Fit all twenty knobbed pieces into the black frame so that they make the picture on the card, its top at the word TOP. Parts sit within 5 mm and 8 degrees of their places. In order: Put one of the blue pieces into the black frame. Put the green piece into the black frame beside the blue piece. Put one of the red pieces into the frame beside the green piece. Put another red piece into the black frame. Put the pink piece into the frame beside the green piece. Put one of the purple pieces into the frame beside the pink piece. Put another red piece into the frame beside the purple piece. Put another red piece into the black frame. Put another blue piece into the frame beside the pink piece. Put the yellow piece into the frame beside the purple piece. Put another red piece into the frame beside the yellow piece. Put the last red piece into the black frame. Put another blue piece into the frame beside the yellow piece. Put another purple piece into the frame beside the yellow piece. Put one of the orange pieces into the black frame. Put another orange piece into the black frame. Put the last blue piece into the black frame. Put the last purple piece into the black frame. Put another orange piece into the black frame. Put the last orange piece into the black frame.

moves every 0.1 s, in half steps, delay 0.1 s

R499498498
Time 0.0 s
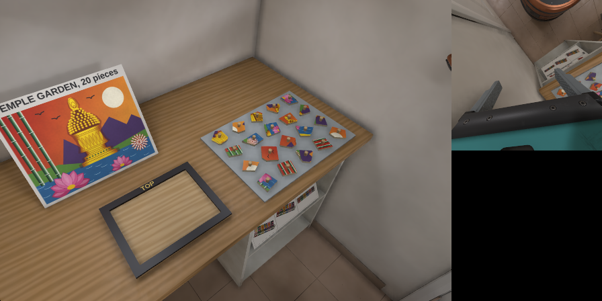C549 R665623382500600500403500474110

R490500497500496500500
R476502498500488500500
R445508497500478500500
R411514497502468501500
R377520496502458501500
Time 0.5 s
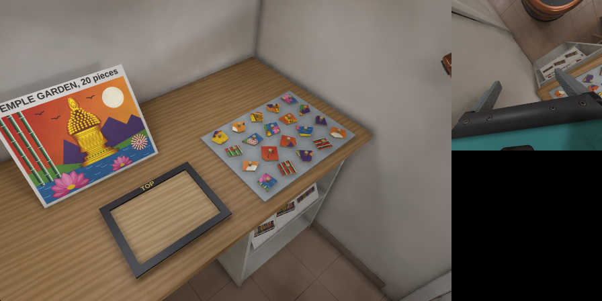C549 R660625382500600500406500467110

R354524496502450501500
R340528496500444500500
R332530496500442500500
R330528496499442502500
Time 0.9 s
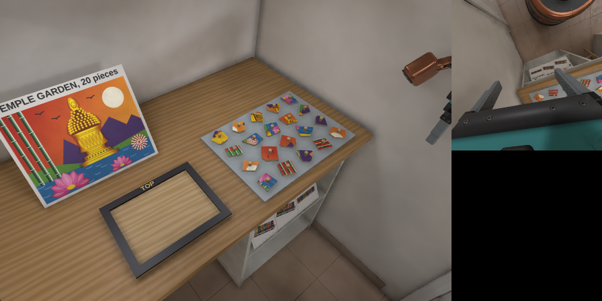C549 R641628382501600500416500446110

R328530496500442503500
R328528495500442503500
R328526494500442503500
R328524496500442503500
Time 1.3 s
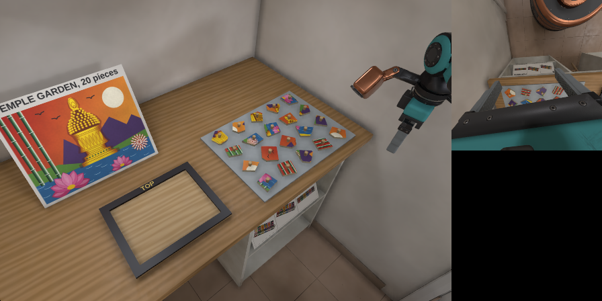C549 R615633382501600500437500422110

R328524495500442503500
R329524496499442503500
R327522495501444502500
R333518496501450502500
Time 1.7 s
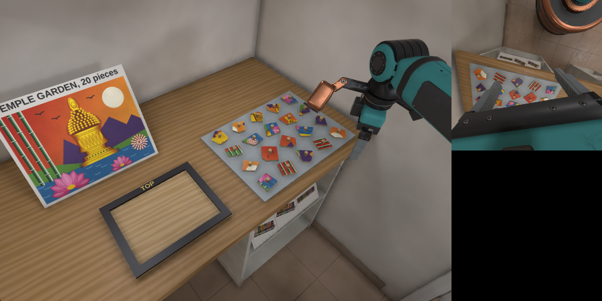C549 R588637381501600500464500407110

R346516496501458502500
R374510496498468502500
R406506498498478502500
R441502499500486502500
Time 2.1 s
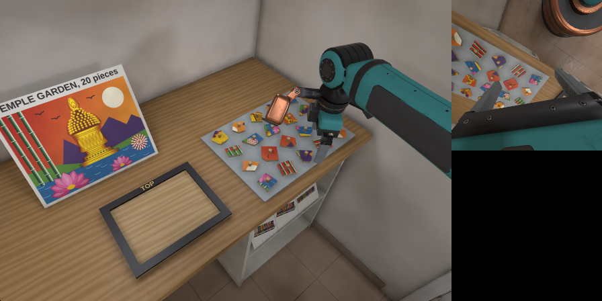C549 R562640381501600500490500400110

R470500499
hold
hold
hold
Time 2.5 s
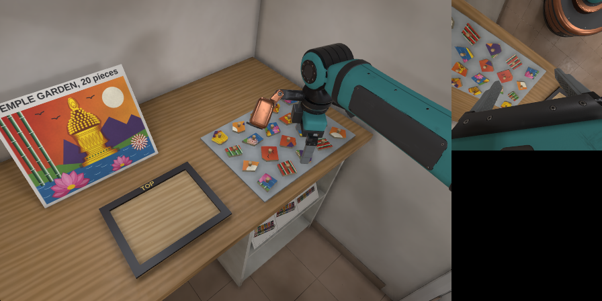C549 R556641381500600500495500400110

hold
hold
hold
R502496498
hold
hold
R502496498
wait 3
E491510
E467534
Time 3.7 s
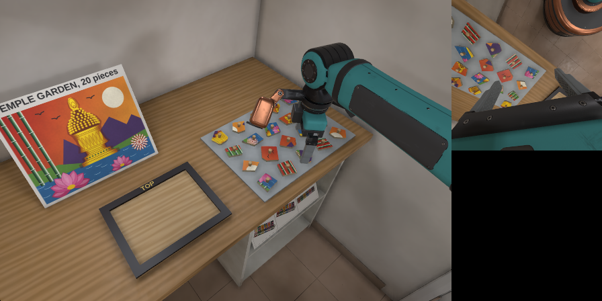C549 R556640381500600500495500400110

E435567
E404599
E386618
E383621
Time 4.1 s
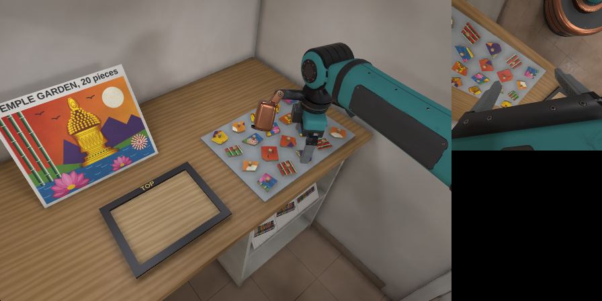C549 R556640381500600500495500400110

E397606
E427576
hold
hold
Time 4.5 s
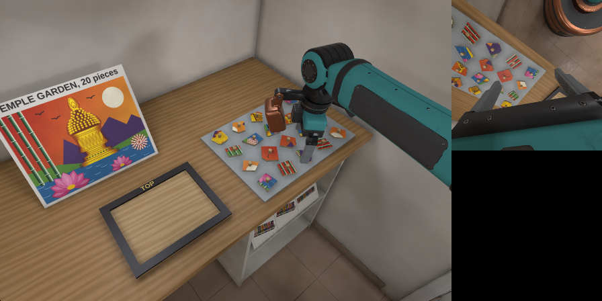C549 R556640381500600500495500400110

hold
hold
hold
hold
hold
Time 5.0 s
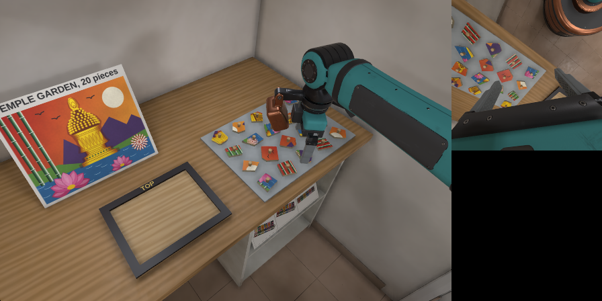C549 R556640381500600500495500400110

R496510498500498500476
R490526497500494500460
R476558497500488500460
R462586498500484500460
R448614497500480500472
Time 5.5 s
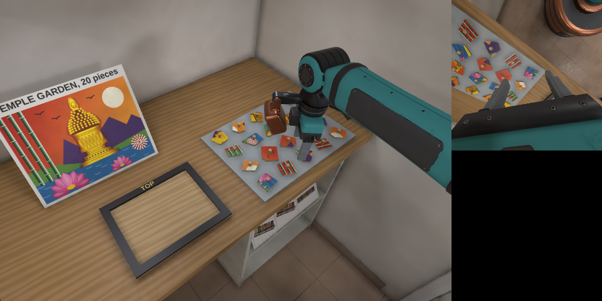C549 R554646381500600500498500400056

R438628496500480502480
R436628497500482502500
R440616497500484502500
R454590498500488500500
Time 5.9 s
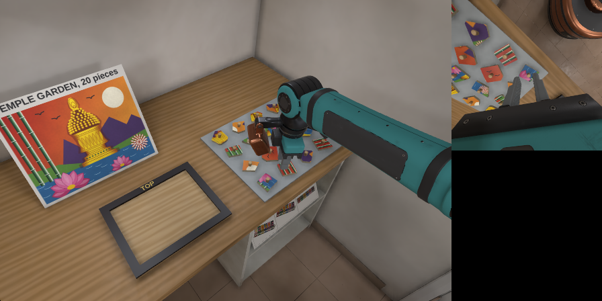C549 R544666381500600500509500400025

R468562497
R484534498
R494516497500498502500
hold
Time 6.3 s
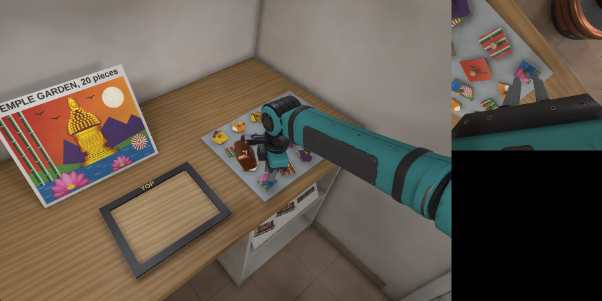C549 R539676381501600500513500401025

hold
hold
hold
R500508498
R500520498500500500495
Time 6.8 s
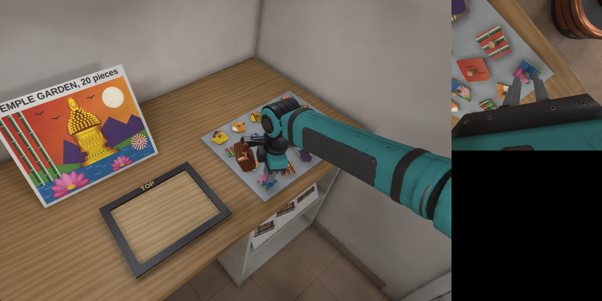C549 R539676381500600500513500401025

R502530498
R502530498
R502520498
hold
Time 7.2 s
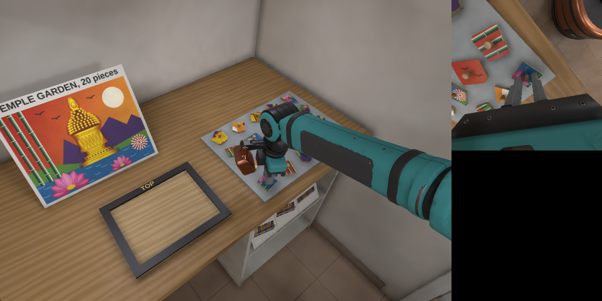C549 R539681381500600500513500401020

hold
R502500498502500500480
hold
hold
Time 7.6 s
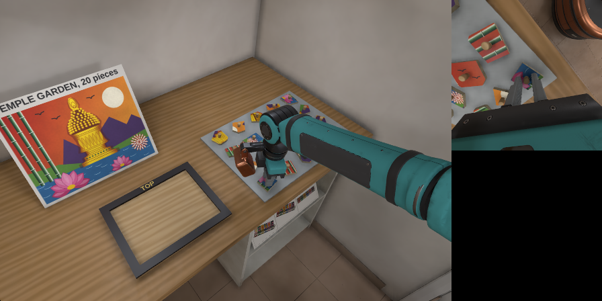C549 R539682381500600500513500401017

R500498500500500500500
hold
hold
hold
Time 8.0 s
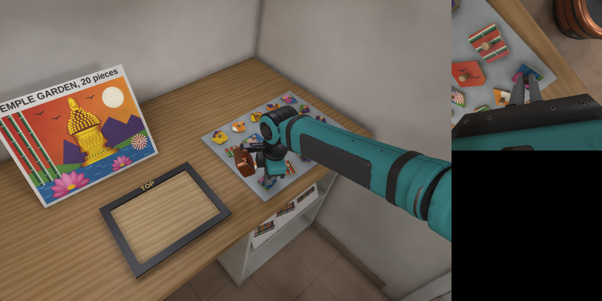C549 R539682381500600500513500401010

hold
R502486498
R500476498
R495460493
R485450488500502500500
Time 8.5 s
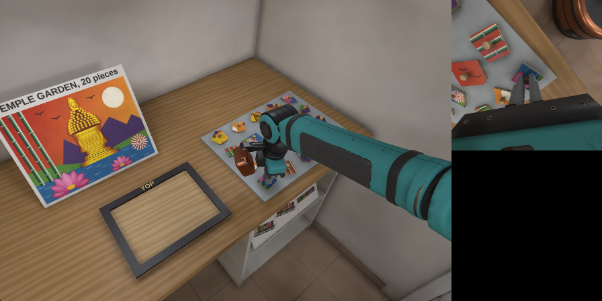C549 R539681381500600500513500401010

R463450473500510500500
R437456455500520500500
R413466437500538500500
R396474424500552500500
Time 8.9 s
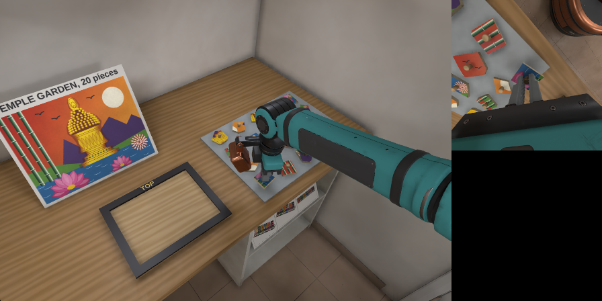C549 R534674378500600500509500400010

R385482419500566502500
R381488416500574502500
R380492416500578502500
R379496415499582502500
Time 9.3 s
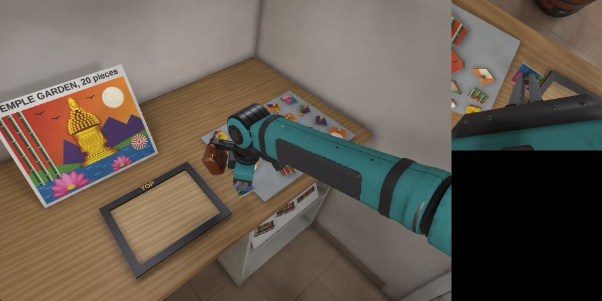C549 R517671366501600501477501403010

R381498415499582503500
R379498414499582503500
R380498415498582501500
R380498414498584501500
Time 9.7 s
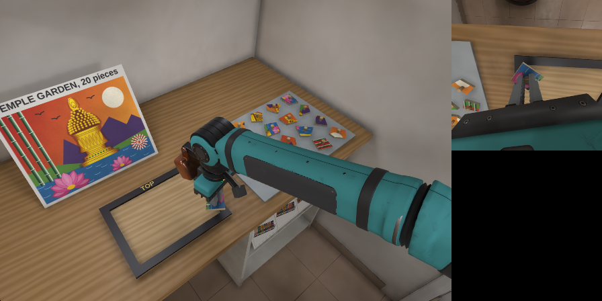C549 R498670353500600500438501422010

R381500415499584501500
R381500416500582500500
R381504415500580500500
R383508416500576500500
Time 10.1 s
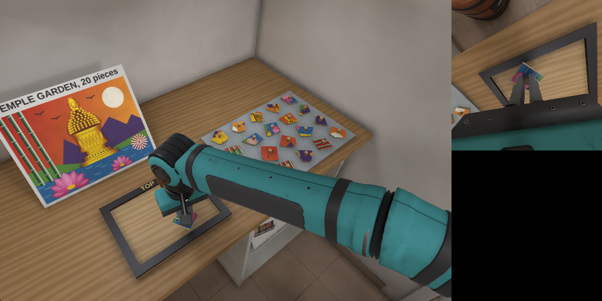C549 R479671340500600500410500457010

R395512424499568502500
R410514434500556502500
R436516453500540502500
R458516470500526502500
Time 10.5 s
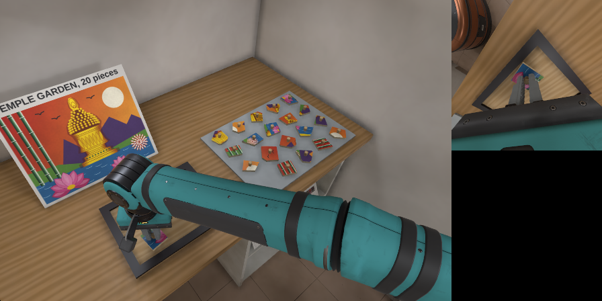C549 R461672328501600500400501495010

R478510482500514502500
hold
hold
hold
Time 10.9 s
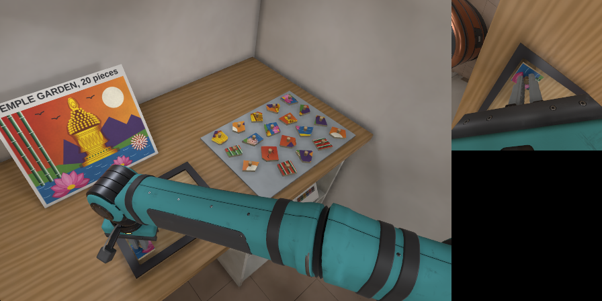C549 R456675324500600500400500506010

hold
R502506498
R504516498500502500500
R504524498
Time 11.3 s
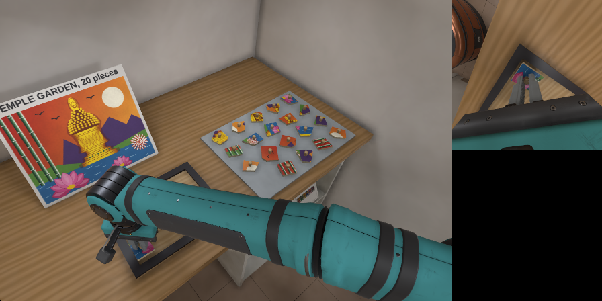C549 R455676324500600500400500506010

R504528498
R502526498500500500500
R502520496
R502512496
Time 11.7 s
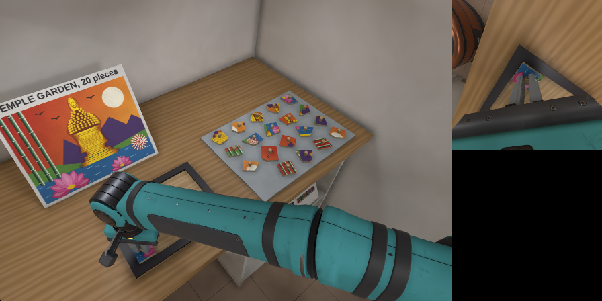C549 R456681323500600500400500507010

R502506494
R502502496
hold
hold
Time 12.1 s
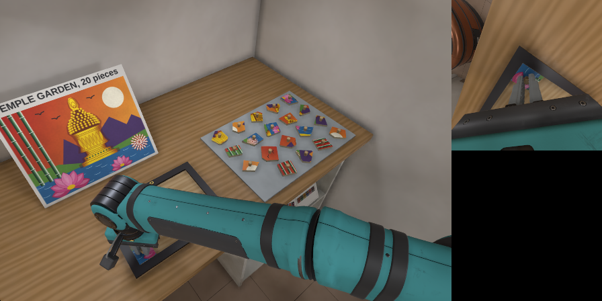C549 R456682323500600500400500507010

R502498498500500500516
hold
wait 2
R502494498
R502482498
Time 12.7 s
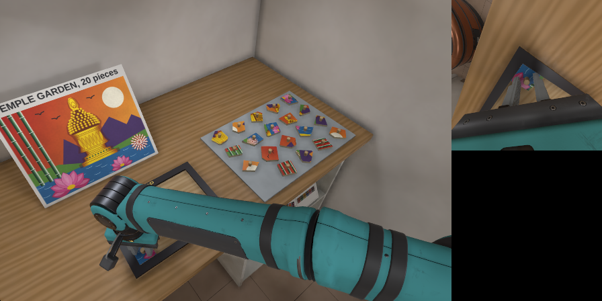C549 R456682323500600500400500507026

R504466502
R515454519500496500500
R531450544500492500500
R555456581500486500500
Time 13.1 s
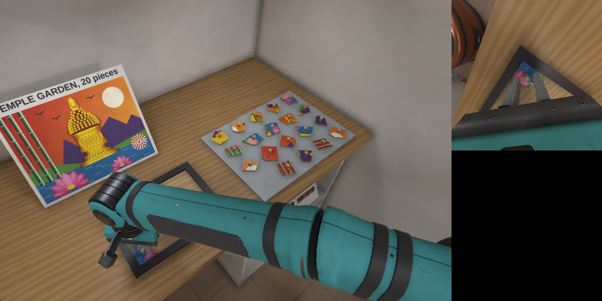C549 R456677324500600500400500506026

R576464612500480500500
R590476633500474500500
R596484644500472500500
R599490647500470500500
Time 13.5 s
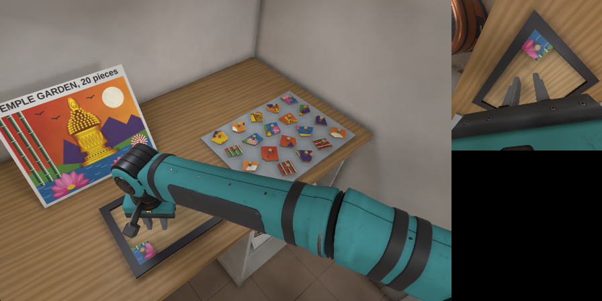C549 R468672341500600500400500495026

R601494650502468500500
R604496651502468500500
R603496652502468500500
R603496654502468500500
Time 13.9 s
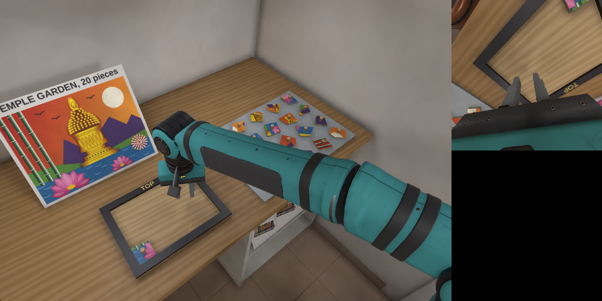C549 R483672365500600499402500478026

R602498653502468500500
R603502652502468499500
R603506650503470499500
R597512641503474499500
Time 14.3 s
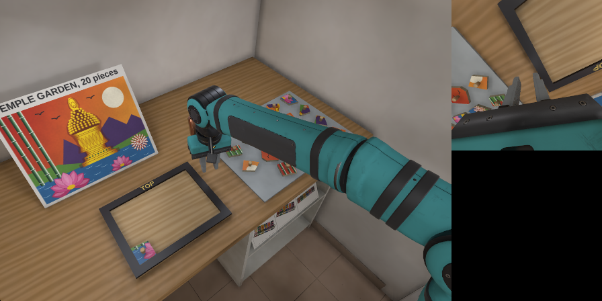C549 R497672386500600499407499463026

R587518629503478499500
R567522600501484498500
R546524567
R525518537
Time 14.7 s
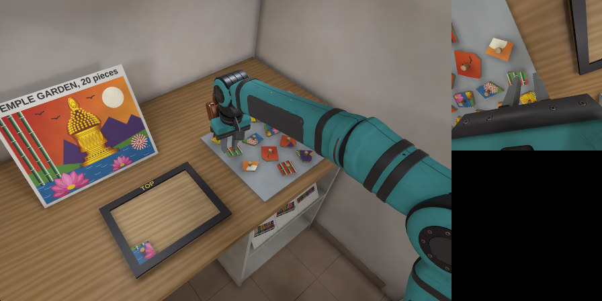C549 R511675408500600500413500451026

R513508517502498501500
hold
hold
hold
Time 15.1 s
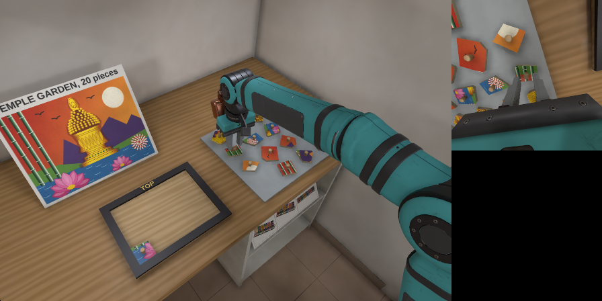C549 R513677412500600500413500450026

hold
R503510499
R503520499500500500494
R503528499
R503528499
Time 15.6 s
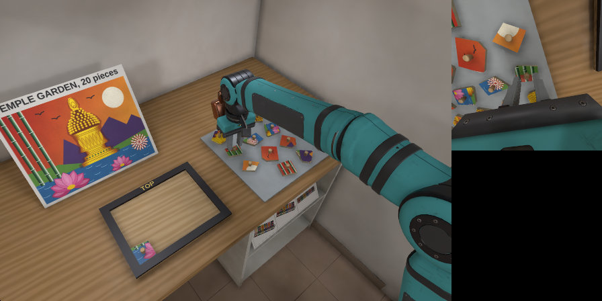C549 R514679412500600500413500450020

hold
R503510499
hold
R502500497500500500480
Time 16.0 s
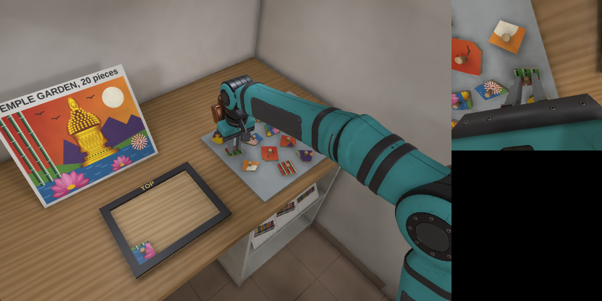C549 R514682412500600500414500450020

hold
R501496498
hold
hold
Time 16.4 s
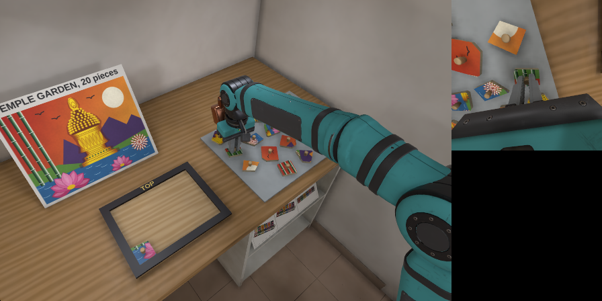C549 R514682412500600500414500450010

hold
R503482499
R500466496
R491450483500498500500
R476446465500496500500
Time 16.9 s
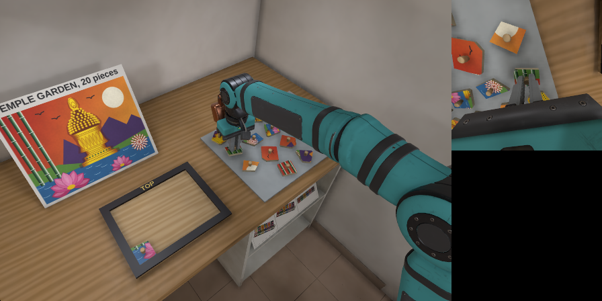C549 R513679411500600500414500450010

R449450436500494500500
R426460405500492500500
R408470381500490500500
R398480369500490500500
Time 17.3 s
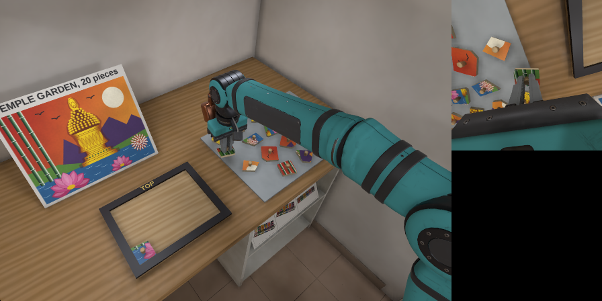C549 R505673401500600500415501447010

R393488363499488502500
R391494361499488502500
R390496360499488502500
R390498361499488502500
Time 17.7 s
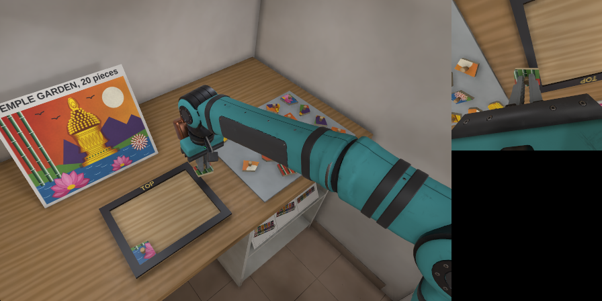C549 R488671380501600501419501442010

R390498360499488502500
R391498359499488502500
R391500361499488502500
R392504361499488502500
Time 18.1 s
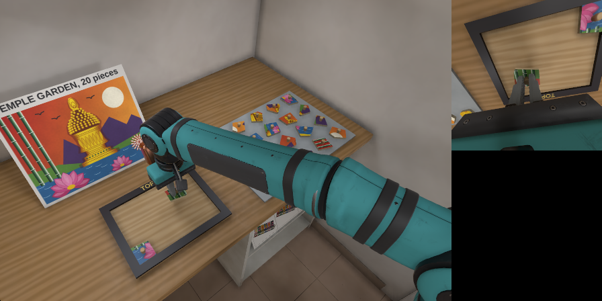C549 R470671359500600501423501436010

R398510370499490502500
R407516382499492502500
R428518409
R452520437
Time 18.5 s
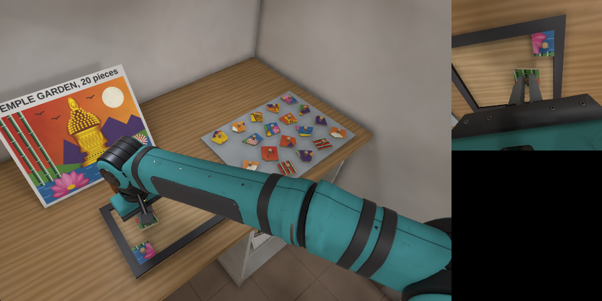C549 R454673339500600501426501432010

R475514466499498501500
hold
hold
hold
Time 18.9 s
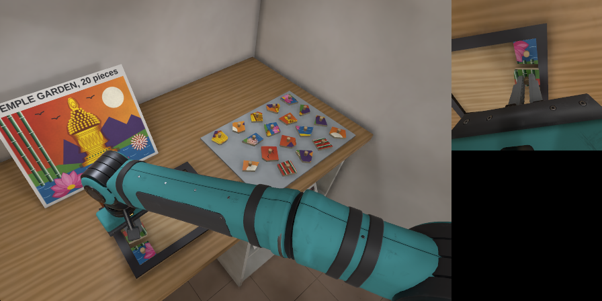C549 R449675333500600500427500431010

hold
R503506497
R503516497
R503524497
R501526499
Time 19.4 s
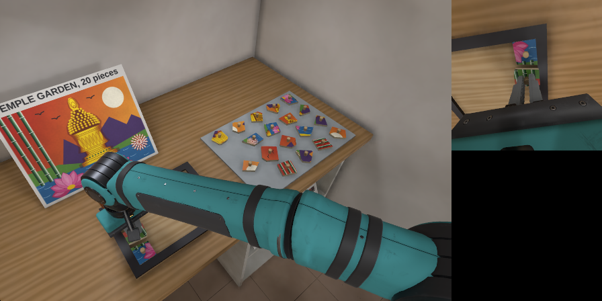C549 R450677333500600500427500431010

R501524499
R501520499
R503514497
R503508494
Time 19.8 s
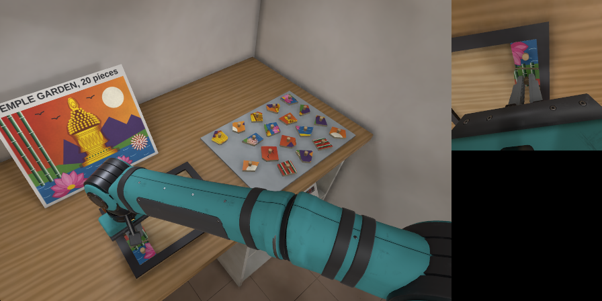C549 R449681333500600500427500431010

hold
hold
hold
R501498499500500500516
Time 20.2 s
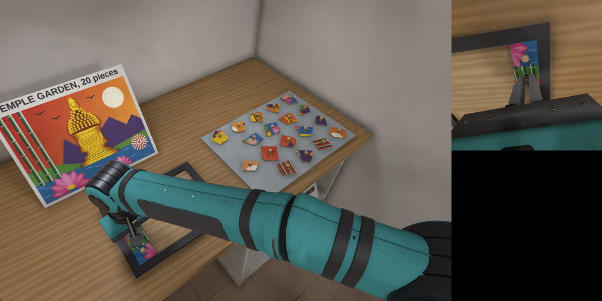C549 R450682332500600500427500431010

hold
hold
hold
R501494499
R501482499
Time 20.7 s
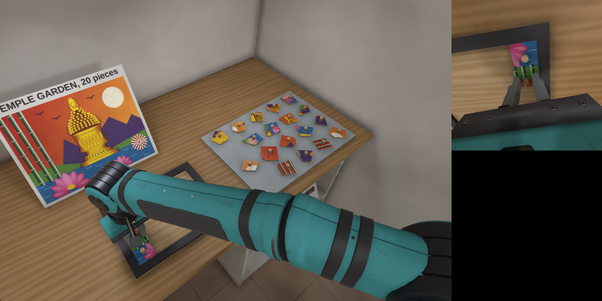C549 R449682332500600500427500431026

R506470500
R520456508
R539450520
R572454540
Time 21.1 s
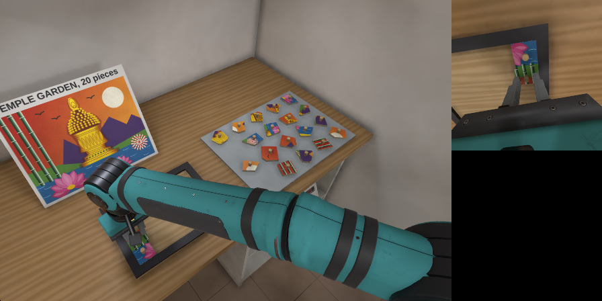C549 R450679332500600500427500431026

R604460559500498500500
R628470571
R639480580
R645488583
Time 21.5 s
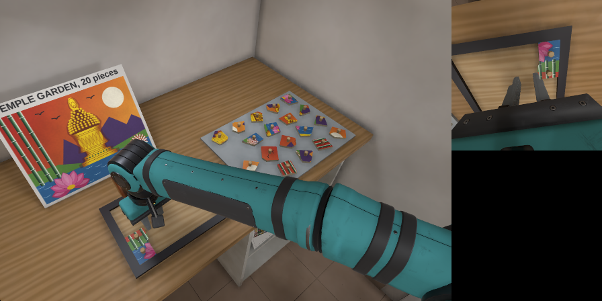C549 R466672342499600500428499431026

R649494585
R649496585501498499500
R650496583
R649496585
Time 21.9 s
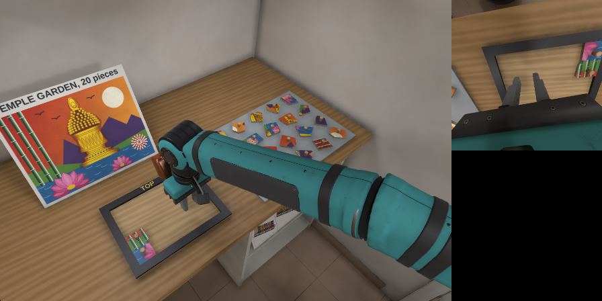C549 R486672354499600500428499431026

R650498584
R651498586501498499500
R651498586
R651498586
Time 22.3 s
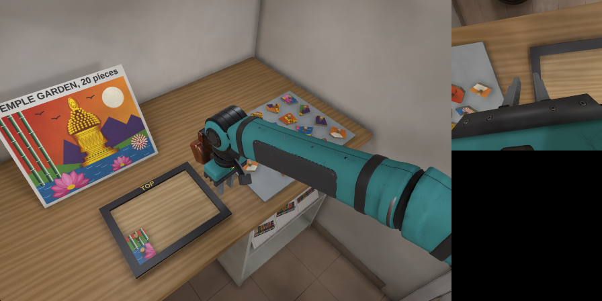C549 R509672367499600500428499430026

R649500585
R649502585501498499500
R646506585
R637512580
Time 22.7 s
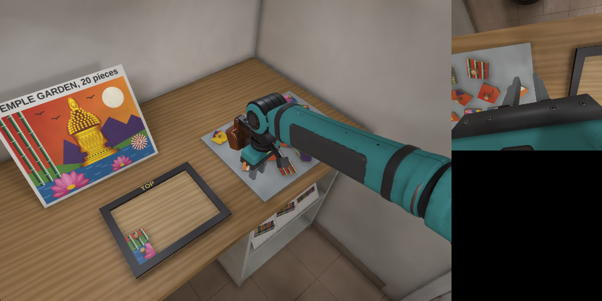C549 R532672381499600500429499430026

R624518571
R595522552
R564522535
R535516518
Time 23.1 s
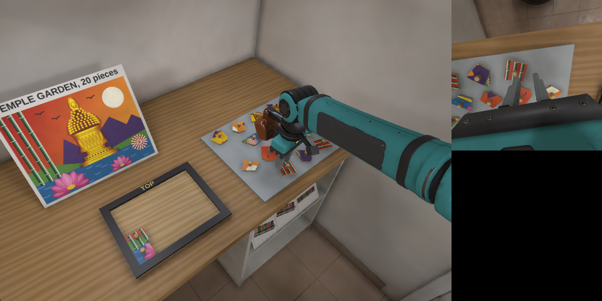C549 R552674392499600500429499429026

hold
hold
hold
hold
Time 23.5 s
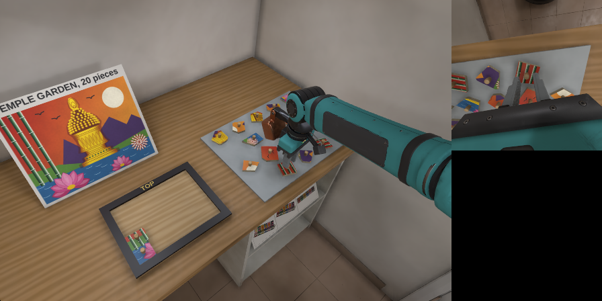C549 R556677395500600500429500429026

R500510500
R500522500500500500494
R500530500
R501528499
R501518499
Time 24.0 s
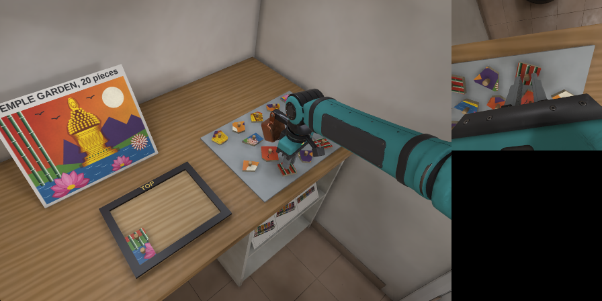C549 R556680395500600500429500429020

R501510499
hold
R501500499500500500480
hold
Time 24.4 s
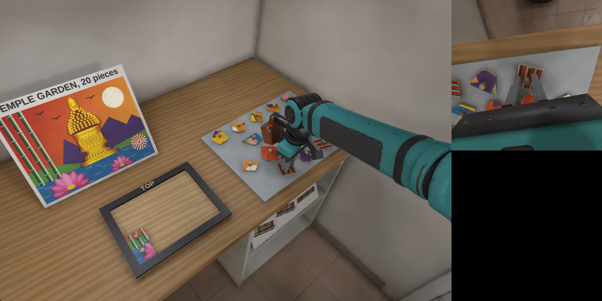C549 R556682395500600500429500429020

hold
hold
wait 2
R501482499
R497468497
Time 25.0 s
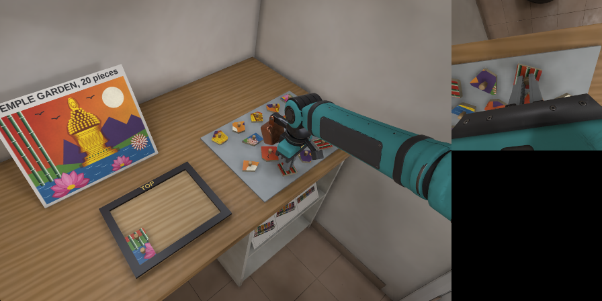C549 R556682395500600500429500429010

R486452491500498500500
R465446482500496500500
R429450466500492500500
R397460449500490500500
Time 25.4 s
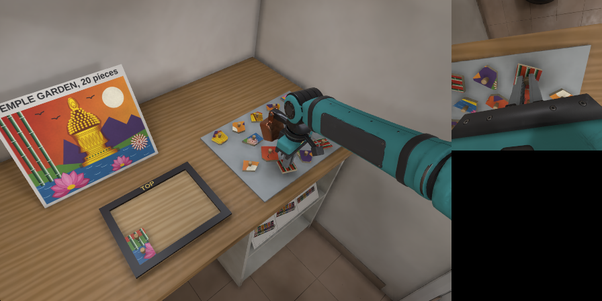C549 R554677394500600500430500429010

R370472436500488500500
R355480430501486501500
R347488425500486503500
R345492422500486503500
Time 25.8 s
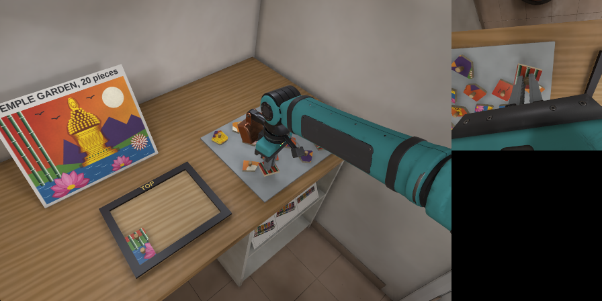C549 R536672386501600500435501424010

R345496423498486501500
R344498423498484501500
R343498424498484501500
R344498423500484503500
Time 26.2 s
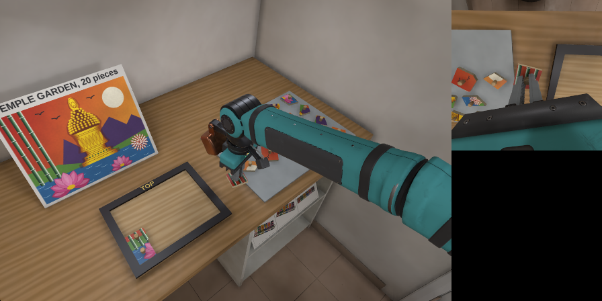C549 R509671373501600500442501419010

R344498424500486503500
R345498423499486503500
R344498424498486501500
R344500422498484501500
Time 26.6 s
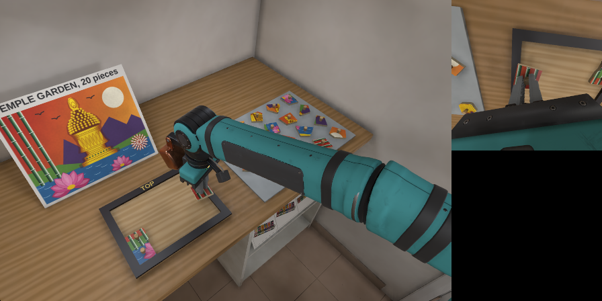C549 R487671362500600501448501415010

R344502424498486501500
R345506424499486503500
R356510429499488503500
R371516436499490503500
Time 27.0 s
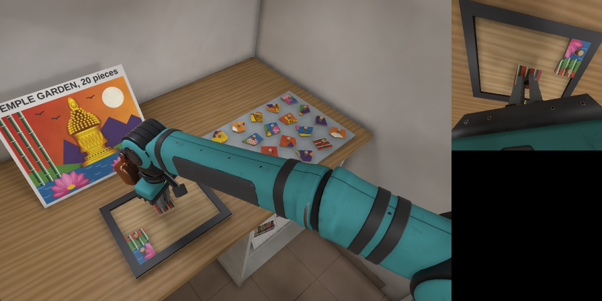C549 R460672349501600500455500410010

R403518452501492502500
R434518467
R465514481
hold
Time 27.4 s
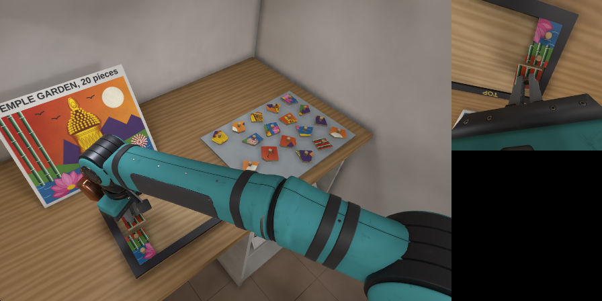C549 R445674342500600500459501409010

hold
hold
hold
hold
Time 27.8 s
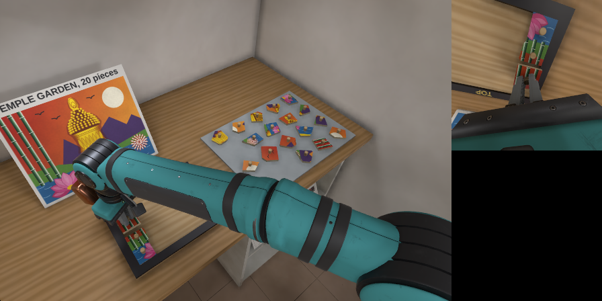C549 R443676341500600500459500409010

R500506500
R500516500
R502524499
R502526499
R501524497
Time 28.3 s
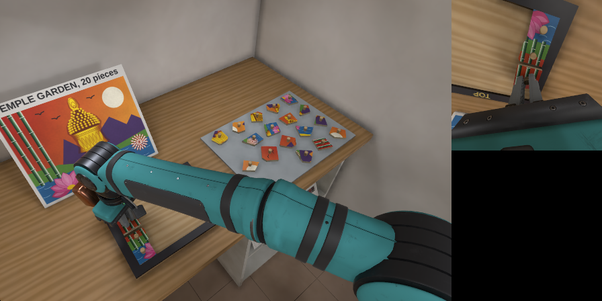C549 R443678341500600500459500409010

R503520497
R502514495
R502506495
hold
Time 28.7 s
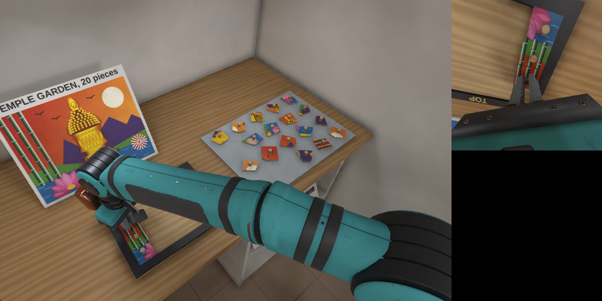C549 R443682341500600500459500409010

hold
hold
R501500497500500500516
hold
hold
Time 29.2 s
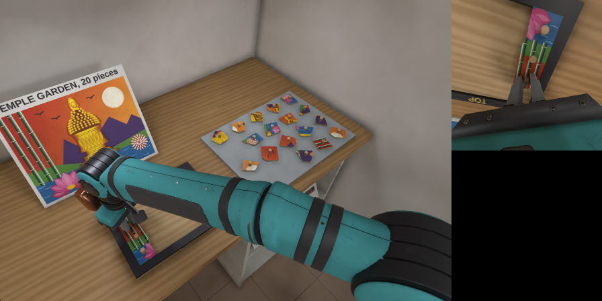C549 R443682341500600500459500409026

hold
R502488499
R502474499
R513460505
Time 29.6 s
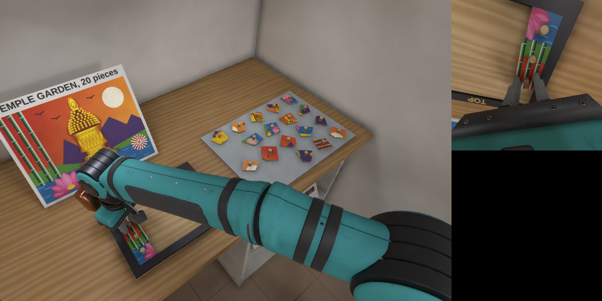C549 R442682340500600500459500409026

R531450515
R562450532
R595456552
R624466567
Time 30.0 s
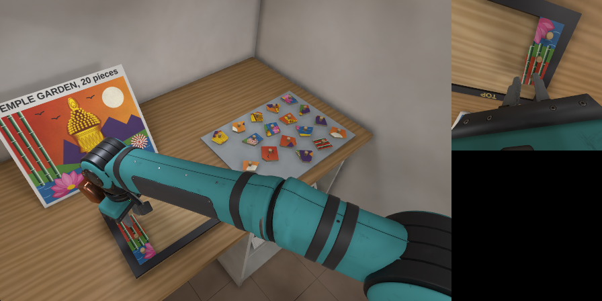C549 R450674345500600500459500409026

R641476577
R651486579500498500500
R654492581
R655496583
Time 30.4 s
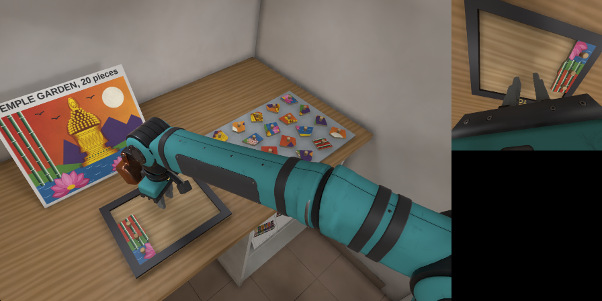C549 R469672356499600500460500408026

R654496583
R655498585
R657496585
R657498585
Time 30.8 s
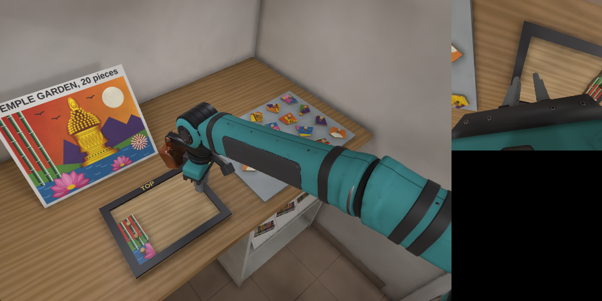C549 R493672369499600500460499408026

R656498583501498497500
R656498583
R656498583
R657498583
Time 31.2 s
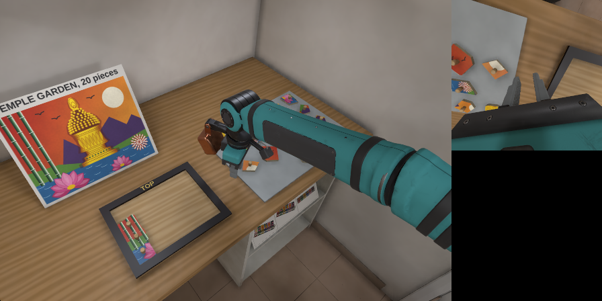C549 R520672384499600500461499408026

R656498586
R656498586
R656498586
R655498584502498499500
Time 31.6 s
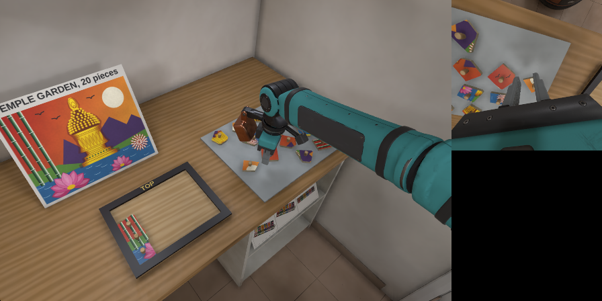C549 R541672396499600500461499408026

R655498584
R655500584
R656504584
R651510582
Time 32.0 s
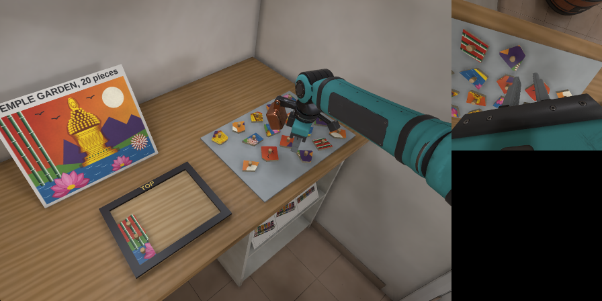C549 R568672411499600500462500408026

R640516576
R615522563
R583524544
R552520526
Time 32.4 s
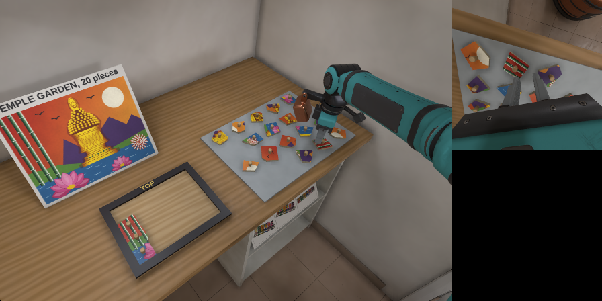C549 R586674420499600500462500408026

hold
R511504506
R503500501
hold
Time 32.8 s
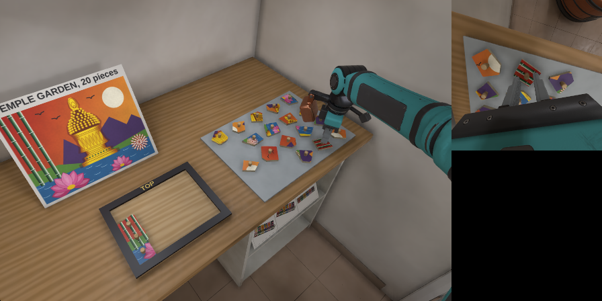C549 R591677423499600500462500408026

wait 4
R497496499
hold
hold
R499498498
hold
hold
R499508498
R499520498500500500494
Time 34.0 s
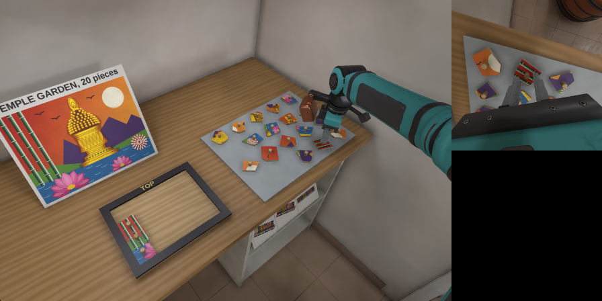C549 R591677423500600500462500408026

R499528498
R499528498
R499520498
hold
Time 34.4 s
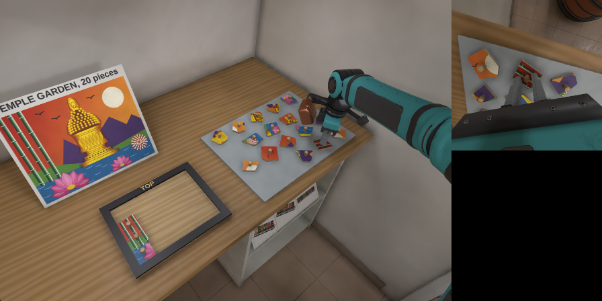C549 R591681423500600500462500408020

hold
R499498498500500500480
R499498498
hold
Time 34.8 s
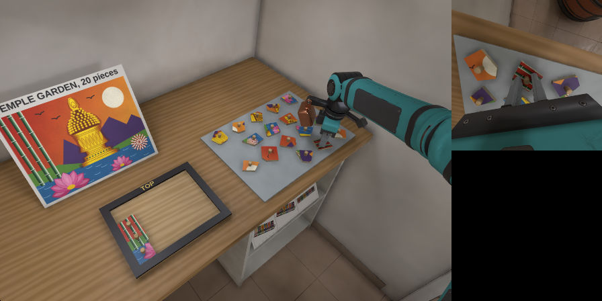C549 R591682423500600500462500408012

hold
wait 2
R499482498
R497466497
R483450490500504500500
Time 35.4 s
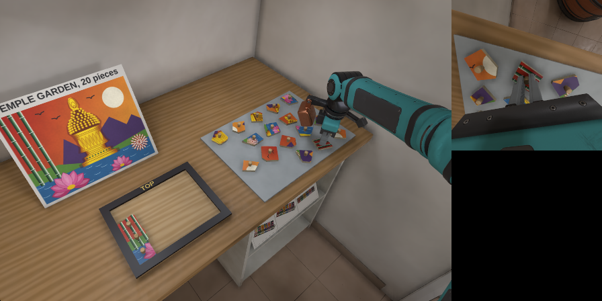C549 R590680423500600500462500408010

R462446481500510500500
R424450463500516500500
R390458448500522500500
R361470434500528500500
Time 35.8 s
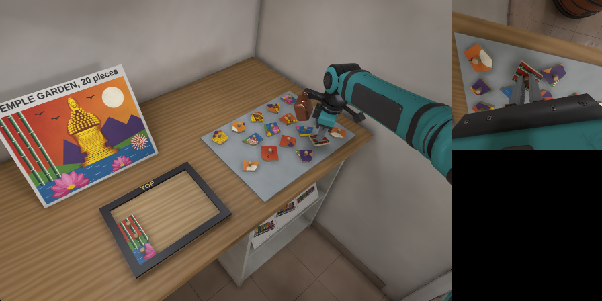C549 R581673419500600500455500411010

R349482426500534500500
R341490423500536500500
R340494422499538503500
R340496423499538503500
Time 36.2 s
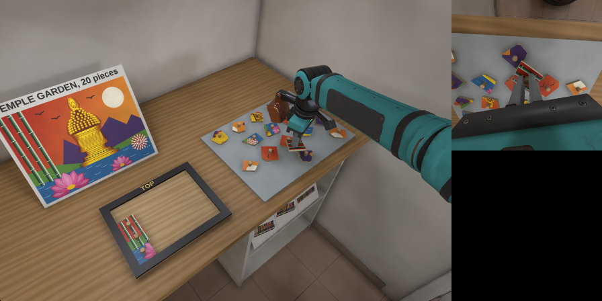C549 R560671409501600500441501419010

R339498421500538503500
R339498422498538501500
R338498422499538501500
R338498423499538501500
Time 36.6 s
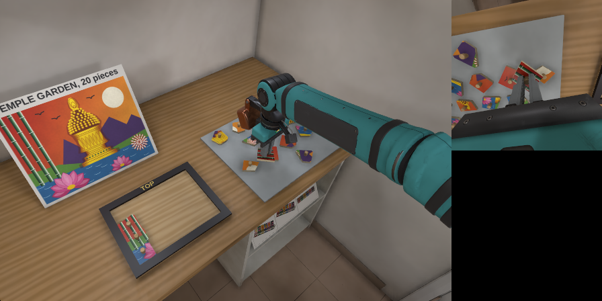C549 R531671396501600500424501435010

R338498424500536503500
R339500424500536503500
R338498421499538502500
R339498422499538502500
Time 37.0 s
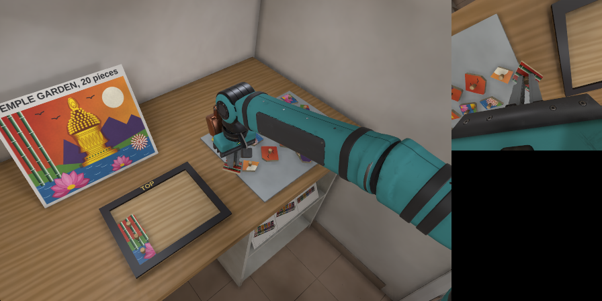C549 R509671385500600500414501449010

R339498424499538502500
R339498423499538502500
R340498423499538502500
R339498422499538502500
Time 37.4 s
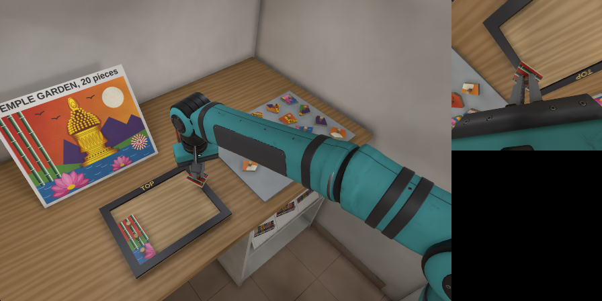C549 R480671372501600500404501470010

R340500423499538502500
R338502424500536502500
R340506423500534502500
R349510427500530500500
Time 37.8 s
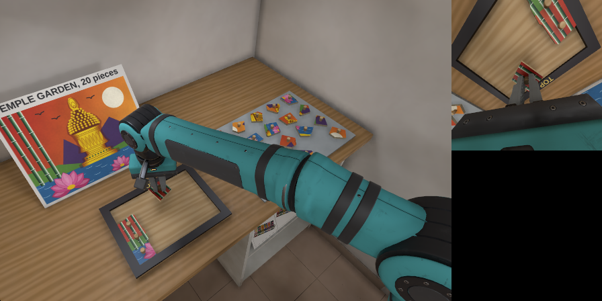C549 R455671360500600500400500490010

R366516434500526500500
R399520450500518502500
R431520466500512502500
R464512480
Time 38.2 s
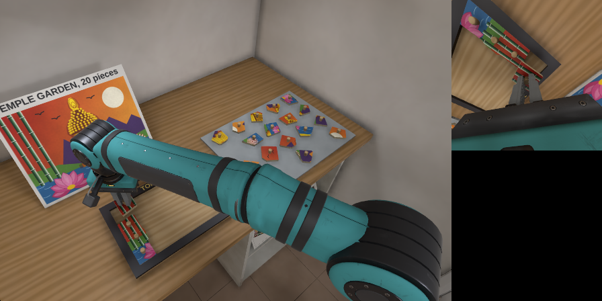C549 R437674352501600501400501501010

R484506490
hold
hold
hold
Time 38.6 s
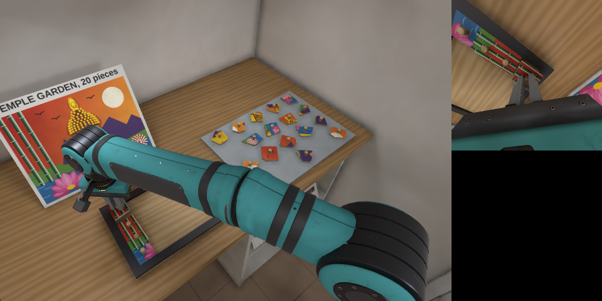C549 R434675351500600500400500503010

hold
hold
hold
R504496500
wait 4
R502498498
R504502498
R504508498
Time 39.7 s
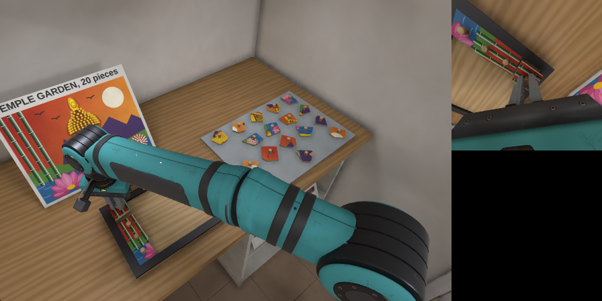C549 R434675351500600500400500503010

R504510498
R502512500
R502512500
R502514500
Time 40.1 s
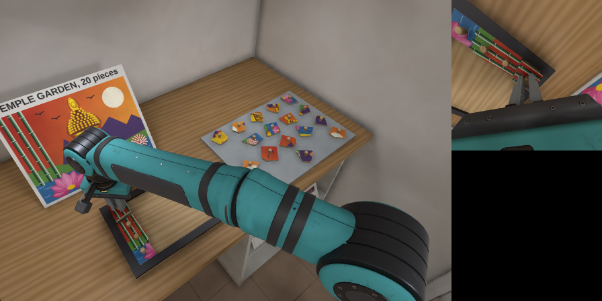C549 R434677351500600500400500503010

R502514498
R502512498
R502512498
R502510498
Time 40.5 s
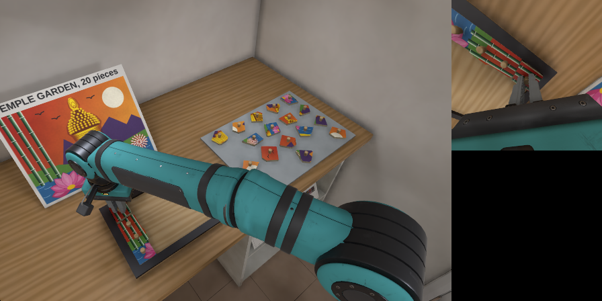C549 R434680351500600500400500503010

R502508498
R500504498
hold
hold
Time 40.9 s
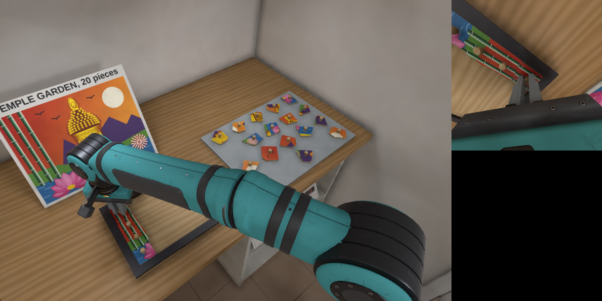C549 R434682351500600500400500503010

hold
R502498498500500500516
hold
hold
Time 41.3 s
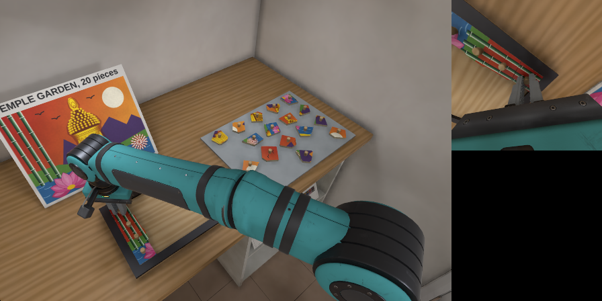C549 R434682351500600500400500503026

hold
R502494500
R502482500
R504466502
R518454513
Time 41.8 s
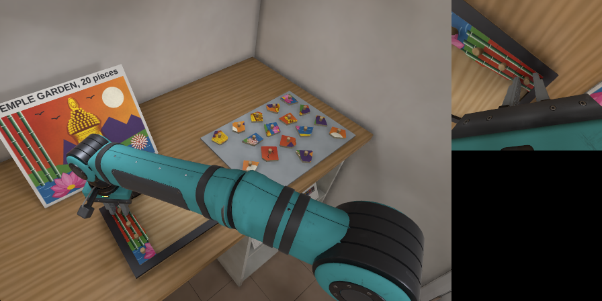C549 R434681351500600500400500503026

R537448531500496500500
R568454562500494500500
R594462588500490500500
R616472610500488500500
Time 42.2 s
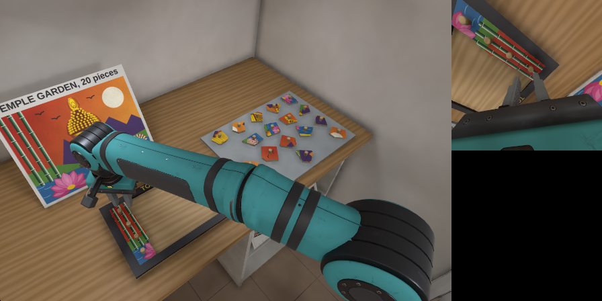C549 R440674357500600500400500501026

R624482618500486500500
R628488622500484500500
R630492623500484500500
R631496626500484500500
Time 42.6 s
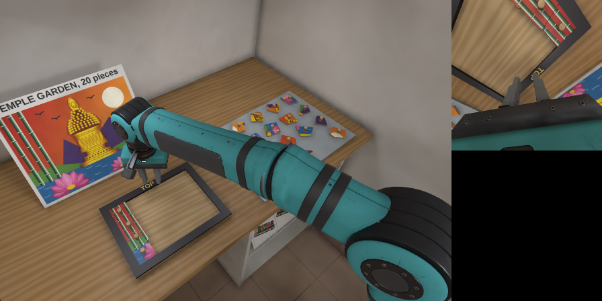C549 R459672375500600500400500493026

R630496625502484500500
R632496626502484500500
R632496625502484498500
R631498624502484498500
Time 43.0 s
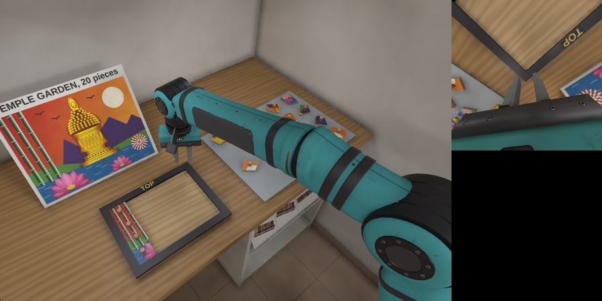C549 R477671393499600500401499486026

R631498626502484498500
R631498625500484500500
R633496625500484500500
R632498626500484500500
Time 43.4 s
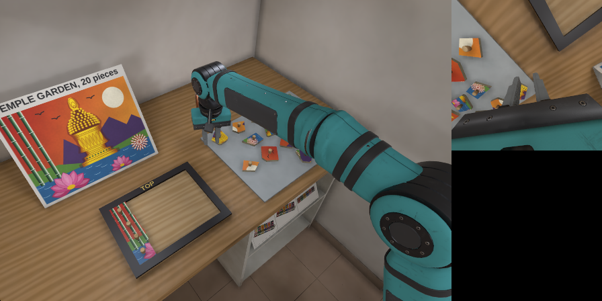C549 R497671412500600500403500477026

R633498626502484499500
R631496625502484499500
R631496624503484499500
R631498626501484498500
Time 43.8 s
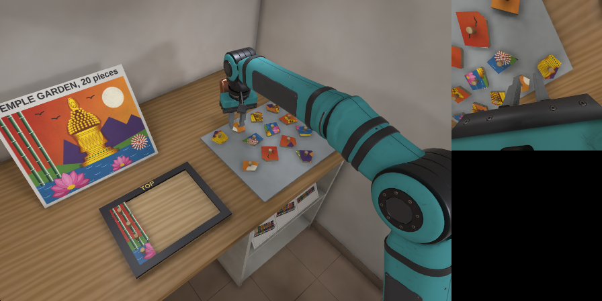C549 R518671432500600500405500468026

R631498626500484500500
R632498625500484500500
R631498625502484501500
R631502625503486499500
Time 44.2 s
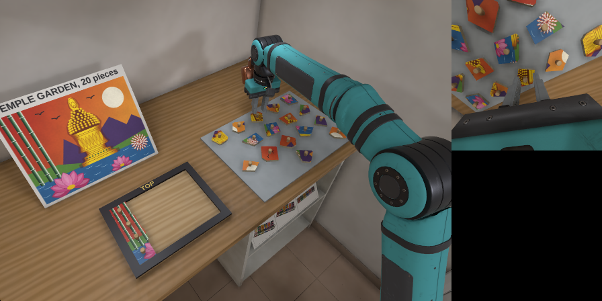C549 R538671452500600499408499460026

R630506624503486499500
R624512616501488498500
R613518605501488498500
R586522582
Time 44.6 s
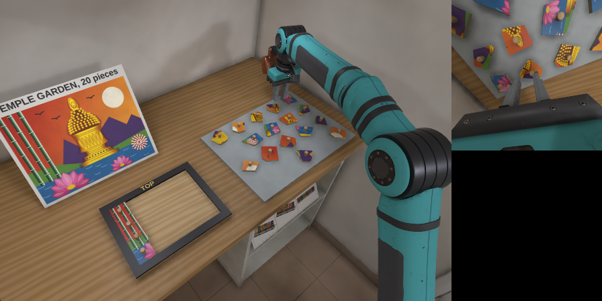C549 R558672472499600500412499453026

R559522555
R533516530
R515510513500498500500
R505502503
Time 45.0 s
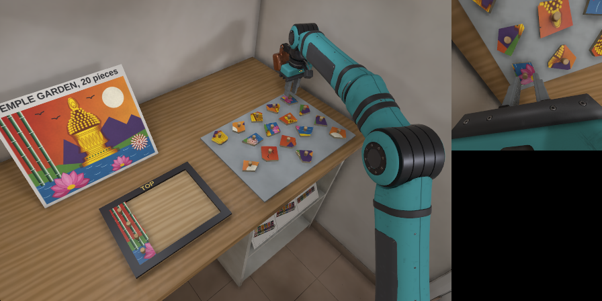C549 R570676483500600500413500450026

hold
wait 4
R498496496
hold
hold
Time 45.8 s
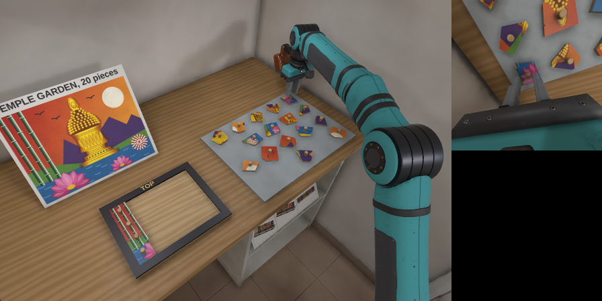C549 R570677484500600500414500450026

hold
hold
R498510499
R497520498500500500494
R498528496
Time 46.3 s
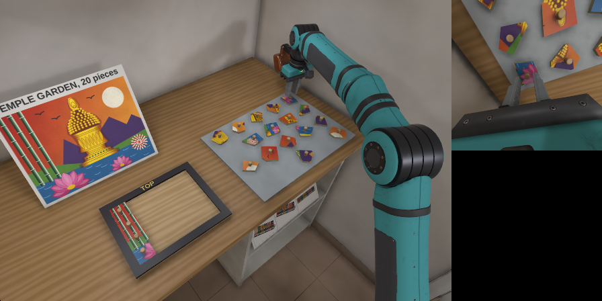C549 R570677484500600500414500450026

R498528496
R499518497
hold
hold
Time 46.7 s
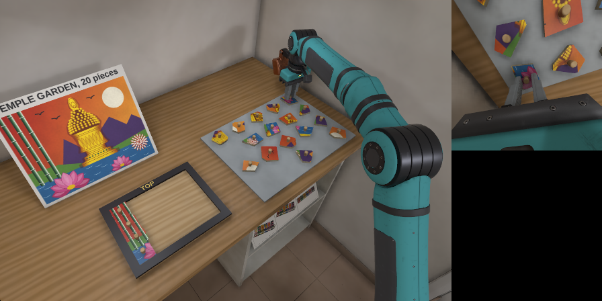C549 R570682483500600500414500450020

R501498498500500500480
hold
hold
R499498497
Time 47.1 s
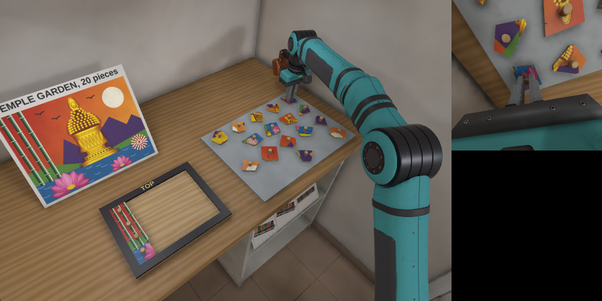C549 R570682483500600500414500450010

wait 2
R499484497
R498468496
R489450484500496500500
R476442465503488499500
R455448431503480499500
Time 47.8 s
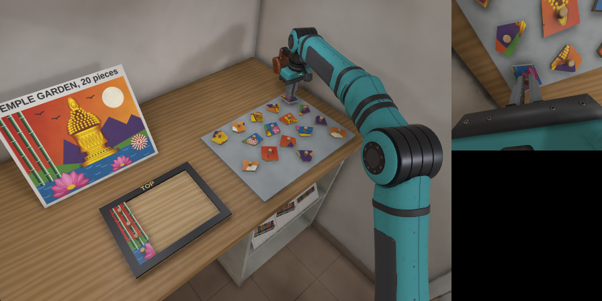C549 R569678482500600500414500449010

R433456398500472500500
R416470373500466500500
R407480362500462500500
R403488355500460500500
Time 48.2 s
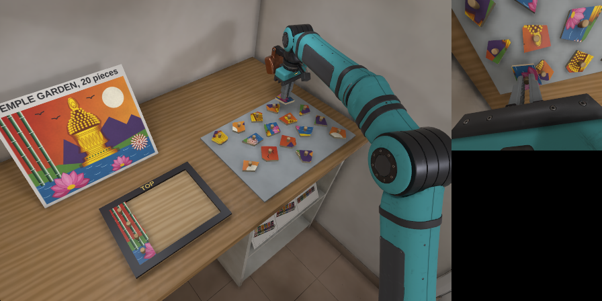C549 R560672470500600500421500438010

R403492353499458502500
R401496352499458501500
R401496352499458501500
R401498351498458501500
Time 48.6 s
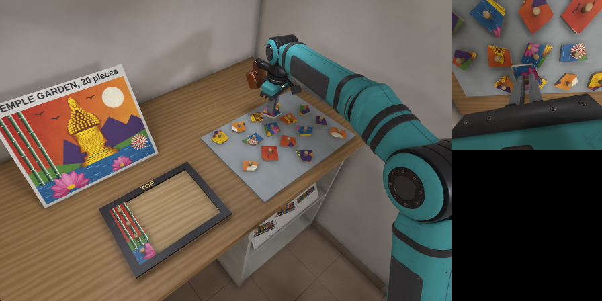C549 R543671445500600501439501420010

R401496352498458501500
R403496353498458501500
R403496353498458501500
R402498352498456501500
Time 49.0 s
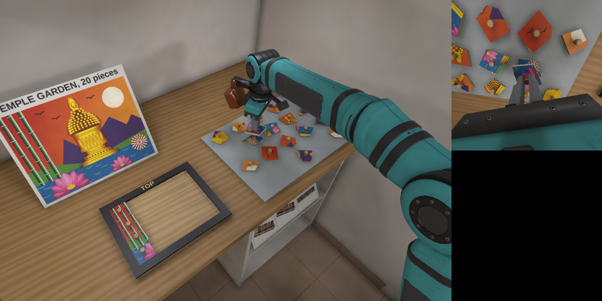C549 R527670422500600500460501409010

R403498352498456501500
R402498354500458500500
R402496354499458502500
R402498353498458502500
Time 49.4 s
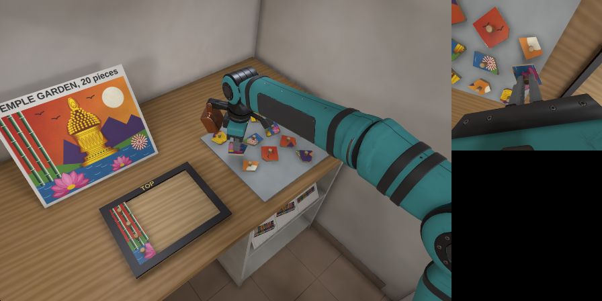C549 R511671399501600501482501402010

R403496353498458502500
R402496352498458500500
R403496351498456500500
R402496352500456502500
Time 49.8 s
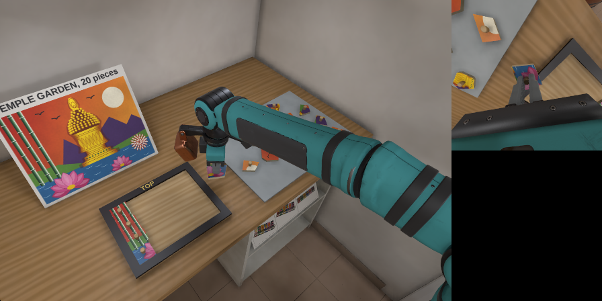C549 R498671378500600500502500400010

R402498353500458502500
R402502352498460502500
R403504355498462502500
R408508362498466501500
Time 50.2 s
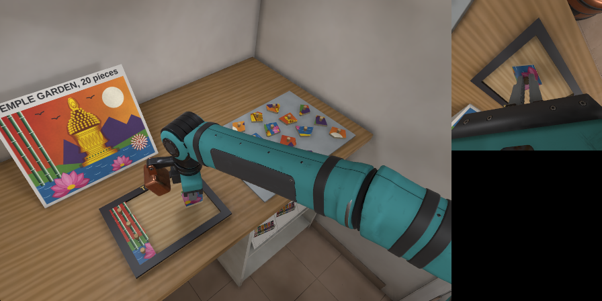C549 R482671355500600501525501403010

R418514377499470502500
R437518406499478502500
R458518435
R477512463497492501500
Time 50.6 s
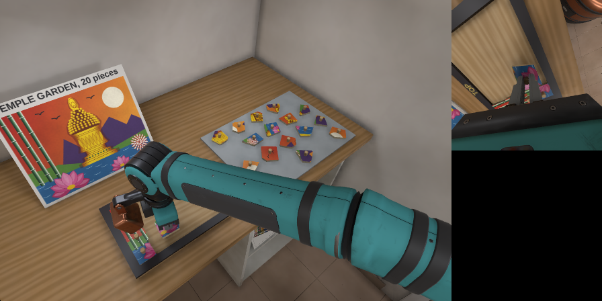C549 R468674334500600501543501410010

R489506481
hold
R499498497500500500500
hold
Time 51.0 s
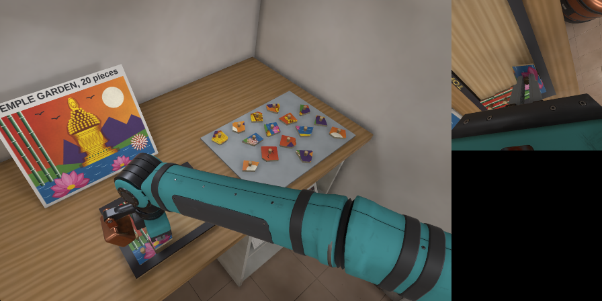C549 R466675331500600500545500411010

hold
R502508501
R502516501
R502524501
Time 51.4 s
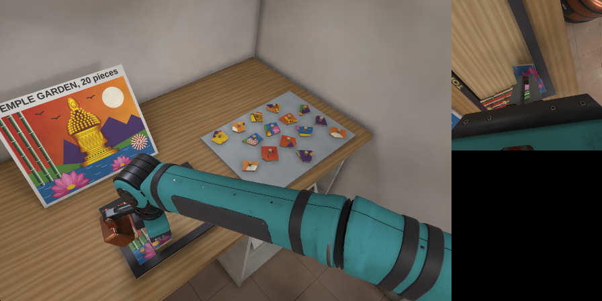C549 R465675331500600500545500411010

R503526499
R503524499
R501520498
R500514496
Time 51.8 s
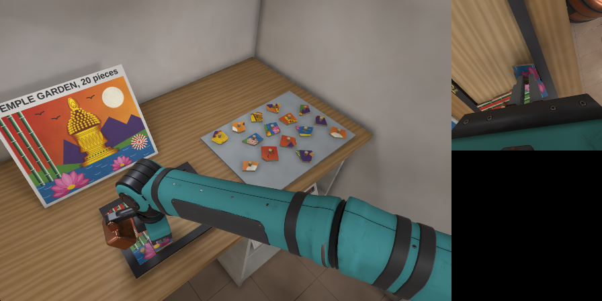C549 R466680331500600500545500411010

hold
R501502494
R500500496
hold
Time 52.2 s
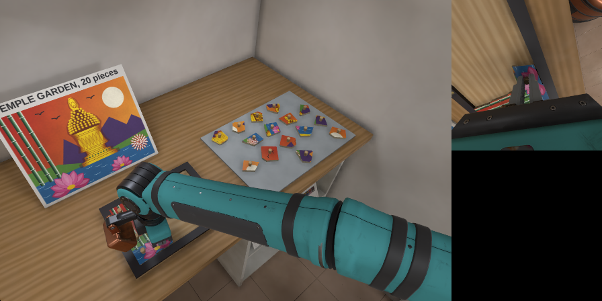C549 R465682331500600500545500410010

hold
R501498498500500500516
hold
hold
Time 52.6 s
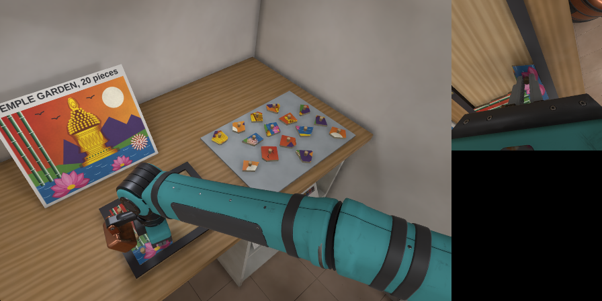C549 R465682331500600500545500410023

hold
R503486499
R503472499
R511458510500504500500
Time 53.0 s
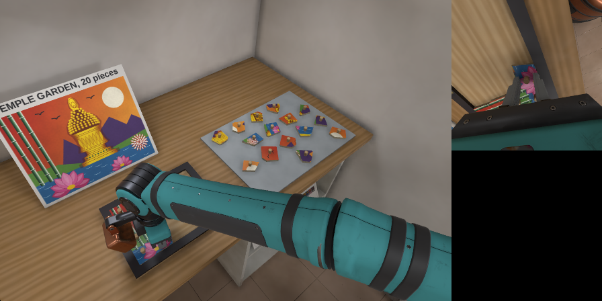C549 R465681331500600500545500410026

R527450527500508500500
R552452557500516500500
R579460589500526500500
R599470615502534501500
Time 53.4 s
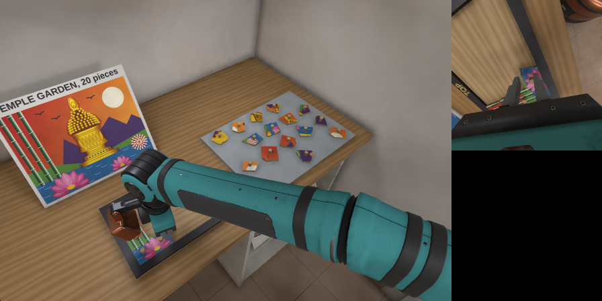C549 R470674336500600500540500408026

R613480629502540501500
R619488636502544501500
R622494638500546500500
R622496639500546500500
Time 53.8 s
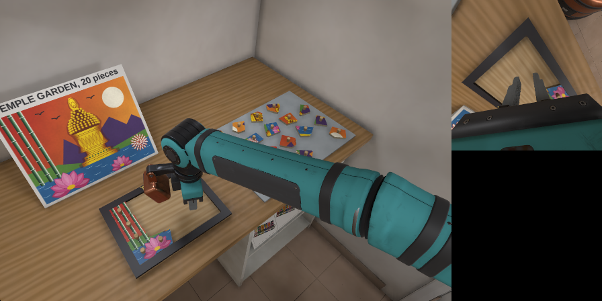C549 R489672359499600500516500401026

R623496640500546498500
R623498639502546498500
R623498639502546498500
R624498639502546498500
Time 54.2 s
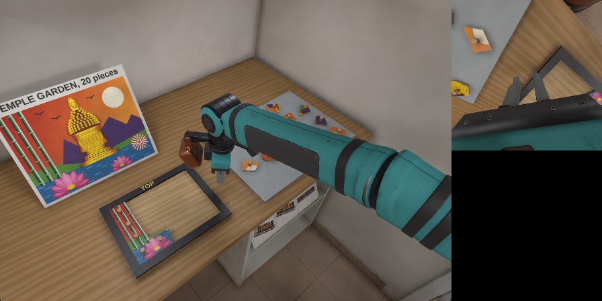C549 R508671381499600499491499400026

R623498640502546498500
R623498641502546500500
R623498641502546500500
R623498640502546499500
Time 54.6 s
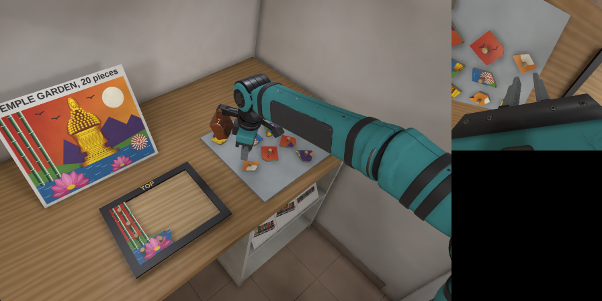C549 R527671403499600499466499406026

R624498640501548497500
R624500641501548497500
R623500641501546497500
R622500639502546499500
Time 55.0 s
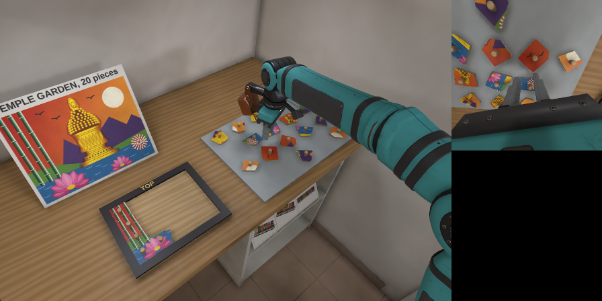C549 R543671422499600499446499416026

R622498639502546499500
R622500641502546499500
R622504640501544499500
R618510637501540499500
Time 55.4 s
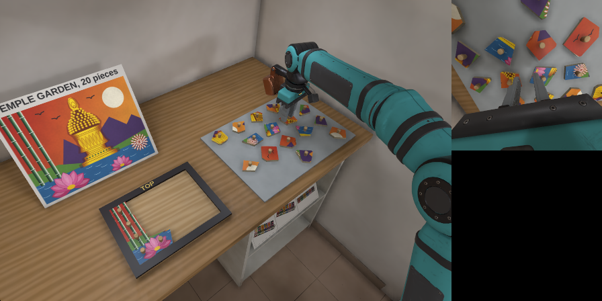C549 R564672447499600499425499434026

R610516626501536498500
R592522606501528498500
R568526577501518498500
R542522546501510498500
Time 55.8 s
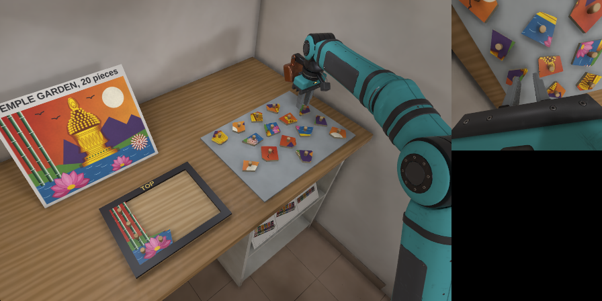C549 R579674464499600499415499447026

R521512523
hold
hold
hold
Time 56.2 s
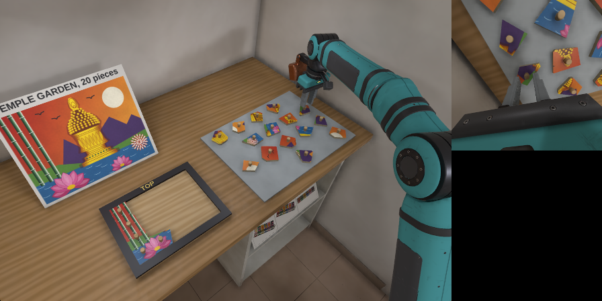C549 R583677468500600500414500449026

R498498499
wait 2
R498508499
R498520499500502500494
R498528499
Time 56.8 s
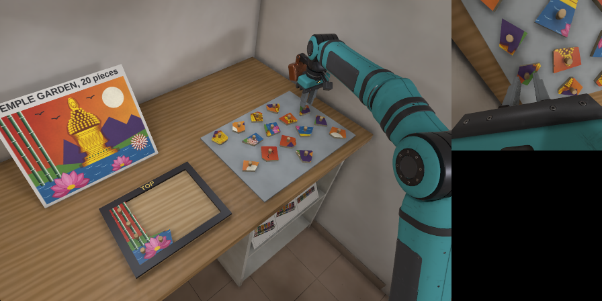C549 R582678468500600500414500449020

R499528497
R499520497
hold
hold
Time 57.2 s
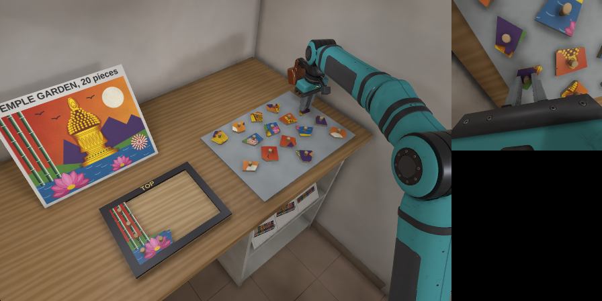C549 R582682468500600500413500450020

R499498497502500501480
hold
hold
hold
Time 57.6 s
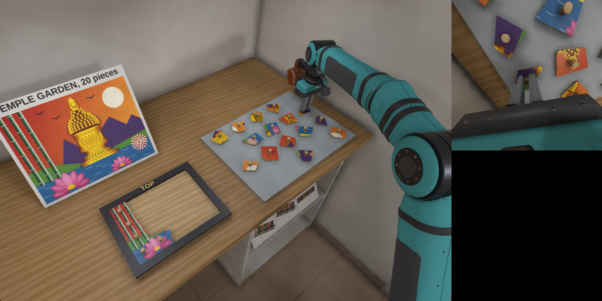C549 R582682468500600500413500450010

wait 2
R499480497
R498464496500498500500
R487450483500490500500
R469444466500482500500
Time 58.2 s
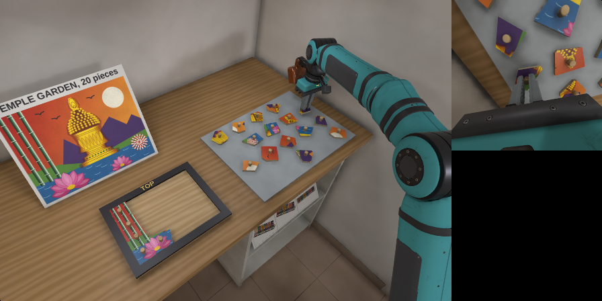C549 R582678468499600500414500449010

R439450434501468498500
R412460407500456500500
R390472385500444500500
R382482373500438500500
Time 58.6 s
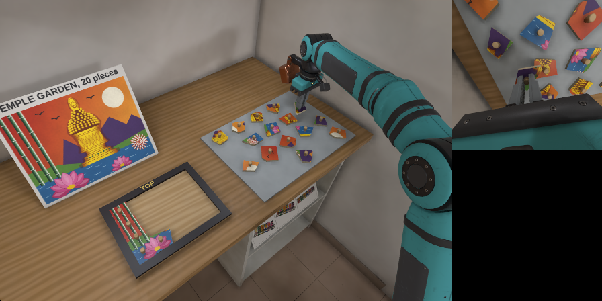C549 R573672458500600501424500435010

R376490369500434500500
R377494366499432501500
R375496366498430501500
R375498365498430501500
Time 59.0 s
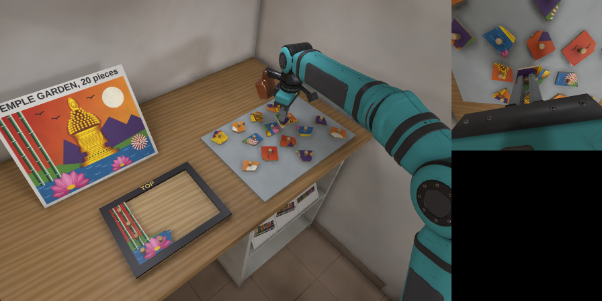C549 R551671435500600501456501410010

R374498365498430501500
R375496365498430501500
R375498366498430501500
R376498367498430502500
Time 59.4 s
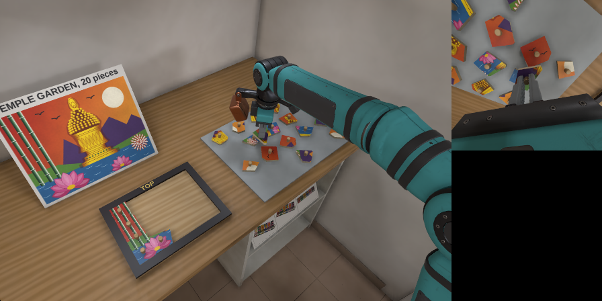C549 R531671414501600500493500400010

R377498366498430502500
R376498366498430502500
R376498366500430502500
R376496366500430502500
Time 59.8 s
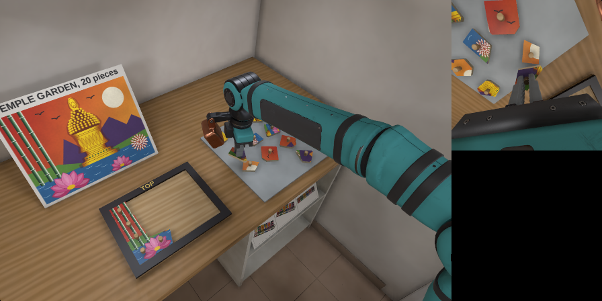C549 R511671393500600500531500405010

R376498365499430502500
R376498365497430501500
R375498367497430501500
R376498366499430502500
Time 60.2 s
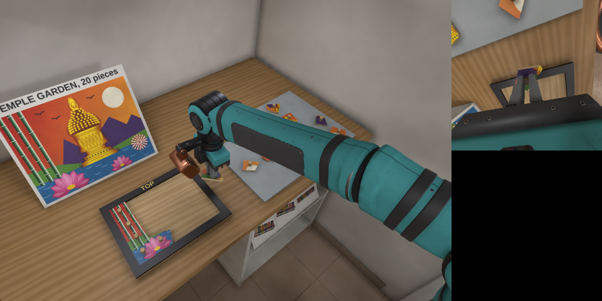C549 R492671373500600500564500423010

R376500367499432502500
R378502367499436501500
R384508376498444501500
R394514386498452501500
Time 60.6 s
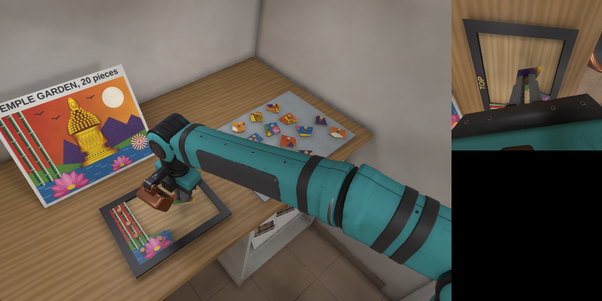C549 R475671355501600500585500447010

R417518411498466501500
R443520439498478501500
R468514466
hold
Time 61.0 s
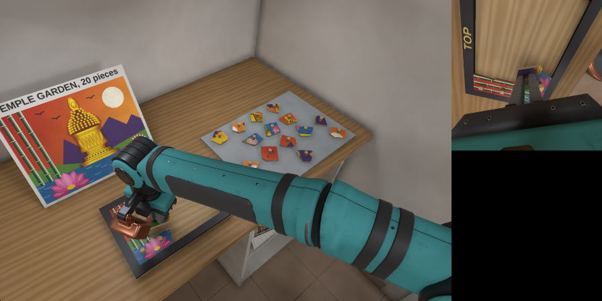C549 R462675341501600500593499464010

R495502493501498502500
hold
hold
hold
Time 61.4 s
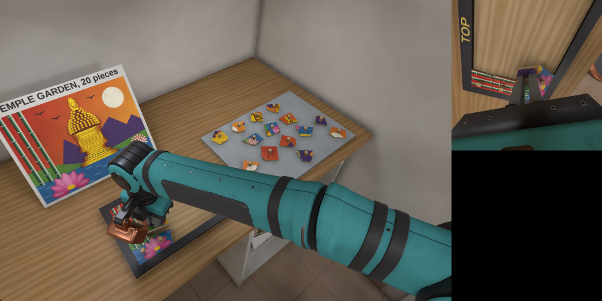C549 R460675340500600500594500465010

hold
hold
R504496500
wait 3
R504498499
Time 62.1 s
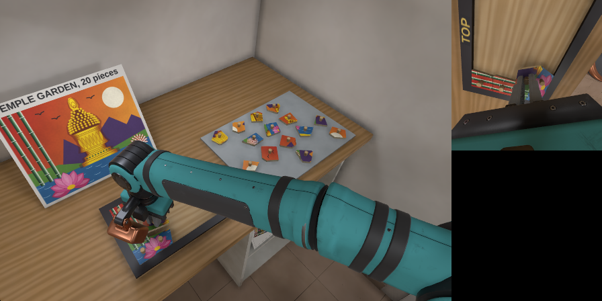C549 R461675340500600500594500465010

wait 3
R502506499
R502516499
R502524499
R502526499
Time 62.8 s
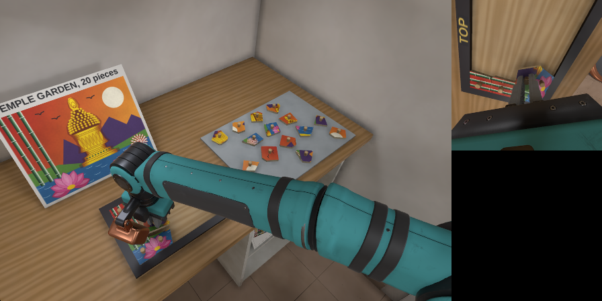C549 R461677340500600500594500465010

R501522497
R503518497
R502514495
R502508495
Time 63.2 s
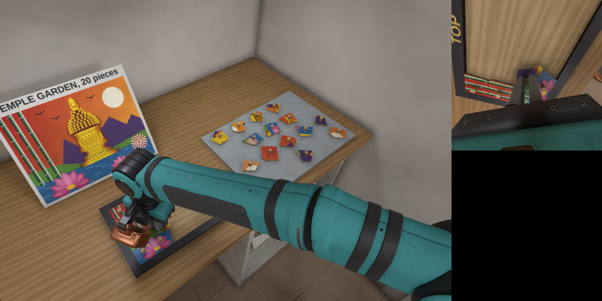C549 R461681340500600500594500465010

hold
hold
R501498497
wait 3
R502498499500500500516
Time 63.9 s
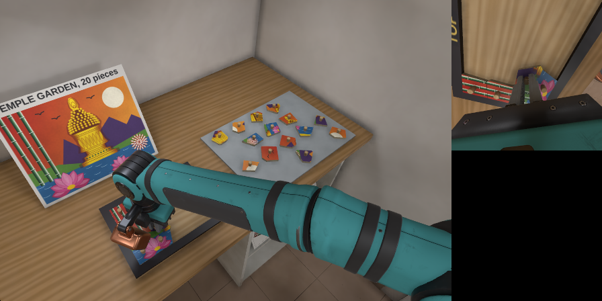C549 R461682339500600500594500465010

hold
hold
hold
hold
R503486497
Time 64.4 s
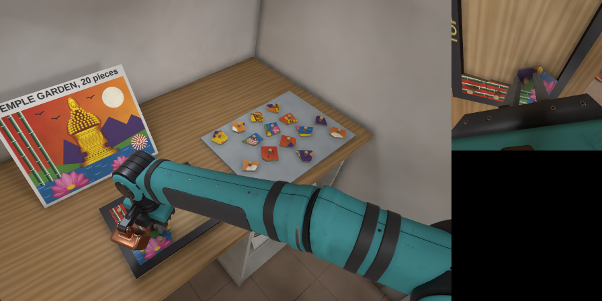C549 R461682340500600500594500465026

R504474499
R511460507
R523452517
R548452538500510500500
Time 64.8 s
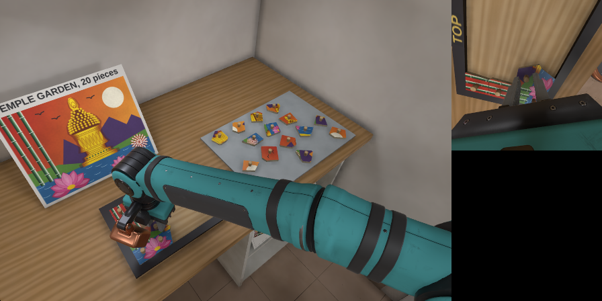C549 R461679340500600500594500465026

R573458559500522500500
R594468578500538500500
R607478590500552500500
R614486594500566500500
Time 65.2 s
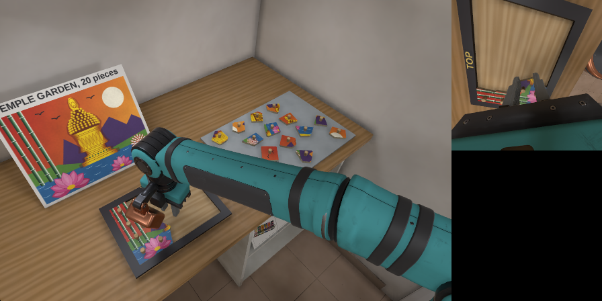C549 R474672351500600500587500450026

R617490596500576500500
R618494595502582499500
R619496598502584499500
R620496597501584499500
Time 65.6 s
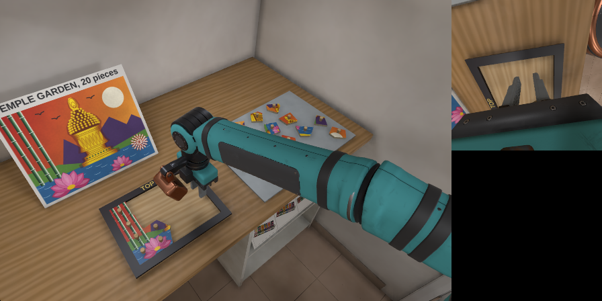C549 R492672367499600500559500419026

R620498597501584498500
R620498597501584498500
R620498598501584498500
R619498599501584498500
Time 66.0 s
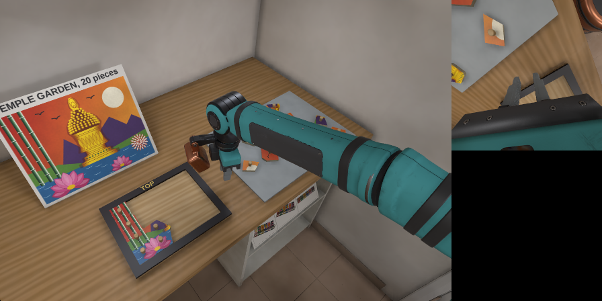C549 R511672382500600499517499401026

R619498599502584500500
R619498598502584500500
R618498597502586500500
R619498597502586498500
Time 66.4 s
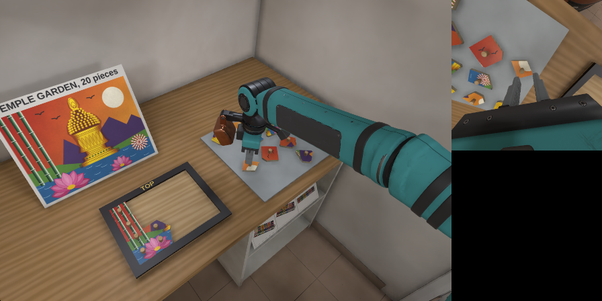C549 R527672396499600500477499403026

R618500598501584498500
R618504599501582497500
R617510596502578499500
R606516588502568499500
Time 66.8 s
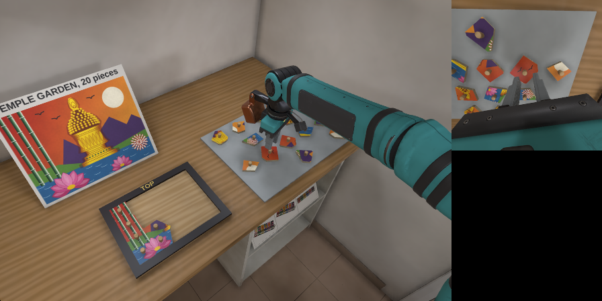C549 R547672413500600500432499427026

R592518576501556499500
R567522554501540499500
R543520536501528498500
R524514519
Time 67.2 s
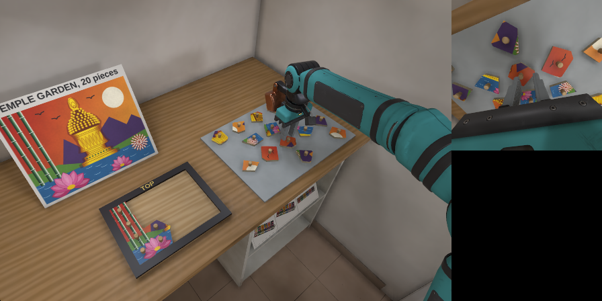C549 R559675423500600500416500446026

hold
hold
hold
hold
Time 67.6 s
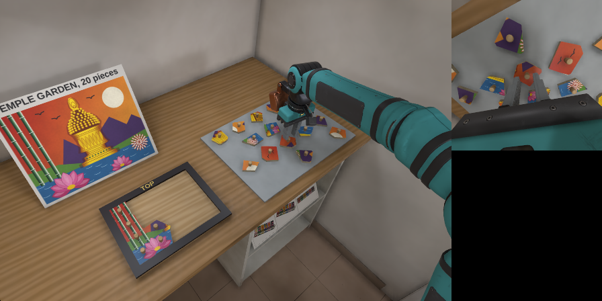C549 R561677424500600500414500449026

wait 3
R498498499
hold
hold
R499496497
hold
hold
R501508498
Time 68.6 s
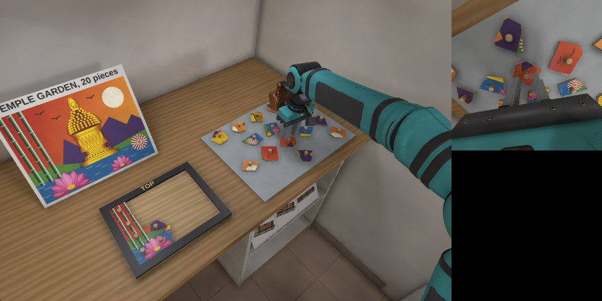C549 R561677424500600500414500449026

R501520498500500500494
R501528498
R501528498
R502520497
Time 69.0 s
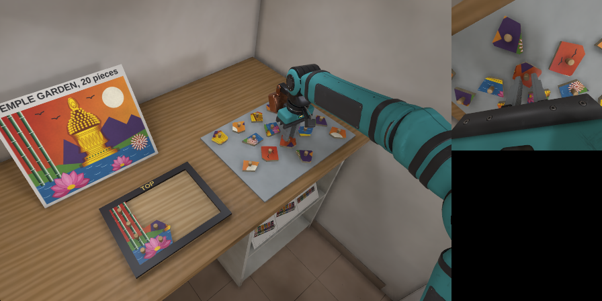C549 R561679424500600500414500449020

hold
hold
R501498498500500500480
hold
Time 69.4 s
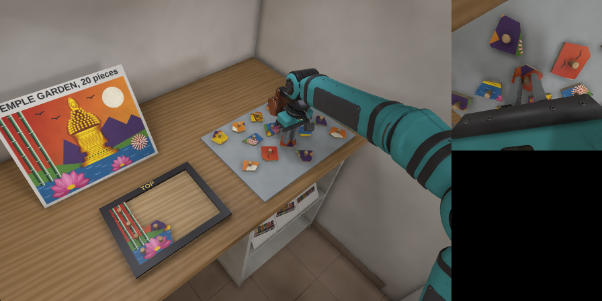C549 R561682424500600500414500449020

hold
hold
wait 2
R500482500
R498466496
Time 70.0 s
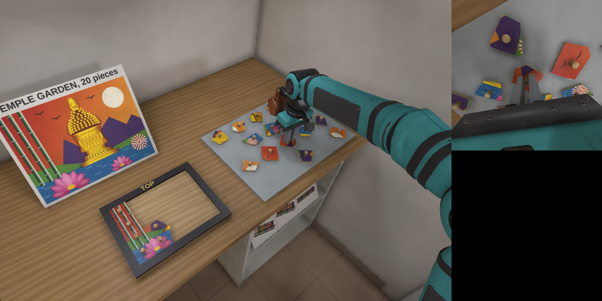C549 R561682424500600500414500449010

R485450486500496500500
R465446473500490500500
R430450449500482500500
R398460428500476500500
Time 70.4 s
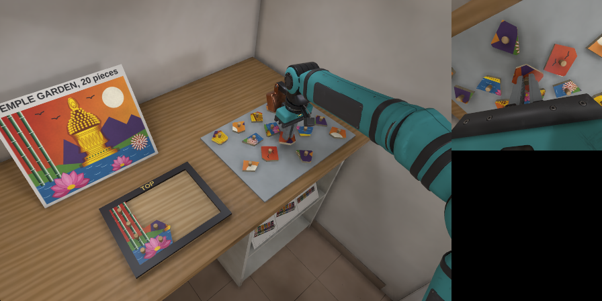C549 R556674421500600500416500446010

R373472409500470500500
R363480400499466502500
R357490397499462502500
R356494395499460502500
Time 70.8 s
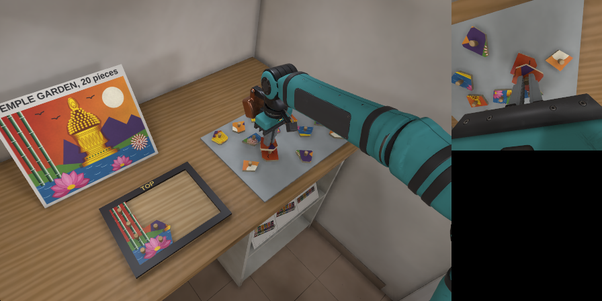C549 R536671407501600500427501432010

R353496394499460501500
R353496394500462503500
R353498394500462503500
R354498393500462503500
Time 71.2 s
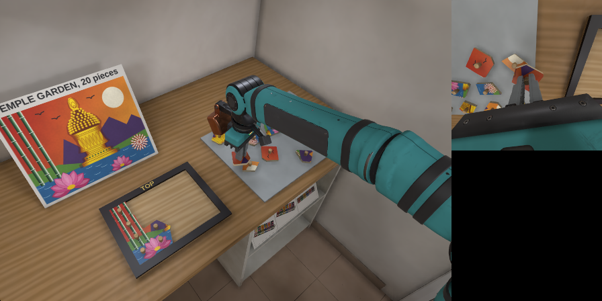C549 R512671390501600501443501418010

R355498394498460501500
R355498395498460501500
R354498395498460501500
R354500394499462503500
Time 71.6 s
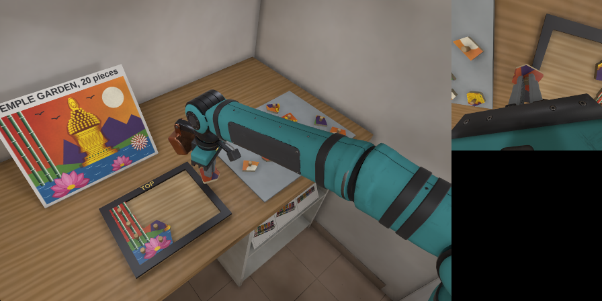C549 R489671374501600501462501408010

R354502393499462503500
R355506394499464503500
R364510400498468501500
R375516409498474500500
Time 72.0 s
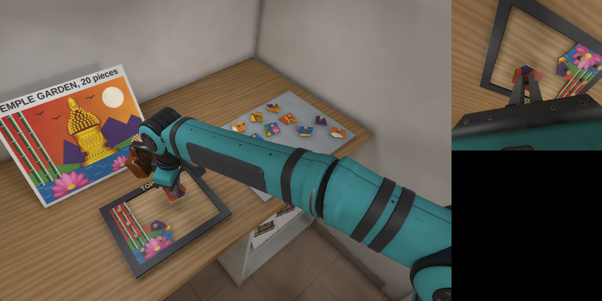C549 R466672358500600501481501402010

R405520431498482500500
R436520451498488502500
R466514472
hold
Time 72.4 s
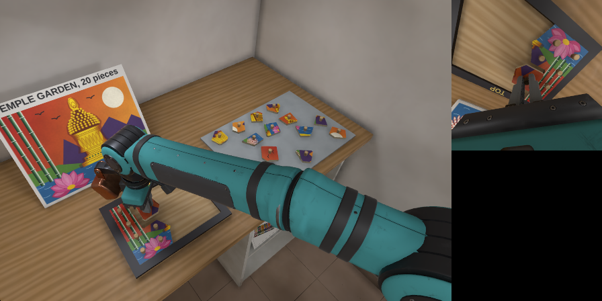C549 R454675349500600500489500401010

hold
hold
hold
hold
hold
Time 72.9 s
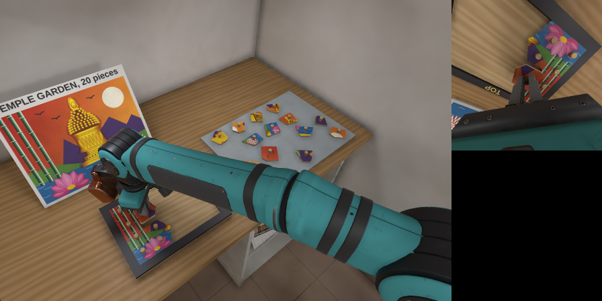C549 R453675348500600500489500401010

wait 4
R504506500
R504516500
R504524500
R504526498
R504524498
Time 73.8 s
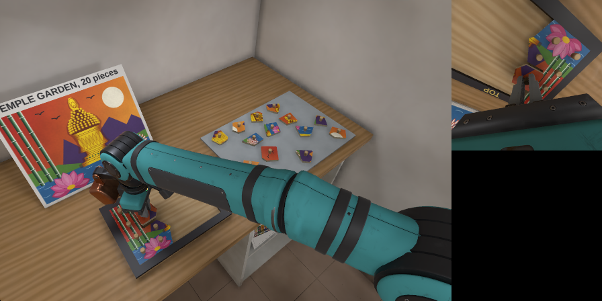C549 R453678348500600500489500401010

R502518496
R502512496
R501508494
hold
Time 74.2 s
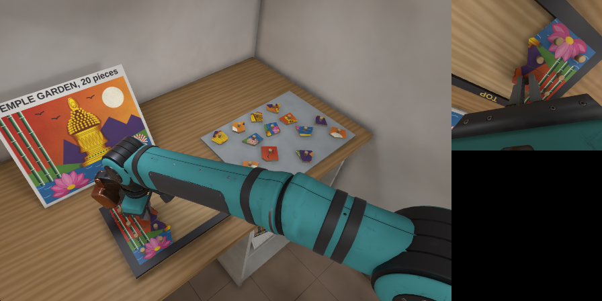C549 R453682348500600500489500401010

hold
hold
hold
R502498498500500500516
hold
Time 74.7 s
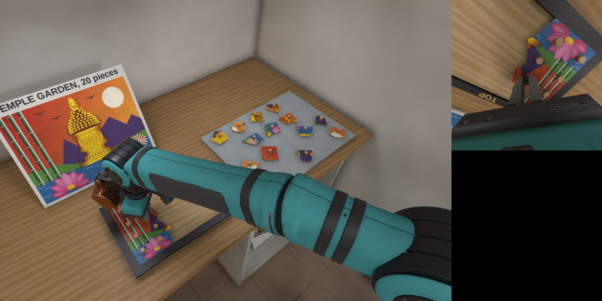C549 R453682348500600500490500401010

hold
hold
R502488500
R502476500
R511462505500504500500
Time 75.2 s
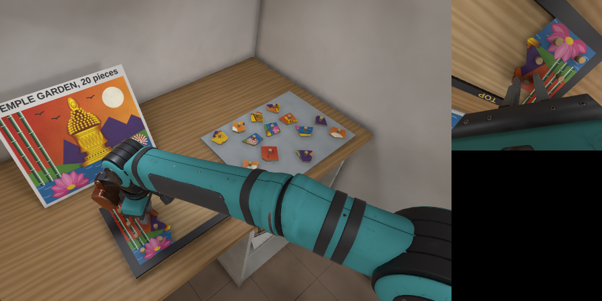C549 R453682348500600500490500401026

R526452515500512500500
R552452535500526500500
R584456556500540500500
R611466573500554500500
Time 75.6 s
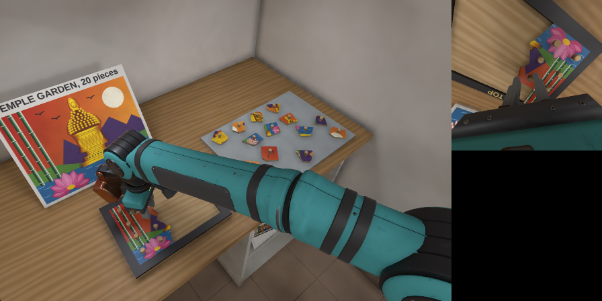C549 R458675351500600500481500402026

R629476584500564500500
R636486591502570499500
R639490595502572499500
R642494595502574499500
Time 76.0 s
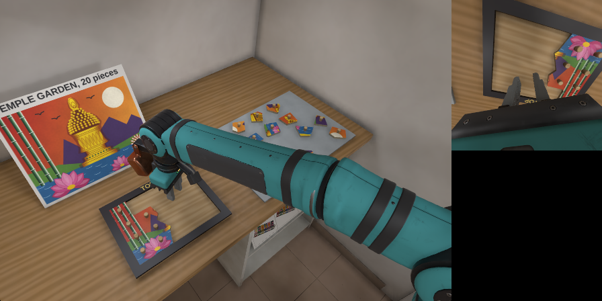C549 R474672362500600499454499411026

R643496595502574499500
R643498595502574499500
R643498595501574499500
R642496596501574498500
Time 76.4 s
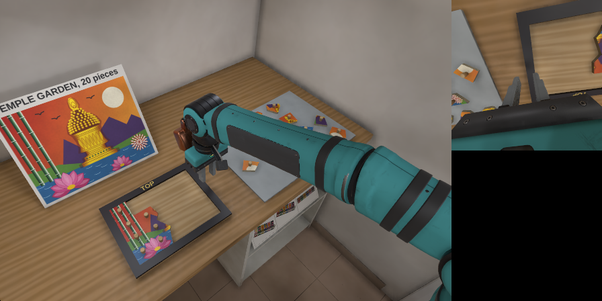C549 R499672379499600500420499441026

R643498595501574498500
R642502595501574498500
R642506596501572498500
R636510591501566498500
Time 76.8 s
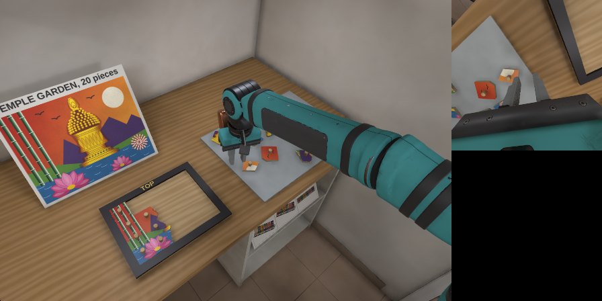C549 R518672393500600500404499472026

R627516584500556498500
R604520570500544498500
R575524549502530498500
R545520530502518500500
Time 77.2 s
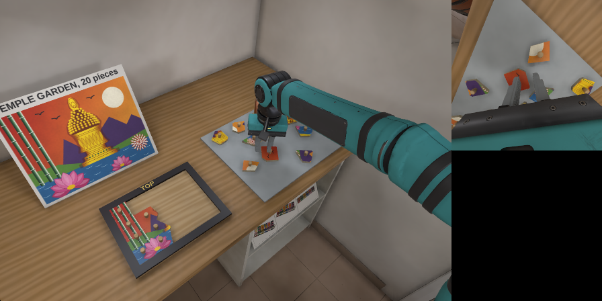C549 R538674406500600499400500505026

R523512514
hold
hold
hold
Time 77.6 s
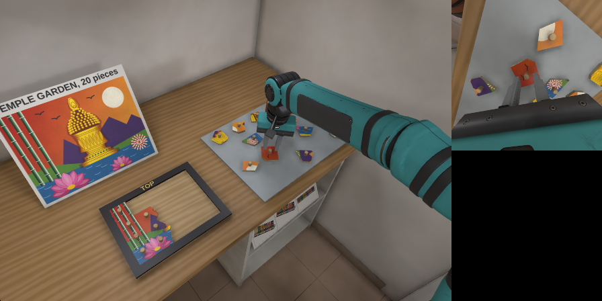C549 R544677410499600500401500513026

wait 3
R500498498
hold
hold
R500508498
R500520498500500500494
R500528498
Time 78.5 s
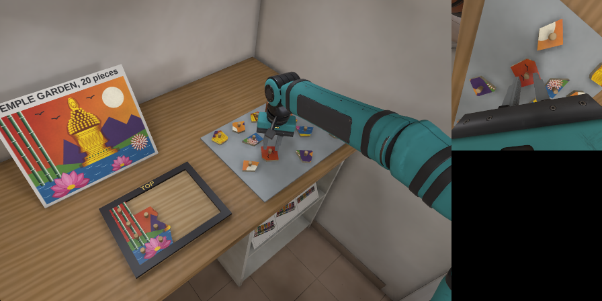C549 R543677410500600500401500513025

R502528498
R502520498
hold
hold
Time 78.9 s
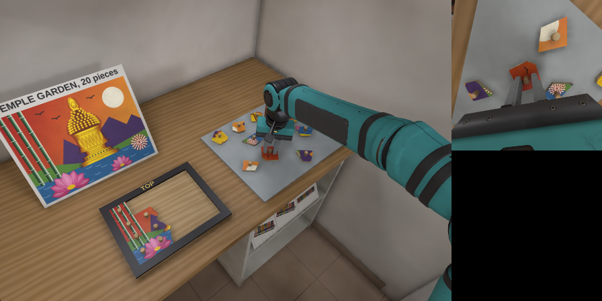C549 R543682410500600500401500513020

R502498500500500500480
hold
hold
hold
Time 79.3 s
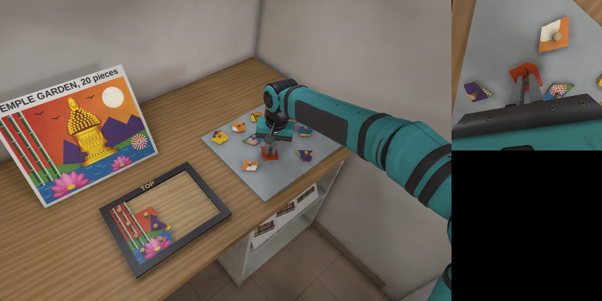C549 R543682410500600500401500513010

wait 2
R500488498
R500478498
R498462496
R491454493500498500500
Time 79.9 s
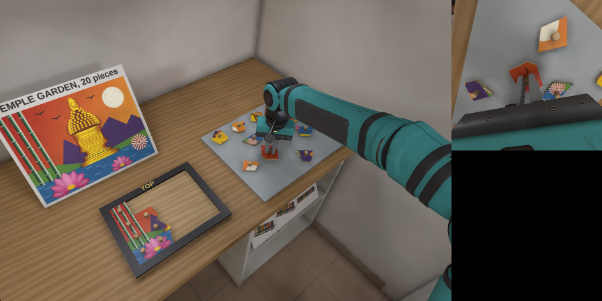C549 R543680410500600500401500513010

R472452483500490500500
R448458470500478500500
R423466456500462500500
R403474446500448500500
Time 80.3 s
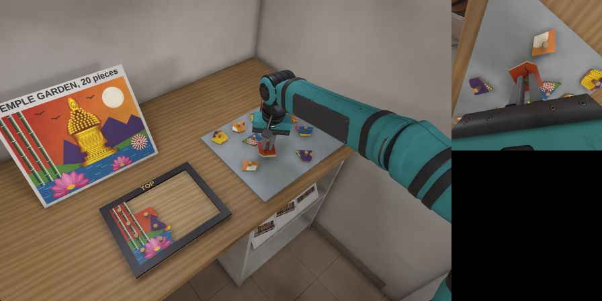C549 R538674408500600500400500506010

R390480441500436500500
R385486439500426500500
R382490436500422502500
R382494435500418502500
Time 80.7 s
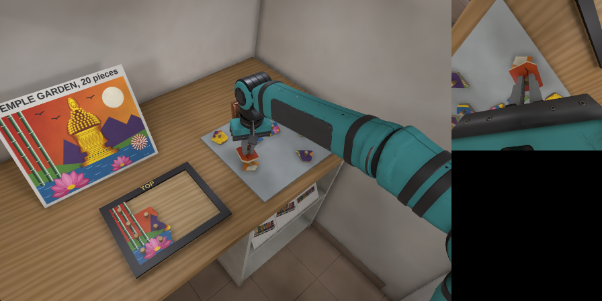C549 R521671399501600500404501471010

R383496434499418502500
R382498435499418502500
R382498436499418502500
R381498437499418502500
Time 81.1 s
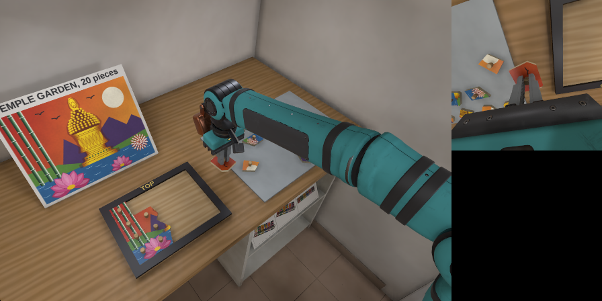C549 R502671389501600501426501433010

R382498437499418501500
R383498434498418501500
R383498436498418501500
R382498436498416501500
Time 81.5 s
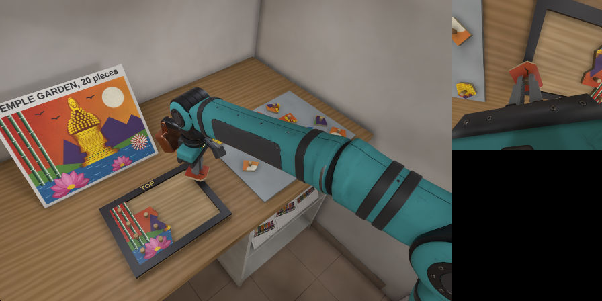C549 R483671379500600500463500407010

R382498437499416503500
R382502435500418502500
R384506437500420502500
R389508438500424502500
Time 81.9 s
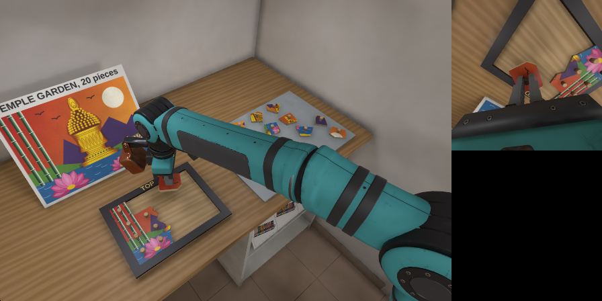C549 R465671369500600500507500400010

R400512447498434500500
R417514453498446500500
R441516467499460502500
R464514478499474502500
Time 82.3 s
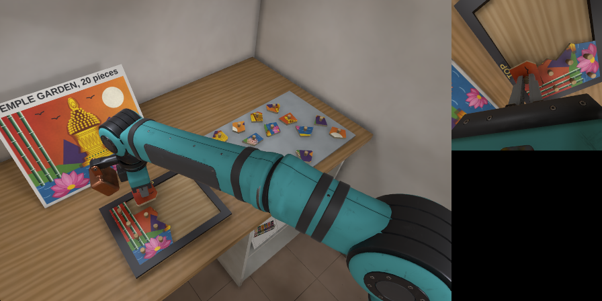C549 R449674361501600500542500409010

R482508487
hold
hold
R501498498500498500500
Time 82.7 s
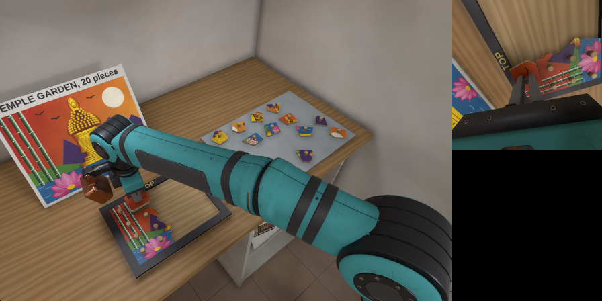C549 R445675359500600500549500413010

hold
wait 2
R503500499
R501506498
R501510498
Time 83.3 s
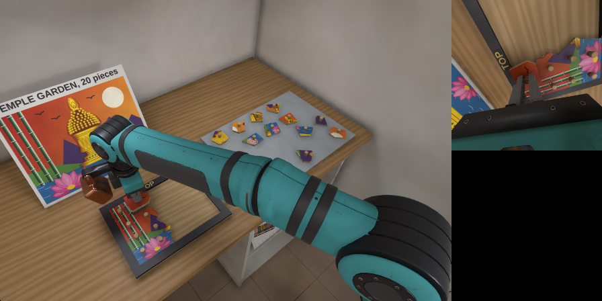C549 R445676359500600500550500413010

R500512500
R500512500
R501512498
R503512499
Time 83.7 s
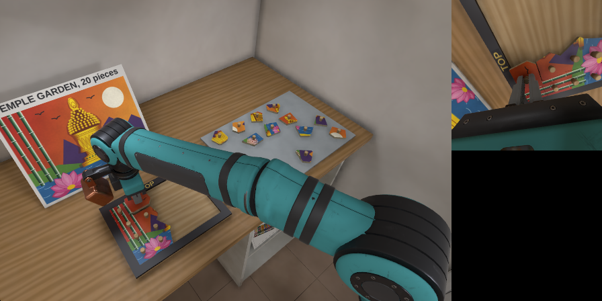C549 R445678359500600500550500413010

R503512499
R503512499
R501512498
R501510498
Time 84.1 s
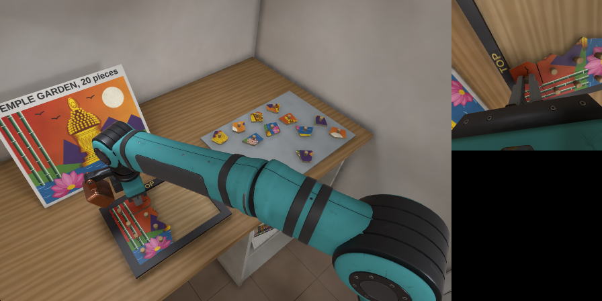C549 R445681359500600500550500413010

R499506497
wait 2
R501502498
R501500498500502500500
R501502498
hold
R501504498
hold
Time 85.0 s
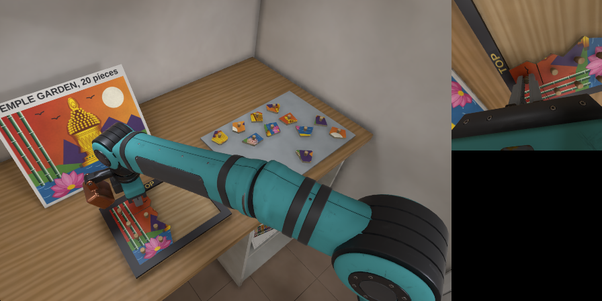C549 R445681359500600500549500413010

hold
R501502498
R501500498
hold
R501502498
hold
hold
hold
R501500498
hold
R501502498
hold
hold
R501500498
hold
hold
R501502498
hold
hold
R503496499
hold
hold
hold
R501496498500500500516
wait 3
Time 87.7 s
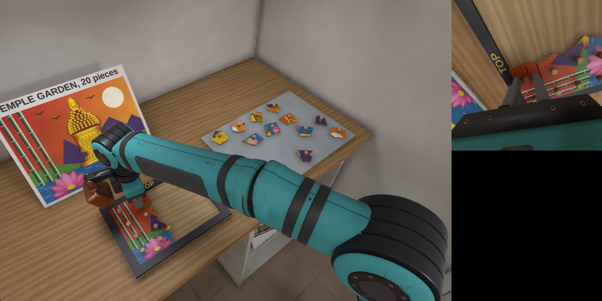C549 R445681359500600500549500413026

R503492499
R501482498
R508468502
R525458512
R553454528
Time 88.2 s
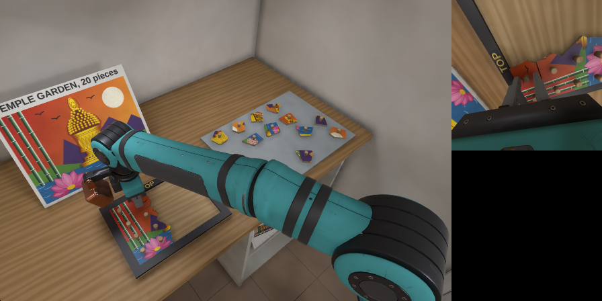C549 R445678359500600500549500413026

R587458549
R616468567
R637478579
R645484584500498500500
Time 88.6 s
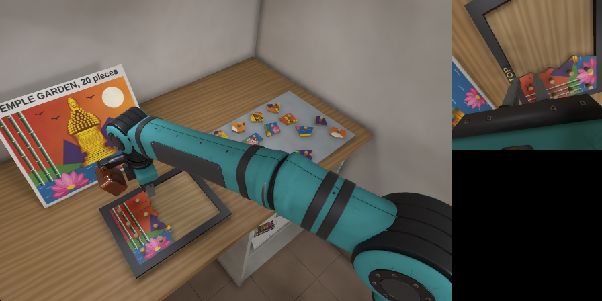C549 R456673365500600500549500413026

R649490586
R650494587
R652498589
R653496588
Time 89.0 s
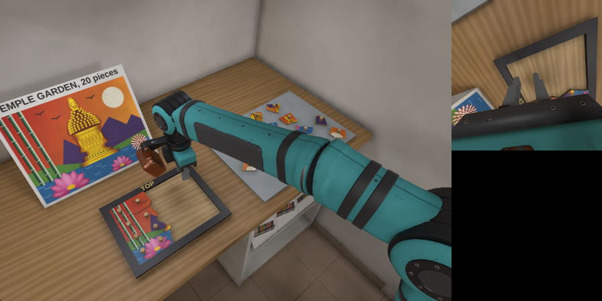C549 R478672379500600499550500413026

R653498588
R653496588
R653498588
R652498590
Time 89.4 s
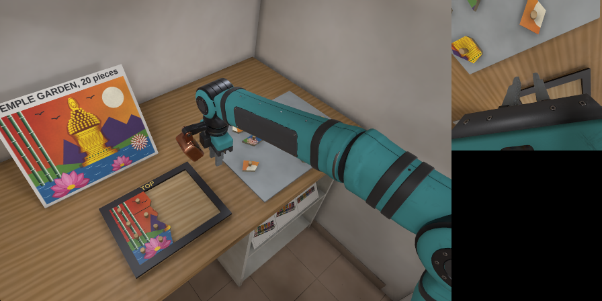C549 R502672393500600499550500413026

R652498590
R652498590
R653498588
R654498589
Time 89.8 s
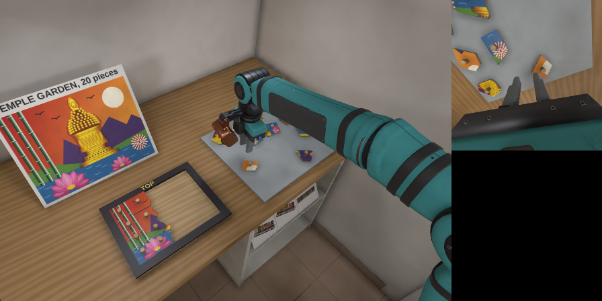C549 R528672409499600499550500413026

R654498589
R653500591
R652502590
R648508588501498498500
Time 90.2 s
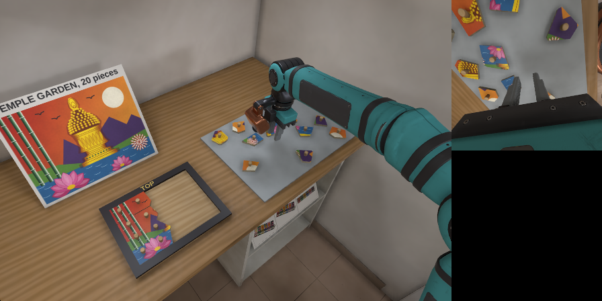C549 R549672421499600499550500413026

R639514580
R618520568
R586524550
R555522532
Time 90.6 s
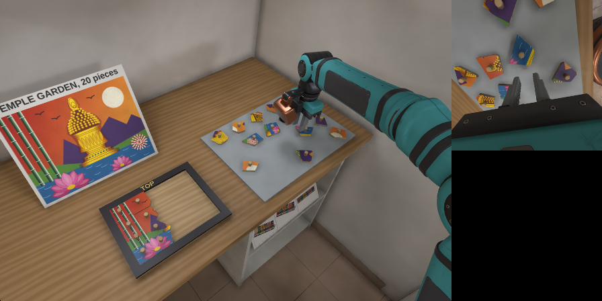C549 R571674434499600499551500414026

hold
R512506507
hold
hold
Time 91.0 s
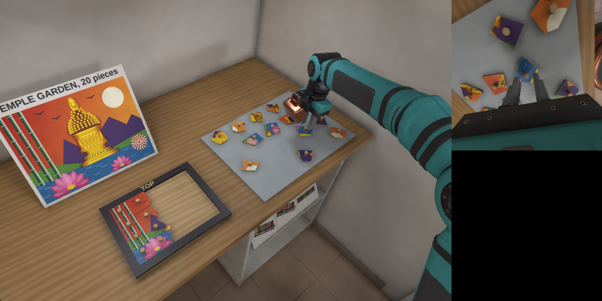C549 R578677438500600500551500414026

hold
hold
R501510498
R501520498500500500494
R500528500
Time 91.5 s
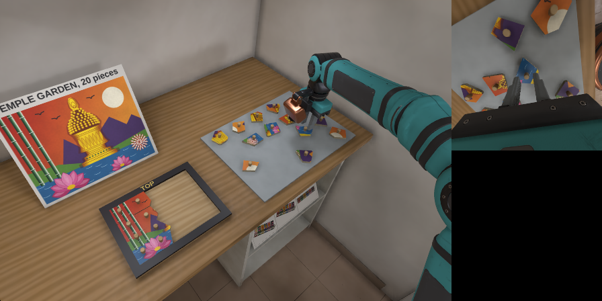C549 R578677439500600500551500414026

R500528500
R499518497
R499508497
hold
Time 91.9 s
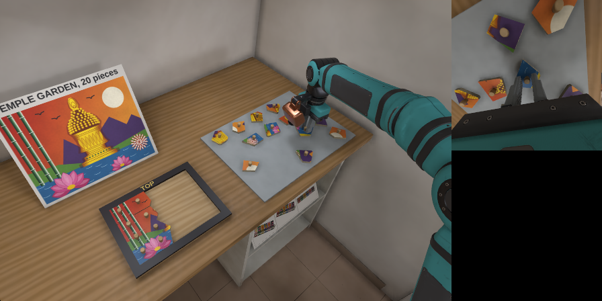C549 R578682439500600499551499414020

R501498498502500501480
hold
hold
hold
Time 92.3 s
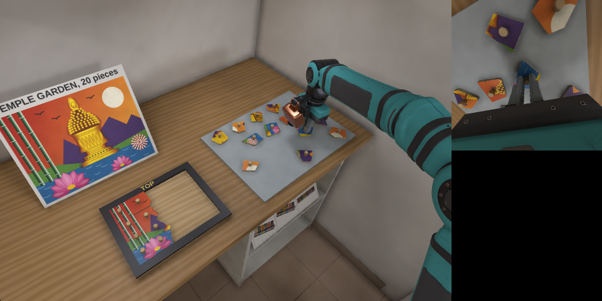C549 R578682439500600500551500414010

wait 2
R498486499
R498474496
R493458491
R484448484500502500500
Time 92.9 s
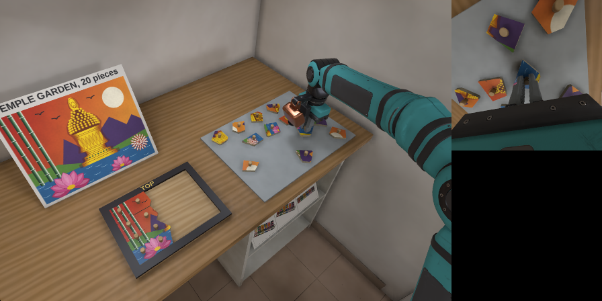C549 R578681439500600500551500414010

R464450463500510500500
R440458440500522500500
R418470417500536500500
R404476404500550500500
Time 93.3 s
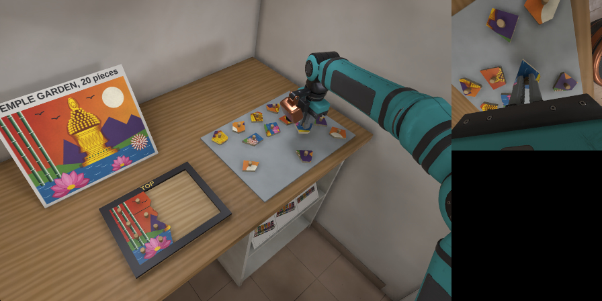C549 R573674434500600500547500412010

R396484397499564502500
R393490393499572502500
R394494391499578502500
R393496392500580502500
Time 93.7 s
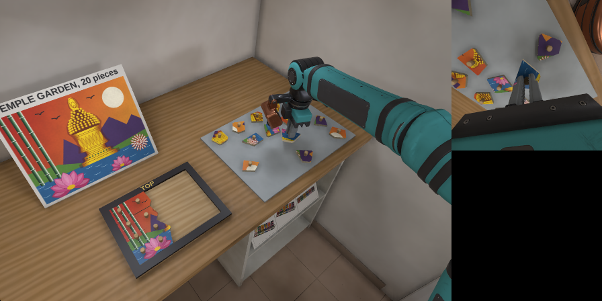C549 R558671419500600500517500401010

R393496391500580502500
R393496391498580502500
R394496391498580500500
R394498392498582501500
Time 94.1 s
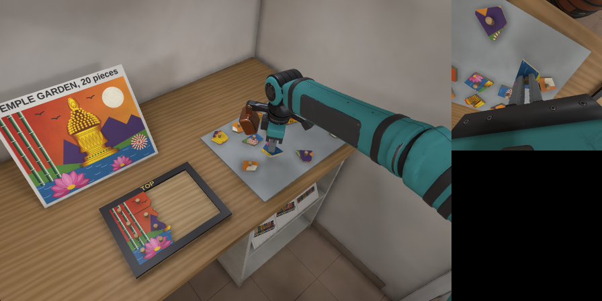C549 R541671402500600501474501404010

R393498392500582500500
R393498392501582502500
R394498391501582502500
R395498390500582503500
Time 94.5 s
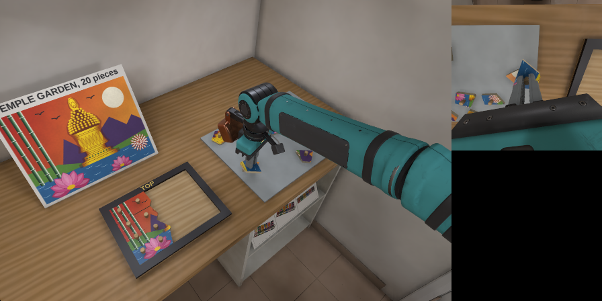C549 R524671385501600500435501424010

R395498392499580501500
R393496392499580502500
R393498392499580502500
R394500392499582502500
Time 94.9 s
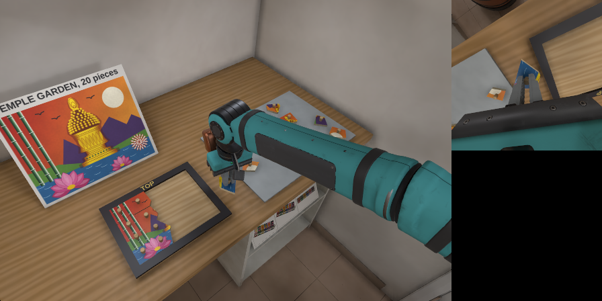C549 R504671366500600501406501465010

R396502392499580502500
R398506395498576502500
R406510402498566502500
R418514416498554500500
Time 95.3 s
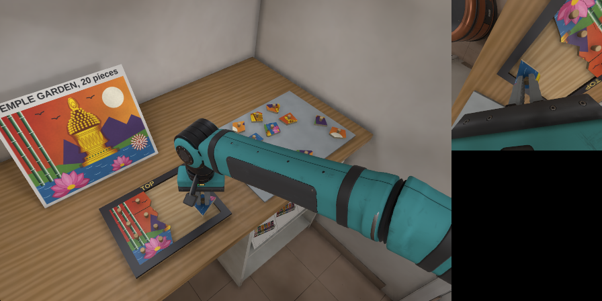C549 R488672350500600501400500507010

R441518438500540500500
R462516460500526500500
R480510478
hold
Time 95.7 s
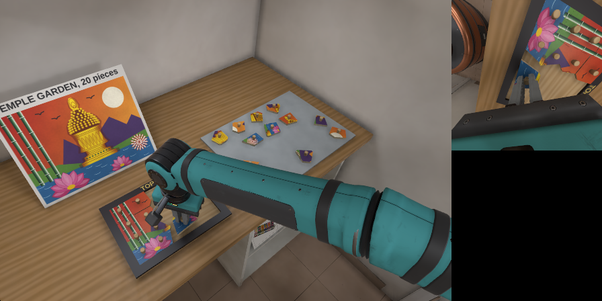C549 R478674341501600500404501527010

hold
hold
hold
hold
R502498499
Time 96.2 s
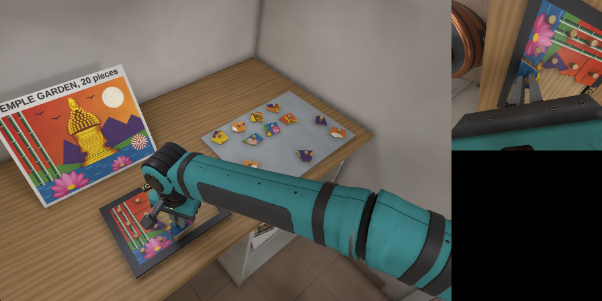C549 R477675339500600500405500530010

hold
R504498499
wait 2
R502508499500508500500
R502518499500512500500
R502526499500512500500
R503526497
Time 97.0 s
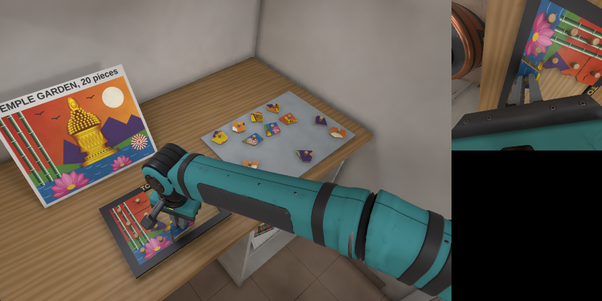C549 R477677340501600500406501533010

R501524497
R500520496
R500514494
R499508492
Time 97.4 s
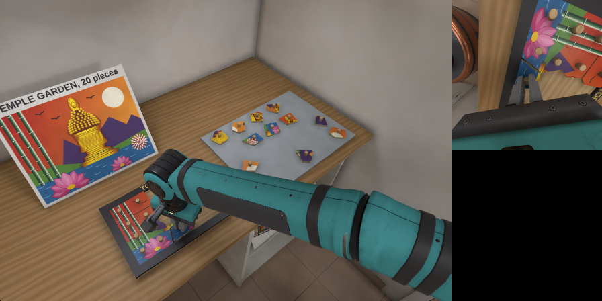C549 R477681339501600500406501535010

hold
hold
hold
R502498499
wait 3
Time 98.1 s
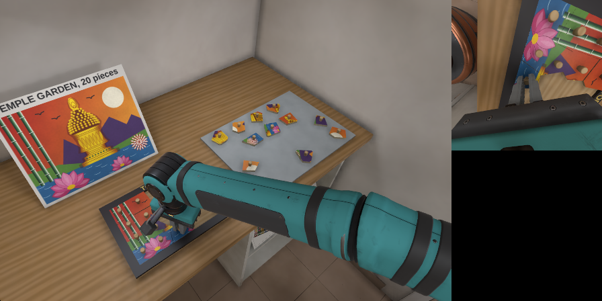C549 R477682339501600500406501535010

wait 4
R502496499500500500516
hold
hold
R501488497
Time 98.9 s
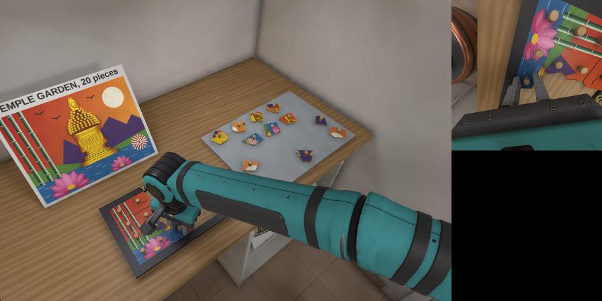C549 R477682339501600500406501535026

R501474497501500502500
R506460511
R513450536
R522452575
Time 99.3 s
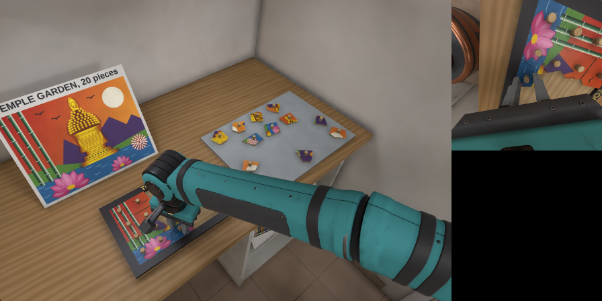C549 R477679339500600500406500535026

R532460614
R540472645500502500500
R547482664
R550488671
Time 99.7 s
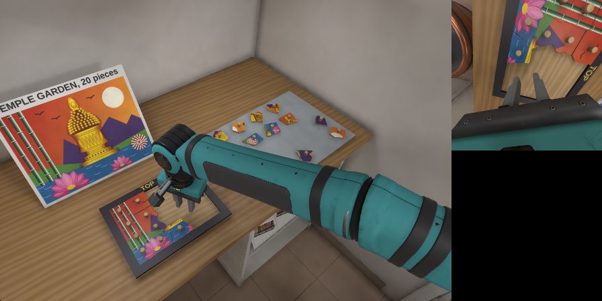C549 R482673357500600500407500536026

R552492673
R551494676502502499500
R551498676
R551500675
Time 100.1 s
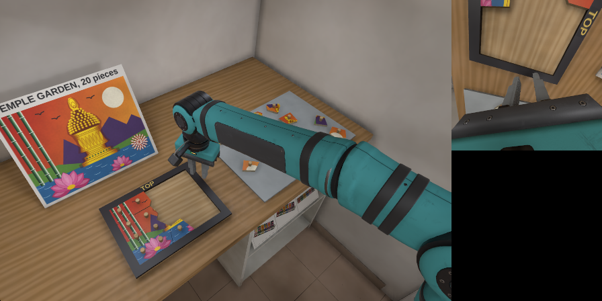C549 R488672381500600500407500536026

R552504675502502499500
R549508668
R546516658
R538522627
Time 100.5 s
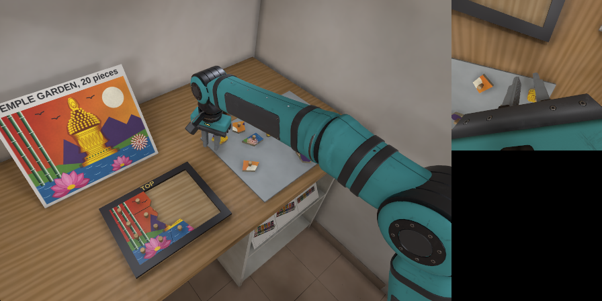C549 R496672409500600500407500537026

R528524592
R517520553
R509510527
hold
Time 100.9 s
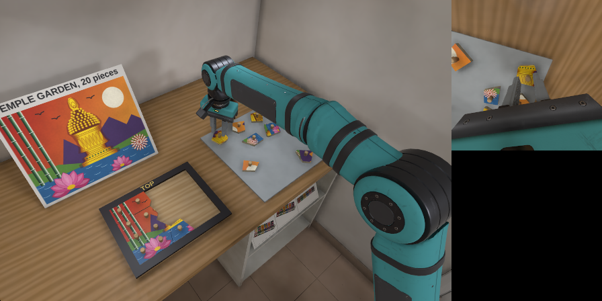C549 R501676426500600500407500537026

hold
hold
R502500499
R502508499
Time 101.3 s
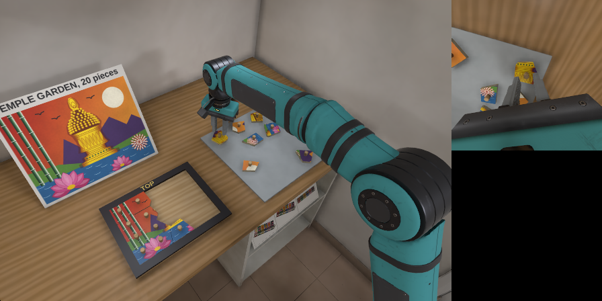C549 R501677427500600500407500538026

R504520499500500500494
R504526499
R503526497
R501518497
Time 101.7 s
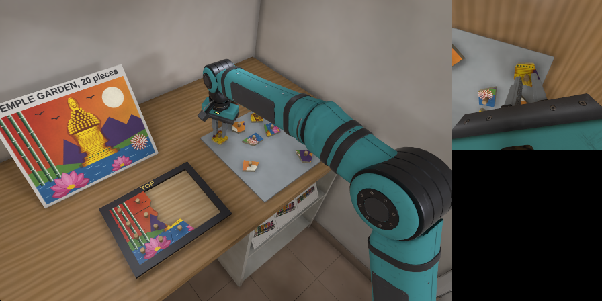C549 R501681427501600500407500537020

hold
R502502499
R502498499500500500480
hold
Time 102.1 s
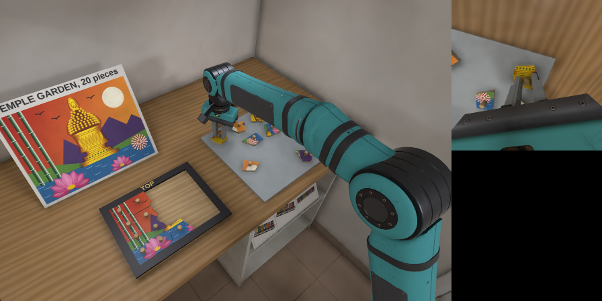C549 R501682427500600500407500537020

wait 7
R504496499
hold
hold
R501486497
R501476497
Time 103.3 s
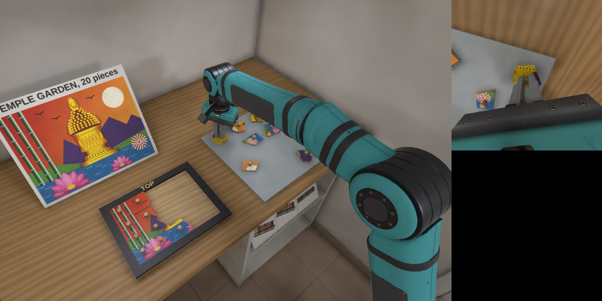C549 R501682427501600500407501537010

R500460494
R496450484
R487450462501492502500
R476458436500482500500
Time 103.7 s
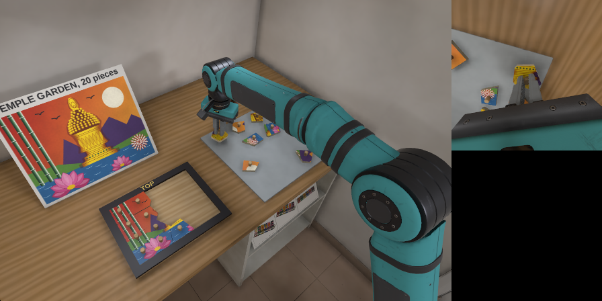C549 R500677426501600500407500537010

R464468409500466500500
R455474389500452500500
R449482376498440501500
R448486370498434500500
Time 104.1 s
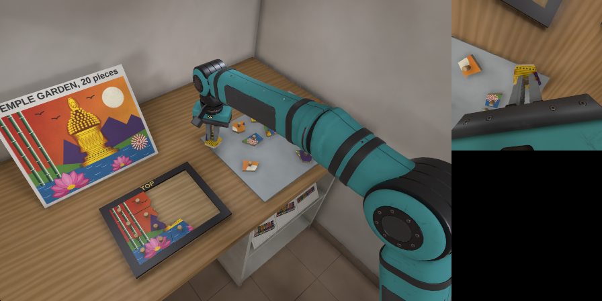C549 R493672410501600501401501515010

R448492370498430500500
R448494369500428502500
R447496368500426502500
R448496367500426502500
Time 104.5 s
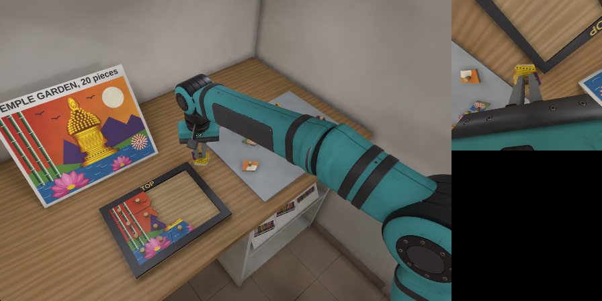C549 R485671389500600501403501476010

R448498368498424501500
R449500369497426501500
R449504371497428501500
R450506375500432500500
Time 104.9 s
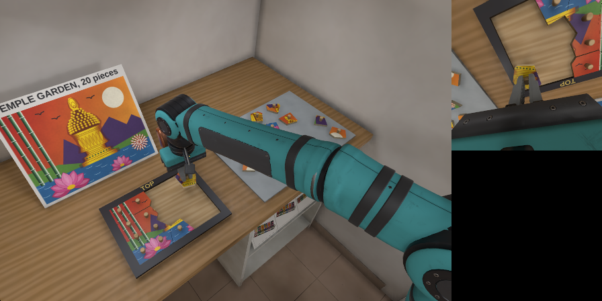C549 R476671369500600500420500439010

R455512388500440500500
R462514402499450501500
R473516429499464501500
R483514452498476501500
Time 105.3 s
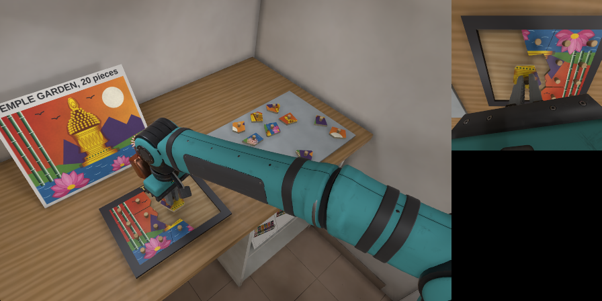C549 R470674354500600501440501420010

R491510474
hold
hold
hold
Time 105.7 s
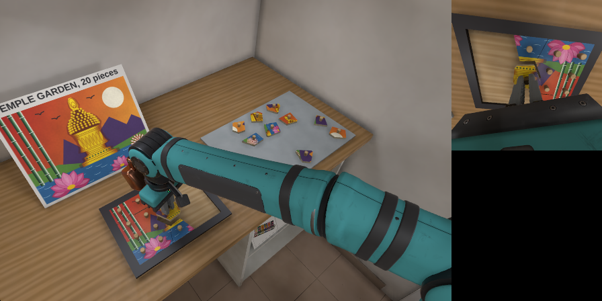C549 R468675350500600500446500416010

hold
R502506499
R503516501
R503524501
R503526501
R502524496
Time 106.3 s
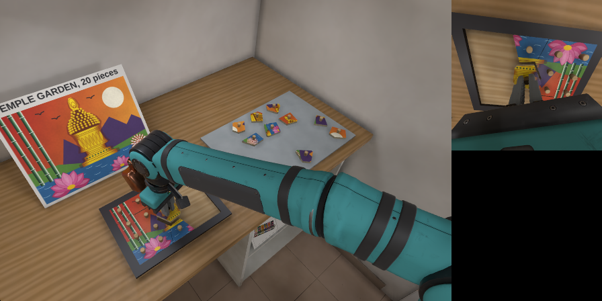C549 R468678350500600500446500416010

R501520494
R500514493
R497508492
hold
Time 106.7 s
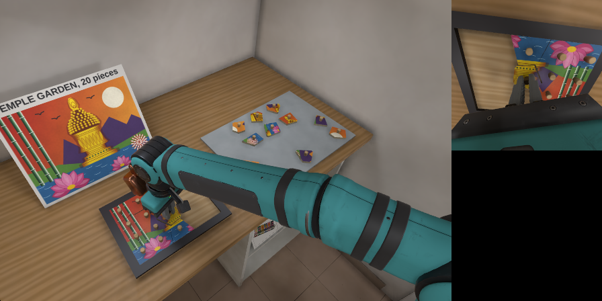C549 R468682349500600500446500416010

hold
hold
hold
R503498498500498500516
hold
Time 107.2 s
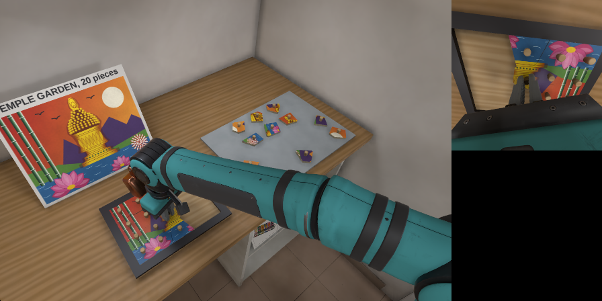C549 R468682349500600500446500416010

hold
hold
R502488499
R502476499
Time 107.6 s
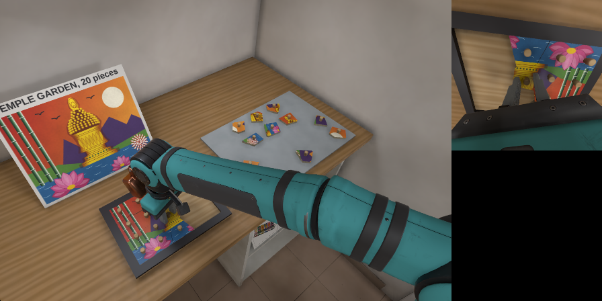C549 R468682349500600500447500415026

R507460507500504500500
R518450524500510500500
R536450553500520500500
R558456586500528500500
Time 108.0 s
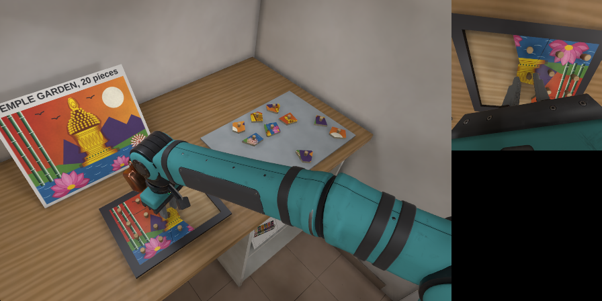C549 R469677351500600500444500417026

R574466614500538500500
R587478632500544500500
R592486642500548500500
R595492644501550501500
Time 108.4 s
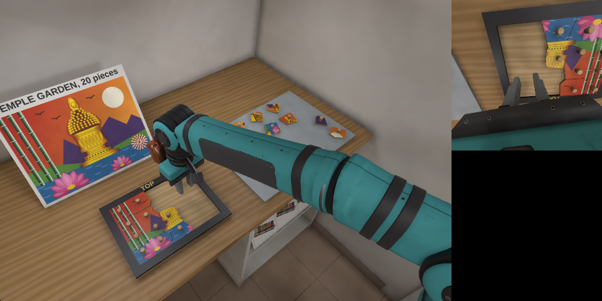C549 R482672371500600499426499432026

R595494645503552500500
R597498644501552498500
R596498646501552498500
R597498646501552498500
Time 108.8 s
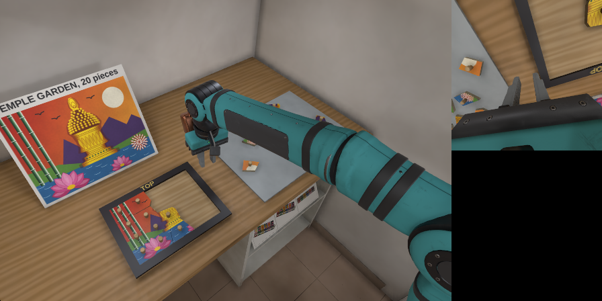C549 R496671394500600499410499456026

R595498646503554499500
R596498645503554499500
R595498647503552499500
R596500647500552498500
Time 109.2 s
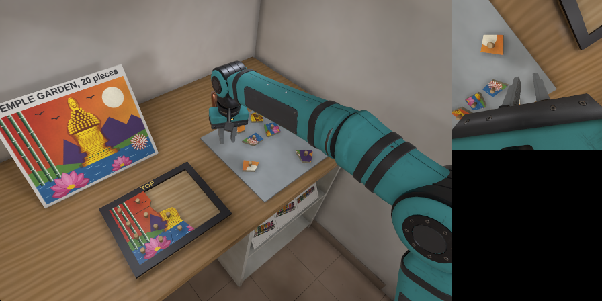C549 R511671417500600500401500483026

R595502646500552498500
R596506646500550500500
R592510641502546500500
R585516629502540500500
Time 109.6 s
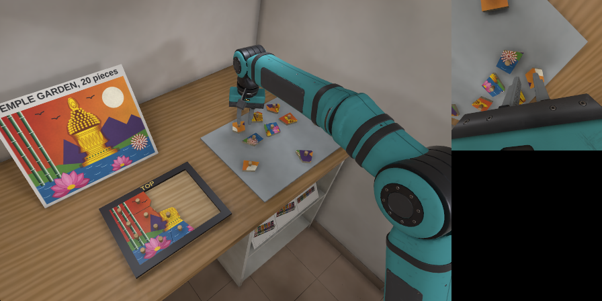C549 R526672440500600499401500511026

R569520605502530500500
R551524575502520498500
R532520547502512498500
R516512523
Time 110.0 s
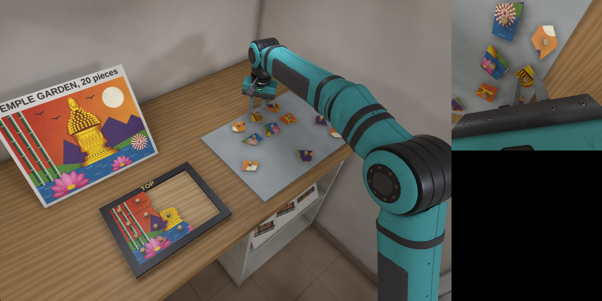C549 R534675453500600500403500524026

hold
hold
hold
hold
R501508498
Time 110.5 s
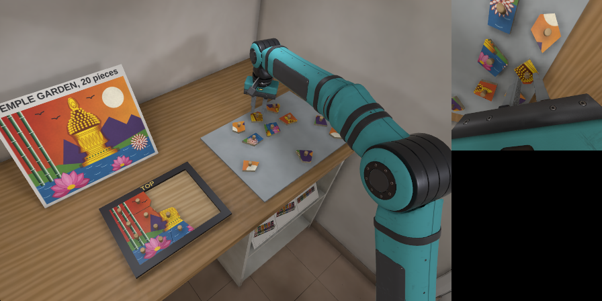C549 R536677456501600500403500525026

R501520498501500502494
R501528498
R501528498
R501518498500500500500
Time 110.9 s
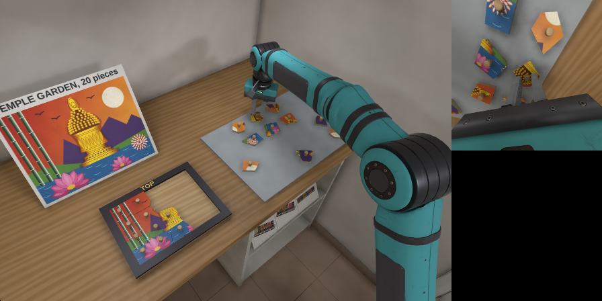C549 R536681455500600500403500525020

hold
hold
R501500498500500500480
hold
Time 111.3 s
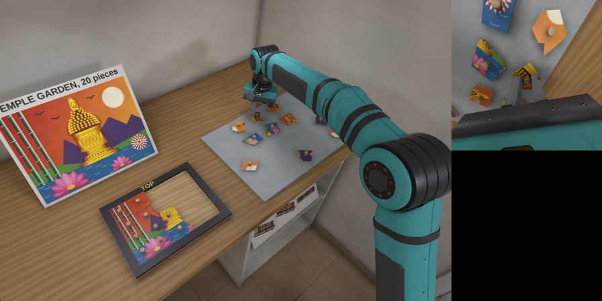C549 R536682455500600500403500525018

hold
hold
R500498500
hold
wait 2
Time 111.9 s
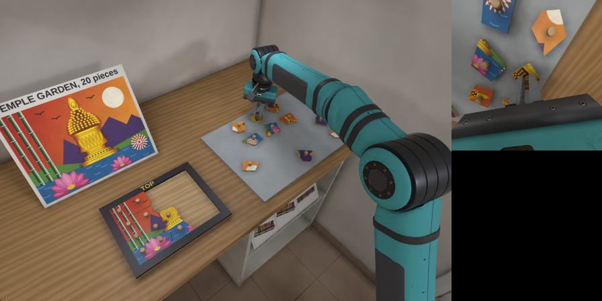C549 R536682455500600500403500525010

R501484498
R499470496500498500500
R492452486500490500500
R480444470500478500500
R457448441500464500500
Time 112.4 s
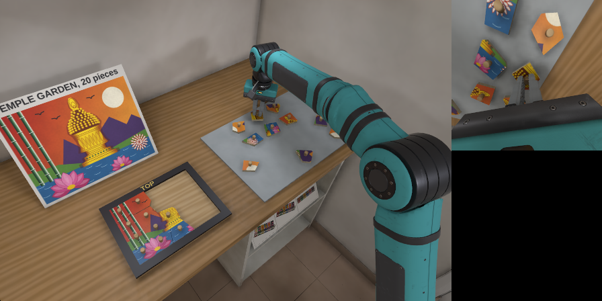C549 R535679455500600500403500524010

R434458412500448500500
R415470388500436500500
R407478374500426500500
R401488368500422500500
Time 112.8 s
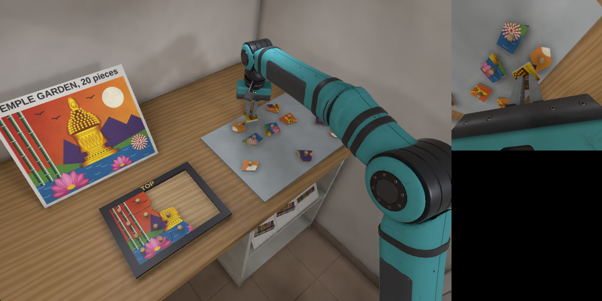C549 R524672441501600500400501495010

R400492365498418502500
R399494363498418502500
R398496364499418502500
R399496363499418502500
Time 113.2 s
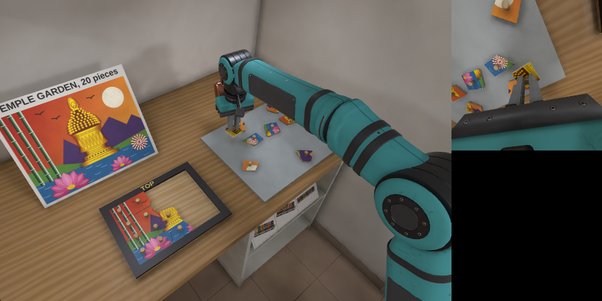C549 R508671420501600500412501452010

R399498362499418502500
R400498362499418502500
R399498363499418501500
R398498364498416501500
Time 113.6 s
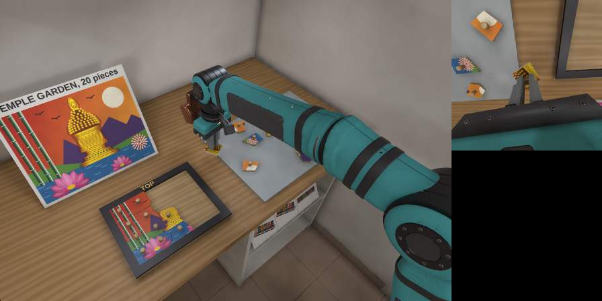C549 R492671399500600501442501419010

R400498365498418501500
R399502364498420501500
R400504365498424501500
R405508374498432500500
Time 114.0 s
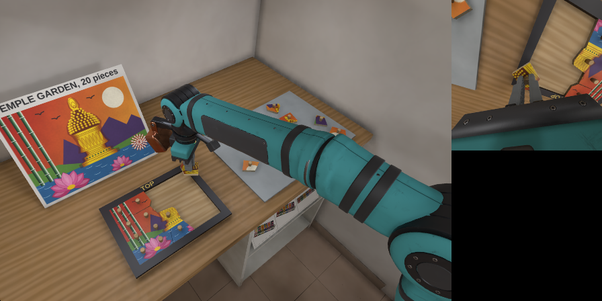C549 R476671378500600500483501401010

R418514387498444502500
R438518416498460502500
R459518442500474502500
R477512467
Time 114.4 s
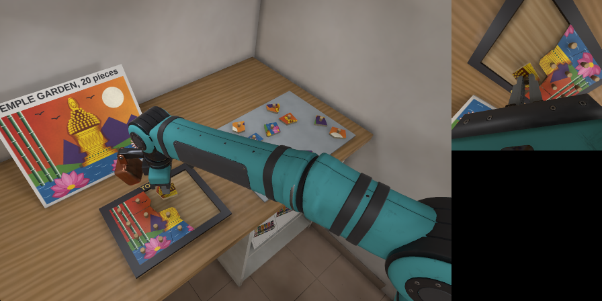C549 R464673362500600500511500401010

R490506484
hold
hold
hold
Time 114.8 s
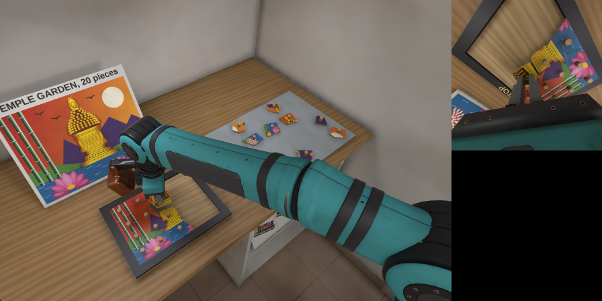C549 R461675359500600500516500401010

R502506498
R502516498
R502524500
R500526500
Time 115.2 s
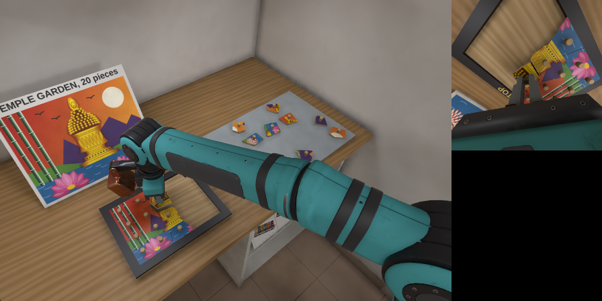C549 R461677359500600500516500401010

R500524498
R501520496
R501514496
R499508496
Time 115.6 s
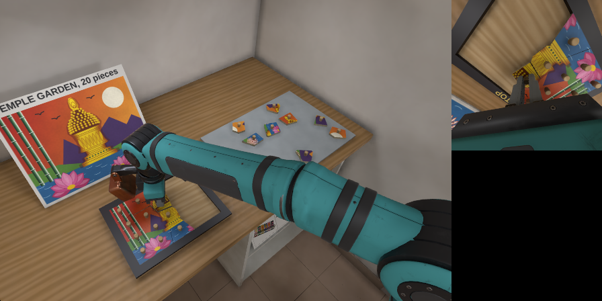C549 R461681358500600500516500401010

hold
hold
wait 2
R502498498500498500516
hold
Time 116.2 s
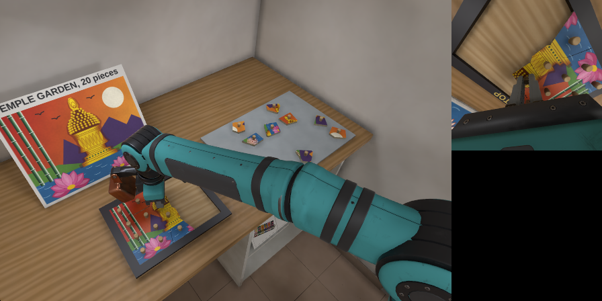C549 R461682358500600500516500401010

hold
hold
hold
hold
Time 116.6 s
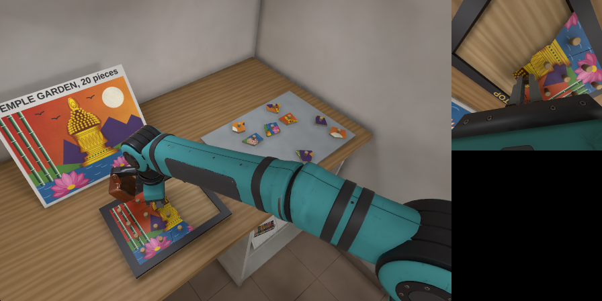C549 R461682358500600500517500401027

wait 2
R502490498
R502476498
R509460506
R525450521
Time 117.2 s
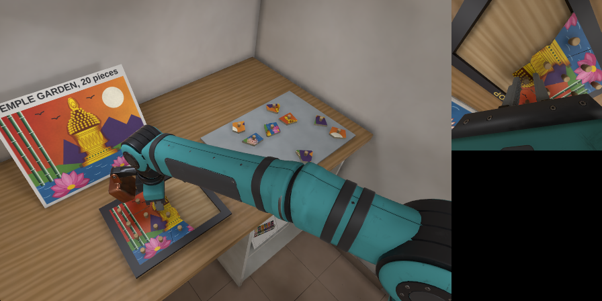C549 R461680358500600500517500402026

R551452546500502500500
R581458571
R606468593
R620476608
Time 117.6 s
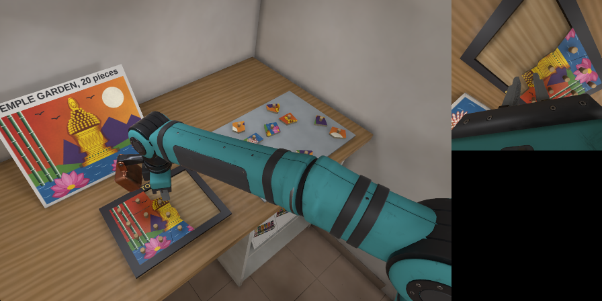C549 R467674364500600500517500401026

R627486613
R631492615500502500500
R633496615
R633496617
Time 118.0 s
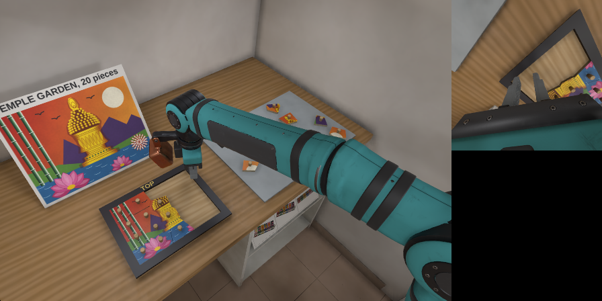C549 R485672381499600500516500401026

R633496617
R633498616
R633498616502502498500
R633498618
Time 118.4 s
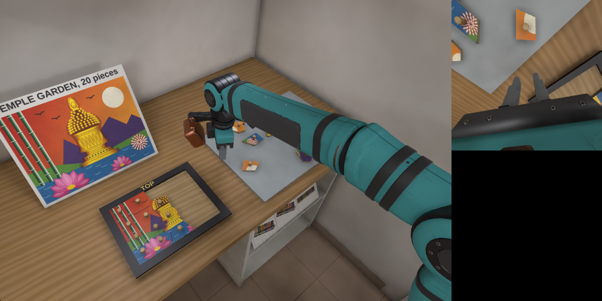C549 R506671400499600499516499401026

R631498618
R632498617
R632498617
R634498619500502498500
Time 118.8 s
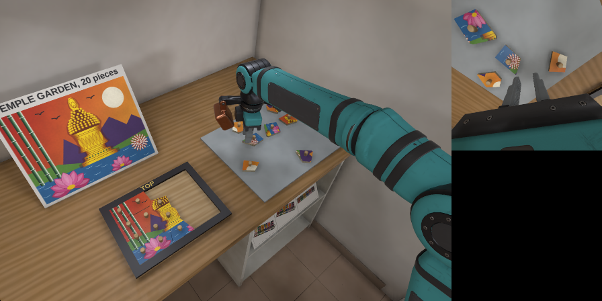C549 R526672418499600500515500401026

R634502619
R632504619
R627510613
R617516603
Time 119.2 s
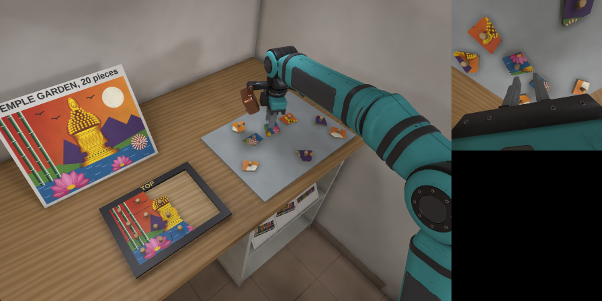C549 R547672437499600499514499401026

R597522586
R570524560
R543520536
R522510517
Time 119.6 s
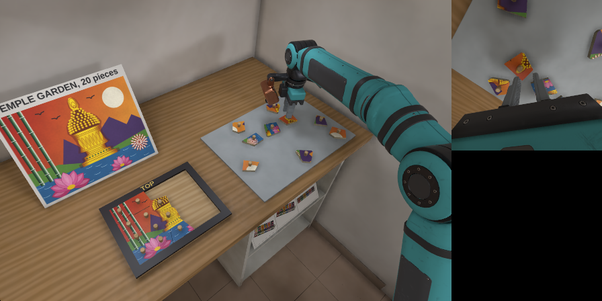C549 R564676452500600499514499401026

R509504507
R502502502502502500500
R500500500
hold
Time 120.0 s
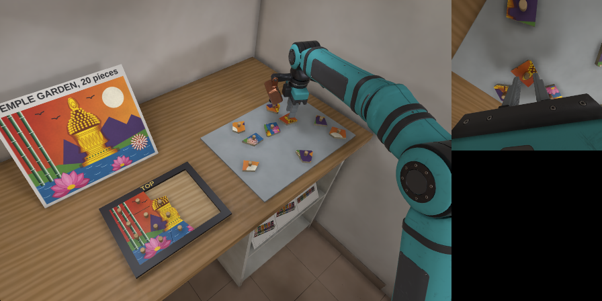C549 R565677454500600500513500401026

R500496498500500500500
R500504498
R500514498
R500524498500500500494
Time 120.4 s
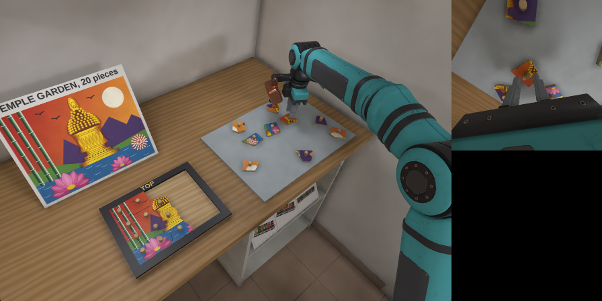C549 R566677454500600500513500401026

R500528498
R500524500
hold
R500506498
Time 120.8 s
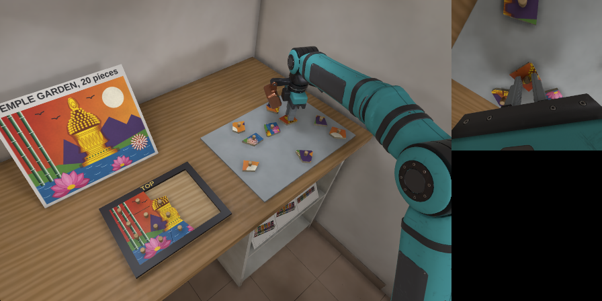C549 R566682454500600500513500401020

hold
R500498498500500500480
hold
hold
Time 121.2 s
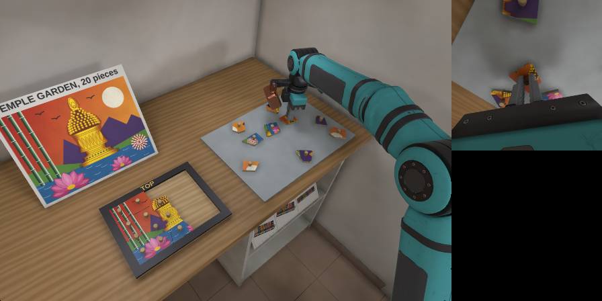C549 R565682454500600500513500401010

R500498498
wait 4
R498498498
hold
hold
R498482498
R497466496
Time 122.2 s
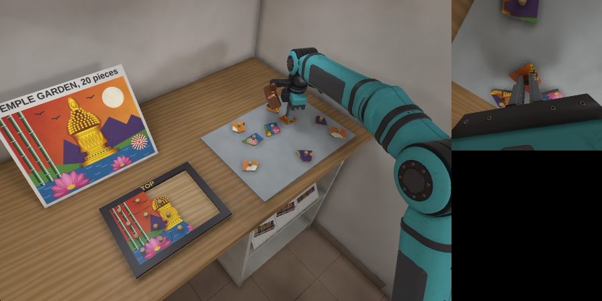C549 R565682454500600500513500401010

R482450483
R462444467
R427450442
R396458417
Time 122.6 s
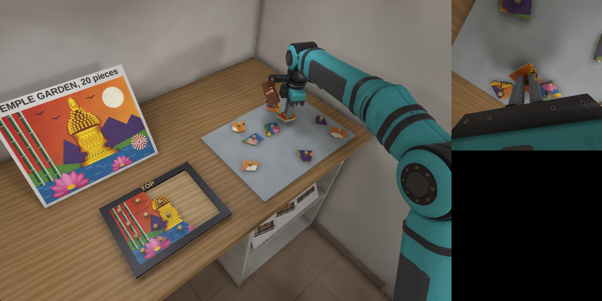C549 R560675450500600500513500401010

R372470398
R362482389
R358490386
R356496384500498502500
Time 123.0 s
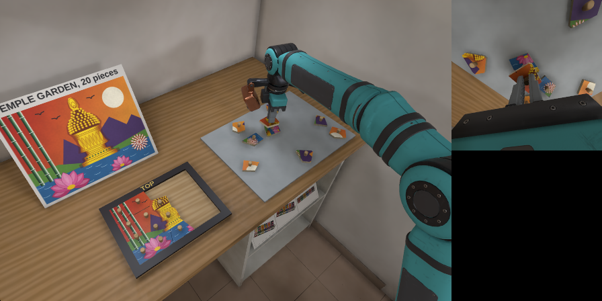C549 R539671434500600500513500401010

R356496384
R357496382
R355496383
R355498383
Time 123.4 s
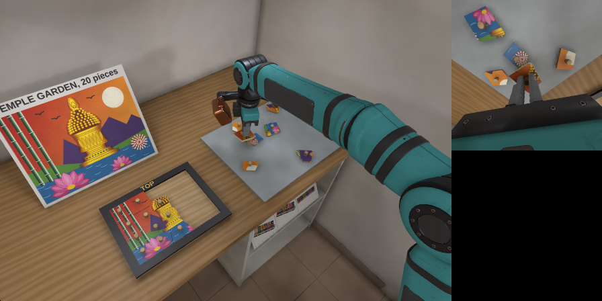C549 R517671416500600500514500401010

R355498382
R355498382
R357498383
R357498385
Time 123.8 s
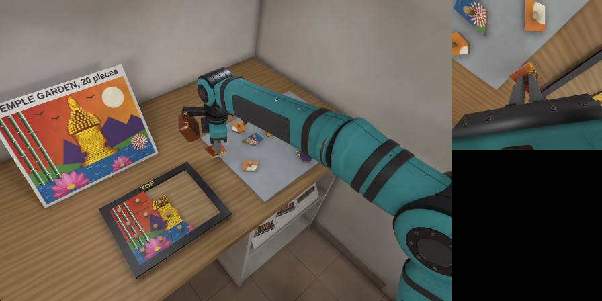C549 R496671400500600501514500401010

R357500385
R357504385
R362510390
R375516399
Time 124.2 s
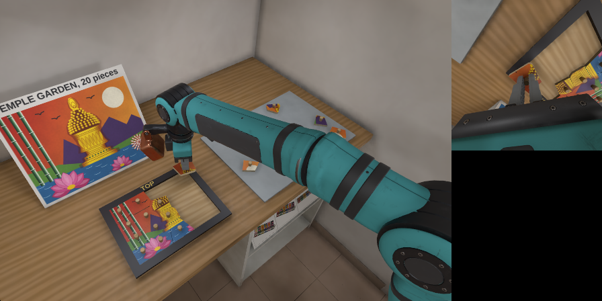C549 R471672380500600500514500401010

R404518422
R435520446
R464514471
hold
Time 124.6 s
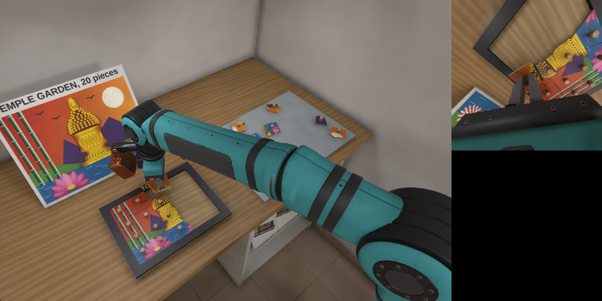C549 R458675370500600500514500401010

hold
R500498498
hold
hold
hold
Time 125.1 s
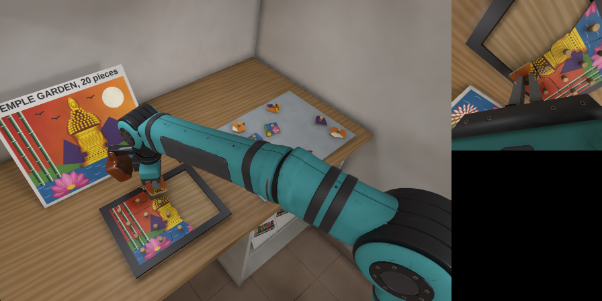C549 R457676369500600500514500401010

hold
R504496501
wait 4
R502506498
R504516499
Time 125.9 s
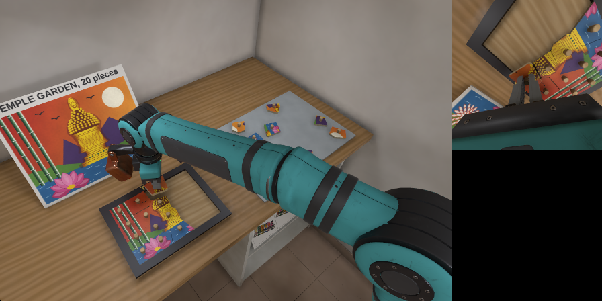C549 R457676370500600500514500401010

R504524499
R502526498
R500522498500498500500
R498518498
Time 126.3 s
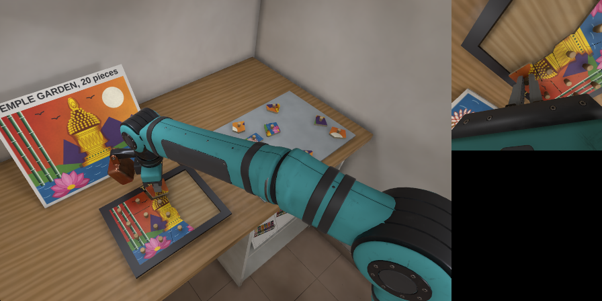C549 R458679370500600500514500401010

R495512495
R493508495500500500500
hold
hold
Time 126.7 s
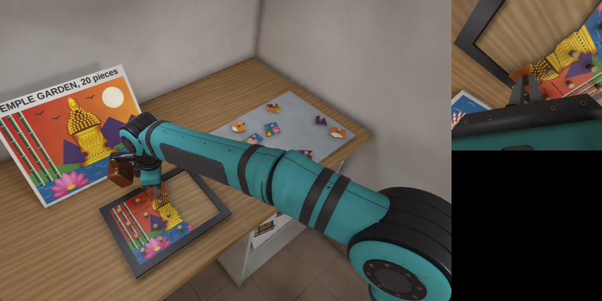C549 R457682369500600500515500401010

hold
R500498498
hold
hold
R500498498500500500516
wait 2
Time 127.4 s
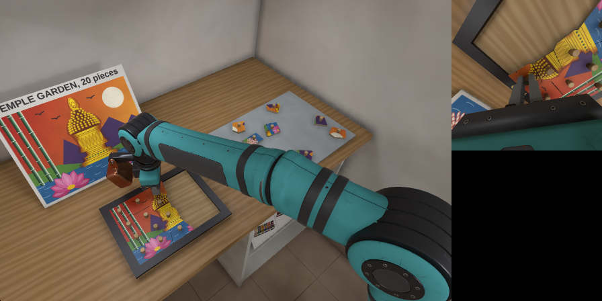C549 R456682369500600500515500401024

hold
R502488498
R502474498
R513460506
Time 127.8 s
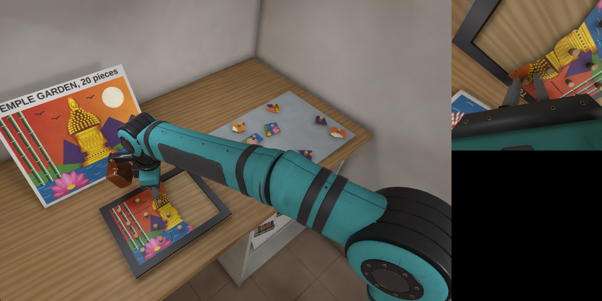C549 R456682369500600500515500401026

R529450521
R558450543
R589458566
R615468586
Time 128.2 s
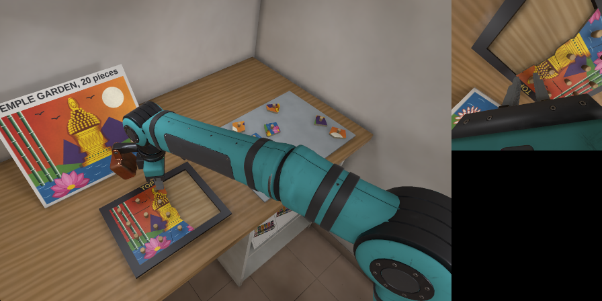C549 R461675373500600500515500401026

R631478598
R638486603
R640490606
R642494606
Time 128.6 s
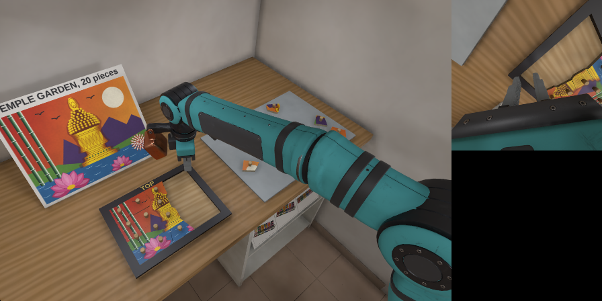C549 R481672388500600499515499401026

R642496606
R644498608502502498500
R644498608
R644498608
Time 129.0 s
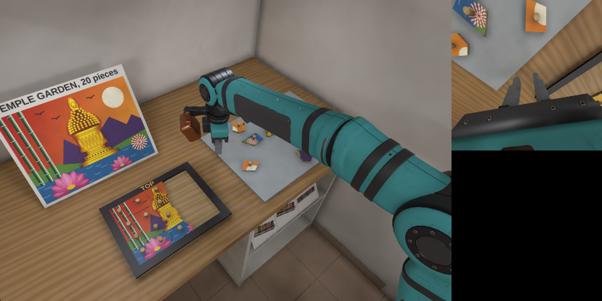C549 R505671407500600500514500401026

R642498607
R643500607
R643504607
R637508604
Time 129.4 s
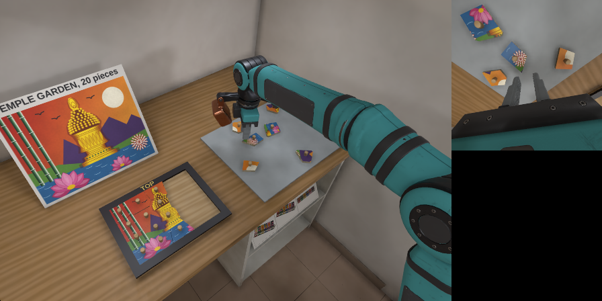C549 R528672424500600500514500401026

R628516597
R606520579
R577524557
R548520533
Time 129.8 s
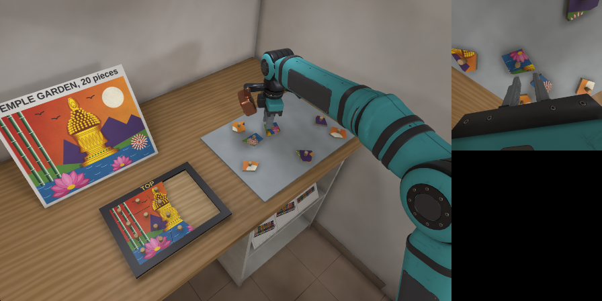C549 R544674437500600500514500401026

hold
hold
R504500503
hold
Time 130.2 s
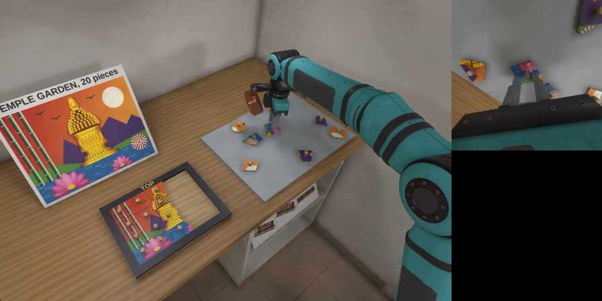C549 R548677440500600500514500401026

hold
hold
R502508498
R502520498500500500494
R502528498
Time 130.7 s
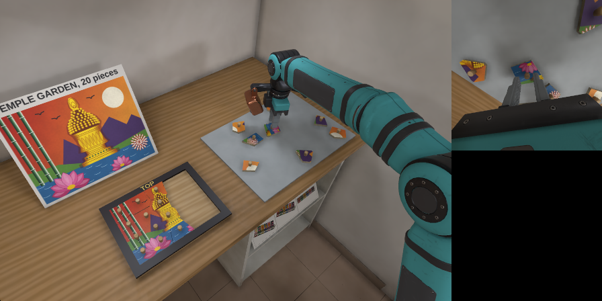C549 R548677440500600500514500401026

R500528500
R500518500
hold
hold
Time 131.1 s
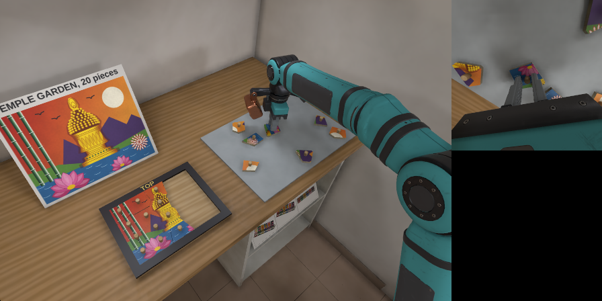C549 R548682440500600500514500401020

R502498498500500502480
hold
hold
R500498498
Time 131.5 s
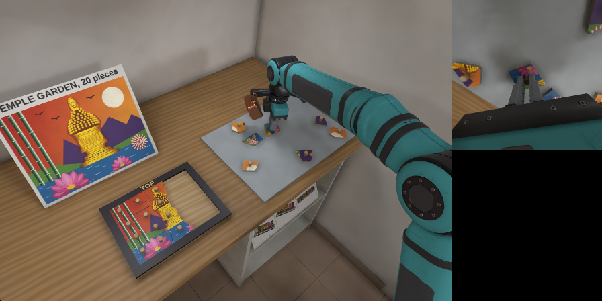C549 R548682440500600500514500401010

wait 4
R498500498
hold
hold
hold
R500484498
R499470496500502500500
R492452485500508500500
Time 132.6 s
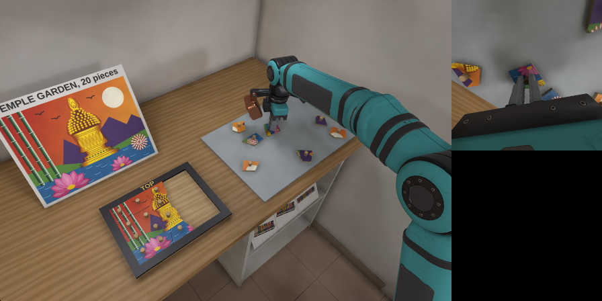C549 R548682440500600500514500401010

R480444467500514500500
R460448436500524500500
R438458405500532500500
R421470380500542500500
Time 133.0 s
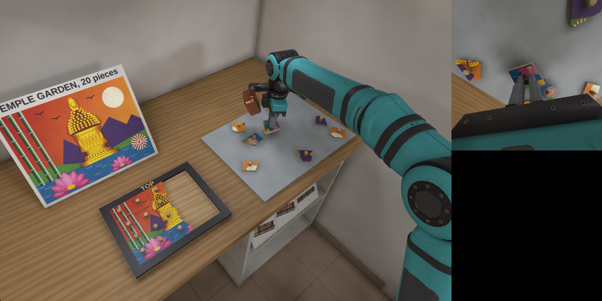C549 R545675436500600500507500400010

R412480365500548500500
R408488361500550500500
R407492356500552500500
R406496356500552500500
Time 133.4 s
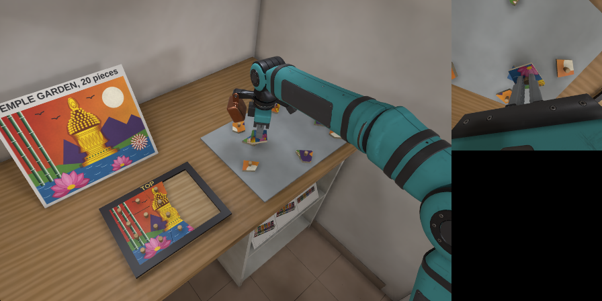C549 R532671417500600500483500401010

R407496356500552502500
R407498356499552503500
R407498356499552503500
R406498357498552501500
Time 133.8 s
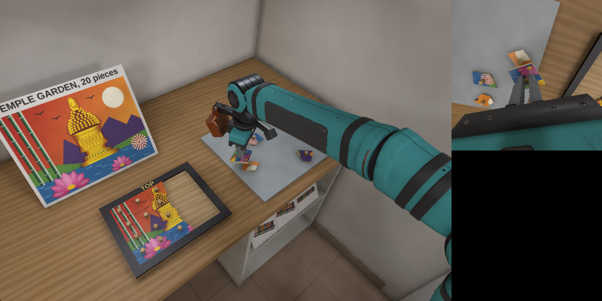C549 R517671394501600501456501410010

R407498355498552501500
R406500356498552501500
R408504358498548501500
R414510367499542501500
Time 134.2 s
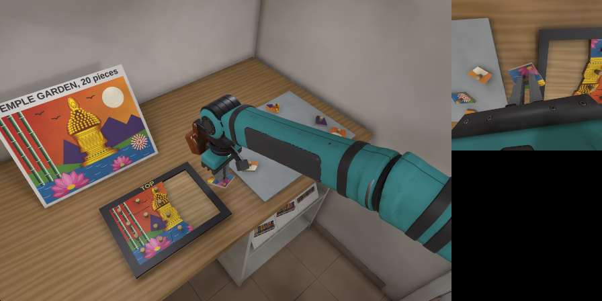C549 R500671369501600500430501429010

R424514380499536501500
R441518408499526502500
R460518437499518502500
R478514465
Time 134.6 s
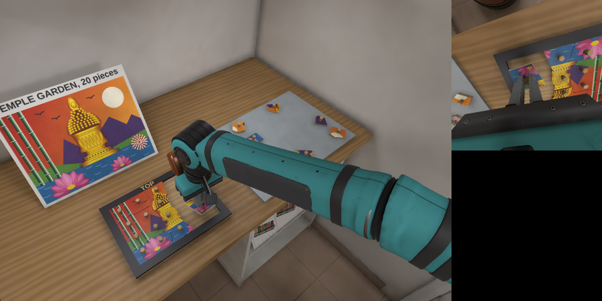C549 R489673353500600500418501442010

hold
hold
hold
hold
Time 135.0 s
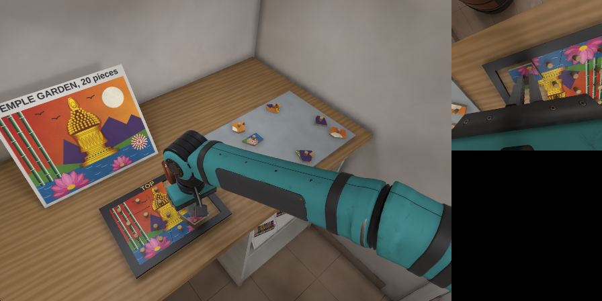C549 R486675348500600500416500446010

hold
hold
R503496499
R504496501
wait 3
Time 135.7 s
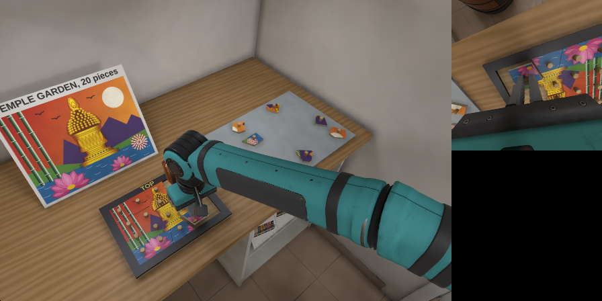C549 R486675348500600500416500445010

hold
R503506499
R503516499
R503524499
R501526498
R502524497
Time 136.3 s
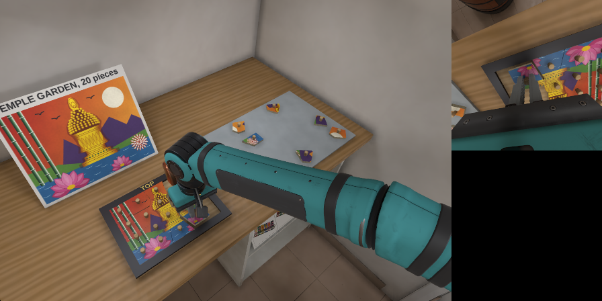C549 R487678349500600500416500445010

R501520496
R502514494
R500506493
R499502494
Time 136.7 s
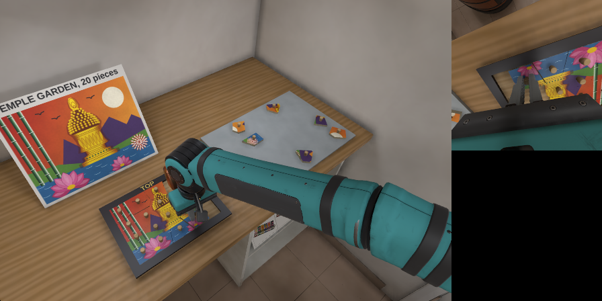C549 R486681348500600500416500445010

hold
hold
hold
hold
R501498498500500500516
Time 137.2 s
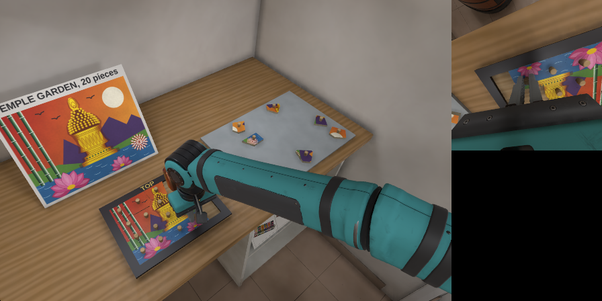C549 R486682348500600500416500446010

hold
hold
hold
R503488499
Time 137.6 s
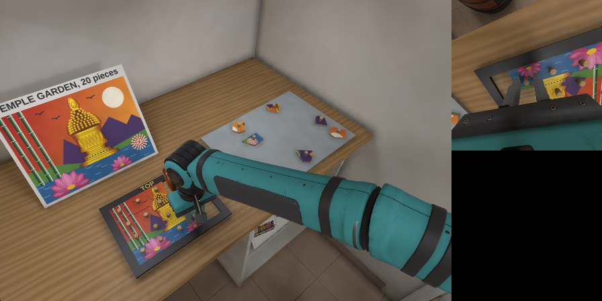C549 R486682348500600500416500446026

R503472499
R513458509
R530450524
R559452553
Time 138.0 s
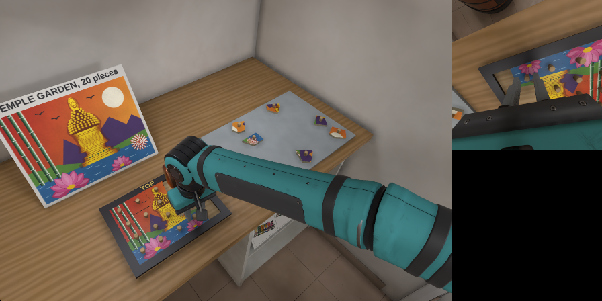C549 R487677349500600500416500446026

R588460581
R612470604500502500500
R626480618
R632488624
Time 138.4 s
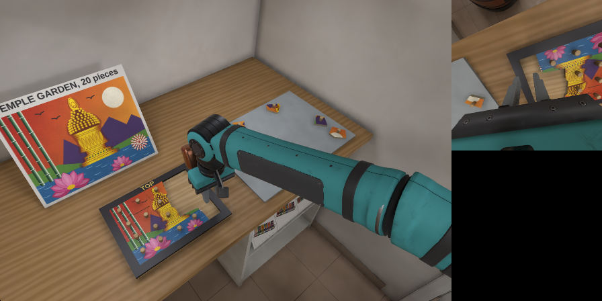C549 R500672361500600499416499446026

R635492627503502499500
R635496627
R637496627
R637498627501502498500
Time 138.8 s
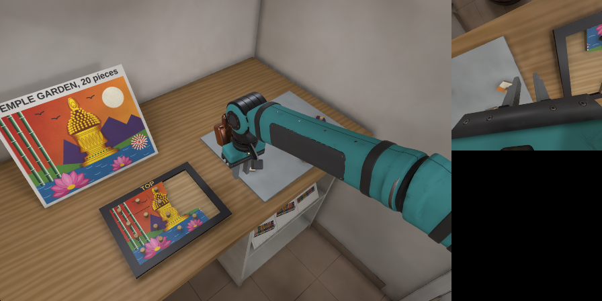C549 R523671383499600500415499447026

R638498627
R637498628501502498500
R636498626
R636498626
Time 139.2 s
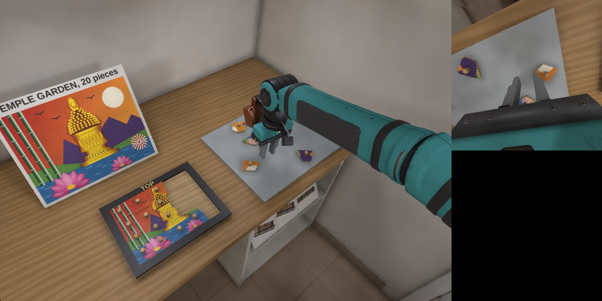C549 R544671403499600499415499448026

R635500628501502498500
R637500628
R637500628
R636500627501502498500
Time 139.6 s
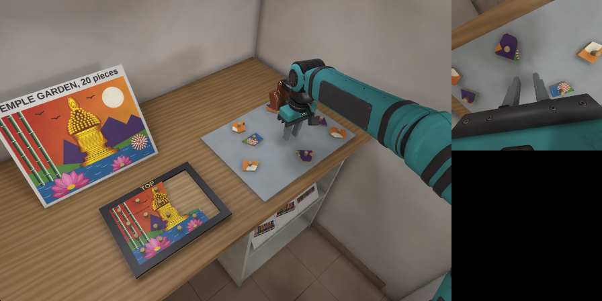C549 R565671424499600499414499448026

R635504628
R632510623
R623516617
R603522596
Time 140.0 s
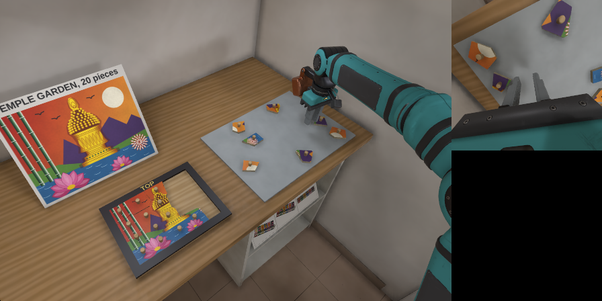C549 R585673443499600499414499449026

R575526570
R545522543
R523514520
R509504508503502499500
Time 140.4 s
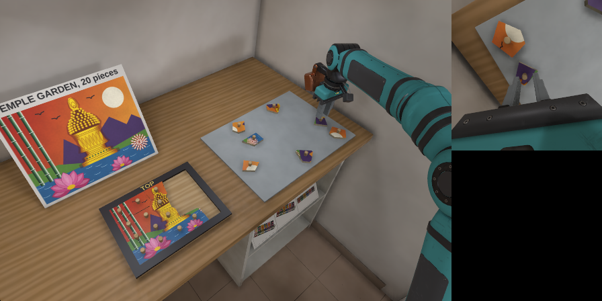C549 R595677452499600499414499449026

hold
hold
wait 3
R497498498
hold
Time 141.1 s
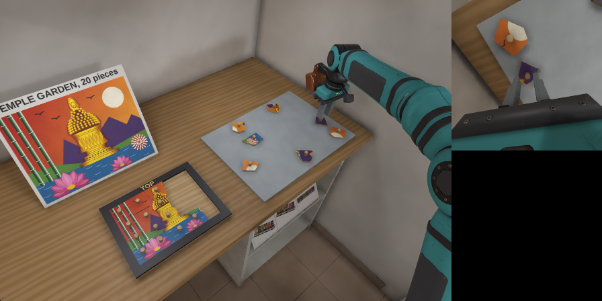C549 R596677453500600500413500450026

hold
hold
hold
R498508496
R498518496500500500494
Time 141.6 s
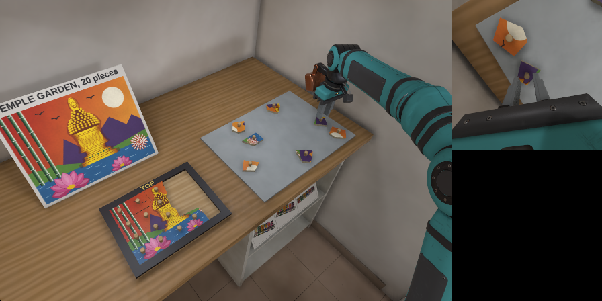C549 R595677453500600500413500450026

R498526496
R498528499
R498520499
hold
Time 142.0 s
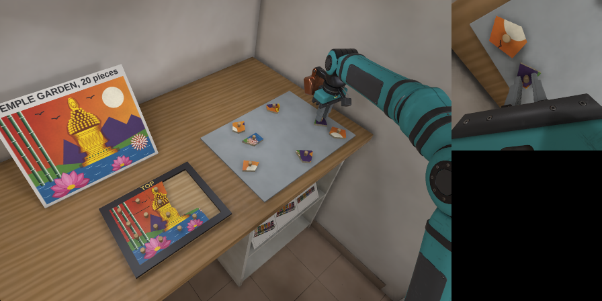C549 R595681453500600500413500450020

hold
R499498497500500500480
hold
hold
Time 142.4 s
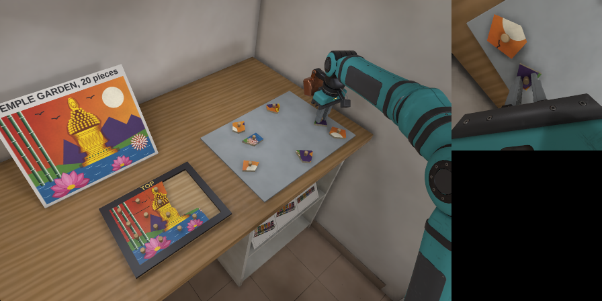C549 R595682453500600500413500450011

hold
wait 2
R501484498
R498468496501498498500
R488452489501490498500
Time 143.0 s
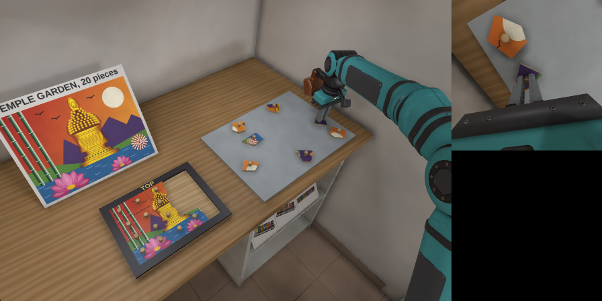C549 R595681453500600500413500450010

R471446474500478500500
R441450451500462500500
R412458427500446500500
R387470407500434500500
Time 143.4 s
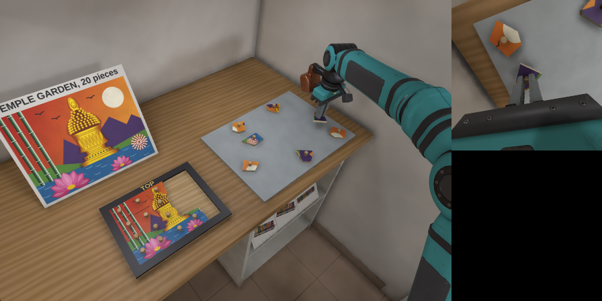C549 R590674448500600500421500439010

R376478396500426500500
R371486391499420501500
R370492389498418501500
R368496389498416501500
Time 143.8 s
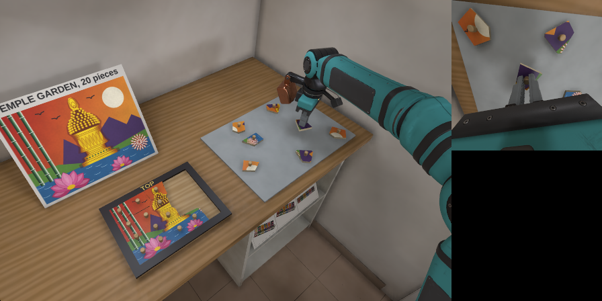C549 R570671433500600501451501413010

R368498388498416501500
R367498387498416501500
R368498388498416502500
R367498387498416502500
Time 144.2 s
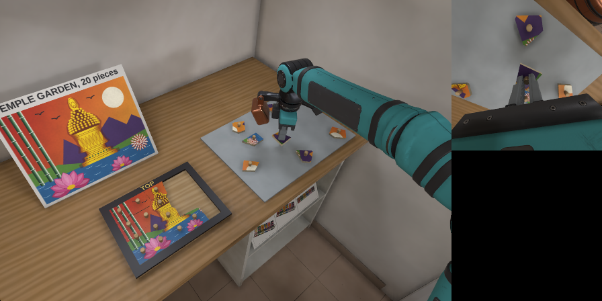C549 R549671415501600500495500400010

R369498389500416502500
R369498389500416502500
R369498390500416502500
R368498389497416501500
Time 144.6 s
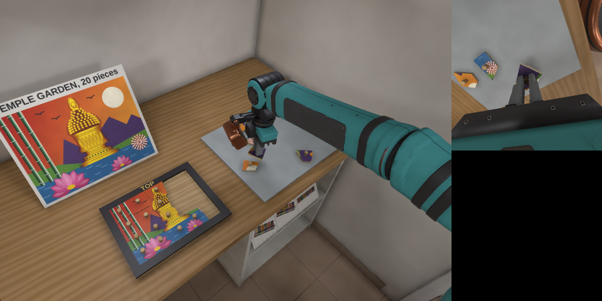C549 R526671396500600501545500411010

R368496388497416501500
R368498388499416502500
R367498388499418502500
R368502388499420501500
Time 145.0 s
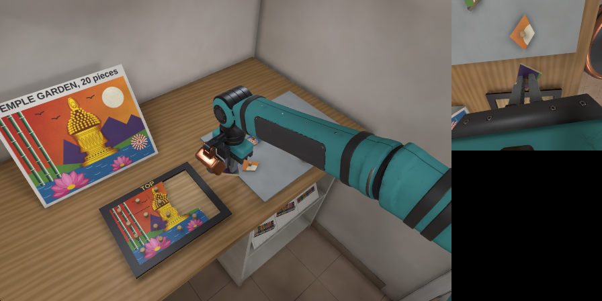C549 R508671381500600500577500436010

R370504390498424501500
R379510397498432501500
R391514407498442501500
R418518429499458503500
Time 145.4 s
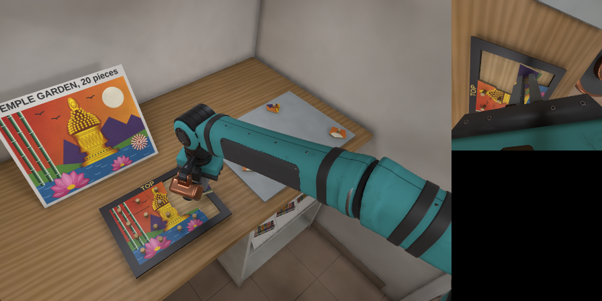C549 R486672363501600500597499475010

R444520453499472502500
R470514473
hold
hold
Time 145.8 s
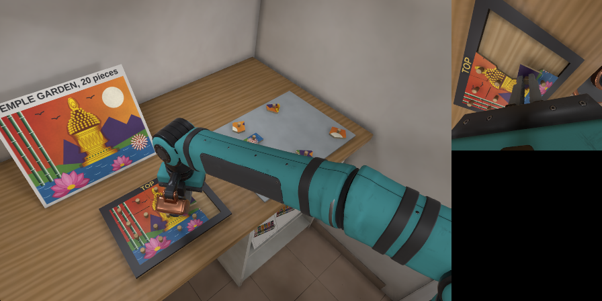C549 R478675357500600500599500486010

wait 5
R504496499
hold
hold
hold
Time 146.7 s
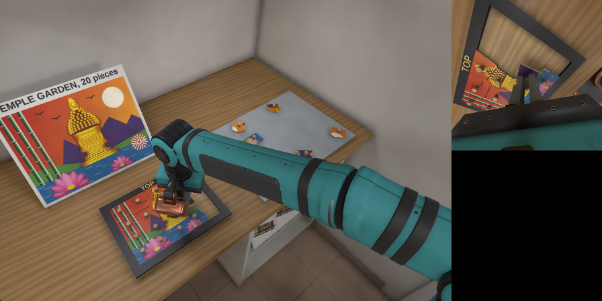C549 R478675357500600500599500487010

hold
R504508499
R504516499
R502524500
R502526500
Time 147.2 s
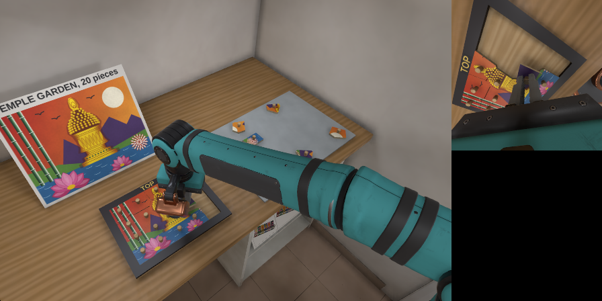C549 R479677357500600500599500487010

R502524498
R504520497
R501514496
R501508496
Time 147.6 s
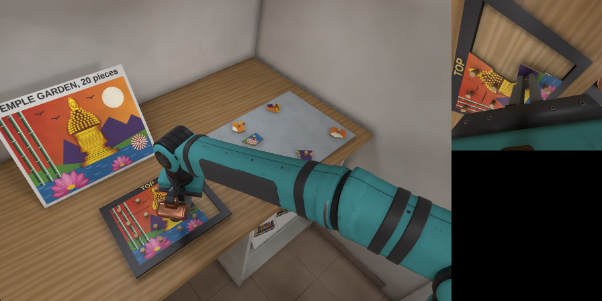C549 R479681357500600500599500487010

R501502496
hold
hold
R502498498500500500516
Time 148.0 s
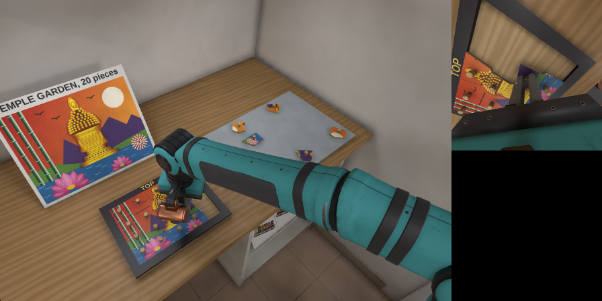C549 R479682356500600500599500487010

hold
hold
hold
R502488500
R502472500
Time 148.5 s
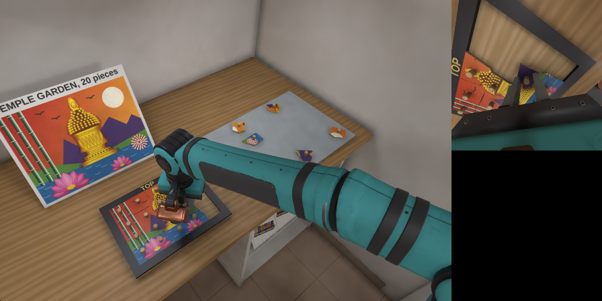C549 R478682356500600499599500487026

R510458511
R522450529
R545452563
R567460596500502500500
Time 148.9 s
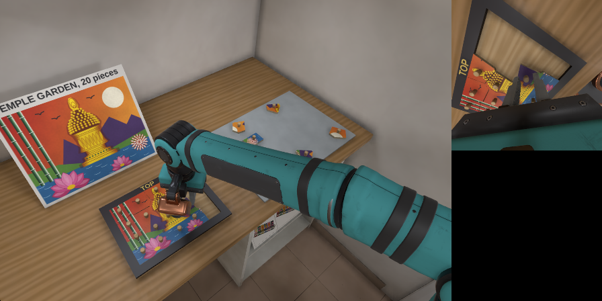C549 R481676360500600499599500487026

R585468626502504500500
R594480641502506500500
R600486647
R602492651500506498500
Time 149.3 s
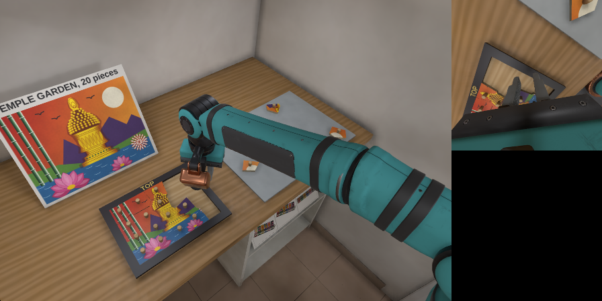C549 R494672381499600500599501484026

R603496652
R602498651502506500500
R603498653502506500500
R604498652502506500500
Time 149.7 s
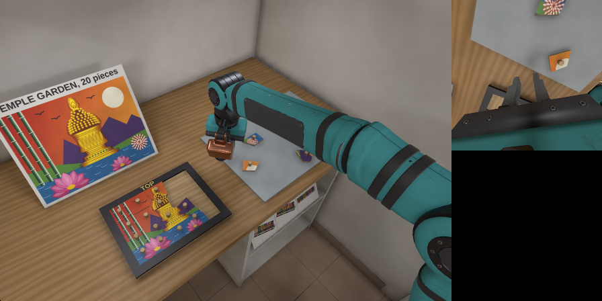C549 R508671402499600499598500482026

R604498653
R603500653502504498500
R602500653502506498500
R603500652
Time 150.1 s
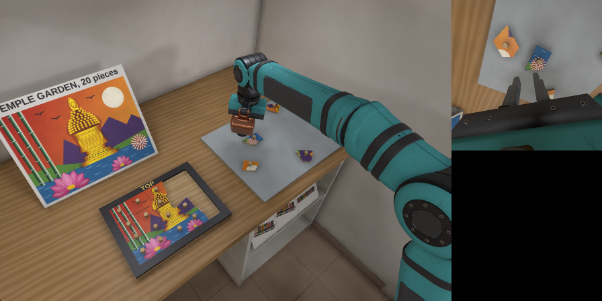C549 R526671429500600499598500479026

R602500652502506500500
R602504653502506500500
R600510647
R593518638502504500500
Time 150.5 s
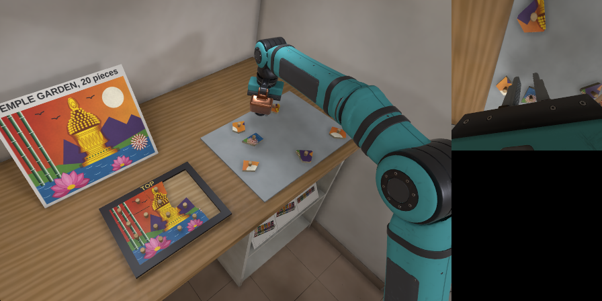C549 R542672453500600499597500476026

R577522613
R556524583502502500500
R536520551
R517512525
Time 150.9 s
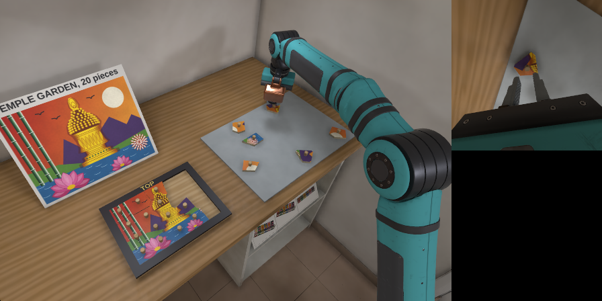C549 R551675467500600499597500475026

hold
hold
hold
hold
hold
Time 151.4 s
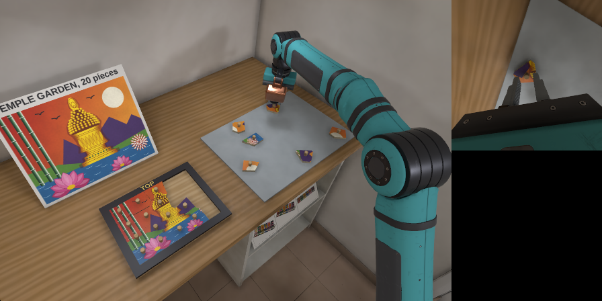C549 R553677470500600500597500475026

hold
R499498498
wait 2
R499508498
R499520498500500500494
R499528498
R499528498
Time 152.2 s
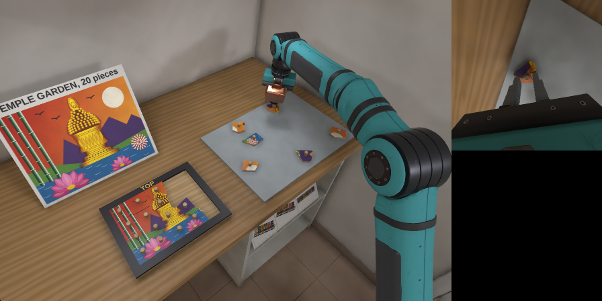C549 R552679470500600500597500475020

R499518498
R499508498
hold
R501498498500500500480
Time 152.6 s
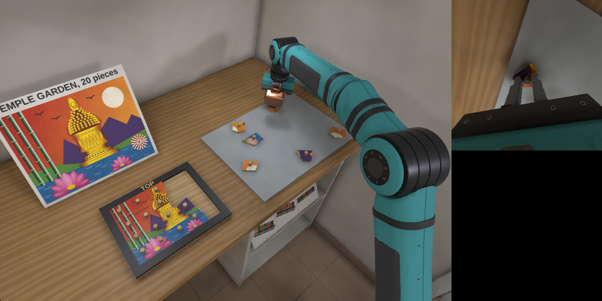C549 R552682470500600500597500475020

hold
hold
hold
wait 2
R499486498
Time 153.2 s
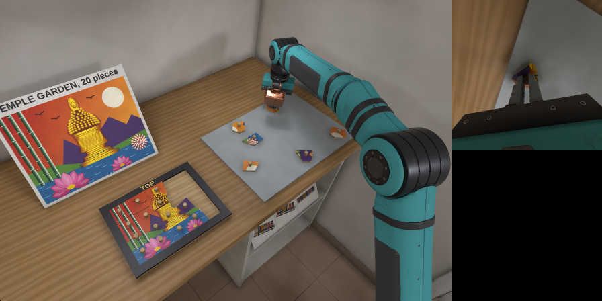C549 R552682469500600500597500475010

R499472496
R494456491
R486448479500502500500
R468450455500512500500
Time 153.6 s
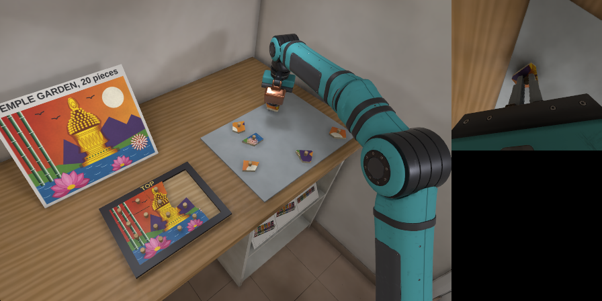C549 R552677468500600500597500474010

R446458429500522500500
R428468404500540500500
R415476390500554500500
R411486382500568500500
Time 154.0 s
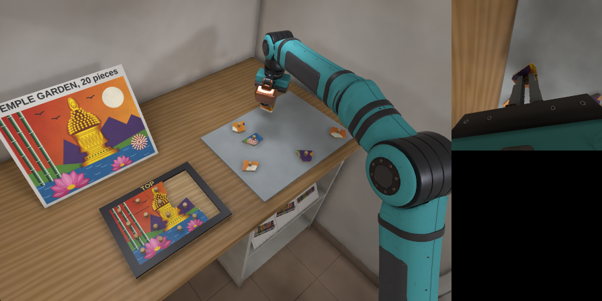C549 R542672456500600500591500458010

R407490378500578500500
R408494375499582503500
R407494375500586503500
R407496376499586501500
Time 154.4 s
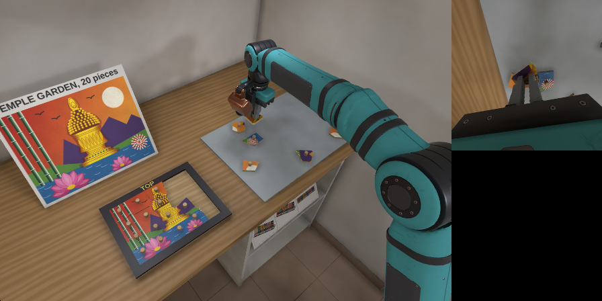C549 R527671437500600500564500423010

R408496376499586502500
R409498376499586502500
R407498376499588502500
R408496376500588500500
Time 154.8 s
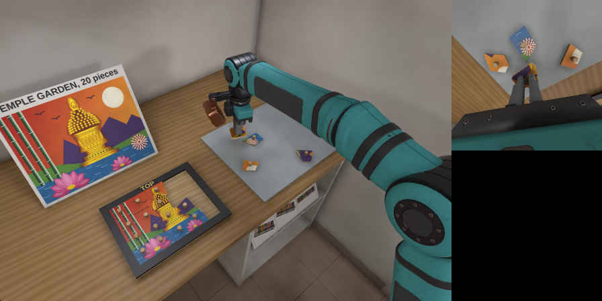C549 R512671418500600500522500402010

R407498377500588500500
R408496376500586502500
R407496376500586502500
R408498378500586502500
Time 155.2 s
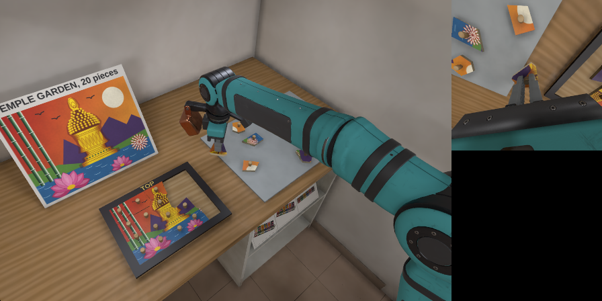C549 R497671398500600500475500403010

R408498377501586502500
R409502377498586501500
R411506377498582501500
R419510388498572501500
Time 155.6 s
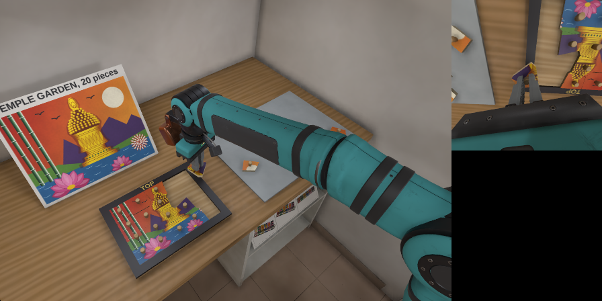C549 R484671382500600500438501422010

R431514404500558500500
R449516428499542501500
R466516453499528502500
R482512473
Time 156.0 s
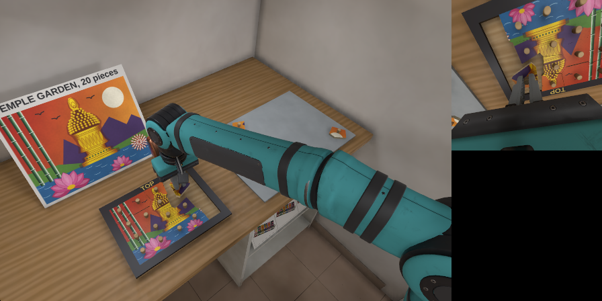C549 R472674366500600500416500446010

hold
R499500494
hold
hold
hold
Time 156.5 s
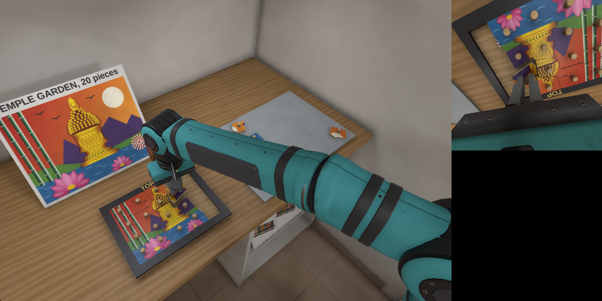C549 R471675365500600500415500448010

hold
R503496499
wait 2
R504506498
R505516496
R505524496
R502526497
R502524497
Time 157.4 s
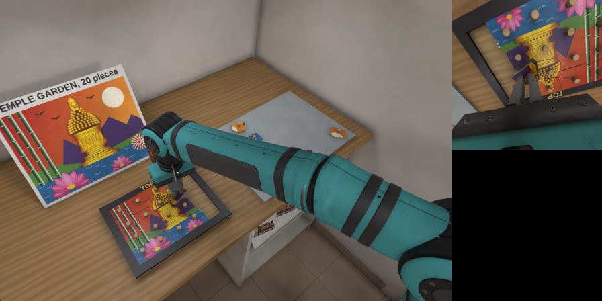C549 R472678365500600500415500448010

R500520496
R498512492
R496506491
R498502492
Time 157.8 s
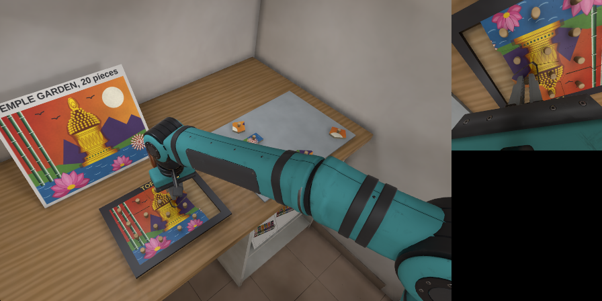C549 R471681364500600500415500448010

hold
hold
hold
R501498498500500500516
hold
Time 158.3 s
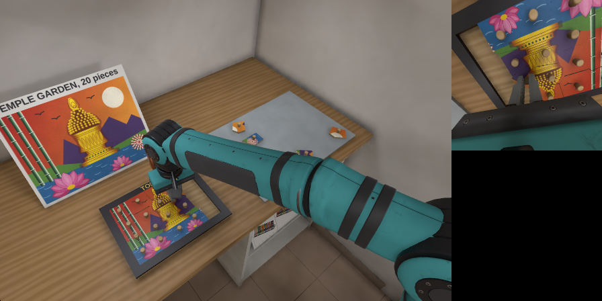C549 R471682363500600500414500448010

hold
hold
R503488499
R503474499
R511460505
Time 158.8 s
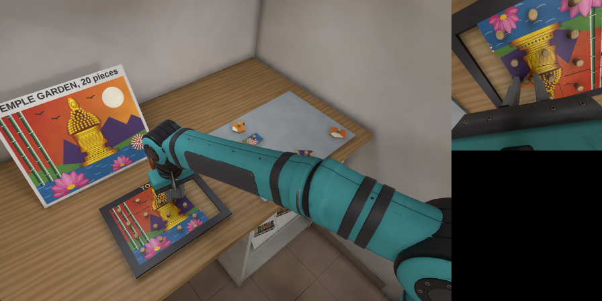C549 R471682363500600500414500448026

R529450513
R561450530
R596456549
R627468565
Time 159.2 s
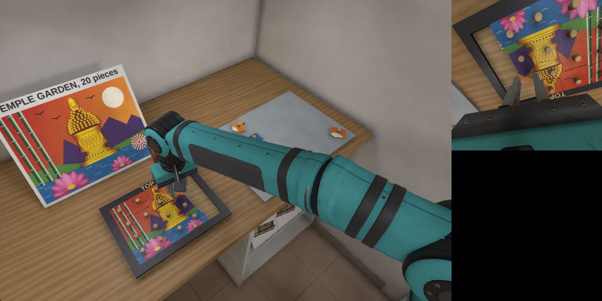C549 R474676365500600500415500448026

R642478575
R652486578501502498500
R655492580
R657494581
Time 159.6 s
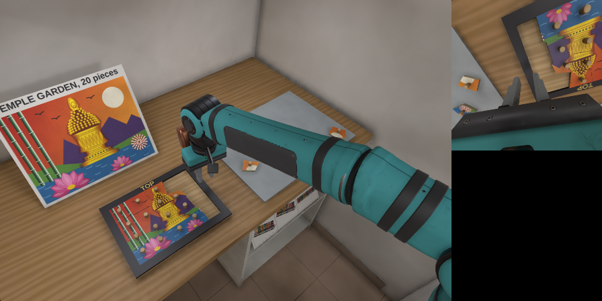C549 R495672376500600499414499448026

R656498582
R656498582
R656498581
R656498581
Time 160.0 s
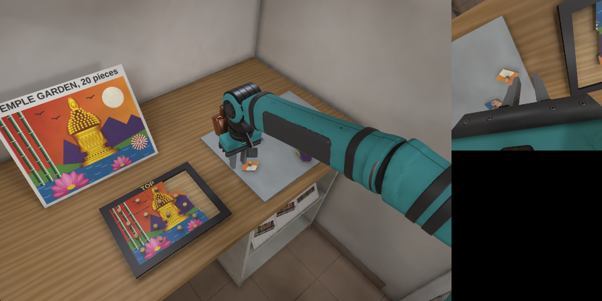C549 R519671389500600499414500449026

R658498582
R658498582
R658498583
R656498581
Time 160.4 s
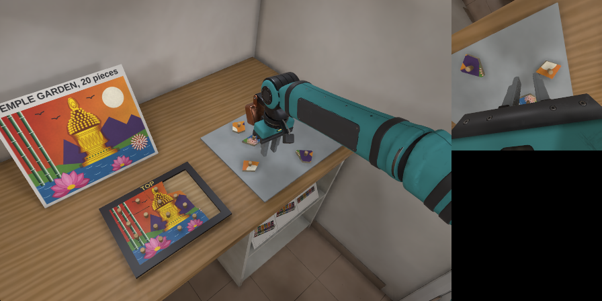C549 R546671404500600499414499449026

R656498581
R656498581503502499500
R655498583
R655502583
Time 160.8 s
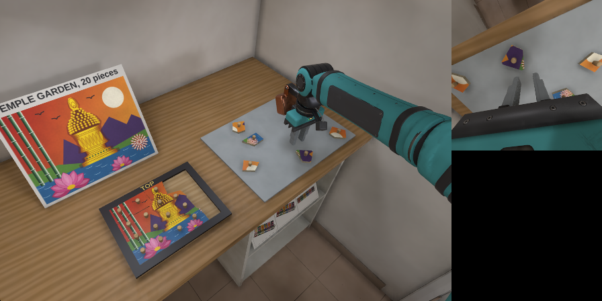C549 R570671417499600500414499449026

R656506582
R651510579
R641516573
R615522560
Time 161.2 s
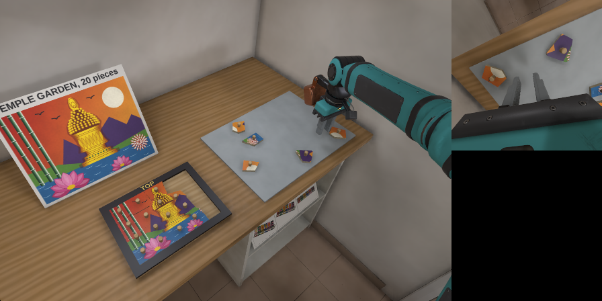C549 R591672428499600500414499450026

R583524544
R549520526
R525512512
hold
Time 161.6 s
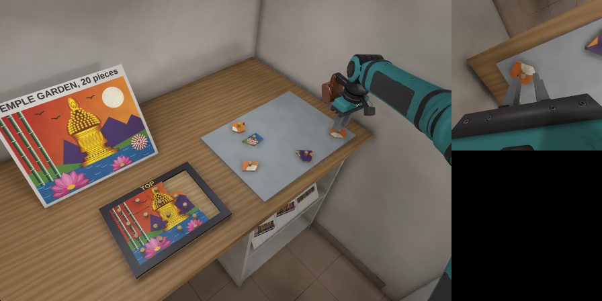C549 R607676437499600500414500450026

hold
hold
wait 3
R497498498
hold
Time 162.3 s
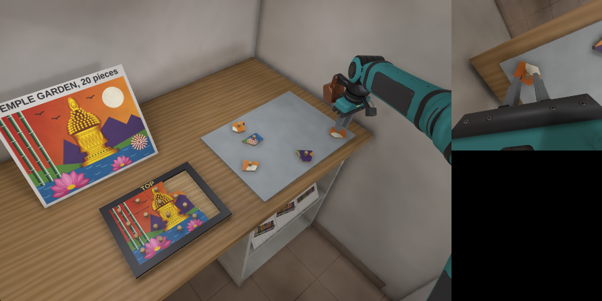C549 R608677437500600501414500450026

hold
hold
hold
R498508499
R498520499500500500494
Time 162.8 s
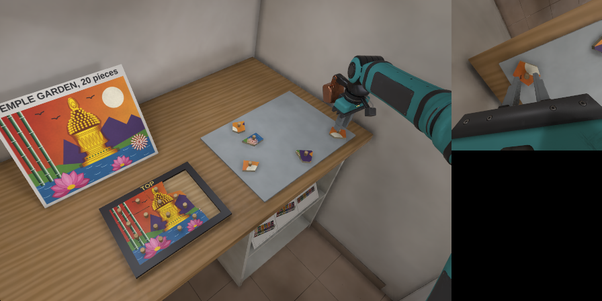C549 R608677437500600501414500450026

R498528499
R498526499
R499518497
hold
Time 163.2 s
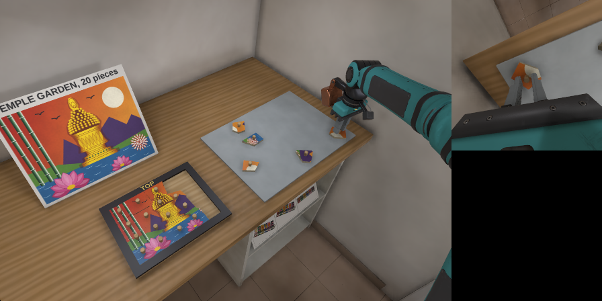C549 R608681437500600500414500450020

hold
R499498497500500500480
hold
hold
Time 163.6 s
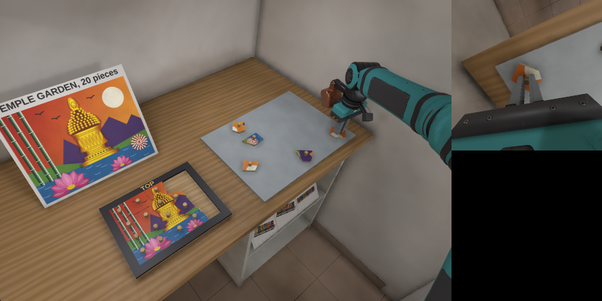C549 R608682437500600500414500450010

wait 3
R498482499
R497468498500498500500
R484452491500490500500
R464446481500478500500
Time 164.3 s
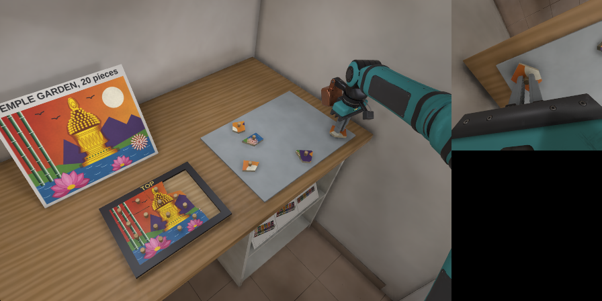C549 R607680437500600500414500449010

R427450465500464500500
R393458452500448500500
R366470440500436500500
R351478432500426500500
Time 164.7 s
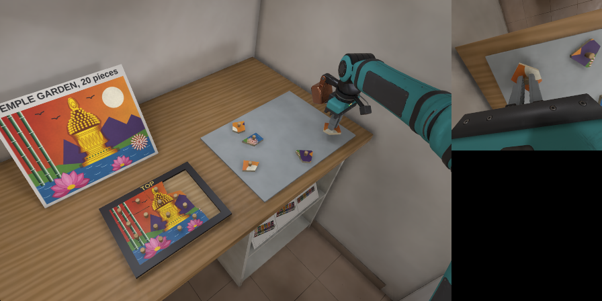C549 R596673432500600500426500433010

R345488429499422501500
R341494428498420501500
R340496429498418501500
R341498427499418503500
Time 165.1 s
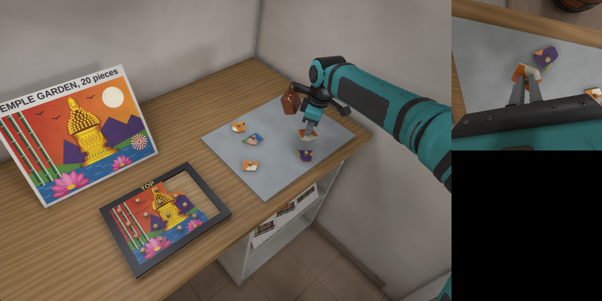C549 R569671420501600500466500406010

R342498428499418503500
R341498427500418502500
R340498428500418502500
R341498428500418502500
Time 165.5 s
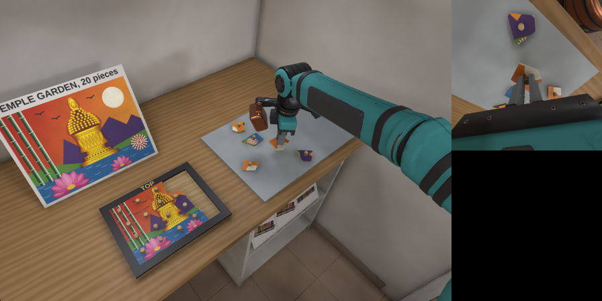C549 R547671411501600500504500400010

R340498428498418502500
R341498429498418502500
R341498428499418502500
R341498428499418502500
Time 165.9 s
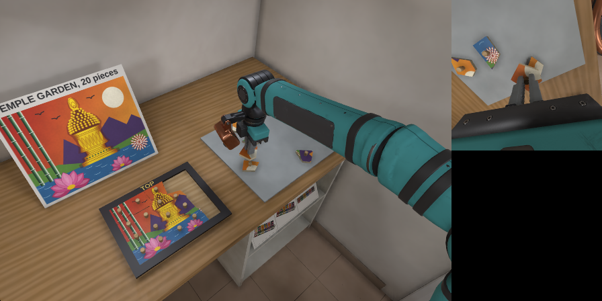C549 R519671398500600500552500415010

R341500427499418502500
R343500429499418502500
R342502427499420501500
R344504429498424501500
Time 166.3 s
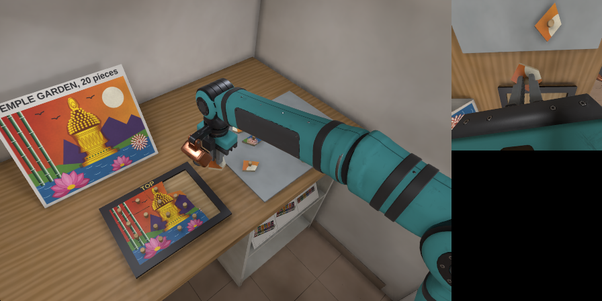C549 R497671389500600500581500441010

R352512434498432501500
R369516441499444503500
R400520454501458502500
R432518469501472502500
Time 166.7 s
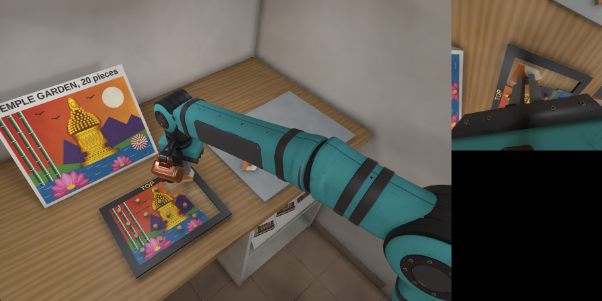C549 R474673379500600500596500473010

R465514482
hold
hold
R500498498
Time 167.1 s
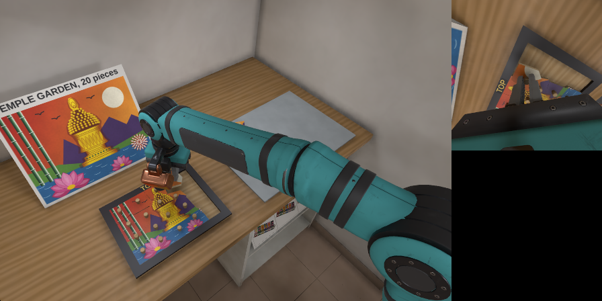C549 R468675376500600500598500482010

R500498498
hold
hold
hold
R504496499
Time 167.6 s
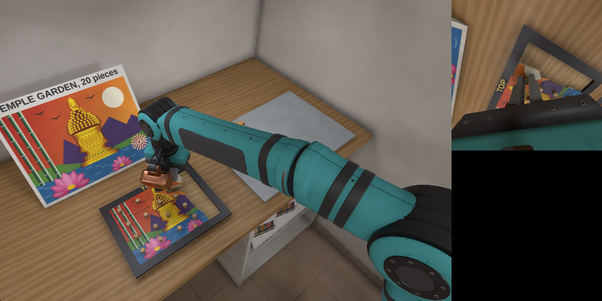C549 R467675376500600500598500482010

R506496499
hold
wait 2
R502506500
R502516500
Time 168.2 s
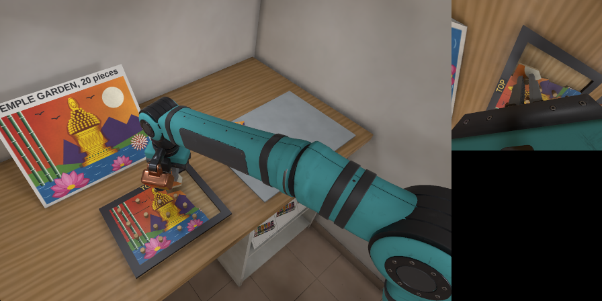C549 R468675376500600500598500482010

R500524500
R500526498
R500524498
R499518496
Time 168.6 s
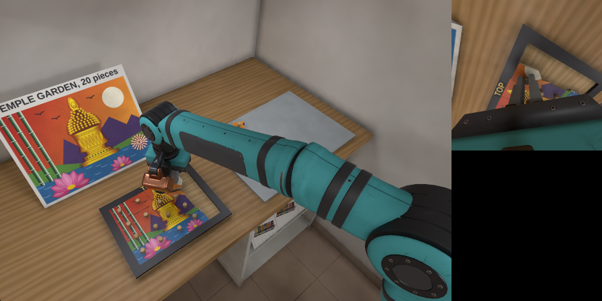C549 R467679376500600500598500482010

R497512496
R495508495
hold
R497500496
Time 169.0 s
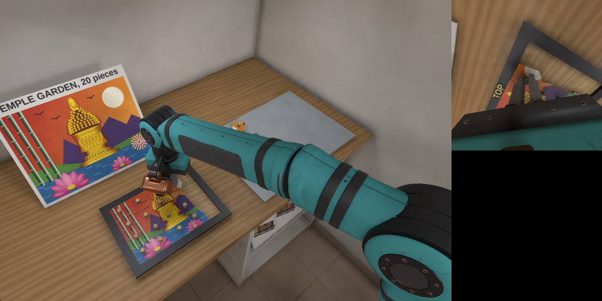C549 R467682375500600500598500482010

hold
hold
hold
R502498498500500500516
hold
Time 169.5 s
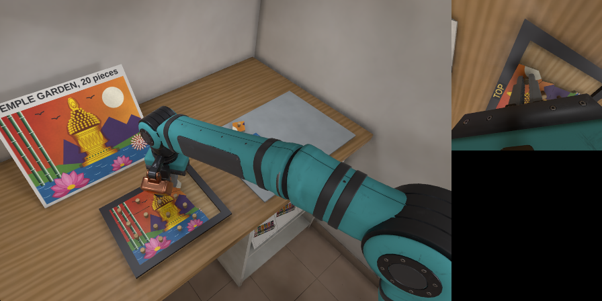C549 R466682375500600500598500482010

hold
hold
R502494500
R502482500
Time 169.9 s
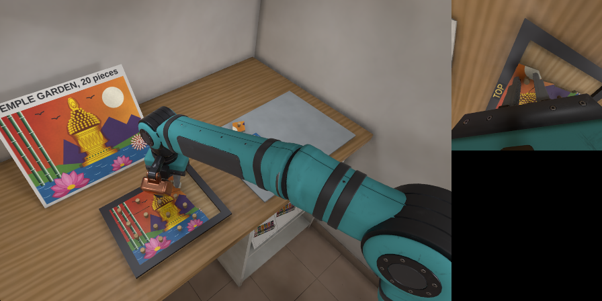C549 R466682375500600500598500482026

R504468501
R516456509500510500500
R535450524500522500500
R564454549500540500500
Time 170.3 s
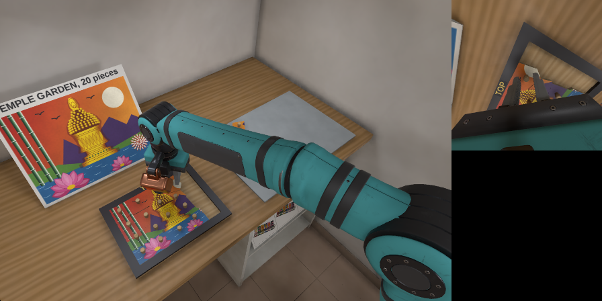C549 R468677376500600500598500478026

R592462570500556500500
R614472586500568500500
R627480596500578500500
R633488600500584500500
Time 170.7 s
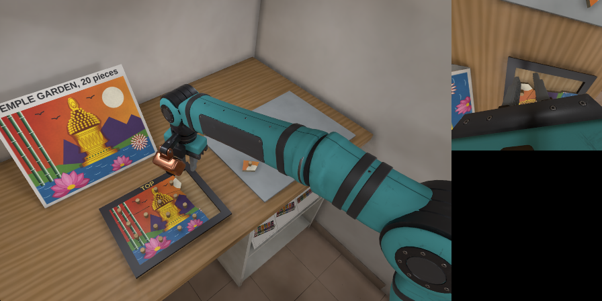C549 R483672389500600499585500447026

R635494602502586499500
R634496603502586499500
R634498603501586499500
R633502603501584498500
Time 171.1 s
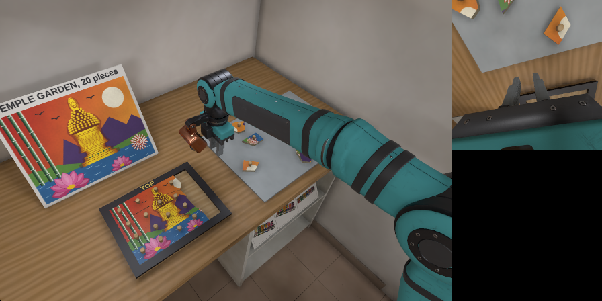C549 R504672405500600499551500414026

R633506601501582498500
R625514593503572499500
R610518584502560501500
R583522563502542500500
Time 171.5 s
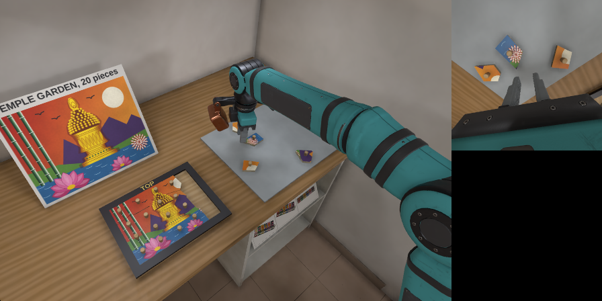C549 R522673419500600500516500401026

R555522541500528500500
R531514520
R516508509
hold
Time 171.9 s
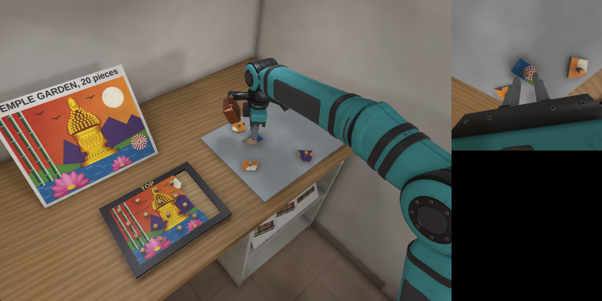C549 R531677426499600499500499400026

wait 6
R500498498
hold
hold
R502508498
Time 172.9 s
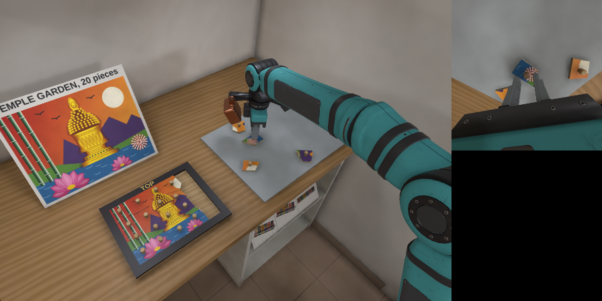C549 R531677426500600500500500400026

R502518498502500500494
R502528498
R502528498
R502518498500500500500
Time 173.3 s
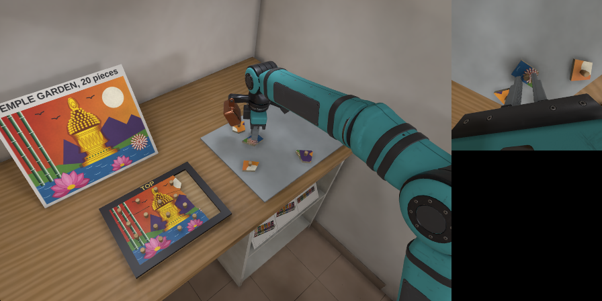C549 R531679426500600500500500400020

hold
hold
R502500498500500500480
hold
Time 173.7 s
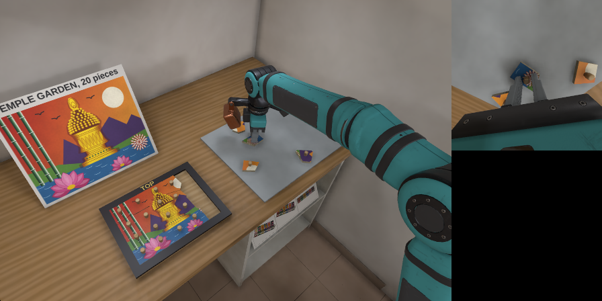C549 R531682426500600500500500400017

hold
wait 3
R500490500
R500480498
R498462496
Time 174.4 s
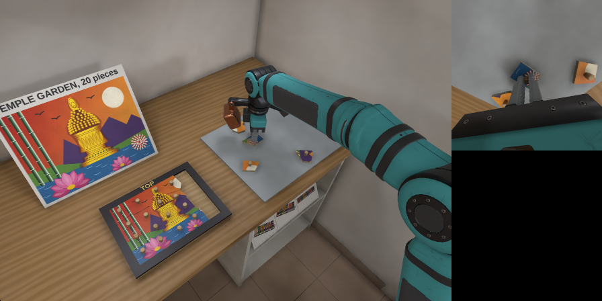C549 R531682426500600500500500400010

R496450488500502500500
R488450470500510500500
R476456448500522500500
R463466420500540500500
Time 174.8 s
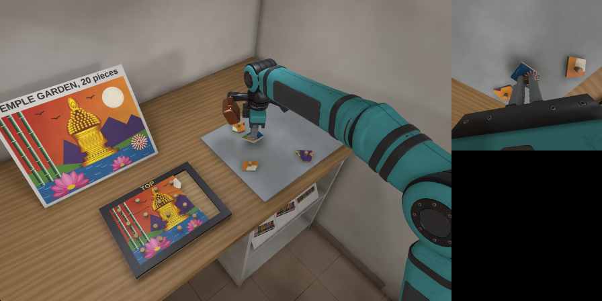C549 R529675423500600500498500400010

R452472400500554500500
R445480389500568500500
R443484382500576500500
R442490381501582502500
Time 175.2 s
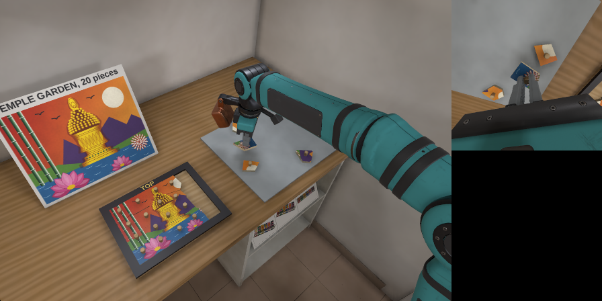C549 R522671408500600500468501405010

R442494379499584503500
R443496379499586503500
R441498380498586501500
R441498379500586500500
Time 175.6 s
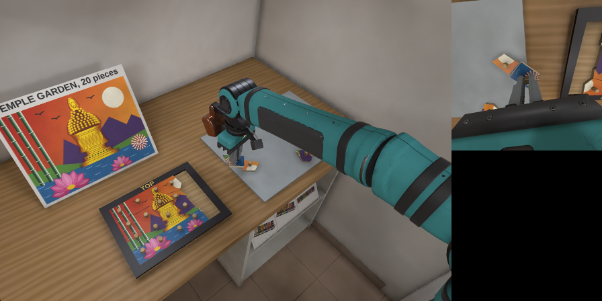C549 R512671390500600500430500429010

R442502379500586500500
R442504381499584502500
R445508386499580502500
R452510399499570502500
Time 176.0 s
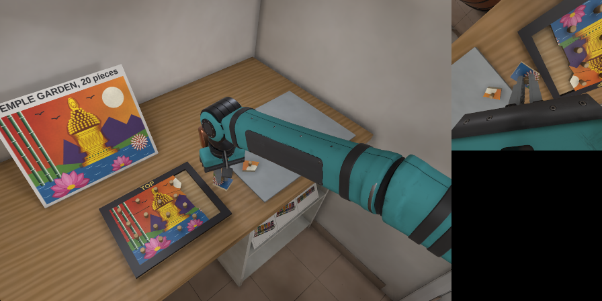C549 R502672369500600501404500473010

R461514415500558500500
R472514438498542500500
R482514458498528500500
R491508478
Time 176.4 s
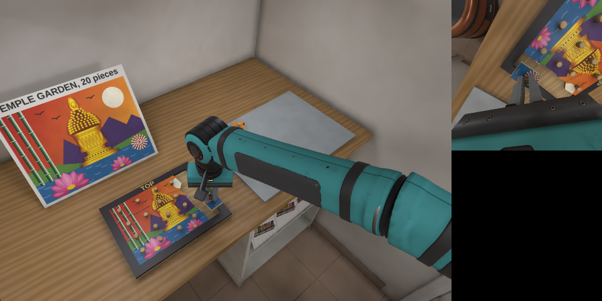C549 R496674358501600500400501499010

hold
hold
R502498498
hold
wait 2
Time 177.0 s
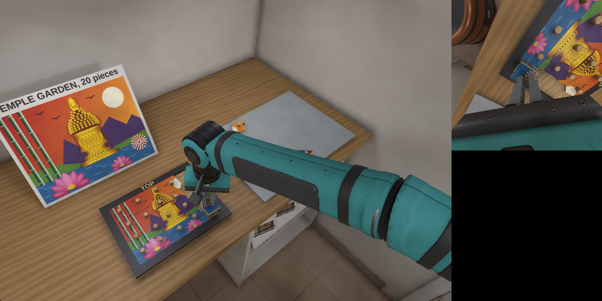C549 R495675356500600500400500503010

hold
R504498500
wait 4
R502508498
R504518498
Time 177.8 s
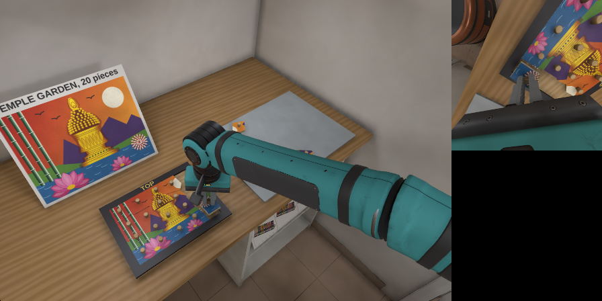C549 R496675356500600500400500503010

R504524498
R504526498
R502522498
R502518498
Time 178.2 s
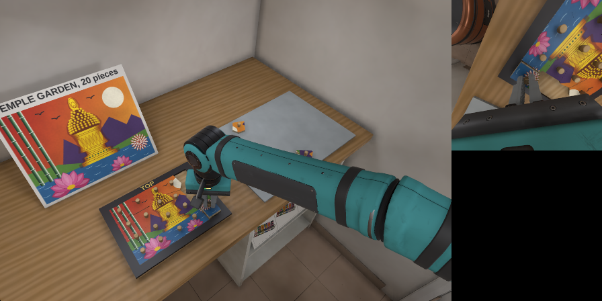C549 R496679356500600500400500503010

R504514498
R506508500
hold
hold
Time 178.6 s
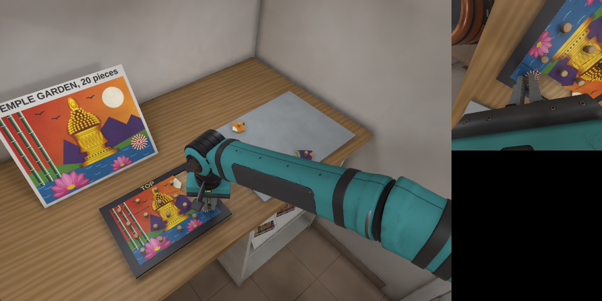C549 R496682356500600500400500503010

hold
R502500498500500500516
hold
hold
hold
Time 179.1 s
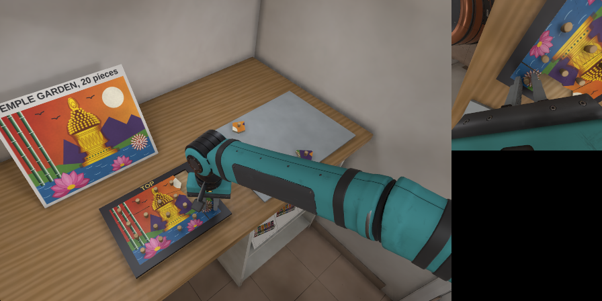C549 R496682356500600500400500503026

R502494498
R502480498
R506464502
R524452513500502500500
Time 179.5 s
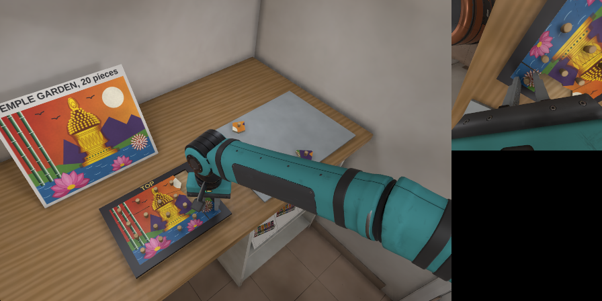C549 R496681356500600500400500503026

R549448531500504500500
R584454555500508500500
R615464578500510500500
R637476591500512500500
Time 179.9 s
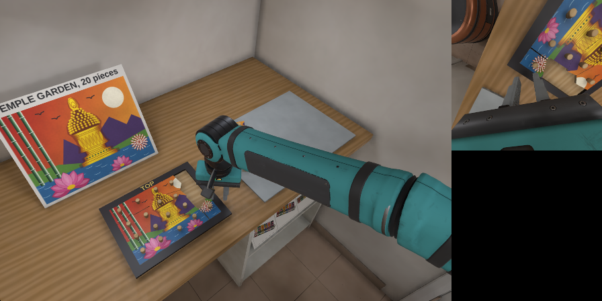C549 R504674362500600500400500506026

R649484599502512500500
R653490600502512500500
R655494601502514500500
R655496603502514500500
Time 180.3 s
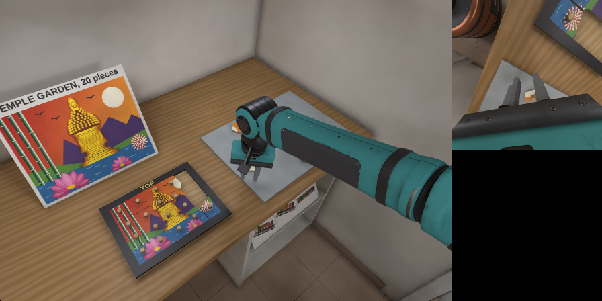C549 R527672377499600500401500512026

R655498604502514498500
R656502603502514498500
R654506603502512498500
R647512596502512498500
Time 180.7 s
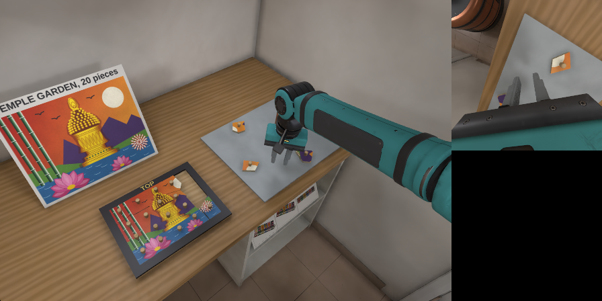C549 R551672393499600500402499520026

R633518588
R603524567502506498500
R571524547501504498500
R539518525
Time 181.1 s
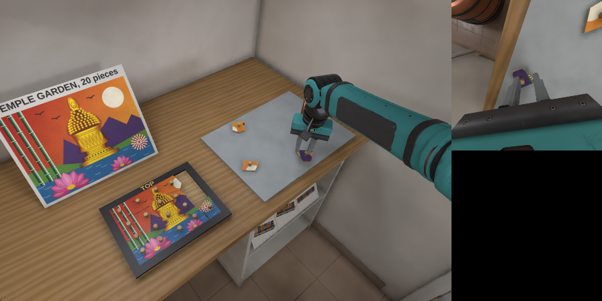C549 R570675407500600500403500524026

hold
hold
R502500499500500500500
hold
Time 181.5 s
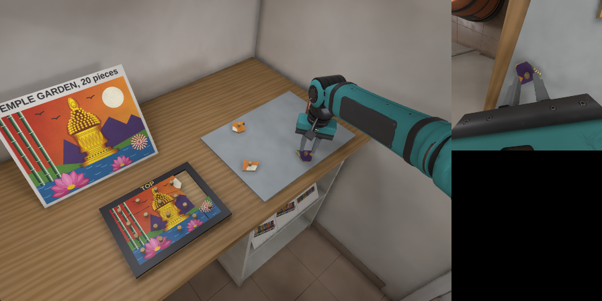C549 R574677409500600500403500525026

hold
R501508498
R501520498500500500494
R501528498
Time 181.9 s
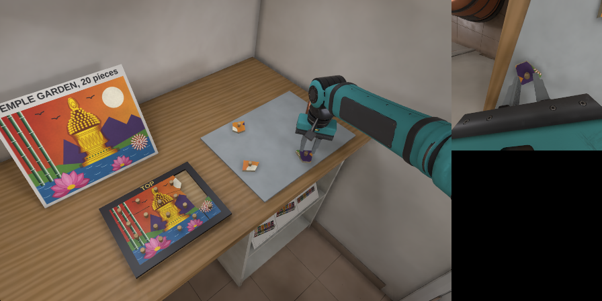C549 R574678409500600500403500525025

R499528498
R499520498
hold
hold
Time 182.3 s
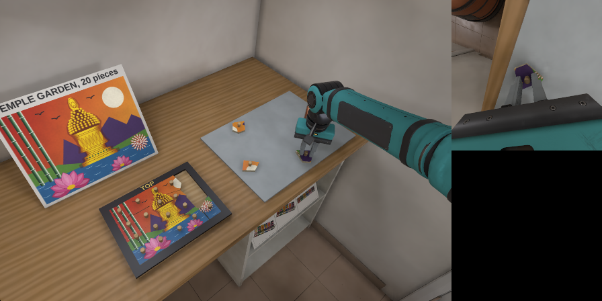C549 R574682409500600500403500525020

R501500498500500500480
hold
hold
hold
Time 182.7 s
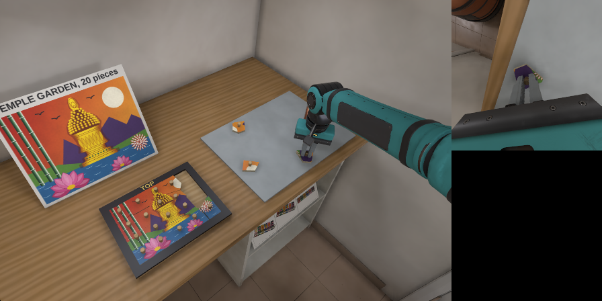C549 R574682409500600500403500525010

R500498500
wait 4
R499498498
hold
hold
R499492498
R499482498
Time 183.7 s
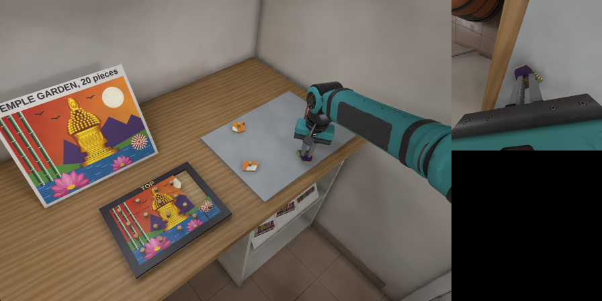C549 R574682409500600500403500525010

R497466497
R495454495
R480454487500490500500
R461458479500478500500
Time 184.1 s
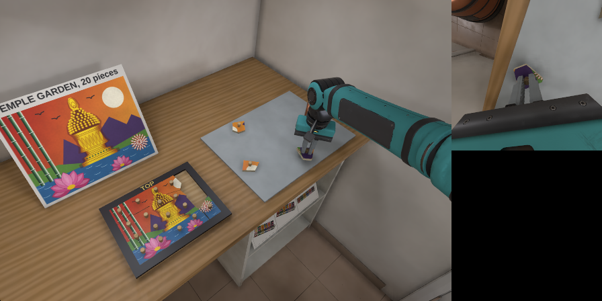C549 R573677408500600500403500524010

R436466467500460500500
R417472456500446500500
R405480448500432502500
R397484444500422502500
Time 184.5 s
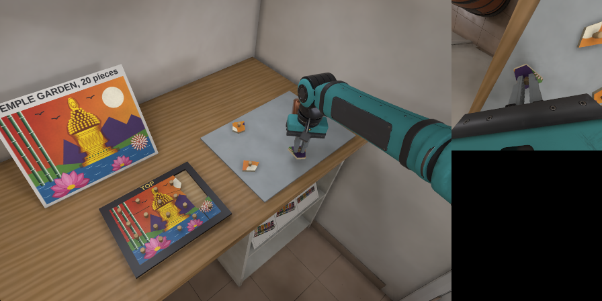C549 R561672403501600500400501499010

R395490442500416502500
R392492442500414502500
R391494440500412502500
R392496440499412502500
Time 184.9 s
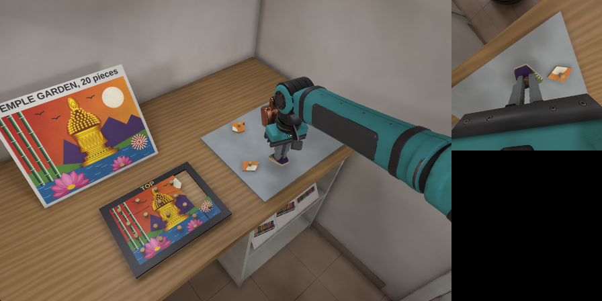C549 R546671395501600500409501459010

R391496441499412502500
R391498443499414502500
R391498442499414502500
R391498442499414501500
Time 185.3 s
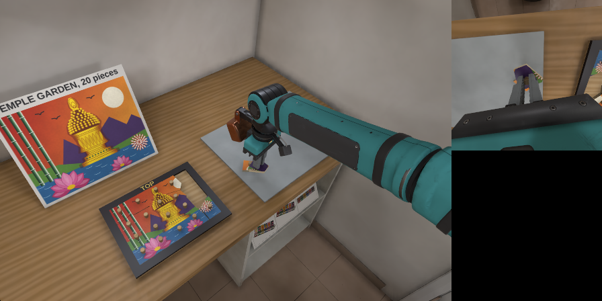C549 R527671385500600500442500418010

R391498440498412501500
R391500441498412501500
R391502442499412503500
R392504443501414502500
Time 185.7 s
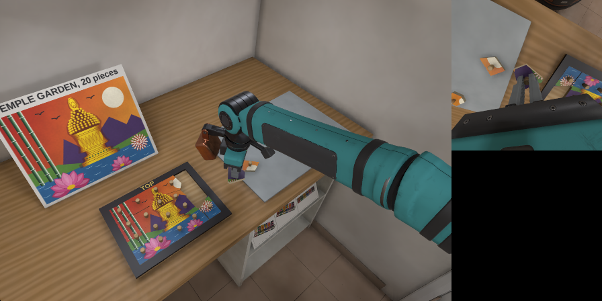C549 R510671376501600500487500401010

R396506443500416502500
R401508445500420502500
R414512453498428502500
R428514462498440502500
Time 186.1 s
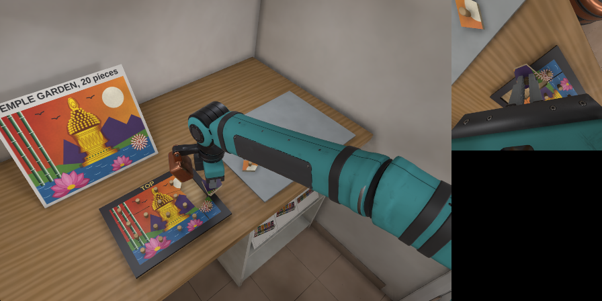C549 R494673368500600500531500405010

R450514473500458500500
R469512481500472500500
R486508489
hold
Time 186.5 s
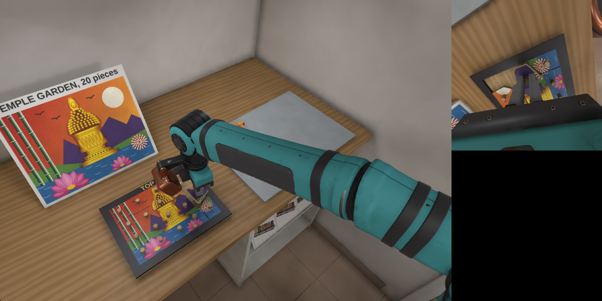C549 R487675364500600500548500413010

R499500497
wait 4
R504496500
hold
hold
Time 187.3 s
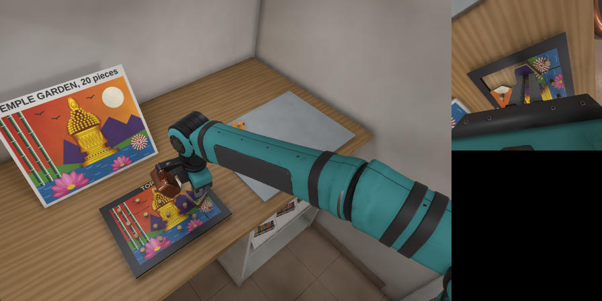C549 R487676364500600500549500413010

hold
hold
R501500498
R501504498
R503508499
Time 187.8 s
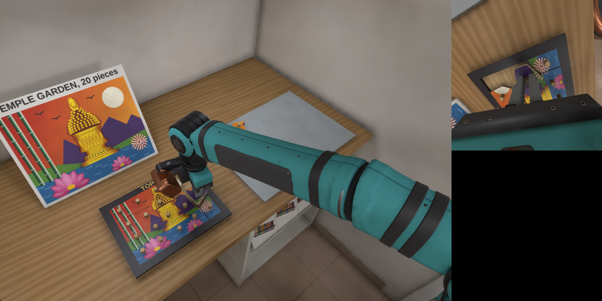C549 R487676364500600500549500413010

R503512499
R503512499
R503512499
R503512499
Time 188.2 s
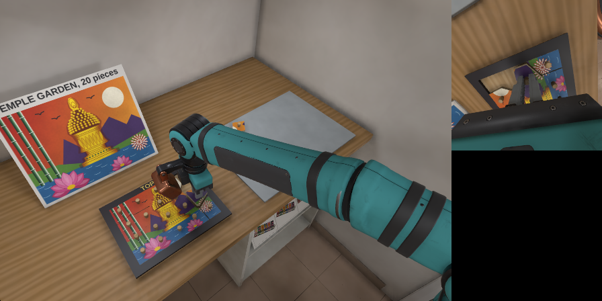C549 R487678364500600500549500413010

R503512499
R501512498
R501512498
R502510497
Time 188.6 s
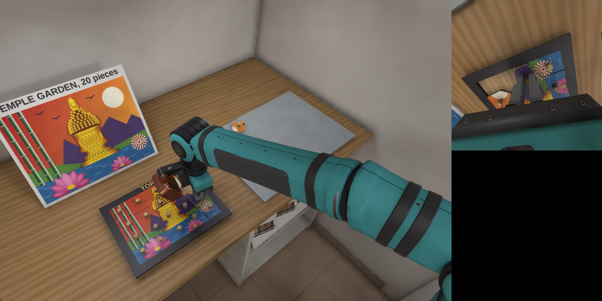C549 R487680364500600500549500413010

R504508498
R505504496
R504502498
hold
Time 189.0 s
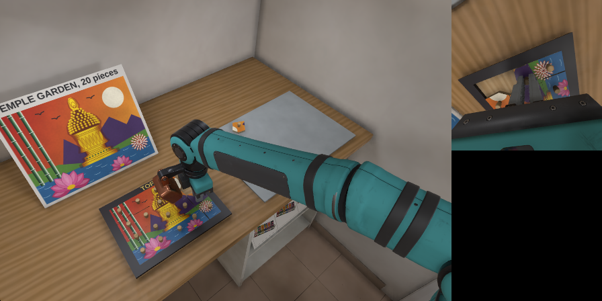C549 R487682364500600500549500413010

hold
hold
R503498499500500500516
hold
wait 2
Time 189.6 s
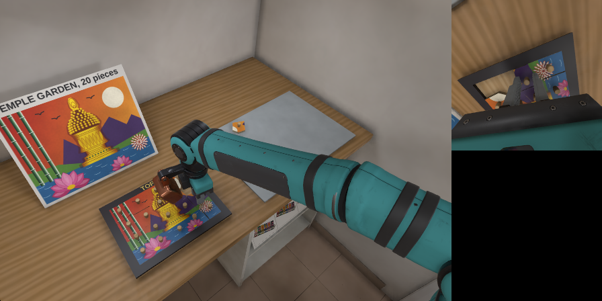C549 R487682364500600500549500413026

R501490498
R501476498
R505462507
R514452524
R526450556
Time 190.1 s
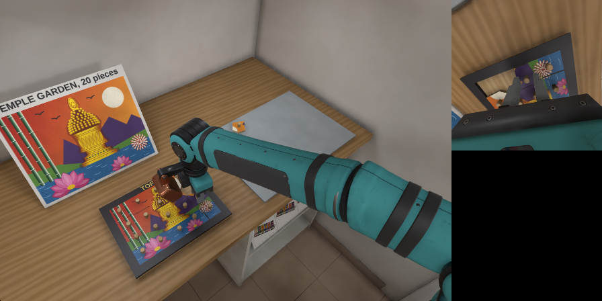C549 R487679365500600500549500413026

R540456592
R552468624
R560478642
R564486651500498500500
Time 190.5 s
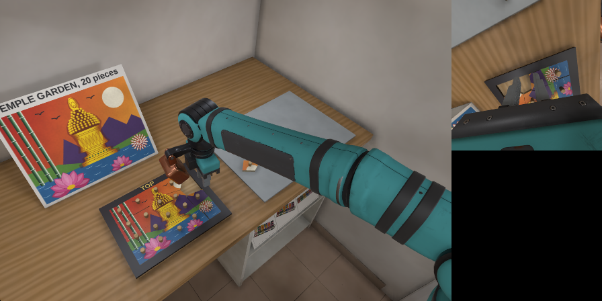C549 R492673376500600500549500413026

R564492654
R566494655
R567498656
R567500656
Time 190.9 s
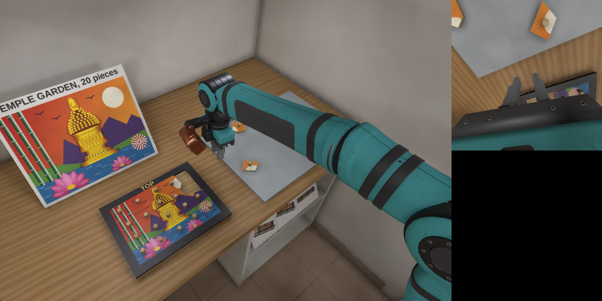C549 R503672403500600499550499413026

R566504656
R563510650
R559516638
R549522611
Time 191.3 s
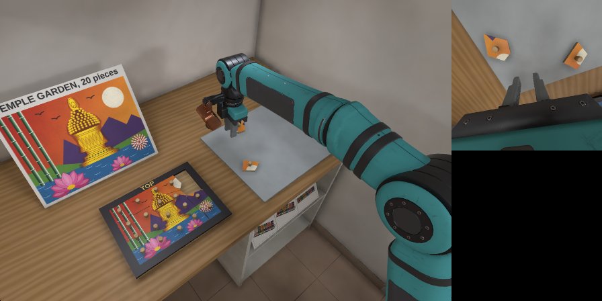C549 R511672425500600499550499413026

R537522579
R523518548
R512510523
hold
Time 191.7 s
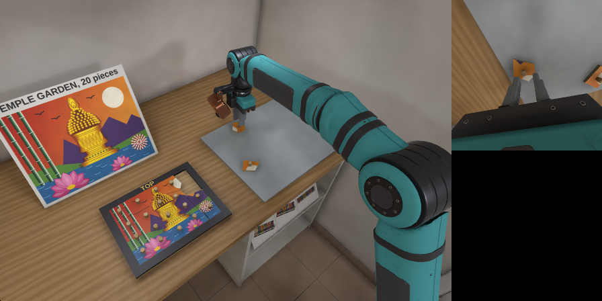C549 R518676440500600499550499413026

hold
hold
hold
R503510499
R503520499502500501494
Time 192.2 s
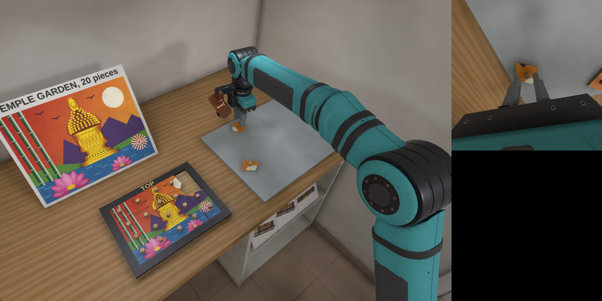C549 R518677441500600500550500413026

R503528499
R501528498
R501520498
hold
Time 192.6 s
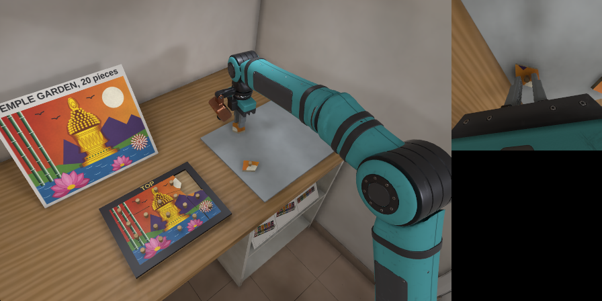C549 R518681441500600500550500413020

hold
R503498499500500500480
hold
hold
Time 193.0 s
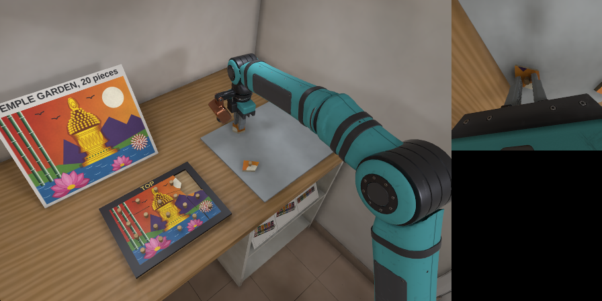C549 R518682441500600500550500413012

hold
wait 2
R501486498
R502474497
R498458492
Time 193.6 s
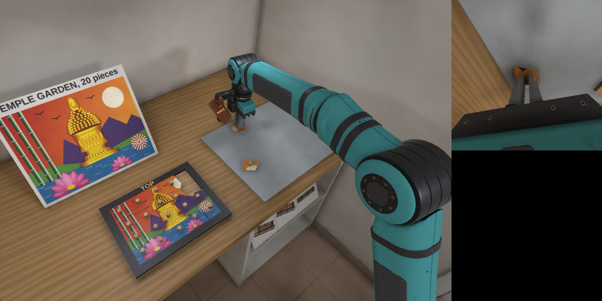C549 R518682441500600500550500413010

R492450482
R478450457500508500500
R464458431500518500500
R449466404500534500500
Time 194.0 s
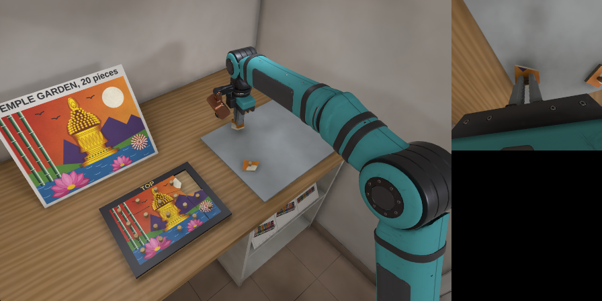C549 R516675438500600500548500412010

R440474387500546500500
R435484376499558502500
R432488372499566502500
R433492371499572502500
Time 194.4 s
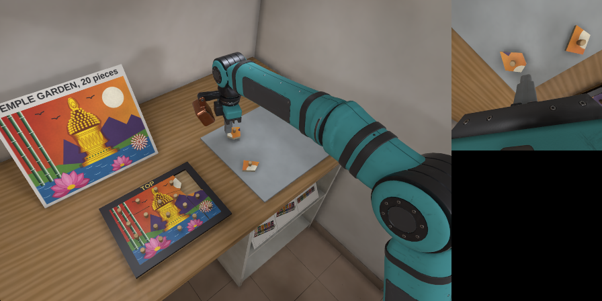C549 R507671421500600500525500403000

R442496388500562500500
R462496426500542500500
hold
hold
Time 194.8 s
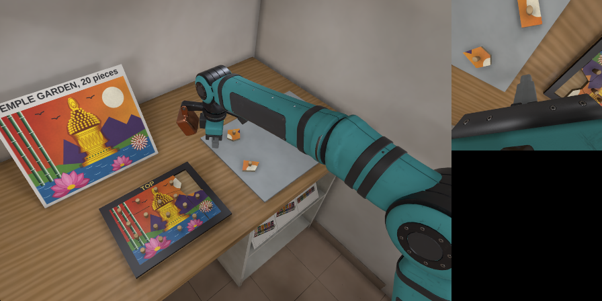C549 R498671404501600501493501400000

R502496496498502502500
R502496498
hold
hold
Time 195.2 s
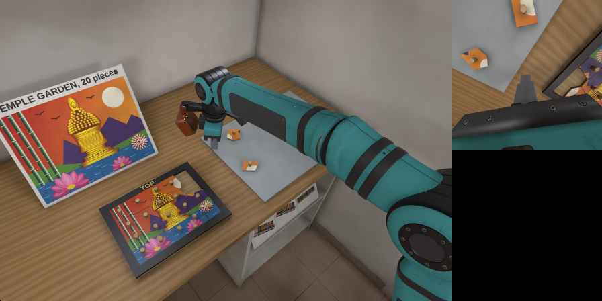C549 R497671404500600500492500400000

R511496513500498500526
R523496532500496500500
R543498569500492500500
R563500600500490500500
R575508622500490500500
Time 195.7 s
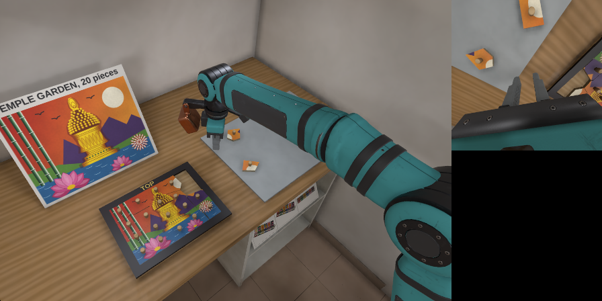C549 R501671410500600500495500400026

R576518625500490500500
R561526598
R541532565
R522522534502498500500
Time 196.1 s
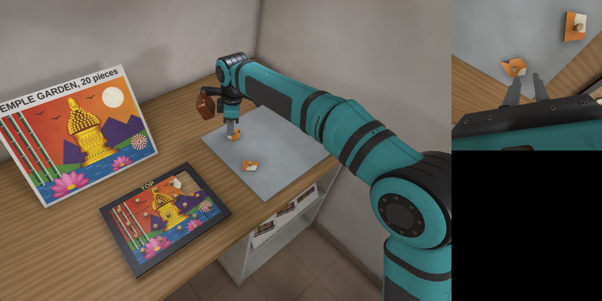C549 R511673427500600499499499400026

R512512514
hold
hold
hold
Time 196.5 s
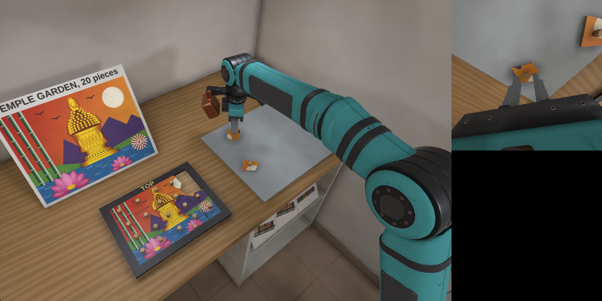C549 R514677431500600500500500400026

R502510500
R502520500500500500494
R502528500
R502528500
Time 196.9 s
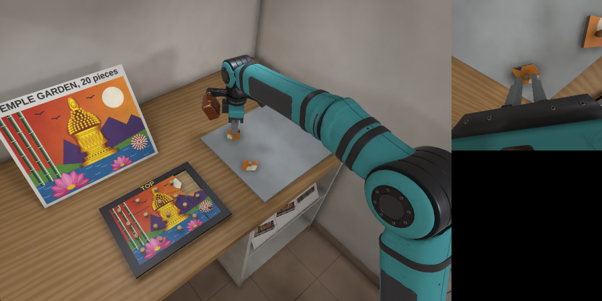C549 R514679431500600500500500400020

R502520498
hold
hold
R502498498500500500480
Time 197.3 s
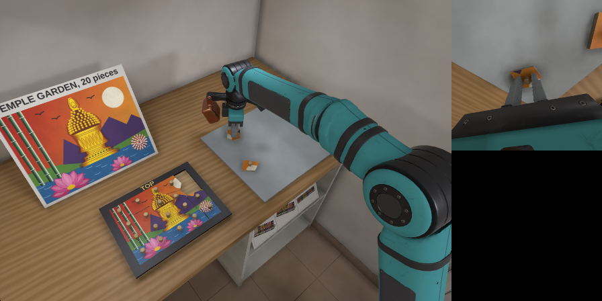C549 R514682431500600500500500400020

hold
hold
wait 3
R502486500
R502474498
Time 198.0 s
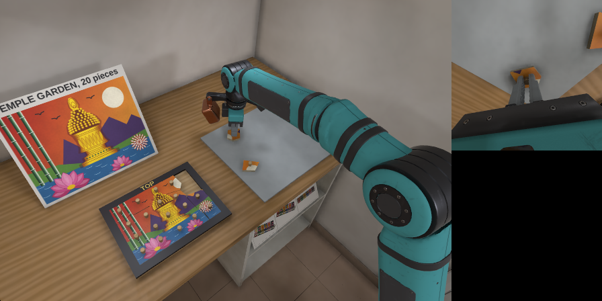C549 R514682431500600500500500400010

R498458492
R492450482
R478450458500510500500
R464458432500522500500
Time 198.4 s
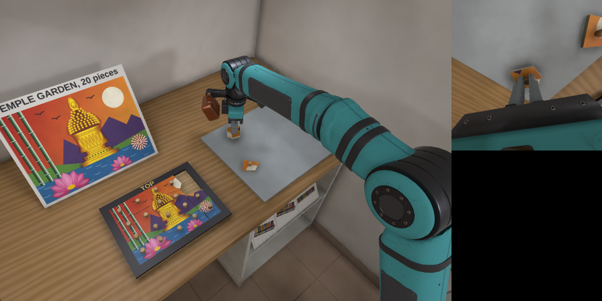C549 R513678430500600500500500400010

R449466404500540500500
R437476387500554500500
R432482376500568500500
R429488372500576502500
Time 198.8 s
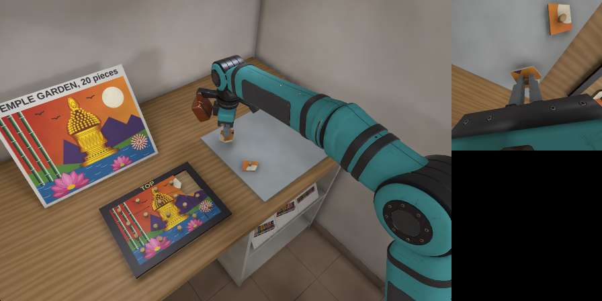C549 R504672415500600500478500402010

R429492370501582502500
R430498371501584502500
R431502371498584501500
R432508374498580501500
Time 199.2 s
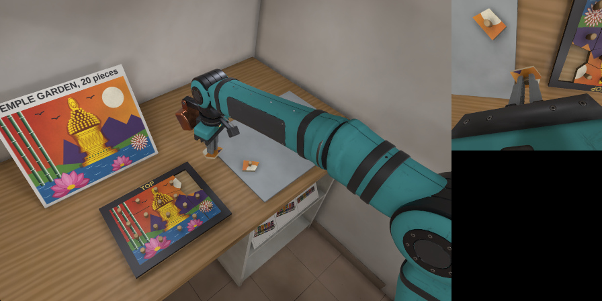C549 R494671398500600501443501418010

R438510384498570501500
R447514401500558500500
R462516427500542500500
R476516452499528502500
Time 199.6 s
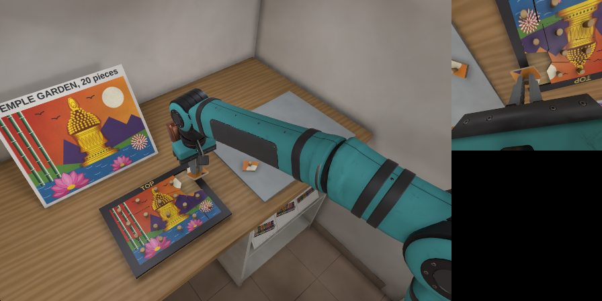C549 R483673378500600500414501449010

R487510474
hold
hold
hold
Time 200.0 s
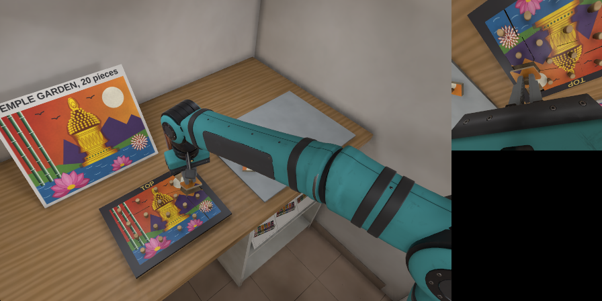C549 R480675374500600500410500457010

hold
R504506497
R502516496
R502524496
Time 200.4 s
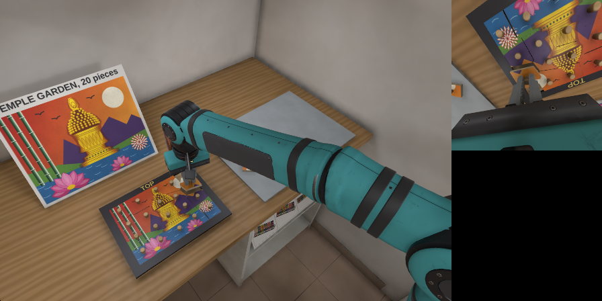C549 R481676373500600500410500457010

R501526498500502500500
R503522499
R504518497
R504512495
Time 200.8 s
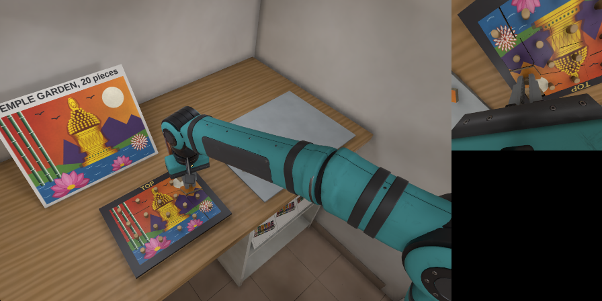C549 R480680373500600500409500458010

R504508495
hold
hold
hold
R503498499500500500516
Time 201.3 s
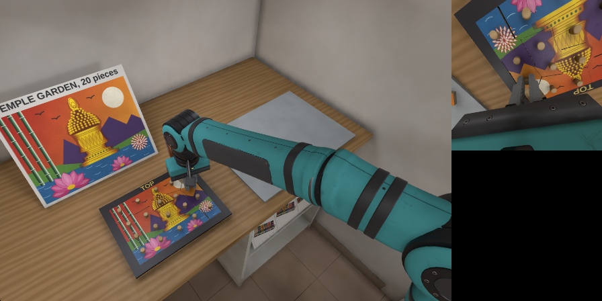C549 R481682373500600500409500458010

hold
hold
hold
R501490498
R501478498
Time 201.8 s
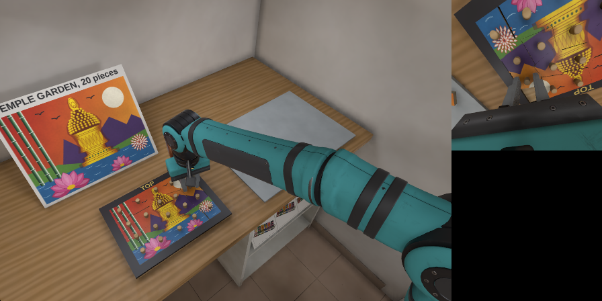C549 R481682373500600500409500458026

R508464502
R523452508
R549450523500498500500
R581454540
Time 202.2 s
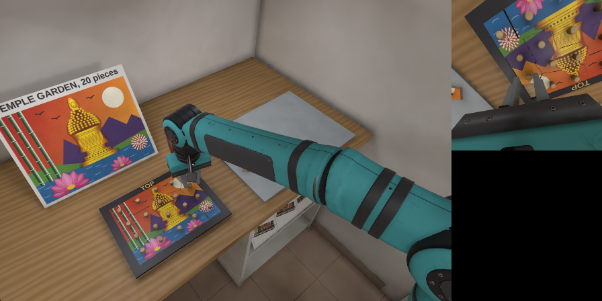C549 R482677374500600500409500458026

R607466554500496500500
R628476562500494500500
R638488568500492500500
R642498569501490498500
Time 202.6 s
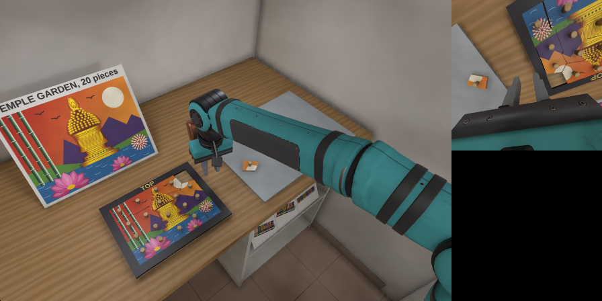C549 R499672382499600500410499456026

R636506568501490498500
R625514562501490498500
R601520549
R572524535
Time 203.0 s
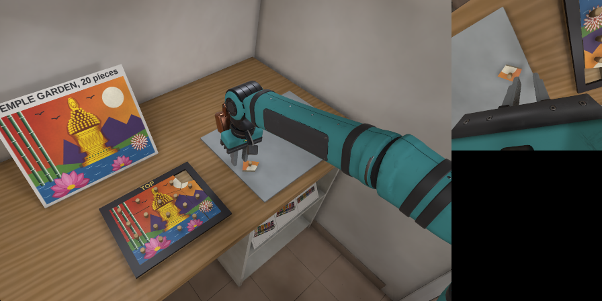C549 R519673393500600499413499451026

R544520520503496499500
hold
hold
R504500500500500500500
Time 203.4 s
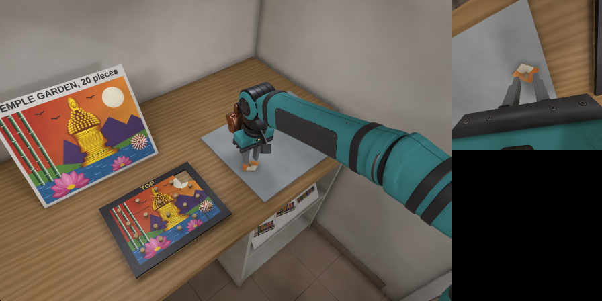C549 R526677396500600500414500449026

hold
R501498498
hold
hold
hold
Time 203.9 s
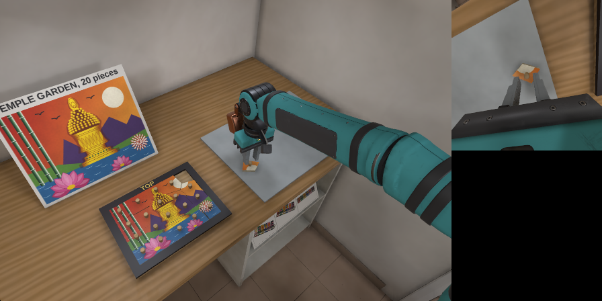C549 R526677396500600500414500450026

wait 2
R501508498
R502520497500500500494
R502528497
R501528498
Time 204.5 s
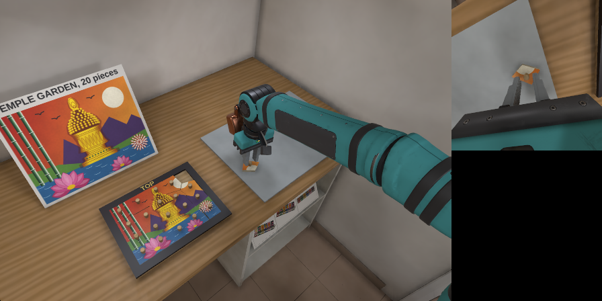C549 R526679396500600500414500450020

R501520498
hold
hold
R503498499500500500480
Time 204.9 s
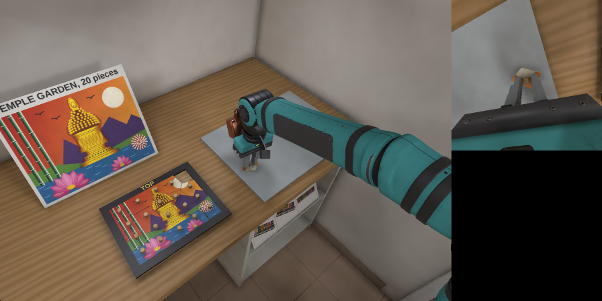C549 R526682396500600500414500450020

hold
hold
hold
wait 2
R501486498
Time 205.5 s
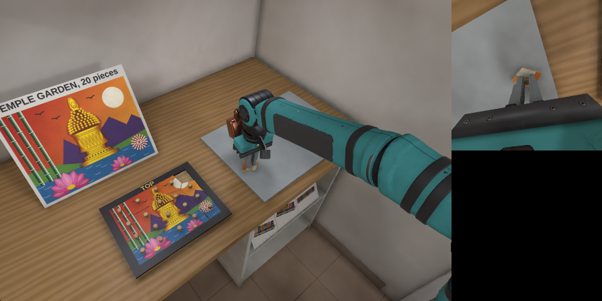C549 R526682396500600500414500450010

R501474498
R495458497
R485450494502502501500
R459450487500510500500
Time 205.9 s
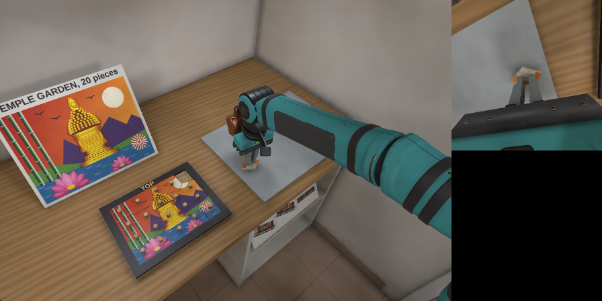C549 R526678396500600500414500450010

R429456479500520500500
R398468472500534500500
R379476468500546500500
R367486464500558500500
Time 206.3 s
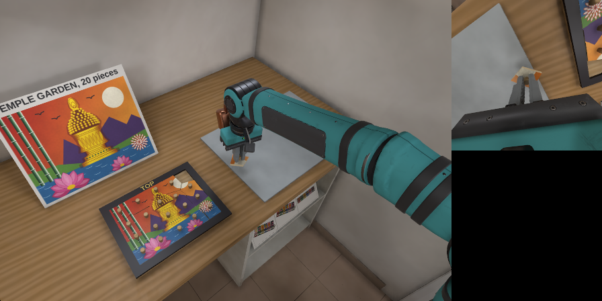C549 R514672393501600500408501460010

R362490463499566502500
R361500462499568502500
R367504463500566502500
R379510465500560502500
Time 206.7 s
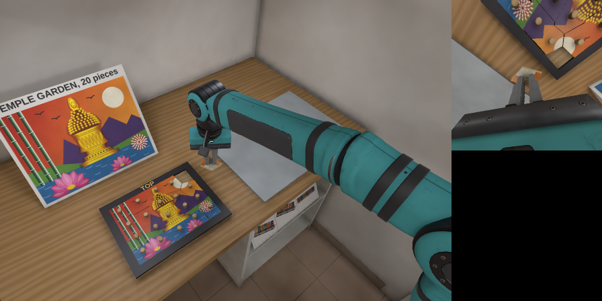C549 R493671388501600500400501494010

R396514471500550502500
R426518479500536502500
R452516487500524502500
R476512492
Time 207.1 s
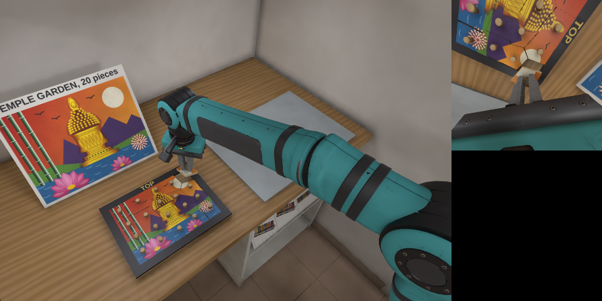C549 R476674383500600500402500522010

R490506494500506500500
R497500497
hold
hold
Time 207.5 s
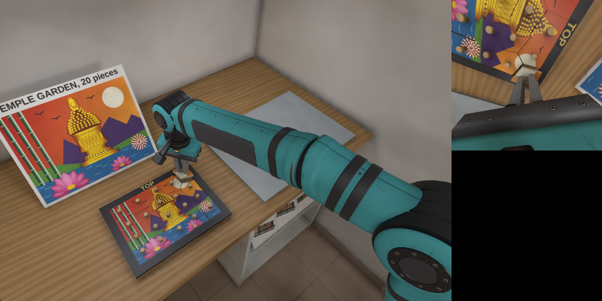C549 R474675383500600500403500525010

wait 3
R504496499
hold
hold
R504506499
R504516499
R502524500
R502526500
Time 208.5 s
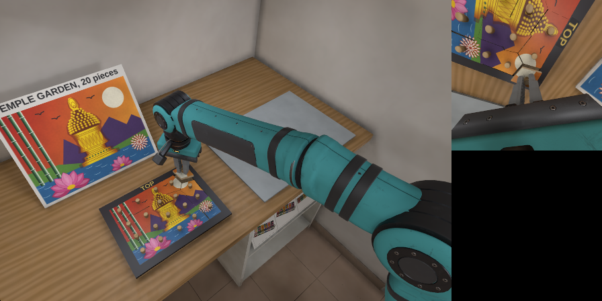C549 R475676383500600500403500524010

R502524500
R502520500
hold
R501508498
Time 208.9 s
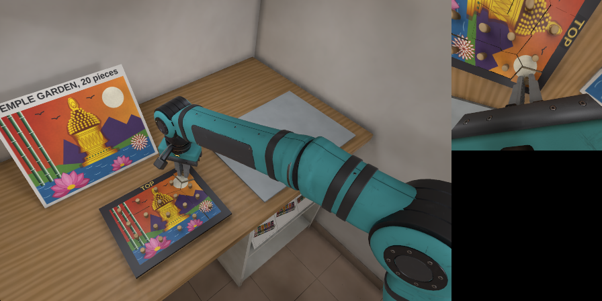C549 R475681383500600500403500524010

hold
hold
R502498500
hold
hold
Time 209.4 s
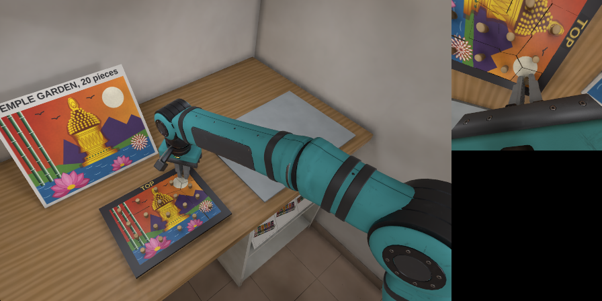C549 R475682383500600500403500524010

R502498500500500500516
hold
hold
hold
R501488498
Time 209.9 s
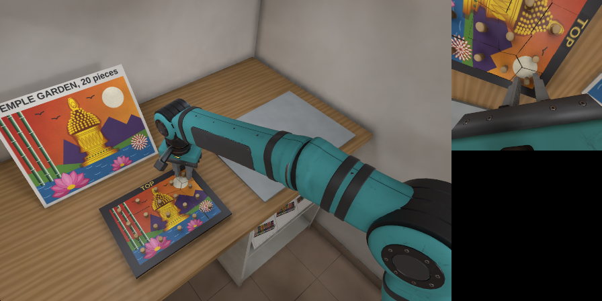C549 R475682383501600500403501524026

R501472498
R501442498500500502514
R501408496
R498378490
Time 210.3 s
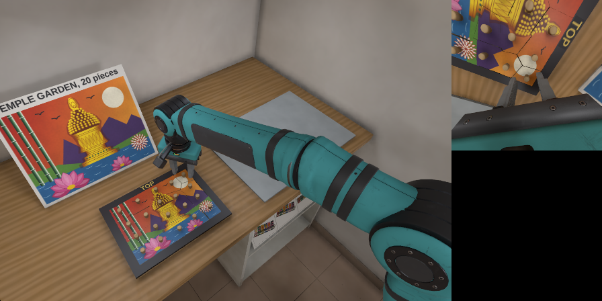C549 R474677383500600500403500524040

R493362481
R486358470
R480364460
R479384456
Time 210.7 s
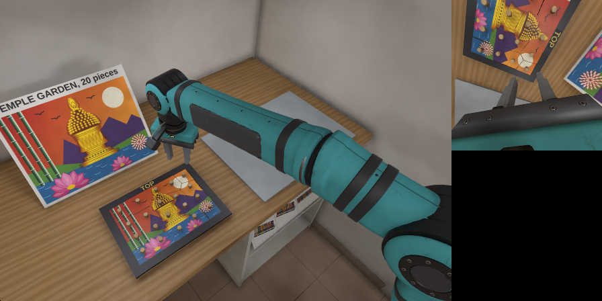C549 R472654379500600500403500525040

R480410460
R486442470
R494468483
hold
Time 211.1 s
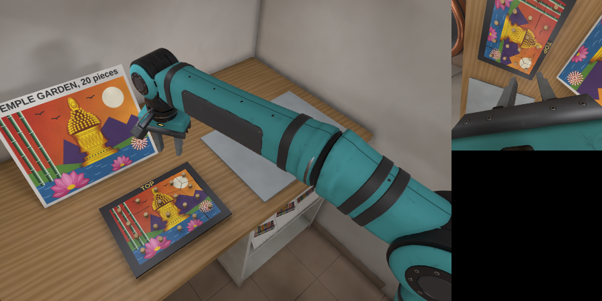C549 R469643374500600500403500525040

hold
hold
hold
hold
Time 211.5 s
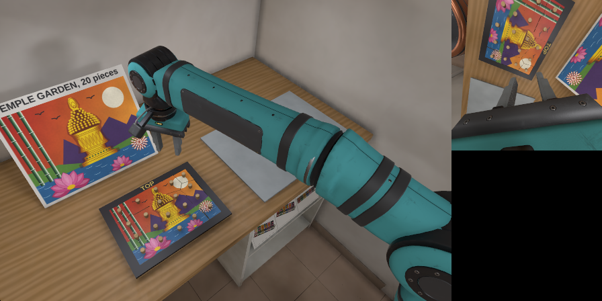C549 R469642374500600500403500525040

hold
hold
hold
hold
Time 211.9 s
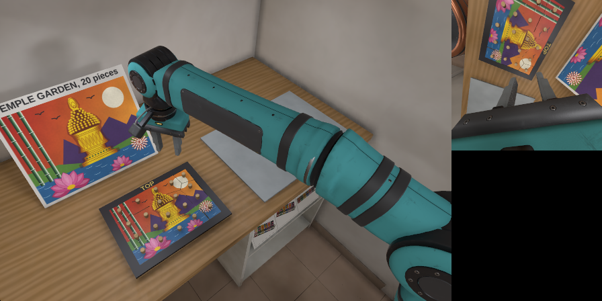C549 R469642374500600500403500525040

hold
hold
hold
hold
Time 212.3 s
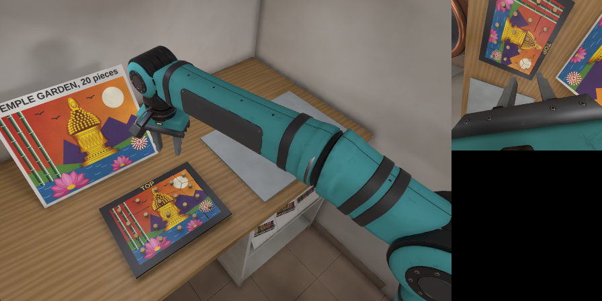C549 R469642374500600500403500525040

done
